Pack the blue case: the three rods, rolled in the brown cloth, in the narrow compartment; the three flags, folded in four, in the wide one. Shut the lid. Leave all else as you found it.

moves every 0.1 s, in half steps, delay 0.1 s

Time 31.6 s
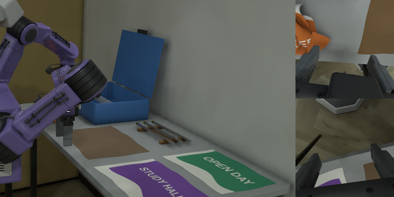C514 R438630604500600500458500591094e466559526 L419624721500600500542499409094e390541648

hold
R500496500 L500496500
R500488500e500488500 L500488500e500488500
R500476500e500476500 L500474500e500476500
R500460500e500460500 L500460500e500460500
R500446500e500448500 L500446500e498448500
R500432500e498440498 L500432500e496440499
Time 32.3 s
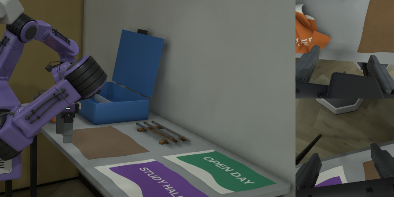C514 R438625604500600500458500591094e466555526 L419619721500600500542500409094e390536648

R500428500e497436497 L500428500e497438497
R500430500e498438498 L500430500e498438498
R500436500e498438500 L498436500e498440500
R500440500e500440500 L500440500e500440500
R500440500e500440500 L500442500e500440500
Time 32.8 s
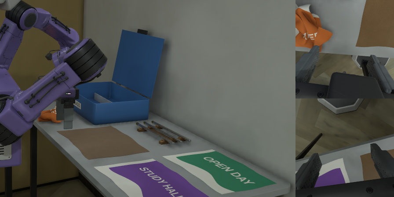C514 R438612604500600500458500591094e465543526 L419607721500600500542500409094e389525648

R498442500e502440500 L500442500e502440500
R498442500e500440500 L500442500e500438500
R500440500e500440500 L500440500e500438500
R500438500e500438500 L500438500e500438500
R500438500e500438500 L500438500e500438500
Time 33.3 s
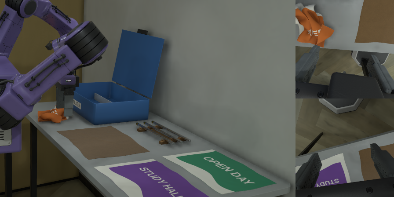C514 R438601604500600500458500591094e465532526 L419596722500600500542500409094e389514648

R500438500e500438500 L500436500e500438500
R500438498e500438500 L498438500e500438500
R500440498e500438500 L498440500e500438500
R500440500e500438500 L500440500e500438500
R500442500e500440500 L500440500e500440500
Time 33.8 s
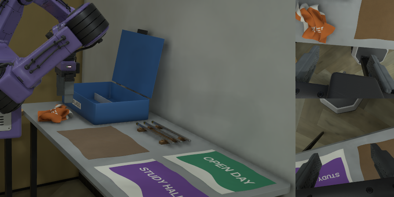C514 R438591604500600500458500591094e465523526 L419586722500600500542500409094e389505648

R500446500e502442502 L500446498e502442500
R500458500e503448503 L500458500e504446501
R500472500 L500472498
L500486500
R500494500
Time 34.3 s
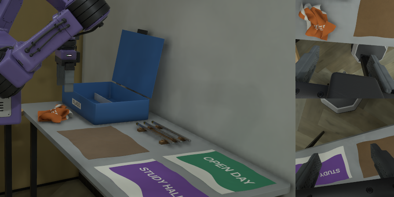C514 R438583604500600500458500591094e466512526 L419577721500600500542499409094e390494648

hold
hold
B500500502
B501500509
B502500523
B504500539
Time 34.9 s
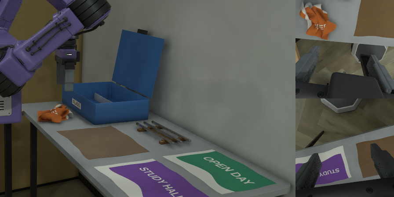C514 R438582605500600500456500590094e467512529 L416577722500600500544500410094e388493649

R499500504 L497500503 B505500553
B506500564
L495500503 B507500573
B507501579
B507501581
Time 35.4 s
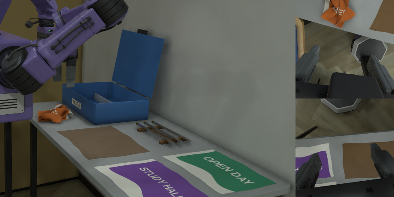C514 R432582622500600500437500578094e478512554 L385577731500600500563500422094e375493653

L498500500 B507501579
R498498500 B507501574
B507500567
B506500557
L502498498 B505500545
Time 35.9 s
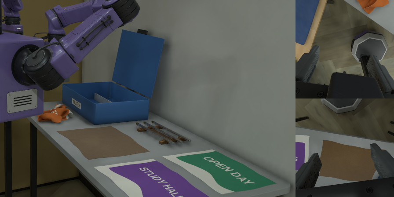C514 R422582638500600500420500560094e484511583 L350577732501600500580499440094e359493654

B503500531
L504498499 B501500515
R503500497 L506498499 B507500504
B520500499
B538500500
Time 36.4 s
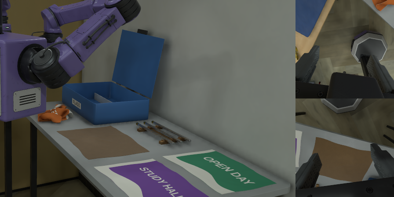C514 R421582642500600501417500555094e486511592 L343576732501600500583499445094e357493656

B550500500
B557500500
B556500500
B548500500
B533500500
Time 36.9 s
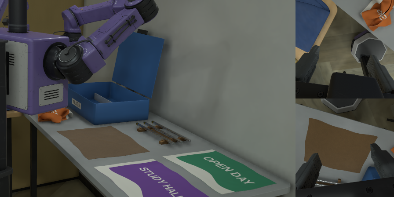C514 R435583664500600500417500555094e498512610 L357577755500600499583499445094e369493673

hold
B504500492
B501500478
B504500461
B506500446
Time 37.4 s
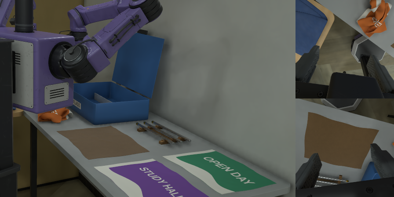C514 R439582666500600500419500558094e503512615 L365576759501600500581499442094e375493681

R509502504 L511502504 B508500435
B508500426
L503498497 B508499423
B508499422
B508499427
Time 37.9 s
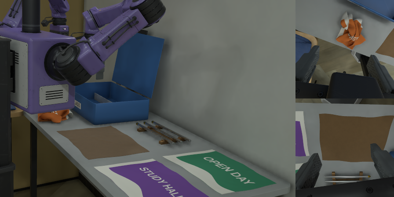C514 R456582656500600500437500577094e502512587 L409577765500600500563500423094e399493686

B507500435
B506500447
L498500502 B505500461
B503500477
L494500501
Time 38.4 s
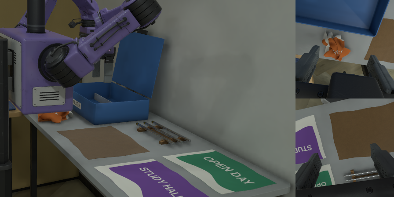C514 R465582647500600500450500587094e499512573 L436577762500600500550500413094e412493686

R498500502 L493500503
hold
hold
hold
hold
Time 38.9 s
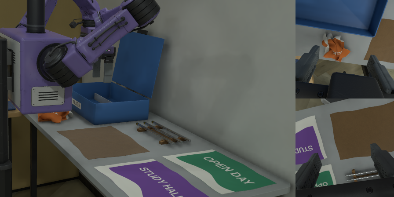C514 R464582647500600500451500587094e499512571 L436577762500600500549499413094e413493687

hold
hold
R502500498500502500497 L502502498500502500496
R505502495500504500500 L509504494500506500493
R511506488500510500500 L519510488500510500500
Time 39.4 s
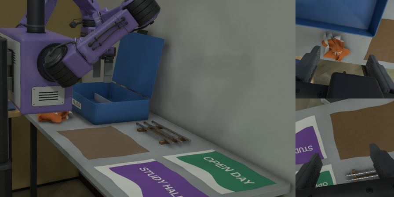C514 R465582646500600500451500587091e499512571 L436577762500600500549499413087e413493686

R516508483500516500495 L529514480502516498496
R523510478500522500500 L539522471502522498500
R530512474500526500500 L548526465502526498496
R535516469500532500500 L556532459502532498500
R540518464500536500495 L565536454503536497497
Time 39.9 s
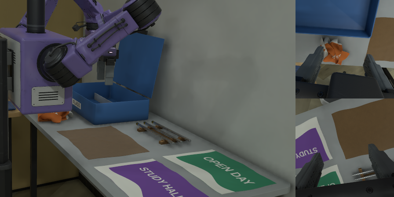C514 R468584643500600500461500592086e499513568 L442580758501600501539500408079e414494685

R543522460500540500500 L572540450503540497500
R546522459500542500497 L577544447503542497496e520510482
R548524457500544500500 L580548443505544497500e524512483
R550526457500546500500 L584550440505546497496e521510490
R550528457498546500500 L587552439505548497500e516508501
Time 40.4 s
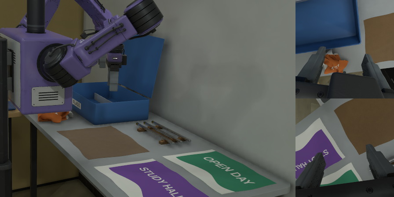C514 R477589635500600501489499599078e501517556 L457589748503600503511502401068e418495681

R550528457498548500495 L587554437503548497497e509506514
R550528459498546500500 L587554439503548497500e515510515
R547528461500546500500 L584554440503546495496
R546528465500544498500 L582554442505544497500
R544528468500544498495 L580552441505542497496e527518518
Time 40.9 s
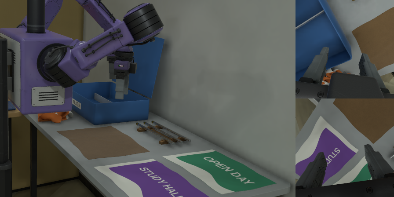C514 R486594628499600500519500598073e501522546 L473599736506600504481505402061e421498684

R543530472498542498500 L578552443505540497500
R540532476498540500496 L575554444503538497496
R539534480498540500500 L575560444503538497500e537530520
R541538480500542500497 L578566443504540499496e543538519
R543542481500544500500 L582572440504540499500
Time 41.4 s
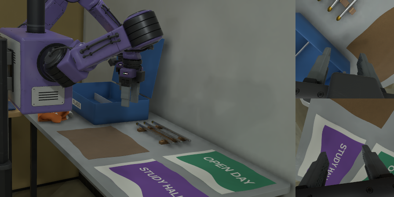C514 R494600623500600500544500590061e501526542 L487609726508600505457508410049e428503687

R545546481500546500497 L587576437506542499496e554554518
R546550483500546500500 L587580435506542499500e556560514
R545552483500546500497 L587582435507542497497e558566516
R544552485500544498500 L585582436507540497500e556572514
R542550486500542498496 L581580437505538497496e554576516
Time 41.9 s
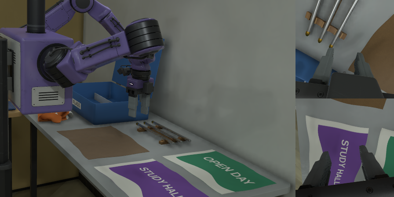C514 R503609620499600500568500573055e503531539 L503624715509599506434511425042e439514690

R540548486500540498500 L576576441504536499500e549578519
R537544489500536500497 L571570446504534499496e544576515
R531538490500532500500 L563562454504530499500e538572512
R526532491500528500497 L553554462504524499496e531564509
R520526494500522500500 L539540471504518499500e523550505
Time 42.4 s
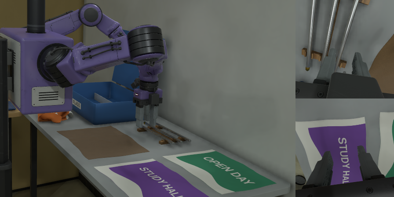C514 R509616618500600500582500557045e504534539 L515636705511599507421513440030e446525692

R513518495500516500500 L527528479502514498500
R509512498 L517516487
hold
hold
L500502500
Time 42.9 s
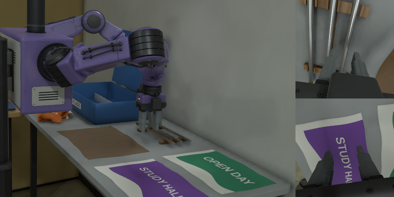C514 R511620617500600500587500549045e505536539 L520641702512599507417514446030e449533693

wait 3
L498506502
L497514503
L497526505
L497536505
L496542507
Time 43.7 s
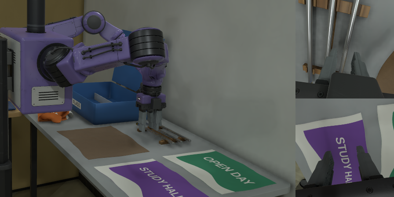C514 R511620617500600500587500549045e505536539 L520642702512599507417514446030e449534693

L496544507502500500497
L494540507502500500497
L495532505
L497520503
hold
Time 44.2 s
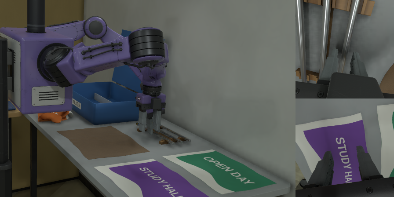C514 R511620617500600500587500549045e505536539 L519650704511599508417514446027e451539694

hold
hold
hold
L500500500500500500494
hold
L502500500500500500494
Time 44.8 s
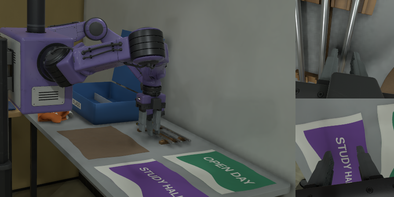C514 R511620617500600500587500549045e505536539 L519651704511599508417514447021e451540694

hold
L500500500500500500494
hold
L500500500500500498496
hold
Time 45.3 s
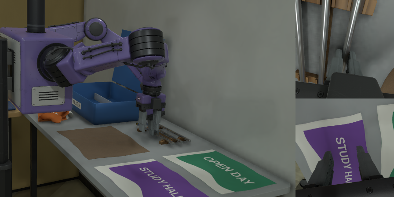C514 R511620617500600500587500549045e505536539 L519651704511599508417514447013e451540694

L500500500500500500496
hold
hold
hold
hold
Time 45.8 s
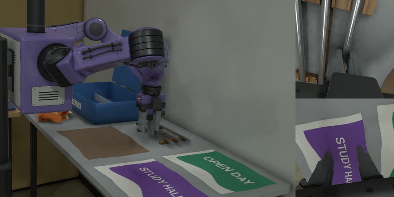C514 R511620617500600500587500549045e505536539 L519651704511599508417514447013e451540694

L500490500
L498480500
L498464500
L496454499
L489452496
L475458491498502502500
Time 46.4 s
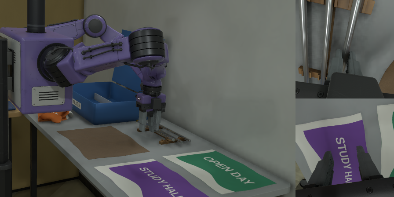C514 R511620617500600500587500549045e505536539 L518645704512599508417514447013e450535693

L451466481497504503500
L426470474495504505500
L399476464494504507500
L382478457494504509500
L375486453494504509500
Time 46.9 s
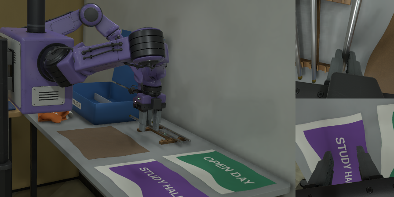C514 R511620617499600500587500549045e505536539 L506640699510599505415511448013e444523693

L377492453494504509500
L375504453494502509500
L375514453494502511500
L375524455494500511500
L382532457494500509500
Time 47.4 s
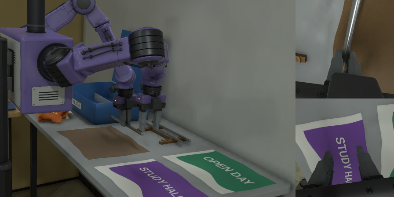C514 R511620617500600500587500549045e505536539 L483641690504600502414505449013e438513690

L400536462496500507500
L422538471497500505500
L449540481
L470542489
L487540495500500502500
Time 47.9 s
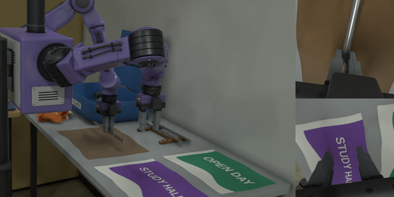C514 R511620617500600500587500549045e505536539 L469648685501600500414501449013e439514687

L493534496
L497522497
L498512500
hold
hold
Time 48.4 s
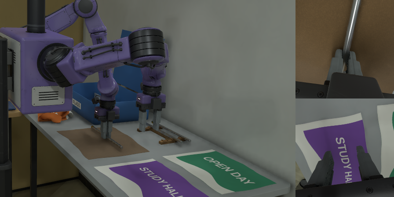C514 R511620617500600500587500549045e505536539 L468652685500600500414500449013e442517687

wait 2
L500500500
hold
L500504498
L500506500
L500508500
L500510500
L500510498
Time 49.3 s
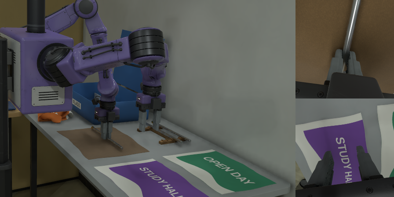C514 R511620617500600500587500549045e505536539 L468653685500600500414500449013e443518687

L500510498
hold
L500500500
hold
hold
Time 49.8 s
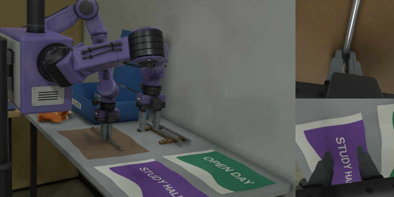C514 R511620617500600500587500549045e505536539 L468654684500600500414500449012e443519686

hold
hold
hold
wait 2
L498500500500500500510
L498498500500500500506
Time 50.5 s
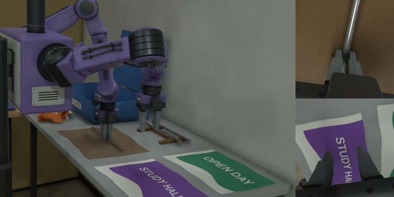C514 R511620617500600500587500549045e505536539 L468654685500600500414500449015e443519686

hold
L500498500
hold
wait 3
L500490500
L500478500
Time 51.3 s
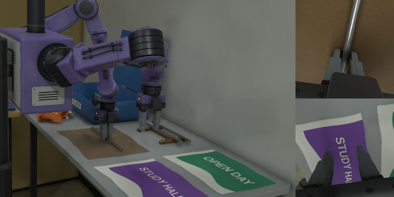C514 R511620617500600500587500549045e505536539 L468654685500600500414500449018e443519686

L500464500
L502456500500500500503
L513454507500498498500
L530458513501498496500
L556464524503498495500
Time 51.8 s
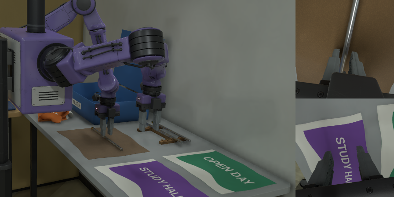C514 R511620617500600500587500549045e505536539 L469647685501600500414501449021e439513687

L584468536504496491500
L609470546506496489500
L624474553507496487504
L628480554509496488500
L628486554509498488500
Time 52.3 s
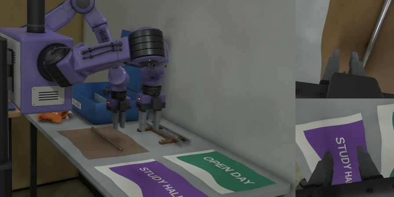C514 R511620617500600500587500549045e505536539 L483642691506600503415506447025e439514689

L628494554509498488500
L628500554507500487500
L630506554507500487500
L628510554507500485500
L618514550509500488500
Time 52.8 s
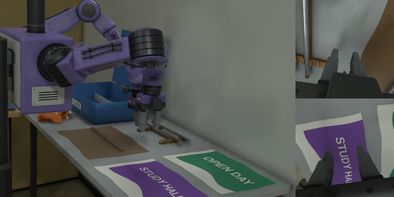C514 R511620617500600500587500549045e504536539 L509641702513599508417515447025e446526693

L603516542506500489500
L577520531506500491500
L553524521
L532534513
L519540508
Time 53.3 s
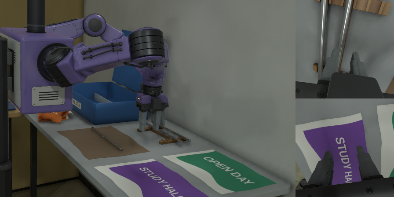C514 R511620617500600500587500549045e504536539 L525644709518598511418521447025e450537695

L511540504
L505534503
L503524503
hold
L500506500
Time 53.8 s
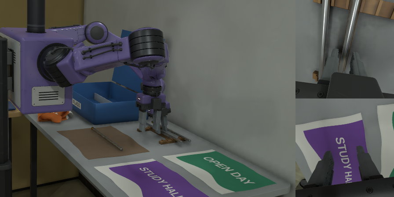C514 R511620617500600500587500549045e505536539 L527650710519597512418523447025e452544695

hold
hold
L500500500500500500494
hold
L500498500500500500494
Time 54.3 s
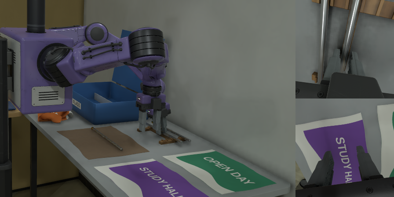C514 R511620617500600500587500549045e505536539 L528651710519597512418523447019e452545695

hold
L500500500500500500495
hold
L500500500
hold
L500500500500500500496
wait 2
L500490500
L500480500
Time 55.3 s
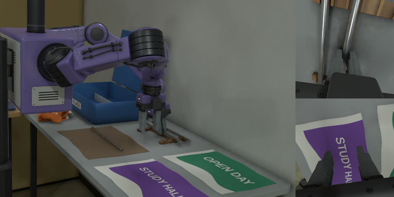C514 R511620617500600500587500549045e505536539 L528651710519597512418523447013e452545695

L498464500
L496456499
L489454496
L479458492500500502500
L455466482497502505500
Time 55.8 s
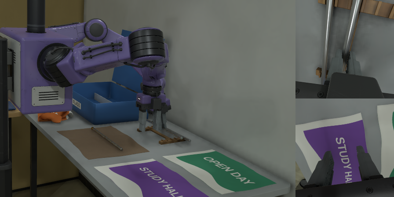C514 R511620617500600500587500549045e505536539 L527645710520597512418523448013e450538695

L428472472494502509500
L402476461493504513500
L385478453491504514500
L377484451492504517500
L376490449490504516500
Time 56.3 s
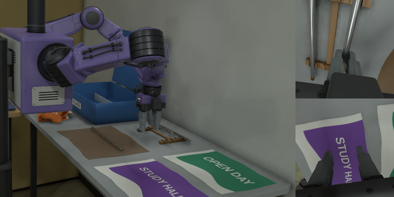C514 R511620617500600500587500549045e505536539 L513639704514599508416517448013e445524694

L375500451493502515500
L374510451491502514500
L374520449493500515500
L374526449493500515500
L385532453493500513500
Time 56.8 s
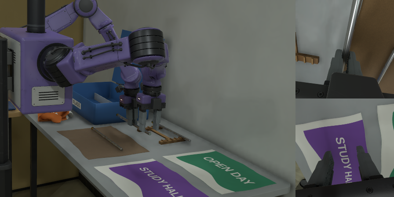C514 R511620617500600500587500549045e505536539 L490640695506600503414507449013e439515692

L402534461494500511500
L430534473
L457532483
L475534491
L489534496
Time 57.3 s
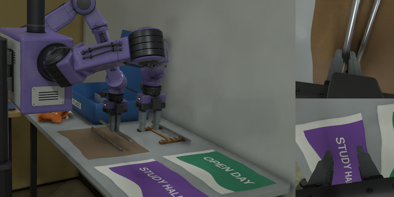C514 R511620617500600500587500549045e505536539 L475646689500600500414501449013e439515691

L493534496
L498532500
L498526500
L500520500
hold
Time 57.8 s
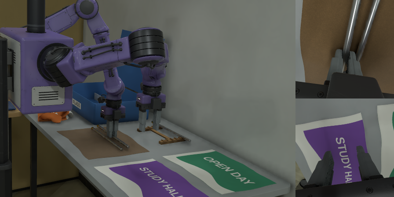C514 R511620617500600500587500549045e505536539 L474652688500600500414500449013e443520690

hold
hold
hold
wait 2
L500500500500500500510
L500500500500500500505
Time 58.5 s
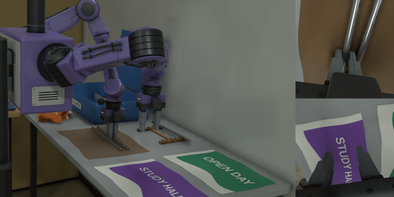C514 R511620617500600500587500549045e505536539 L474654688500600500414500449023e443520690

hold
hold
hold
hold
hold
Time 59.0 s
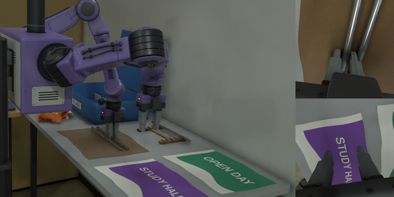C514 R511620617500600500587500549045e505536539 L474654688500600500414500449018e443520690

hold
L498492500
L498484500
L500472500
L502464500
L505460503
L515462507500500498503
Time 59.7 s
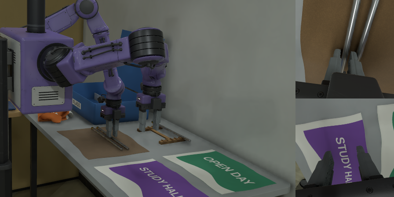C514 R511620617500600500587500549045e505536539 L474650688500600500414500449018e441517690

L534466515503500497500
L560468527506498493504
L586470539506498489500
L608470548509496486500
L622474552510496484500e516524499
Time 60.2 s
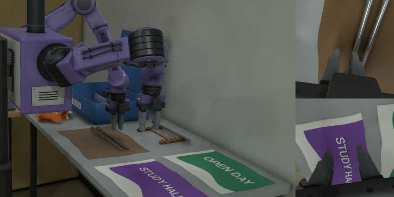C514 R511620617500600500587500549045e505536539 L483643692504600502415505448022e440516691

L627478556510496482500e523532497
L626484553510498482500
L622490552512500482503
L622498552512500480500
L626504553512500480500
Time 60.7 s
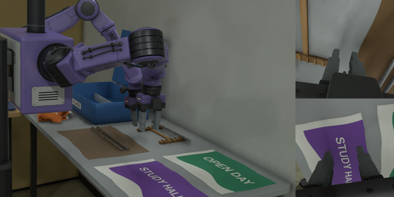C514 R511620617500600500587500549045e504536539 L505640702514599509417517447025e444523691

L628508554513500478500
L624512551513500478500
L613516545512500480500e531582509
L596518539512500482500e524578511
L573522530
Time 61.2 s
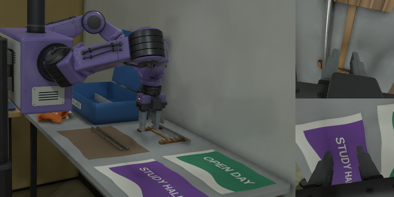C514 R511620617500600500587500549045e505535539 L528642711526595516419530449025e451537693

L550526523
L534532515
L522538511
L514538509
L509532506
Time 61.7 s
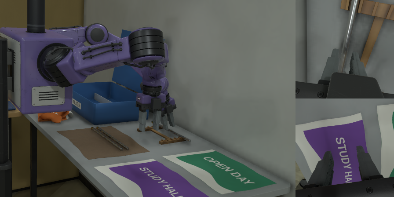C514 R511620617500600500587500549045e505536539 L536647715529594519421535450025e452546694

L505522503500500498500
hold
hold
hold
hold
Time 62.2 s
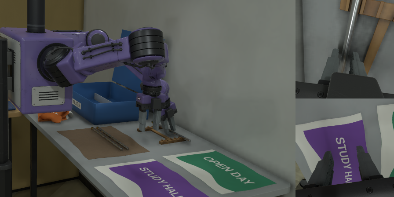C514 R511620617500600500587500549045e505536539 L537651716530593519421536450025e453551695

L498500500500500500494
hold
L500498502
L500498502500500500494
hold
L500500500500500500496
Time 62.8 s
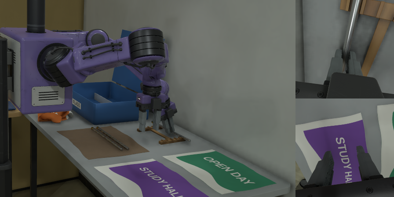C514 R511620617500600500587500549045e505536539 L537651716530593519421536450013e453551695

hold
L500500500500500500496
L500500500500500500504
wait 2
L498490500
L498478500
L497462497
L493454496
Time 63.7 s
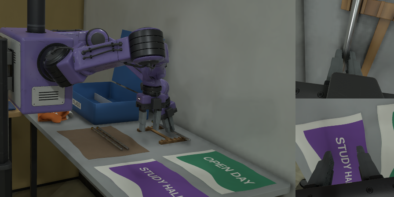C514 R511620617500600500587500549045e505536539 L537649716530593519421536450012e453549695

L485452493
L472460486497502503500
L450468475496502507500
L428472464494502511500
L402476451491504514500
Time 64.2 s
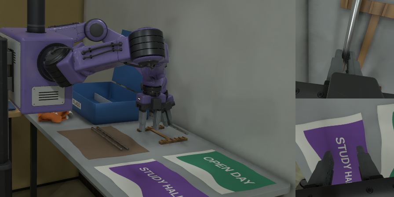C514 R511620617500600500587500549045e505536539 L533642714529594518420534450012e451541694

L385480443488504518500
L374484437488504520500
L371488434487502522500
L371494436488502520500
L373500436488502520500
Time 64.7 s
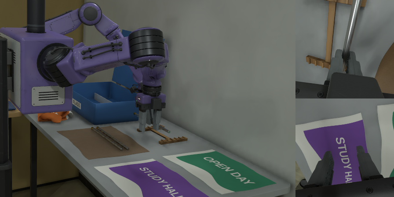C514 R511620617500600500587500549045e505536539 L510638702518598510416521450012e444522692

L373508436490500520500
L369514433490500520500
L369520433490500520500
L373526436490500518500
L385528443490500516500
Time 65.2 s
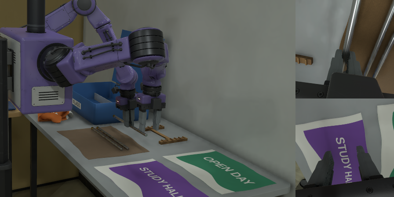C514 R511620617500600500587500549045e505536539 L489640691508600505414509449012e440515690

L404530453491500514500
L430530465
L456530478
L476530489
L487530495500500502500
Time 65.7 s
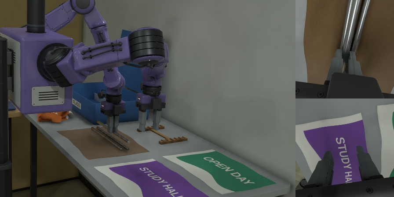C514 R511620617500600500587500549045e505536539 L473646683501600500414501449012e440515688

L495526497
L496522499
hold
L500508500
hold
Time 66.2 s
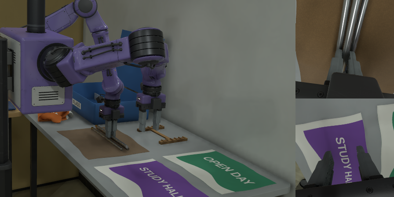C514 R511620617500600500587500549045e505536539 L473650683500600500414500449012e442517688

hold
hold
L500498500500500500505
hold
L500500500500500500510
L500500500500500500506
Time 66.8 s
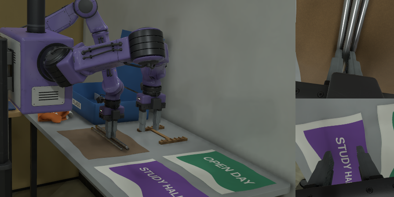C514 R511620617500600500587500549045e505536539 L473650683500600500414500449022e442517687

hold
hold
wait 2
R499502504 L500496500
R498504510500498500497 L500492500500500500503
R496510518 L500486502
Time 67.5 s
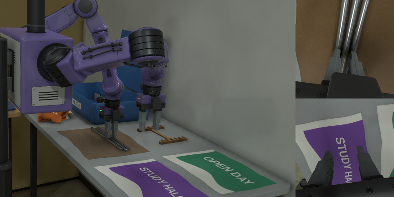C514 R511620618500600500587500550043e505535539 L473650683500600500414500449021e442517687

R495514525 L499482504
R491518533500498500500 L501480504
R492520539 L501478506
R488522545500498500500 L500480508
R487526550500498500497 L501484516500500500505
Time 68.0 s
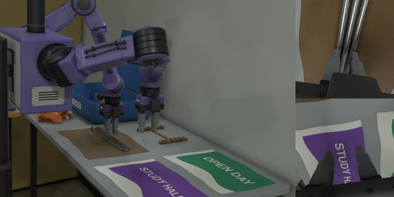C514 R510623623500600500586500551042e508535546 L473647684500600500414500449022e440515688

R486530558 L500486527
R485532568 L500488539500500500508
R483536578 L497490553
R482540586 L497490563500500500511
R479542590 L495492573
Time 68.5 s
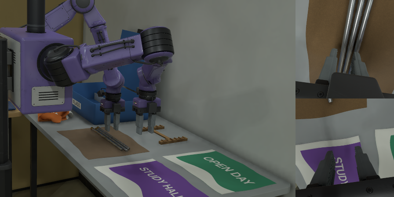C514 R508628634500600499586501551039e511536557 L473644689500600500414500449033e438513692

R478544592 L496492575
R479544590 L496494577
R479544588 L496496575500500500504
R480546586 L495500571
R481546582 L498504567
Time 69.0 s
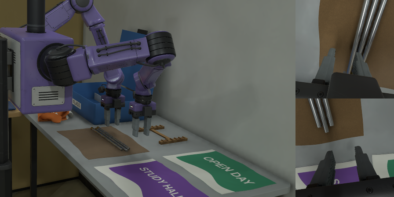C514 R504636651499600499586501551039e514541576 L472643703500600500414500449037e434513702

R481548580 L496512565
R481548578 L497518563
R485542568 L499520555
R488534555 L499520545
R493522535 L498514528
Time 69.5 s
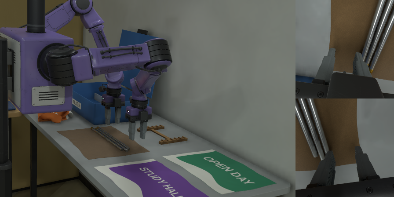C514 R500646666499600499586501551039e512549594 L472646715500600500414500449037e432517711

hold
hold
hold
hold
R500504500 L502504502
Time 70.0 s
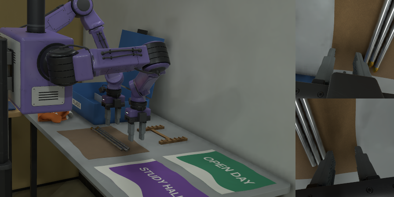C514 R500647668500600500586500551039e511551596 L472647717500600500414500449037e432518712

R500508500 L502508500
R500516498 L502516500
R500522498500500498500 L500522500
R500528498 L500528500
R500530500 L500530500502500502500
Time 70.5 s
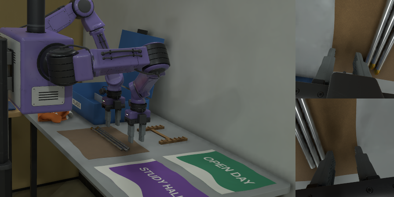C514 R500650668500600500586500551039e511552597 L472650717500600500414500449037e434520713

R500526500 L500526500
R502520500 L502520500
hold
R500506500 L500506500
hold
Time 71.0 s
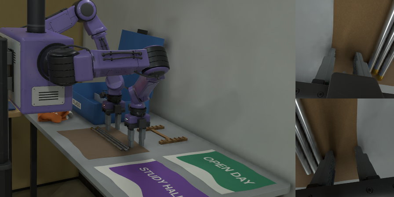C514 R500653668500600500586500551039e511554597 L472654717499600500414500449037e436523712

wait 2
R500502500 L500502500
R500504500 L500504500
R500506500 L500506500
R500506500 L500506500
R500506500 L500506500
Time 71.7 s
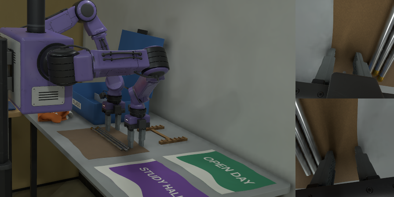C514 R500654668500600500586499551039e511555598 L472654718500600500414500449036e436524712

R500508500500500500497
R498508500500500500491 L498506500500500500495
R498506498 L496504499
R497506497500500500497 L494504499500500500495
R497506497 L495506497
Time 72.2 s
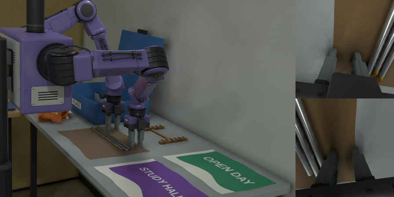C514 R500654668500600500586499551027e511555598 L472654717500600501414500449027e436523712

R495506497500500500495 L495506497500500502495
R495506495 L493504496
R495506495500500500495 L493504496500500502496
R495506495 L493504496
R495506495500500500495 L493506496500500500494
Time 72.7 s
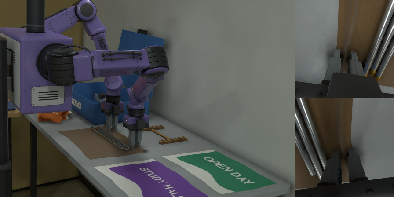C514 R499654667501600501586499551017e511555597 L471654717500600500414500449018e436523712

R495506495
R495506495498500500497 L495504497500500500497
R495506495 L493504496
R495506495498500500497 L493504496500500502497
R493506494 L493506496
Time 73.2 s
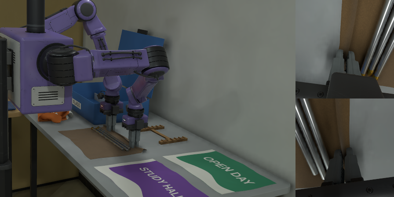C514 R498654667501600500586499551003e511554597 L470654716500600501414500449002e436522712

R493506494500500500495 L493506496500500502495
R493506494 L493504496
L493504496
hold
L496506499
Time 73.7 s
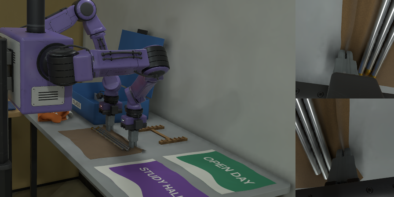C514 R497654666501600501586499551002e511554597 L469654716500600500414500449002e436522711

R498506498 L498506500
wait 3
Le506502493
Le512500480
Le520500465
Le523502460
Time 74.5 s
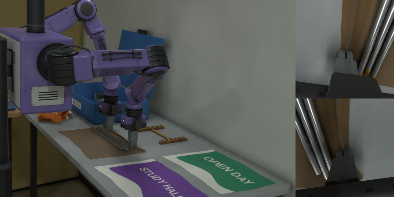C514 R497654666501600501586499551002e511554597 L469654715500600500414500449002e437522709

Le522500456
Le522502456
Le522502456
R498502498 L496502499500500498500e517498461
R497494497500500498500 L494494499503500495500
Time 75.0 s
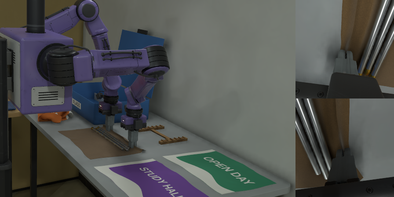C514 R497654666501600501586499551002e511554597 L469654715500600500414500449002e440521703

R493486494503500495500 L491486496504502491500
R489476494506500489500 L487476493507502487500
R488470491509500486500 L486470491508502483500
R484468490510500482500 L484468490510500482500
R482470488510500482500 L482470488510500480500
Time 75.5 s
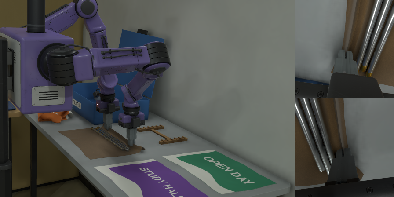C514 R495650665507600504586492551002e511550595 L466650714508600504414509449002e438516699

R482474488510500480500 L482474490512500480500
R480480488512500480500 L480480488512500480500
R478486487512500480500 L478488487512500480500
R476492487512500480500 L477492485512500480500
R475496484510500480500 L475496484512500480500
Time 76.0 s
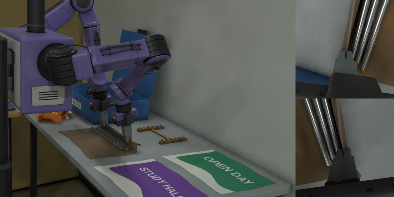C514 R492647663518598511584478550002e511545595 L463647712519598511416522450002e435512697

R473498484510500480500 L472498486510500480500
R473498484510500480500 L473498484510500482500
R471500484512500482500 L471500484510500482500
R469502483512500482500 L471500482510500482500e508510502
R469504481512500482500 L469504481512500480500e514518503
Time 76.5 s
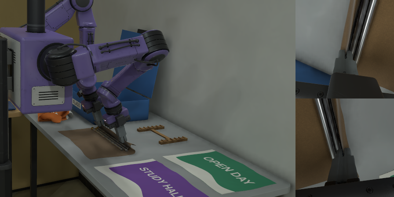C514 R486647660531593519580464548002e509542598 L458647709532593518420537453002e435512697

R469506481512500480500 L469506481512500480500e520526500
R471508482510500482500 L469508483510500482500
R474508486509500486500 L475508484509500486500
R480506490506500489500 L482508488506500489500
hold
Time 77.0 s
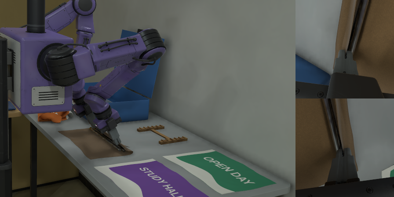C514 R481648657541588525575452545002e506542604 L453648706542588524425548455002e439516697

hold
hold
L498500500
hold
hold
hold
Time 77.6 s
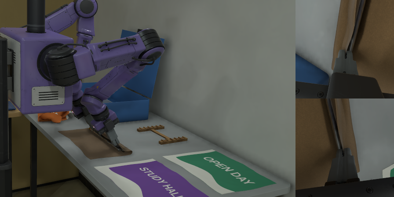C514 R480648657542587525575451545002e505543605 L452648706543587525425550456002e440517696

hold
R498502498500500502500 L498500500498500502500
R497502497497500505500 L495500497497500505500
R491504494494500511500 L491502496494498511500
R489504494491500514500 L487504493493498515500
R489506494491500514500 L487504493491498514500
R491504494493500513500 L489504494491500512500
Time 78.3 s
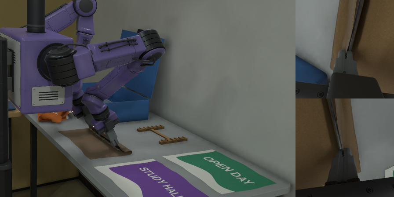C514 R479648656539589523577455546002e506543604 L451648705539589523424546454002e439516697

R493504496 L493502496494500509500
hold
hold
hold
hold
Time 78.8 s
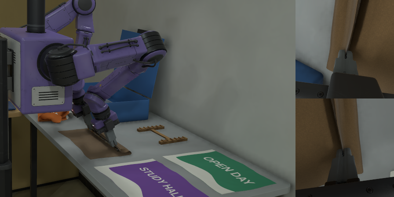C514 R478649655534592520579461547002e507544602 L450649704534592520421539453002e437515698

hold
R500498500500502500510 L500500500500500500510
R500498498498502500509 L500498500500500500509
hold
R500498498498500500504 L498496498500500500505
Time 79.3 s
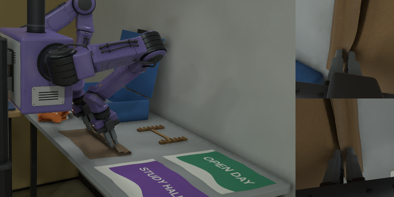C514 R478649655534592520579461547011e507544602 L450649704534592520421539453011e437515698

R498498500
hold
R498498500
hold
hold
hold
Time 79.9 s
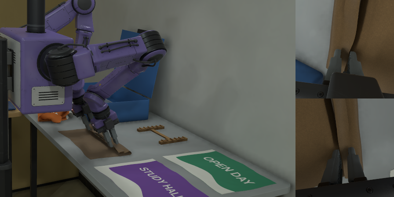C514 R478649655534592519579461547015e507543602 L449648704534592520421539453016e437514697

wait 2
R500494500 L500494500
R500482500e500478500 L500482500e500482500
R500464500e500460500 L500464500e500462500
R500446500e500444500 L500446500e500446500
R500440500e500440500 L500440500e500440500
R500446500e500444500 L500444500e502446500
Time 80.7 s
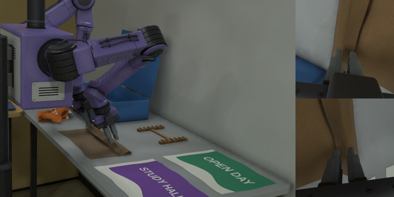C514 R478643655534592519579461547015e507539602 L449643704534592520421539453016e436510697

R500462500e500460500 L500462500e504462501
Re500478500 Le504478501
hold
R500496500
hold
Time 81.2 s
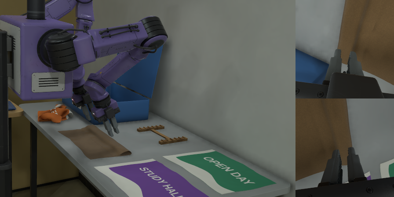C514 R478638655534592519579461547015e507532602 L450637704534592520421539453016e437503697

hold
hold
R498502500499500506504 L496500499499502506504
R495506497496500509508 L493504496496502509508
R489512494492500519500 L487510493490502518500
R484516490487500524504 L482516490487500524504
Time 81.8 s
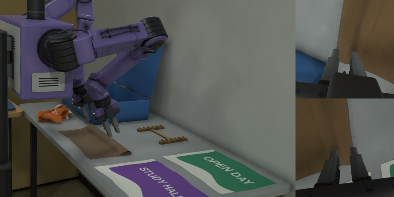C514 R477638655530594518581465548023e508533601 L449638704531593518419536453024e437503697

R480520488484500529500 L476520487483500531500
R474522486483500533503 L473522484481500533503
R471524484483500531500 L469524481483500531500
R465524480484500529500 L464524478484500527500
R456526474486500526500 L454526474486500526500
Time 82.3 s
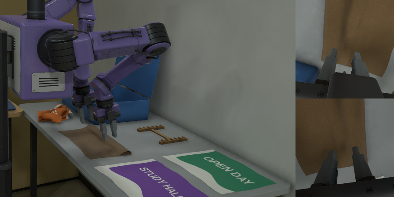C514 R473642652512599508585486550030e510537597 L444642701512599508415515450031e437504698

R447528468487500522503 L445528468487500524503
R442530465490500518500 L442530467490500518500
R440530465491498514500 L442530465491500514500
R445530468 L447530470
R455530472 L456530474
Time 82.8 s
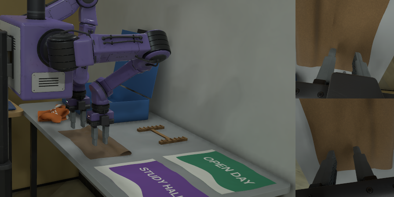C514 R463647646501600501586499551033e511543598 L434647695501600501414501449034e440509700

R462530478 L463530480
R467530481 L469530481e517540516
R473526484 L477526485
R478520487 L482520488
L489512494
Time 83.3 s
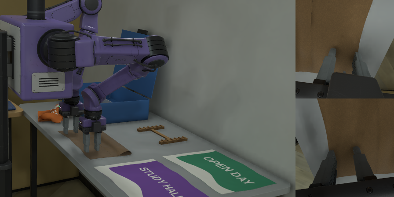C514 R457653643500600500586500551033e510548600 L428653692500600500414500449034e443516702

hold
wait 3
R500502500
R500504500 L500502500
R500506500
R500506500 L500504500
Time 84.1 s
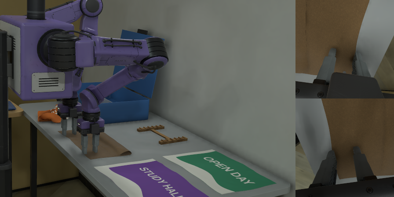C514 R456654642500600500586500551033e510549601 L427653691500600500414500449034e444517702

R500506500 L500504500
R500506500 L500504500
R500506500500500500493 L500504500500500500495
R502506500 L502504502
R505506503500500500496 L503504503500500500493
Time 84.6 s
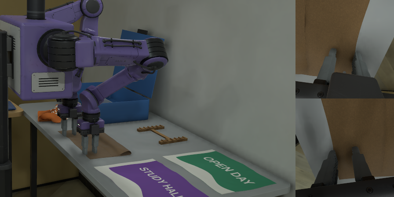C514 R456654642500600500586500551027e510549601 L427654691500600500414500449029e444518703

R507504504 L505504503
R507504504500502500495 L507504506500500500496
R509504504 L509504506
R509504504500500500494 L509504506500500500493
R509504504 L509504506
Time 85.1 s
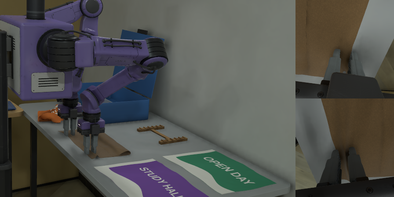C514 R457654642500600500586500551013e510549601 L428654692500600500414500450013e444517703

R509504504500500500497 L509504506500500500496
R509504506 L509504506
R509504506500500500497 L509504506500498500496
L509502506
R507506504500500500495 L509504506
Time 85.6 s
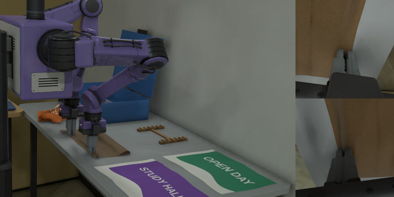C514 R458654643499600500586500551003e510549600 L429654692499600500414499450007e444517703

R507504504 L507504506
R507504504
L505504503
hold
R504506501
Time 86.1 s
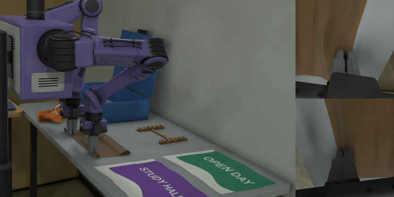C514 R459654644499600500586500551002e510549600 L430654693499600500414499449007e444517703

R504506501
hold
L502504502
hold
hold
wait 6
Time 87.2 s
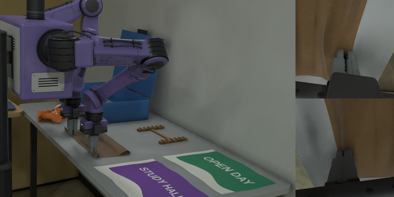C514 R459654644499600500586500551002e510549600 L430654693500600500414499449007e444517703

hold
hold
hold
hold
hold
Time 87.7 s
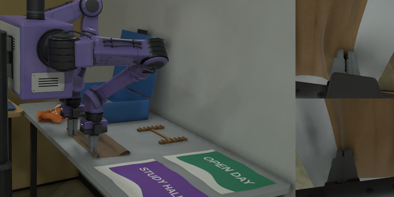C514 R459654644499600500586500551002e510549600 L430654693499600500414499449007e444517703

hold
hold
hold
hold
hold
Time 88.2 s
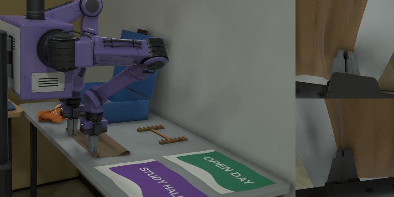C514 R459654644499600500586500551002e510549600 L430654693499600500414500449007e444517703

hold
hold
hold
hold
hold
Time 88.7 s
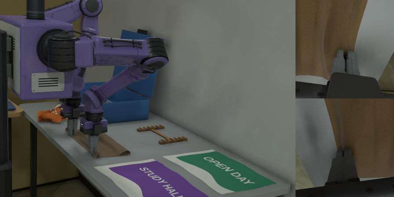C514 R459654644499600500586500551002e510549600 L430654693499600500414500449007e444517703

hold
hold
hold
hold
hold
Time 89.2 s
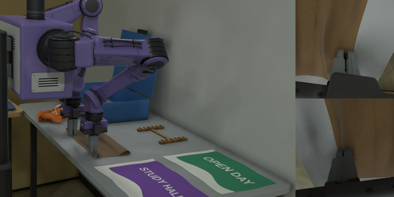C514 R459654644499600500586500551002e510549600 L430654693499600500414500449007e444517703

hold
hold
hold
hold
hold
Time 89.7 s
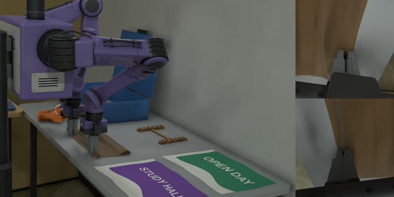C514 R459654644499600500586500551002e510549600 L430654693499600500414500449007e444517703

hold
hold
hold
hold
hold
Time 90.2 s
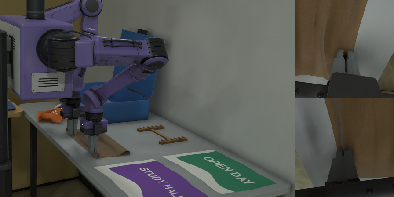C514 R459654644499600500586500551002e510549600 L430654693499600500414499449007e444517703

hold
hold
hold
hold
hold
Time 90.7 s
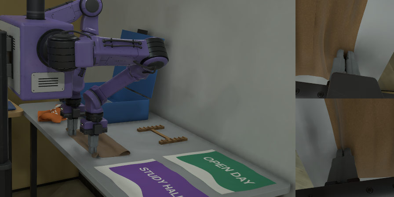C514 R459654644499600500586500551002e510549600 L430654693499600500414500449007e444517703

hold
hold
hold
hold
hold
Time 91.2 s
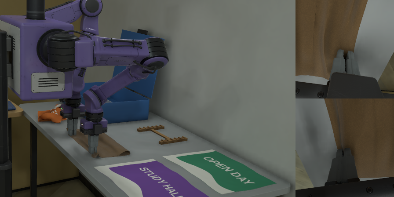C514 R459654644499600500586500551002e510549600 L430654693499600500414500449007e444517703

hold
hold
hold
hold
hold
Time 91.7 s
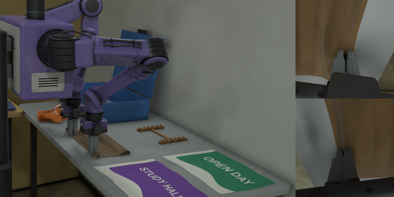C514 R459654644499600500586500551002e510549600 L430654693499600500414499449007e444517703

hold
hold
hold
hold
hold
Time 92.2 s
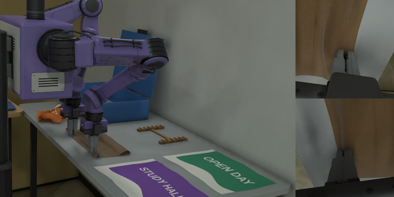C514 R459654644499600500586500551002e510549600 L430654693499600500414500449007e444517703

hold
hold
hold
hold
hold
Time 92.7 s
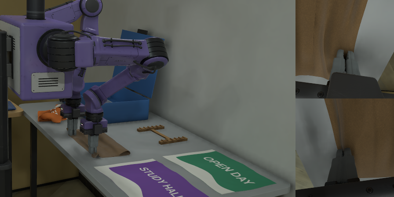C514 R459654644499600500586500551002e510549600 L430654693499600500414499449007e444517703

hold
hold
hold
hold
hold
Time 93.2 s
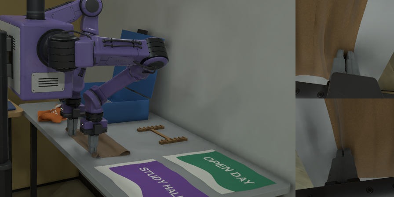C514 R459654644499600500586500551002e510549600 L430654693499600500414499449007e444517703

hold
hold
hold
hold
hold
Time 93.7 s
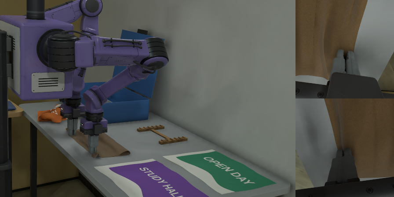C514 R459654644499600500586500551002e510549600 L430654693499600500414499449007e444517703

hold
hold
hold
hold
hold
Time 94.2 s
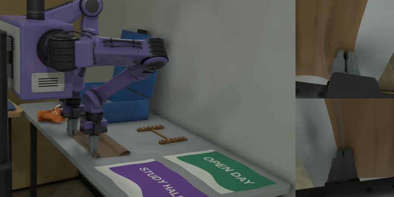C514 R459654644499600500586500551002e510549600 L430654693499600500414499449007e444517703

hold
hold
hold
hold
hold
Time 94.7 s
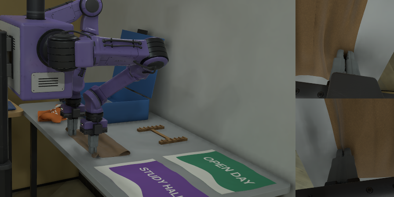C514 R459654644499600500586500551002e510549600 L430654693499600500414500449007e444517703

hold
hold
hold
hold
hold
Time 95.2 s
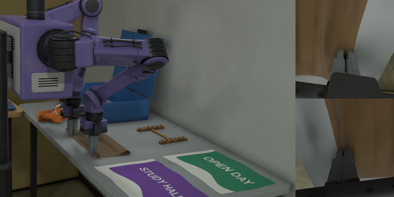C514 R459654644499600500586500551002e510549600 L430654693499600500414500449007e444517703

hold
hold
hold
hold
hold
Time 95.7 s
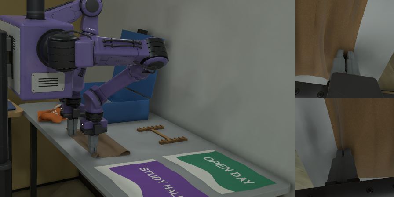C514 R459654644499600500586500551002e510549600 L430654693499600500414500449007e444517703

hold
hold
hold
hold
hold
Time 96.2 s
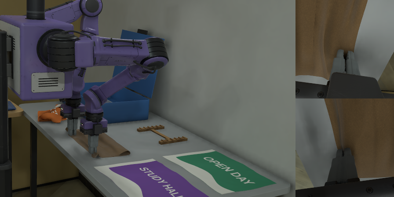C514 R459654644499600500586500551002e510549600 L430654693499600500414499449007e444517703

hold
hold
hold
hold
hold
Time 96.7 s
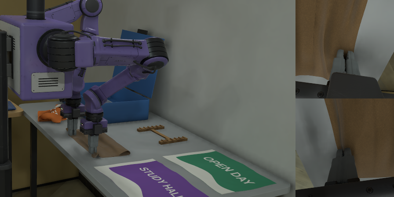C514 R459654644499600500586500551002e510549600 L430654693499600500414500449007e444517703

hold
hold
hold
hold
hold
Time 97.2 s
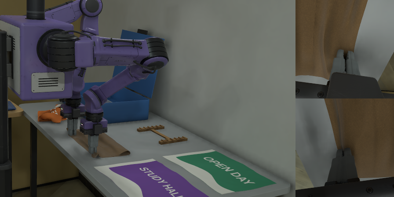C514 R459654644499600500586500551002e510549600 L430654693499600500414500449007e444517703

hold
hold
hold
hold
hold
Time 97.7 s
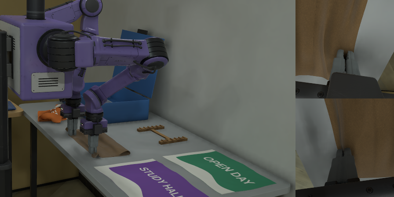C514 R459654644499600500586500551002e510549600 L430654693499600500414500449007e444517703

hold
hold
hold
hold
hold
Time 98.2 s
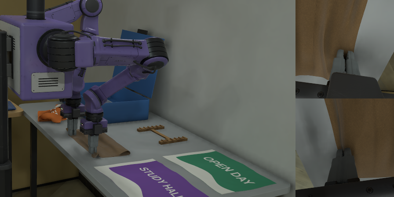C514 R459654644499600500586500551002e510549600 L430654693499600500414500449007e444517703

hold
hold
hold
hold
hold
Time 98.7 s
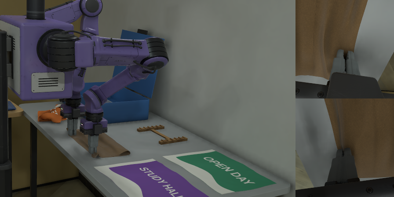C514 R459654644499600500586500551002e510549600 L430654693499600500414499449007e444517703

hold
hold
L502500500500500500505
L500500502
L500500502500500500504
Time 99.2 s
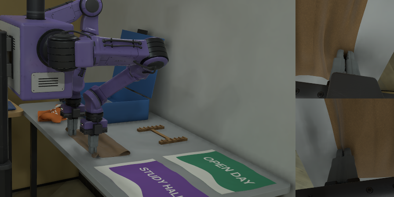C514 R459654644499600500586500551002e510549600 L430654693500600500414500449012e444517703

L500496502
L498494500500500498508
L498490500
L498486498500500498507
L498484498
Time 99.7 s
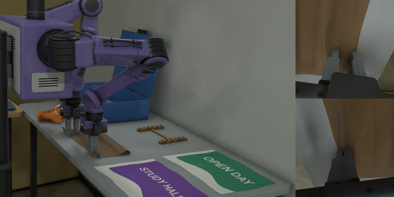C514 R459654644499600500586501551002e510549600 L430653693500600500414500449030e443516703

L498484498502500500507
L498486498
L498488498
hold
L500496500
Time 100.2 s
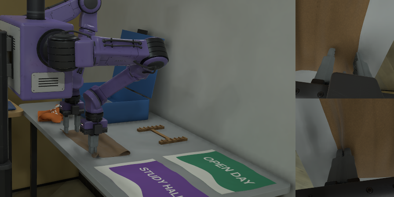C514 R459654644499600500586501551002e510549600 L430650693500600501414501449037e442513701

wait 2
L502502500
L502504500
L504508501498500500500
L504512501498500500503
L506516499
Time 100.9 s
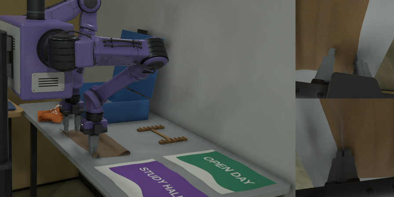C514 R459654644499600500586500551002e510549600 L430651693500600501414501449037e442513702

L506516499498500502500
L506514499
L506510501
L504508501
hold
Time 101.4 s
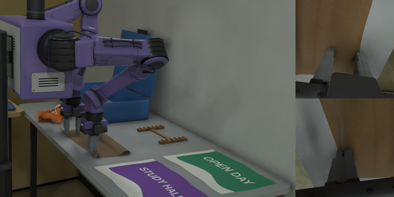C514 R459654644499600500586501551002e510549600 L431653693500600499414499449040e443516702

hold
hold
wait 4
L500504500
L500506500
L500508500500500500497
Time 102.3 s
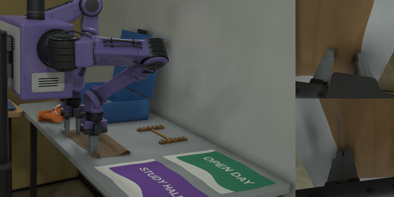C514 R459654644499600500586501551002e510549600 L431654692500600499414499449040e444517702

L502508500
L502508500
hold
L502506500500500500497
hold
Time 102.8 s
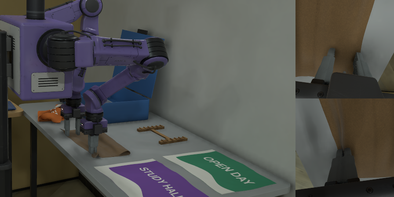C514 R459654644499600500586500551002e510549600 L431654692500600500414500449035e444517702

L502504502500500500495
L503504503
L503506503500500500497
L505506503
L503506503500500500495
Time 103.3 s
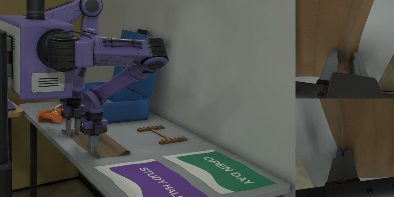C514 R459654644499600500586500551002e510549600 L431654693500600500414500449027e444517702

L505504503
L505506503500500500496
hold
L503506503500500500496
L503504503
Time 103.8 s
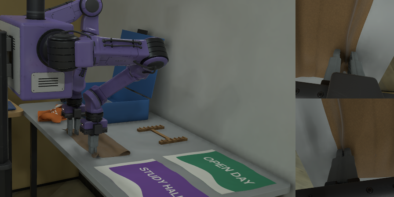C514 R459654644499600500586500551002e510549600 L432654693500600500414500449015e444517702

L503504503500500500495
L505506503
L505506503500500500497
hold
L503504503500500500497
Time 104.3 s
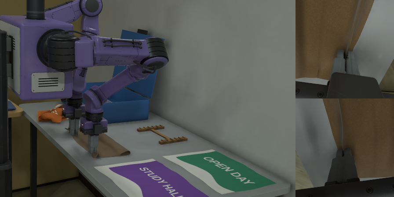C514 R459654644499600500586500551002e510549600 L432654693500600500414500449006e444516702

L503506503
L503506503
L503506503
L503506503
L503504503
hold
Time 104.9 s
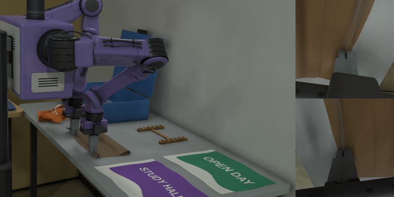C514 R459654644499600500586500551002e510549600 L433654694500600500414500449002e444516702

L503506503
hold
hold
hold
hold
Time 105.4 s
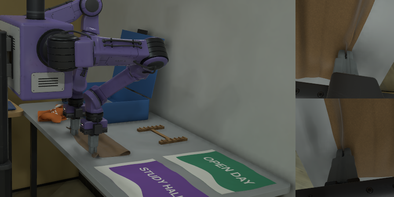C514 R459654644499600500586500551002e510549600 L433654694500600500414500449002e444516702

hold
hold
hold
hold
hold
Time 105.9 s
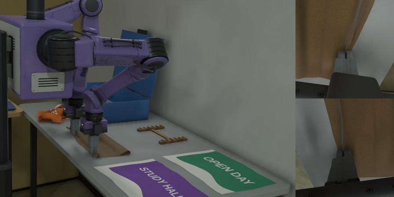C514 R459654644499600500586500551002e510549600 L433654694500600500414500449002e444516702

hold
hold
hold
hold
hold
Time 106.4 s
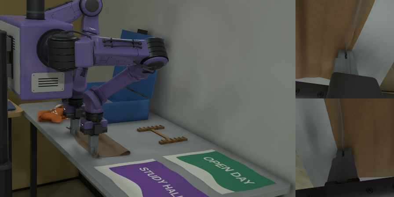C514 R459654644499600500586500551002e510549600 L433654694500600500414500449002e444516702

hold
hold
hold
hold
hold
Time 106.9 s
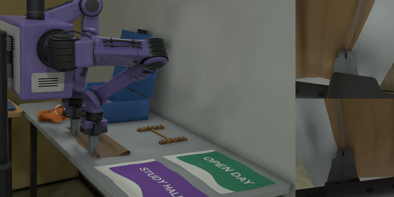C514 R459654644499600500586500551002e510549600 L433654694500600500414500449002e444516702

hold
hold
hold
hold
hold
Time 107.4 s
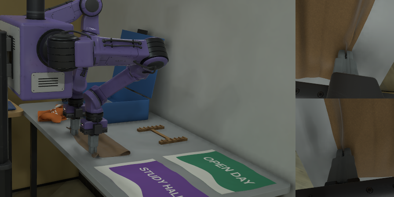C514 R459654644499600500586500551002e510549600 L433654694500600500414500449002e444516702

hold
hold
hold
hold
hold
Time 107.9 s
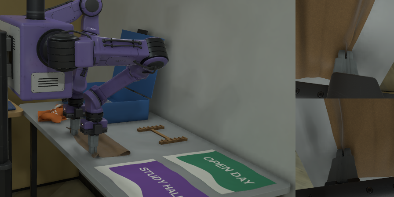C514 R459654644499600500586500551002e510549600 L433654694500600500414500449002e444516702

hold
hold
hold
hold
hold
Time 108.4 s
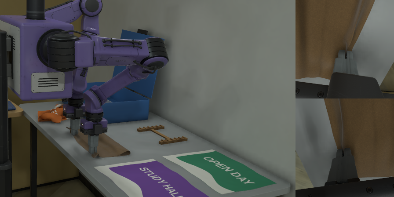C514 R459654644499600500586500551002e510549600 L433654694500600500414500449002e444516702

hold
hold
hold
hold
hold
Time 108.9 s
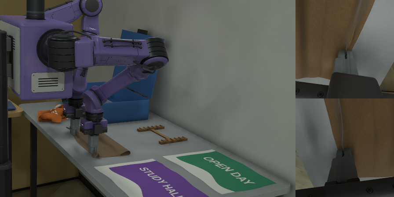C514 R459654644499600500586500551002e510549600 L433654694500600500414500449002e444516702

hold
hold
hold
hold
hold
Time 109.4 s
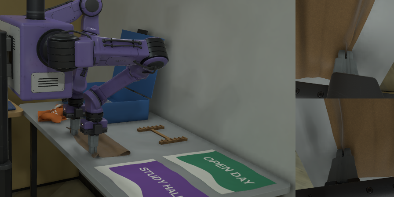C514 R459654644499600500586500551002e510549600 L433654694500600500414500449002e444516702

hold
hold
hold
hold
R505498503 L503500503
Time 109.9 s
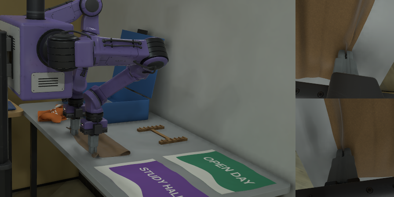C514 R459654644499600500586500551002e510549600 L433654694500600500414500449002e444516702

R509488504 L507492506498500502500
R515472507498500502500 L510478508
R518458510497500503500 L516466510497500503500
R520448512495500505500 L518456512497500505500
R524446513495500505500 L520454512496500507500
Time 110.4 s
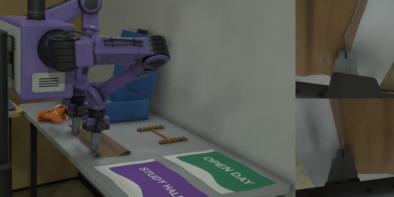C514 R461650645499600499586502551002e511546599 L435651695499600499414498449002e442514702

R525452516494500507500 L522458513496500507500
R529458516494500507500 L525464516496500509500
R531464519494500509500 L527468516494500509500
R534466522494500511500 L529470516494500511500
R536468522493500513500 L531472519494500511500
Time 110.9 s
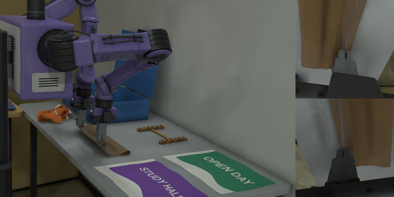C514 R467641648494600496586508551002e512540594 L440643698493600495414492449002e438505699

R538472522493500513500 L531474519493500513500
R540476523493500513500 L533478519493500513500
R540480525493500513500 L533482519493500515500
R540486525491500514500 L533488519493500515500
R540492525491500514500 L533492519491500514500
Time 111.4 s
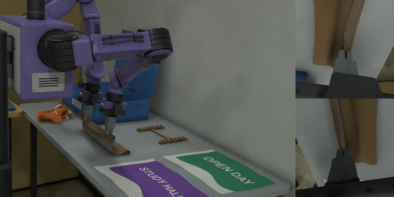C514 R474637652485599491585517550002e513540592 L445639701485598491415482450002e437503698

R540498525491500514500 L531498519491500512500
R542504525493500515500 L533504519491500512500
R542508525493500515500 L531508519493502515500
R542512523493500515500 L531510519493502515500
R542514523491500514500 L531512519493500515500
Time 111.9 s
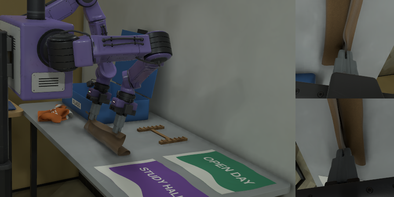C514 R481637657476596486582528549002e512543594 L451640705476596486417472451002e439508700

R540518523491500514500 L531514519491500514500e522540511
R538518522491500514500 L529516516491500514500
R534522522491500514500 L527518516491500514500
R534530522491500514500 L525522516491500514500
R535538520491500514500 L525526516490500516500
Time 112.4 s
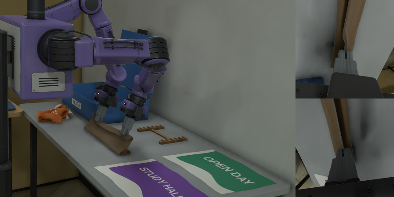C514 R488641661467592480579539547002e510549599 L457642708467592480420461453002e443516702

R535544520491500514500 L525530516490500516500
R531546519493500515500 L523532515490500516500
R525540516493500513500 L520528512493500513500
R518532512496500511500 L514522509496500509500
R511520506 L507514504497500505500
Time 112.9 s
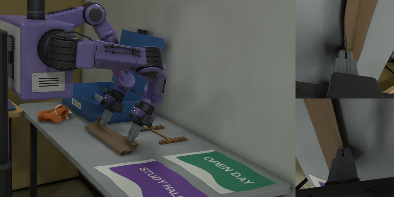C514 R494648665459587475575548545002e506558607 L461648711458587475425451456002e447527705

hold
hold
hold
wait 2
R502502500 L504500501
R502502500498502502500 L505502503500500502500
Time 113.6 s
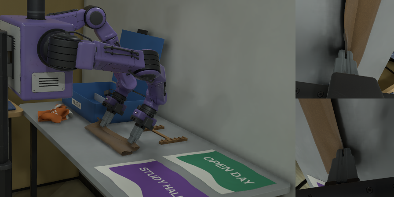C514 R495650665457587475574550545002e505559608 L461649711457587474425450456002e447528706

R504502501 L507504504499500504500
R503504503497500503500 L509506506
R505504503497500503500 L511506506499500506500
R505504503497500503500 L511506506
R505504503497500503500 L511504506499500504500
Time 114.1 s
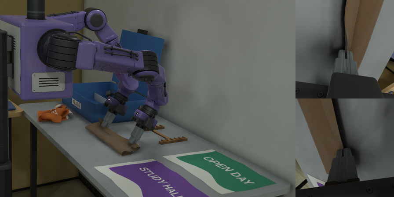C514 R495650665456586473574552543002e504561609 L463650712455585474426448457002e448531706

L509504506
L505502503500500502500
hold
hold
L500500500
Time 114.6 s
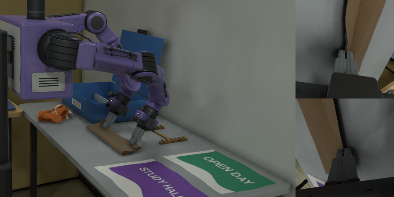C514 R496651666455585473573553543002e503562611 L464650712454585473427447457002e448533707

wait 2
R500500500500500500510 L500500500500500500506
L500500500500500500510
R502498500500500502500 L500498500
R502498500500500502516 L502498500498500500506
hold
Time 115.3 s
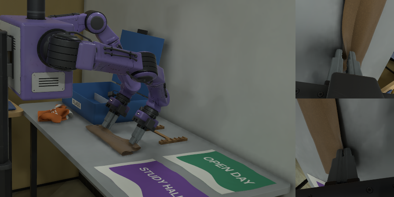C514 R496651666454585473573553543018e503562611 L464650712454585473427447457018e448533707

R504496501500500500506 L503496503498500500505
R505494503502500498500 L505492503500500498500
R511488506503500497505 L511488506503500497506
R516482510505500495500 L516482510503500495500
R522476513506500493506 L520476512506500493506
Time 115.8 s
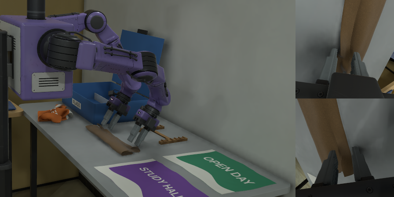C514 R497649667455585473573552544029e503561611 L466648713455585473426448457029e448532707

R522472513506500491500 L520472512506500489500
R518470510507500487505 L518470510507500487505
R512468501507500485500 L514468503509500486500
R508466491510500482505 L505468495510500484505
R503464476513500478500 L499466484512500480500
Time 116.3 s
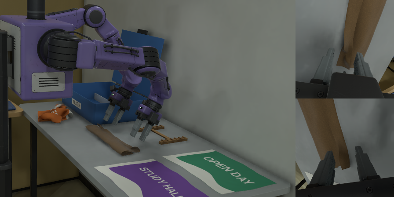C514 R500645668461589477577545546045e505557609 L469644715461589477423455455045e447527706

R500462463515500477505 L493464474514500474505
R496460452516500473500 L491464467516500473500
R493460445516500473505 L488464463516500471505
R492462443516500473500 L486466462516500473500
R491466445515500477505 L487468465516500475505
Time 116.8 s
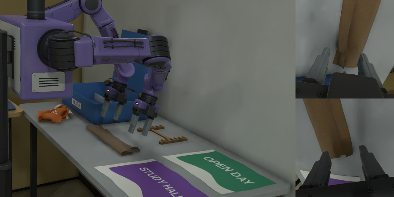C514 R500637660478597487583526549055e512544593 L467637709478597487417474451055e442511699

R493472456512500480500 L488474471512500480500
R495480466509500486500 L492482478509500486500
R496488479 L495490485
hold
L498498498500500498500
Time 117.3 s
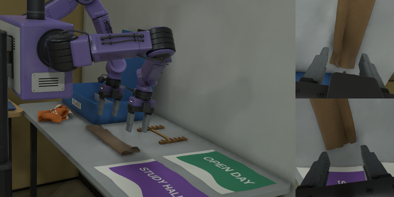C514 R499633653488599493585514551060e514538585 L466633705488599493415486449060e439504694

hold
hold
hold
R503496495500500500497 L501500494
R507492487500500498496 L502502488500500498503
R516484475501502496500 L505506475503500497500e507500475
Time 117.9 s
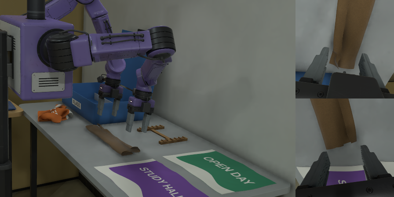C514 R499633653488599493585514551057e514538584 L466633705488599493415486449060e438504694

R523478460503502497500 L506508462503500495500e507500467
R530468445503502495500 L508512453506500493500
R536464434503502495496 L510514445506500493500
R542456425504502493500 L511516441506500491500e509504469
R546454420504502493500 L509518440504500491503e507506477
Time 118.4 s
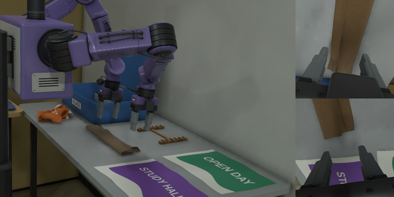C514 R505628645491599495586511550052e515533572 L467635697491600495414490449063e440504687

R547452416504502493500 L508520444504500491500e508506483
R546454420504500493500 L506520452504500493500e507508485
R533466440 L506514464503500495500e505508503
R520480463501500496497 Le499502522
R510492484498500498497 Le495502542
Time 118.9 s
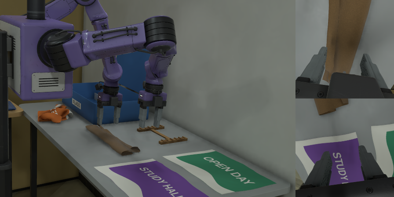C514 R512621632495600498587506549052e512528558 L469638689496600498414495449066e441505684

L500502498e494504550
Le492506556
Le490506557
Le489508561
R503496495 L500502498e489512559
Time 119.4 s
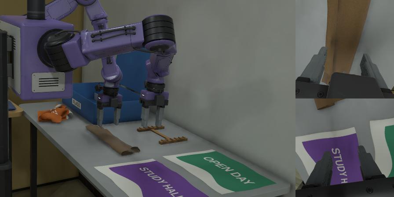C514 R513620630496600497587505549049e512528556 L469639687497600498414496449066e440506693

R521484470502500498500 L502510492500500498500e498514538
R541468441503500497497 L501518486501500496500e509516508
R560452412504500493500 L501528478503500495500e519518479
R569446398504500493500 L499532475503500495500e524520462
R564450403 L498534479e526522463
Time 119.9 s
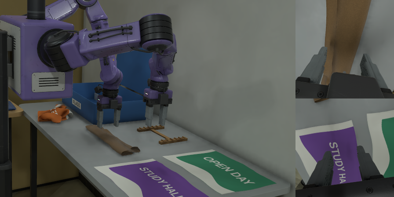C514 R519615622498600499587502549046e508527544 L469642686498600499414498449066e441509697

R554460419 L499534487e523522468
R542470439500500498500 L501534494500500498500e521524478
R533476452 L500532498
R527480461 L500530500
R522484464 L500528500
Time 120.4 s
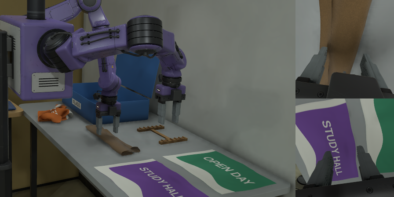C514 R528609609500600501587500549046e502528533 L469647683500600500414499449066e445513693

R519488469 L500526500
R516490475 L500524500
R512492482 L500518500
R509494488 L500514500
hold
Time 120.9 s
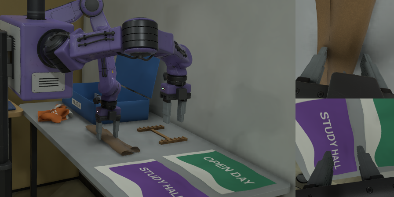C514 R532606603500600501587500549046e499529528 L469652683500600500414500449066e447517692

hold
hold
hold
L500500502500500500495
hold
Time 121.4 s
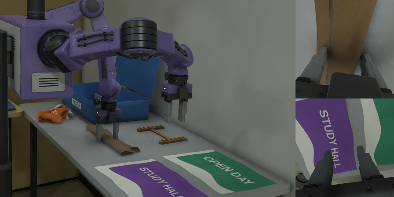C514 R532606602500600500587500549046e499529528 L469653683500600500414500449064e447517692

L498500500500500500495
L498500500500500500497
L498500500500500500495
hold
L500500500500500500495
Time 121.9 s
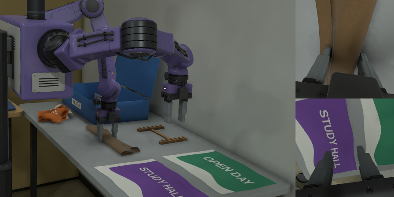C514 R532606602500600500587500549046e499529528 L469653683500600500414500449054e447517692

hold
hold
hold
L500500500500500500495
hold
L500500500500500500495
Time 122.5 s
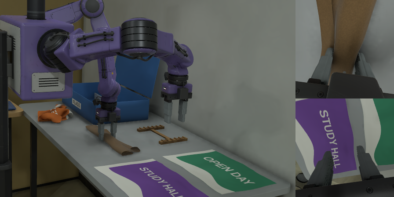C514 R532606602500600500587500549046e499529528 L469653683500600500414500449044e447517692

hold
L500500500500500500495
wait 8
L500496500
L500492500
L500486502
L500478502500500498500
L500472502
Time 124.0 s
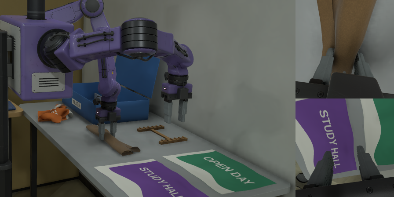C514 R532606602500600500587500549046e499529528 L469652683500600500414500449041e447516692

L500466502
L502460502502500498500
L502456502
L502456502502500498500
L500456502
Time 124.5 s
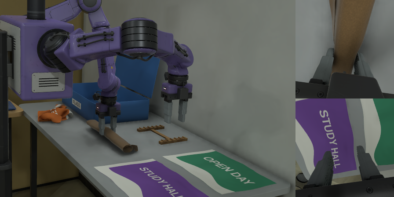C514 R532606602500600500587500549046e499529528 L469646684501600501414501449041e444510692

L500458502500500498500
L500460502500500498500
L500464502
L500468502500500498500
L502474500
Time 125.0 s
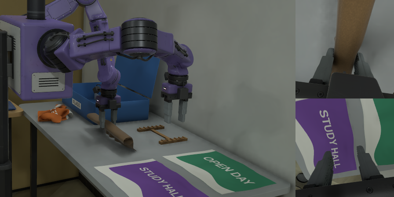C514 R532606602500600500587500549046e499529528 L469638684502600501414502449041e439505693

L500480500500500498500
L500488500
hold
hold
hold
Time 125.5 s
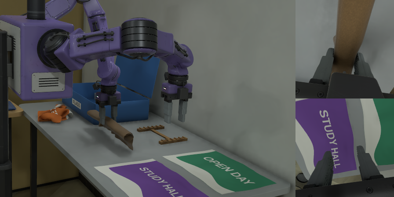C514 R532606602500600500587500549046e499529528 L469636684503600501414503449041e438503694

hold
hold
hold
hold
hold
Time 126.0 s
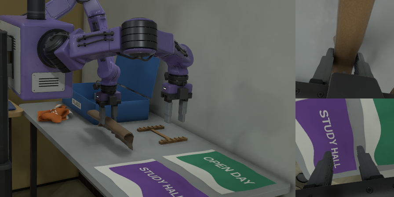C514 R532606602500600500587500549046e499529528 L469636684503600501414503449041e438503694

hold
hold
hold
hold
hold
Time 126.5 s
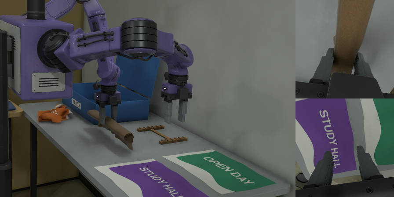C514 R532606602500600500587500549046e499529528 L469636684503600501414503449041e438503694

L500492500
L500484502
L502472502
L501460504502500498500
L503448505
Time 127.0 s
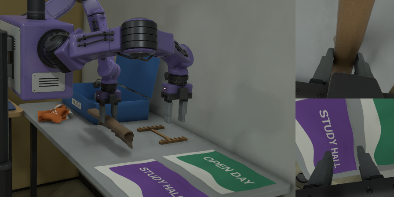C514 R532606602500600500587500549046e499529528 L470633684503600501414503449041e437502694

L503440507
L504434509
L506432509
L506432511500500498500
L506436511
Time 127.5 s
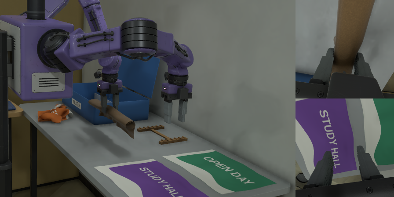C514 R532606602500600500587500549046e499529528 L470621686504600502414504449041e428494698

L505444513
L505452513502500498500
L504464519
L503472525
L500478537
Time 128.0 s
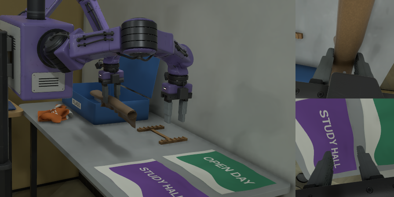C514 R532606602500600500587500549046e499529528 L471613689505600503414505449041e421490701

L498480549500500498500
L493482560
L489482569502500498500
L487484579502500498500
L486484587e456504552
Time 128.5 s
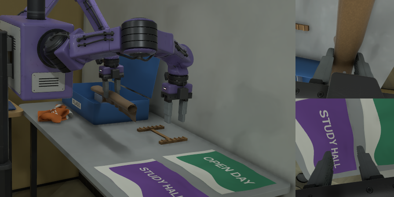C514 R532606602500600500587500549046e499529528 L470610700505600503414506449041e415490707

L484484593
L483486599502500498500
L482488603
L480490604502500498500
L480490604
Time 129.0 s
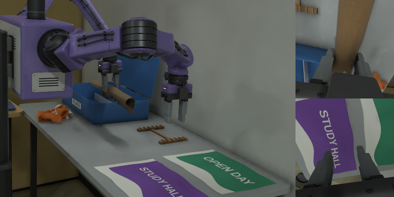C514 R532606602500600500587500549046e499529528 L467607718506600504414508449041e406491718

L482490603
L481492598502500498500
L484494597
L482496592
L483496590
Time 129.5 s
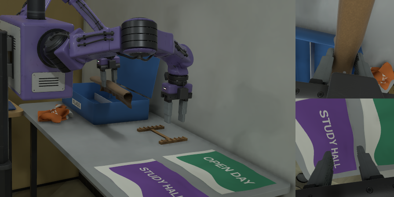C514 R532606602500600500587500549046e499529528 L465606734508600505414509450041e400494724

L482498592
L482500596502500498500
L483500601e465536540
L482500605e465538540
L481500608502500498500e467542538
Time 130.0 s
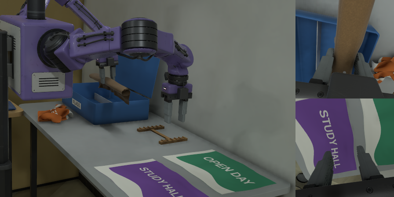C514 R532606602500600500587500549046e499529528 L461606754508600505414510450041e392501733

L479500610e474540535
L479502610e477540532
L479500608502500498500e482540529
L479502606e486540528
L480502602e491540525
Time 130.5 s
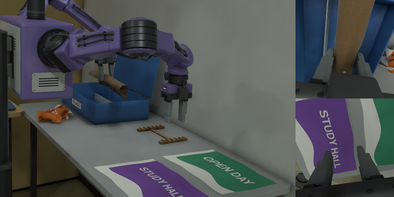C514 R532606602500600500587500549046e499529528 L458607774509599506414511450041e388509739

L482502596502500498500e495538523
L483500590e500538520
L483500582e502534519
L484500574500498498500e503532515
L486500565
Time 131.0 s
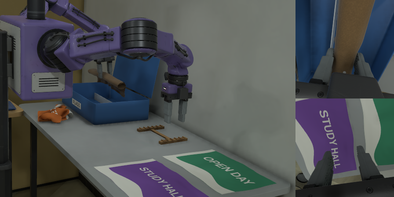C514 R532606602500600500587500549046e499529528 L455607789509599506414511450041e388515742

L490500555
L491500541502500498500
L496498528
L497498516
hold
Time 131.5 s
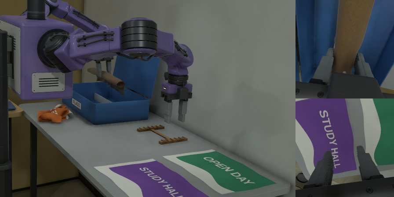C514 R532606602500600500587500549046e499529528 L453608799511599507415513450041e389519744

hold
hold
hold
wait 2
R498502498 L500500500
R498510498e500504502 L500508500e500512500
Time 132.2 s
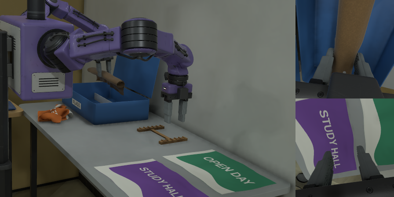C514 R532606602500600500587500549046e499529528 L453608799511599507415513450041e389519745

R498526498e500520502 L500524500e500528500
R500544500e501538504 L500542500e500546500
R500562500e502556502 L500560500e500560502
R502570500e503562503 L500568500e502564502
R500570500e503562503 L500568500e502564502
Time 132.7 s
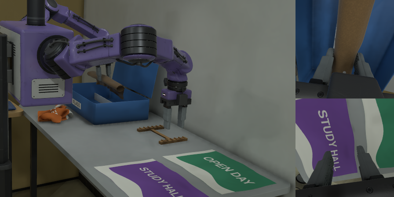C514 R532614602500600500587500549046e499535528 L453616799510599507415513450041e389527745

R500564498e502560502 L500562498e502560500
R498562498e500560500 L500560498e500560500
R498558498e500560500 L498556498e500558500
R498558500e500560500 L498556500e500558500
R500558500e500560500 L498554500e500558500
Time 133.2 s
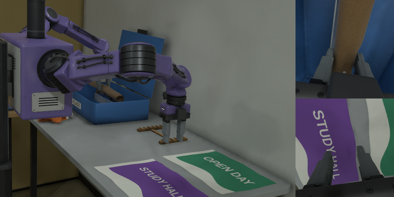C514 R532625602500600500587500549046e499547528 L453628799511599507415513450041e389538745

R500558500e500560500 L500554500e500560500
R500550500e498558500 L500548500e498558498
R500536498e498546500 L500534498e498546500
Re498530500 Le498528500
hold
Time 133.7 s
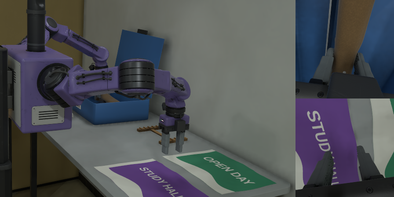C514 R532634602500600500587500549046e499556528 L453636799510599507415513450041e389548745

hold
hold
L500500500
hold
hold
hold
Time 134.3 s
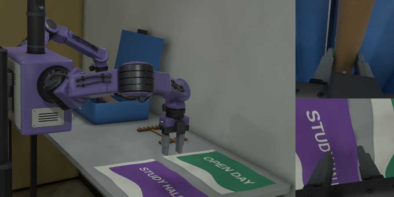C514 R532634602500600500587500549046e499557528 L453636799511599507415513450041e389548745

hold
L503502503
L509508506498500500500
L518516510
R500500500 L526520514
L531520517
L535514520
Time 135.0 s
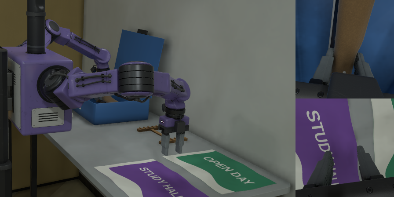C514 R532634602500600500587500549046e499557528 L456639801511599506415512449041e393552745

L537508520
L538504522500500498500
L540502523503500497500
L542500523503500495500
L544500524503500495500
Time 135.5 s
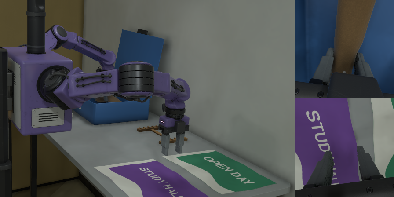C514 R532634602500600500587500549046e499557528 L463641805512599506415513450041e402557745

L542498523504500493500
L538500522
L535502520506500493500
L529506516
L526510514506500493500
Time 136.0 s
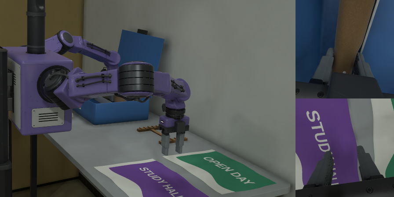C514 R532634602500600500587500549046e499557528 L470641809515598509415518450041e408563745

L520514510
L516518510503500495500
L513520507
L511522506503500497500
L509524504
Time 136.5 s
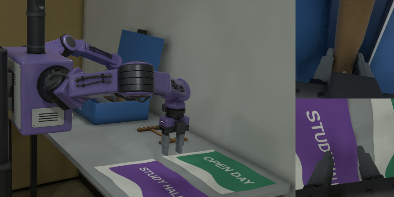C514 R532634602500600500587500549046e499557528 L473644811518598510416521450041e411566744

L507524504
L505520503500500498500
L503514503500500498500
L502508500
hold
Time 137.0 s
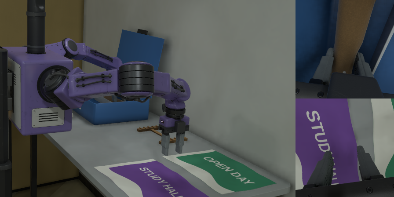C514 R532634602500600500587500549046e499557528 L474649812519598511416522451041e413570744

hold
L498498500
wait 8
L498500498
L498504498500500502500
L498508498
L498510498499500504500
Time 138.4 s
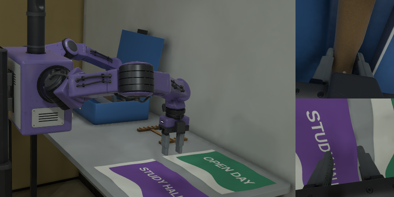C514 R532634602500600500587500549046e499557528 L474649812519598511416522450041e413571744

L498510500
L498510500499500504500
L498510498
L498510498
L500498500500500500500
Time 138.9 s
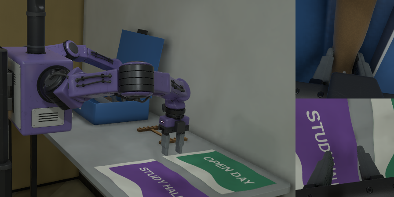C514 R532634602500600500587500549046e499557528 L474651812517598511416520450041e414573743

hold
hold
hold
hold
hold
L498500500500500500510
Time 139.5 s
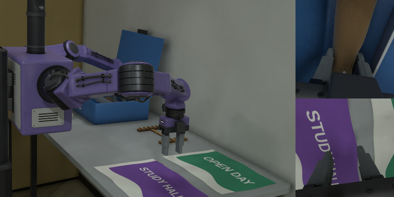C514 R532634602500600500587500549046e499557528 L474651812517598510416520450041e414572743

L498500500500500502504
L498498500
L500498500
L502498500500500500508
hold
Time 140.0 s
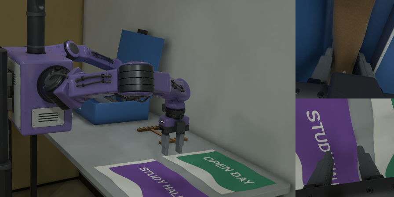C514 R532634602500600500587500549046e499557528 L474651812517598510415519450045e414573743

L500498500
hold
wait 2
L500494500
L498488498
L498478498
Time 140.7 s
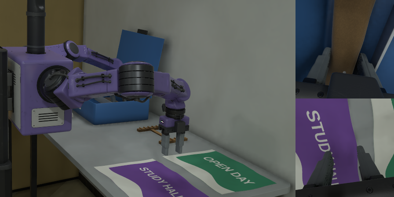C514 R532634602500600500587500549046e499557528 L474650812517598510416520450053e414572743

L497470497
L495462497
L495454497
L493450494
L490446492498500500500
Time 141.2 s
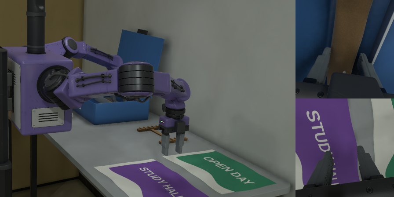C514 R532634602500600500587500549046e499557528 L473644811517598510416520450053e412566744

L484442486
L481434482498502502497
L477428475497500503500
L474426468497500505500
L471428461497500505500
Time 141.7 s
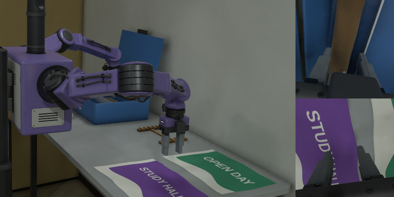C514 R532634602500600500587500549046e499557528 L471634809517598510415519450050e407558744

L473434455496500507500
L473442445494500507500
L474448431494500507497
L476450411494500507500
L477452395494500507500
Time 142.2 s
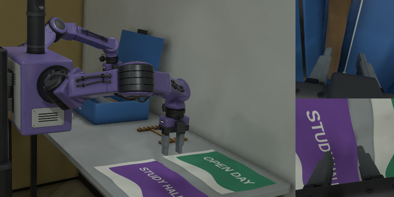C514 R532634602500600500587500549046e499557528 L466621799513599507415515450047e396544741

L480456381494500509500
L483458376e454440468
L487464379496500509500e460446467
L489470387496500507497e468454469
L491478408496500507500
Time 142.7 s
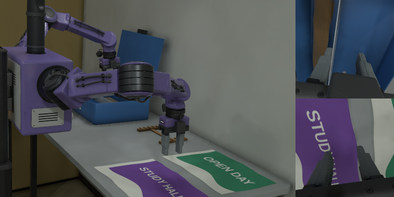C514 R532634602500600500587500549046e499557528 L463613778509599505414510450047e387532735

L493484429
L497490456
hold
hold
L499500496
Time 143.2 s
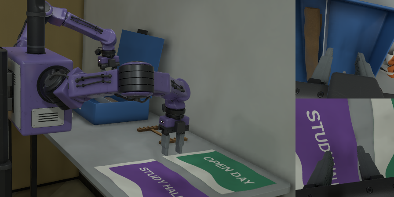C514 R532634602500600500587500549046e499557528 L462611767506600504414507450044e386529733

hold
hold
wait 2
R500494500 L500494500
R500482500e500482500 L500480500e500484500
R500462500e500466500 L500462500e500466500
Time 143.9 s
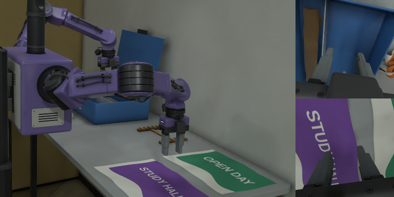C514 R532634602500600500587500549046e499557528 L462610767506600503414507450044e385528732

R500448500e500450500 L500448500e500450500
R498444500e500444500 L500444500e502444502
R498454500e502448500 L500454500e502450502
R500470500 L500470500e502466502
hold
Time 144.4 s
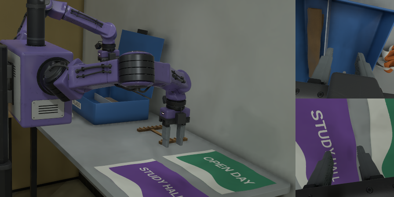C514 R532626602500600500587500549046e499549528 L462602767506600504414507450044e385521732

hold
hold
hold
R498500498 L502500492
R499500496 L504502482
R498502491500498500500 L510504463498500502500
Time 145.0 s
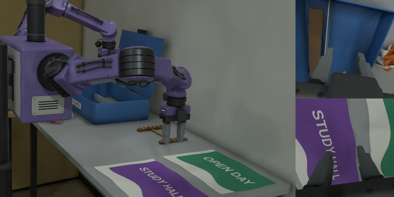C514 R532624602500600500587500549046e499547528 L462601766506600503414507450044e386518732

R496504489500498500497 L514506444498498502500
R495506485500496500500 L521508421497498503500
R496508481500496500500 L525510403497496503500
R495508476500496500500 L528512385497496503500
R493508474500494500500 L531514374497496503500
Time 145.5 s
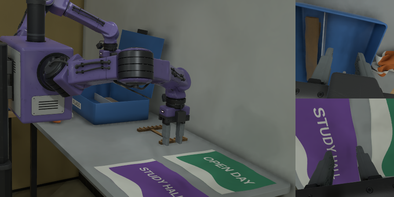C514 R532625600500600500586500551043e497549525 L465602754504600502414505448044e389515728

R494508472 L533516362497496505500
R494510470500494500500 L533518356497496505497
R494510470500494500500 L534520352495494505500e553476454
R494510470500494500500 L532522351e553480452
R492510472498494500500 L531522353495494503500e556482450
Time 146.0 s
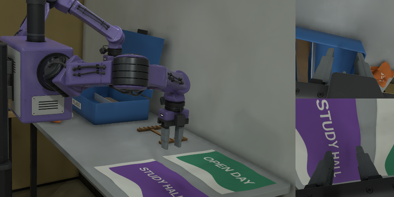C514 R531627594500600501584499554043e494553520 L471605729501600501416502446041e399509719

R493508476498494500500 L527522363e553486454
R494506482 L520516398498496502500e535506491
Le511530537
L505504475e490554576
Le482570594
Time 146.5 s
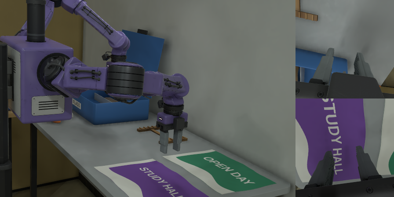C514 R530628590500600500583500556043e492556517 L476608708500600500417500444041e404510719

Le482582596
R500500500 L502500500e482588592
Le486594585
Le488598575
Le492600566
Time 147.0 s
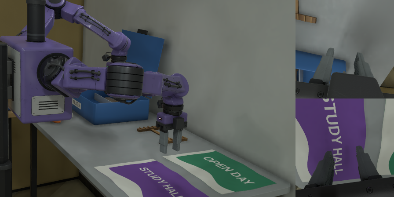C514 R529628591501600500583500557043e492556517 L476608708500600499417500444041e402523733

Le494600558
R498500498500498500500 L504504482e511578537
R498504491 L509510449500496500500e530544513
R495506485500496500500 L514518413500496500500e554512487
R496508479500494500500 L516522387500494500500e570492470
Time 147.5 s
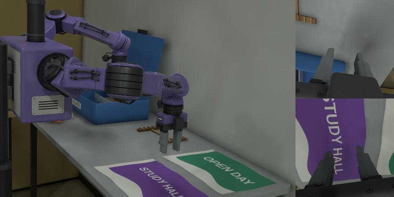C514 R529629590501600500582500557043e491557517 L476609705500600500418500443041e404539742

R495508476500494500500 L517528371500494500500e581486458
R495508476500492500500 L515532362500494500500e587484449
R495508476500492500500 L512538357498494500500e593486440
R494508478500492500500 L510540355498494500500e594490432
R495508476500492502500 L509544353498492500500e596494422
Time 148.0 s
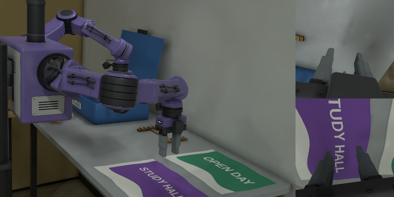C514 R528630586501600500580499560043e488562513 L479614683500600500420500440041e417537735

R492508478 L507544350498492500500e594498414
R494508478500492500500 L505546352498492500500e591502407
R494508478 L505544354498492498500e586506402
R494508478500492500500 L503544362e578510400
R494506478 L504542368498494498500e570516400
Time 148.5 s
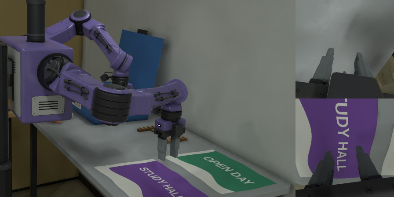C514 R527631582500600500577500564043e484570510 L481622657500600500423500436041e434536719

R494506480500494500500 L503540378498494500500e559518404
R496506483500494500500 L503536388498494500500e550520408
R497504487500494500500 L500532402498494500500e540518418
R496504489 L501528416e533522433
R498502491498496500500 L502522435500496498500e527526451
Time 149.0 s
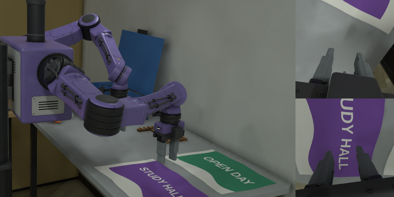C514 R527633578500600501574500567043e480578508 L482630632500600500426500433041e447540699

R497502493 L500518453
L500512469
hold
L500502492498500500500
hold
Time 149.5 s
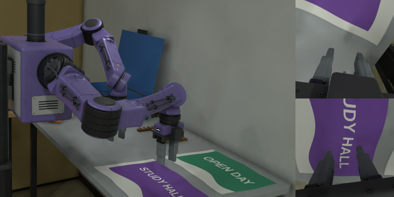C514 R526633577500600500573500568043e479578508 L482633625500600500427500432041e450543694

hold
hold
B503500494
B510500479
B520499460
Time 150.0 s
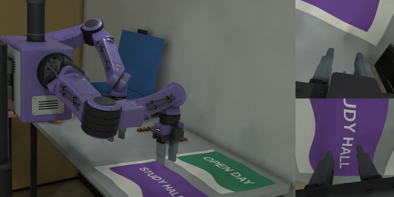C514 R526633577500600500573500568043e479578508 L482632624500600499427500432041e450543694

R502502498 B528499444
B531498437
B529498441
B523499453
B513499475
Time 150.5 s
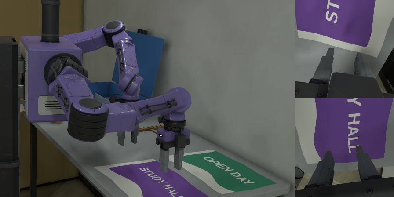C514 R529633560500600500584500554043e469579501 L494633615500600499416500446041e474543689

hold
R497498503
hold
hold
hold
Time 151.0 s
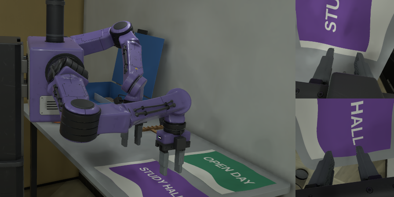C514 R529633556500600500586500550043e467578499 L496632612500600499413500450041e480543687

hold
hold
hold
R500504500 L500504500
R500510500 L502510500
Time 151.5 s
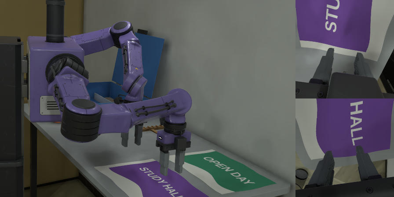C514 R529633556500600500586500550043e467578499 L496632612500600499414500450041e480543687

R500520500 L502520500
R500528500 L502530502
R500538500 L503540503
R502546500 L505548503
R502552500 L505554503e508530490
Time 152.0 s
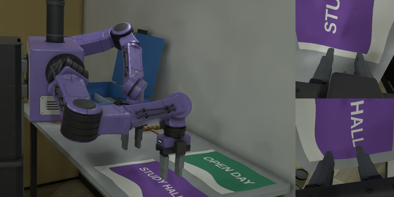C514 R529638556500600500586500550043e468578499 L497637612500600499414500450041e481545686

R502554500 L505556503e510538490
R502554500 L505556503
R502554500 L503556503500498500500
R502550500500498500500 L503552503
R502544500 L503546503
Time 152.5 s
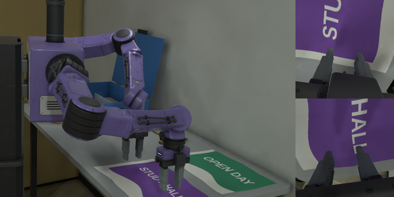C514 R530648556500600499586500550043e470575500 L498647613500600500414500449041e483552684

R502534500 L503536503
R502524500 L504526501
hold
hold
hold
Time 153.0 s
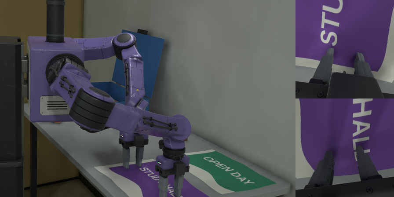C514 R530653556500600499586501551043e474570500 L498653613500600500414500449041e483554683

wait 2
R500502500 L498502502
R500504500 L498504502
R500506500 L500506502
R500508500 L500506500
R500508500 L500508500
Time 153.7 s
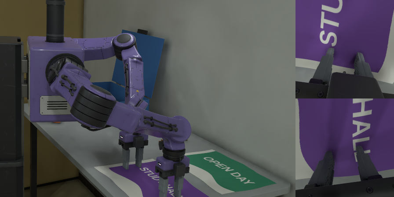C514 R530654556500600500586500551043e475568501 L498654613500600500414500449041e483555683

R500508502502500500497 L500508500
R500508500502500500492 L500508500500500500495
hold
R498508500500500500503 L500506500
R498506500
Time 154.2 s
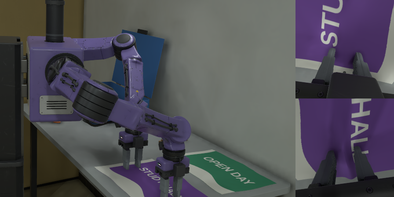C514 R530654556500600500586500551036e476567501 L498654613500600500414500449037e483555682

R498506500500500500494 L502506500502500500495
hold
hold
L502504500500500500500
R500506498500500500496 L502504500500500500496
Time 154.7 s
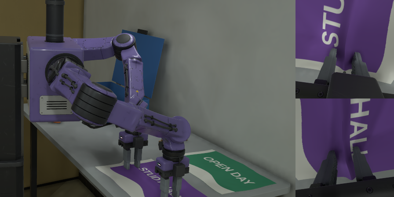C514 R530654556500600500586500551032e475568501 L498654613500600500414500449032e483555682

L502506500
hold
hold
R500506498500500500496 L502504500500500500496
hold
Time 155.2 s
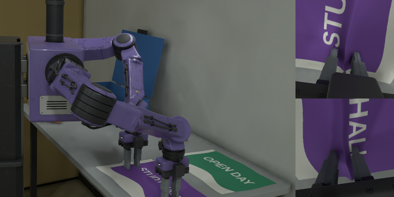C514 R530654556500600500586500551024e475568501 L498654613500600500414500449024e483555682

L502506500
R500508500
R500506500500500500495 L502506500500500500495
hold
hold
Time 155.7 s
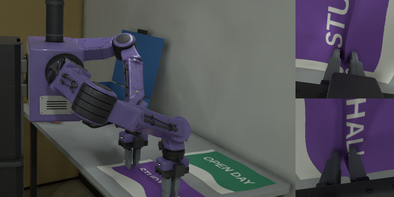C514 R530654556500600500586500551020e475567501 L498654613500600500414500449020e483555682

hold
R500506498500500500496 L502506500500500500496
hold
hold
L500504500
R500508498500500500495 L500506500500500500495
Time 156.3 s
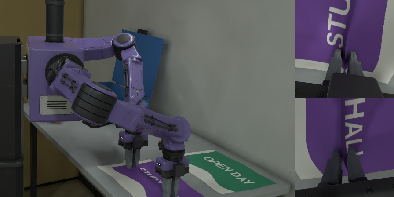C514 R530654556500600500586500551016e475568501 L498654613500600500414500449016e483555682

hold
R500506498
hold
R500506498500500500497 L502506500502500500497
hold
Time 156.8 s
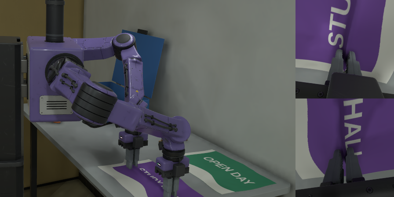C514 R530654556500600500586500551007e475568501 L498654613500600500414500449007e483554682

hold
L502506502500500500500
R500506498500500500497 L502504502500500500497
L502506502
R498506498500500500505 L502506500500500500505
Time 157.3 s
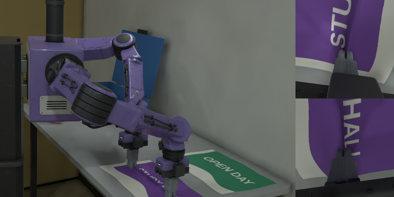C514 R530654556500600500586500551002e475568501 L498654613500600500414500449002e483554682

hold
R498506500500500502495 L502506500500500500495
hold
hold
hold
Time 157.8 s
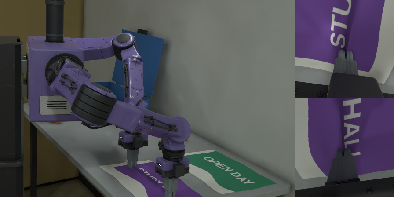C514 R530654556500600500586500551002e476566501 L498654613500600500414500449002e483554682

hold
R500508498
hold
hold
R500506498
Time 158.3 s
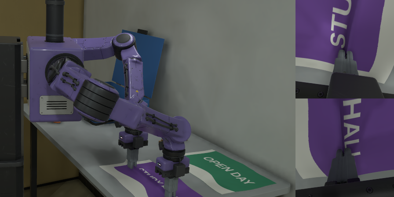C514 R530654556500600500586500551002e476566501 L498654613500600500414500449002e483554682

hold
hold
hold
R498500500 L500500500
R498492500 L500492502
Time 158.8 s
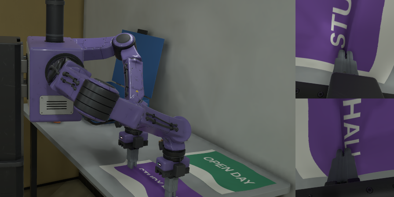C514 R530654556500600500586500551002e476566501 L498654613500600500414500449002e483554682

R500478502 L500478502
R498462502 L500462502
R497448503500500498500 L499446504
R495440503 L499438506
R495436503 L499436506e492466519
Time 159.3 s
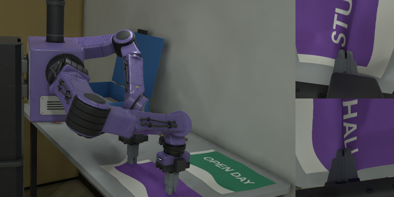C514 R530649557500600500586500551002e471575500 L498649613501600500414500449002e483551683

R497436503 L498438508e492468521
R496440507 L496440509502500502500e492470521
R491442514 L493442515e491470525
R485442523 L485442523
R479442532 L481442533
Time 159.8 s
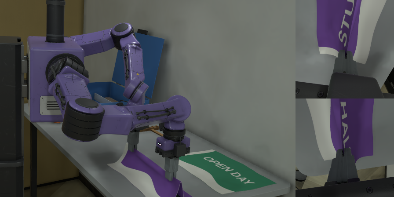C514 R529636558501600500586499551002e469577499 L497636615500600500414500449002e481543688

R475442542 L475444542
R469446549 L469446549
R466452554 L466454554
R466462556 L465462558e475466560
R463474558 L465472560e475474560
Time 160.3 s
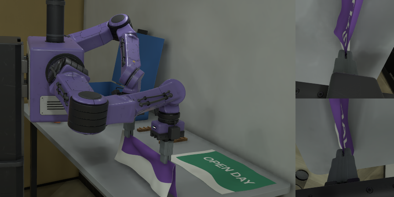C514 R523627567501600500586499551002e472571500 L492627624500600500414500449002e476535698

R463482560 L462482562e475480560
R460490565 L460490565e473482562
R456494570 L456494570e470484565
R453498576 L454496574e465486568
R453498578 L453498578e460486571
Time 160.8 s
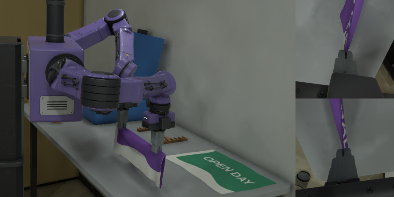C514 R516624579501600499586500551002e480557504 L485624636500600500414500449002e471532710

R453498576 L454498574e459488567
R459498569 L459498567e460492561
R466500556 L466498554
R473502541 L475500540
R484502525 L485500523
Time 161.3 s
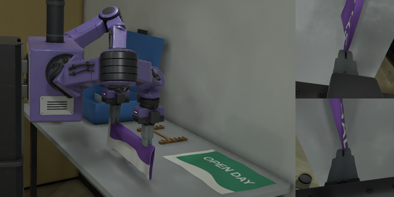C514 R509624591501600499586500551002e489546512 L477624648500600500414500449002e464530721

R491500512
R497500505
hold
hold
hold
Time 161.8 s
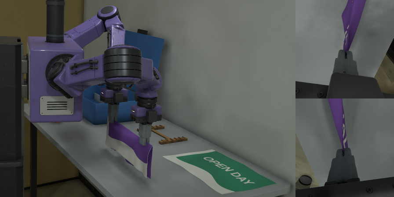C514 R508624592500600500586500551002e490545514 L476624649500600500414500449002e463530722

hold
hold
L502500502
hold
hold
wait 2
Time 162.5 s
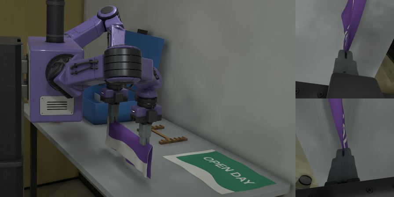C514 R508624592500600500586500551002e490545514 L477624649500600500414500449002e463530722

hold
hold
hold
hold
hold
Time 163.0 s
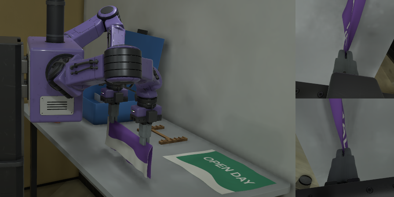C514 R508624592500600500586500551002e490545514 L477624649500600500414500449002e463530722

hold
hold
hold
hold
R504508501497500503500 L504510501498500502500
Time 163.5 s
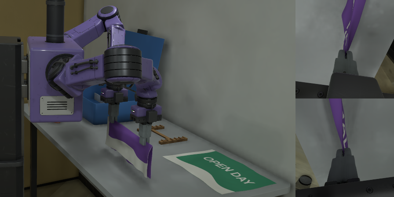C514 R508624592500600500586500551002e490545514 L477624649500600500414500449002e463530722

R507518504496500507500 L507520504494500507500
R515530507493500513500 L513532507492500510500
R520538512490500516500 L518540512490502516500
R523540515490500518500 L521542515488502516500
R523538515490500518500 L525540516488500518500
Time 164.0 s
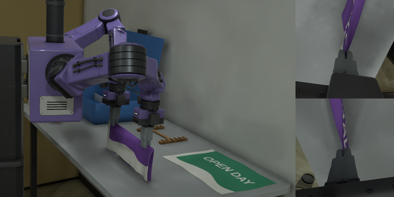C514 R510628593494600496586507551002e496543520 L478628650494600497414493450002e465536725

R525534516490500518500 L525536516488500516500e506554528
R527532516490500516500 L525532516490500516500e507552524
R529530518490500516500 L527530516490500516500
R529528518490500516500 L531528519490500516500
R529528518490500516500 L531528519490500516500
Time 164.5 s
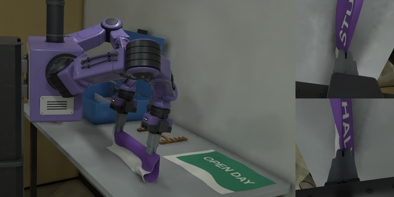C514 R514635596483598490584520550002e505542531 L483635653483598490415480451002e466545730

R529526518491500514500 L531528519491500514500
R529526518491500514500 L531528517491500514500
R531528519491500514500 L531526517491500514500
R531528519492500517500 L531526519490500516500
R531528519492500517500 L529528518490500516500
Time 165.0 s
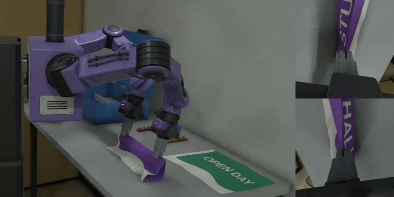C514 R519639599474595484582530548002e510544539 L488639656475595485417470452002e466551731

R529528518492500517500 L529528518490500516500
R529526518490500516500 L529528516490500516500e508544500
R529526516490500516500 L529526516490500516500
R531526517491500514500 L531526517490500516500
R531526519491500514500 L531526519490500516500
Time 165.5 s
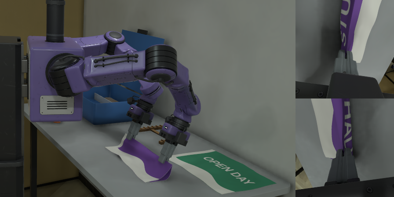C514 R525644603464591479578542546002e515549550 L494644659464591479421458454002e468558731

R531526519490500516500 L531526519490500516500
R535524520490500516500 L535524520490500516500
R536524522490500518500 L538524522490500516500
R537522520490500516500 L537522520490500516500
R531518519491500512500 L529518518493500515500
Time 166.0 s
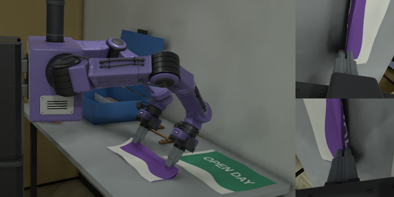C514 R532649606453584473572554543002e519557565 L501649664454584473427446458002e471566728

R520512512494500509500 L520512512
hold
hold
hold
hold
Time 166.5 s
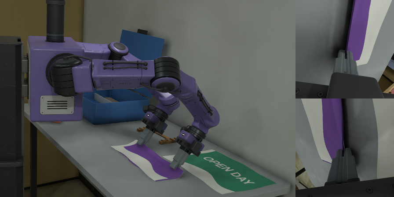C514 R535651608449581470570559541002e519560571 L504651665450581470430442459002e472569726

hold
R500500500500500500510 L500500500500500500510
R500498500500500500507 L500498500500498500507
L500496500
R502496500500500500506 L502496500500498502506
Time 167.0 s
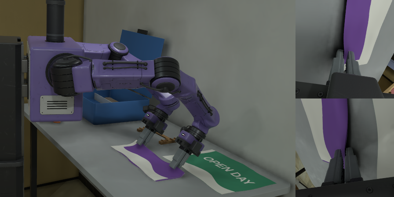C514 R535651608449581470570559541008e519560571 L504651665450581470430442459008e472569727

R502496500 L502496500
L502496500
hold
R500498500
hold
hold
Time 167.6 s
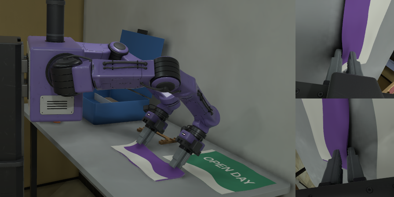C514 R535651609449581470570559541014e519560571 L504651666449581470431441459014e472568726

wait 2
R503494503500500498504 L503496503500500498504
R507488506500500498508 L509490506500500498508
R514480511503498497500 L518480512501500496500
R519472514503498495504 L523472515503500495504e499486504
R523468515504498493500 L525468516504500493500e497486505
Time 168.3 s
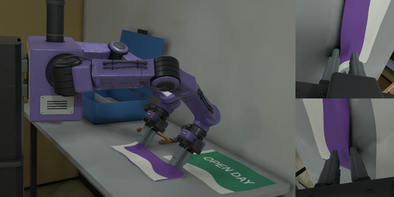C514 R537649609450581470570558542026e519558571 L506649666450581470430442459026e472567727

R523466515504500491500 L522468513506500493500
R525470509506500491500 L515470507506498491500
R523470505506500489504 L508472500508494491505
R526474495509500488500 L504476489512488490500
R527474489509500486500 L502476480516482491500
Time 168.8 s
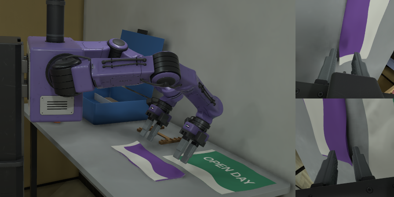C514 R541643612455585473573553544030e519555570 L509644668455585473428447455031e471563728

R532474482510500484500 L501478474521476490500
R534474476510500482505 L501478467523470489505
R537474471512500480500 L502478464525464489500
R536474467512500480500 L502478460527460487500
R538476463512500480500 L503480458527456489500
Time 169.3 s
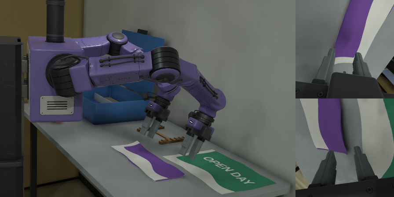C514 R547639608465591479578541547035e518550561 L510640663465591478434459437036e471555725

R539478461512500480504 L502482453527456489505e509450465
R541480462512500480500 L501484455525454489500e511452459
R540482464510500480500 L499486455525454489500e509454457
R540482466510500482500 L501490457522456490500
R537486469510500484500 L500494459521456490500
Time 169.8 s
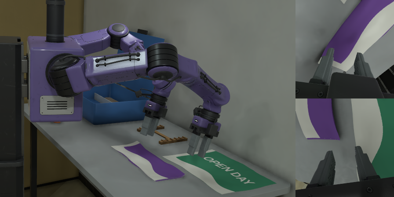C514 R554635602475596486582528549039e516547553 L510637655476596485451474417041e473547720

R537488471509500486500 L500496461516458491500
R538492475507500487503 L500498461514456491503
R540492476507500487500 L500502461512454492500
R542492476507500487500 L500504461512452492500
R544492475507500487500 L500506461512450492500e505470446
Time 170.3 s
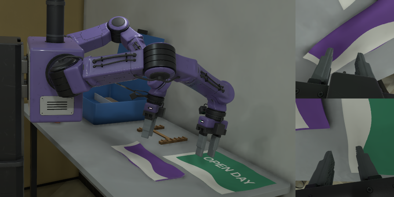C514 R561633596485599491585517551042e514547546 L510636647485598491479488403044e475538709

R546494475507500487500 L500506459510448490500e504470444
R546494475506500489500 L499506459510446490500e502472441
R546496477506500489500 L499508459510446492500e499470436
R543494479506500489500 L498508461510448492500e498472432
R541496478506500489500 L500508463508450491500
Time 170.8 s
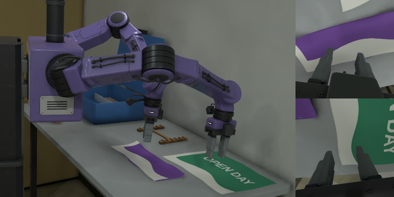C514 R570632592493600496586508551042e513548544 L510637640493600494512495401044e475533697

R541496480504500491500 L499508465508452493500
R537496481504500491500 L500508469508456493500
R532496484504500493500 L500508471505462495500
R527496487504500493500 L501506478505468495500
R521498490 L500504482503476495500
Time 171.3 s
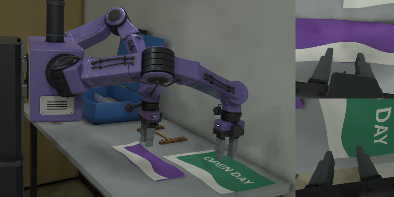C514 R577631588498600499586502551042e513549543 L510639634498600498540499408044e474529686

R515498495 L501502488503482497500
R509498498
hold
hold
R500500500
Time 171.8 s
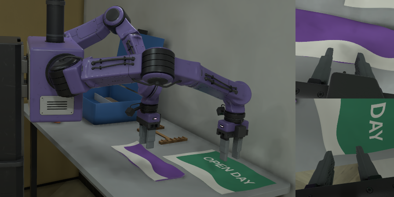C514 R579631587500600500586500551042e513549543 L510639632500600500548500412044e474529683

L498500500
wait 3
L500506500
L500512500
L500524500
L498534502e511520494
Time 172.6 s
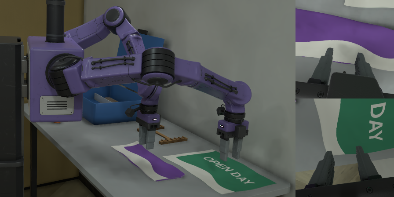C514 R579631587500600500586500551042e513549543 L510640632500600500548500412044e474529682

L498544502e516528493
L498550502e518536500
L498550502e520540504
L498548502e520540504
L498540500e515532505
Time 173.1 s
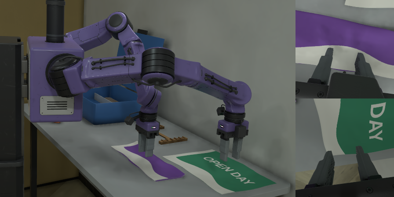C514 R579631587500600500586500551042e513549543 L510649632500600500548500412044e477535682

L498530500e513528505
Le507518504
hold
hold
hold
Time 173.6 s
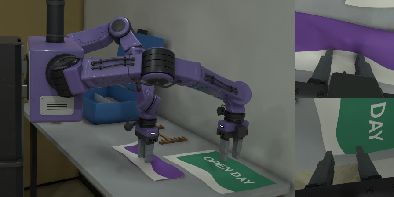C514 R579631587500600500586500551042e513549543 L510653632500600500548500412044e479539683

hold
L500502500
L500504500
L500508502
L500508502
L500510502
L500510500
L500508500502500500493
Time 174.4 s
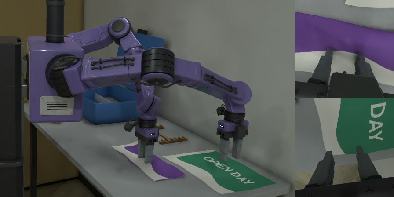C514 R579630587500600500586500551042e513549543 L510654632500600500548500412044e479539682

hold
L500506500
L500506502500500500500
L500506502500500500497
hold
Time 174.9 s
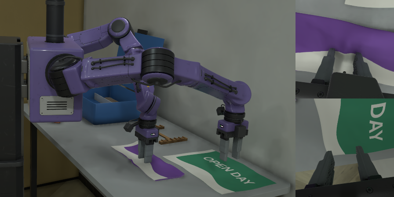C514 R579631587500600500586500551042e513549543 L510654632500600500548500412038e479539682

hold
hold
L500506502500500500495
hold
hold
hold
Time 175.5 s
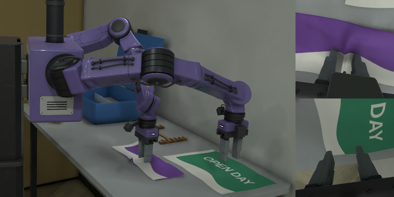C514 R579631587500600500586500551042e513549543 L510654632500600500548500413031e479539682

L500506500500500500496
hold
hold
hold
L500506500500500500495
hold
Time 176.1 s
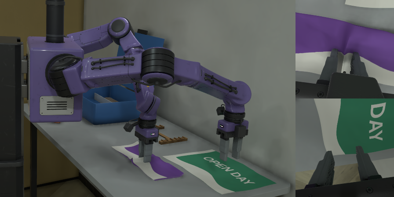C514 R579631587500600500586500551042e513549543 L510654632500600500548500413023e479539682

hold
hold
L500506502500500500495
hold
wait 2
L500506500500500500496
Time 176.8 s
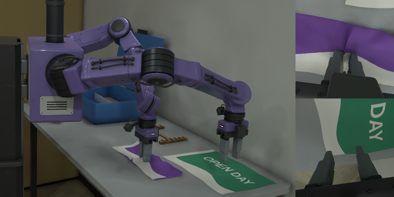C514 R579631587500600500586500551042e513549543 L510654632500600500549500413019e479539682

hold
hold
hold
L500504500500500500495
L500506500
hold
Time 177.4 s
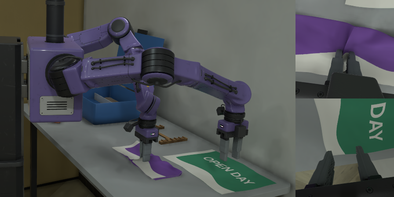C514 R579631587500600500586500551042e513549543 L510654632501600500549500413011e479539682

hold
L500506502500500500497
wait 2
L500506500
L500506500500500500497
hold
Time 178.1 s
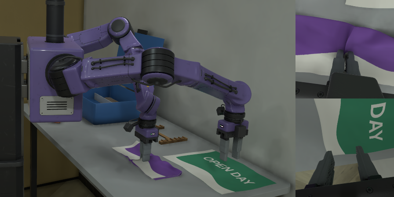C514 R579630587500600500586500551042e513549543 L510654632501600500549500413002e479539682

L500500500500500500505
hold
hold
hold
hold
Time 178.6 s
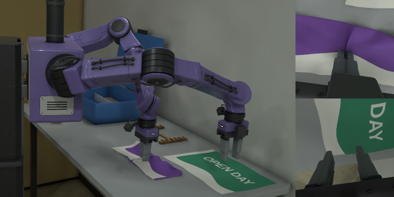C514 R579631587500600500586500551042e513549543 L510654632500600500549500413005e479539682

L500500500500500500495
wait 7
L500498500
L500496500
L500490500
L500484502
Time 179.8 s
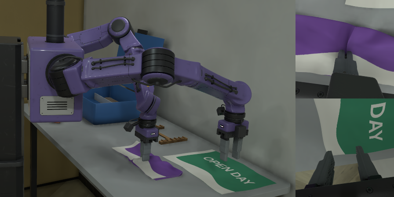C514 R579631587500600500586500551042e513549543 L510654632500600500549500413002e479539682

L500478502
L500474502
L500470500
L500468500
L500466500
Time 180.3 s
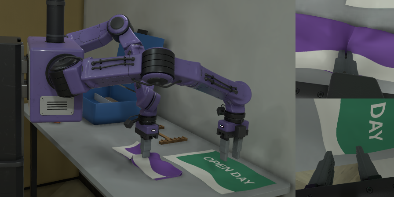C514 R579631587500600500586500551042e513549543 L510649632501600500549500413002e477535683

L498466500
L498466500
L500468500
L500470500e495490513
L500474500e495492513
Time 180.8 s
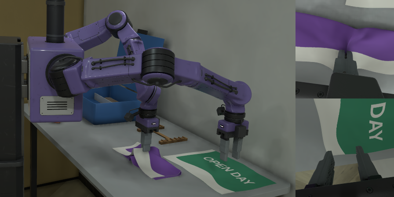C514 R579631587500600500586500551042e513549543 L510644632501600500549500413002e476532684

L500480500e498494512
L500486502e497494505
hold
L500494500
hold
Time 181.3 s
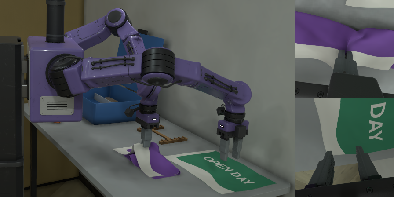C514 R579631587500600500586500551042e513549543 L510640632500600500549500413002e475531686

hold
L500500500
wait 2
L500498500
L500494500
L500486500
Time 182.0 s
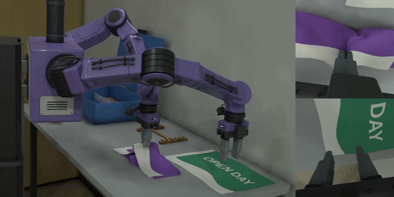C514 R579631587500600500586500551042e513549543 L510639632500600500549500413002e475531686

L498480502
L498472502
L497466503
L499462504502502502500
L497460503
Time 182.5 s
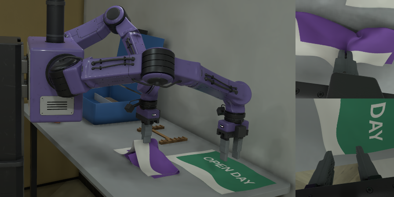C514 R579631587500600500586500551042e513549543 L510635632501600500549499413002e473528687

L500458502
L500456502
L498458502e488484516
L498460502
L498464502
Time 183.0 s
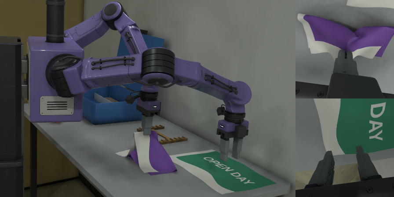C514 R579631587500600500586500551042e513549543 L509628633500600500548500412002e471525689

L500468502
L500476502
L500482502
hold
hold
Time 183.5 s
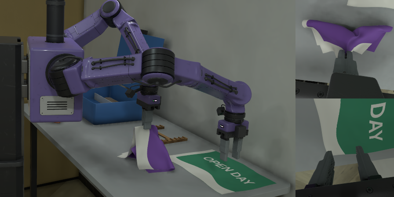C514 R579631587500600500586500551042e513549543 L509622633500600500548500412002e469522691

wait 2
L500502500
L500506500
L500512500
L500516498
L500522498
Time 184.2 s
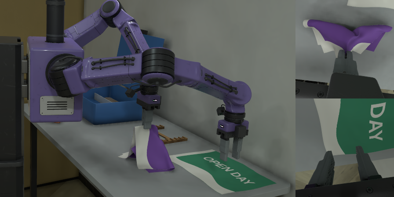C514 R579631587500600500586500551042e513549543 L509623633499600500548501412002e469523691

L500528498
L500534498
L500536498
L500538498498498500500
L500540498e514522493
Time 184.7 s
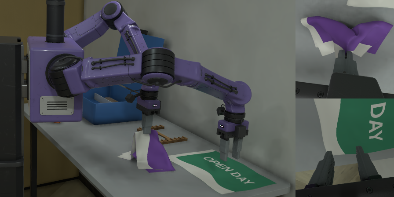C514 R579631587500600500586500551042e513549543 L509629632499600500548501412002e471525689

L500540498e514522493
L500540498e514522493
L500538498e514520491
L500536498e512518490
L500532498e510518490
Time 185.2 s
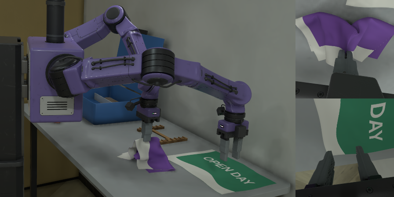C514 R579631587500600500586500551042e513549543 L510636632499600500549500413002e474529687

L500528498e508514491
L500520498e506512493
L500514500e505508497
L500508500
hold
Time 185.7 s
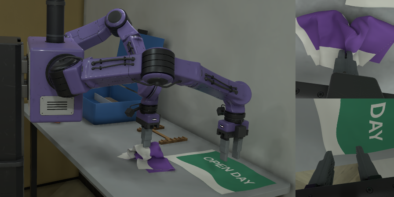C514 R579631587500600500586500551042e513549543 L510640632500600500549500413002e475531686

hold
hold
L500504500
L500508500
L500516500
L500520500500500498500
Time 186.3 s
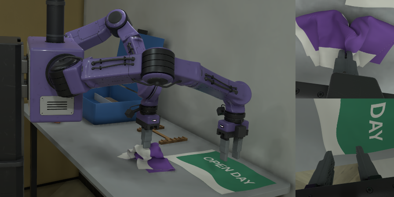C514 R579631587500600500586500551042e513549543 L510641632500600500549500413002e476532685

L500524500
L500522500500500498510
L500518500500500500506
R498500502 L500510500500500500511
R491500502
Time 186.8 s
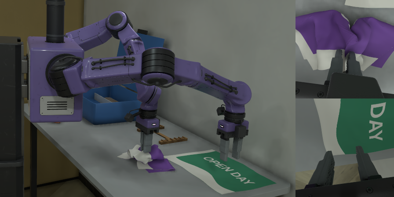C514 R579631587500600500586500551042e513549543 L510645632500600500549500413006e476534684

R485500503500500500497 L500500500500500500517
R479500504 L498496500
R476500505 L498492502500502500503
R472498506 L498484502
R468498507 L497476503500506500503
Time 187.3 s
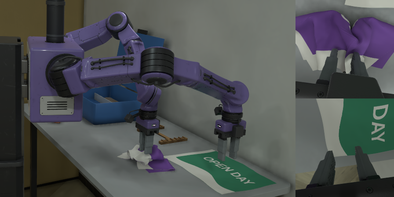C514 R577631588500600500586500551039e512549541 L510645632500600500549500413028e476534684

R463496509 L497466505500508500500
R459496510 L494458507500512500503e489480524
R459494510 L494454509500514500500e488478528
R457494511 L494454511500518500500e487480530
R457494511 L493460513500520500500e488482528
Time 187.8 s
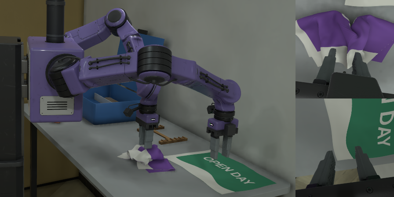C514 R570630589500600500586500551039e510546537 L509638633500600500543500410034e474529688

R456492513 L493466515502522500500e490486529
R457494511 L492472517500524500500
R456492513 L490476518502528500500
R456492513 L489478522500534500500
R454490515 L486480526500538500503
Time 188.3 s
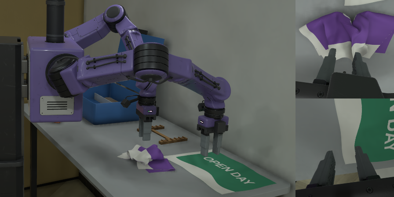C514 R562629591500600500586500551039e507545534 L508632636500600500529500404034e472527694

R452490514 L486480528500542500500
R450490516 L486480530500546500500
R450490516 L485482534502550500500e489504551
R450490516 L482482535502552500500
R450490516 L482484537502554500500
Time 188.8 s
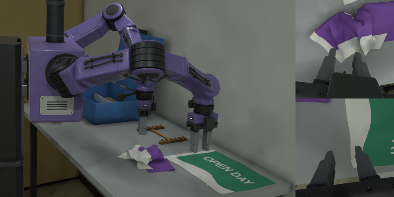C514 R553627594500600500586500551039e505543531 L505629641501600500501500400034e470527702

R452488516 L482484537500556500500
R452488514 L482484537500556500500
R452490514 L482484537500556500500e484510556
R452490514 L482486537502556500500e484512554
R454490515 L482486537502554500500e484514554
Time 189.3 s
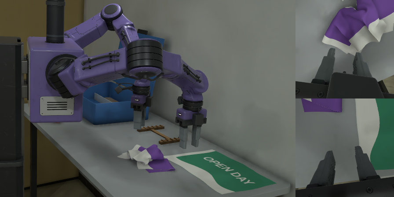C514 R545625597500600500586500551039e503542529 L502626647501600500469500405037e468527710

R456490513 L482488535502552500500
R460490514 L482488535502552502500
R463492512 L485490532500548502500
R465492511 L486490530500546500500
R467492509 L488492528500542500500
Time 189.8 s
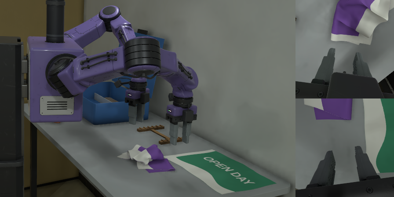C514 R537623599500600500586500551039e502541528 L499624654500600500439500421037e465530720

R471492510 L486492526500538500503
R476494509 L489494522502532500500e488512528
R480496508 L490494516502526500500
R485496505 L493496513502520500500
L496498509500514500500
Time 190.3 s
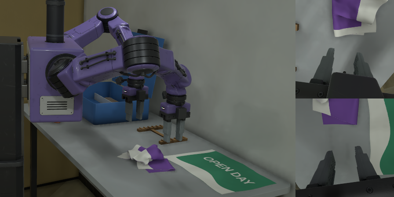C514 R531622601500600500586500551039e501540528 L496622658500600500421500439040e461532726

R494498501
hold
hold
hold
R499506504500504500500 L502506498500498500500
R500514510500506500500 L505512497500494500500
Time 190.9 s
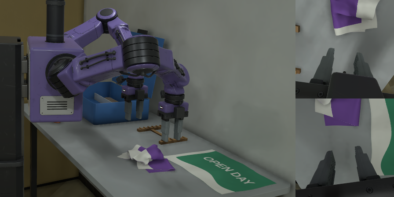C514 R530622601500600500586500551039e501540527 L496622659500600500418500443040e461533727

R501528523500510500500 L511526494500488500500
R502540531500512500500 L518538494500482500500
R503552542502516500500 L524552493500478500500
R502560547502518500497 L526560491500474500500e534528476
R503564552502520500500 L527566489500472500500
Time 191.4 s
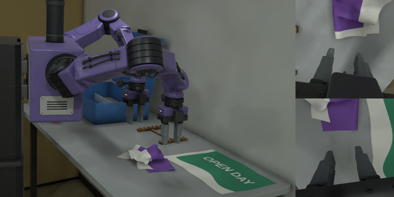C514 R531628606500600500589500545039e506542534 L499628658500600500424500436040e465535724

R503566554502520500500 L527566489500470500500
R504564550500520500500 L527564489500472500500
R503558546500518498500 L524556491498474500497
R502546537500514498500 L520546492498480500500
R502534529502512498500 L516534493498484500500
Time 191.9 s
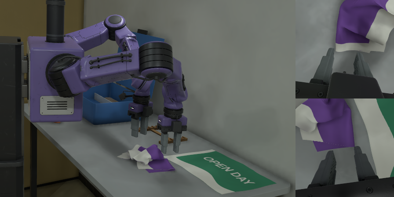C514 R531640615500600500594501533036e513546544 L504640657500600500436500423037e471540719

R500520518
hold
hold
R500502500500500500500 L500502500
hold
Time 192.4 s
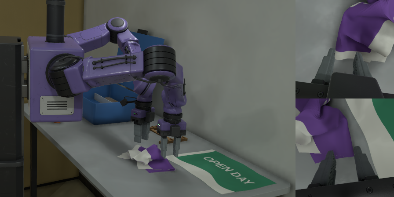C514 R531643618500600501596500529036e514548546 L505643656500600500441500420037e472542717

hold
R500500500
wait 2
R500504500 L500502500
R500508500 L500508500
R500518500 L500516502e503516503
R500524502500500502500 L502524502
R500532502 L502532502498500502500
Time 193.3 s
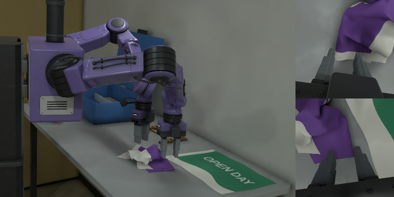C514 R531645618500600500596500530036e514549547 L505645656500600500440500420037e473543718

R502536502499498504500 L502536502
R502536502 L502538502
R500536502 L502534502
R500528502 L502528502
R500522502 L500522502
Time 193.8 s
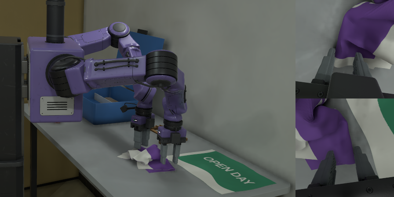C514 R532651618498600500595502530036e516553549 L506651656499600499440498420037e474547717

R500512500498500500500 L500514502498500502500
R500506500
hold
L500500500500500500500
hold
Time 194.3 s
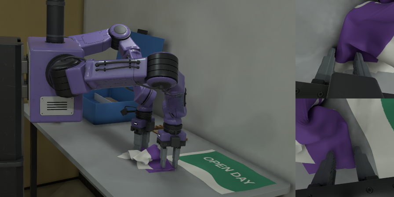C514 R532653618498600499595502530036e516553550 L506653657498600498440497420037e475549717

R500500500
hold
R500502500 L500502500
L500504502
R500504500
R500504500 L500506500
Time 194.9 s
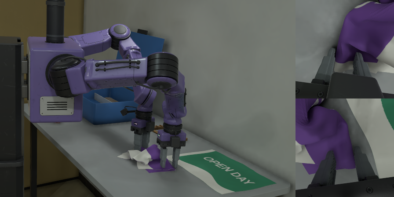C514 R532653618498600499595502530036e516553550 L506653657498600498441498420037e475549717

L500506500
R500502500500500500496 L500506500500500500497
R502502500 L500504502
R504504501500500500493 L502504502500500500494
L503504505
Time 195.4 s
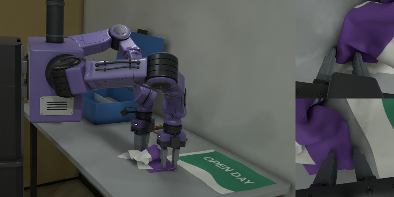C514 R532654618498600499595502530026e516554550 L505654657498600498440497420030e475549717

R505504503500500500497 L505504507500500500494
R505504503 L507504508
R507504504502500500495 L506504509500500500495
hold
R508504502500500500496 L505504507500500500495
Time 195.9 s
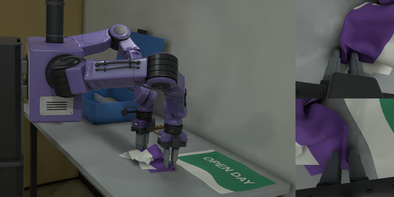C514 R532654619498600499595502530019e516554551 L506654657498600498440497420020e475549718

R508506502 L505504507
R508506502500500500495 L505504507502500500495
R508504502 L507504508
R508504502500500500497 L505506507502500500495
R508506502 L507504508
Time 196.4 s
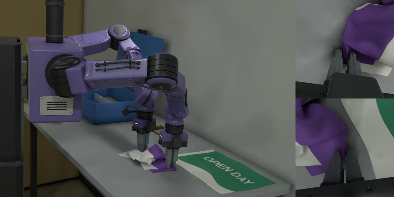C514 R533654619498600499595502530007e517554551 L507654658498600498440497420012e474549718

R506506501500500500497 L505504507
R506506501 L505506507
R506506501 L505506507500498500494
R508504502 L505504507
R508506502 L505506507500500500495
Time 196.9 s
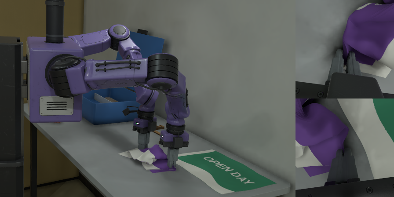C514 R534654619498600499595502530003e517554552 L507654659498600498440497420011e474549718

L505506507500500500495
L503504505500500500495
hold
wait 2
R502502498 L502502502502502500500
R501496496500498500500 L499498504502504498500
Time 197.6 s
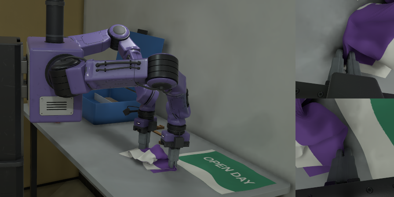C514 R535654620498600499595502530003e517554552 L508654660498600498441497419010e474549719

R499488494500496498500 L497490503504506499500
R498480491 L493480503504508499500
R496470489501494496500 L487472501504510499500
R493464486501494496500 L485464501503514497500
R493462484500492498500 L484462501502514498500
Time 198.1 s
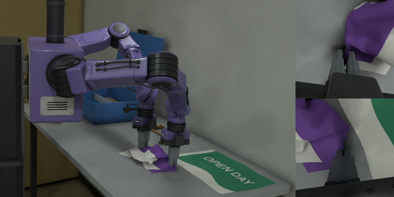C514 R535650618499600500595501533002e516552549 L507650660499600500437500423010e473546719

R492462482500492498500 L484462501502514498500
R492462480500492500500 L480462500502514500500
R487462477500492500500 L478462499500514500500e483476515
R483458474500492500500 L472460496500514500500e482478517
R480456469500492500500 L468458497500514500500e480478518
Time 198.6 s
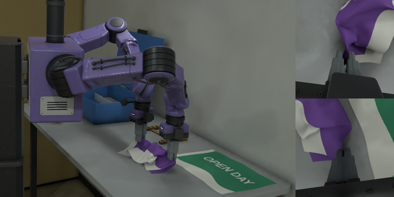C514 R533644615500600500593500537002e514549545 L504644660500600501430501428010e471542720

R476456466500492500500 L462456496500516500500
R475456464500492500500 L460456496500516500500
R473456462500492500500 L458454495500516500500
R473456462500492500500 L458456495502514500500
R473458462500492502500 L458458495502514502500
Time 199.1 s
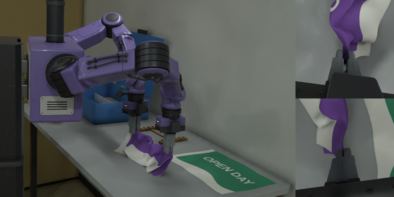C514 R529635608500600500591499542002e507544535 L496635660501600500423501436010e465536724

R473460464500492502500 L459460493500514502500
R471462463500492502500 L457462491500514502500e479480512
R469462463500492500500 L457462491500512500500e477478511
R466462460498492500500 L453464490500512500500e478478510
R464464458498492500500 L451464490500512500500e478478506
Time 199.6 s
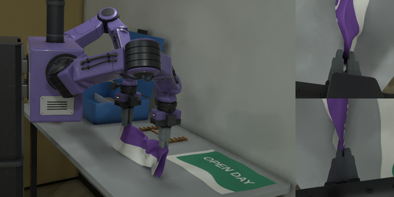C514 R524628601500600501589500546002e502542527 L489628658500600500418500442010e462532725

R464466458498492500500 L453466490500512500500e479478504
R467468462500492502500 L457468489502512500500e483482504
R474474470 L465474491e487486501
R480482477500496502500 L473482492500506502500e490490500
R489490485 L484488497500504502500e494492501
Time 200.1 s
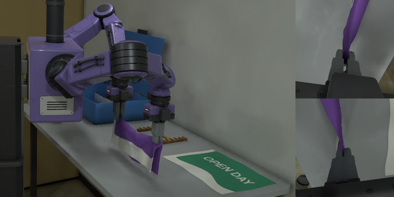C514 R518622594500600501586500550002e494543518 L481622656501600501415501448010e458528726

R493494492 Le496496501
hold
hold
hold
hold
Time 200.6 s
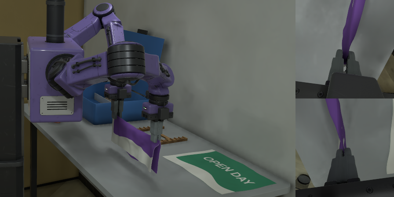C514 R517621593500600500586500551002e492543516 L480621656500600501414500449010e457527726

hold
hold
hold
hold
hold
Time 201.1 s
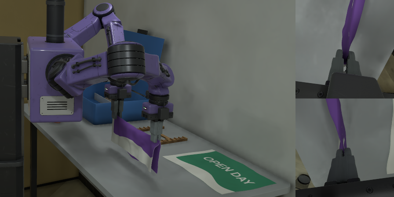C514 R517621593500600500586500551002e492543516 L480621656500600501414500449010e457527726

L498500500
hold
hold
hold
L500500500
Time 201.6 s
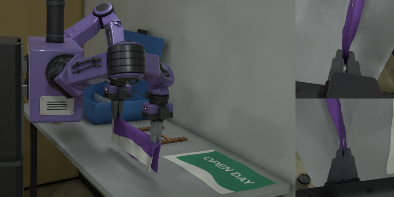C514 R517621593500600500586500551002e492543516 L479621656500600501414500449010e457527726

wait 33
R498500500 L498500500
R490504492 L487502493
R479506485 L476506489
R470512479 L466512485
R470516479498500500500 L466516485498500500500
R483524486497500503500 L479524492495500503500
R498532498494500507500 L496530499494500507500
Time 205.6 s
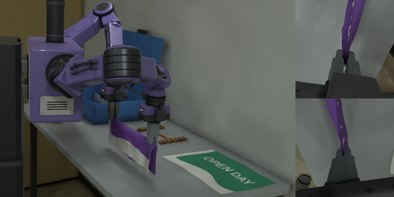C514 R513623590500600500586500551002e489546513 L475623654500600501414500449010e458526724

R511538506491500512500 L510538508491500512500e516542520
R522540513491500514500 L520542512490500516500e519556527
R523540515490500516500 L525540516490500518500
R525536516490500516500 L525538516490500516500
R525534516490498516500 L525534516490500516500
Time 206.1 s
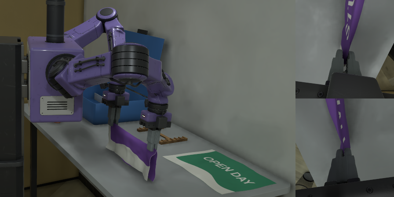C514 R515629591493600495586509550002e495544519 L477629655493600496414491449010e461533727

R527530516490498516500 L527532516491500514500
R529530518490500516500 L529530518490500516500
R531528519491500514500 L531528519490500516500
R531528519491500514500 L531528519490500516500
R531526519491500514500 L531526519491500514500
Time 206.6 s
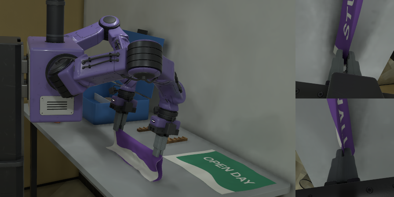C514 R520636594481598488584522550002e506543532 L482636658481598489416478451010e463543732

R531526519492500517500 L529526518491500514500
R531526519492500517500 L529526518491500514500
R529528518490500516500 L529528518490500516500
R529528518490500516500 L531528519490500516500
R529528518490500516500 L531528517490500516500e509546504
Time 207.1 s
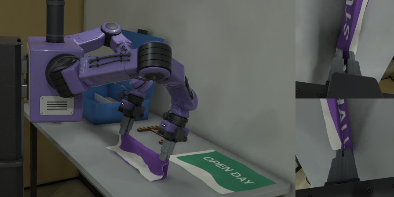C514 R525640597472594483581533548002e511545541 L487640661472595484418468452010e464549733

R529526518490500516500 L529528516490500516500
R531526519490500516500 L529526516490500516500
R531524519490500516500 L531524519490500516500
R531524519491500514500 L531524519490500516500
R533524519491500514500 L533524519491500514500
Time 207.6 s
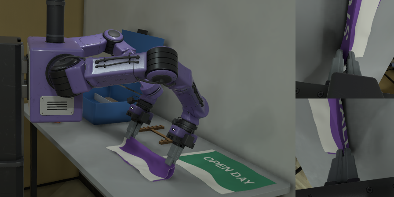C514 R531646601461589476577546545002e517551555 L494646665461589477423455455010e466558733

R537524520491500512500 L536524522491500514500
R540524523493500513500 L540522523493500513500
R538520522494500511500 L538520522494500511500
R533516519496500509500 L533516519496500509500
R522510513497500505500 L522510513
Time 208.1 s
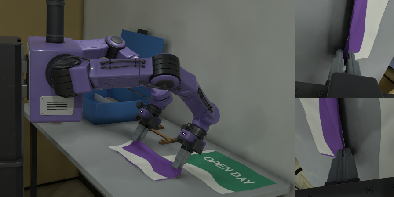C514 R538650605454584472572554543002e519558567 L500650669453584473427446458010e469564730

hold
R503502503
hold
hold
hold
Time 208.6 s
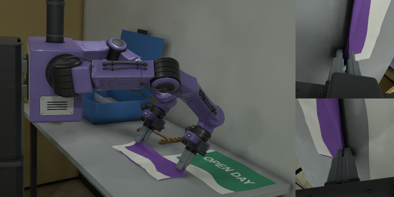C514 R540651606452583471571556542002e519560570 L503651670452583472428444458010e470565729

hold
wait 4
R500500500500500500505 L500500500500500500510
R500498500500500500508 L500500500500500500508
L500498500
R500496500500500500505 L502496500498498500504
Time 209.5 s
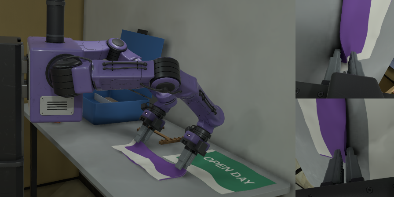C514 R540651606452583471571556542010e519560570 L503651670452583472428444458018e470565729

R502496500
L502496502
hold
R500498500 L500498500
hold
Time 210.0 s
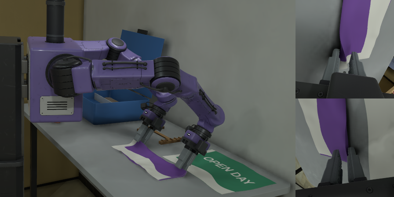C514 R541650606452583471571556542015e519560570 L503650670452583471429444458022e470564730

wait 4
R503496503502502500504 L503496503500500500503
R507490506502502498507 L509490506502502500505
R514482509503502497500 L516480510502502498500
R518474512503500495503 L522474513503502497503
R522470513503500495500 L524470513503500495500e500486500
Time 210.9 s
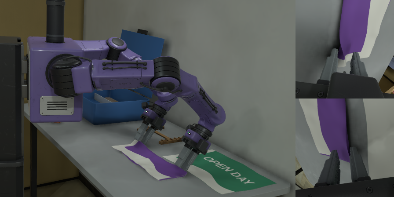C514 R542649607453584472572555542025e519559570 L504649671452583472428445458030e470563729

R524468513506500493500 L522468513506500493500e498482502
R522470511506500493500 L517470508506498493500e495484505
R523472507506500491504 L510474502508496493505
R522474501506500491500 L506478493510492492500
R524476495506500489500 L505478485514486493503
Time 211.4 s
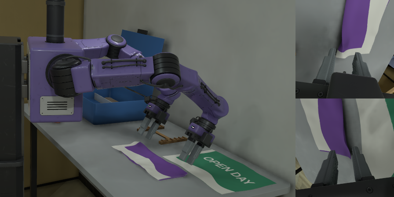C514 R546643609456587475575550544029e519556569 L508643673456586474427449455035e469560730

R525476487507500487500 L505480477516480491500
R527476481509500486505 L506480471520474492500
R528476475510500484500 L506480464521470490500
R531476472510500482500 L506480460522464490505
R531478470510500482500 L507482459522462490500
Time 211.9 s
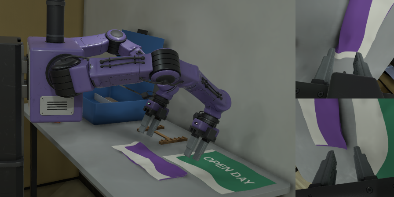C514 R550639607463591479578542546034e518552564 L509640669463590478430458442038e470554728

R533478468510500482504 L507484457524458491503
R533480468510500484500 L508486455524458491500e513458460
R534482466510500484500 L506488454524456491500
R533484468510500484500 L506490454522456490500
R533486470510500484503 L505492456521456490505
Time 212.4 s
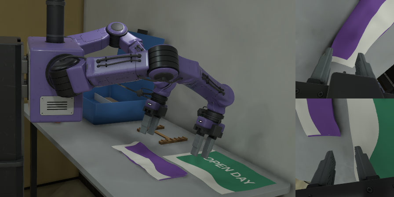C514 R557635601474596486582529549038e516548554 L510637660474596485449474418046e472544720

R532488474509500486500 L505494458516458491500
R534490476507500487500 L504496460514460491500
R535492479507500487500 L504500462512460492500
R537492481506500489500 L504502462512458492503e506472454
R539492482506500489500 L502504460512454492500e506474450
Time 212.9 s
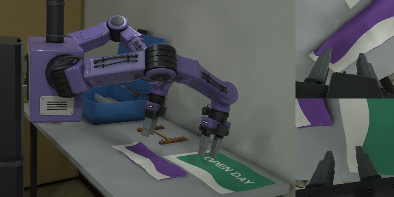C514 R563633596482598490584520550041e515548549 L511636653482598490469485406051e473539712

R541494482506500489500 L503506458512452492500
R543494482507500487500 L501508457512448492500
R545496483507500487500 L503510458510448492503
R546494483506500489500 L501510457510446492500
R544496485506500489500 L500510459510448492500
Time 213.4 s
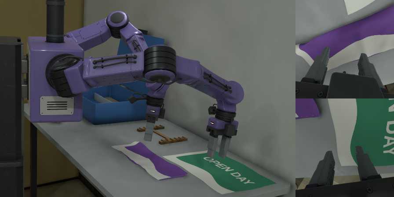C514 R571632593491599495586511550041e514549547 L511637645490599494502494400057e474533700

R544496487504500491500 L500512461510448492500e498480434
R542496486504500491500 L502510462508452491504
R539494488504500491500 L501510465508454493500
R537496491504500491500 L500510469506458493500
R532496493504500493500 L500510473505464495500
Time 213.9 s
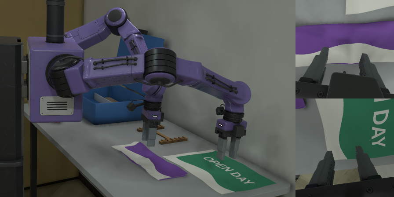C514 R579631590496600498586504551041e515550547 L512639637496600498533499406061e474530687

R526498493503500495500 L499508477505470495503
R520498494503500497500 L500506482505478497500
R515498497503500497500 L501504488503484497500
R509498498
hold
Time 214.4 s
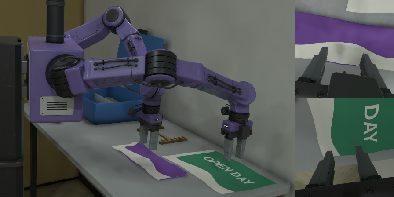C514 R583631589499600500586500551041e515551547 L512641634499600500549501413064e473528681

L498500498500498500500
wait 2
R500500500 L500500500
hold
L500506502
L500510502
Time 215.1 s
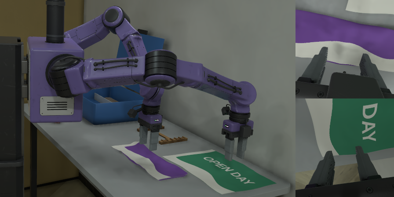C514 R584631589500600501586500551041e515551547 L512641633499600500551501414064e473528680

L500522500e510516502
L502530500e515524505
L502540500e521534508
L502544502e519534506
L502546502e518534504
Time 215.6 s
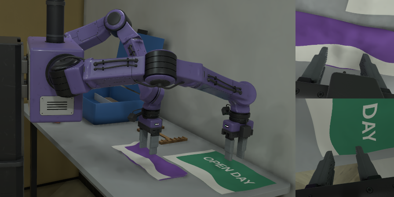C514 R584631589500600501586500551041e515551547 L512646633499600500550501414064e476533681

L502542502498500498500e516532503
L502536500e515530507
L502526500e512526509
L500516500e509518508
L500508502
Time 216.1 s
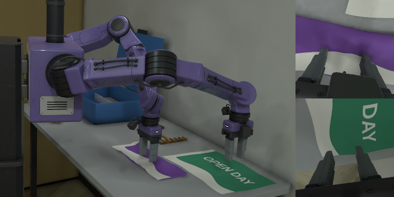C514 R584631589500600501586500551041e515551547 L512653634500600500551500414064e478538682

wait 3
L500500500
L500502500
hold
L500504500
L500504500
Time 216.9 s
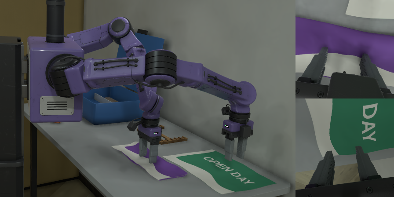C514 R584631589500600501586500551041e515551547 L512654634500600500551500414064e479539682

L500506500
L500506500500498500493
hold
L500504500
L500502500500500500500
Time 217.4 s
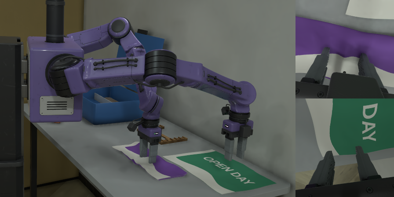C514 R584631589500600501586500551041e515551547 L512654634500600500551500414057e479539682

L500502500500500500496
hold
L500504500500500500494
hold
L500502500500500500495
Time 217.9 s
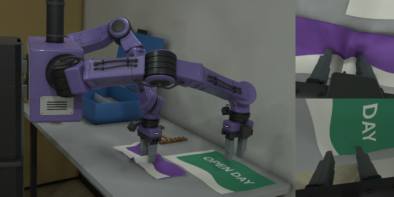C514 R584631589500600501586500551041e515551547 L512654634500600500551500414047e479539682

hold
L500502500500500500495
hold
L500504500500500500495
hold
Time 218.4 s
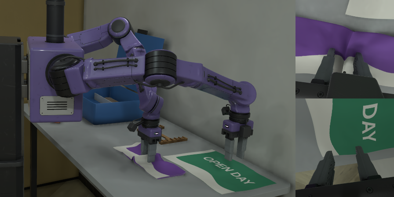C514 R584631589500600501586500551041e515551547 L512654634500600500551500414033e479539682

L500502500500500500495
hold
L500502502500500500494
hold
L500504502500500500495
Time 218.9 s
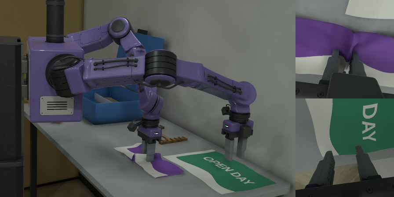C514 R584631589500600501586500551041e515551547 L512654634500600500551500414023e479539682

hold
L500502500500500500495
hold
L500504500500500500495
hold
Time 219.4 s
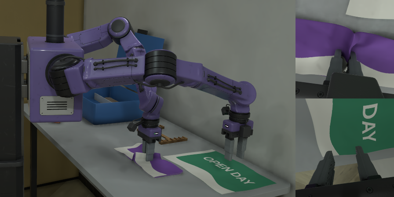C514 R584631589500600501586500551041e515551547 L512654634500600500551500414011e479539682

L500504500500500500494
L500502500500500500494
hold
hold
hold
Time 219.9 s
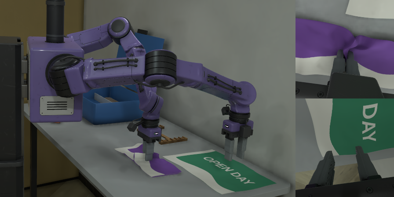C514 R584631589500600501586500551041e515551547 L512654634500600500551500414006e479539682

hold
hold
L500504500
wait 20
L500496500
L500490500
L500478502
L500464502
L500450502
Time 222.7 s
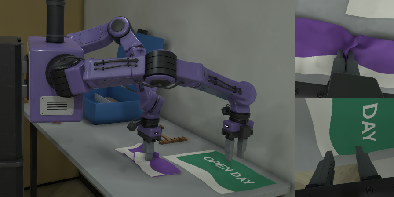C514 R584631589500600501586500551041e515551547 L512652634500600500551500414006e478537682

L500442500
L500436498
L500434500e483466523
L498434500
L500434502
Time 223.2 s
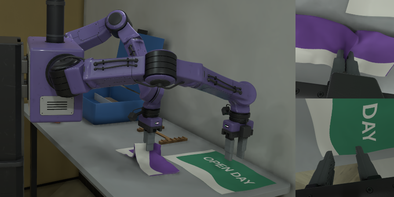C514 R584631589500600501586500551041e515551547 L512643634500600500551500414006e475532684

L500432502
L499430504
L499428506
L498426508
L498424510e476470528
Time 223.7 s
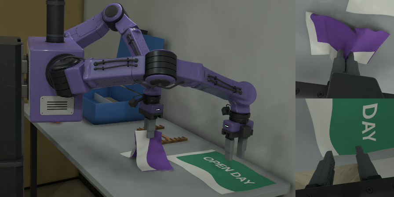C514 R584631589500600501586500551041e515551547 L512630634500600500551500414006e471525688

L496426509
L496430511
L495434515
L493436525
L491436535
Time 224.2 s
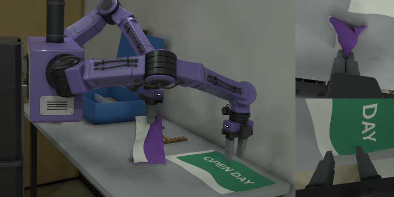C514 R584631589500600501586500551041e515551547 L512615636500600500551500414006e465518694

L486438548
L479440559e457472558
L475442570
L473444580
L472448586
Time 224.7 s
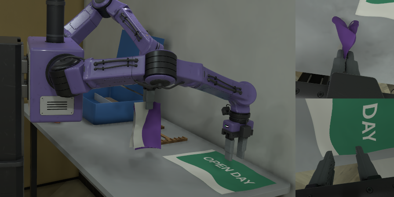C514 R584631589500600501586500551041e515551547 L508604646501600500551499414006e457512704

L469452587e439484573
L469456587e439490573
L469460587e440496571
L471466590
L469468596
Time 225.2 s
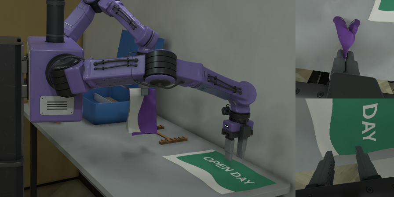C514 R584631589500600501586500551041e515551547 L503595662501600499551499414006e445510718

L466470603
L465470609e421516573
L461472614e418524577
L461474618e416534578
L460474620e419550583
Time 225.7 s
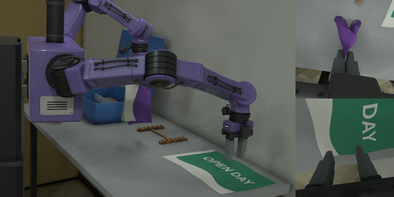C514 R584631589500600501586500551041e515551547 L497590681501600499551499414006e430513732

L461476618e426570587
L464478613e435584586
L467482606e443590578
L472486594e454586564
L475488580e461576549
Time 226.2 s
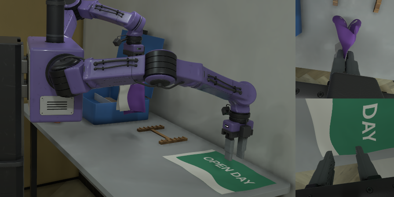C514 R584631589500600501586500551041e515551547 L490585701501600499551499414006e417527747

L480490563e471556533
L486492546e479536520
L492496529
hold
hold
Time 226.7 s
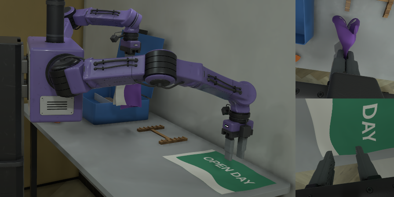C514 R584631589500600501586500551041e515551547 L487584712501600499551499414006e413535752

hold
hold
hold
hold
hold
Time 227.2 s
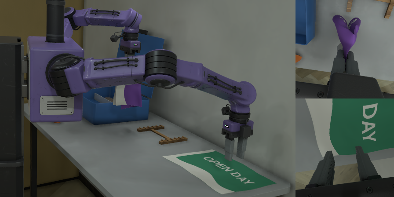C514 R584631589500600501586500551041e515551547 L487584712500600500551500414006e413535752

hold
hold
hold
hold
hold
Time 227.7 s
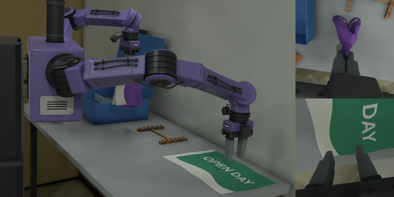C514 R584631589500600501586500551041e515551547 L487584712500600500551500414006e413535752

hold
hold
hold
hold
hold
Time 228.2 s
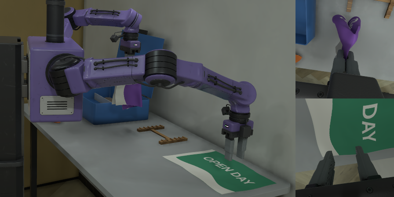C514 R584631589500600501586500551041e515551547 L487584712500600500551500414006e413535752

hold
hold
hold
hold
hold
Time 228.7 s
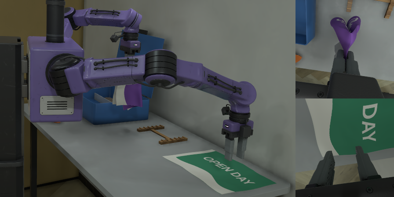C514 R584631589500600501586500551041e515551547 L487584712500600500551500414006e413535752

hold
hold
hold
hold
hold
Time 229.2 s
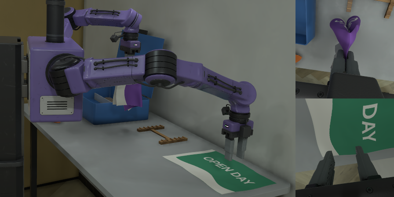C514 R584631589500600501586500551041e515551547 L487584712500600500551500414006e413535752

hold
hold
hold
hold
hold
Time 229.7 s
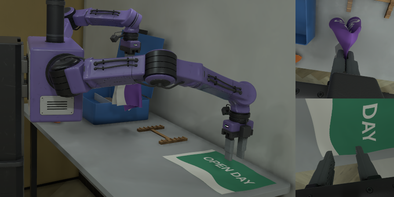C514 R584631589500600501586500551041e515551547 L487584712500600500551500414006e413535752

hold
hold
hold
hold
hold
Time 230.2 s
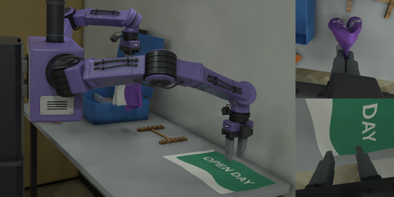C514 R584631589500600501586500551041e515551547 L487584712500600500551500414006e413535752

hold
hold
hold
hold
hold
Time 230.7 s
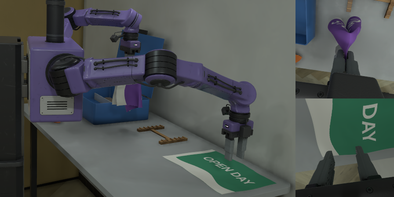C514 R584631589500600501586500551041e515551547 L487584712500600500551500414006e413535752

hold
hold
hold
hold
hold
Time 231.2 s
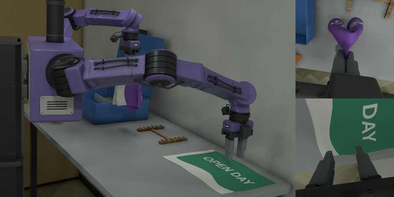C514 R584631589500600501586500551041e515551547 L487584712500600500551500414006e413535752

hold
hold
hold
hold
hold
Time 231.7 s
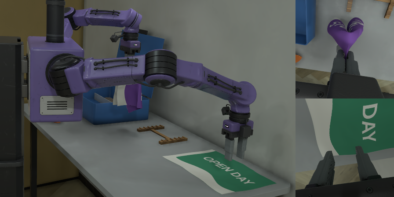C514 R584631589500600501586500551041e515551547 L487584712500600500551500414006e413535752

hold
hold
Le505510503
Le508524510
Le515540515
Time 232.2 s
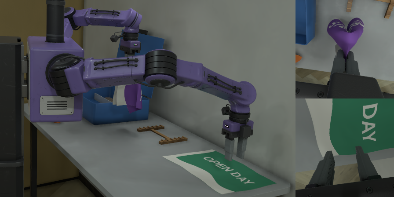C514 R584631589500600501586500551041e515551547 L487584712500600500551500414006e413535752

Le519548518
L500500500e519550518
Le519550516
Le519548514
Le520548512
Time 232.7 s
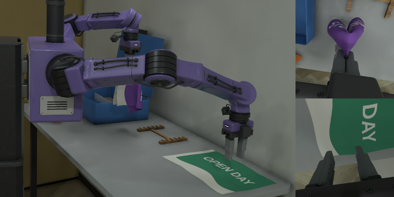C514 R584631589500600501586500551041e515551547 L487584712500600500551500414006e416543755

Le518544510
L500500502e519544508
L496504507
L492508517
L485516534
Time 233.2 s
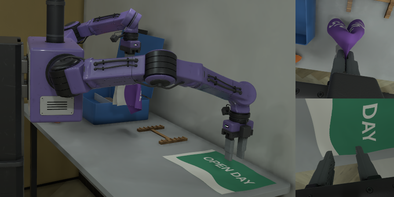C514 R584631589500600501586500551041e515551547 L487584713500600500551500414006e419552757

L477522550498500500500
L469530567
L465538580
L460544590498500500500
L457548595496500499500
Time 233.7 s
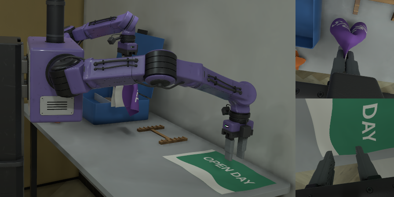C514 R584631589500600501586500551041e515551547 L482589723501600499551499414006e408559758

L454548599
L454548599497500497500
L458548593
L459546587497500497500
L463544580
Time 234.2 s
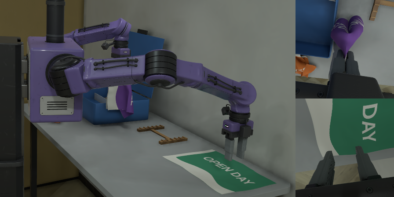C514 R584631589500600501586500551041e515551547 L474598741502600496551496414006e393567756

L464540574496500499500
L465540568497500497500
L466540564497500497500
L466540562495500497500
L467540560495500497500
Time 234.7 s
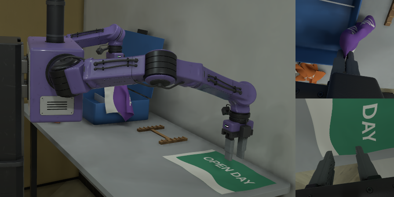C514 R584631589500600501586500551041e515551547 L468605754504600493550492414006e384571753

L465540560493500496500
L465540560
L465540558493500496500
L465540558495500495500e476508487
L468538556493500494500e478508487
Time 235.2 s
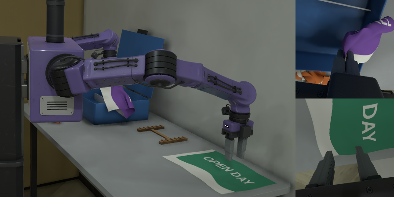C514 R584631589500600501586500551041e515551547 L461613765506599489550487414006e378575750

L468538555
L468534555495498497500
L466534554495500497500
L468532555
L468530555497500497500
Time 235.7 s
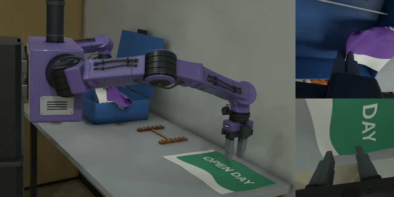C514 R584631589500600501586500551041e515551547 L455620775508598485550483415006e375576748

L468530555497500497500
L468530555497500497500
L468530553497500497500
L468528553497500497500
L469526551497500497500
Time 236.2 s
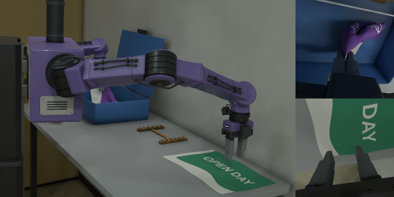C514 R584631589500600501586500551041e515551547 L450625785510598482549479416006e375577748

L469526551497500497500
L471526549497498497500
L472528547497498497500
L472530545497500497500
L472530545497500497500
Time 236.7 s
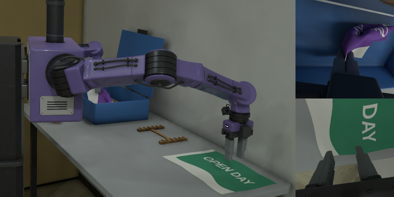C514 R584631589500600501586500551041e515551547 L444630794512597479549476417006e376577749

L474530544495500497500
L475528542
L475530540495500497500
L478530538495500497500
L478530536495500497500
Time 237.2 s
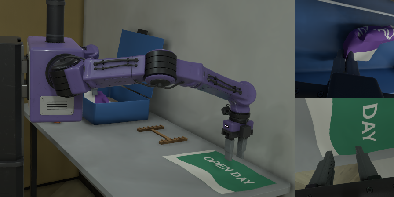C514 R584631589500600501586500551041e515551547 L439636802514596476549472417006e380577751

L478530536495500497500
L480530535495500497500
L478530534495500497500
L480528535
L481528533497500497500
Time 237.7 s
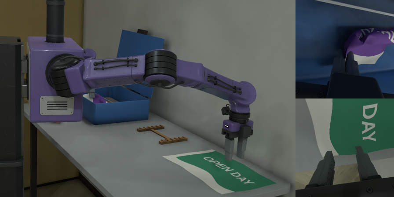C514 R584631589500600501586500551041e515551547 L436642809516594471548467419006e386574754

L481528533495500497500
L478528534495500497500
L476526534495498497500
L478522536495498497500
L481516531
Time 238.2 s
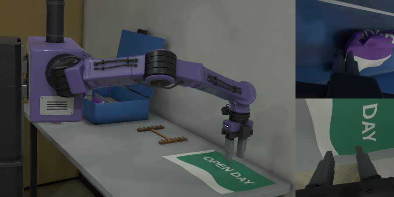C514 R584631589500600501586500551041e515551547 L432647814518593467547463420006e398570757

L490510527499500496500
L499506516
hold
hold
hold
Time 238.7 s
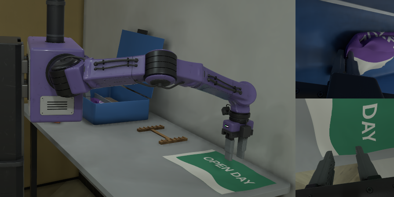C514 R584631589500600501586500551041e515551547 L430649818520592466547461421006e407571758

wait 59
L500500500500500500490
hold
hold
hold
hold
hold
hold
hold
hold
hold
hold
hold
L498490498502500502500
L502480492
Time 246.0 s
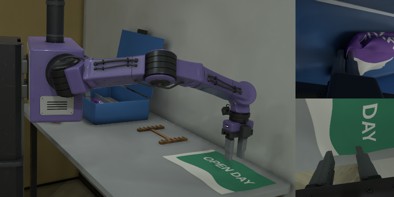C514 R584631589500600501586500551041e515551547 L430649818520592466547461421006e407571758

L506468483503500503500
L516460475505500503500
L521450470509502504500
L526438467511502504500
L523430468513500507500
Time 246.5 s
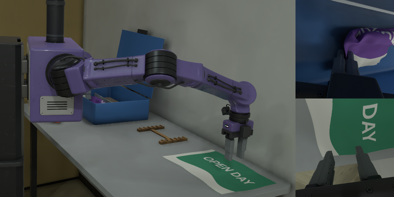C514 R584631589500600501586500551041e515551547 L432643814518593468547464420006e391574755

L519426467513500507500
L517426467513500507500
L518428463511500506500
L519428461511500506500
L521426458510500508500
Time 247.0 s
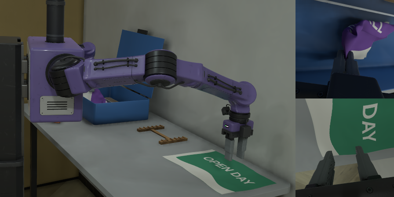C514 R584631589500600501586500551041e515551547 L436630808514596476549472417006e381579751

L522424454509500508500
L525422450509500508500
L525422448509500508500
L526422446509502506500
L529424443509502506500
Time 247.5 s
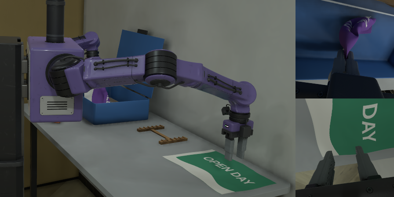C514 R584631589500600501586500551041e515551547 L440616800510598484550481416005e377578749

L529424441507502506500
L532420437507502508500
L533416433507502508500
L535412430507502508500
L538410426507502508500
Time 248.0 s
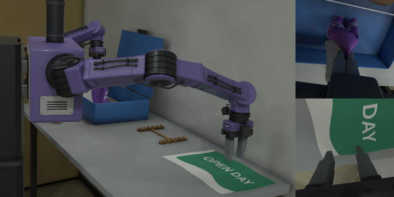C514 R584631589500600501586500551041e515551547 L445601789507599490551488415005e377573750

L539412422507500508500
L542416419505502505500
L543428415505502505500
L543438411503502505500
L544456407503502505500
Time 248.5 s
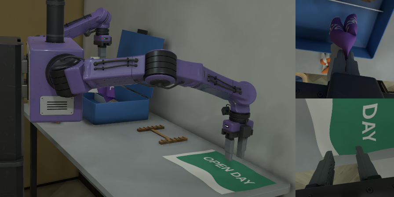C514 R584631589500600501586500551041e515551547 L452585776504600496551494414005e381567752

L543470405503500505500
L544484399
L545494395502500502500
L546498387
L546500381
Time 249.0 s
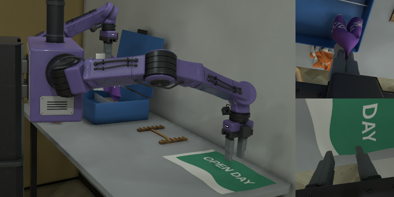C514 R584631589500600501586500551041e515551547 L460580760501600498551498414005e385564754

L547500375502500500500
L546500371
L547500367
L547500365500500502500
L548500363
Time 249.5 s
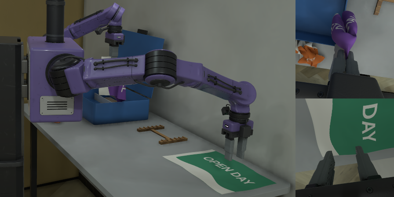C514 R584631589500600501586500551041e515551547 L468580737501600500551499414006e396563757

L548500363
L546500362500500500500
L545500366
L544500368
L544500372
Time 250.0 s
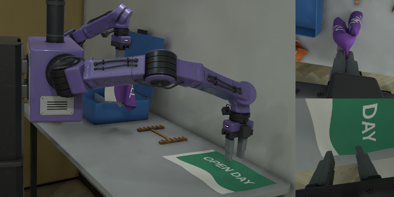C514 R584631589500600501586500551041e515551547 L478580710500600501551501414006e421558758

L544502372
L546506371
L547512365
L550516361
L553522358
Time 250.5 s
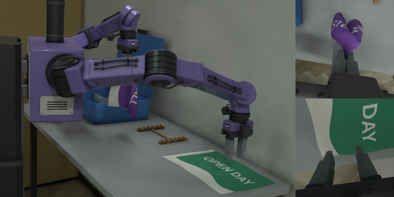C514 R584631589500600501586500551041e515551547 L485580689499600501551501414006e439554752

L553526356e623488410
L553532356e619500403
L551536357e609510399
L550540363e598514396
L546542371e585520397
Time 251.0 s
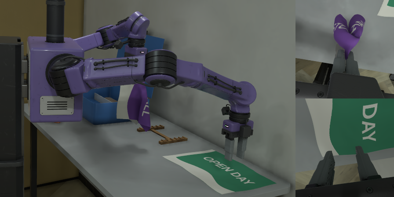C514 R584631589500600501586500551041e515551547 L496586660499600501551501414006e466551732

L541544382e572522403
L535546393e560528409
L527548410
L520548426
L511548447
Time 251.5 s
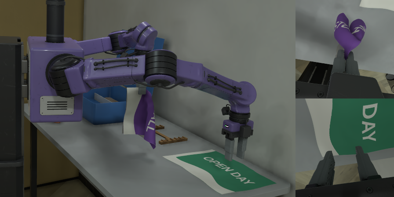C514 R584631589500600501586500551041e515551547 L502593641499600501551501414006e476554718

L503548466
L495550485497500497500e508542493
L488554498495500497500
L481558510493500496500
L480562518491500494500
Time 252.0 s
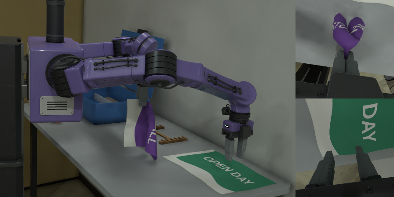C514 R584631589500600501586500551041e515551547 L503603634500600499551499414006e478562714

L477562524489500494500e478564546
L476562526489502494500e473568549
L476558528487502493500e466570552
L475554530489500494500e462566553
L474552535489500494500e455562556
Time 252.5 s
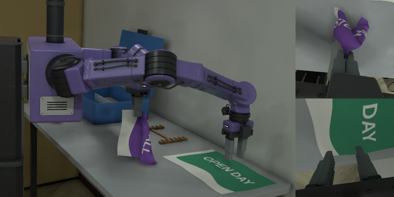C514 R584631589500600501586500551041e515551547 L499615638504600492550491414006e473574723

L473550539489500494500
L472548545487500493500
L470546547487500493500
L469544551487500493500
L468544553488500491500e417548562
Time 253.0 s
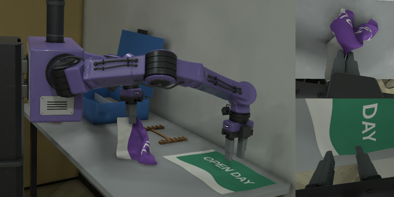C514 R584631589500600501586500551041e515551547 L494624646509598484550482415006e463584735

L474534544
hold
hold
hold
hold
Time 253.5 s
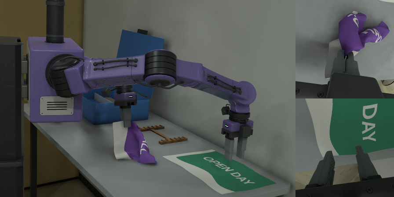C514 R584631589500600501586500551041e515551547 L490629652512597479549476416006e454589741

hold
hold
hold
L493512515495500497500
L484524529491500496500
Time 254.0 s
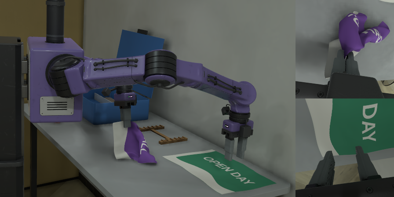C514 R584631589500600501586500551041e515551547 L490629652512597480549476416006e454589741

L477534540487500493500
L476538544487500493500
L477538542488500491500e406518537
L478538538489500494500
L478538536489500494500
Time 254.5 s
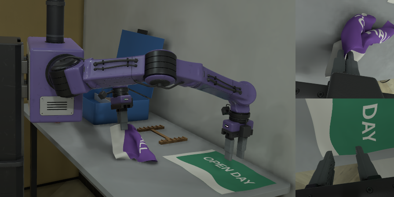C514 R584631589500600501586500551041e515551547 L486635659516595472548468418005e438592749

L480536535489500494500
L481536533489500494500
L481534533490500492500
L481534531489500494500
L481532531489500494500
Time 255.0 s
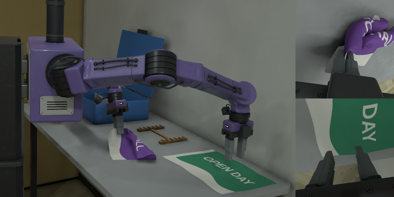C514 R584631589500600501586500551041e515551547 L483641665519592466547461421005e426592753

L482530529487500493500
L482530529488500491500
L481530531488500491500
L483528531488500491500
L486524528489500494500
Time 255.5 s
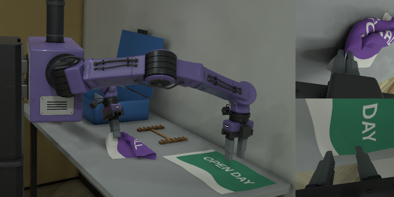C514 R584631589500600501586500551041e515551547 L479647670524588459545453424005e413587756

L489520522491500494500
hold
L494508507
hold
hold
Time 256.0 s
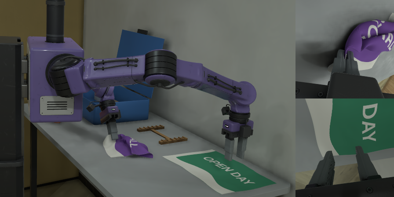C514 R584631589500600501586500551041e515551547 L477651674527585455543447427005e406582757

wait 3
R498500502500502500500
R496500501500506500500
R491500504500510500500
R487498505500516500500
R482498506500522500500
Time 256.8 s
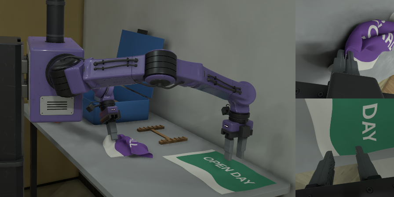C514 R583631589500600501588500548041e515551547 L477651674527585455543447427005e406582757

R476498507500528500500
R471498510500534500500
R467498511500538500500
R463498512500542500500
R460498516500546500500
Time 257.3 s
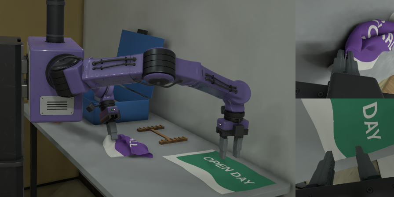C514 R579630591500600501594499533041e514549544 L477651674527585455543447427005e406582757

R456498515500548502500
R455496517500550502500
R453498519500552502500
R451498520500554500500
R451498520500556500500
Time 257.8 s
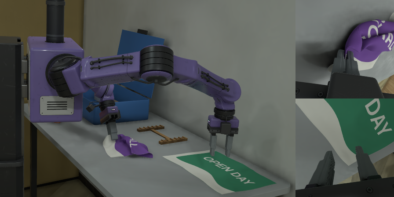C514 R570630594500600500600500500041e511547541 L477651674527585455543447427005e406582757

R449498520500556500500
R449498520500556500500
R449498520500554500500
R449498520500552502500
R451498520500550502500
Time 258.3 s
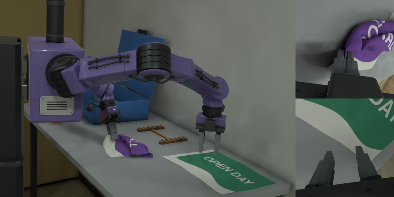C514 R561630598501600500594499465041e510545538 L477651674527585455543447427005e406582757

R451498520500548502500
R453498521500546500497
R453500521500544500500
R453500521500544500500
R453502521500542500500
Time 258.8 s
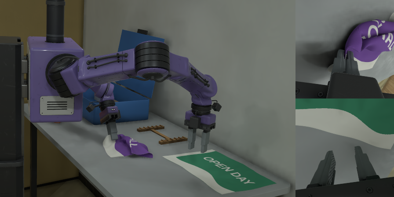C514 R552630601500600500579500438038e508544536 L477651674527585455543447427005e406582757

R453502521500542500500
R450502522500542500500
R448500524500542500500
R448502524500542502500
R448502524500542502500
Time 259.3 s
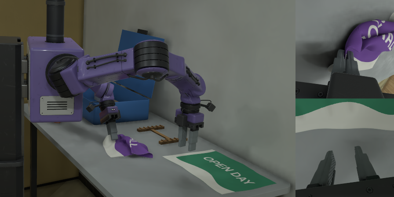C514 R543630606501600500559500419038e508543536 L477651674527585455543447427005e406582757

R448502524500542500500
R446502525500542500500
R446502525500542500500
R445502527500542500500
R445504527500542500500
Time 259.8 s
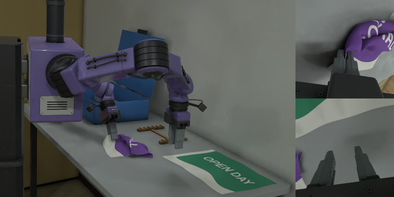C514 R533630610500600500535499406038e508543537 L477651674527585455543447427005e406582757

R445504527500542500500
R445504527500542500500
R445504527502542500500
R445504527502542500500
R447504528500542500500
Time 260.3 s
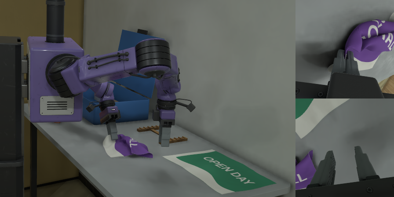C514 R523631615500600500509500400038e510543540 L477651674527585455543447427005e406582757

R447504528500542500500
R449506528500542502500
R449506528500542500500
R451506530500542500500
R449508530500544500500
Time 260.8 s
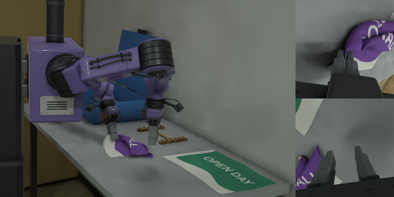C514 R514632620500600499482500402038e512543544 L477651674527585455543447427005e406582757

R448510532502546500500
R443512535502550500500
R443516537502552500500
R441520539500554500500
R440522540500554500500
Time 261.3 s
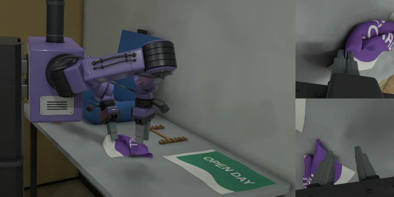C514 R504634627500600500453500412038e515545552 L477651674527585455543447427005e406582757

R440524540500554500500
R440524540500554500500
R443526539502554500500
R445526539502552500500
R449524536502548500500
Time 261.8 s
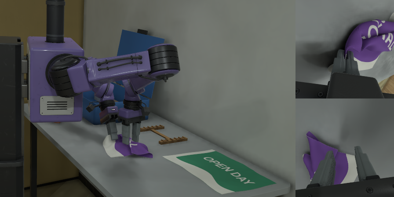C514 R494638633501600499428500431038e517548561 L477651674527585455543447427005e406582757

R454522533502542500500
R459520528500538500500
R466518524500532500500e504516538
R474514517500524500500e502512531
R483510513500516500500e502508519
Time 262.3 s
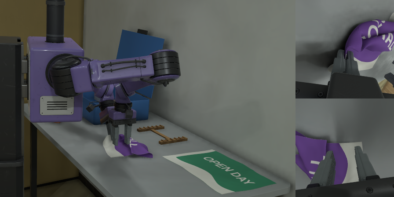C514 R485642640500600499411500455038e519554571 L477651674527585455543447427005e406582757

R488506508500510500500e502506511
Re501502506
hold
hold
hold
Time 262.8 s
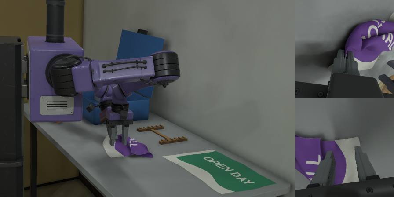C514 R483643641500600499408500460038e519555573 L477651674527585455543447427005e406582757

R500506500
R500514500502498500500
R498524502502496502500
R497534503502494502500
R497542503500492500500
R497544503500492500500
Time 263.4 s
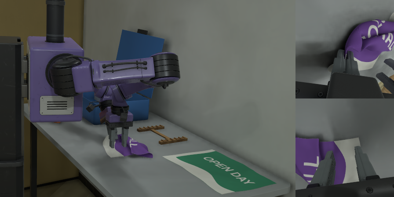C514 R483647641500600500409500458038e519557574 L477651674527585455543447427005e406582757

R497538503
R496530501
R498520502502498500500
hold
R500504500
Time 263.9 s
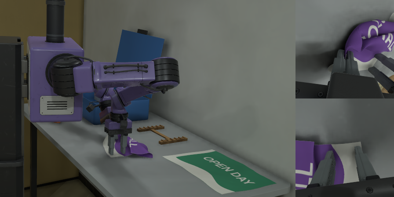C514 R482653642500600500410500456038e519560576 L477651674527585455543447427005e406582757

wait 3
R500502500
R500504500
R500506500
R500508500
hold
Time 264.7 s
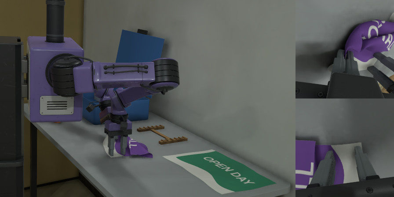C514 R482654642500600501410500456038e519561576 L477651674527585455543447427005e406582757

hold
R498504498498498502496
hold
R498506498
hold
R498506498500500502495 L500498500
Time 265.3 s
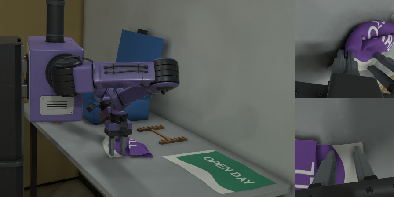C514 R483654642500600501411500455035e519561576 L477651674527585455543447427005e406582757

hold
hold
hold
R498504498498500502495
hold
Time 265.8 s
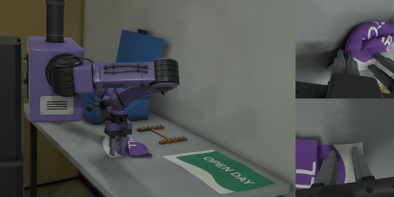C514 R483654642500600501411500455025e519561576 L477651674527585455543447427005e406582757

R498506500
hold
R498506498498500500495
hold
hold
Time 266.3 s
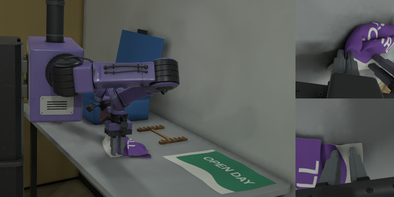C514 R483654642500600501411501455021e519561576 L477651674527585455543447427005e406582757

hold
R498506498500500502496
hold
hold
hold
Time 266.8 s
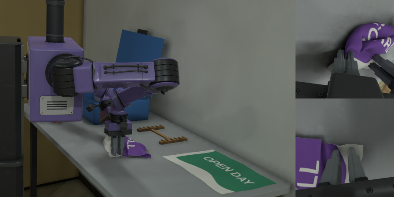C514 R483654642500600501411501455017e519561576 L477651674527585455543447427005e406582757

R498504498498500502494
R498506498
hold
hold
R498506498500500502496
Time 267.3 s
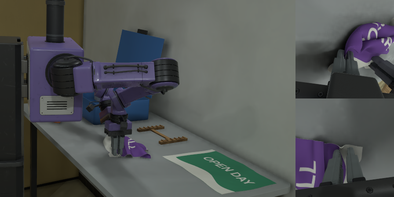C514 R482654642500600501411500455013e519561576 L477651674527585455543447427005e406582757

R498506498500500502504
R498506498500500500508
hold
R500506498500500500490
hold
R500506498500500502505
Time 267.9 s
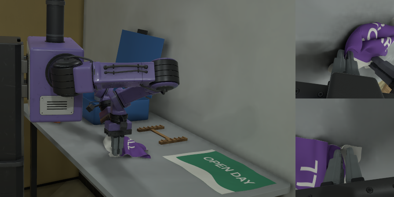C514 R482654642500600501411501455002e519561576 L477651674527585455543447427005e406582757

hold
R500506498498500502495
hold
hold
hold
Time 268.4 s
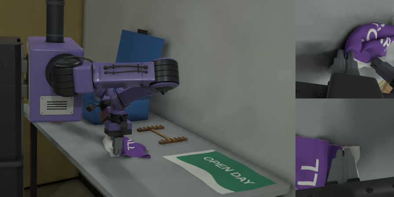C514 R482654642500600500411500455002e519561576 L477651674527585455543447427005e406582757

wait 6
R502500498500502500500 L504496499502500502500
R509492498 L510488500503500503500
R517480496 L518476500505500505500
R528464496 L525464499509500506500
R534450495 L531450496513500507500e542520497
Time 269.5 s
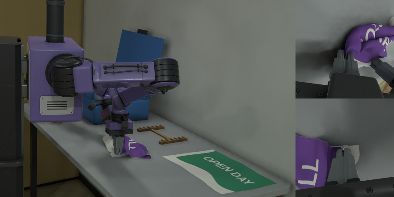C514 R484652641500600500410500455002e519559574 L479648674525586456544450426005e408583757

R538440494 L537442498515500507500
R540434494 L540434496516500510500
R540430494 L539432498516500510500
R534430495 L535430497514500509500
R529430496 L529432500513500507500
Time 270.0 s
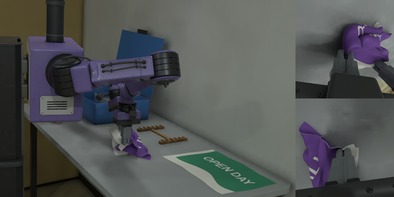C514 R491640641500600501410500456002e518552568 L486637673520591465547459421005e419585756

R523428499 L522428501511500506500
R520424500 L518424502511500506500e553486493
R516418499 L518418502511500506500
R516414499 L516414503511500506500
R515414499 L514414503511500506500
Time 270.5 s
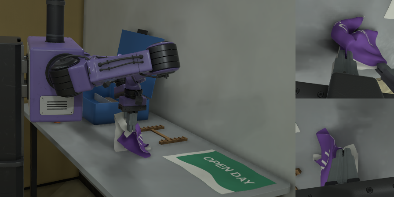C514 R495626641500600501410500456002e516545563 L490622673517594471548466419002e429582755

R513418499 L512416502
R513426499 L512426501507500504500e542466493
R511438498 L510438500507500504500e536474493
R508458493 L509456496
R506476489 L508474491
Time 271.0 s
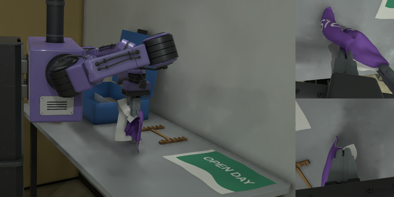C514 R498612641500600501411500455002e514539560 L492609673514596475549471418002e437576753

R506500483 L507498485
R507518477 L507518477
R509536469 L506536471
R508548463 L507548465
R511556457 L508554461e529536480
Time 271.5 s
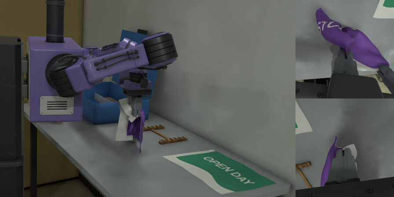C514 R499615637500600501410500456002e514540556 L493611669514596476549472417002e442578751

R512558455 L511556459
R514554454 L513556458
R514552454 L515554456
R516552452 L518552455
R519552449 L518552453e536536465
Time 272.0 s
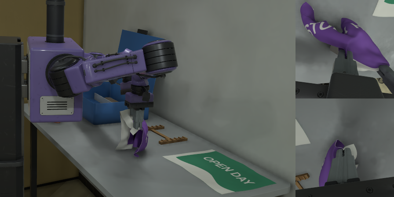C514 R501623630500600501410500455002e514544550 L496620662514596476549473418002e447583747

R519552447 L519552449e537538463
R522552445 L519552447e537538459
R521552447 L519552447e535536458
R521550447 L519550449e533534460
R521550449 L520548453e529532461
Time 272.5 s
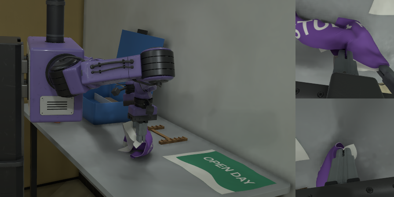C514 R505634619499600501410500456002e512549541 L500630652514596476549473417002e455590739

R518548453 L520548455e527532461
R518546455 L519548457
R518546455 L519548457
R520548455 L517550457
R520548455 L517550457
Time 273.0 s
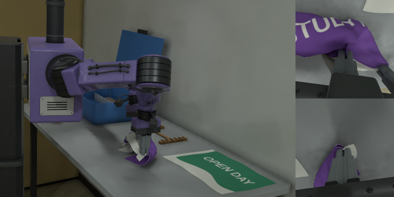C514 R509642611499600501410500455002e510553534 L504639644514596476549473417002e460596732

R519548457 L517550459e515532460
R519546459 L519548461
R518542463 L516544464
R515538466 L513538470
R512530474 L509530475
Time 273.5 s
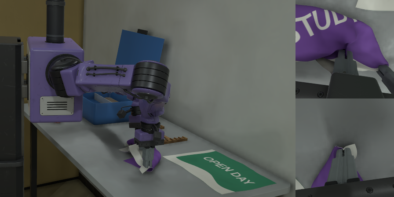C514 R512651604499600501410500455002e508557529 L507647637514596476549473417002e463600725

R508522479 L508524483
hold
hold
hold
hold
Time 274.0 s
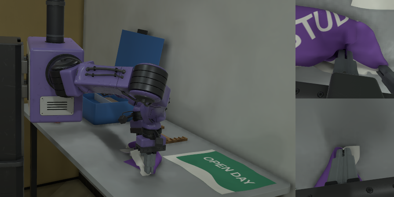C514 R513653602500600501410500455002e507558528 L508650634514596476549472418002e464601723

L498502500
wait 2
Le514464509
L498502500500502500500e532424515
Le546384516
Le549364510
Le547350498
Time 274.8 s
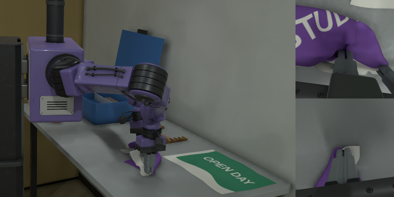C514 R513653601500600500410500455002e507558528 L508650634514596476549472417002e467594724

Le542348484
Re500500500 Le537346469
Le531350451
Le523350439
Le514350423
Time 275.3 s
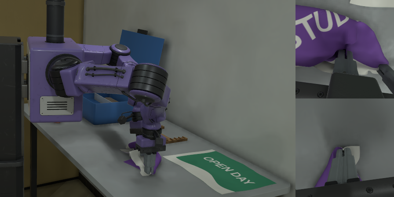C514 R513653601500600500410500455002e507558528 L508650634514596476549472417002e476561719

L499502506e507360411
Le499370400
L501500506e492386394
Le485398388
Le480416391
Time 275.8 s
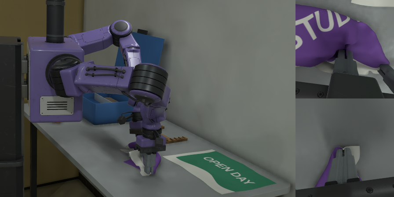C514 R513653601500600500410500455002e507558528 L508650634514596476549472417002e477538701

Le478432399
Le482454421
hold
hold
hold
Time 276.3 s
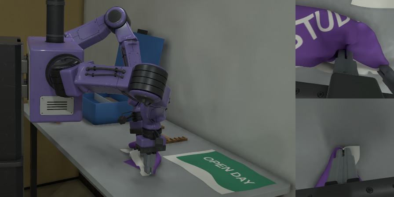C514 R513653601500600501410500455002e507558528 L508650634514596476549472418002e474529688

hold
L498500502
hold
L498500502502500502510
L498500502502500502506
hold
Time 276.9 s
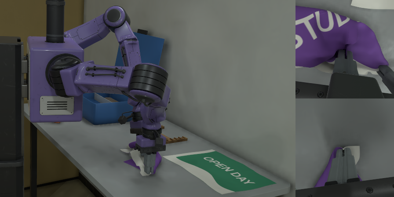C514 R513653601500600501410500455002e507558528 L508650634514596476549472418012e473528687

L498498500502502500506
L498498500502502500511
L498496500
L498492500502502500504
L500484502502502500500
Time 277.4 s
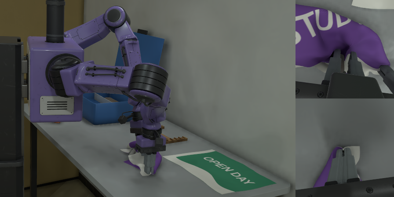C514 R513653601500600500410500456002e507558528 L508650634513596477549473417018e474528687

L497476503502504500504
L496468507504506501500
L494462509504506501504
L494460511504508501500
L494460511504510501500
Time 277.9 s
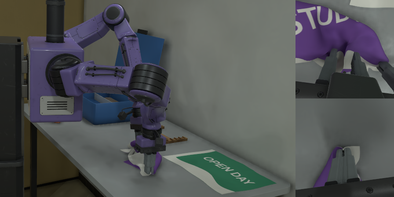C514 R513653601500600500410500455002e507558528 L507645635513597478547475415030e471525691

L493466513504510501500
L491472512506512499500
L488478516506516499500
L486480517506520499503
L483480521506526499500
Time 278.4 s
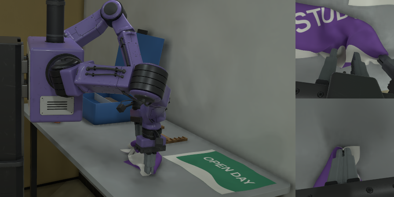C514 R513653601500600500410500456002e507558528 L506639637511597480541477412030e469523694

L483480523506530499500
L480482524508536500500
L478482526508540500500
L476484528508544500500
L473484529508546500500
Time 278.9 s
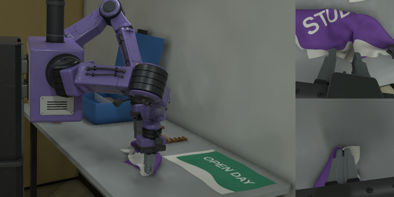C514 R513653601500600500410500456002e507558528 L502635642508598483520482404033e467522702

L471484531508548500500e488508548
L473484531509550498503e488508548
L471484533511554498500
L471484533511554498500
L470484535510556500500
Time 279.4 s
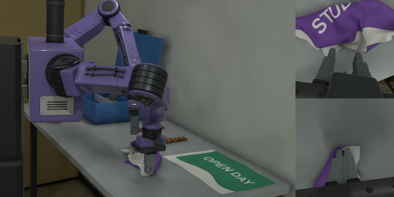C514 R513653601500600500410500455002e507558528 L498633647504599486492486401036e465523710

L470486535510556500500
L470486535508556500500e483508541
L471488533508554500500e483508539
L473488531508554500500e484508537
L473490531508552500500e483508531
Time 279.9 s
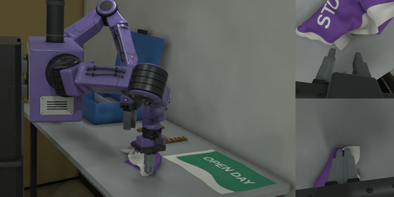C514 R513653601500600500410500455002e507558528 L492630653501600491458492410036e461524717

L475490530508550500500e484506529
L475490530508548500503e482504527
L476490528508546500500e484504525
L478492526508542500500
L481492523506538499500
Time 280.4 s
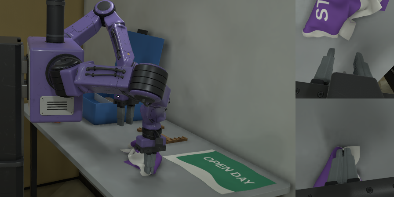C514 R513653601500600500410500455002e507558528 L487628659499600496431496428039e458525723

L481494521506534499500
L484494517504528499500
L487496514504524499500
L490498510502518498500
L494498507502514500500
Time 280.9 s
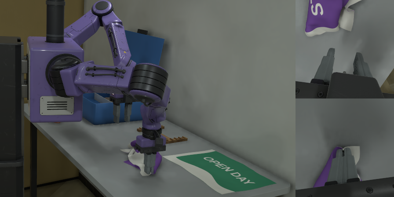C514 R513653601500600500410500456002e507558528 L484627663499600500416499445039e455525726

hold
hold
hold
hold
L500500500500498500500
L500502500500494500500
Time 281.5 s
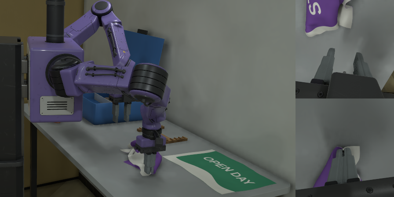C514 R513653601500600500410500455002e507558528 L483627664499600500414499450039e455525727

L500502498500490500500
L503504497500484500500
L504506493500478498500e509498488
L506508491500472498500
L506508489500466498500
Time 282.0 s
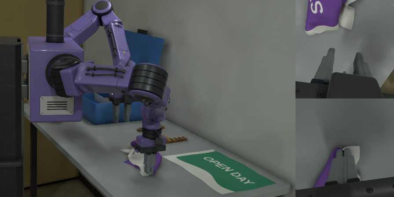C514 R513653601500600500410500455002e507558528 L484627663499600501418500442039e456524726

L508510490500462500500
L509510488500458500500
L509512488500456500500
L509512486500452500500
L509514486498450498500e513490470
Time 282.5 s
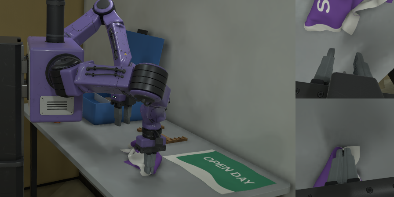C514 R513653601500600500410500456002e507558528 L485630661499600501438500422039e458522720

L509514486498448498500e513492468
L509516486498448498500
L509516486500446500500
L509516486500446500497
L509516486500448500500
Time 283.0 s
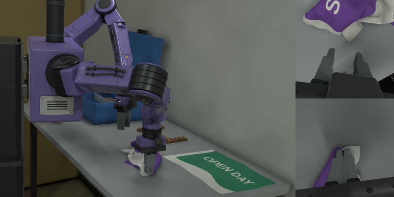C514 R513653601500600500410500456002e507558528 L487632658500600501467500405036e461520713

L509516486498450500500
L509516488498452500500e509494465
L508516490498452500500e509496467
L508518490500454500500e509498465
L506520491500454500500e510498461
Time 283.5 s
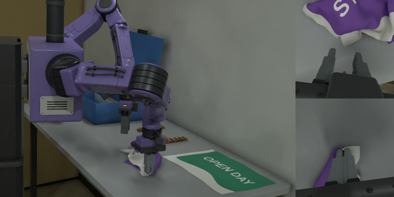C514 R513653601500600500410500455002e507558528 L489635656500600500495500400036e462519707

L506524489500452500500e511498457
L506526489500450498500e512498455
L506530489500448498500
L506530491500450500500
L504528491500452500500
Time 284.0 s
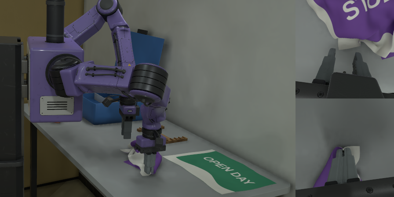C514 R513653601500600500410500456002e507558528 L490640654500600500530500405036e465519697

L504526493500458500500
L503520495500466500500
L503516497498476500500
hold
L500504498500492500500
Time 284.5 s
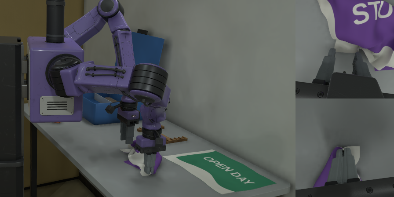C514 R513653601500600500410500455002e507558528 L491644652500600500550500413036e466519692

L500502500
hold
hold
L500500500
L500502500
L500514498
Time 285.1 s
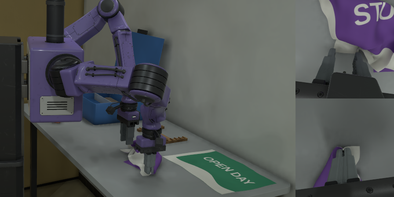C514 R513653601500600500410500455002e507558528 L491645652500600501551500414036e467519691

L501530496498500500496
L501544496
L501548496e523528476
L501536496e518522481
L498522498e510514490
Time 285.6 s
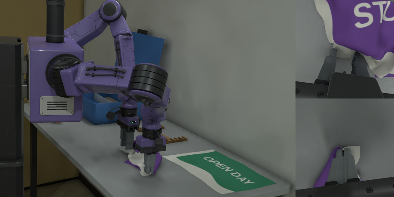C514 R513653601500600500410500456002e507558528 L491651652500600500551500414032e470523687

Le505506495
hold
hold
L500500500
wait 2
L500500500
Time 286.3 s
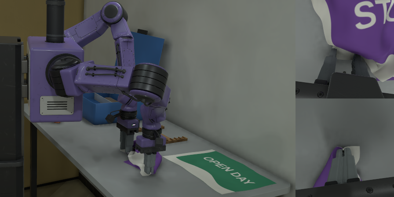C514 R513653601500600500410500455002e507558528 L491652651500600500551500414032e471524687

L500502500
L500506500
L500510500500502500500
L500512500
L502510500
L502508500
L500500500
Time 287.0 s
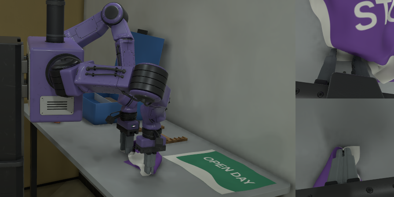C514 R513653601500600500410500455002e507558528 L491654651500600500550500414031e471525686

hold
hold
hold
hold
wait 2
L500502502
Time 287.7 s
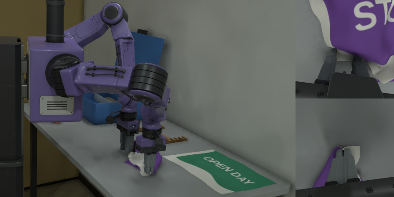C514 R513653601500600500410500455002e507558528 L491654651500600500550500414032e471525686

L500504502
hold
L500504500500500500496
hold
L500506502
hold
L500506502502500500494
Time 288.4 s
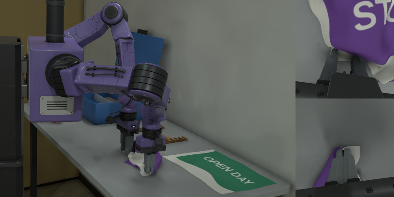C514 R513653601500600500410500456002e507558528 L491654651501600499550499414028e471525686

L500504502
L500504502502500502497
hold
L500506502500500502495
hold
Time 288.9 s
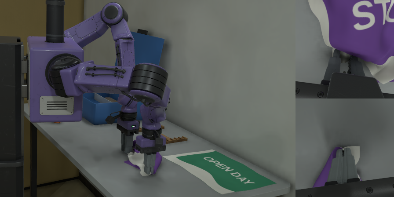C514 R513653601500600500410500455002e507558528 L491654651500600499550499414014e471525686

L498506502502500500496
hold
L497506503502500500497
hold
L497504503500500502497
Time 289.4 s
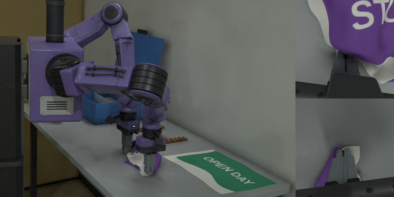C514 R513653601500600500410500455002e507558528 L491654651501600500550499414006e471525685

hold
L500506502
L500506502
hold
hold
hold
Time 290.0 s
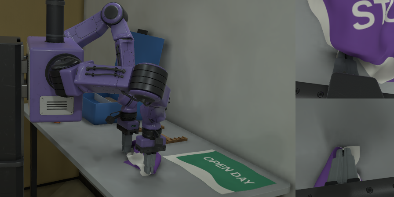C514 R513653601500600500410500455002e507558528 L491654651501600499550499414003e471525686

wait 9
R502488500 L497492503
R502476500 L497478505502498500500
R502454500500498500500 L494454507
R502436498 L492430507502498500500
R502424498500496500500 L490414508
R503420497 L490410510502500502500e453454557
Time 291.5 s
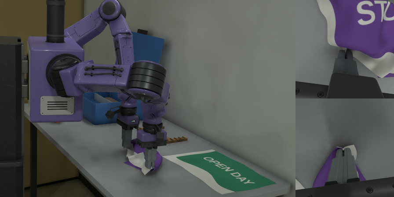C514 R514645601500600501411500455002e505555525 L490646652501600500551500414003e467519689

R503422497498496500500 L490414510e453458557
R503426495 L488420510e454464554
R503430495498496500500 L486422509e451464547
R502432492 L482424508e448466542
R502434492500496500500 L479424510e446468542
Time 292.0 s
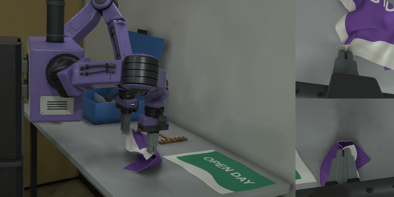C514 R514632600500600500412500453002e501550522 L488630654500600500551500414003e457511699

R502434490 L479426510e445470539
R502434490500498502500 L479426510e445474539
R502432490500496502500 L480426508e445476537
R502430490 L482424506e443478537
R502428490 L482422506e443480535
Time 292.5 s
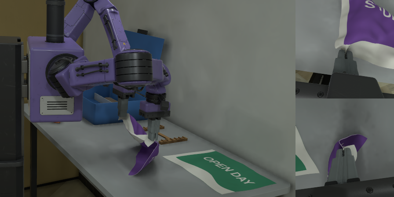C514 R515619598500600500413500451002e496547518 L484616656500600500551500414003e447506707

R500422490500498500500 L483416504e442482535
R500416490500498500500 L483410504e441486537
R500414490 L483408504e450496545
R500418490 L485412503e462508553
R500430492498498500500 L487426503e477514550
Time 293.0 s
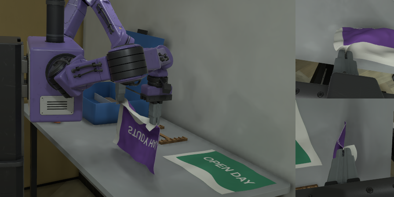C514 R515606597500600501413500450002e493544516 L481602656500600500551500414003e438504712

R499446494 L491444502e487516540
R499466496 L495464503e493510523
Le498506512
hold
hold
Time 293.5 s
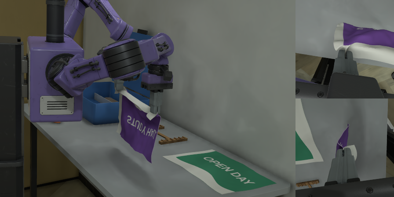C514 R515597596500600500414500449002e491542515 L480593657499600500551501414003e434506719

hold
L500500500
hold
hold
hold
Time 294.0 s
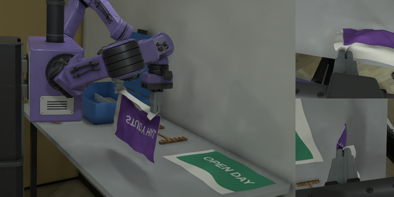C514 R515597596500600500414500449002e491542515 L480592657499600500551501414003e434506720

hold
hold
hold
hold
hold
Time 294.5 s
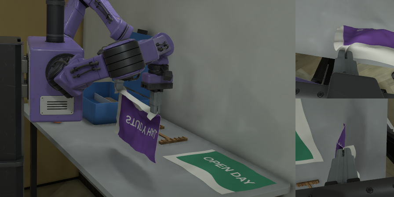C514 R515597596500600500414500449002e491542515 L480592657499600500551501414003e435506719

hold
hold
hold
hold
hold
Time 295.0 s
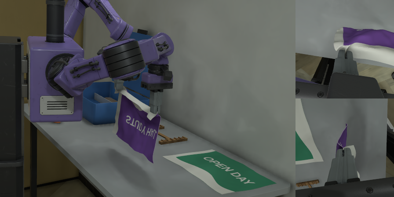C514 R515597596500600500414500449002e491542515 L480592657499600500551501414003e435506719

hold
hold
hold
R498502498 L495504497
R495506497 L487508493500498500500
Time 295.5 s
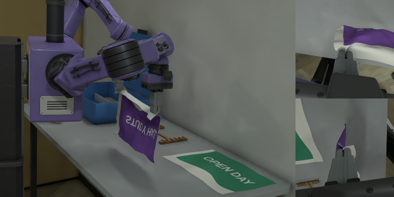C514 R515597596500600500414500449002e491542515 L480593657499600500551501414003e435506719

R489512494502498500500 L476514487
R486518491 L469518483e504502501
R484524490 L467522483500500498500e511508506
R486528491 L470526486e516512510
R491530496 L481530492e519512506
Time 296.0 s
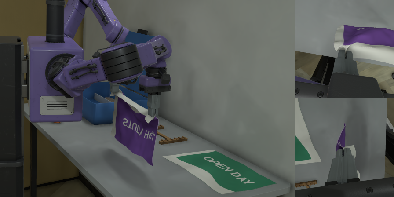C514 R513600594500600501414500449002e489544513 L475596654500600501551500414003e435506719

R496532499 L492532498
R503534503 L502534502
R509536504 L507536506
R511536506 L511536506
R514538509 L512538509
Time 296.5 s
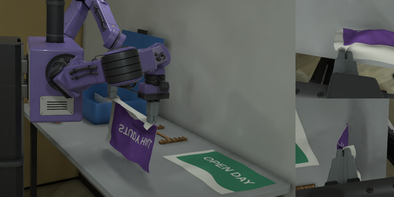C514 R513607594500600500414500449002e491546513 L475602654500600501551500414003e439508719

R518536512 L518536512
R522536513 L521536515
R527534516500500500500 L527534516
R531534519 L531534519
R536534522 L535534520e527520508
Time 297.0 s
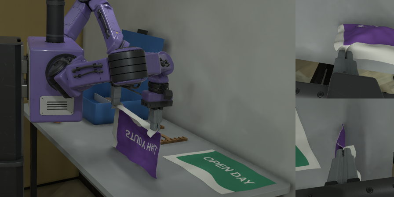C514 R517613597499600500414500449002e494546517 L479609657500600501551501414003e443510718

R538534522 L538534522e527520508
R538534522 L538534524e524516501
R538536522 L538536524e523512497
R536536522 L538536522
R536538522 L536538522
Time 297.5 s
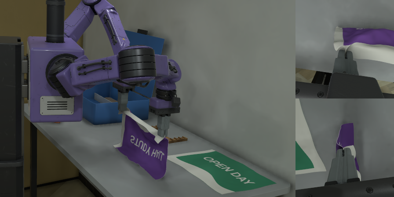C514 R523619601499600500414499449002e499546522 L485615660500600500551500414003e447512719

R538538522 L538538522
R538540522 L538538524
R538538522 L538538524
R536538522 L536538522
R536536522 L536538522
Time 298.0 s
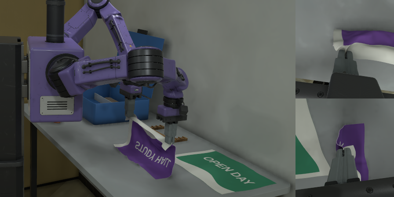C514 R531627605499600500414500449002e505547529 L493623665500600500551500414003e453517719

R534536522 L534538522e527530508
R531532519 L531532519
R525528516 L525528516
R516518510
L509510506
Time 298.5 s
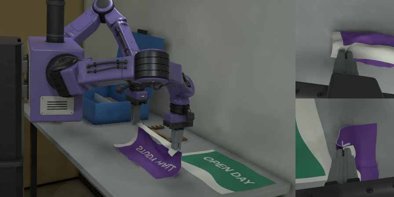C514 R537633609499600500414500449002e509549534 L498629668500600500551500414003e458521720

hold
hold
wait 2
R497502497 L493502494
R491504494 L484502488
R482506488 L472506480
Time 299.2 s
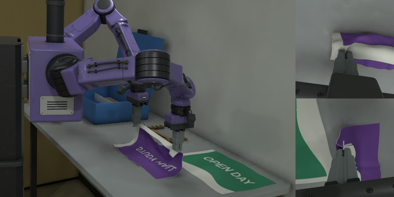C514 R537634609500600500414500449002e509549534 L499629668500600501551500414003e458521719

R477508483 L464510476498500502500
R476510480 L461514473
R476514480498500500500 L463518474
R476522480 L465524474e513500478
R477528483 L466530476e518502475
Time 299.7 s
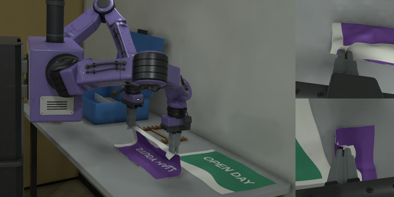C514 R533635606500600500414500449002e508550532 L493631665500600500551500414003e458520717

R477532483 L468536477e520506474
R481532486 L472538480e522506472
R483530486 L475538482e523508470
R484528486 L477536483e522508472
R486528489 L479534485e520510472
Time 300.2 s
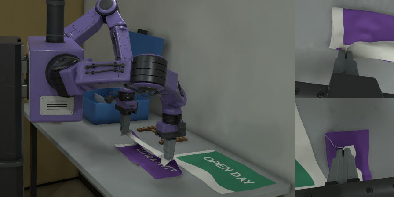C514 R529641603500600500414500449002e507552529 L487638660500600500551500414003e463521711

R490526490 L482534488e520510474
R493526492 L488534491e520512476
R495526495 L493534494e519514477
R500528500 L498536498e521516480
R503530503 L502536500e520520482
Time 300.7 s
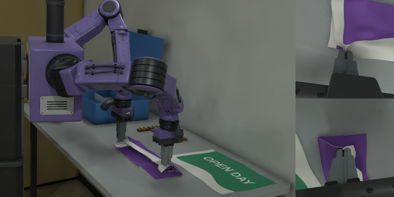C514 R528645601500600500414500449002e507554529 L484644658500600500551500414003e466523707

R507530504 L505536503e519520486
R509530504 L507536504e519522488
R509524504 L507530504e516518491
R507518506 L505524503
R505510503 L503514503
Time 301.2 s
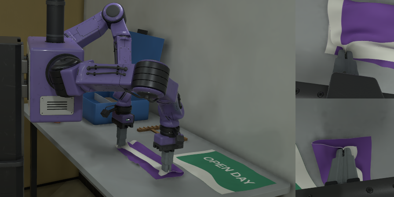C514 R529651602500600500414500449002e509557531 L486651659499600500551500414003e470527704

hold
hold
hold
hold
R498504500 L498502500
R498506500500502500500 L498506500
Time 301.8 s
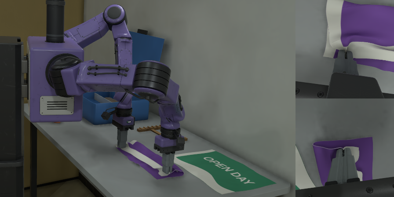C514 R529652602500600500414500449002e509557532 L486652659500600500551500414003e471528703

R498508500 L498508500502502498500
R498508500 L498510500
R498506500502500498500
hold
hold
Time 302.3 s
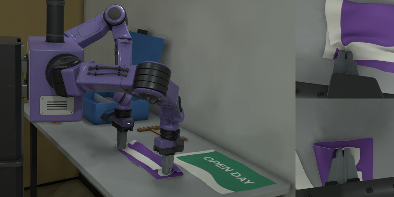C514 R529654602500600500414500449002e509557531 L486654659500600501551500414003e471528701

R500500500500500500500
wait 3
R500502500
hold
hold
R500500500500500500510 L500502502500500500510
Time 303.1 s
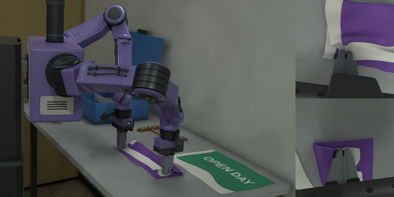C514 R529654602500600500414500449002e509558531 L486654659500600501551500414003e471528701

R498500498500500500507 L499502504500500500506
R497500497500500500511 L497502505500500500507
R495500497 L497500505
R493500496500500500516 L497500505500500500505
R493500496 L496500507
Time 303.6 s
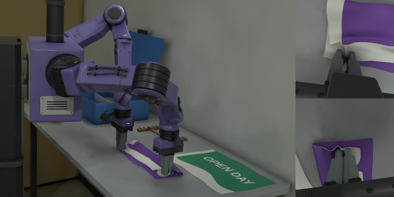C514 R528654602500600500414501449018e509558531 L485654659500600501551500414017e471528702

R493500496500500500505 L496502507500500500505
R493502496 L496502507
R493502496500500500505 L494500507500500500505
R493502494 L494500507
R493500494500500500505 L494502507500500500504
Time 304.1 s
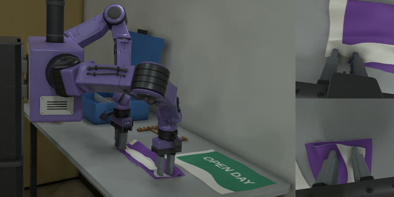C514 R527654601501600500414501449028e508558530 L484654661500600500551500414027e471527702

R491502494 L496502507
hold
R495502497 L499500506
L499502504
hold
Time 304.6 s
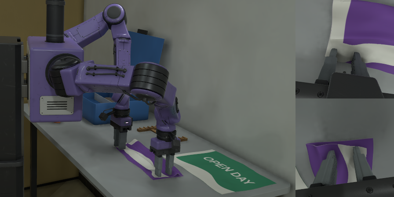C514 R526654600501600500414501449033e508558529 L484654661501600500551500414030e470527702

hold
R500494500 L500494500
R500484500500500502500 L500484502500500502500
R500472500 L500472502
R500458500500500502503 L500460500500500502509
R509446494 L505448495
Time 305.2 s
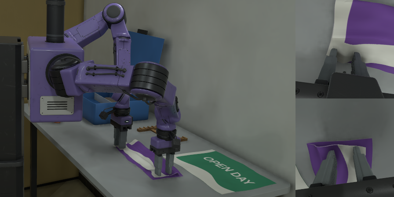C514 R526652600500600500414500450034e507556528 L484651662500600500551500414031e468525705

R520436484500500500503 L515438487500500500507e471478529
R539428471 L525432479
R550426459 L537430469500500500505
R561428454 L543438462
R564434448 L550448457500500500503
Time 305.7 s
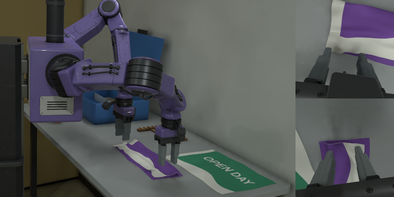C514 R531640596500600500414500450039e502552523 L488640659500600500551500414051e464521708

R572442440 L558460449
R578446433 L565468442500500500503e524516474
R582452430 L571474437
R580458429 L569480437500500500503
R568466439 L561484445
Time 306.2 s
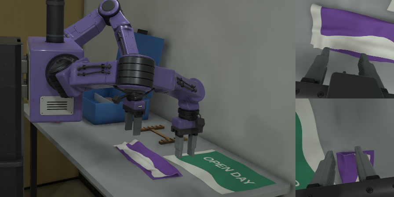C514 R543630586500600501414500449039e498551519 L497633650500600500551500414057e466523705

R553474452 L546488455498500500500
R533484470 L529492471
R517490485
hold
hold
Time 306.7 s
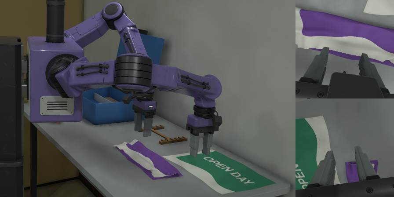C514 R553625577500600501414500449039e497550518 L506631642500600500551500414060e470526699

hold
hold
L506514491500498500500
L510530482500496500503
L517552469500494500500e531538462
L519566461500494500500e537548453
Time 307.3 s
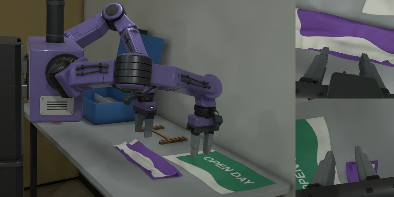C514 R553625577500600500414500449039e497550518 L507632641500600500551500414063e471527698

L518570465e534550456
L514568472e529548461
L510564482500498498500e523542468
L507558487e520538476
L504550493
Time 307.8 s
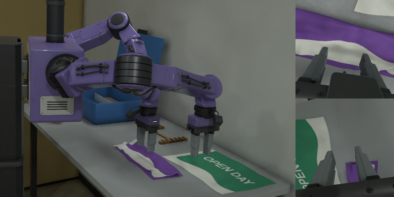C514 R553625577500600500414500449039e497550518 L510646635499600500554500416063e478537689

L503538495
L501524496
hold
hold
hold
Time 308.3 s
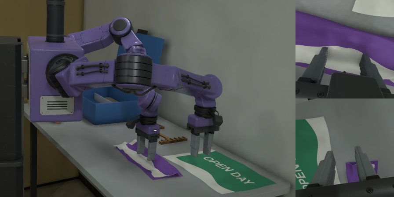C514 R553625577500600500414500449039e497550518 L510651634500600500554500416063e479540687

hold
L500502500
L500504500
L500508502
L500512502
L498514502
L498512500
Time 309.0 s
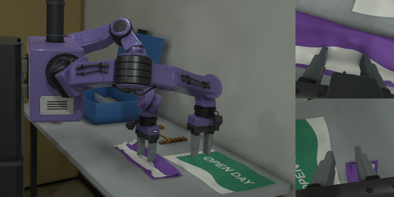C514 R553625577500600500414500449039e497550518 L510653634500600500554500416063e480540687

L498510500
hold
hold
L500500500
hold
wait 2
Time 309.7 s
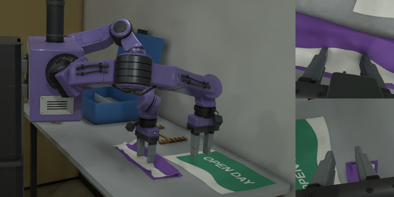C514 R553625577500600500414500449039e497550518 L510654634500600500554500416063e480541687

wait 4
L500502500
hold
L500502500500500500494
hold
L500504500500500500494
hold
L500502500
hold
L500502500500500500495
hold
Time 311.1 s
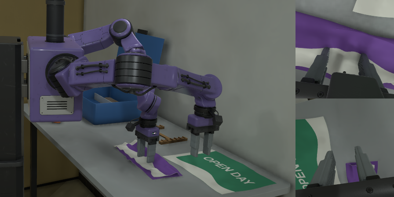C514 R553625577500600500414500449039e497550518 L510654634500600500554500416054e480541687

hold
hold
L500504500500500500495
hold
L500502500
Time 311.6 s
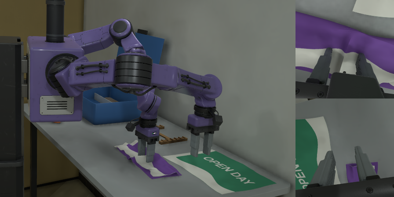C514 R553625577500600500414500449039e497550518 L510654634500600500554500416048e480541686

hold
L500502500500500502495
hold
hold
L500504502500500500500
L500502502500500500495
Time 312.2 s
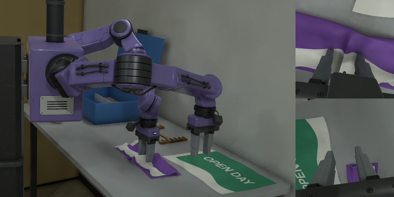C514 R553625577500600500414500449039e497550518 L510654634499600500554500416043e480541687

hold
hold
hold
L500504500500500500495
hold
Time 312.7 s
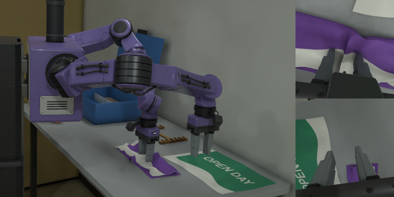C514 R553625577500600500414500449039e497550518 L510654634500600500554500416033e480541687

L500502500
hold
L500502500500500500494
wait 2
L500504502
L500504502500500500496
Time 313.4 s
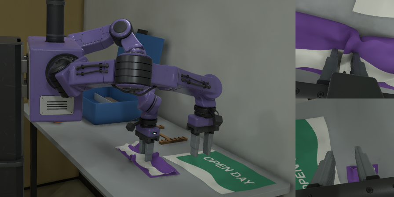C514 R553625577500600500414500449039e497550518 L510654634500600500554500416027e480541687

hold
L500502500
hold
L500502500500500500494
hold
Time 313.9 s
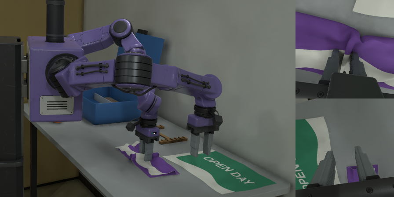C514 R553625577500600500414500449039e497550518 L510654634500600500554500416018e480541687

hold
hold
L500504500500500500495
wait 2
L500502502
L500502502500500500495
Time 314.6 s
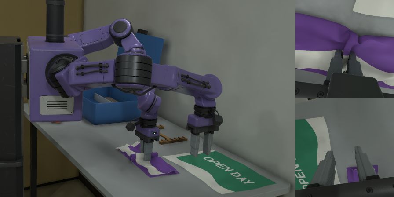C514 R553625577500600500414500449039e497550518 L510654634500600500554500416014e480541687

hold
hold
L500504500
L500504500500500500497
L500502500
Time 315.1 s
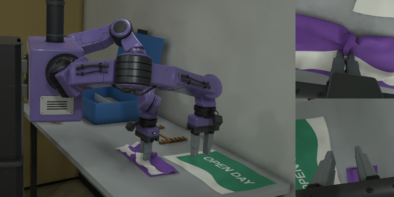C514 R553625577500600500414500449039e497550518 L510654634500600500554500416005e480541687

hold
L500504500500500500503
L500504500500500500495
hold
L500502500
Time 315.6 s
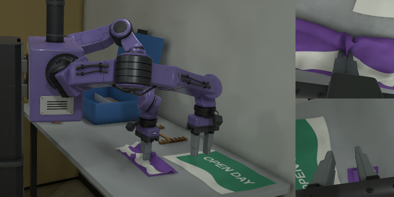C514 R553625577500600500414500449039e497550518 L510654634500600500554500416003e480541687

hold
hold
L500504500
hold
hold
L500502500
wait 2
L500496500
L500490500
L500476500
L500462500
L500448500
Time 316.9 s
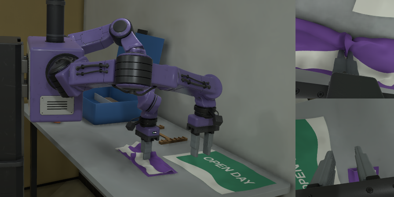C514 R553625577500600500414500449039e497550518 L510653634500600500554500416003e479540687

L500438500
L500432500e482462519
L500428500e481464521
L500430500e479464520
L500432500e480466518
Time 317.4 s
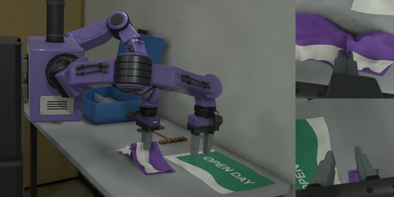C514 R553625577500600500414500449039e497550518 L510641634500600500554500416003e476532690

L498432502e480466516
L498432502e478468516
L497430503e478468518
L499430504e478470518
L499430504500502500500e477470520
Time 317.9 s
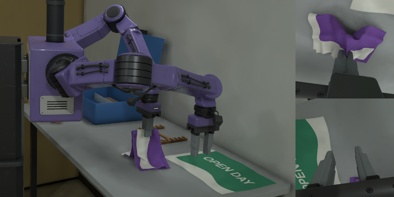C514 R553625577500600500414500449039e497550518 L510628634500600500554500416003e471526693

L499430506e476470517
L498432508e476472517
L498432510502502500500e475474519
L495434513
L494434519502502500500
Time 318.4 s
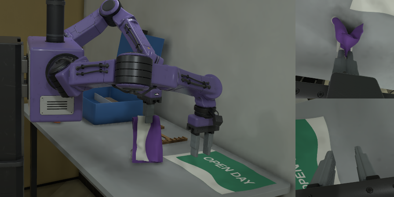C514 R553625577500600500414500449039e497550518 L510615636500600500553500415003e467520697

L492436529500504500500
L491436535
L490446537
L491458531
L493474521
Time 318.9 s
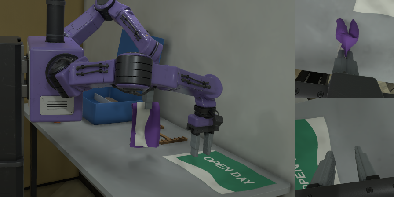C514 R553625577500600500414500449039e497550518 L508604641500600500551500414003e461516703

L498486512
hold
hold
hold
hold
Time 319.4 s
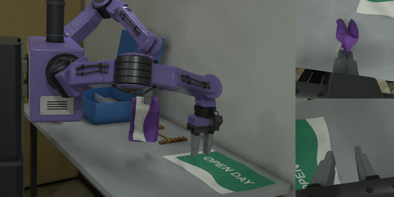C514 R553625577500600500414500449039e497550518 L508601643500600500551500414003e460515704

hold
hold
hold
hold
hold
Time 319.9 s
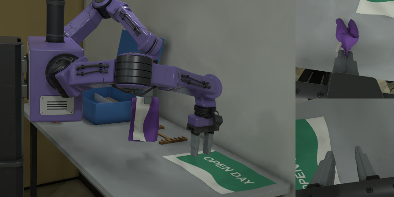C514 R553625577500600500414500449039e497550518 L508601643500600500551500414003e460515704

hold
hold
hold
hold
hold
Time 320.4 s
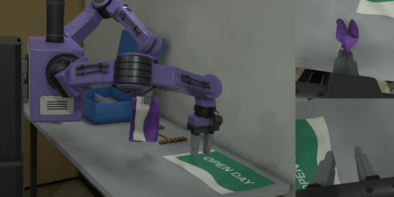C514 R553625577500600500414500449039e497550518 L508601643500600500551500414003e460515704

hold
hold
hold
hold
hold
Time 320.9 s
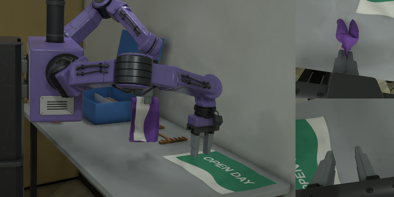C514 R553625577500600500414500449039e497550518 L508601643500600500551500414003e460515704

hold
L496496511e497502514
L493492523e491500525
L488484547e479496542
L483476568e464494556
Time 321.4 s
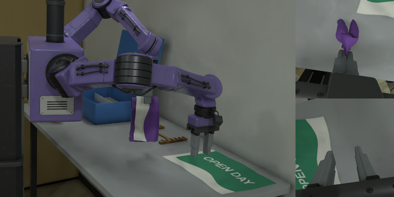C514 R553625577500600500414500449039e497550518 L507601645500600500551500414003e459515707

L477470587e450492571
L473468600e440494579
L472466604e434498580
L469468606502502502500e430502577
L470470602e431506573
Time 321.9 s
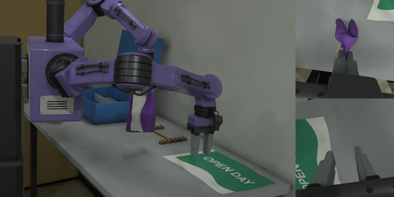C514 R553625577500600500414500449039e497550518 L503595661501600499551499414003e448514721

L471470600e430510569
L471470600e429514567
L471470600e427518564
L470470602e426522562
L470470604e424526559
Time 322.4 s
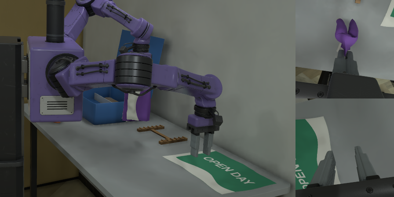C514 R553625577500600500414500449039e497550518 L498590679500600499551499414003e434517734

L468472604e423530555
L468474604e424534551
L466476601e428546552
L465480599e435562556
L465484597e442578559
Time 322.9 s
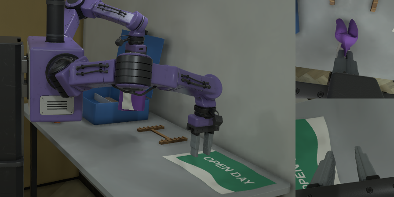C514 R553625577500600500414500449039e497550518 L493585696500600499550499414003e423522742

L464490594e445584556
L464496593e448590550
L462504590e448588542
L463514586e449588536
L464522584500498500500e451592530
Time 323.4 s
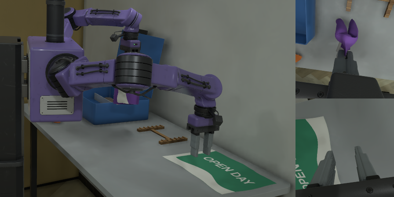C514 R553625577500600500414500449039e497550518 L485583715500600499550499414003e410540754

L464532582
L464538582
L465544580498500500500
L465548578
L465550576498500498500
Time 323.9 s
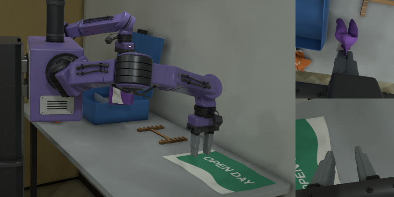C514 R553625577500600500414500449039e497550518 L479589730501600498551498414003e401557757

L466550575498500498500
L468548573498500498500
L469546571496500499500
L469544569496500499500e460562485
L467544571496500499500e457558483
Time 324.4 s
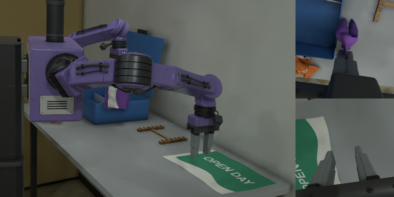C514 R553625577500600500414500449039e497550518 L473598743502600496550495414003e393573756

L463544570497500497500
L460544571495500497500
L461544569495500497500
L461546567493500496500e466544476
L464542562493500496500
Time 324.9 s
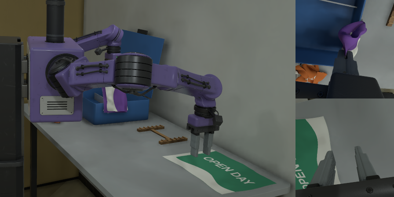C514 R553625577500600500414500449039e497550518 L466607756505600492550491414003e385583752

L468538555
L475528542497500497500
L481522531
L488512518498500498500
L494506509
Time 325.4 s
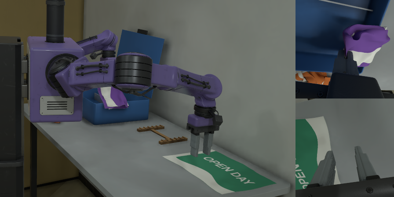C514 R553625577500600500414500449039e497550518 L461613765507599489550487414003e382588749

hold
hold
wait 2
Le496488501
Le489470504
Le485458505
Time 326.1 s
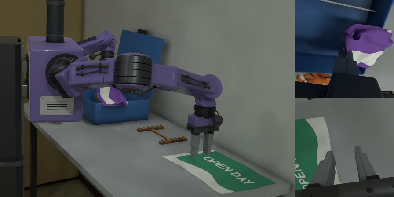C514 R553625577500600500414500449039e497550518 L460613766507599488550486415003e381587749

Le483454504
Le487450505
Le485454503
Le489452504
Le491456502
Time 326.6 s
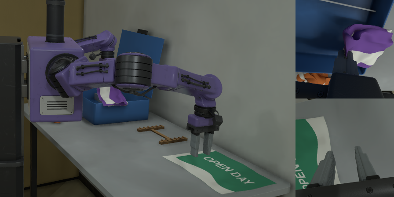C514 R553625577500600500414500449039e497550518 L460613766507599488550487415003e379580749

Le493456503
L497504505498500500500
L493508513
L484518525496500499500
L478526538497500497500
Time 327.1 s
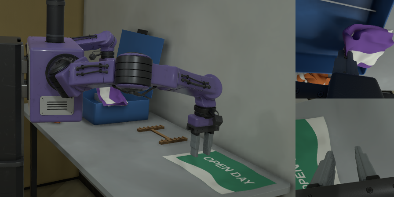C514 R553625577500600500414500449039e497550518 L460614767507599488550486415003e377573750

L469534551495500497500
L463540560493500496500
L460542565493500496500
L459544567493498496500
L462540563
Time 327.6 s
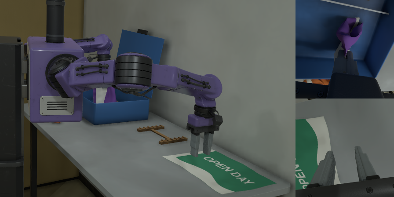C514 R553625577500600500414500449039e497550518 L454620776509598484550481415003e375575748

L463538560495498497500
L466532556497500497500
L466530552497500497500
L468528553497500497500
L469528551497500497500
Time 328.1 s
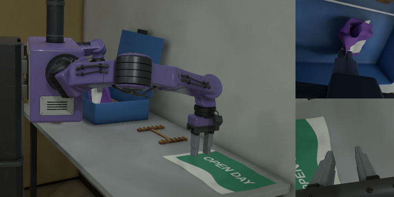C514 R553625577500600500414500449039e497550518 L448627787511597480550477416003e375576748

L471530551497500497500
L471528549497500497500
L471530549497500497500
L472530547497500497500
L472532545497500497500
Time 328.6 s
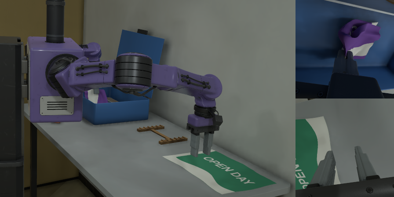C514 R553625577500600500414500449039e497550518 L443632796512597478549474417003e376576749

L472534545495500497500
L472534543495500497500
L474536544495500495500
L475536542495500495500
L477536540495500495500
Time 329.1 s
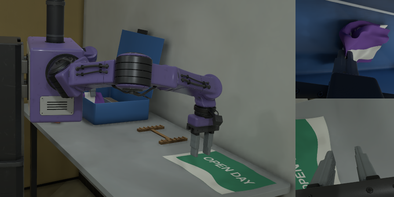C514 R553625577500600500414500449039e497550518 L437639805515595474549470418003e381575752

L478532538493500496500
L478530536495500497500
L478528536495500497500
L478528534495500497500
L478526534493500496500
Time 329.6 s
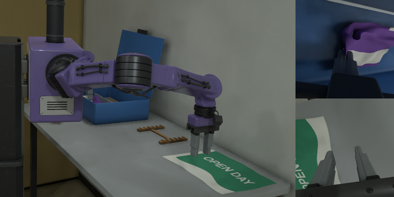C514 R553625577500600500414500449039e497550518 L433645812517594469548465419003e390572755

L478524534495498497500
L481518533497498497500
L486514528498500498500
hold
hold
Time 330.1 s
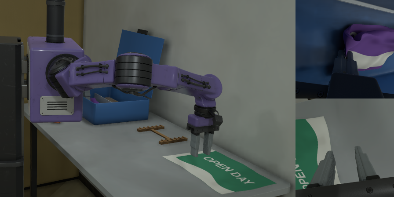C514 R553625577500600500414500449039e497550518 L429649817519592466547461421003e404571758

L501502504
hold
hold
hold
hold
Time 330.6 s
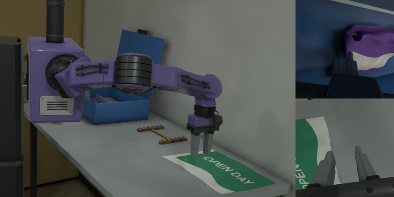C514 R553625577500600500414500449039e497550518 L429650818519592466547461421003e406571758

L500500500500500500510
L500498500500500500507
hold
L502496500500500498500
L502496500500500498505
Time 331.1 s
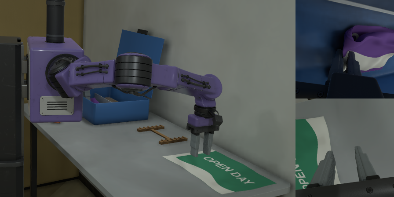C514 R553625577500600500414500449039e497550518 L429649818519592466547461421010e406571758

hold
hold
hold
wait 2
L498494502
L497488505
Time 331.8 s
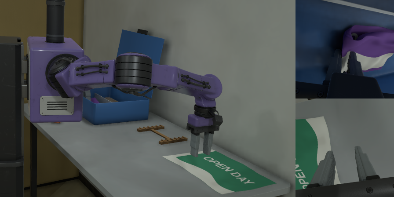C514 R553625577500600500414500449039e497550518 L430649818520592466546461421015e406571758

L494476509
L493468513500500500503
L491460512
L492454510
L492448507500500502500
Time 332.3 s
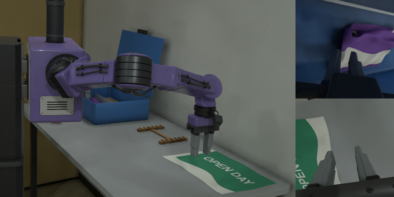C514 R553625577500600500414500449039e497550518 L428643820520592466546461421018e407570758

L493444503500500502504
L496440499502500502500
L497436497503500503503
L499432496
L501430494505500503505
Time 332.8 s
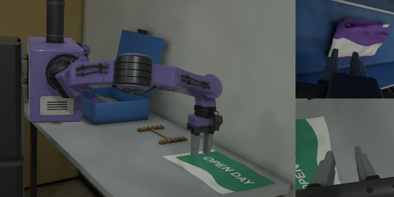C514 R553625577500600500414500449039e497550518 L427634820519592467547462420025e401568758

L505426487507500504500
L511420478509500506505
L516414464513500507500
L520410453514498509504
L524416444514498509500
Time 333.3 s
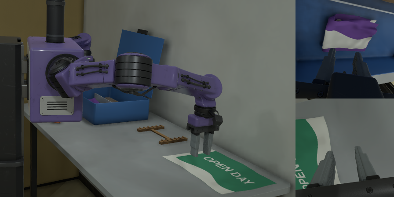C514 R553625577500600500414500449039e497550518 L429620817516594472548467418039e390573755

L528426436514498509500
L532440427512500509500
L540454418512502509500
L548464408512502509500
L556470399512502509500
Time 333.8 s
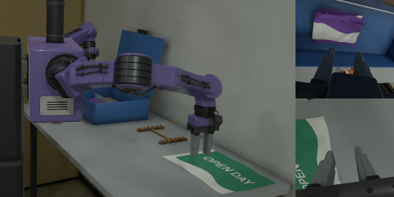C514 R553625577500600500414500449039e497550518 L436606803511598483550480416039e380579751

L559474396510502508500
L558480400510500508500
L549484414
L538490435505500505500
L524496456
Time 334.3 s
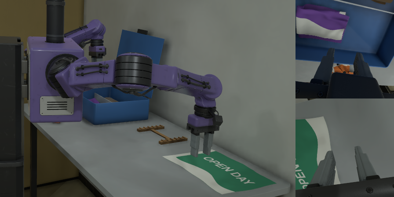C514 R553625577500600500414500449039e497550518 L445602788506599491551489415039e377578749

hold
hold
hold
hold
hold
L506500491500504500500
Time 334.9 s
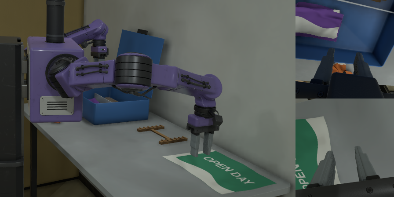C514 R553625577500600500414500449039e497550518 L447602784505599491551490415039e377577749

R502500500 L512498480502506500500
R506500501 L524496462504512501500
R508500502 L537494442506516501500e509502504
R511500504 L551494423506520501500
R513498505 L563492407507524504500
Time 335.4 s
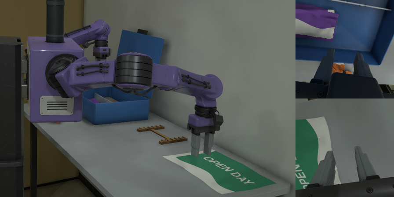C514 R554625577500600500414500450039e497550518 L451601779504600493546491412039e377577749

R517498508 L572494393507528504500
R519498506 L576492381507532504500
R519500506 L582492374508536502500
R519500506 L585492371506536501500
R521500508 L585494371506536501500
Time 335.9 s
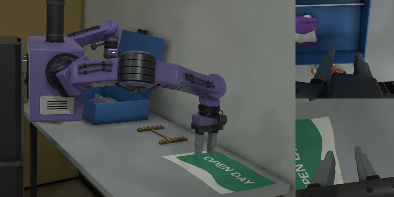C514 R557625579500600500414500450039e500549521 L466600756501600498526498404039e386572754

R521500508 L584496375504536501500
R523500509 L582498383502534500500
R523500509 L579502388500534500500
R523500509 L580504392498534500500
R524502511 L582508393498534500500
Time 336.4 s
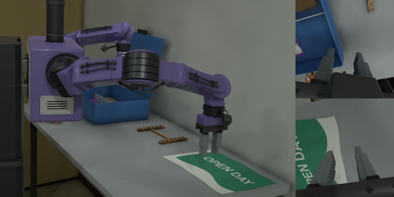C514 R561625580500600500414500449039e502548524 L481600735500600500505500400039e403561758

R526502512 L584512393498536500500
R528504512 L586516394498536498500
R530506513 L590520392498538498500
R532506513 L590522392498538498500e624466473
R534506515 L592524393498538498500e628476464
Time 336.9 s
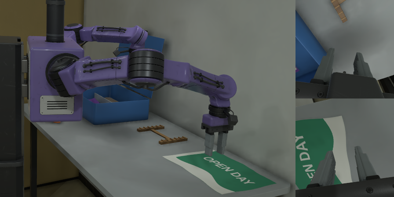C514 R567625582500600500414500449039e506548529 L497602715499600500482500402039e424551756

R534508513 L592528395498538498500e628484456
R536508516 L593530397498538498500e623492450
R534508515 L591532397498538498500e620500444
R534508515 L591532399498538498500e615508439
R534508513 L588534402498536498500e608512433
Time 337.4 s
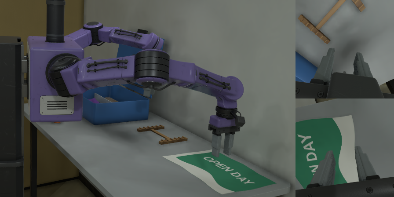C514 R572627585499600500414500450039e509549534 L512607698499600500461500408039e443549749

R534510513 L587534406498536498500e601518429
R532510513 L585534408498536498500e593526428
R532512515 L585536410498536498500
R532512515 L584540412498536498500
R534516515 L584544412498536498500
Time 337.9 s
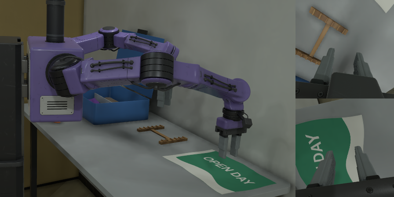C514 R579629588500600500414500450039e513551541 L529614680499600500439500421039e465553733

R536518516 L584548412500538498500e576546404
R536520516 L586552414500538498500
R536522514 L583554417500538498500
R534524515 L580556421498536498500
R532526513 L573558426498532498500
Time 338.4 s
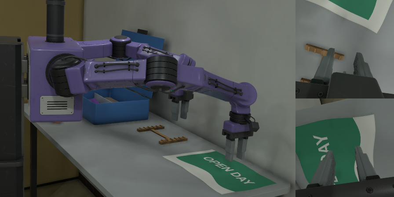C514 R586633590499600500414500449039e516555549 L545624664499600500422499437039e478561714

R528528514 L568560433498528498500
R524528511 L560560441500522498500
R520532510 L550558449500516498500
R517534508 L542558458
R515538507 L534562466
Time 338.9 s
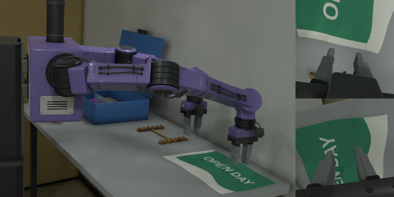C514 R590638593499600500414500449039e518560556 L555634653499600500414499449039e484569694

R511542504 L529562471
R509540504 L523558478
R508536502 L516546483
R506524501 L510530490
hold
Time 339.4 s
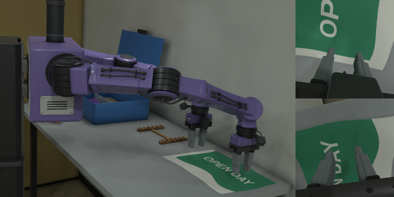C514 R592645593499600500414500450039e519565559 L559644648499600500414499450039e484575683

hold
hold
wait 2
R500506500 L500508502
R500514500 L501516506
R500524500 L500528510
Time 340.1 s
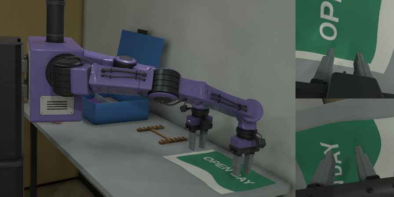C514 R592646593500600500414500450039e519566560 L560645648500600500414500450039e483576680

R500532500498498500500 L499536514
R502532498 L499538512
R502530498 L499532512
L498522508
R500510500500500498500 L499512504500500498500
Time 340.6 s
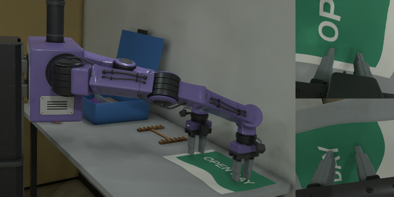C514 R593651593500600500414499449039e519569562 L560651650500600500414500450039e483579679

hold
hold
hold
hold
R500504500 L500502502
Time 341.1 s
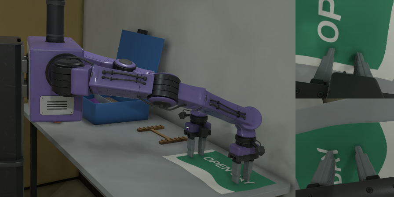C514 R593652593501600500414500449039e519570562 L560653651501600500414501450039e483579680

R500506500 L500504502500498500500
R500510500 L500506502500498502500
R500510500 L500508500
hold
hold
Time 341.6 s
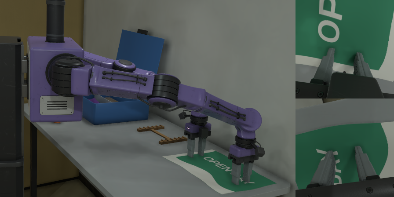C514 R593654593500600500414500449039e519571562 L560654651500600500414500449039e482580678

hold
R500500500
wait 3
R500502500 L500502500
R500504500 L500506502
R500508500 L500508502
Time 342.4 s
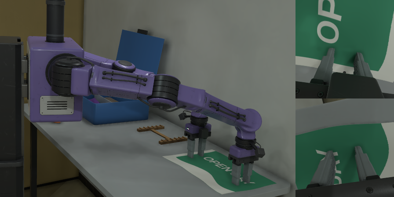C514 R593654593501600500414500449039e519571563 L560654651500600500414500449039e482581677

L500510500
R500508500502500502500
R500508500500500502495 L500508500500500500494
hold
R500508500500500500500 L500506502
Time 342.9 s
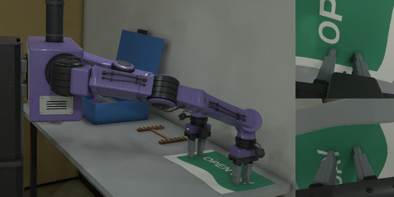C514 R593654593500600500414500449034e519572563 L560654651500600500414500449034e482581676

hold
R500508500500500500496 L500508502500500500496
hold
R502510500500500500495 L502506500500500500495
hold
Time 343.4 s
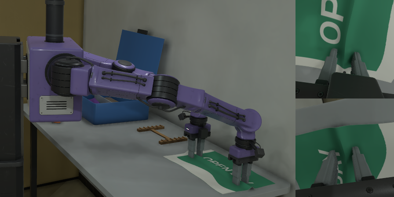C514 R592654593500600500414500449025e519572563 L559654651500600500414500449025e482580678

R502508500500500500495 L502508500500500500496
hold
R502508500500500502496 L502508502500500502495
hold
R502510500500500500495 L502508502500500502495
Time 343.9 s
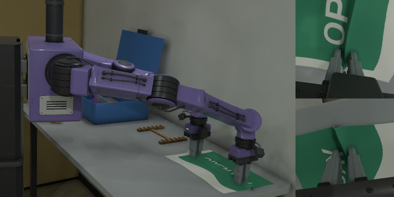C514 R592654593500600500414500449017e519572563 L559654651500600499414500449016e482581677

R502510500500500500500
R500510500500500500497 L500506500500500500497
hold
R500508500500500500497 L500508500500500500497
hold
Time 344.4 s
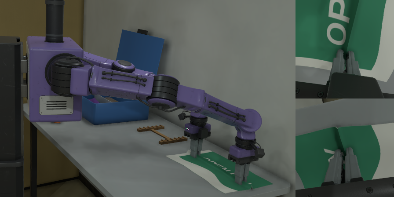C514 R593654593500600500414500449003e519572563 L559654651500600500414500449002e482581678

hold
R502510498500500502495
hold
L502506500
hold
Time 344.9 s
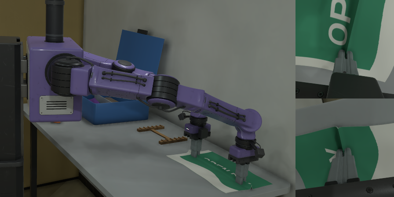C514 R593654593500600500414500450002e519572563 L559654651500600500414500449002e482580678

L502508500
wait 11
L502506500
hold
L502508500
hold
hold
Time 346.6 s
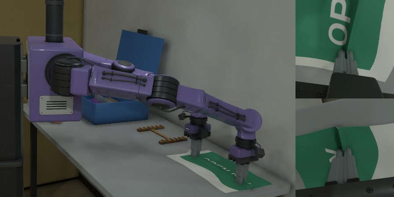C514 R592654593500600500414500450002e519572564 L559654651500600500414500449002e482581677

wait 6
L500506500
hold
L502508500
hold
hold
hold
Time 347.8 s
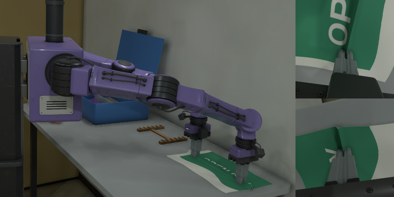C514 R592654593500600500414500450002e519572564 L559654651500600500414500449002e482581677

hold
hold
hold
hold
hold
hold
hold
L502506500
hold
L502508500
hold
hold
hold
hold
hold
hold
hold
L502506500
hold
L502508500
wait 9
R502504500 L502502500
R502498500 L502494500
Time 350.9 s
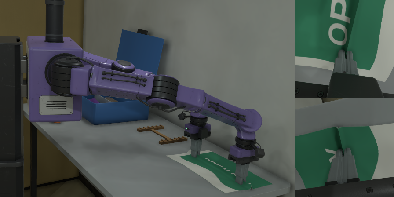C514 R592654593500600500414500449002e519572564 L559654651500600500414500449002e482581677

R502484500 L502482500
R502468500 L502466500502502500500
R500452500 L500452502
R498442500500498498500 L498444502
R498442500 L498442502
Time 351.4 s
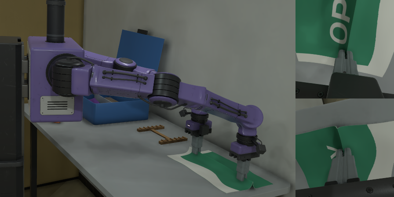C514 R593649593500600500414500449002e519568562 L560648651500600500414500449002e483577681

R498442500 L500442502
R498442502 L498442502
R493440503 L495440505
R491438506 L491438506
R488438508 L488438510
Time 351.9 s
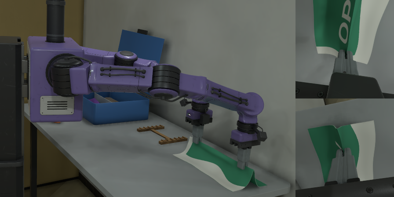C514 R592638593501600500414501449002e519561558 L559638651500600501414500449002e484570687

R485444511 L485442511e502470539
R483448513 L483450513e500474541
R478456518 L476456515e495476550
R471460522 L471460520
R462466527 L461464529
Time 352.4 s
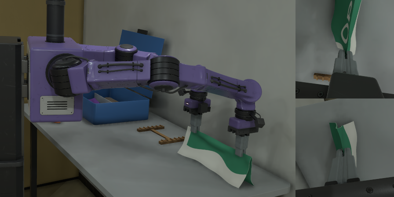C514 R589629596500600500414500449002e518555555 L556628654500600501414500449002e484564695

R455470531 L456470534
R450476532 L452476535
R450484532 L450484532
R451492530 L449492530
R451498530 L449498530e476490562
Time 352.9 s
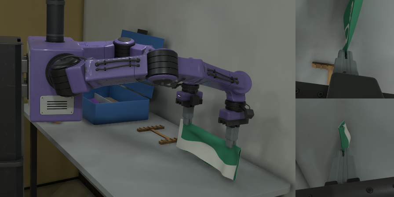C514 R581624601501600500414501449002e516551552 L549624659501600500414501449002e481560706

R449502528500500500500 L449502530e475492560
R449504526 L449504528500500500500e476496556
R449506520500500498500 L451506520e477496548
R452508512 L452508512502500498500
R458512503503500497500 L458512503503500497500
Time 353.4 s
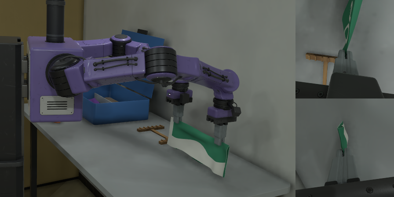C514 R572625606501600500414501449002e515549548 L539624664501600501414501449002e477558717

R462516496503500497500 L462516496503500497500
R463524492506500493500 L463524492504500493500
R466528489506500491500 L465528491506500493500
R466532487506500489500 L466532489506500489500
R466532487506500489500 L466532487506500489500
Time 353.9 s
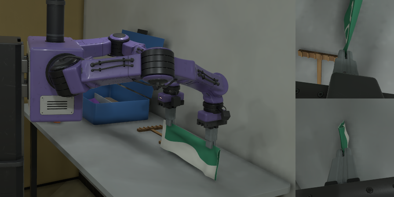C514 R565629605506600503414507449002e512549540 L532628663505600503414506449002e474557722

R466532485509500488500 L466532485507500487500e496506507
R468532485509500488500 L466530485507500487500e500506502
R469532483509500486500 L468530485509500486500e500506502
R469530483509500486500 L469530483509500486500
R469530481510500484500 L469530481509502486500
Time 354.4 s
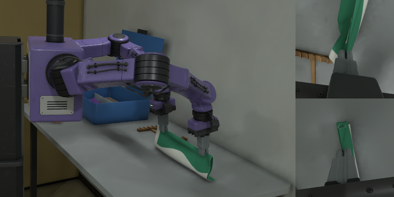C514 R559635602514599508415516450002e508552531 L526634660514599509415516450002e474558723

R471530482510500484500 L469530481509502486500
R471528482510500484500 L469530481510502484500
R471528482510500484500 L469528481510500484500
R469528481509500486500 L469528483510500484500
R469528481510500484500 L469528483510500484500
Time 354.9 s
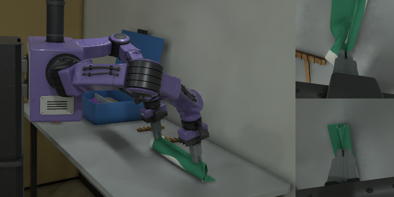C514 R553640599524596514417528451002e503555523 L520640657524596514417528452002e475558720

R469530483510500484500 L469528483509500486500e510504482
R467530481510500484500 L469528481509500486500e513508476
R469528483510500484500 L469528483509500486500
R469526481509500486500 L467528481510500484500
R467526483509500486500 L467528483508500483500
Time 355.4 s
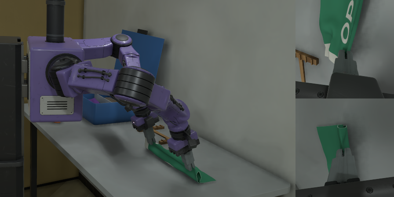C514 R548645596533592519421538453002e498559517 L515644654532593519420537453002e477558717

R467526481509500486500 L467526483507500485500
R467524481507500485500 L467524483507500485500
R467522481507500485500 L467522481509500488500
R467522481507500485500 L467522481509500486500e516510454
R467520481507500487500 L467520481509500488500
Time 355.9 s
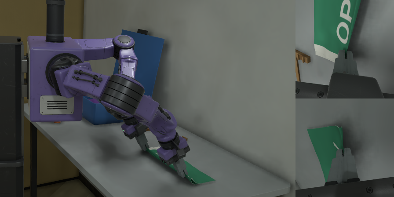C514 R542650592541588524425548455002e491564510 L509649650541588524424548456002e480559710

R471518484506500489500 L469518483506500489500
R476512487506500491500 L474514486506500491500
L483508492503500495500
hold
R497502497
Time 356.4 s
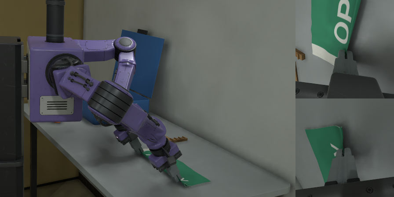C514 R538653589546584528428554457002e484568505 L504652647547584528427554458002e482560702

hold
hold
R500500500
R500500500500500500510 L500500500500500500505
R500498500500500500505
R500496500500500498507 L500498500500500500505
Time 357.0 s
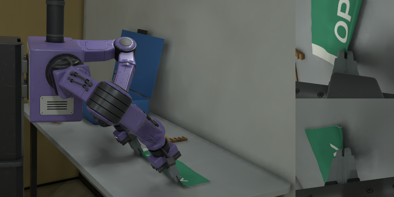C514 R538652589547584528428555457010e484568505 L504652647547584528427554458005e482560702

R500496500
R498496500500500500506 L500494500500498498504
R500494500500500500500
R498496500
hold
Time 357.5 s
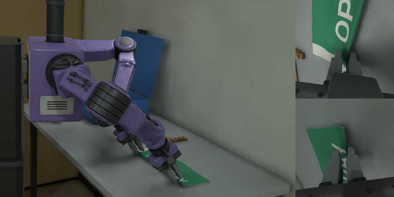C514 R537652589547584528428555457014e483568505 L504652647547584528428555457014e482560702

hold
hold
hold
R496494499 L495494497500500502500
R491490496500500502500 L491488496
R485480493497500503500 L483478492497502503500
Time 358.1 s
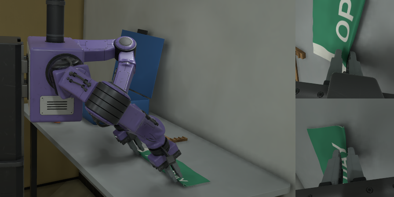C514 R537651589547584528428555457014e482568504 L504651647546584528428554457014e482559702

R480472490497500505503 L480472490497502505503
R482466488494502507500 L480466488494500507500e495484513
R484464490494500507506 L484464488494500509506
R492464490494500509500 L490462490492496509500
R498464491493500513500 L498462489488490510504
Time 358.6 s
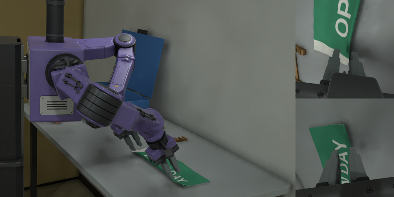C514 R534646587544586526426551456020e478568502 L501646645544586526426551456021e482557703

R507464487490500516500 L502460488483482511500
R512462484490500518506 L507458485479474512504
R516462481488500520500 L512456482477468513500e491490525
R519460479487500522503 L516458481475462513504
R521462478487500522500 L517462477472458515500
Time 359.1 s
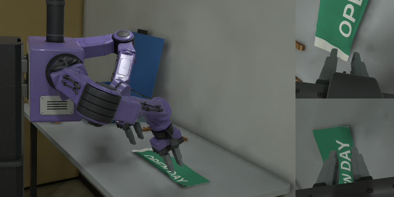C514 R536639584534592519421539453029e478567502 L502637642533592520431538439033e480553708

R523464478487500522500 L519468477473456513504
R523470478490500520500 L519476477475458511500
R523472480490500518503 L521486478479458510500e502508502
R523476480491500514500 L523492480481460510500e503510497
R523478480491500512500 L525498481483460511506e506516493
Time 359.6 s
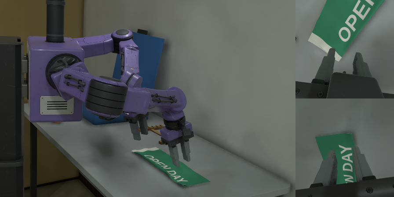C514 R540633580522597513417525451032e483563505 L506633638521597513448522417037e479553709

R523480478493500513500 L530500482484462509500
R525482479493500513503 L533500480486460509503
R525482479494500511500 L535500481486460509500
R525484479494500511500 L537500481488460508503
R525484479494500509500 L538500484488460508500
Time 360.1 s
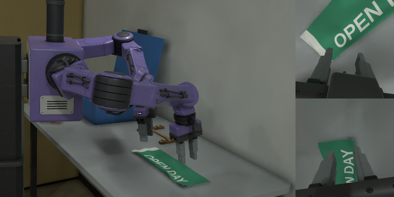C514 R544630577515598509415517450035e485561506 L511633635513599509468513406049e480554707

R525484479494500509504 L539500482488458508503e506508483
R525486479494500509500 L539498482488458508500e506510483
R525486479494500509500 L539498482491458506503e506512481
R525486479496500507500 L537498481491458506500
R525486479496500507500 L536502483493458505500
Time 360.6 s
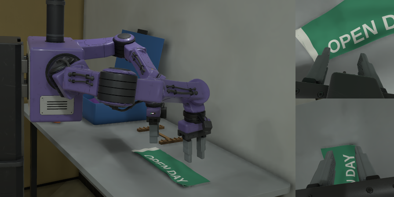C514 R549627572508600505414510449039e488558509 L519633631506600504496504400055e482556703

R525484479496500507500 L537506481493456505500
R523484478494500507500 L537512479495454503504
R523484478494500507500 L538520477495450503500e508516463
R525484479494500507500 L538528477495448503503
R525484479494500507500 L536536477495448505500
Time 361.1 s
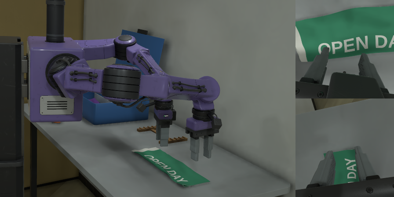C514 R553624569504600502414505449039e490556510 L525635628503600502522501403062e483557698

R523486480496500507500 L535538481495452503500
R517488485 L528534483497460503500
R513492488497500503500 L521526486498470502500
R508494493
L505508495498490500503
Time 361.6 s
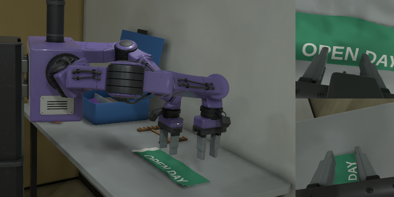C514 R557622565500600500414500449039e493554513 L531641625500600500549500413062e484562689

R502498498 L502504498
hold
hold
hold
hold
hold
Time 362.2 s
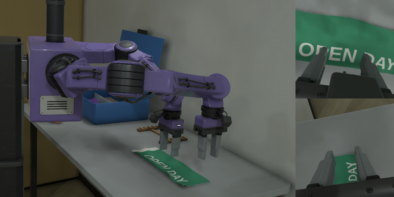C514 R557622565500600500414500449039e493554513 L531642624500600500551500414065e484562689

L500508500
L500520500e503518495
L502536498e501528494
L503546497
L503548497
L503540497
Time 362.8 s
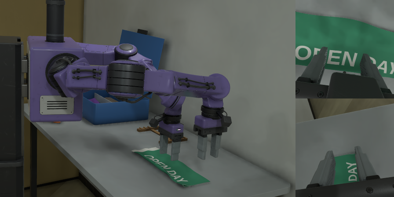C514 R557622565500600500414500449039e493554513 L531648624500600500551500414065e484566688

L502528498
hold
hold
hold
hold
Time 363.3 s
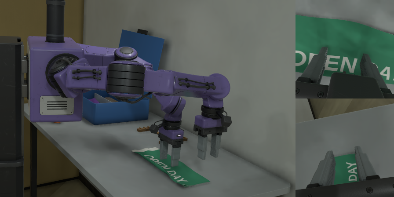C514 R557622565500600500414500449039e493554513 L532651624500600500551500414065e484568687

hold
L500502500
L500506500
L500510500
L500514500502500500500
L500514500
L500514500
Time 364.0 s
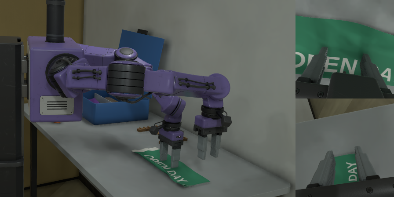C514 R557622565500600500414500449039e493554513 L532653624500600500551500414065e484569686

hold
hold
L500500500500500500497
hold
hold
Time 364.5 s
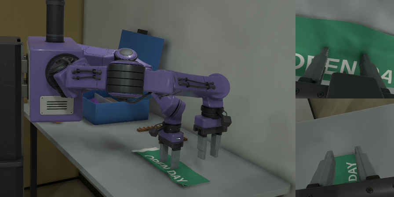C514 R557622565500600500414500449039e493554513 L532654623500600500551500414062e484570686

L500500502
hold
hold
L500500500500500500503
L500500500
L500502500500498500497
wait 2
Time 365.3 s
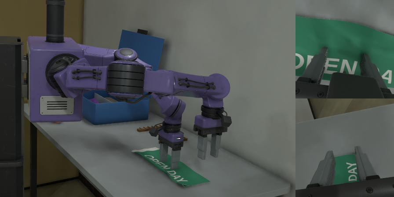C514 R557622565500600500414500449039e493554513 L532654624500600500551500414062e484569686

L500502502500500500496
hold
L500504502500500500494
hold
L500504500500500500495
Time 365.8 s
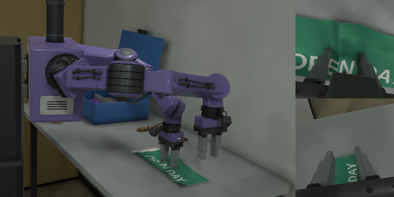C514 R557622565500600500414500449039e493554513 L532654624500600500551500414052e484569686

L500502500
L500502500500500500495
hold
L500504502500500500494
hold
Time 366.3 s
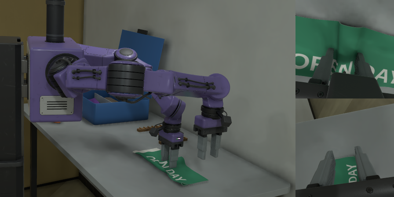C514 R557622565500600500414500449039e493554513 L532654623500600500551500414037e484569686

L500504502500500500496
hold
L500504500502500500494
hold
L500502502502502500495
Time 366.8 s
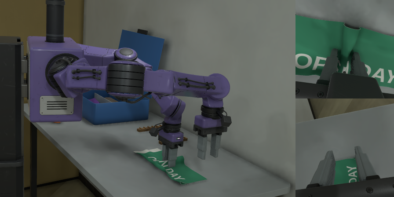C514 R557622565500600500414500449039e493554513 L532654624500600500551500414027e484569686

L500504502
L500504502500500500494
L500504502500500500500
L500502502500500500496
hold
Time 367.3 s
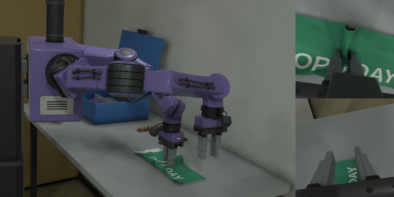C514 R557622565500600500414500449039e493554513 L532654624500600500551500414017e484569686

L500504500500500500495
hold
L500504500500500500495
hold
hold
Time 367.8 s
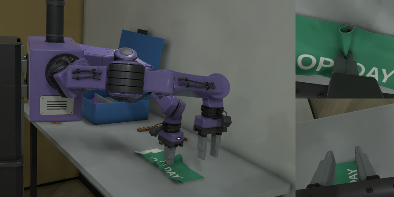C514 R557622565500600500414500449039e493554513 L532654624500600500551500414003e484569686

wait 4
L500502500
hold
hold
L500494500
L500488500
L500472500
L498458500
L498442502
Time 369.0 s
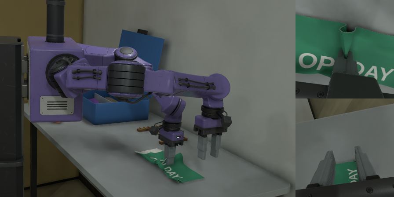C514 R558622565500600500414500449039e493554513 L532651624500600500551500414003e484567686

L498432502e499462512
L500426502e497460514
L500424500e498462508
L500424500e496460509
L500426500e496464507
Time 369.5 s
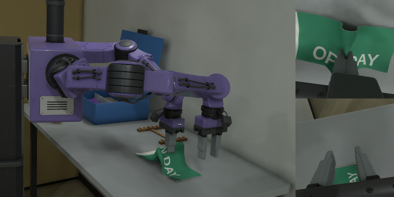C514 R558622565500600500414500449039e493554513 L532638624500600500551500414003e484560689

L498428502
L497428503
L497426503
L499424506
L496424507e492462509
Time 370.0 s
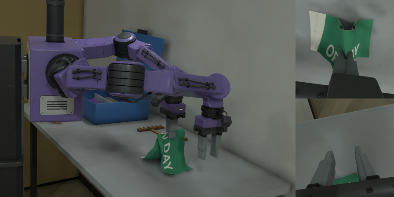C514 R557622565500600500414500449039e493554513 L532624624500600500551500414003e483552690

L496426507e490462510
L494428509e491468512
L493430513
L490432520
L486434528
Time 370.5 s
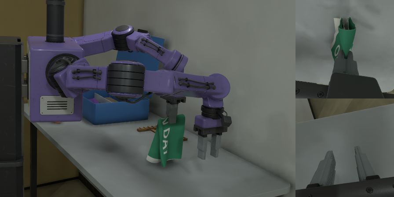C514 R558622565500600500414500449039e493554513 L531611626500600500551500414003e481545693

L482438537
L478440544e480466545
L475448552e479470553
L469454559e475474560
L465462570e469474571
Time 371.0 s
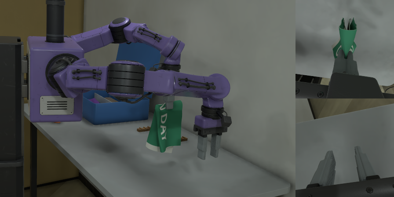C514 R557622565500600500414500449039e493554513 L527601633500600500551500414003e478540699

L458466581e463474580
L455470588e457478587
L454474590e453480584
L459480577e458486571
L467484560e466490554
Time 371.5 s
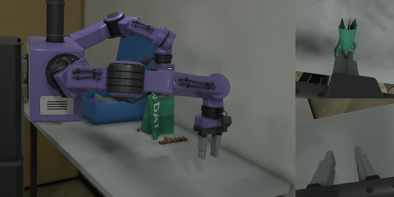C514 R557622565500600500414500449039e493554513 L520595648501600500551499414003e471535714

L480492539
hold
L496498509502500500500
hold
hold
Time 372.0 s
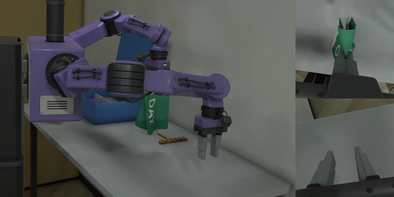C514 R558622565500600500414500449039e493554513 L517593654500600500551500414003e466534721

hold
hold
hold
hold
hold
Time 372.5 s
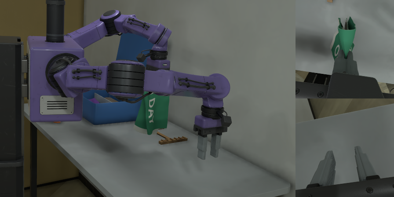C514 R557622565500600500414500449039e493554513 L516593654500600500551500414003e466534721

hold
hold
hold
hold
hold
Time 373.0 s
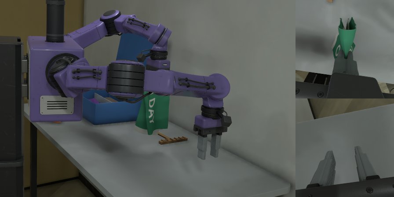C514 R557622565500600500414500449039e493554513 L516593654500600500551500414003e466534721

hold
hold
hold
hold
hold
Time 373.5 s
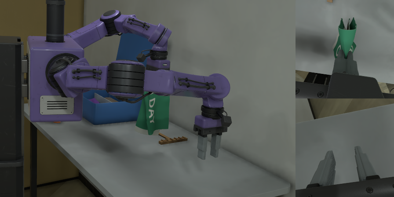C514 R557622565500600500414500449039e493554513 L516593654500600500551500414003e466534721

hold
hold
hold
hold
hold
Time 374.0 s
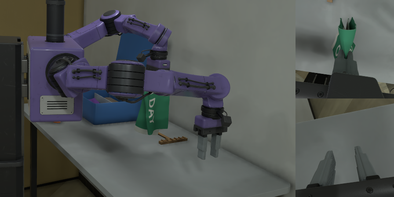C514 R557622565500600500414500449039e493554513 L516593654500600500551500414003e466534721

hold
L498500502
L494498511
L487494524
L476488546
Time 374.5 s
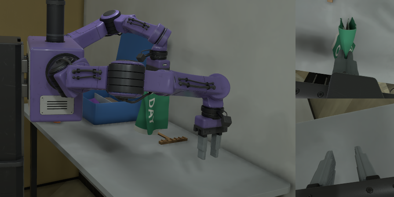C514 R558622565500600500414500449039e493554513 L516593655500600500551500414003e466533722

L465482568e455500558
L455476588e438502573
L450474602500500502500e426506580
L446474609e415506582
L444476611e412510577
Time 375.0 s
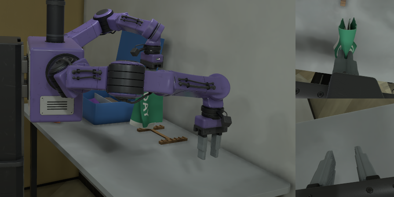C514 R557622565500600500414500449039e493554513 L508589670501600500551499414003e455534735

L447478607e411514573
L447480603e415518564
L452482600e414520557
L452484600e413522551
L452486600e412530549
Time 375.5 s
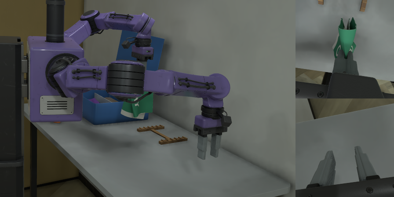C514 R557622565500600500414500449039e493554513 L499586689500600500551499414003e438537747

L452486600e413532543
L452488600e414538539
L453490598e417538534
L453492594e420540528
L454496592e426544523
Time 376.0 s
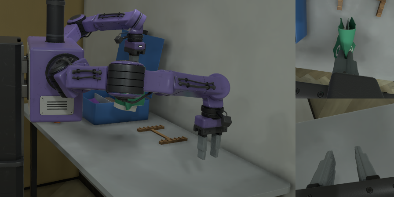C514 R557622565500600500414500449039e493554513 L491584705500600499551499414003e425542753

L457506589
L457514587
L457522585500500500500
L458530583
L458538581498500500500
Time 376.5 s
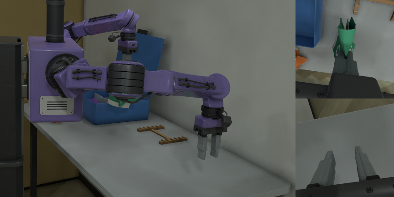C514 R557622565500600500414500449039e493554513 L482586723501600499551499414003e409553757

L459544577
L459548575498500500500
L460552573497500497500
L460552571
L461550567497500497500
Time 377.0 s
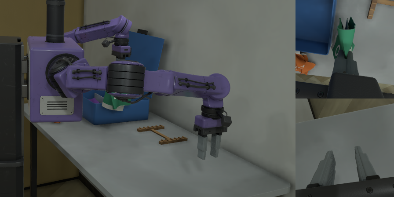C514 R557622565500600500414500449039e493554513 L475595737502600497551496414003e396565757

L462548565
L462546565496500499500
L462548565497500497500
L461550567495500497500
L461552567493500496500
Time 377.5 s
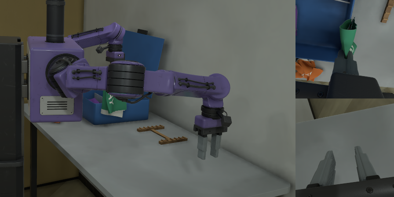C514 R557622565500600500414500449039e493554513 L469603748503600495551494414003e388573755

L462550565493500496500
L465548560493500496500
L468544553493500496500
L475536542495500497500
L479526530497500497500
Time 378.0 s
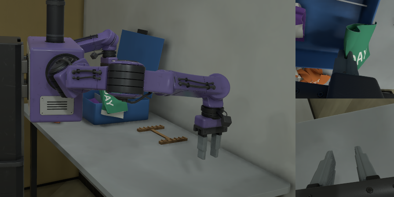C514 R557622565500600500414500449039e493554513 L461612760506599489550487414003e380582750

L488516520
hold
hold
hold
hold
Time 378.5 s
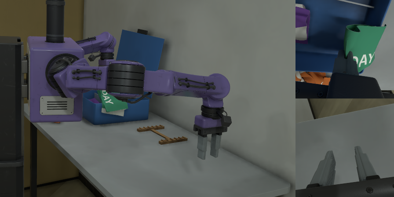C514 R557622565500600500414500449039e493554513 L460614763507599488550487415003e378583749

hold
hold
hold
hold
hold
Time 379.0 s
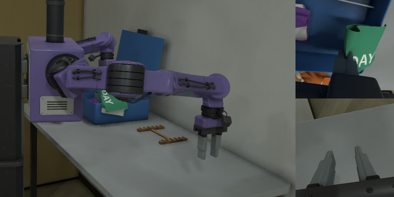C514 R557622565500600500414500449039e493554513 L460614763507599488550487415003e379583749

L498502500
L498506502498500498500
L495512505497500497500
L493522513495500497500
L490532520493500496500
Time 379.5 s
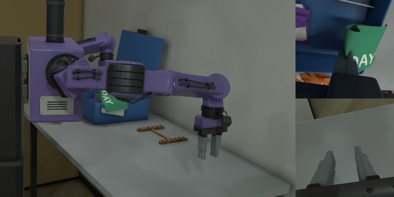C514 R557622565500600500414500449039e493554513 L459616763508599487550485415003e378585748

L484544527491500494500
L481552531489500494500
L480556535488498491500
L480558535488500491500
L480554535490500492500
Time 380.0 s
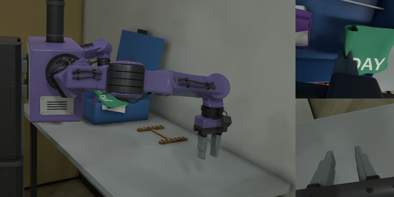C514 R557622565500600500414500449039e493554513 L456625769512597480549477416003e376589745

L481550531489500494500
L482544529489500494500
L484540527489498494500e502524490
L484538525489500494500e504524491
L487536524491500494500
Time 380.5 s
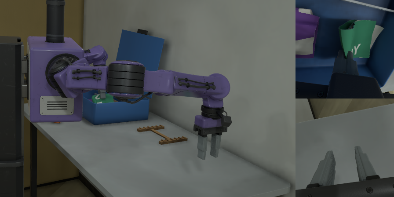C514 R557622565500600500414500449039e493554513 L453633774516595473548469418003e376594743

L487534522491500494500
L487532522491500494500
L487532522489500494500
L487530522489500494500
L487528522489500494500
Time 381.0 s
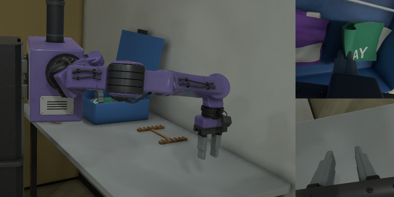C514 R557622565500600500414500449039e493554513 L451639778519593467547462420003e376596742

L487528522491500494500
L485528521491500494500
L487526522489500494500e513514499
L488526520489500494500
L488524520489500494500
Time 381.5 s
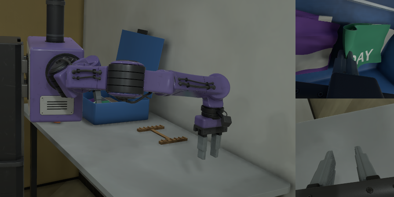C514 R557622565500600500414500449039e493554513 L449644782523589461545455423003e378597743

L490520516
L493514513495500497500
hold
L497504503
hold
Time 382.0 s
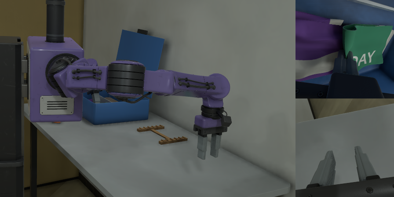C514 R557622565500600500414500449039e493554513 L447647785525587457544450425003e380599743

hold
hold
L500498500498500500510
L500498500498500500507
L500496500
L500496502500500500506
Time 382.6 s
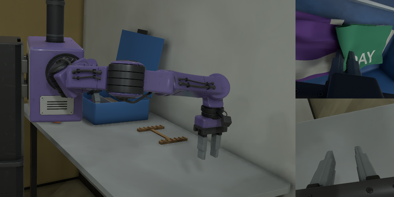C514 R557622565500600500414500449039e493554513 L447647785525586456544450426010e381598743

hold
hold
L498498502
hold
hold
hold
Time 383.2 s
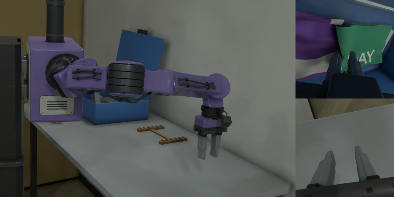C514 R557622565500600500414500449039e493554513 L447647785525586457544450425016e380598744

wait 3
L500496502
L497490505
L494480511
L491472514
L490466518
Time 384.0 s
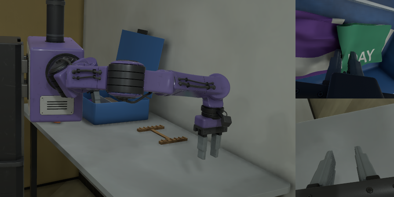C514 R557622565500600500414500449039e493554513 L446645786525586457544450425016e380597744

L490460520500500500507
L488454518504500501500
L488448518505498503505e495482505
L489448514509500504500
L489452512511500506500
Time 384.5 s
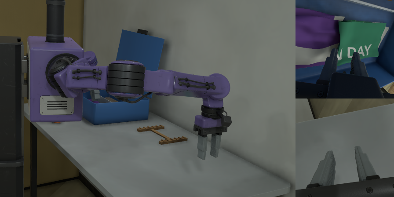C514 R557622565500600500414500449039e493554513 L444636790525588459545452425028e380593746

L492466509
hold
L498492502
hold
hold
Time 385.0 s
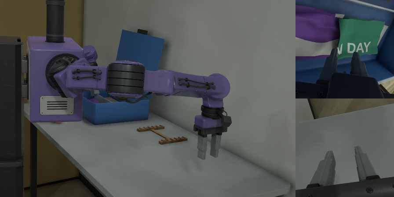C514 R557622565500600500414500449039e493554513 L443632791523590462546456423028e379591746

hold
R500492500e500492500 L500490500e500492500
R500476500e500476500 L500476500e500478500
R500456500e500460500 L500456500e500460500
R500438500e498446500 L500440500e498444500
R500432500e498440500 L500434500e498438502
R500438500e500442500 L500438500e498440500
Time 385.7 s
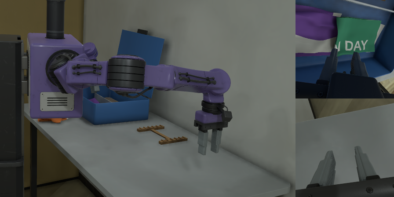C514 R557616565500600500414500449039e493547513 L443626791523590462545456423028e379584746

R500440500e500442500 L500440500e500442500
R500442500e500442500 L500440500e500442500
R500442500e500442500 L500442500e500442500
R500444500e500442500 L498442500e500442500
R498444500e500442500 L498444500e500442498
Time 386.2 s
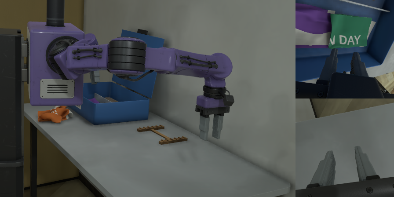C514 R558604565500600500414500449039e493536513 L443615791523590462545456423028e379574746

R500450500e502442500 L500450500e500444498
R500464500e500456500 L500466500e501460496
hold
hold
R500498500
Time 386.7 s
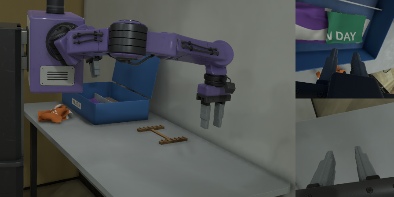C514 R557597565500600500414500449039e493529513 L443607791523590462545456423028e379566746

hold
hold
L497498497502502500500
L493500492504506499500
L488500487509514498500
L481502482513522497500
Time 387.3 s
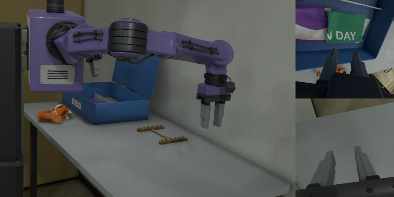C514 R557597565500600500414500449039e493529513 L442607790522590463543457421028e378567745

L474502476517530497500
L469504471521536496500
L467506464524540495500
L463506462524544495500
L462506459524546495500
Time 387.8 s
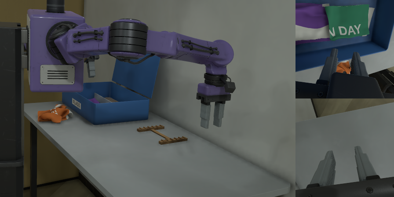C514 R557597565500600500414500449039e493529513 L437608785518594471523467409028e373572739

L462506459521548496500e462522455
L461506461519546496500e460510459
L465506462517546497500e459500463
L467506464515544499500e460492467
L469508465511542498500e462488469
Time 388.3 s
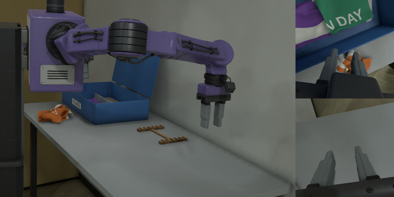C514 R557597565500600500414500449039e493529513 L430609778513597479494479402028e366575731

L471510465508540500500e463484472
L471512465506540499500e465484472
L473512466506540499500e467484473
L471516465506542499500e467484471
L473518466506542499500e469482471
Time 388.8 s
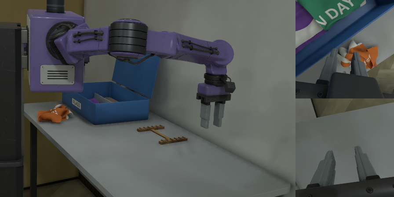C514 R557597565500600500414500449039e493529513 L425611771508598481469485406028e359572726

L473520466506542501500e469482471
L473520466506542501500e471482471
L473522466504542501500e471482471
L473524466504542499500e470482467
L473524464504542499500e471482465
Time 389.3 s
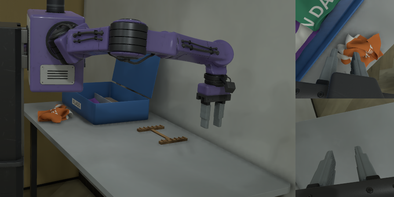C514 R557597565500600500414500449039e493529513 L420615765504599483447488416028e355570722

L473526464504542499500e473482466
L473526464504542499500e470472467
L473530464504542499500e465448472
L471532461505542497500e464420478
L470538457505546497500e464398484
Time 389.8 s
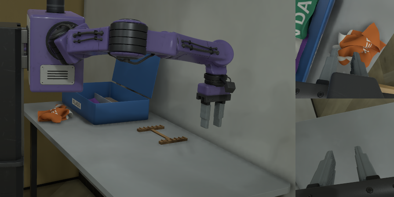C514 R557597565500600500414500449039e493529513 L415621758500599486425491435028e348563715

L469544453505550495500e471386490
L468550450505552495500e481390494
L468554448505552495500e487400493
L470552451505548495500e493418494
L473550455505544495500e497438495
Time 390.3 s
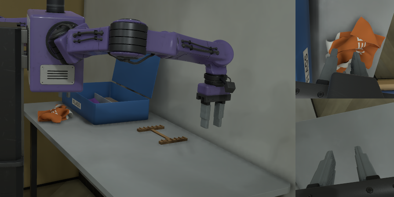C514 R557597565500600500414500449039e493529513 L409630749499599489408495461028e344543713

L477540464503536497500e498456498
L483530474503526497500e502468500
L489518483
L496510491500508498500
hold
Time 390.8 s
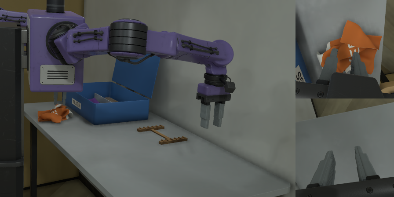C514 R557597565500600500414500449039e493529513 L406635744499600491403497477028e344537713

L500502498500502500500
hold
L500500500
L498500500500500500503
L497502495
L496506491502500498500e499490496
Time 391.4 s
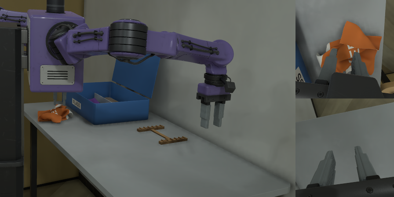C514 R557597565500600500414500449039e493529513 L406636744499600491402497478031e344537713

L491514484505500497500e501480496
L489522477507500497500e500472498
L488528471509500498500e503470503
L488532469509500498503e506468509
L489534473511500498500e512472519
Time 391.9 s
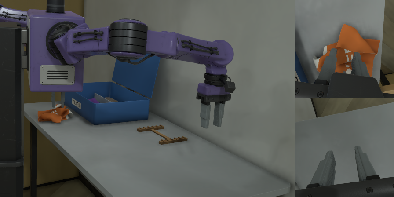C514 R557597565500600500414500449039e493529513 L404639740500600495402499478032e345533713

L490536478e517478528
L493538484506500501500e519488537
L496536489506500501500e517500534
L497526493e513502525
hold
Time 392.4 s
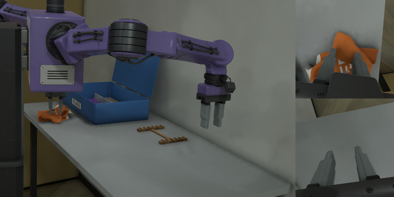C514 R557597565500600500414500449039e493529513 L403646737500600500402500478034e348531719

hold
hold
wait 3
L500502500
L500504500e509494514
L500508500e514492521
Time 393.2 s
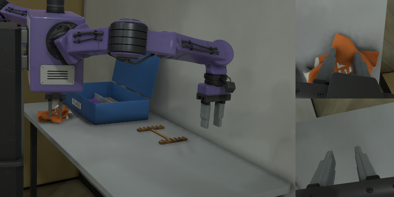C514 R557597565500600500414500449039e493529513 L403647736500600500402500478034e348531720

L500512500e518492528
L500514502e518492528
L500516502e517498526
L498516500e519498527
L500516500
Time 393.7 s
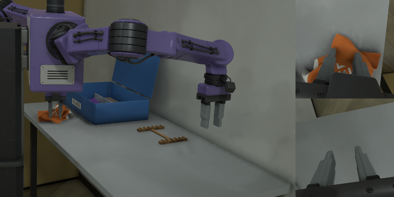C514 R557597565500600500414500449039e493529513 L403649737500600500402500478034e351529724

L500516498498500500500
L500516500
L500516500
L500516500
L500516500
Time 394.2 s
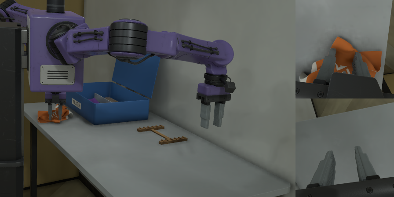C514 R557597565500600500414500449039e493529513 L403652737500600500402500478034e353531728

L500514500
L500512500
L500500500
hold
hold
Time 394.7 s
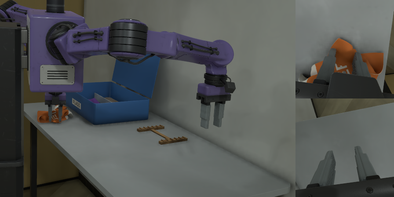C514 R557597565500600500414500449039e493529513 L403653736500600500402500478034e353531728

hold
hold
hold
hold
hold
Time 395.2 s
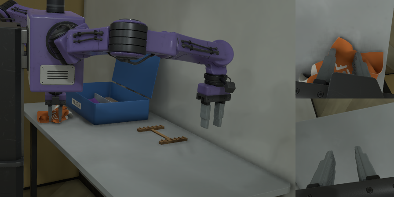C514 R557597565500600500414500449039e493529513 L403653736500600500402500478034e353531728

hold
L498504500
hold
hold
L500504500
L500504500500500500494
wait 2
L498506502
L498506502500500502497
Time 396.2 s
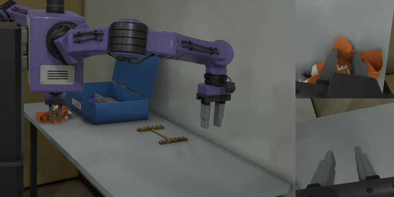C514 R557597565500600500414500449039e493529513 L403653736500600500402500478029e353531728

hold
L498504502500500502494
hold
L498504502498500500496
L498506502
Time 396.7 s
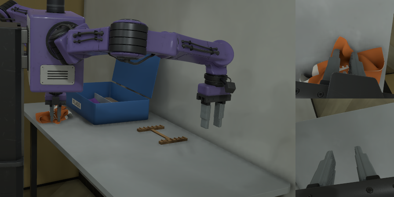C514 R558597565500600500414500449039e493529513 L403653736500600500402500478021e353531728

L498506502498500500495
hold
L498506502500500502496
hold
L500506502500500500496
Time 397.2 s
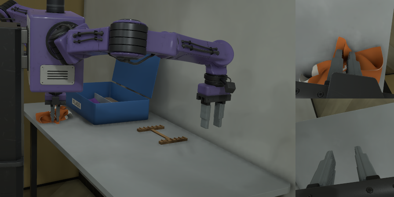C514 R557597565500600500414500449039e493529513 L403653736500600500402500478012e353531728

L500504502
hold
L500506502500500500500
hold
hold
L500504502
hold
L500506502
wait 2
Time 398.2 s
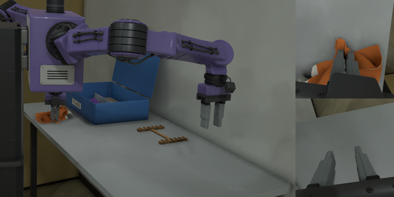C514 R557597565500600500414500449039e493529513 L403653736500600500402500478007e353531728

L500504502
hold
hold
L500506502
hold
hold
hold
hold
L500504502
hold
hold
L500506502
hold
hold
hold
hold
L500504502
hold
hold
L500506502
hold
hold
hold
hold
hold
L500504502
hold
hold
L500506502
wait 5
L500504502
hold
hold
L500506502
hold
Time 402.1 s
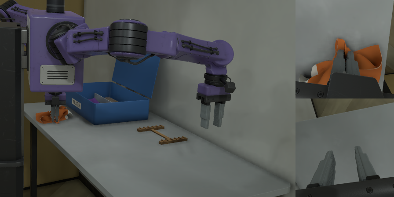C514 R557597565500600500414500449039e493529513 L403653736500600500402500478007e353531728

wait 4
L500504502
hold
hold
hold
L500506502
hold
hold
L500500502
hold
hold
L500502500500500500495
L500500500
hold
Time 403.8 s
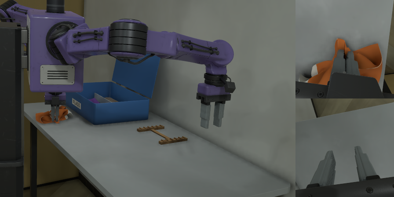C514 R557597565500600500414500449039e493529513 L403653736500600500402500478003e353531728

hold
hold
L500500500500500500510
L500500500500500500504
hold
L500502500500500500497
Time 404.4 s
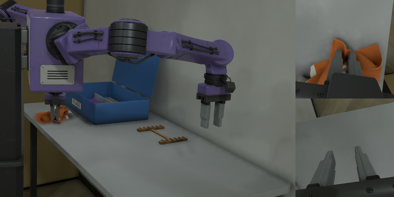C514 R557597565500600500414500449039e493529513 L403653736500600500402500478005e353531728

hold
L500502500500500500503
L500502500500500500495
hold
hold
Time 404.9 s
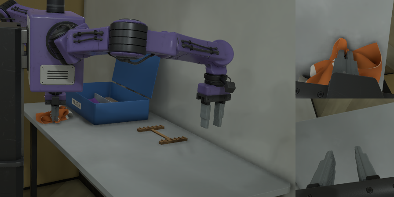C514 R557597565500600500414500449039e493529513 L403653736500600500402500478003e353531728

hold
L503494503500500502500
L507488504497498503500
L513472507497496505500
L517458508494494509500
L521446508494492511500
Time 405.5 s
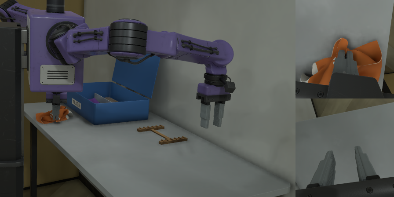C514 R557597565500600500414500449039e493529513 L404650737498600499403497477003e354529729

L523442507493490513500
L525444505493488515500
L530444504493488515500
L533446501492486517500
L537444498492484519500
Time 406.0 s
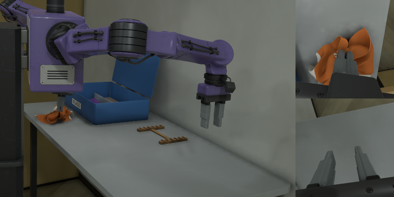C514 R557597565500600500414500449039e493529513 L409639738489599494405488470003e357525731

L540446492494480519500
L543448491494480519500
L541452490494480519500
L537458491494482517500
L528466492495486515500
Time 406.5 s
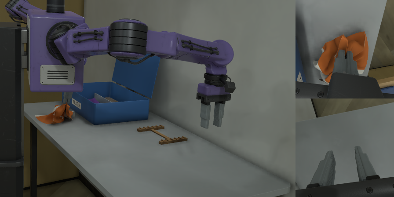C514 R557597565500600500414500449039e493529513 L416630737479597488412476460003e362525737

L522476494496488511500
L513484497
hold
hold
hold
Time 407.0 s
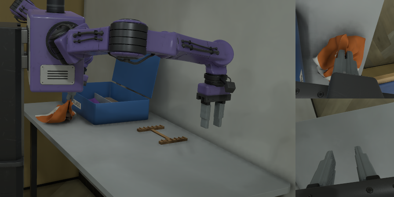C514 R557597565500600500414500449039e493529513 L419627736475596485415471456003e364526739

L500500500
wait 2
L503510497500500498500
L504520493503500497500
L507538487503500495500
L510550482506500491500
L512558480506500489500
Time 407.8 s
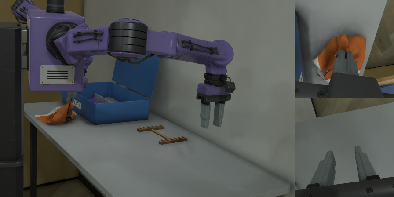C514 R557597565500600500414500449039e493529513 L420631735477596486415473456003e366527741

L513562478507500487500
L513564478507500487500
L511564478507500485500
L510558482507500485500
L507546485507500487500
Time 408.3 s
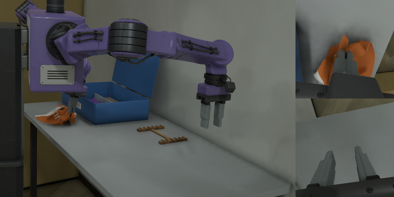C514 R557597565500600500414500449039e493529513 L422643731484598491413482455003e370531745

L504530491
L503516495
hold
hold
hold
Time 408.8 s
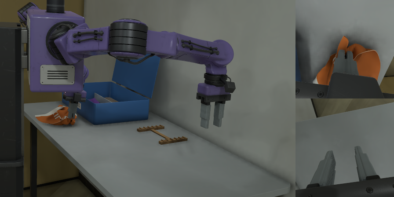C514 R557597565500600500414500449039e493529513 L423647730488599493412486454003e371533746

hold
L500500500500500500510
L500498500500500500506
hold
hold
hold
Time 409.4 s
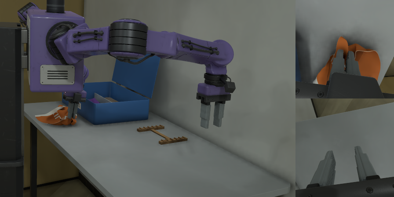C514 R557597565500600500414500449039e493529513 L423646730488599493412486454008e371533746

hold
L498500500500500500508
L498498500
L498498500500500500508
hold
L500498500
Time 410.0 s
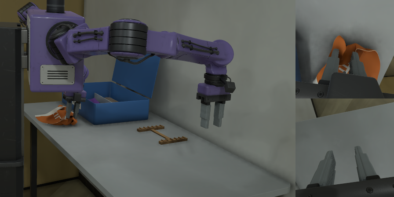C514 R557597565500600500414500449039e493529513 L422646730488599493412486454024e371533746

hold
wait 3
L500490500500498502500
L500480502499496506503
L501464504496494511500
L501452506495490515503
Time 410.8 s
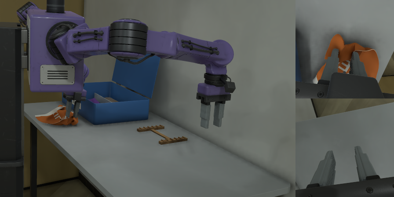C514 R557597565500600500414500449039e493529513 L422644730486599492413484453027e370532745

L500446508495488515500
L498448510495484513500
L491456514498480508500
L483462521499474504503
L473468529502468498500
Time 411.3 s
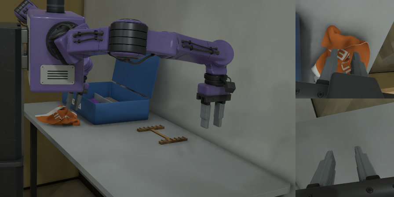C514 R557597565500600500414500449039e493529513 L422635732480597488419477446031e368530743

L468470536505462497500
L458474542507456495500
L454476545507452495500
L449480548508448493500
L449484548508448493503
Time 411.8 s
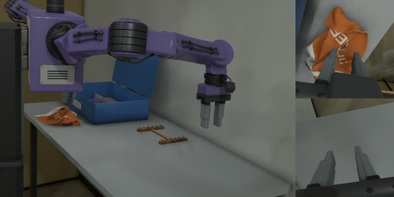C514 R557597565500600500414500449039e493529513 L416630739486598487435480427031e360525734

L448488544508448493500
L450492541508450493500
L450496534509450496500
L451500528509452496500
L448504524509452496500e484480460
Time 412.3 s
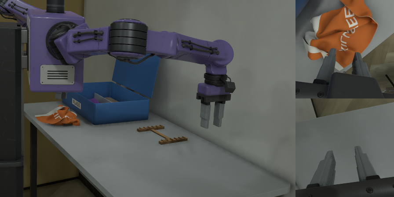C514 R557597565500600500414500449039e493529513 L406628746494599488462487409034e353521724

L446506523507452495500e493470468
L442508520507452495500e503462476
L443510519507452495500e508458481
L443512517509452498500e513458488
L446514513509454498500e517460496
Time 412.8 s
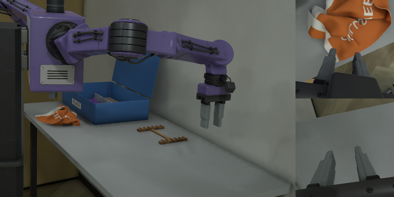C514 R557597565500600500414500449039e493529513 L395630750500600492494492400034e352514717

L451516510508456500500e522462505
L453518508506458499500e526464514
L458522505506460501500e531470525
L463530502506462501500e537474537
L465542501505462503500e544484552
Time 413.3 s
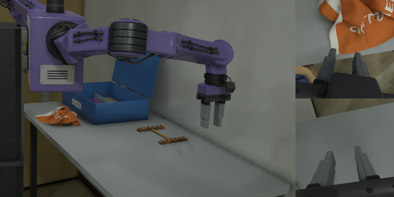C514 R557597565500600500414500449039e493529513 L387634752501600497522497402034e356508720

L468552497505464503500e550496564
L474552497503468503500e542506560
L478544497503476503500e531512547
L488530498502484500500e517512528
hold
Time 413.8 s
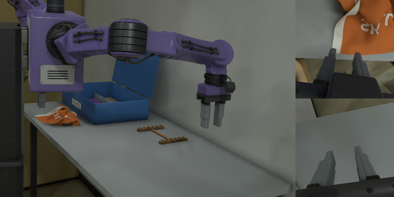C514 R557597565500600500414500449039e493529513 L382642752500600500540500408034e363508730

hold
hold
hold
L498510500
L498520500
L496534499
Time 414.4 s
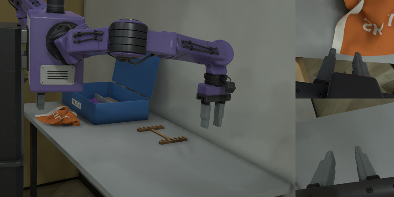C514 R557597565500600500414500449039e493529513 L382644752500600500542500409034e364510731

L495544497
L495546497
L495540497
L496526499
hold
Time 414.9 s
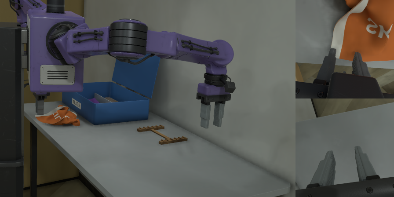C514 R557597565500600500414500449039e493529513 L381651751500600500542500409034e365516735

hold
hold
hold
L500502500
L500504500
L500508500500500502500
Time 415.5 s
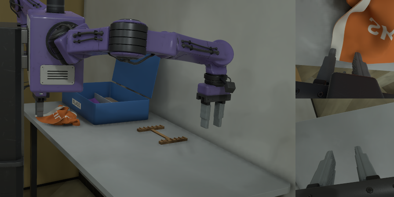C514 R557597565500600500414500449039e493529513 L381652751500600500542500409034e365516736

L500512500
L500512498
L500512500
hold
L500506500
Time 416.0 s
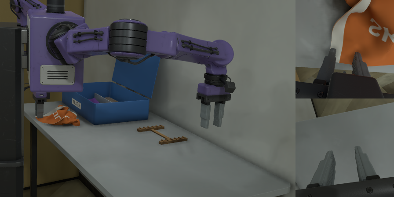C514 R557597565500600500414500449039e493529513 L381654751499600500542500409034e365518736

L500500500
hold
hold
hold
hold
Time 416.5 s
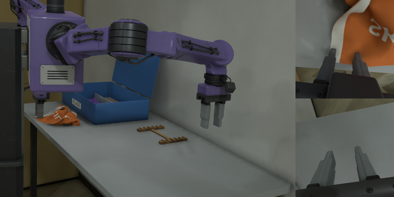C514 R557597565500600500414500449039e493529513 L381654751499600500542500409034e365518736

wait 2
L500502500
L500504500
hold
L500504500500500500494
hold
L500504500498500500490
hold
L500506500500500500505
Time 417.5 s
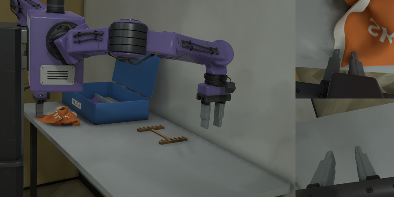C514 R557597565500600500414500449039e493529513 L381654751499600500542500409020e365518736

hold
L500504500
hold
L500504502498500500495
hold
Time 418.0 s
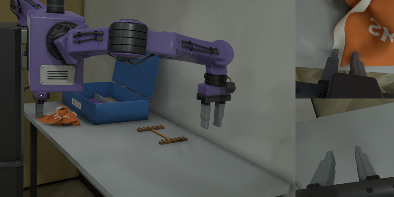C514 R557597565500600500414500449039e493529513 L381654751499600500542500409025e365518736

L500506502
hold
L500504500500500500496
hold
hold
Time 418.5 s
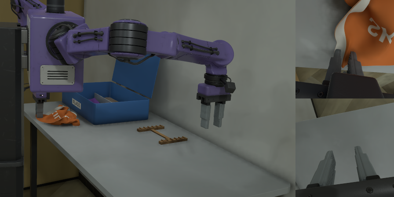C514 R557597565500600500414500449039e493529513 L381654751499600500542500409016e365518737

hold
L500506500500500500495
hold
L500504502
hold
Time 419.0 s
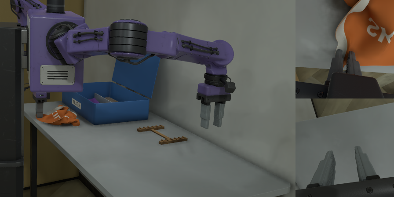C514 R557597565500600500414500449039e493529513 L381654751499600500542500409011e365518737

L500504502500500500497
hold
L500506500
hold
L500504500500500500497
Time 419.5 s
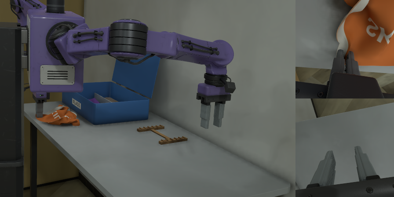C514 R557597565500600500414500449039e493529513 L381654751499600500542500409007e365518737

hold
L500506500498502500504
hold
L500504502500500500495
L500504502500500500500
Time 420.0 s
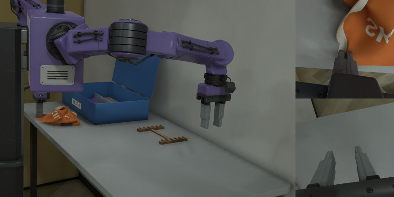C514 R557597565500600500414500449039e493529513 L381654751499600500542500409003e365518737

hold
L500506500
hold
hold
L500504502
hold
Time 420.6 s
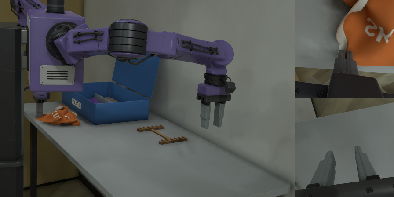C514 R557597565500600500414500449039e493529513 L381654751499600500542500409002e365518737

hold
hold
hold
L502494502
L505486503
L511468504498500502500
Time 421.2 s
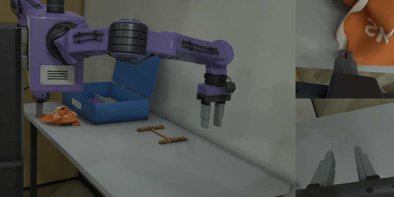C514 R557597565500600500414500449039e493529513 L381654751499600500542500409002e365518737

L517450506
L523432509497500503500
L529422510497500503500
L532418513497500505500
L534420513497500505500
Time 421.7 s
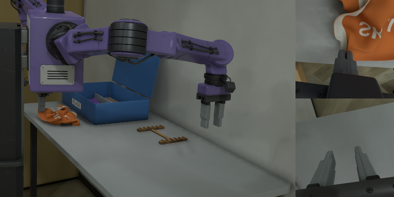C514 R557597565500600500414500449039e493529513 L384643753498600499542500409002e366509732

L538422512494500507500
L545426510494500509500
L552426507492500510500
L560426505491500512500
L567426502491500514500
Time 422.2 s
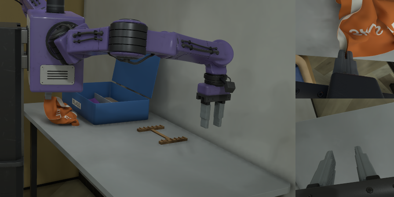C514 R557597565500600500414500449039e493529513 L392629755493600496542499409002e368501727

L572426499490500516500
L573430493490500516500
L574432487488500518500
L574438481488500518500
L571440474488500518500
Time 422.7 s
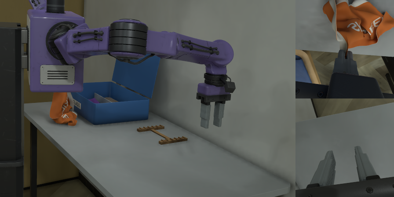C514 R557597565500600500414500449039e493529513 L405616754482598490542498409002e374496728

L573446462490498520500
L576448451490498520500e537498526
L579452437490496520500e525516534
L579454429490496518500e512532539
L577456424491496514500e501544541
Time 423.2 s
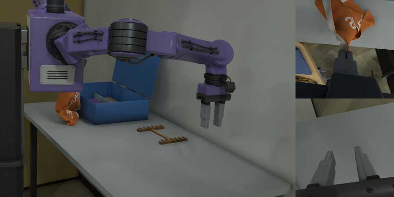C514 R557597565500600500414500449039e493529513 L419606746470594483543497410002e380496733

L576456422494496511500e506542540
L574458420e511538537
L573460417497496503500e512544539
L572462413498496502500e513556546
L570464411500496500500e517572553
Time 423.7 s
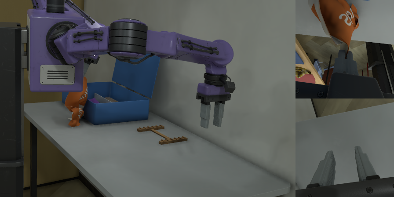C514 R557597565500600500414500449039e493529513 L433598731465591480545497411002e382504740

L570464411500496500500e528588561
L568466410500496500500e538612570
L568464410500496500500e554650575
L569462408500496500500
L571460409
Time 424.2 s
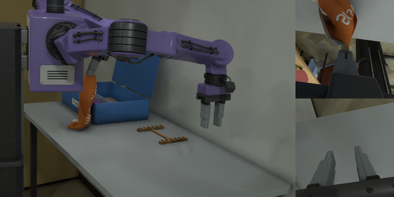C514 R557597565500600500414500449039e493529513 L446591715465591479547498412002e389525753

L572458411502498498500e632682540
L576456412505498495500e649648521
L578452412506498491500e654598504
L580448413509498488500e657546494
L578446412509496486500e650502485
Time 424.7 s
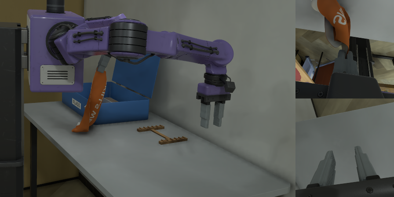C514 R557597565500600500414500449039e493529513 L459583699467592480549499413002e414552758

L578444414512496484500e643468479
L578444414512496482500e634448473
L576444414512496482500e631442462
L574444413510496482500e619438458
L572444413508498481500e612436446
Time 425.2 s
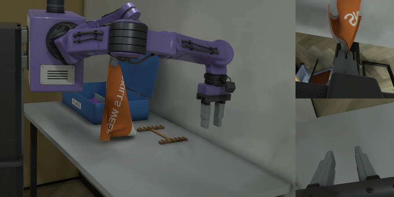C514 R557597565500600500414500449039e493529513 L474573683477596487550501413002e440544753

L568446410508498483500e602432442
L564446409505498485500e591424436
L563446407504498489500e587428428
L561444407504498489500e580430423
L559442404504498491500e575436416
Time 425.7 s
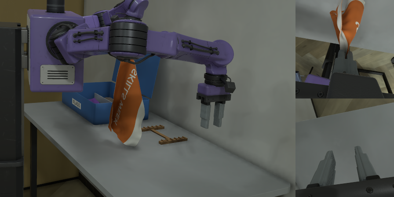C514 R557597565500600500414500449039e493529513 L485564668485599492550501414002e455533744

L558442402502500490500e564428411
L558442402502500490500
L556444401502500490500
L555446403
L553452405502498492500e539456402
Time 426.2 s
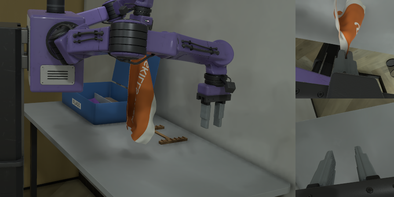C514 R557597565500600500414500449039e493529513 L497552649491600496551501414002e469517723

L554458407502498492500e537468402
L554466411502500492500
L554474411502500492500
L554480411e525488401
L554486409499500494500e522492396
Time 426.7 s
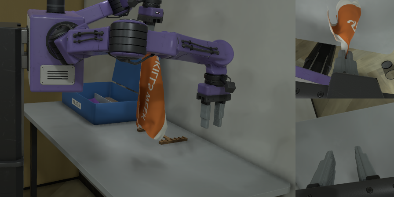C514 R558597565500600500414500449039e493529513 L506545632495600498551501414002e475511704

L554488407499500494500e519498392
L556490408499500494500e514500386
L554492411501500494500e506502387
L550492421501500494500e500504394
L538494437e498508412
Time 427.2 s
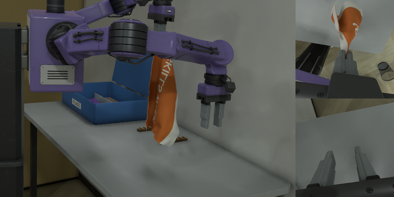C514 R557597565500600500414500449039e493529513 L515543617498600500551501414002e477511688

L528496455499500496500e497506438
L518498473
hold
hold
hold
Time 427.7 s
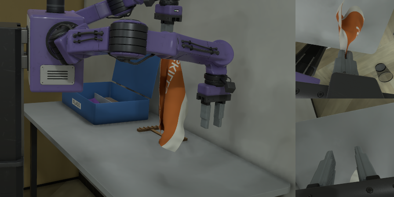C514 R557597565500600500414500449039e493529513 L520542608500600500550500414002e477511675

hold
hold
hold
hold
hold
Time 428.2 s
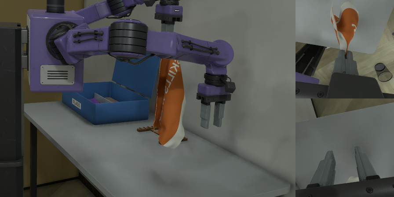C514 R557597565500600500414500449039e493529513 L521542607500600500550500414002e477511675

hold
hold
hold
hold
hold
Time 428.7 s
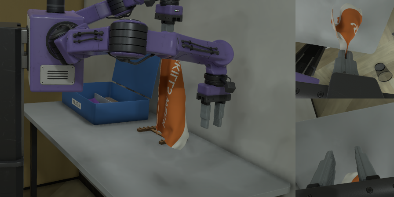C514 R557597565500600500414500449039e493529513 L521542607500600500550500414002e477511675

hold
hold
hold
hold
hold
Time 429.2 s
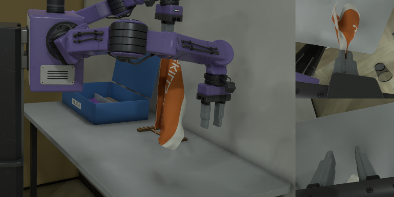C514 R557597565500600500414500449039e493529513 L521542608500600500550500414002e477511675

hold
hold
hold
hold
hold
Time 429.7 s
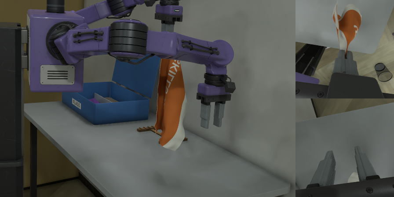C514 R557597565500600500414500449039e493529513 L521542608500600500550500414002e477511675

hold
hold
hold
hold
hold
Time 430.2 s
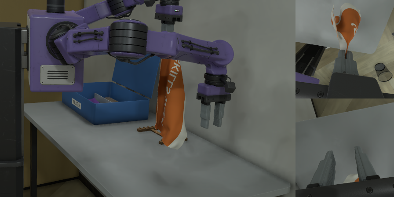C514 R557597565500600500414500449039e493529513 L521542608500600500550500414002e477511675

hold
hold
hold
hold
hold
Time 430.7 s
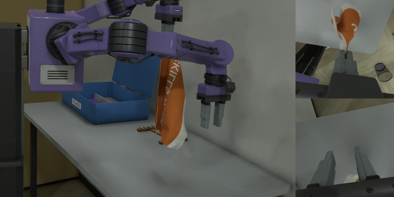C514 R557597565500600500414500449039e493529513 L521542608500600500550500414002e477511675

hold
hold
hold
hold
hold
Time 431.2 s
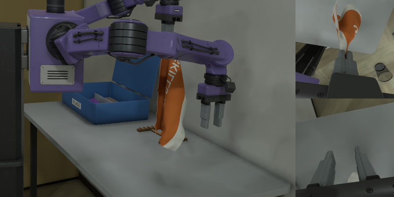C514 R557597565500600500414500449039e493529513 L521542608500600500550500414002e477511675

hold
hold
hold
hold
hold
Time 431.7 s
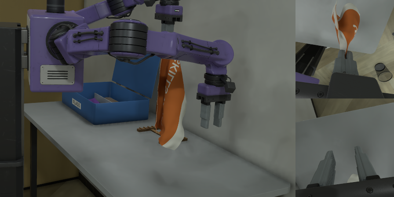C514 R557597565500600500414500449039e493529513 L521542608500600500550500414002e477511675

hold
hold
hold
hold
hold
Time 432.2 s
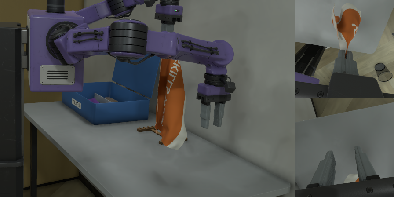C514 R557597565500600500414500449039e493529513 L521542608500600500550500414002e477511675

hold
hold
R496500501502502500500
R491502502505502503500
R481504504513504507500
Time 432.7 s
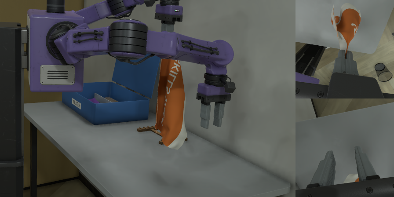C514 R557597565500600500414500449039e493529513 L521542608500600500550500414002e477511675

R472506504519506508500
R464508507526510512500
R458510507532512513497
R448510512537514516500
R444512513543516519500
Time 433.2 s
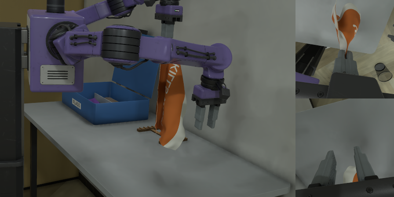C514 R551599566494598516411502455036e487534508 L521542608500600500550500414002e477511675

R441512516545516520500
R441512516546518522500
R441512518547518520500
R443510519545518520497
R448510522543516519500
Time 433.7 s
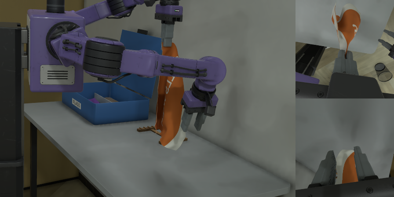C514 R540601569485588545406502465033e477541502 L521542607500600500550500414002e477511675

R452508525541516517500
R453510531539516517500
R453510537542518513500
R452512545543520511500
R450512551547522510500
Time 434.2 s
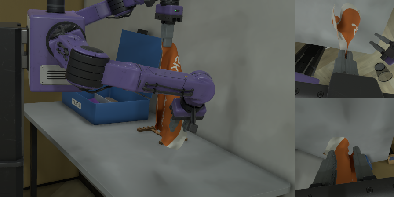C514 R532603574483574565403500475033e470546499 L521542608500600500550500414002e477511675

R449512557547522508500
R449512559547522508500
R451510559546522506500
R453510557544522505497
R458508552540520504500
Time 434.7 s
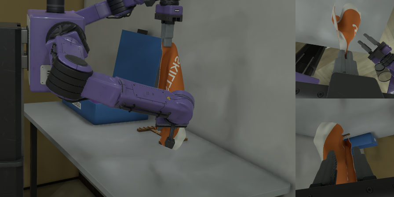C514 R523605584490550586401500488032e460552497 L521542607500600500550500414002e477511675

R463508547534518503500
R472506537526514501500
R480504528520510500500
hold
hold
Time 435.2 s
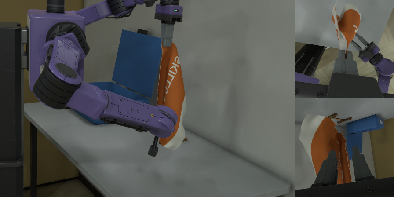C514 R517606592499532595400500499030e452558497 L521542607500600500550500414002e477511675

hold
hold
hold
hold
hold
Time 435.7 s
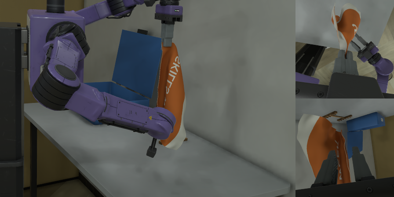C514 R516606593499531595400500499030e452558497 L521542607500600500550500414002e477511675

hold
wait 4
R500500502
R499504506
R499508514502502500497e511494498
R497514524502504500500
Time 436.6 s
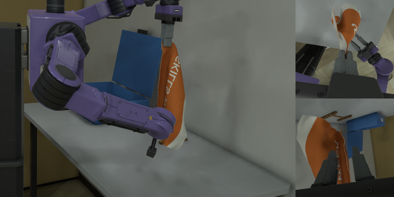C514 R516607593499531595400500499029e452558497 L521542607500600500550500414002e477511675

R499518535504504501500
R497522542504504501500
R498522549504504501500e533510507
R498522547
R499520545502504500497e521522508
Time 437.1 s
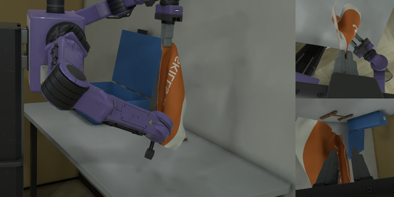C514 R516610601501528596400500501027e459558498 L521542607500600500550500414002e477511675

R500516541500502500497e514532511
R500514541e512532511
R500512541e516530512
R500512539e518526512
R500510537e518524512
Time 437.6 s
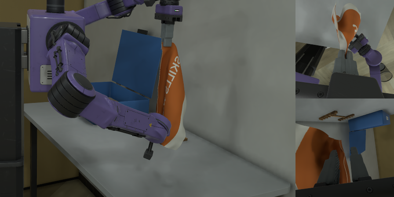C514 R516613608502528596400499502024e462564500 L521542607500600500550500414002e477511675

R501508533e512524511
R500506527
R502504521
hold
hold
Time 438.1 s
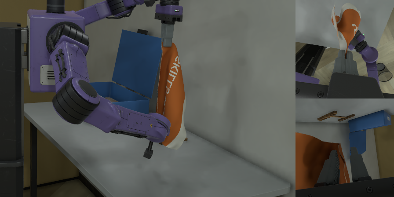C514 R516614613502528596400500502024e464567502 L521542608500600500550500414002e477511675

hold
hold
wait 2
R500500500500500500476
hold
hold
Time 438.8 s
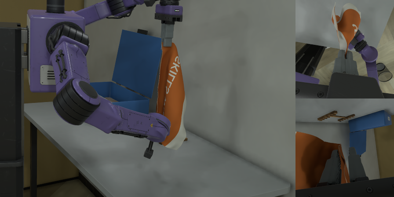C514 R516615614502528596400500502002e464568502 L521542608500600500550500414002e477512675

hold
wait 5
Re504494499
Re517480497
Re528466496
Re534458495
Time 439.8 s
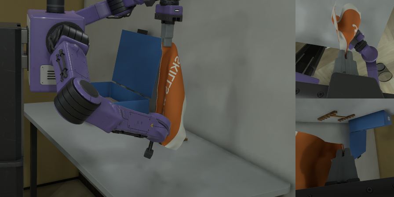C514 R516615614502528596400499502002e466566502 L521542607500600500550500414002e477511675

R500500500e529462496
Re519476498
hold
hold
hold
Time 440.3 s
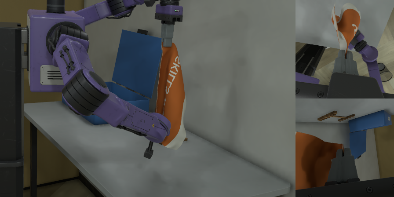C514 R516615614502528596400499502002e469561502 L521542608500600500551500414002e477512675

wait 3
R499494487 L494500509
R497488477e496470491 L488502518500498500500
R495482466e497450487 L482504525
R495482468e502448490 L482504529
R494480470e496452489 L482504529
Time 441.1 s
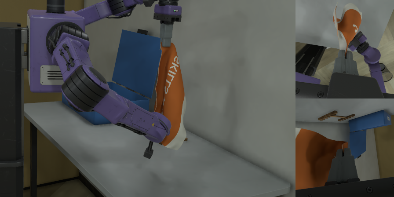C514 R516613610502528596400500502002e469555500 L519543610500600500551500414002e477511680

R495480474500498498500 L482504527
R493480474 L482504527
R495478468 L479506530
R494468450498496500500 L470508545e499502561
R495460436496496499500 L459512557e496504577
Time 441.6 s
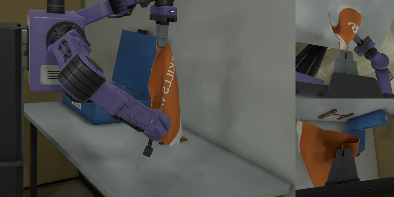C514 R515610606502528596400500502002e466552499 L516544614500600500551500414002e477511685

R500456434494494501500 L456516564e495508583
R503458446490494500500 L458520565e491508580
R509462457488492499500 L462526562e492512574
R513466466482490498500 L466532556e492516568
R514468470478488499500 L468538553e493522564
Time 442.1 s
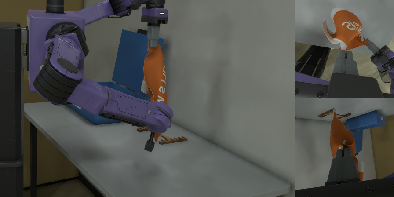C514 R515603595499532595400500499002e453554497 L509546625501600499551499414002e477512700

R516470475472484498500 L469544551e491526561
R517470477466482497500 L469548549e491530560
R517472479462482496500 L472552547e492534558
R518474481458480495500 L472556545e490536555
R518476483456480495500 L474556544e491540551
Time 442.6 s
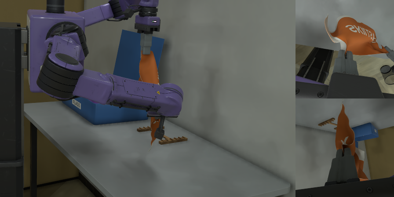C514 R518596590490550586401501488002e457550496 L503555635500600500551500414002e475518713

R520480484457480493500 L477558542
R519482488457482493500 L478556538
R519484490457482491500 L480554535
R518486494459482489500 L483552531
R519488498460484487500 L486552528e491538531
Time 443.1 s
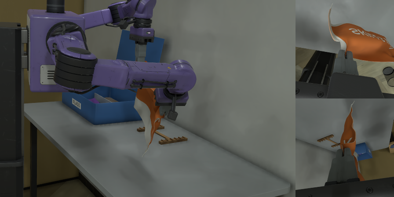C514 R521593587484570569403500477002e464546498 L499565642500600500551500414002e473524720

R520490502462484486500 L488552526e492542529
R521492508461484483500 L491552525
R524494511459484483500 L493552525
R525494516457482481500 L495554525
R529494518455482480500 L495554523e488542526
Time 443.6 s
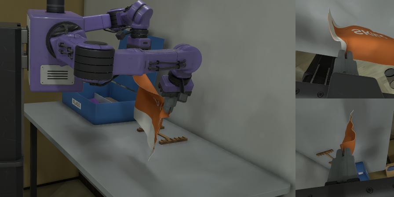C514 R525591588485588545406502466002e478540502 L497576647500600500551500414002e471532727

R528494520455482480500 L495554523e489544522
R528494522457484481500 L495554522
R528492522459486481500 L498550520
R526494520463486484500 L498546518
R523494517466488485500 L499540516
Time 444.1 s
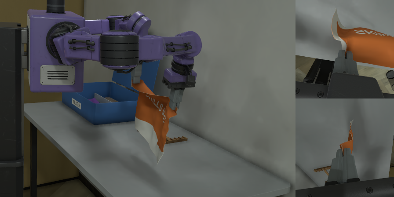C514 R530590591492598520410502456002e489534509 L496585651500600500551500414002e470538730

R519494516472490488500 L499532512
R516496514478492489500 L500524510e494522507
R510498510485494493500 L501516506
L499510504
R504498501497498497500
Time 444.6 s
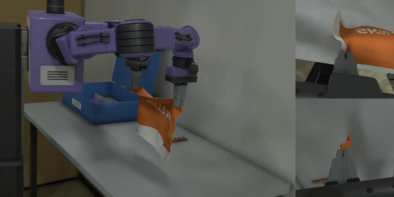C514 R534590594499600502413500450002e498529517 L496591653500600500551500414002e468543732

hold
hold
L500500500
hold
hold
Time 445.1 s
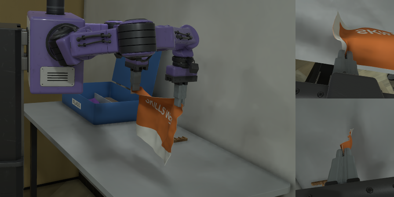C514 R534589594501600500414501449002e498529518 L496592653500600500551500414002e468543732

hold
hold
hold
hold
hold
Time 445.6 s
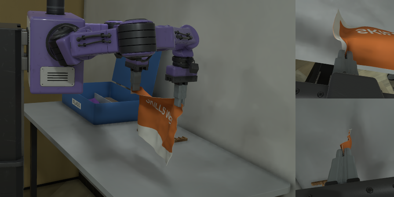C514 R534590594500600500414501449002e498529518 L496592653500600500551500414002e468543732

hold
hold
hold
hold
hold
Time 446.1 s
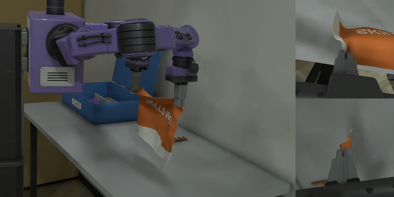C514 R534590594500600500414501449002e498529518 L496591653500600500551500414002e468543732

hold
hold
hold
hold
hold
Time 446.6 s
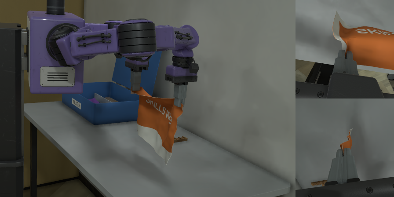C514 R534590594500600500414501449002e498529518 L496592653500600500551500414002e468543732

hold
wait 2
R498500500498500500500 L498500500498500502500
R496502499496500501500 L497500497497500505500
R493504496494500501500 L491500496494500511500
R489504494489498502500 L487500493490500518500
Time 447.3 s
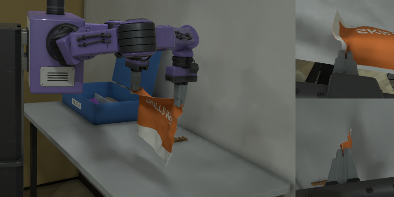C514 R534590594500600499414500450002e498528519 L496592653499600499551500414002e468544732

R488506491487498501500 L483500492485500523500
R486506491483498503500 L482500490482500529500
R484508490483498503500 L480500490481500531500e495522505
R482508490481498502500 L480500490481500533500e495524505
R482508488483500503500 L480500490481500533500e495530503
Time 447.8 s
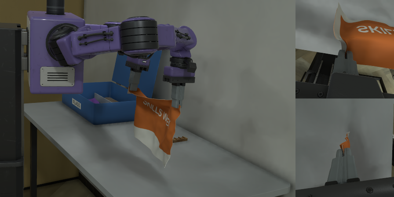C514 R532591593499600492414495449002e500527520 L493592652485598491551500414002e467546733

R482506488483500503500 L480500490481500533500
R482506488483500503500 L480500490481500531500
R482506488485498503500 L482500490481500531500
R482506488485498503500 L482500490481500533500
R482506488485498503500 L481500492481500533500
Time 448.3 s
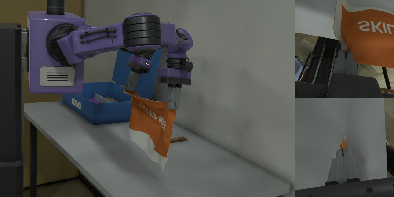C514 R528592590498598480415488450002e501525523 L489592650464591478551500414002e466551733

R480508488485498505500 L482502490481500533500e496526499
R482508488485498503500 L482502490481500533500e497530497
R482506488485498503500 L484502490481500531500
R484504490487498501500 L485502493484500527500
R488504491489498502500 L487500493487500522500
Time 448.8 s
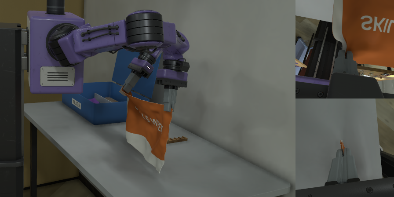C514 R525594588496596471415482450002e503523526 L486592648446578468551500414002e466555733

R491502494 L491500496490500516500
hold
R497500497498500502500
R498500500
hold
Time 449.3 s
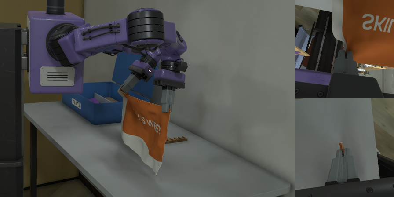C514 R524594587496595468416479450002e503522526 L484592647440571464551500414002e466557733

hold
hold
hold
hold
hold
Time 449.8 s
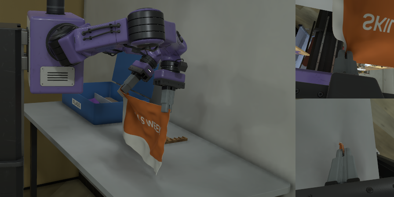C514 R524594587496594467416479450002e503522527 L484592647439571464551500414002e466557733

hold
hold
hold
R502504500 L500508500
R504510501 L502516500
R507520504 L503528503
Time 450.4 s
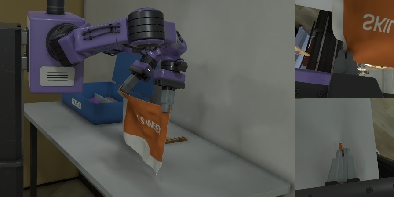C514 R524594587495594467416479450002e504523527 L485593647440571464551500414002e466557733

R511528506 L507538506e497524495
R514534509 L509542506e497526495
R518534510500500498500 L512542509e497526495
R522530513 L516536510502498500500e499518494
R528526514 L522528513
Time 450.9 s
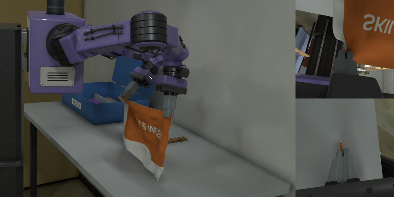C514 R527600589496594467416479450002e506525529 L486600648439571464551500414002e465561732

R533522519 L529522516
R538520522 L536518522500500498500
R542520525 L540516525
R544520526 L542516525501500496500e506502493
R544522526 L542518525503500497500e506504491
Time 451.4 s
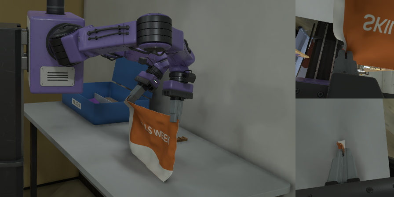C514 R533604592496594467416479451002e510526535 L493603652440571464551500414002e466561731

R542524525 L542522525503500495500
R540528525 L540526525503500495500
R540530525502500498500 L540530525506500493500
R540534525503500497500 L540534525506500491500
R540536523503500495500 L540538523506500489500
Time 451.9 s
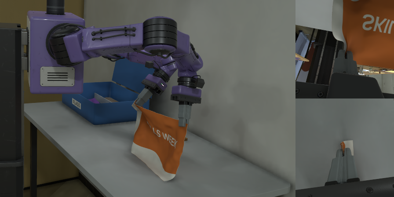C514 R541609597496595468416480450002e513529542 L500608657442574466551500414002e467562729

R540536523 L538540522507500487500e502514490
R538536522503500495500 L536540522507500485500e502518490
R536538522503500495500 L536542522510500484500
R536540522504500493500 L538546524510498484500
R536544522504500493500 L540548523510500482500
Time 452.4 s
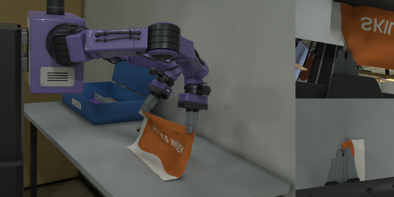C514 R548616601499595469415483450002e516533547 L507616661449580470551500414002e468564727

R537544520506500493500 L540550523512498482500
R533544519506498493500 L537550520512500480500e498520489
R529540516506498493500 L533546519512500482500
R523532515 L527538516508500483500
R518524512503500495500 L520528512507500487500
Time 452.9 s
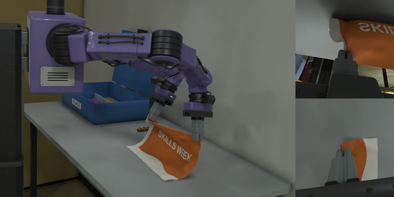C514 R554624605503596472415488449002e518538551 L514625665458587476551500414002e468567725

L512518509
hold
hold
hold
hold
hold
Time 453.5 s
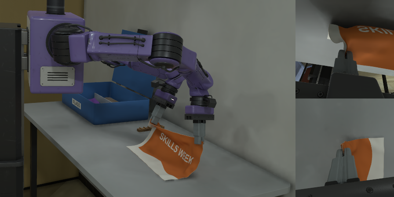C514 R556626606505596473414490450002e518539552 L515627666461589477551500414002e468568725

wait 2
R495502497501502496500 L496502499500502498500
R487504493504504493500 L490504498503504495500
R474506488507508487500 L483508494504508489500
R463508484510510480500 L473510490507512485500
R453512482511512476500 L468512487510514480500
R447514479514512472500 L464516486511514478500e480514518
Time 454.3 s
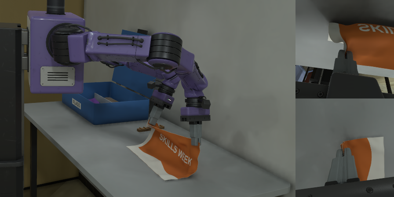C514 R552627604510596476412497453002e517539548 L513628665465592481548500412002e466568726

R449516481514510472500 L466518487511510478500
R451516481514506472500 L468518487510506480500
R454518484514504474500 L470518487510504482500
R456522485514502474500 L470520487508502483500
R458526485514500474500 L472522488508500483500
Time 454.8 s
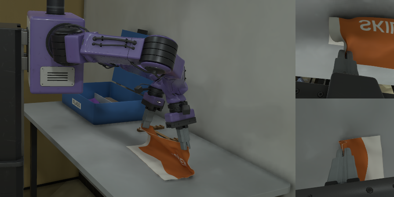C514 R543630601526595483411517458002e513540537 L507632663477597489542500409002e463570729

R460528485512500474500 L471524490507500485500
R462528486511500476500 L473526490507500485500e482518508
R464530488511500476500 L475526491507500485500
R468528489511500476500 L477526491505500485500
R470530489511500476500 L479526492505500485500
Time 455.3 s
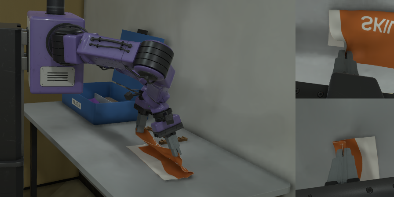C514 R536635598542590491415536460002e509544530 L502637660487599494542500409002e460573731

R471528490511500476500 L481526494505500485500
R473528490511500476500 L481526494507500487500
R477530491511500476500e487534483 L483526494507500487500
R479528492511500476500e485538483 L485526495505500487500
R485530493511500478500e486540487 L489528494504500489500
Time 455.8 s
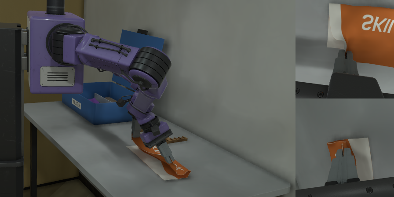C514 R531640596554584496421549463002e507548528 L499641659495600498542500409002e458575731

R489528496510498480500e488538491 L493530496
R494528499510498482500e489538496 L496532499
R498530502508498483500e490538498 L500536502
R502530502508500483500e492538500 L503538503
R502530500507500485500e490538500 L505538503
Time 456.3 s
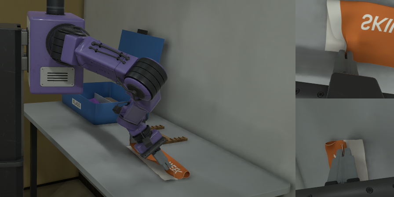C514 R530646595565576502429562466002e505557526 L498648659499600500542500409002e456579731

R500524500507500487500e488534498 L507534504
R500518500e489526496 L508526502
Re491518496
R500506500 L502510500
R500504500500500498500
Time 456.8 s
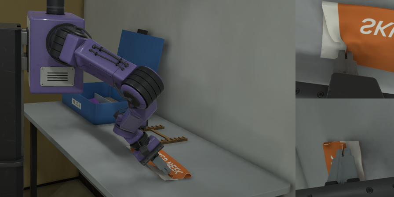C514 R530650595569572504432566468002e503562526 L499652659499600500543500409002e456581729

hold
hold
hold
hold
R500500500500500500510
R500500500500500500508e495504495 L500502500
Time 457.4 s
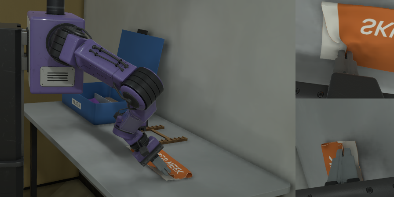C514 R530650595570572504433567468007e503562526 L499653659500600500542500409002e456581729

Re493506494
R500500500500500500503 L500504500500500498500
L500504500
L500504500
hold
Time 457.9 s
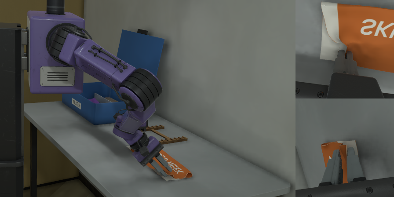C514 R530650595570572504433567468014e502563525 L499653659500600500543500409002e456581729

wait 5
L500502500
hold
hold
L498500502500500500510
L497500503500500500506
L497500505500500500510
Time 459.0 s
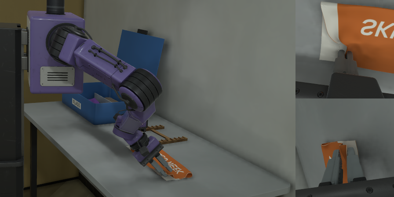C514 R530650595570572504433567468014e502563525 L499654660500600500542500409007e456581729

L497500505
L496500507500500500505
L496500507
L496500507502500500504
L496500507
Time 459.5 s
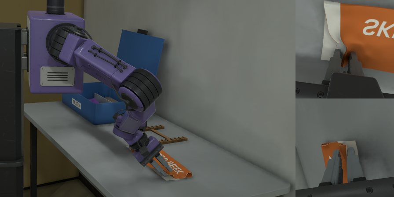C514 R530650595570572504433567468014e502563525 L498654661500600500542500409021e455581730

L496502507500500500505
L496502507
L496502507500500500505
L496500507
hold
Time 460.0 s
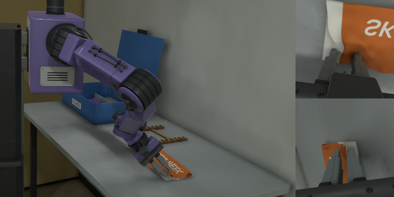C514 R530650595570572504433567468014e502563525 L498654662500600500542500409031e454580731

L499502504
hold
L500502502
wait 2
R494494501500500502500 L500496502
R488488499501500504500 L500488502
R480478498500498510500 L500476502
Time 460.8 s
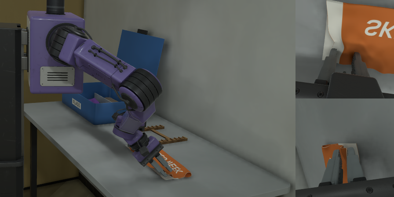C514 R530650595570572504433567468014e502563525 L497654663500600500542500409031e454580732

R476470497499498514505 L502466500500500500504
R480464496498496518500 L502458498
R488460491497496522504 L505454495500502500505e509484506
R501458484497494526500 L512448490e515484499
R511456476497492532504 L518446483500500502506
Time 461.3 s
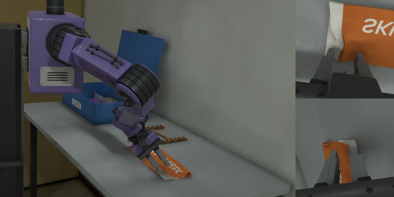C514 R526644594562578504427559466023e499557519 L498647663500600500542500409040e455577733

R522452466496492538500 L526442475
R525450460497492542504 L531446468500500502505
R530450455497494542500 L535456462500500500500
R532452454498494540500 L537468461500500500503e536490465
R537452449498496536500 L540478455e535498458
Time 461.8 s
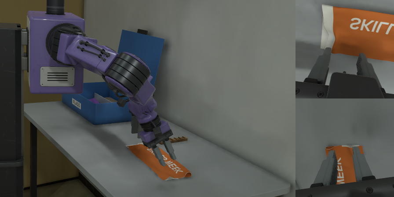C514 R530636588541591504417539461031e491549511 L503638658500600500542500409054e462573729

R542454446501496535505 L543486450500500500503e537502449
R548454439501498535500 L547490441e542502439
R551456433501498533503 L550492437500500500503e543500433
R553458432500498531500 L551494435e539500433
R553460432500498529500 L548496439
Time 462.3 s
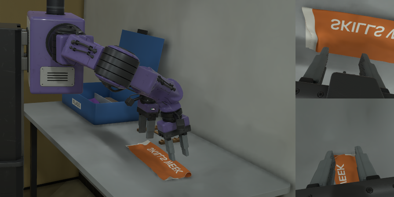C514 R538628578522597504411522459039e487545507 L510635649499600500542500409060e468573721

R551462433497498524500 L542502446
R549464435495498522500 L537508453498500498503
R549464435494498517500 L531522460
R546466436493500515500 L526534463e508518453
R541472443493500513500 L521540470e503522458
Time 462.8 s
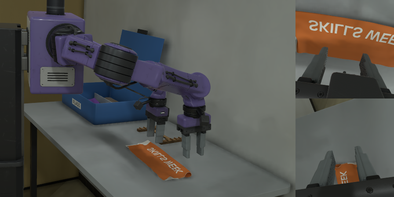C514 R548620564505600503410506458039e487543507 L519636638500600500542500409063e474573707

R532478456 L515538477e499522465
R520486472496500507500 L509526486
hold
hold
hold
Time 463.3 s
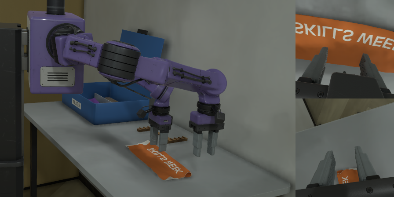C514 R553617557500600500409500458039e488542508 L521642634500600500542500409063e474576703

hold
L500510502
L500520502
L499536504
L497544503
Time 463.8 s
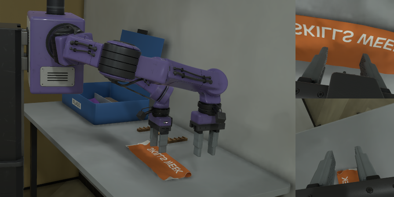C514 R553617557499600500409499458039e488542508 L521644635500600500542500409063e474577703

L497546503e490522492
L497542503
hold
hold
hold
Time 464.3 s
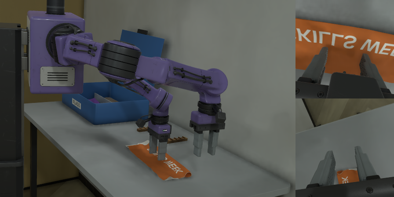C514 R553617557499600500409499458039e488542508 L521651635500600500542500409063e472580702

L500502500
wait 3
L500502500
L498506500502500500500
L498510500
L498514500
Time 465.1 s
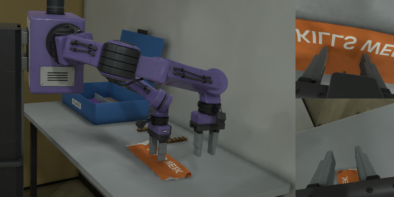C514 R553617557499600500409499458039e488542508 L521652635500600500542500409063e472580701

L500514500
L500512502
L500508502
hold
hold
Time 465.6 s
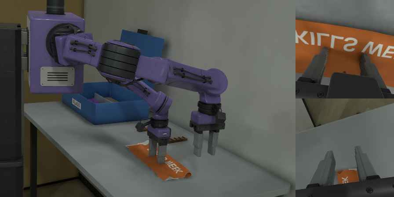C514 R553617557499600500409499458039e488542508 L521654635500600501542500409063e472580701

hold
hold
hold
L500504502
L500504502500500500493
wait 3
L500502500500500500496
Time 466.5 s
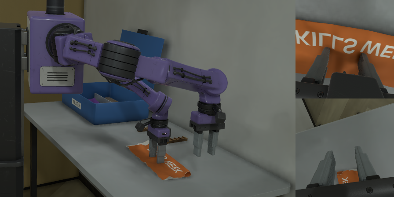C514 R553617557499600500409499458039e488542508 L521654635500600500542500409057e472580701

hold
L500504500500500500495
hold
L500504500500500500494
L500502500
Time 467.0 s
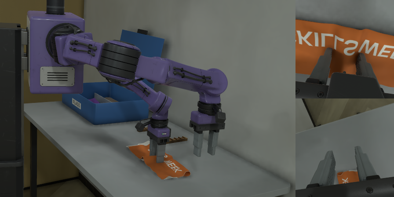C514 R553617557499600500409499458039e488542508 L521654635500600500542500409042e472580701

L500502500500500500496
hold
L500504502500500500494
hold
L500504502500498502495
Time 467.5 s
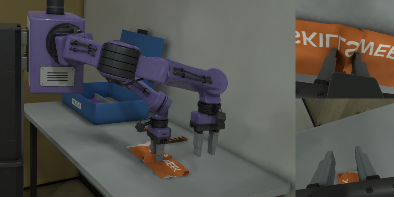C514 R553617557499600500409499458039e488542508 L521654635500600500542500409033e472580701

hold
L500502500500500500495
L500502500500500500500
L500504500500500500494
hold
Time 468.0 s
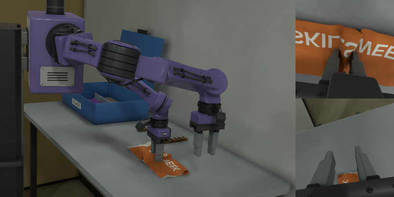C514 R553617557499600500409499458039e488542508 L521654635500600500542500409018e472580701

L500504502500500500495
L500502502
L500502502500500500496
L500504502
L500504502502500500496
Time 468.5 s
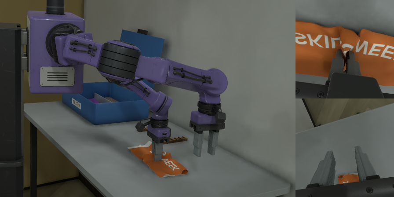C514 R553617557499600500409499458039e488542508 L521654635500600500542500409010e472580701

hold
hold
L500504502500500500500
hold
hold
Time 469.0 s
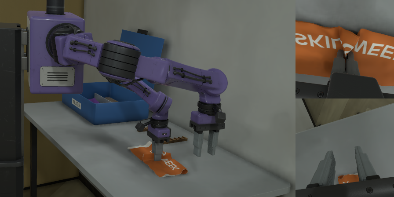C514 R553617557499600500409499458039e488542508 L521654635500600500542500409006e472580701

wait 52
L500500500
hold
hold
hold
hold
hold
hold
hold
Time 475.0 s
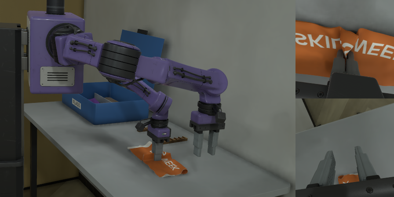C514 R553617557499600500409499458039e488542508 L521654635500600500542500409006e472580701

hold
hold
hold
hold
hold
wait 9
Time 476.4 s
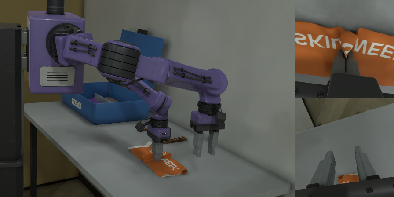C514 R553617557499600500409499458039e488542508 L521654635500600500542500409006e472580701

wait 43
L500498502
hold
hold
hold
L500498500
hold
hold
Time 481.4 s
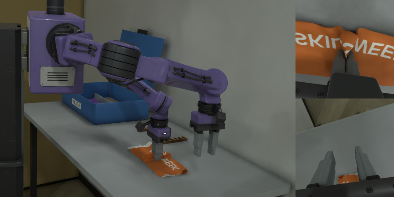C514 R553617557499600500409499458039e488542508 L521654635500600500542500409006e472580701

hold
hold
hold
hold
hold
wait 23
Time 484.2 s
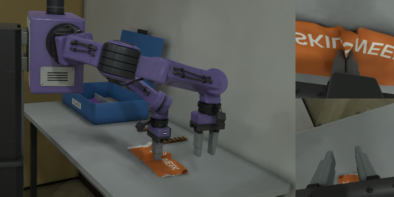C514 R553617557499600500409499458039e488542508 L521654635500600500542500409006e472580701

hold
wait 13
L500500500500500500506
hold
hold
hold
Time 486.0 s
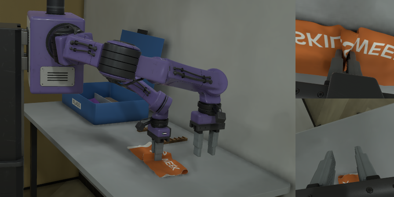C514 R553617557499600500409499458039e488542508 L521654635500600500542500409012e472580701

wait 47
L500496500
L500494500
L500492500
L500490502
hold
hold
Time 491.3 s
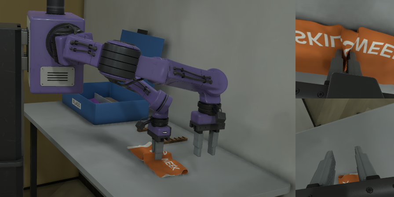C514 R553617557499600500409499458039e488542508 L521652635500600501542500409012e473579701

L498498500
hold
L498500500500500500488
hold
L500500500
hold
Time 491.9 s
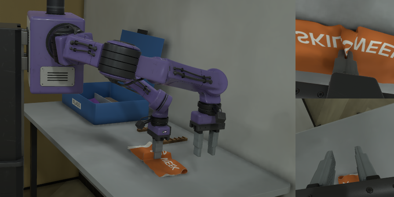C514 R553617557499600500409499458039e488542508 L521652635500600500542500409003e473579701

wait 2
L500492500
L500484500
L500470500
L500458500e506484511
L500444500e507480514
L498436500e507478516
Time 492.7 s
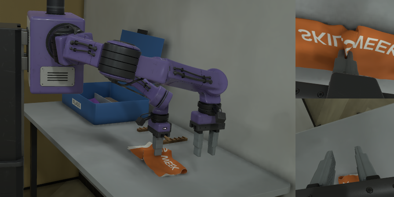C514 R553617557499600500409499458039e488542508 L521648635500600500542500409003e473577702

L500430502e511472515
L500428502e511468515
L500430500e512466513
L500430500e512466511
L500430502e510468510
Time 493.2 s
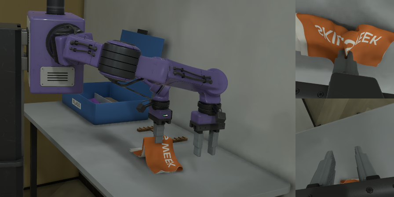C514 R553617557499600500409499458039e488542508 L521635635500600500542500409003e475573705

L500430502
L499428504
L499428506
L499428506e509458514
L496430507e507462514
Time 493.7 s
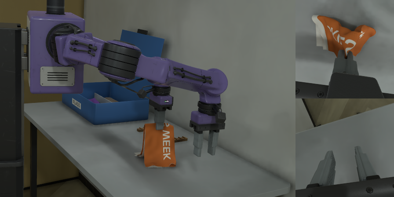C514 R553617557499600500409499458039e488542508 L521621636500600500543500409003e478564708

L496430507e505464513
L496432511e505464513
L494434517500498502500
L493434525
L489438532500496500500
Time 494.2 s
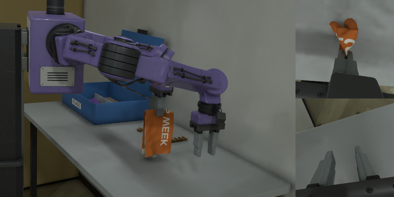C514 R553617557499600500409499458039e488542508 L520608638500600500543500410003e478557711

L486440538500494500500e489464541
L484446546500492500500
L481452549
L477456559500494502500
L473462568500494502500e468476563
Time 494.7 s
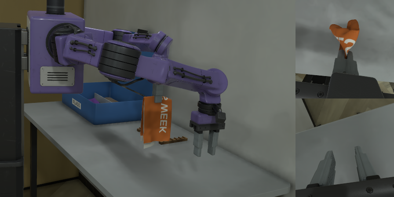C514 R553617557499600500409499458039e488542508 L517598646500600500546500411003e476551719

L469464577500492502500e461478569
L466470581502492500500e457482569
L471476571502494500500e458486561
L476482556502494500500e465486548
L484490536e477492530
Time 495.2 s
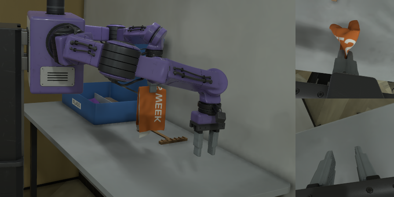C514 R553617557499600500409499458039e488542508 L512593659501600500550500413003e470548729

Le489496514
hold
hold
hold
hold
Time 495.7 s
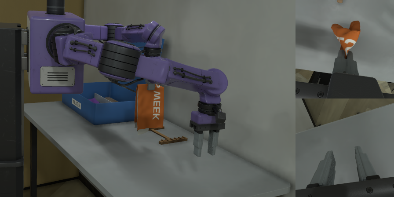C514 R553617557499600500409499458039e488542508 L510592662500600500551500414003e467547733

hold
hold
hold
hold
hold
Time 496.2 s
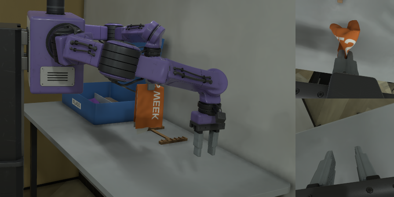C514 R553617557499600500409499458039e488542508 L510592662500600500551500414003e467547733

hold
hold
hold
hold
hold
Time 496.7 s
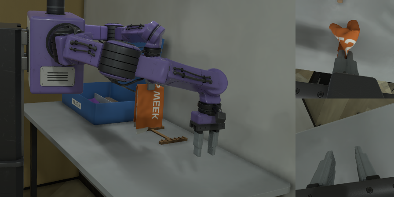C514 R553617557499600500409499458039e488542508 L510592662500600500551500414003e467547733

hold
hold
hold
hold
hold
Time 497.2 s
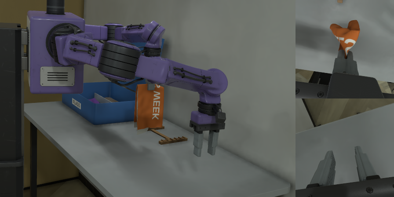C514 R553617557499600500409499458039e488542508 L510592662500600500551500414003e467547733

hold
hold
hold
hold
hold
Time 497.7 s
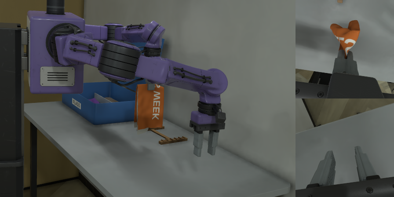C514 R553617557499600500409499458039e488542508 L510592662500600500551500414003e467547733

hold
hold
hold
hold
hold
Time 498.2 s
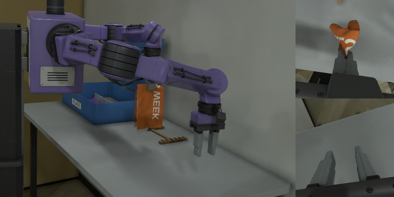C514 R553617557499600500409499458039e488542508 L510592662500600500551500414003e467547733

hold
hold
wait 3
R500498500 L500498500
Re497508497 Le500502500
Re495516497 Le502504500
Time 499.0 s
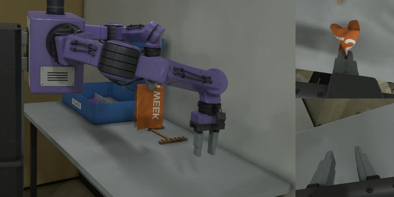C514 R553617557499600500409499458039e488542508 L510592662500600500551500414003e467547733

R500498500e493526496 L500498500e500510500
Re493534494 Le502512500
Re493540494 Le502514498
Re493540496 Le500514498
Re493544496 Le500516498
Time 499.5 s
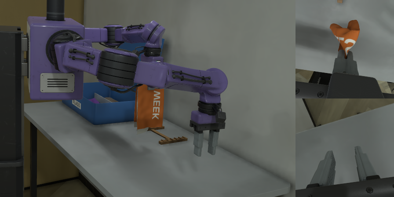C514 R553617557500600500409500458039e487548507 L511592662500600500551500414003e467549733

Re495548497 Le500520498
Re495550497 Le499520496
R500500502500500500500e497548497 Le499518496
Re496542499 Le499516496
R498502500 L500500500
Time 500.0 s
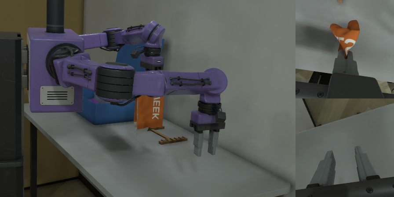C514 R553617557500600500409500458039e486555507 L511592662500600500551500414003e467552732

Re498524500 Le498510498
hold
R500502500
hold
hold
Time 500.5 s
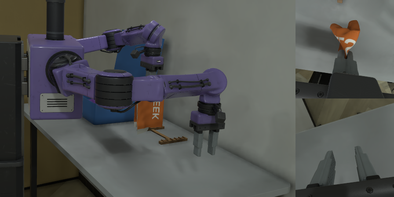C514 R553617557500600500409500458039e486559507 L511592662500600500551500414003e467554732

hold
L494498511
L489496524
L480488545
L472484564e455498548
L464478584e438498560
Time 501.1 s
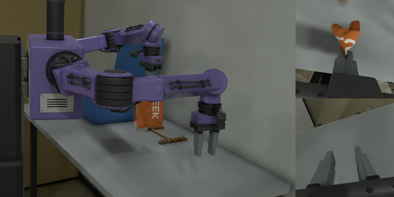C514 R553617557500600500409500458039e486559507 L509591665500600500551500414003e464553736

L457476597500500502500e427500566
L454476603e418502566
L451478604
L452482602
L454484601
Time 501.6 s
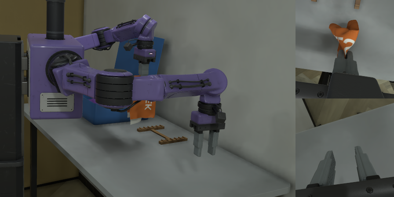C514 R553617557500600500409500458039e486559507 L502587681500600499551499414003e452553745

L454486599e408504546
L454488601e407512542
L454490601
L454492603
L454492599
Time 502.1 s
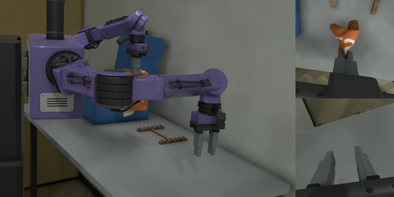C514 R553617557500600500409500458039e486559507 L494585699500600499551499414003e435555754

L455496595
L456502591
L457508587
L457518585500500500500
L458528583498500500500
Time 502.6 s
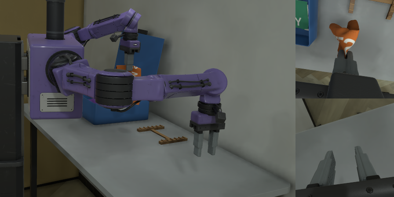C514 R553617557500600500409500458039e486559507 L486584717500600499551499414003e418557758

L459538579
L459544577498500500500
L460548573498500498500
L460552571497500497500
L463552570
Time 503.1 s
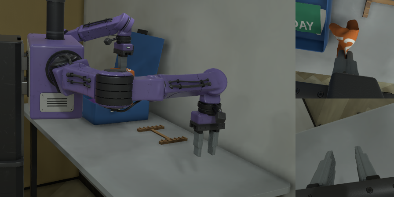C514 R553617557500600500409500458039e486559507 L477592733501600498551498414003e399561757

L463552570497500497500
L463550568497500497500
L464548566497500497500
L462546565495500497500e439502479
Re498506498 L461546567495500497500
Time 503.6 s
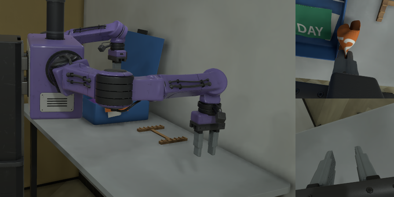C514 R553617557500600500409500458039e486559507 L470601745503600495550494414003e386563754

L461548569493498496500e445502478
L461548567493498494500e451506479
L462546562493500494500e458502479
L466540556493500494500
L472532545
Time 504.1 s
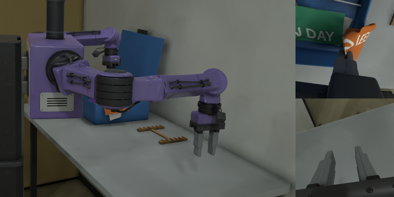C514 R553617557500600500409500458039e486560507 L464609756505599491550489414003e379564751

L479524532495500497500
L488514520
hold
hold
hold
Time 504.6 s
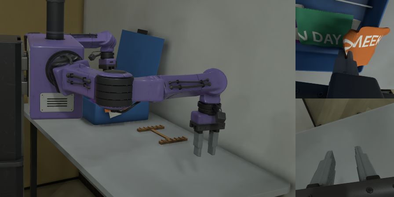C514 R553617557500600500409500458039e486560507 L460614763507599488550486414003e375564749

hold
hold
hold
hold
hold
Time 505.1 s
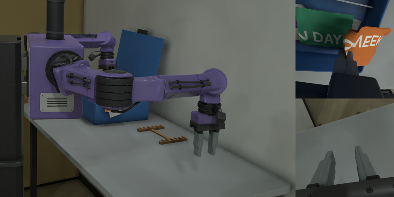C514 R553617557500600500409500458039e486560507 L460614763507599488550486415003e375564749

L497504505
L494508511
L487514524498498500500
L481520533
L474524544497500497500
L469530551497500497500
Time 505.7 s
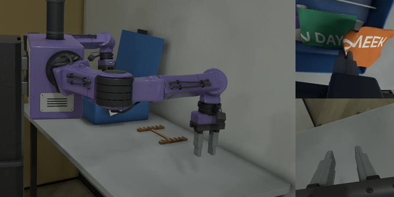C514 R553617557500600500409500458039e486560507 L458616766507599487550485415003e374565748

L465532558495500497500
L462534562495500497500
L462534563495500497500
L464534562495500495500
L465530558
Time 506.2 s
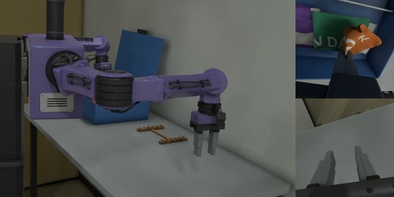C514 R553617557500600500409500458039e486560507 L452622777509598483550481415003e372566747

L468528555497498497500
L468524553497500497500
L469524551495500497500
L469522551495500497500
L469522551495500497500
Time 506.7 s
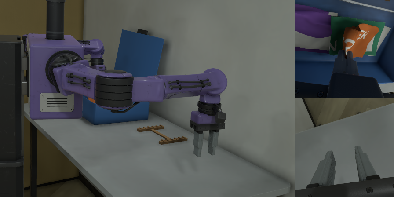C514 R553617557500600500409500458039e486560507 L446626786511597481549478416003e373567747

L469522551
L471522551497500497500
L471524549495500497500
L474526548495500497500
L474528546495498497500
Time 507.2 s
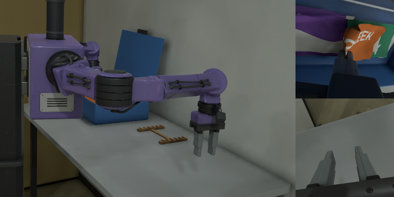C514 R553617557500600500409500458039e486560507 L441630795513596477549474417003e375567749

L472530543495498497500
L474530544495500495500
L472530543495500495500
L475530542495500495500
L477530540493500496500
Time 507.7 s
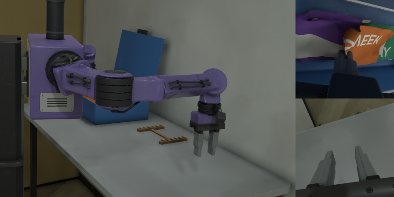C514 R553617557500600500409500458039e486560507 L436636803516595473548469418003e380567751

L478530536493500496500
L478528536493500496500
L478528534493500496500
L478526534493500496500
L481526533493500496500
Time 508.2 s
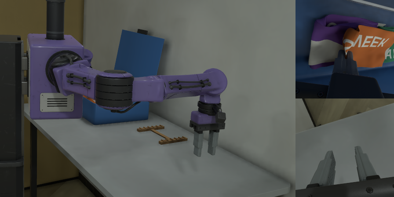C514 R553617557500600500409500458039e486560507 L432642811519593468547463420003e390567755

L481524531493500494500
L484518527
L489512522497500497500
hold
hold
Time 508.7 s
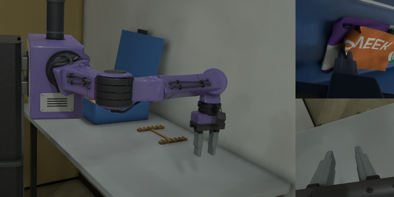C514 R553617557500600500409500458039e486560507 L428646816521591464546458422003e402569758

hold
hold
hold
hold
L500500500500500500510
L500500500500500500508
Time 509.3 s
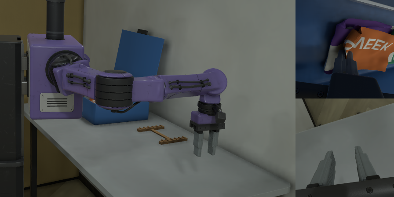C514 R553617557500600500409500458039e486560507 L428646817521591464546458422003e403569758

hold
L498498500498498498504
hold
hold
L500500500500500500500
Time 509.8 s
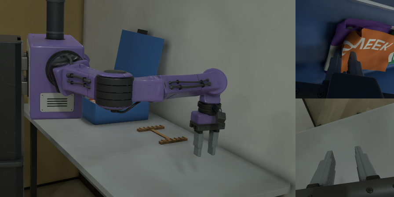C514 R553617557500600500409500458039e486560507 L428646817522590464546457422016e403570758

L500500500
hold
hold
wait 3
L499494504
L497488505
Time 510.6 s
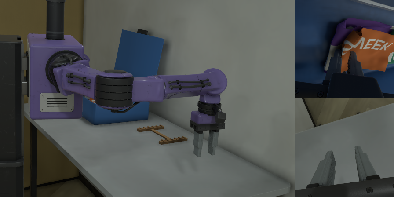C514 R553617557500600500409500458039e486560507 L428646817522591464546458422016e403570758

L494478511
L493470513
L493462515
L493458513500500500504
L496454509
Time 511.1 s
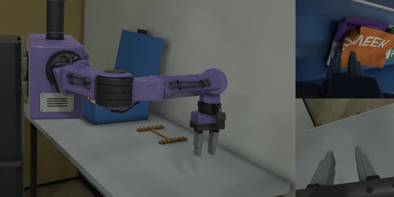C514 R553617557500600500409500458039e486560507 L427641819522591464546458422019e406570758

L497450505502500500504
L498444500503502503500
L500440498505502503503
L501436496509500506500
L503434497511500506500
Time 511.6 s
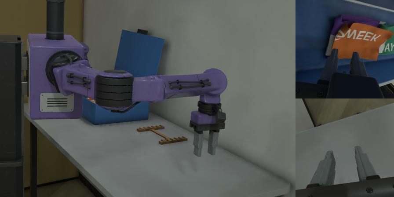C514 R553617557500600500409500458039e486560507 L427631819520592465546460421026e398566757

L506430491513504505500
L512426484516512501505
L518420473520520500500
L524416464523530497500
L530416457526534495500
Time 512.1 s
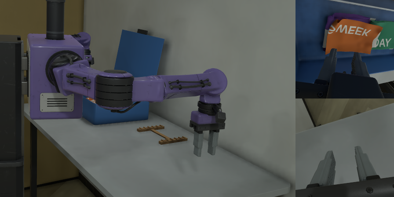C514 R553617557500600500409500458039e486560507 L429619817517595473542468415031e388568755

L530420453526538495505
L527434459521534496500
L522450466515528497500
L515470479509518498500
L509486488
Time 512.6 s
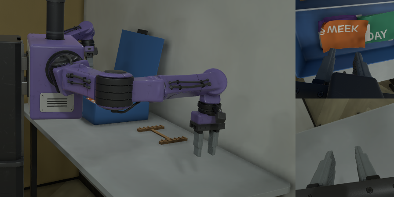C514 R553617557500600500409500458039e486560507 L434605809515598485522482404036e379571751

hold
hold
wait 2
L502496498502502498500
L507488497503506497500
L513476497507512495500
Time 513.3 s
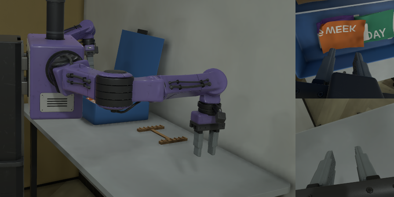C514 R553617557500600500409500458039e486560507 L434604809515598485520482404036e379571751

L518464494512518492500
L526452491516524491500
L531440490519530488503
L537432489523534487500
L541424490526538485500
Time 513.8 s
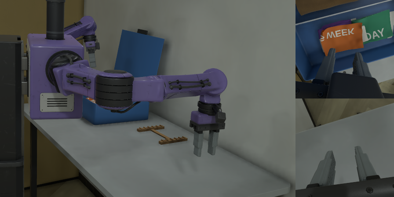C514 R553617557500600500409500458039e486560507 L438597807519598491506490401039e379571751

L543420491528540485500
L545416491528542485500
L546416494530542486500
L546416494530540486500
L546420497530538486500
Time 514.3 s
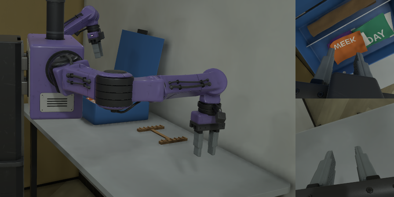C514 R553617557500600500409500458039e486560507 L446582806527596503480508402039e382570752

L543424499528534485500
L544426503527532487500
L544428505527530487503
L546428506529532488500
L547428508531530488500
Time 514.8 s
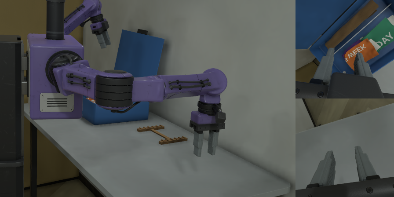C514 R553617557500600500409500458039e486560507 L455568806537592512461527412042e386567754

L551426511531530488500
L550426513533528489500
L552428513533528491500
L554432516533528491500
L554440516531526490500
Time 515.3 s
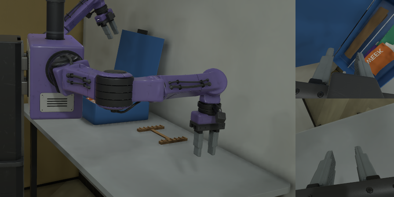C514 R553617557500600500409500458039e486560507 L464555808546586522448547428042e391563756

L554448518529524490500
L553458519526520491500
L554466524526518493500
L560470527526518493500
L563474530526518493500
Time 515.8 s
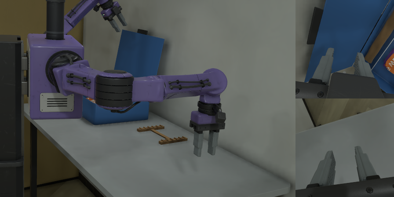C514 R553617557500600500409500458039e486560507 L474546812554579530441560446042e396558757

L565478530524516493500
L564482528522514494500
L552486523517512496500
L541490519515508495500
L524494511
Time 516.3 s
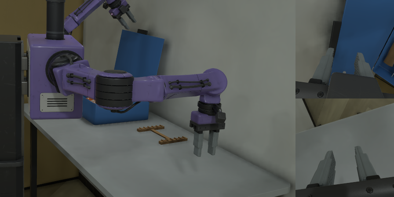C514 R553617557500600500409500458039e486560507 L485542817560573534439569461042e402554757

hold
hold
hold
L500500500500500500500
hold
L502500500500500500503
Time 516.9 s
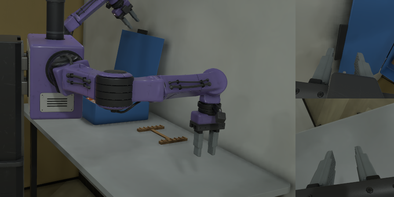C514 R553617557500600500409500458039e486560507 L487542818561571536439571464042e402554757

L503502503500500502500
L507506506497500503500
L514514509497500505500
L520522512494500507500
L528528514494500509500
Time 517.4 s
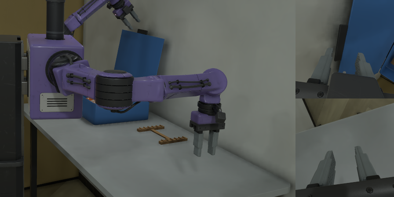C514 R553617557500600500409500458039e486560507 L489543819560572535438569463045e404553757

L529532516494500511500
L531532517494500511500
L527530516496500511500
L524524513496500509500
L516518510496500507500
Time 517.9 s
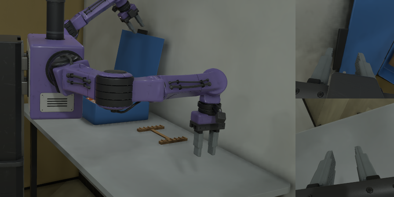C514 R553617557500600500409500458039e486560507 L494548822555577532434564461045e409550757

L511510506
L505504503
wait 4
L502502500
L502504500
L503508503
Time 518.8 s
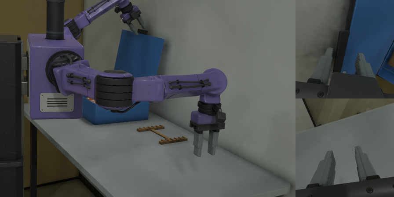C514 R553617557500600500409500458039e486560507 L496550823553579531432561460045e413548757

L505510503
L507512506
L509512506
L509512506
L509512504502500500500
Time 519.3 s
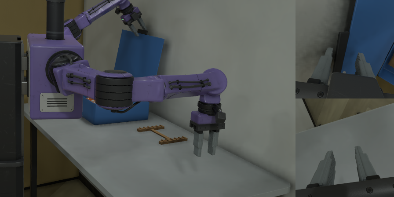C514 R553617557500600500409500458039e486560507 L497552824553579531432561460045e414549757

L509512504
L509512504
L507514506
L507512506
L505510503
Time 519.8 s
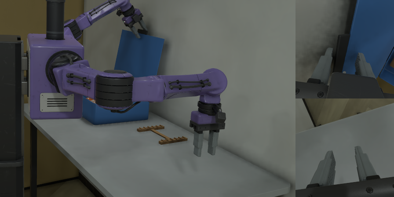C514 R553617557500600500409500458039e486560507 L499554825553579531432561460045e414549757

L505506503
L502504500
hold
hold
hold
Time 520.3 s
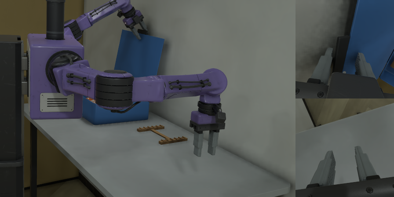C514 R553617557500600500409500458039e486560507 L499556825553579531432562460045e415549757

hold
L497498497
L493498496
L487496493498500500500
L482496490
L478494487496502499500
L475494484
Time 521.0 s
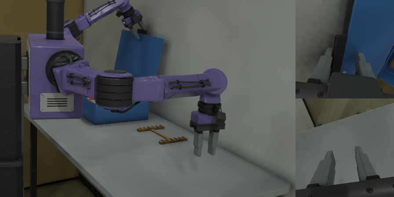C514 R553617557500600500409500458039e486560507 L498555824553579531432561460045e413550757

L471494484496502499500
L469494481496502499500
L465494480496504499500
L464496478496504499500
L460496477494504499500
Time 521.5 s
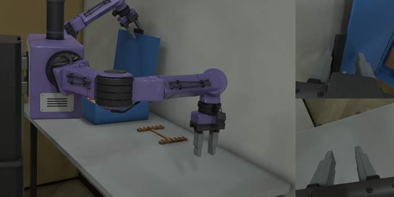C514 R553617557500600500409500458039e486560507 L491554821554579528432561460045e407552758

L458498475494504499500
L454498474494504499500
L452498474494504499500
L449500471494504499500
L445502468494504499500
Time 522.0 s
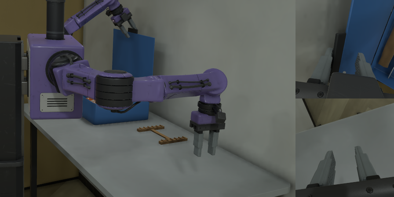C514 R553617557500600500409500458039e486560507 L483554816556579524431560460045e400557757

L442504465492506498500
L440506465492506498500
L447506468
L456508474494504499500
L473506484
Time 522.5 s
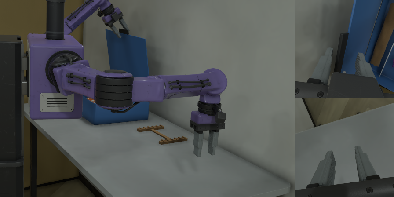C514 R553617557500600500409500458039e486560507 L473555810557579520431560459045e392563756

R500500500
hold
hold
hold
L489502494
L477506485498502500500
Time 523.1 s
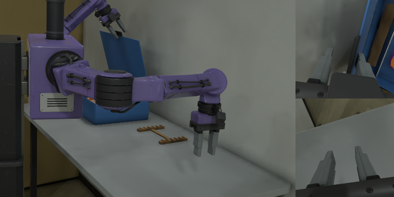C514 R553617557500600500409500458039e486560507 L471555809558580518431559459045e391564756

L458514475494504499500
L442520465492506498500
L433524461490506498500e451540479
L429526460492506498500
L431530461492506498500
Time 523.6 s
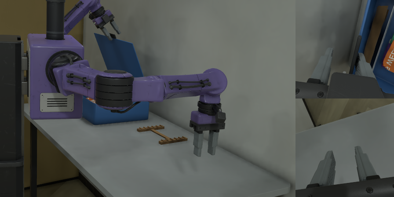C514 R553617557500600500409500458039e486560507 L462558803559580513430559459045e384571753

L435532462492506498500
L437536462492506498500
L438540462492506498500
L440544465490508498500
L442546467491508496500
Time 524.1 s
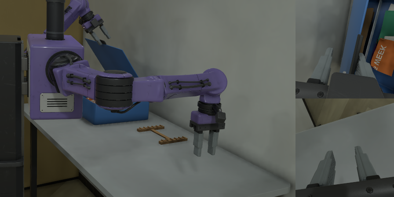C514 R553617557500600500409500458039e486560507 L450565796561579508430558458045e375579747

L445550468491510494500
L449554471491510494500
L451556471490510492500
L453558472490510492500
L456560474490508492500
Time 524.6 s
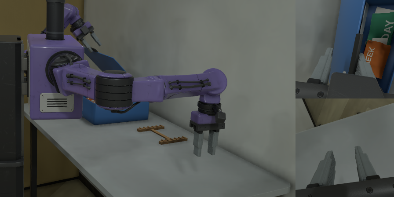C514 R553617557500600500409500458039e486560507 L440575790564576500430559459045e368588739

L458560477490508492500
L462560478490510492500
L463562480490510492500
L467562481491510492500e490542459
L469562483491508492500e494542462
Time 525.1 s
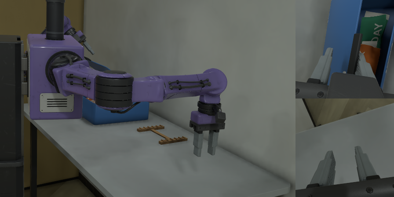C514 R553617557500600500409500458039e486560507 L433585786568573492431560459046e364594733

L472560486493506492500
L474560486495506493500
L476558487495506493500
L478558489497506493500
L480556490497504493500
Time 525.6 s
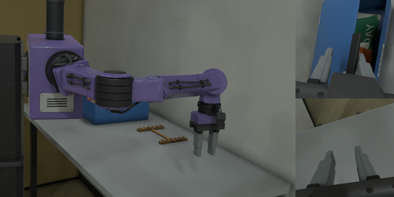C514 R553617557500600500409500458039e486560507 L428595783571569487432562460046e363602725

L482554490497504493500
L486546489497504493500e453470461
L490540492e409398458
L491536494501502496500e384326461
L491538496503500497500e396292468
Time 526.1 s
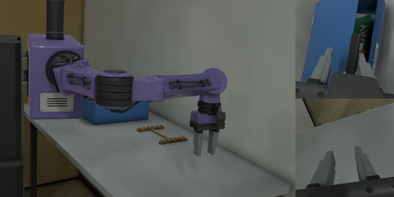C514 R553617557500600500409500458039e486560507 L425605781573566483434564461046e354595717

L490542498505498495500e429300479
L490544500e459342483
L490544500505496495500e481392492
L492536500e493432496
L492528500e497462497
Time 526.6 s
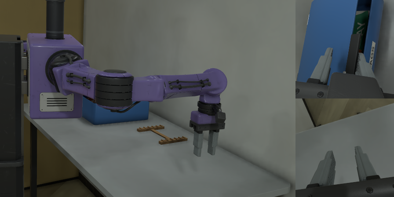C514 R553617557500600500409500458039e486560507 L423613780575564486436567462046e344567714

L496516501502500498500e498482498
Le498492498
hold
hold
hold
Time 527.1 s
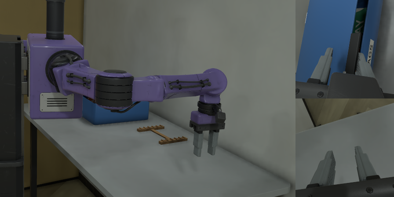C514 R553617557500600500409500458039e486560507 L423615780576564486436568463046e344565714

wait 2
L500500500
L500502500
L500506500
L498510500500500498500e498496498
L498514500e500496500
L498516500e500494500
L498516500502500498500e500498500
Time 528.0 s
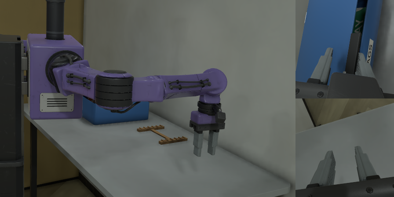C514 R553617557500600500409500458039e486560507 L423616780576563487437568463046e344565714

L498516500e500498500
L498514500
L498514500
L498516500500500498500
L498516500
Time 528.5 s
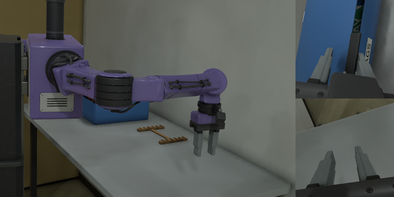C514 R553617557500600500409500458039e486560507 L422619780577563487437569463046e344565714

L498514500503500497500
L498514500e500502500
L498514500
L498514500
L498514500
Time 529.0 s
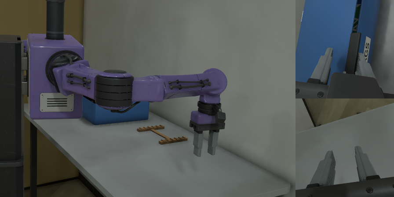C514 R553617557500600500409500458039e486560507 L422622780578562488439570464046e344566714

L498514498
L498516498
L498516498
L498514498e503494507
L500514500e501488504
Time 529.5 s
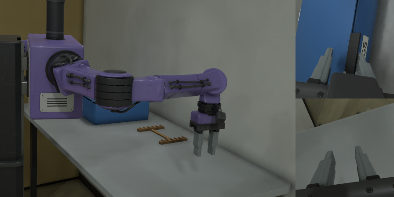C514 R553617557500600500409500458039e486560507 L422625780578562488439570464046e344567714

L500514500e504484511
L500516500e504492509
L500516500e503498507
L498516500
L498518500
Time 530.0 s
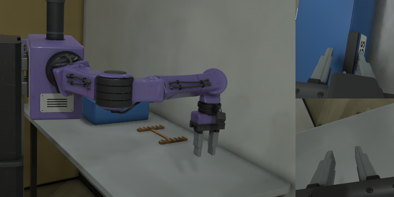C514 R553617557500600500409500458039e486560507 L422628780578562488439570464045e345565715

L498516500
L500512500
L500508500
L500500500500500500500
hold
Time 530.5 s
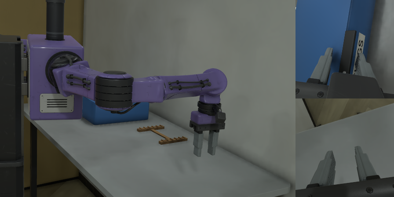C514 R553617557500600500409500458039e486560507 L422630779578561488439571464046e345566715

hold
hold
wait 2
L496498501
L491494502500500500503
L483488504
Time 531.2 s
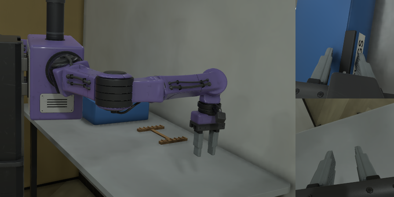C514 R553617557500600500409500458039e486560507 L421630780578561488439571464046e345566715

L474480505
L468476507
L463472509498500500505
L461472512498500502500
L458472516498500502506
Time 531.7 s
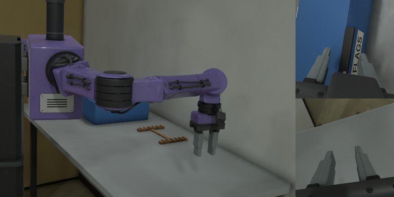C514 R553617557500600500409500458039e486560507 L416626781578561488439571464053e344564714

L454470523497500503500
L449468526494500507505
L446468532494500509500
L443466535494500511505
L445466537493500513500
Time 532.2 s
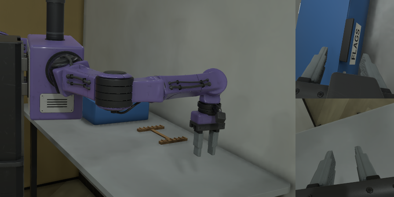C514 R553617557500600500409500458039e486560507 L407620785576564486437568462069e345561715

L445462539493500515504
L447458540492500517500
L448454542492498517503
L450450543492498519500
L452448543492496521504
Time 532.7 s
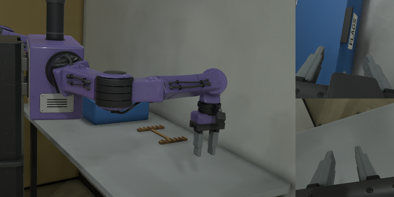C514 R553617557500600500409500458039e486560507 L397613792570570484431559459076e349554721

L460452536494498519500
L467460530495498515500
hold
L490486510499498506500
hold
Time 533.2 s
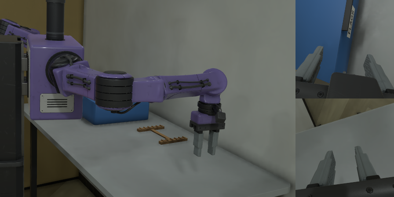C514 R553617557500600500409500458039e486560507 L391605798563576482426551456080e352550725

hold
hold
hold
hold
hold
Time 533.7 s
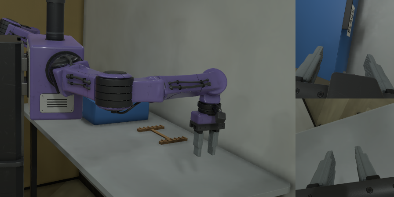C514 R553617557500600500409500458039e486560507 L390605799562577482425550456080e352549726

hold
hold
hold
hold
hold
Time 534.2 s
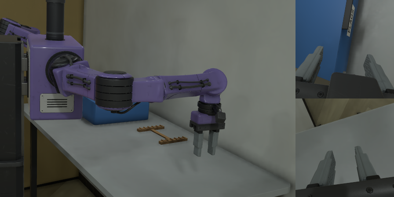C514 R553617557500600500409500458039e486560507 L390605799562577482425550456080e352549726

done
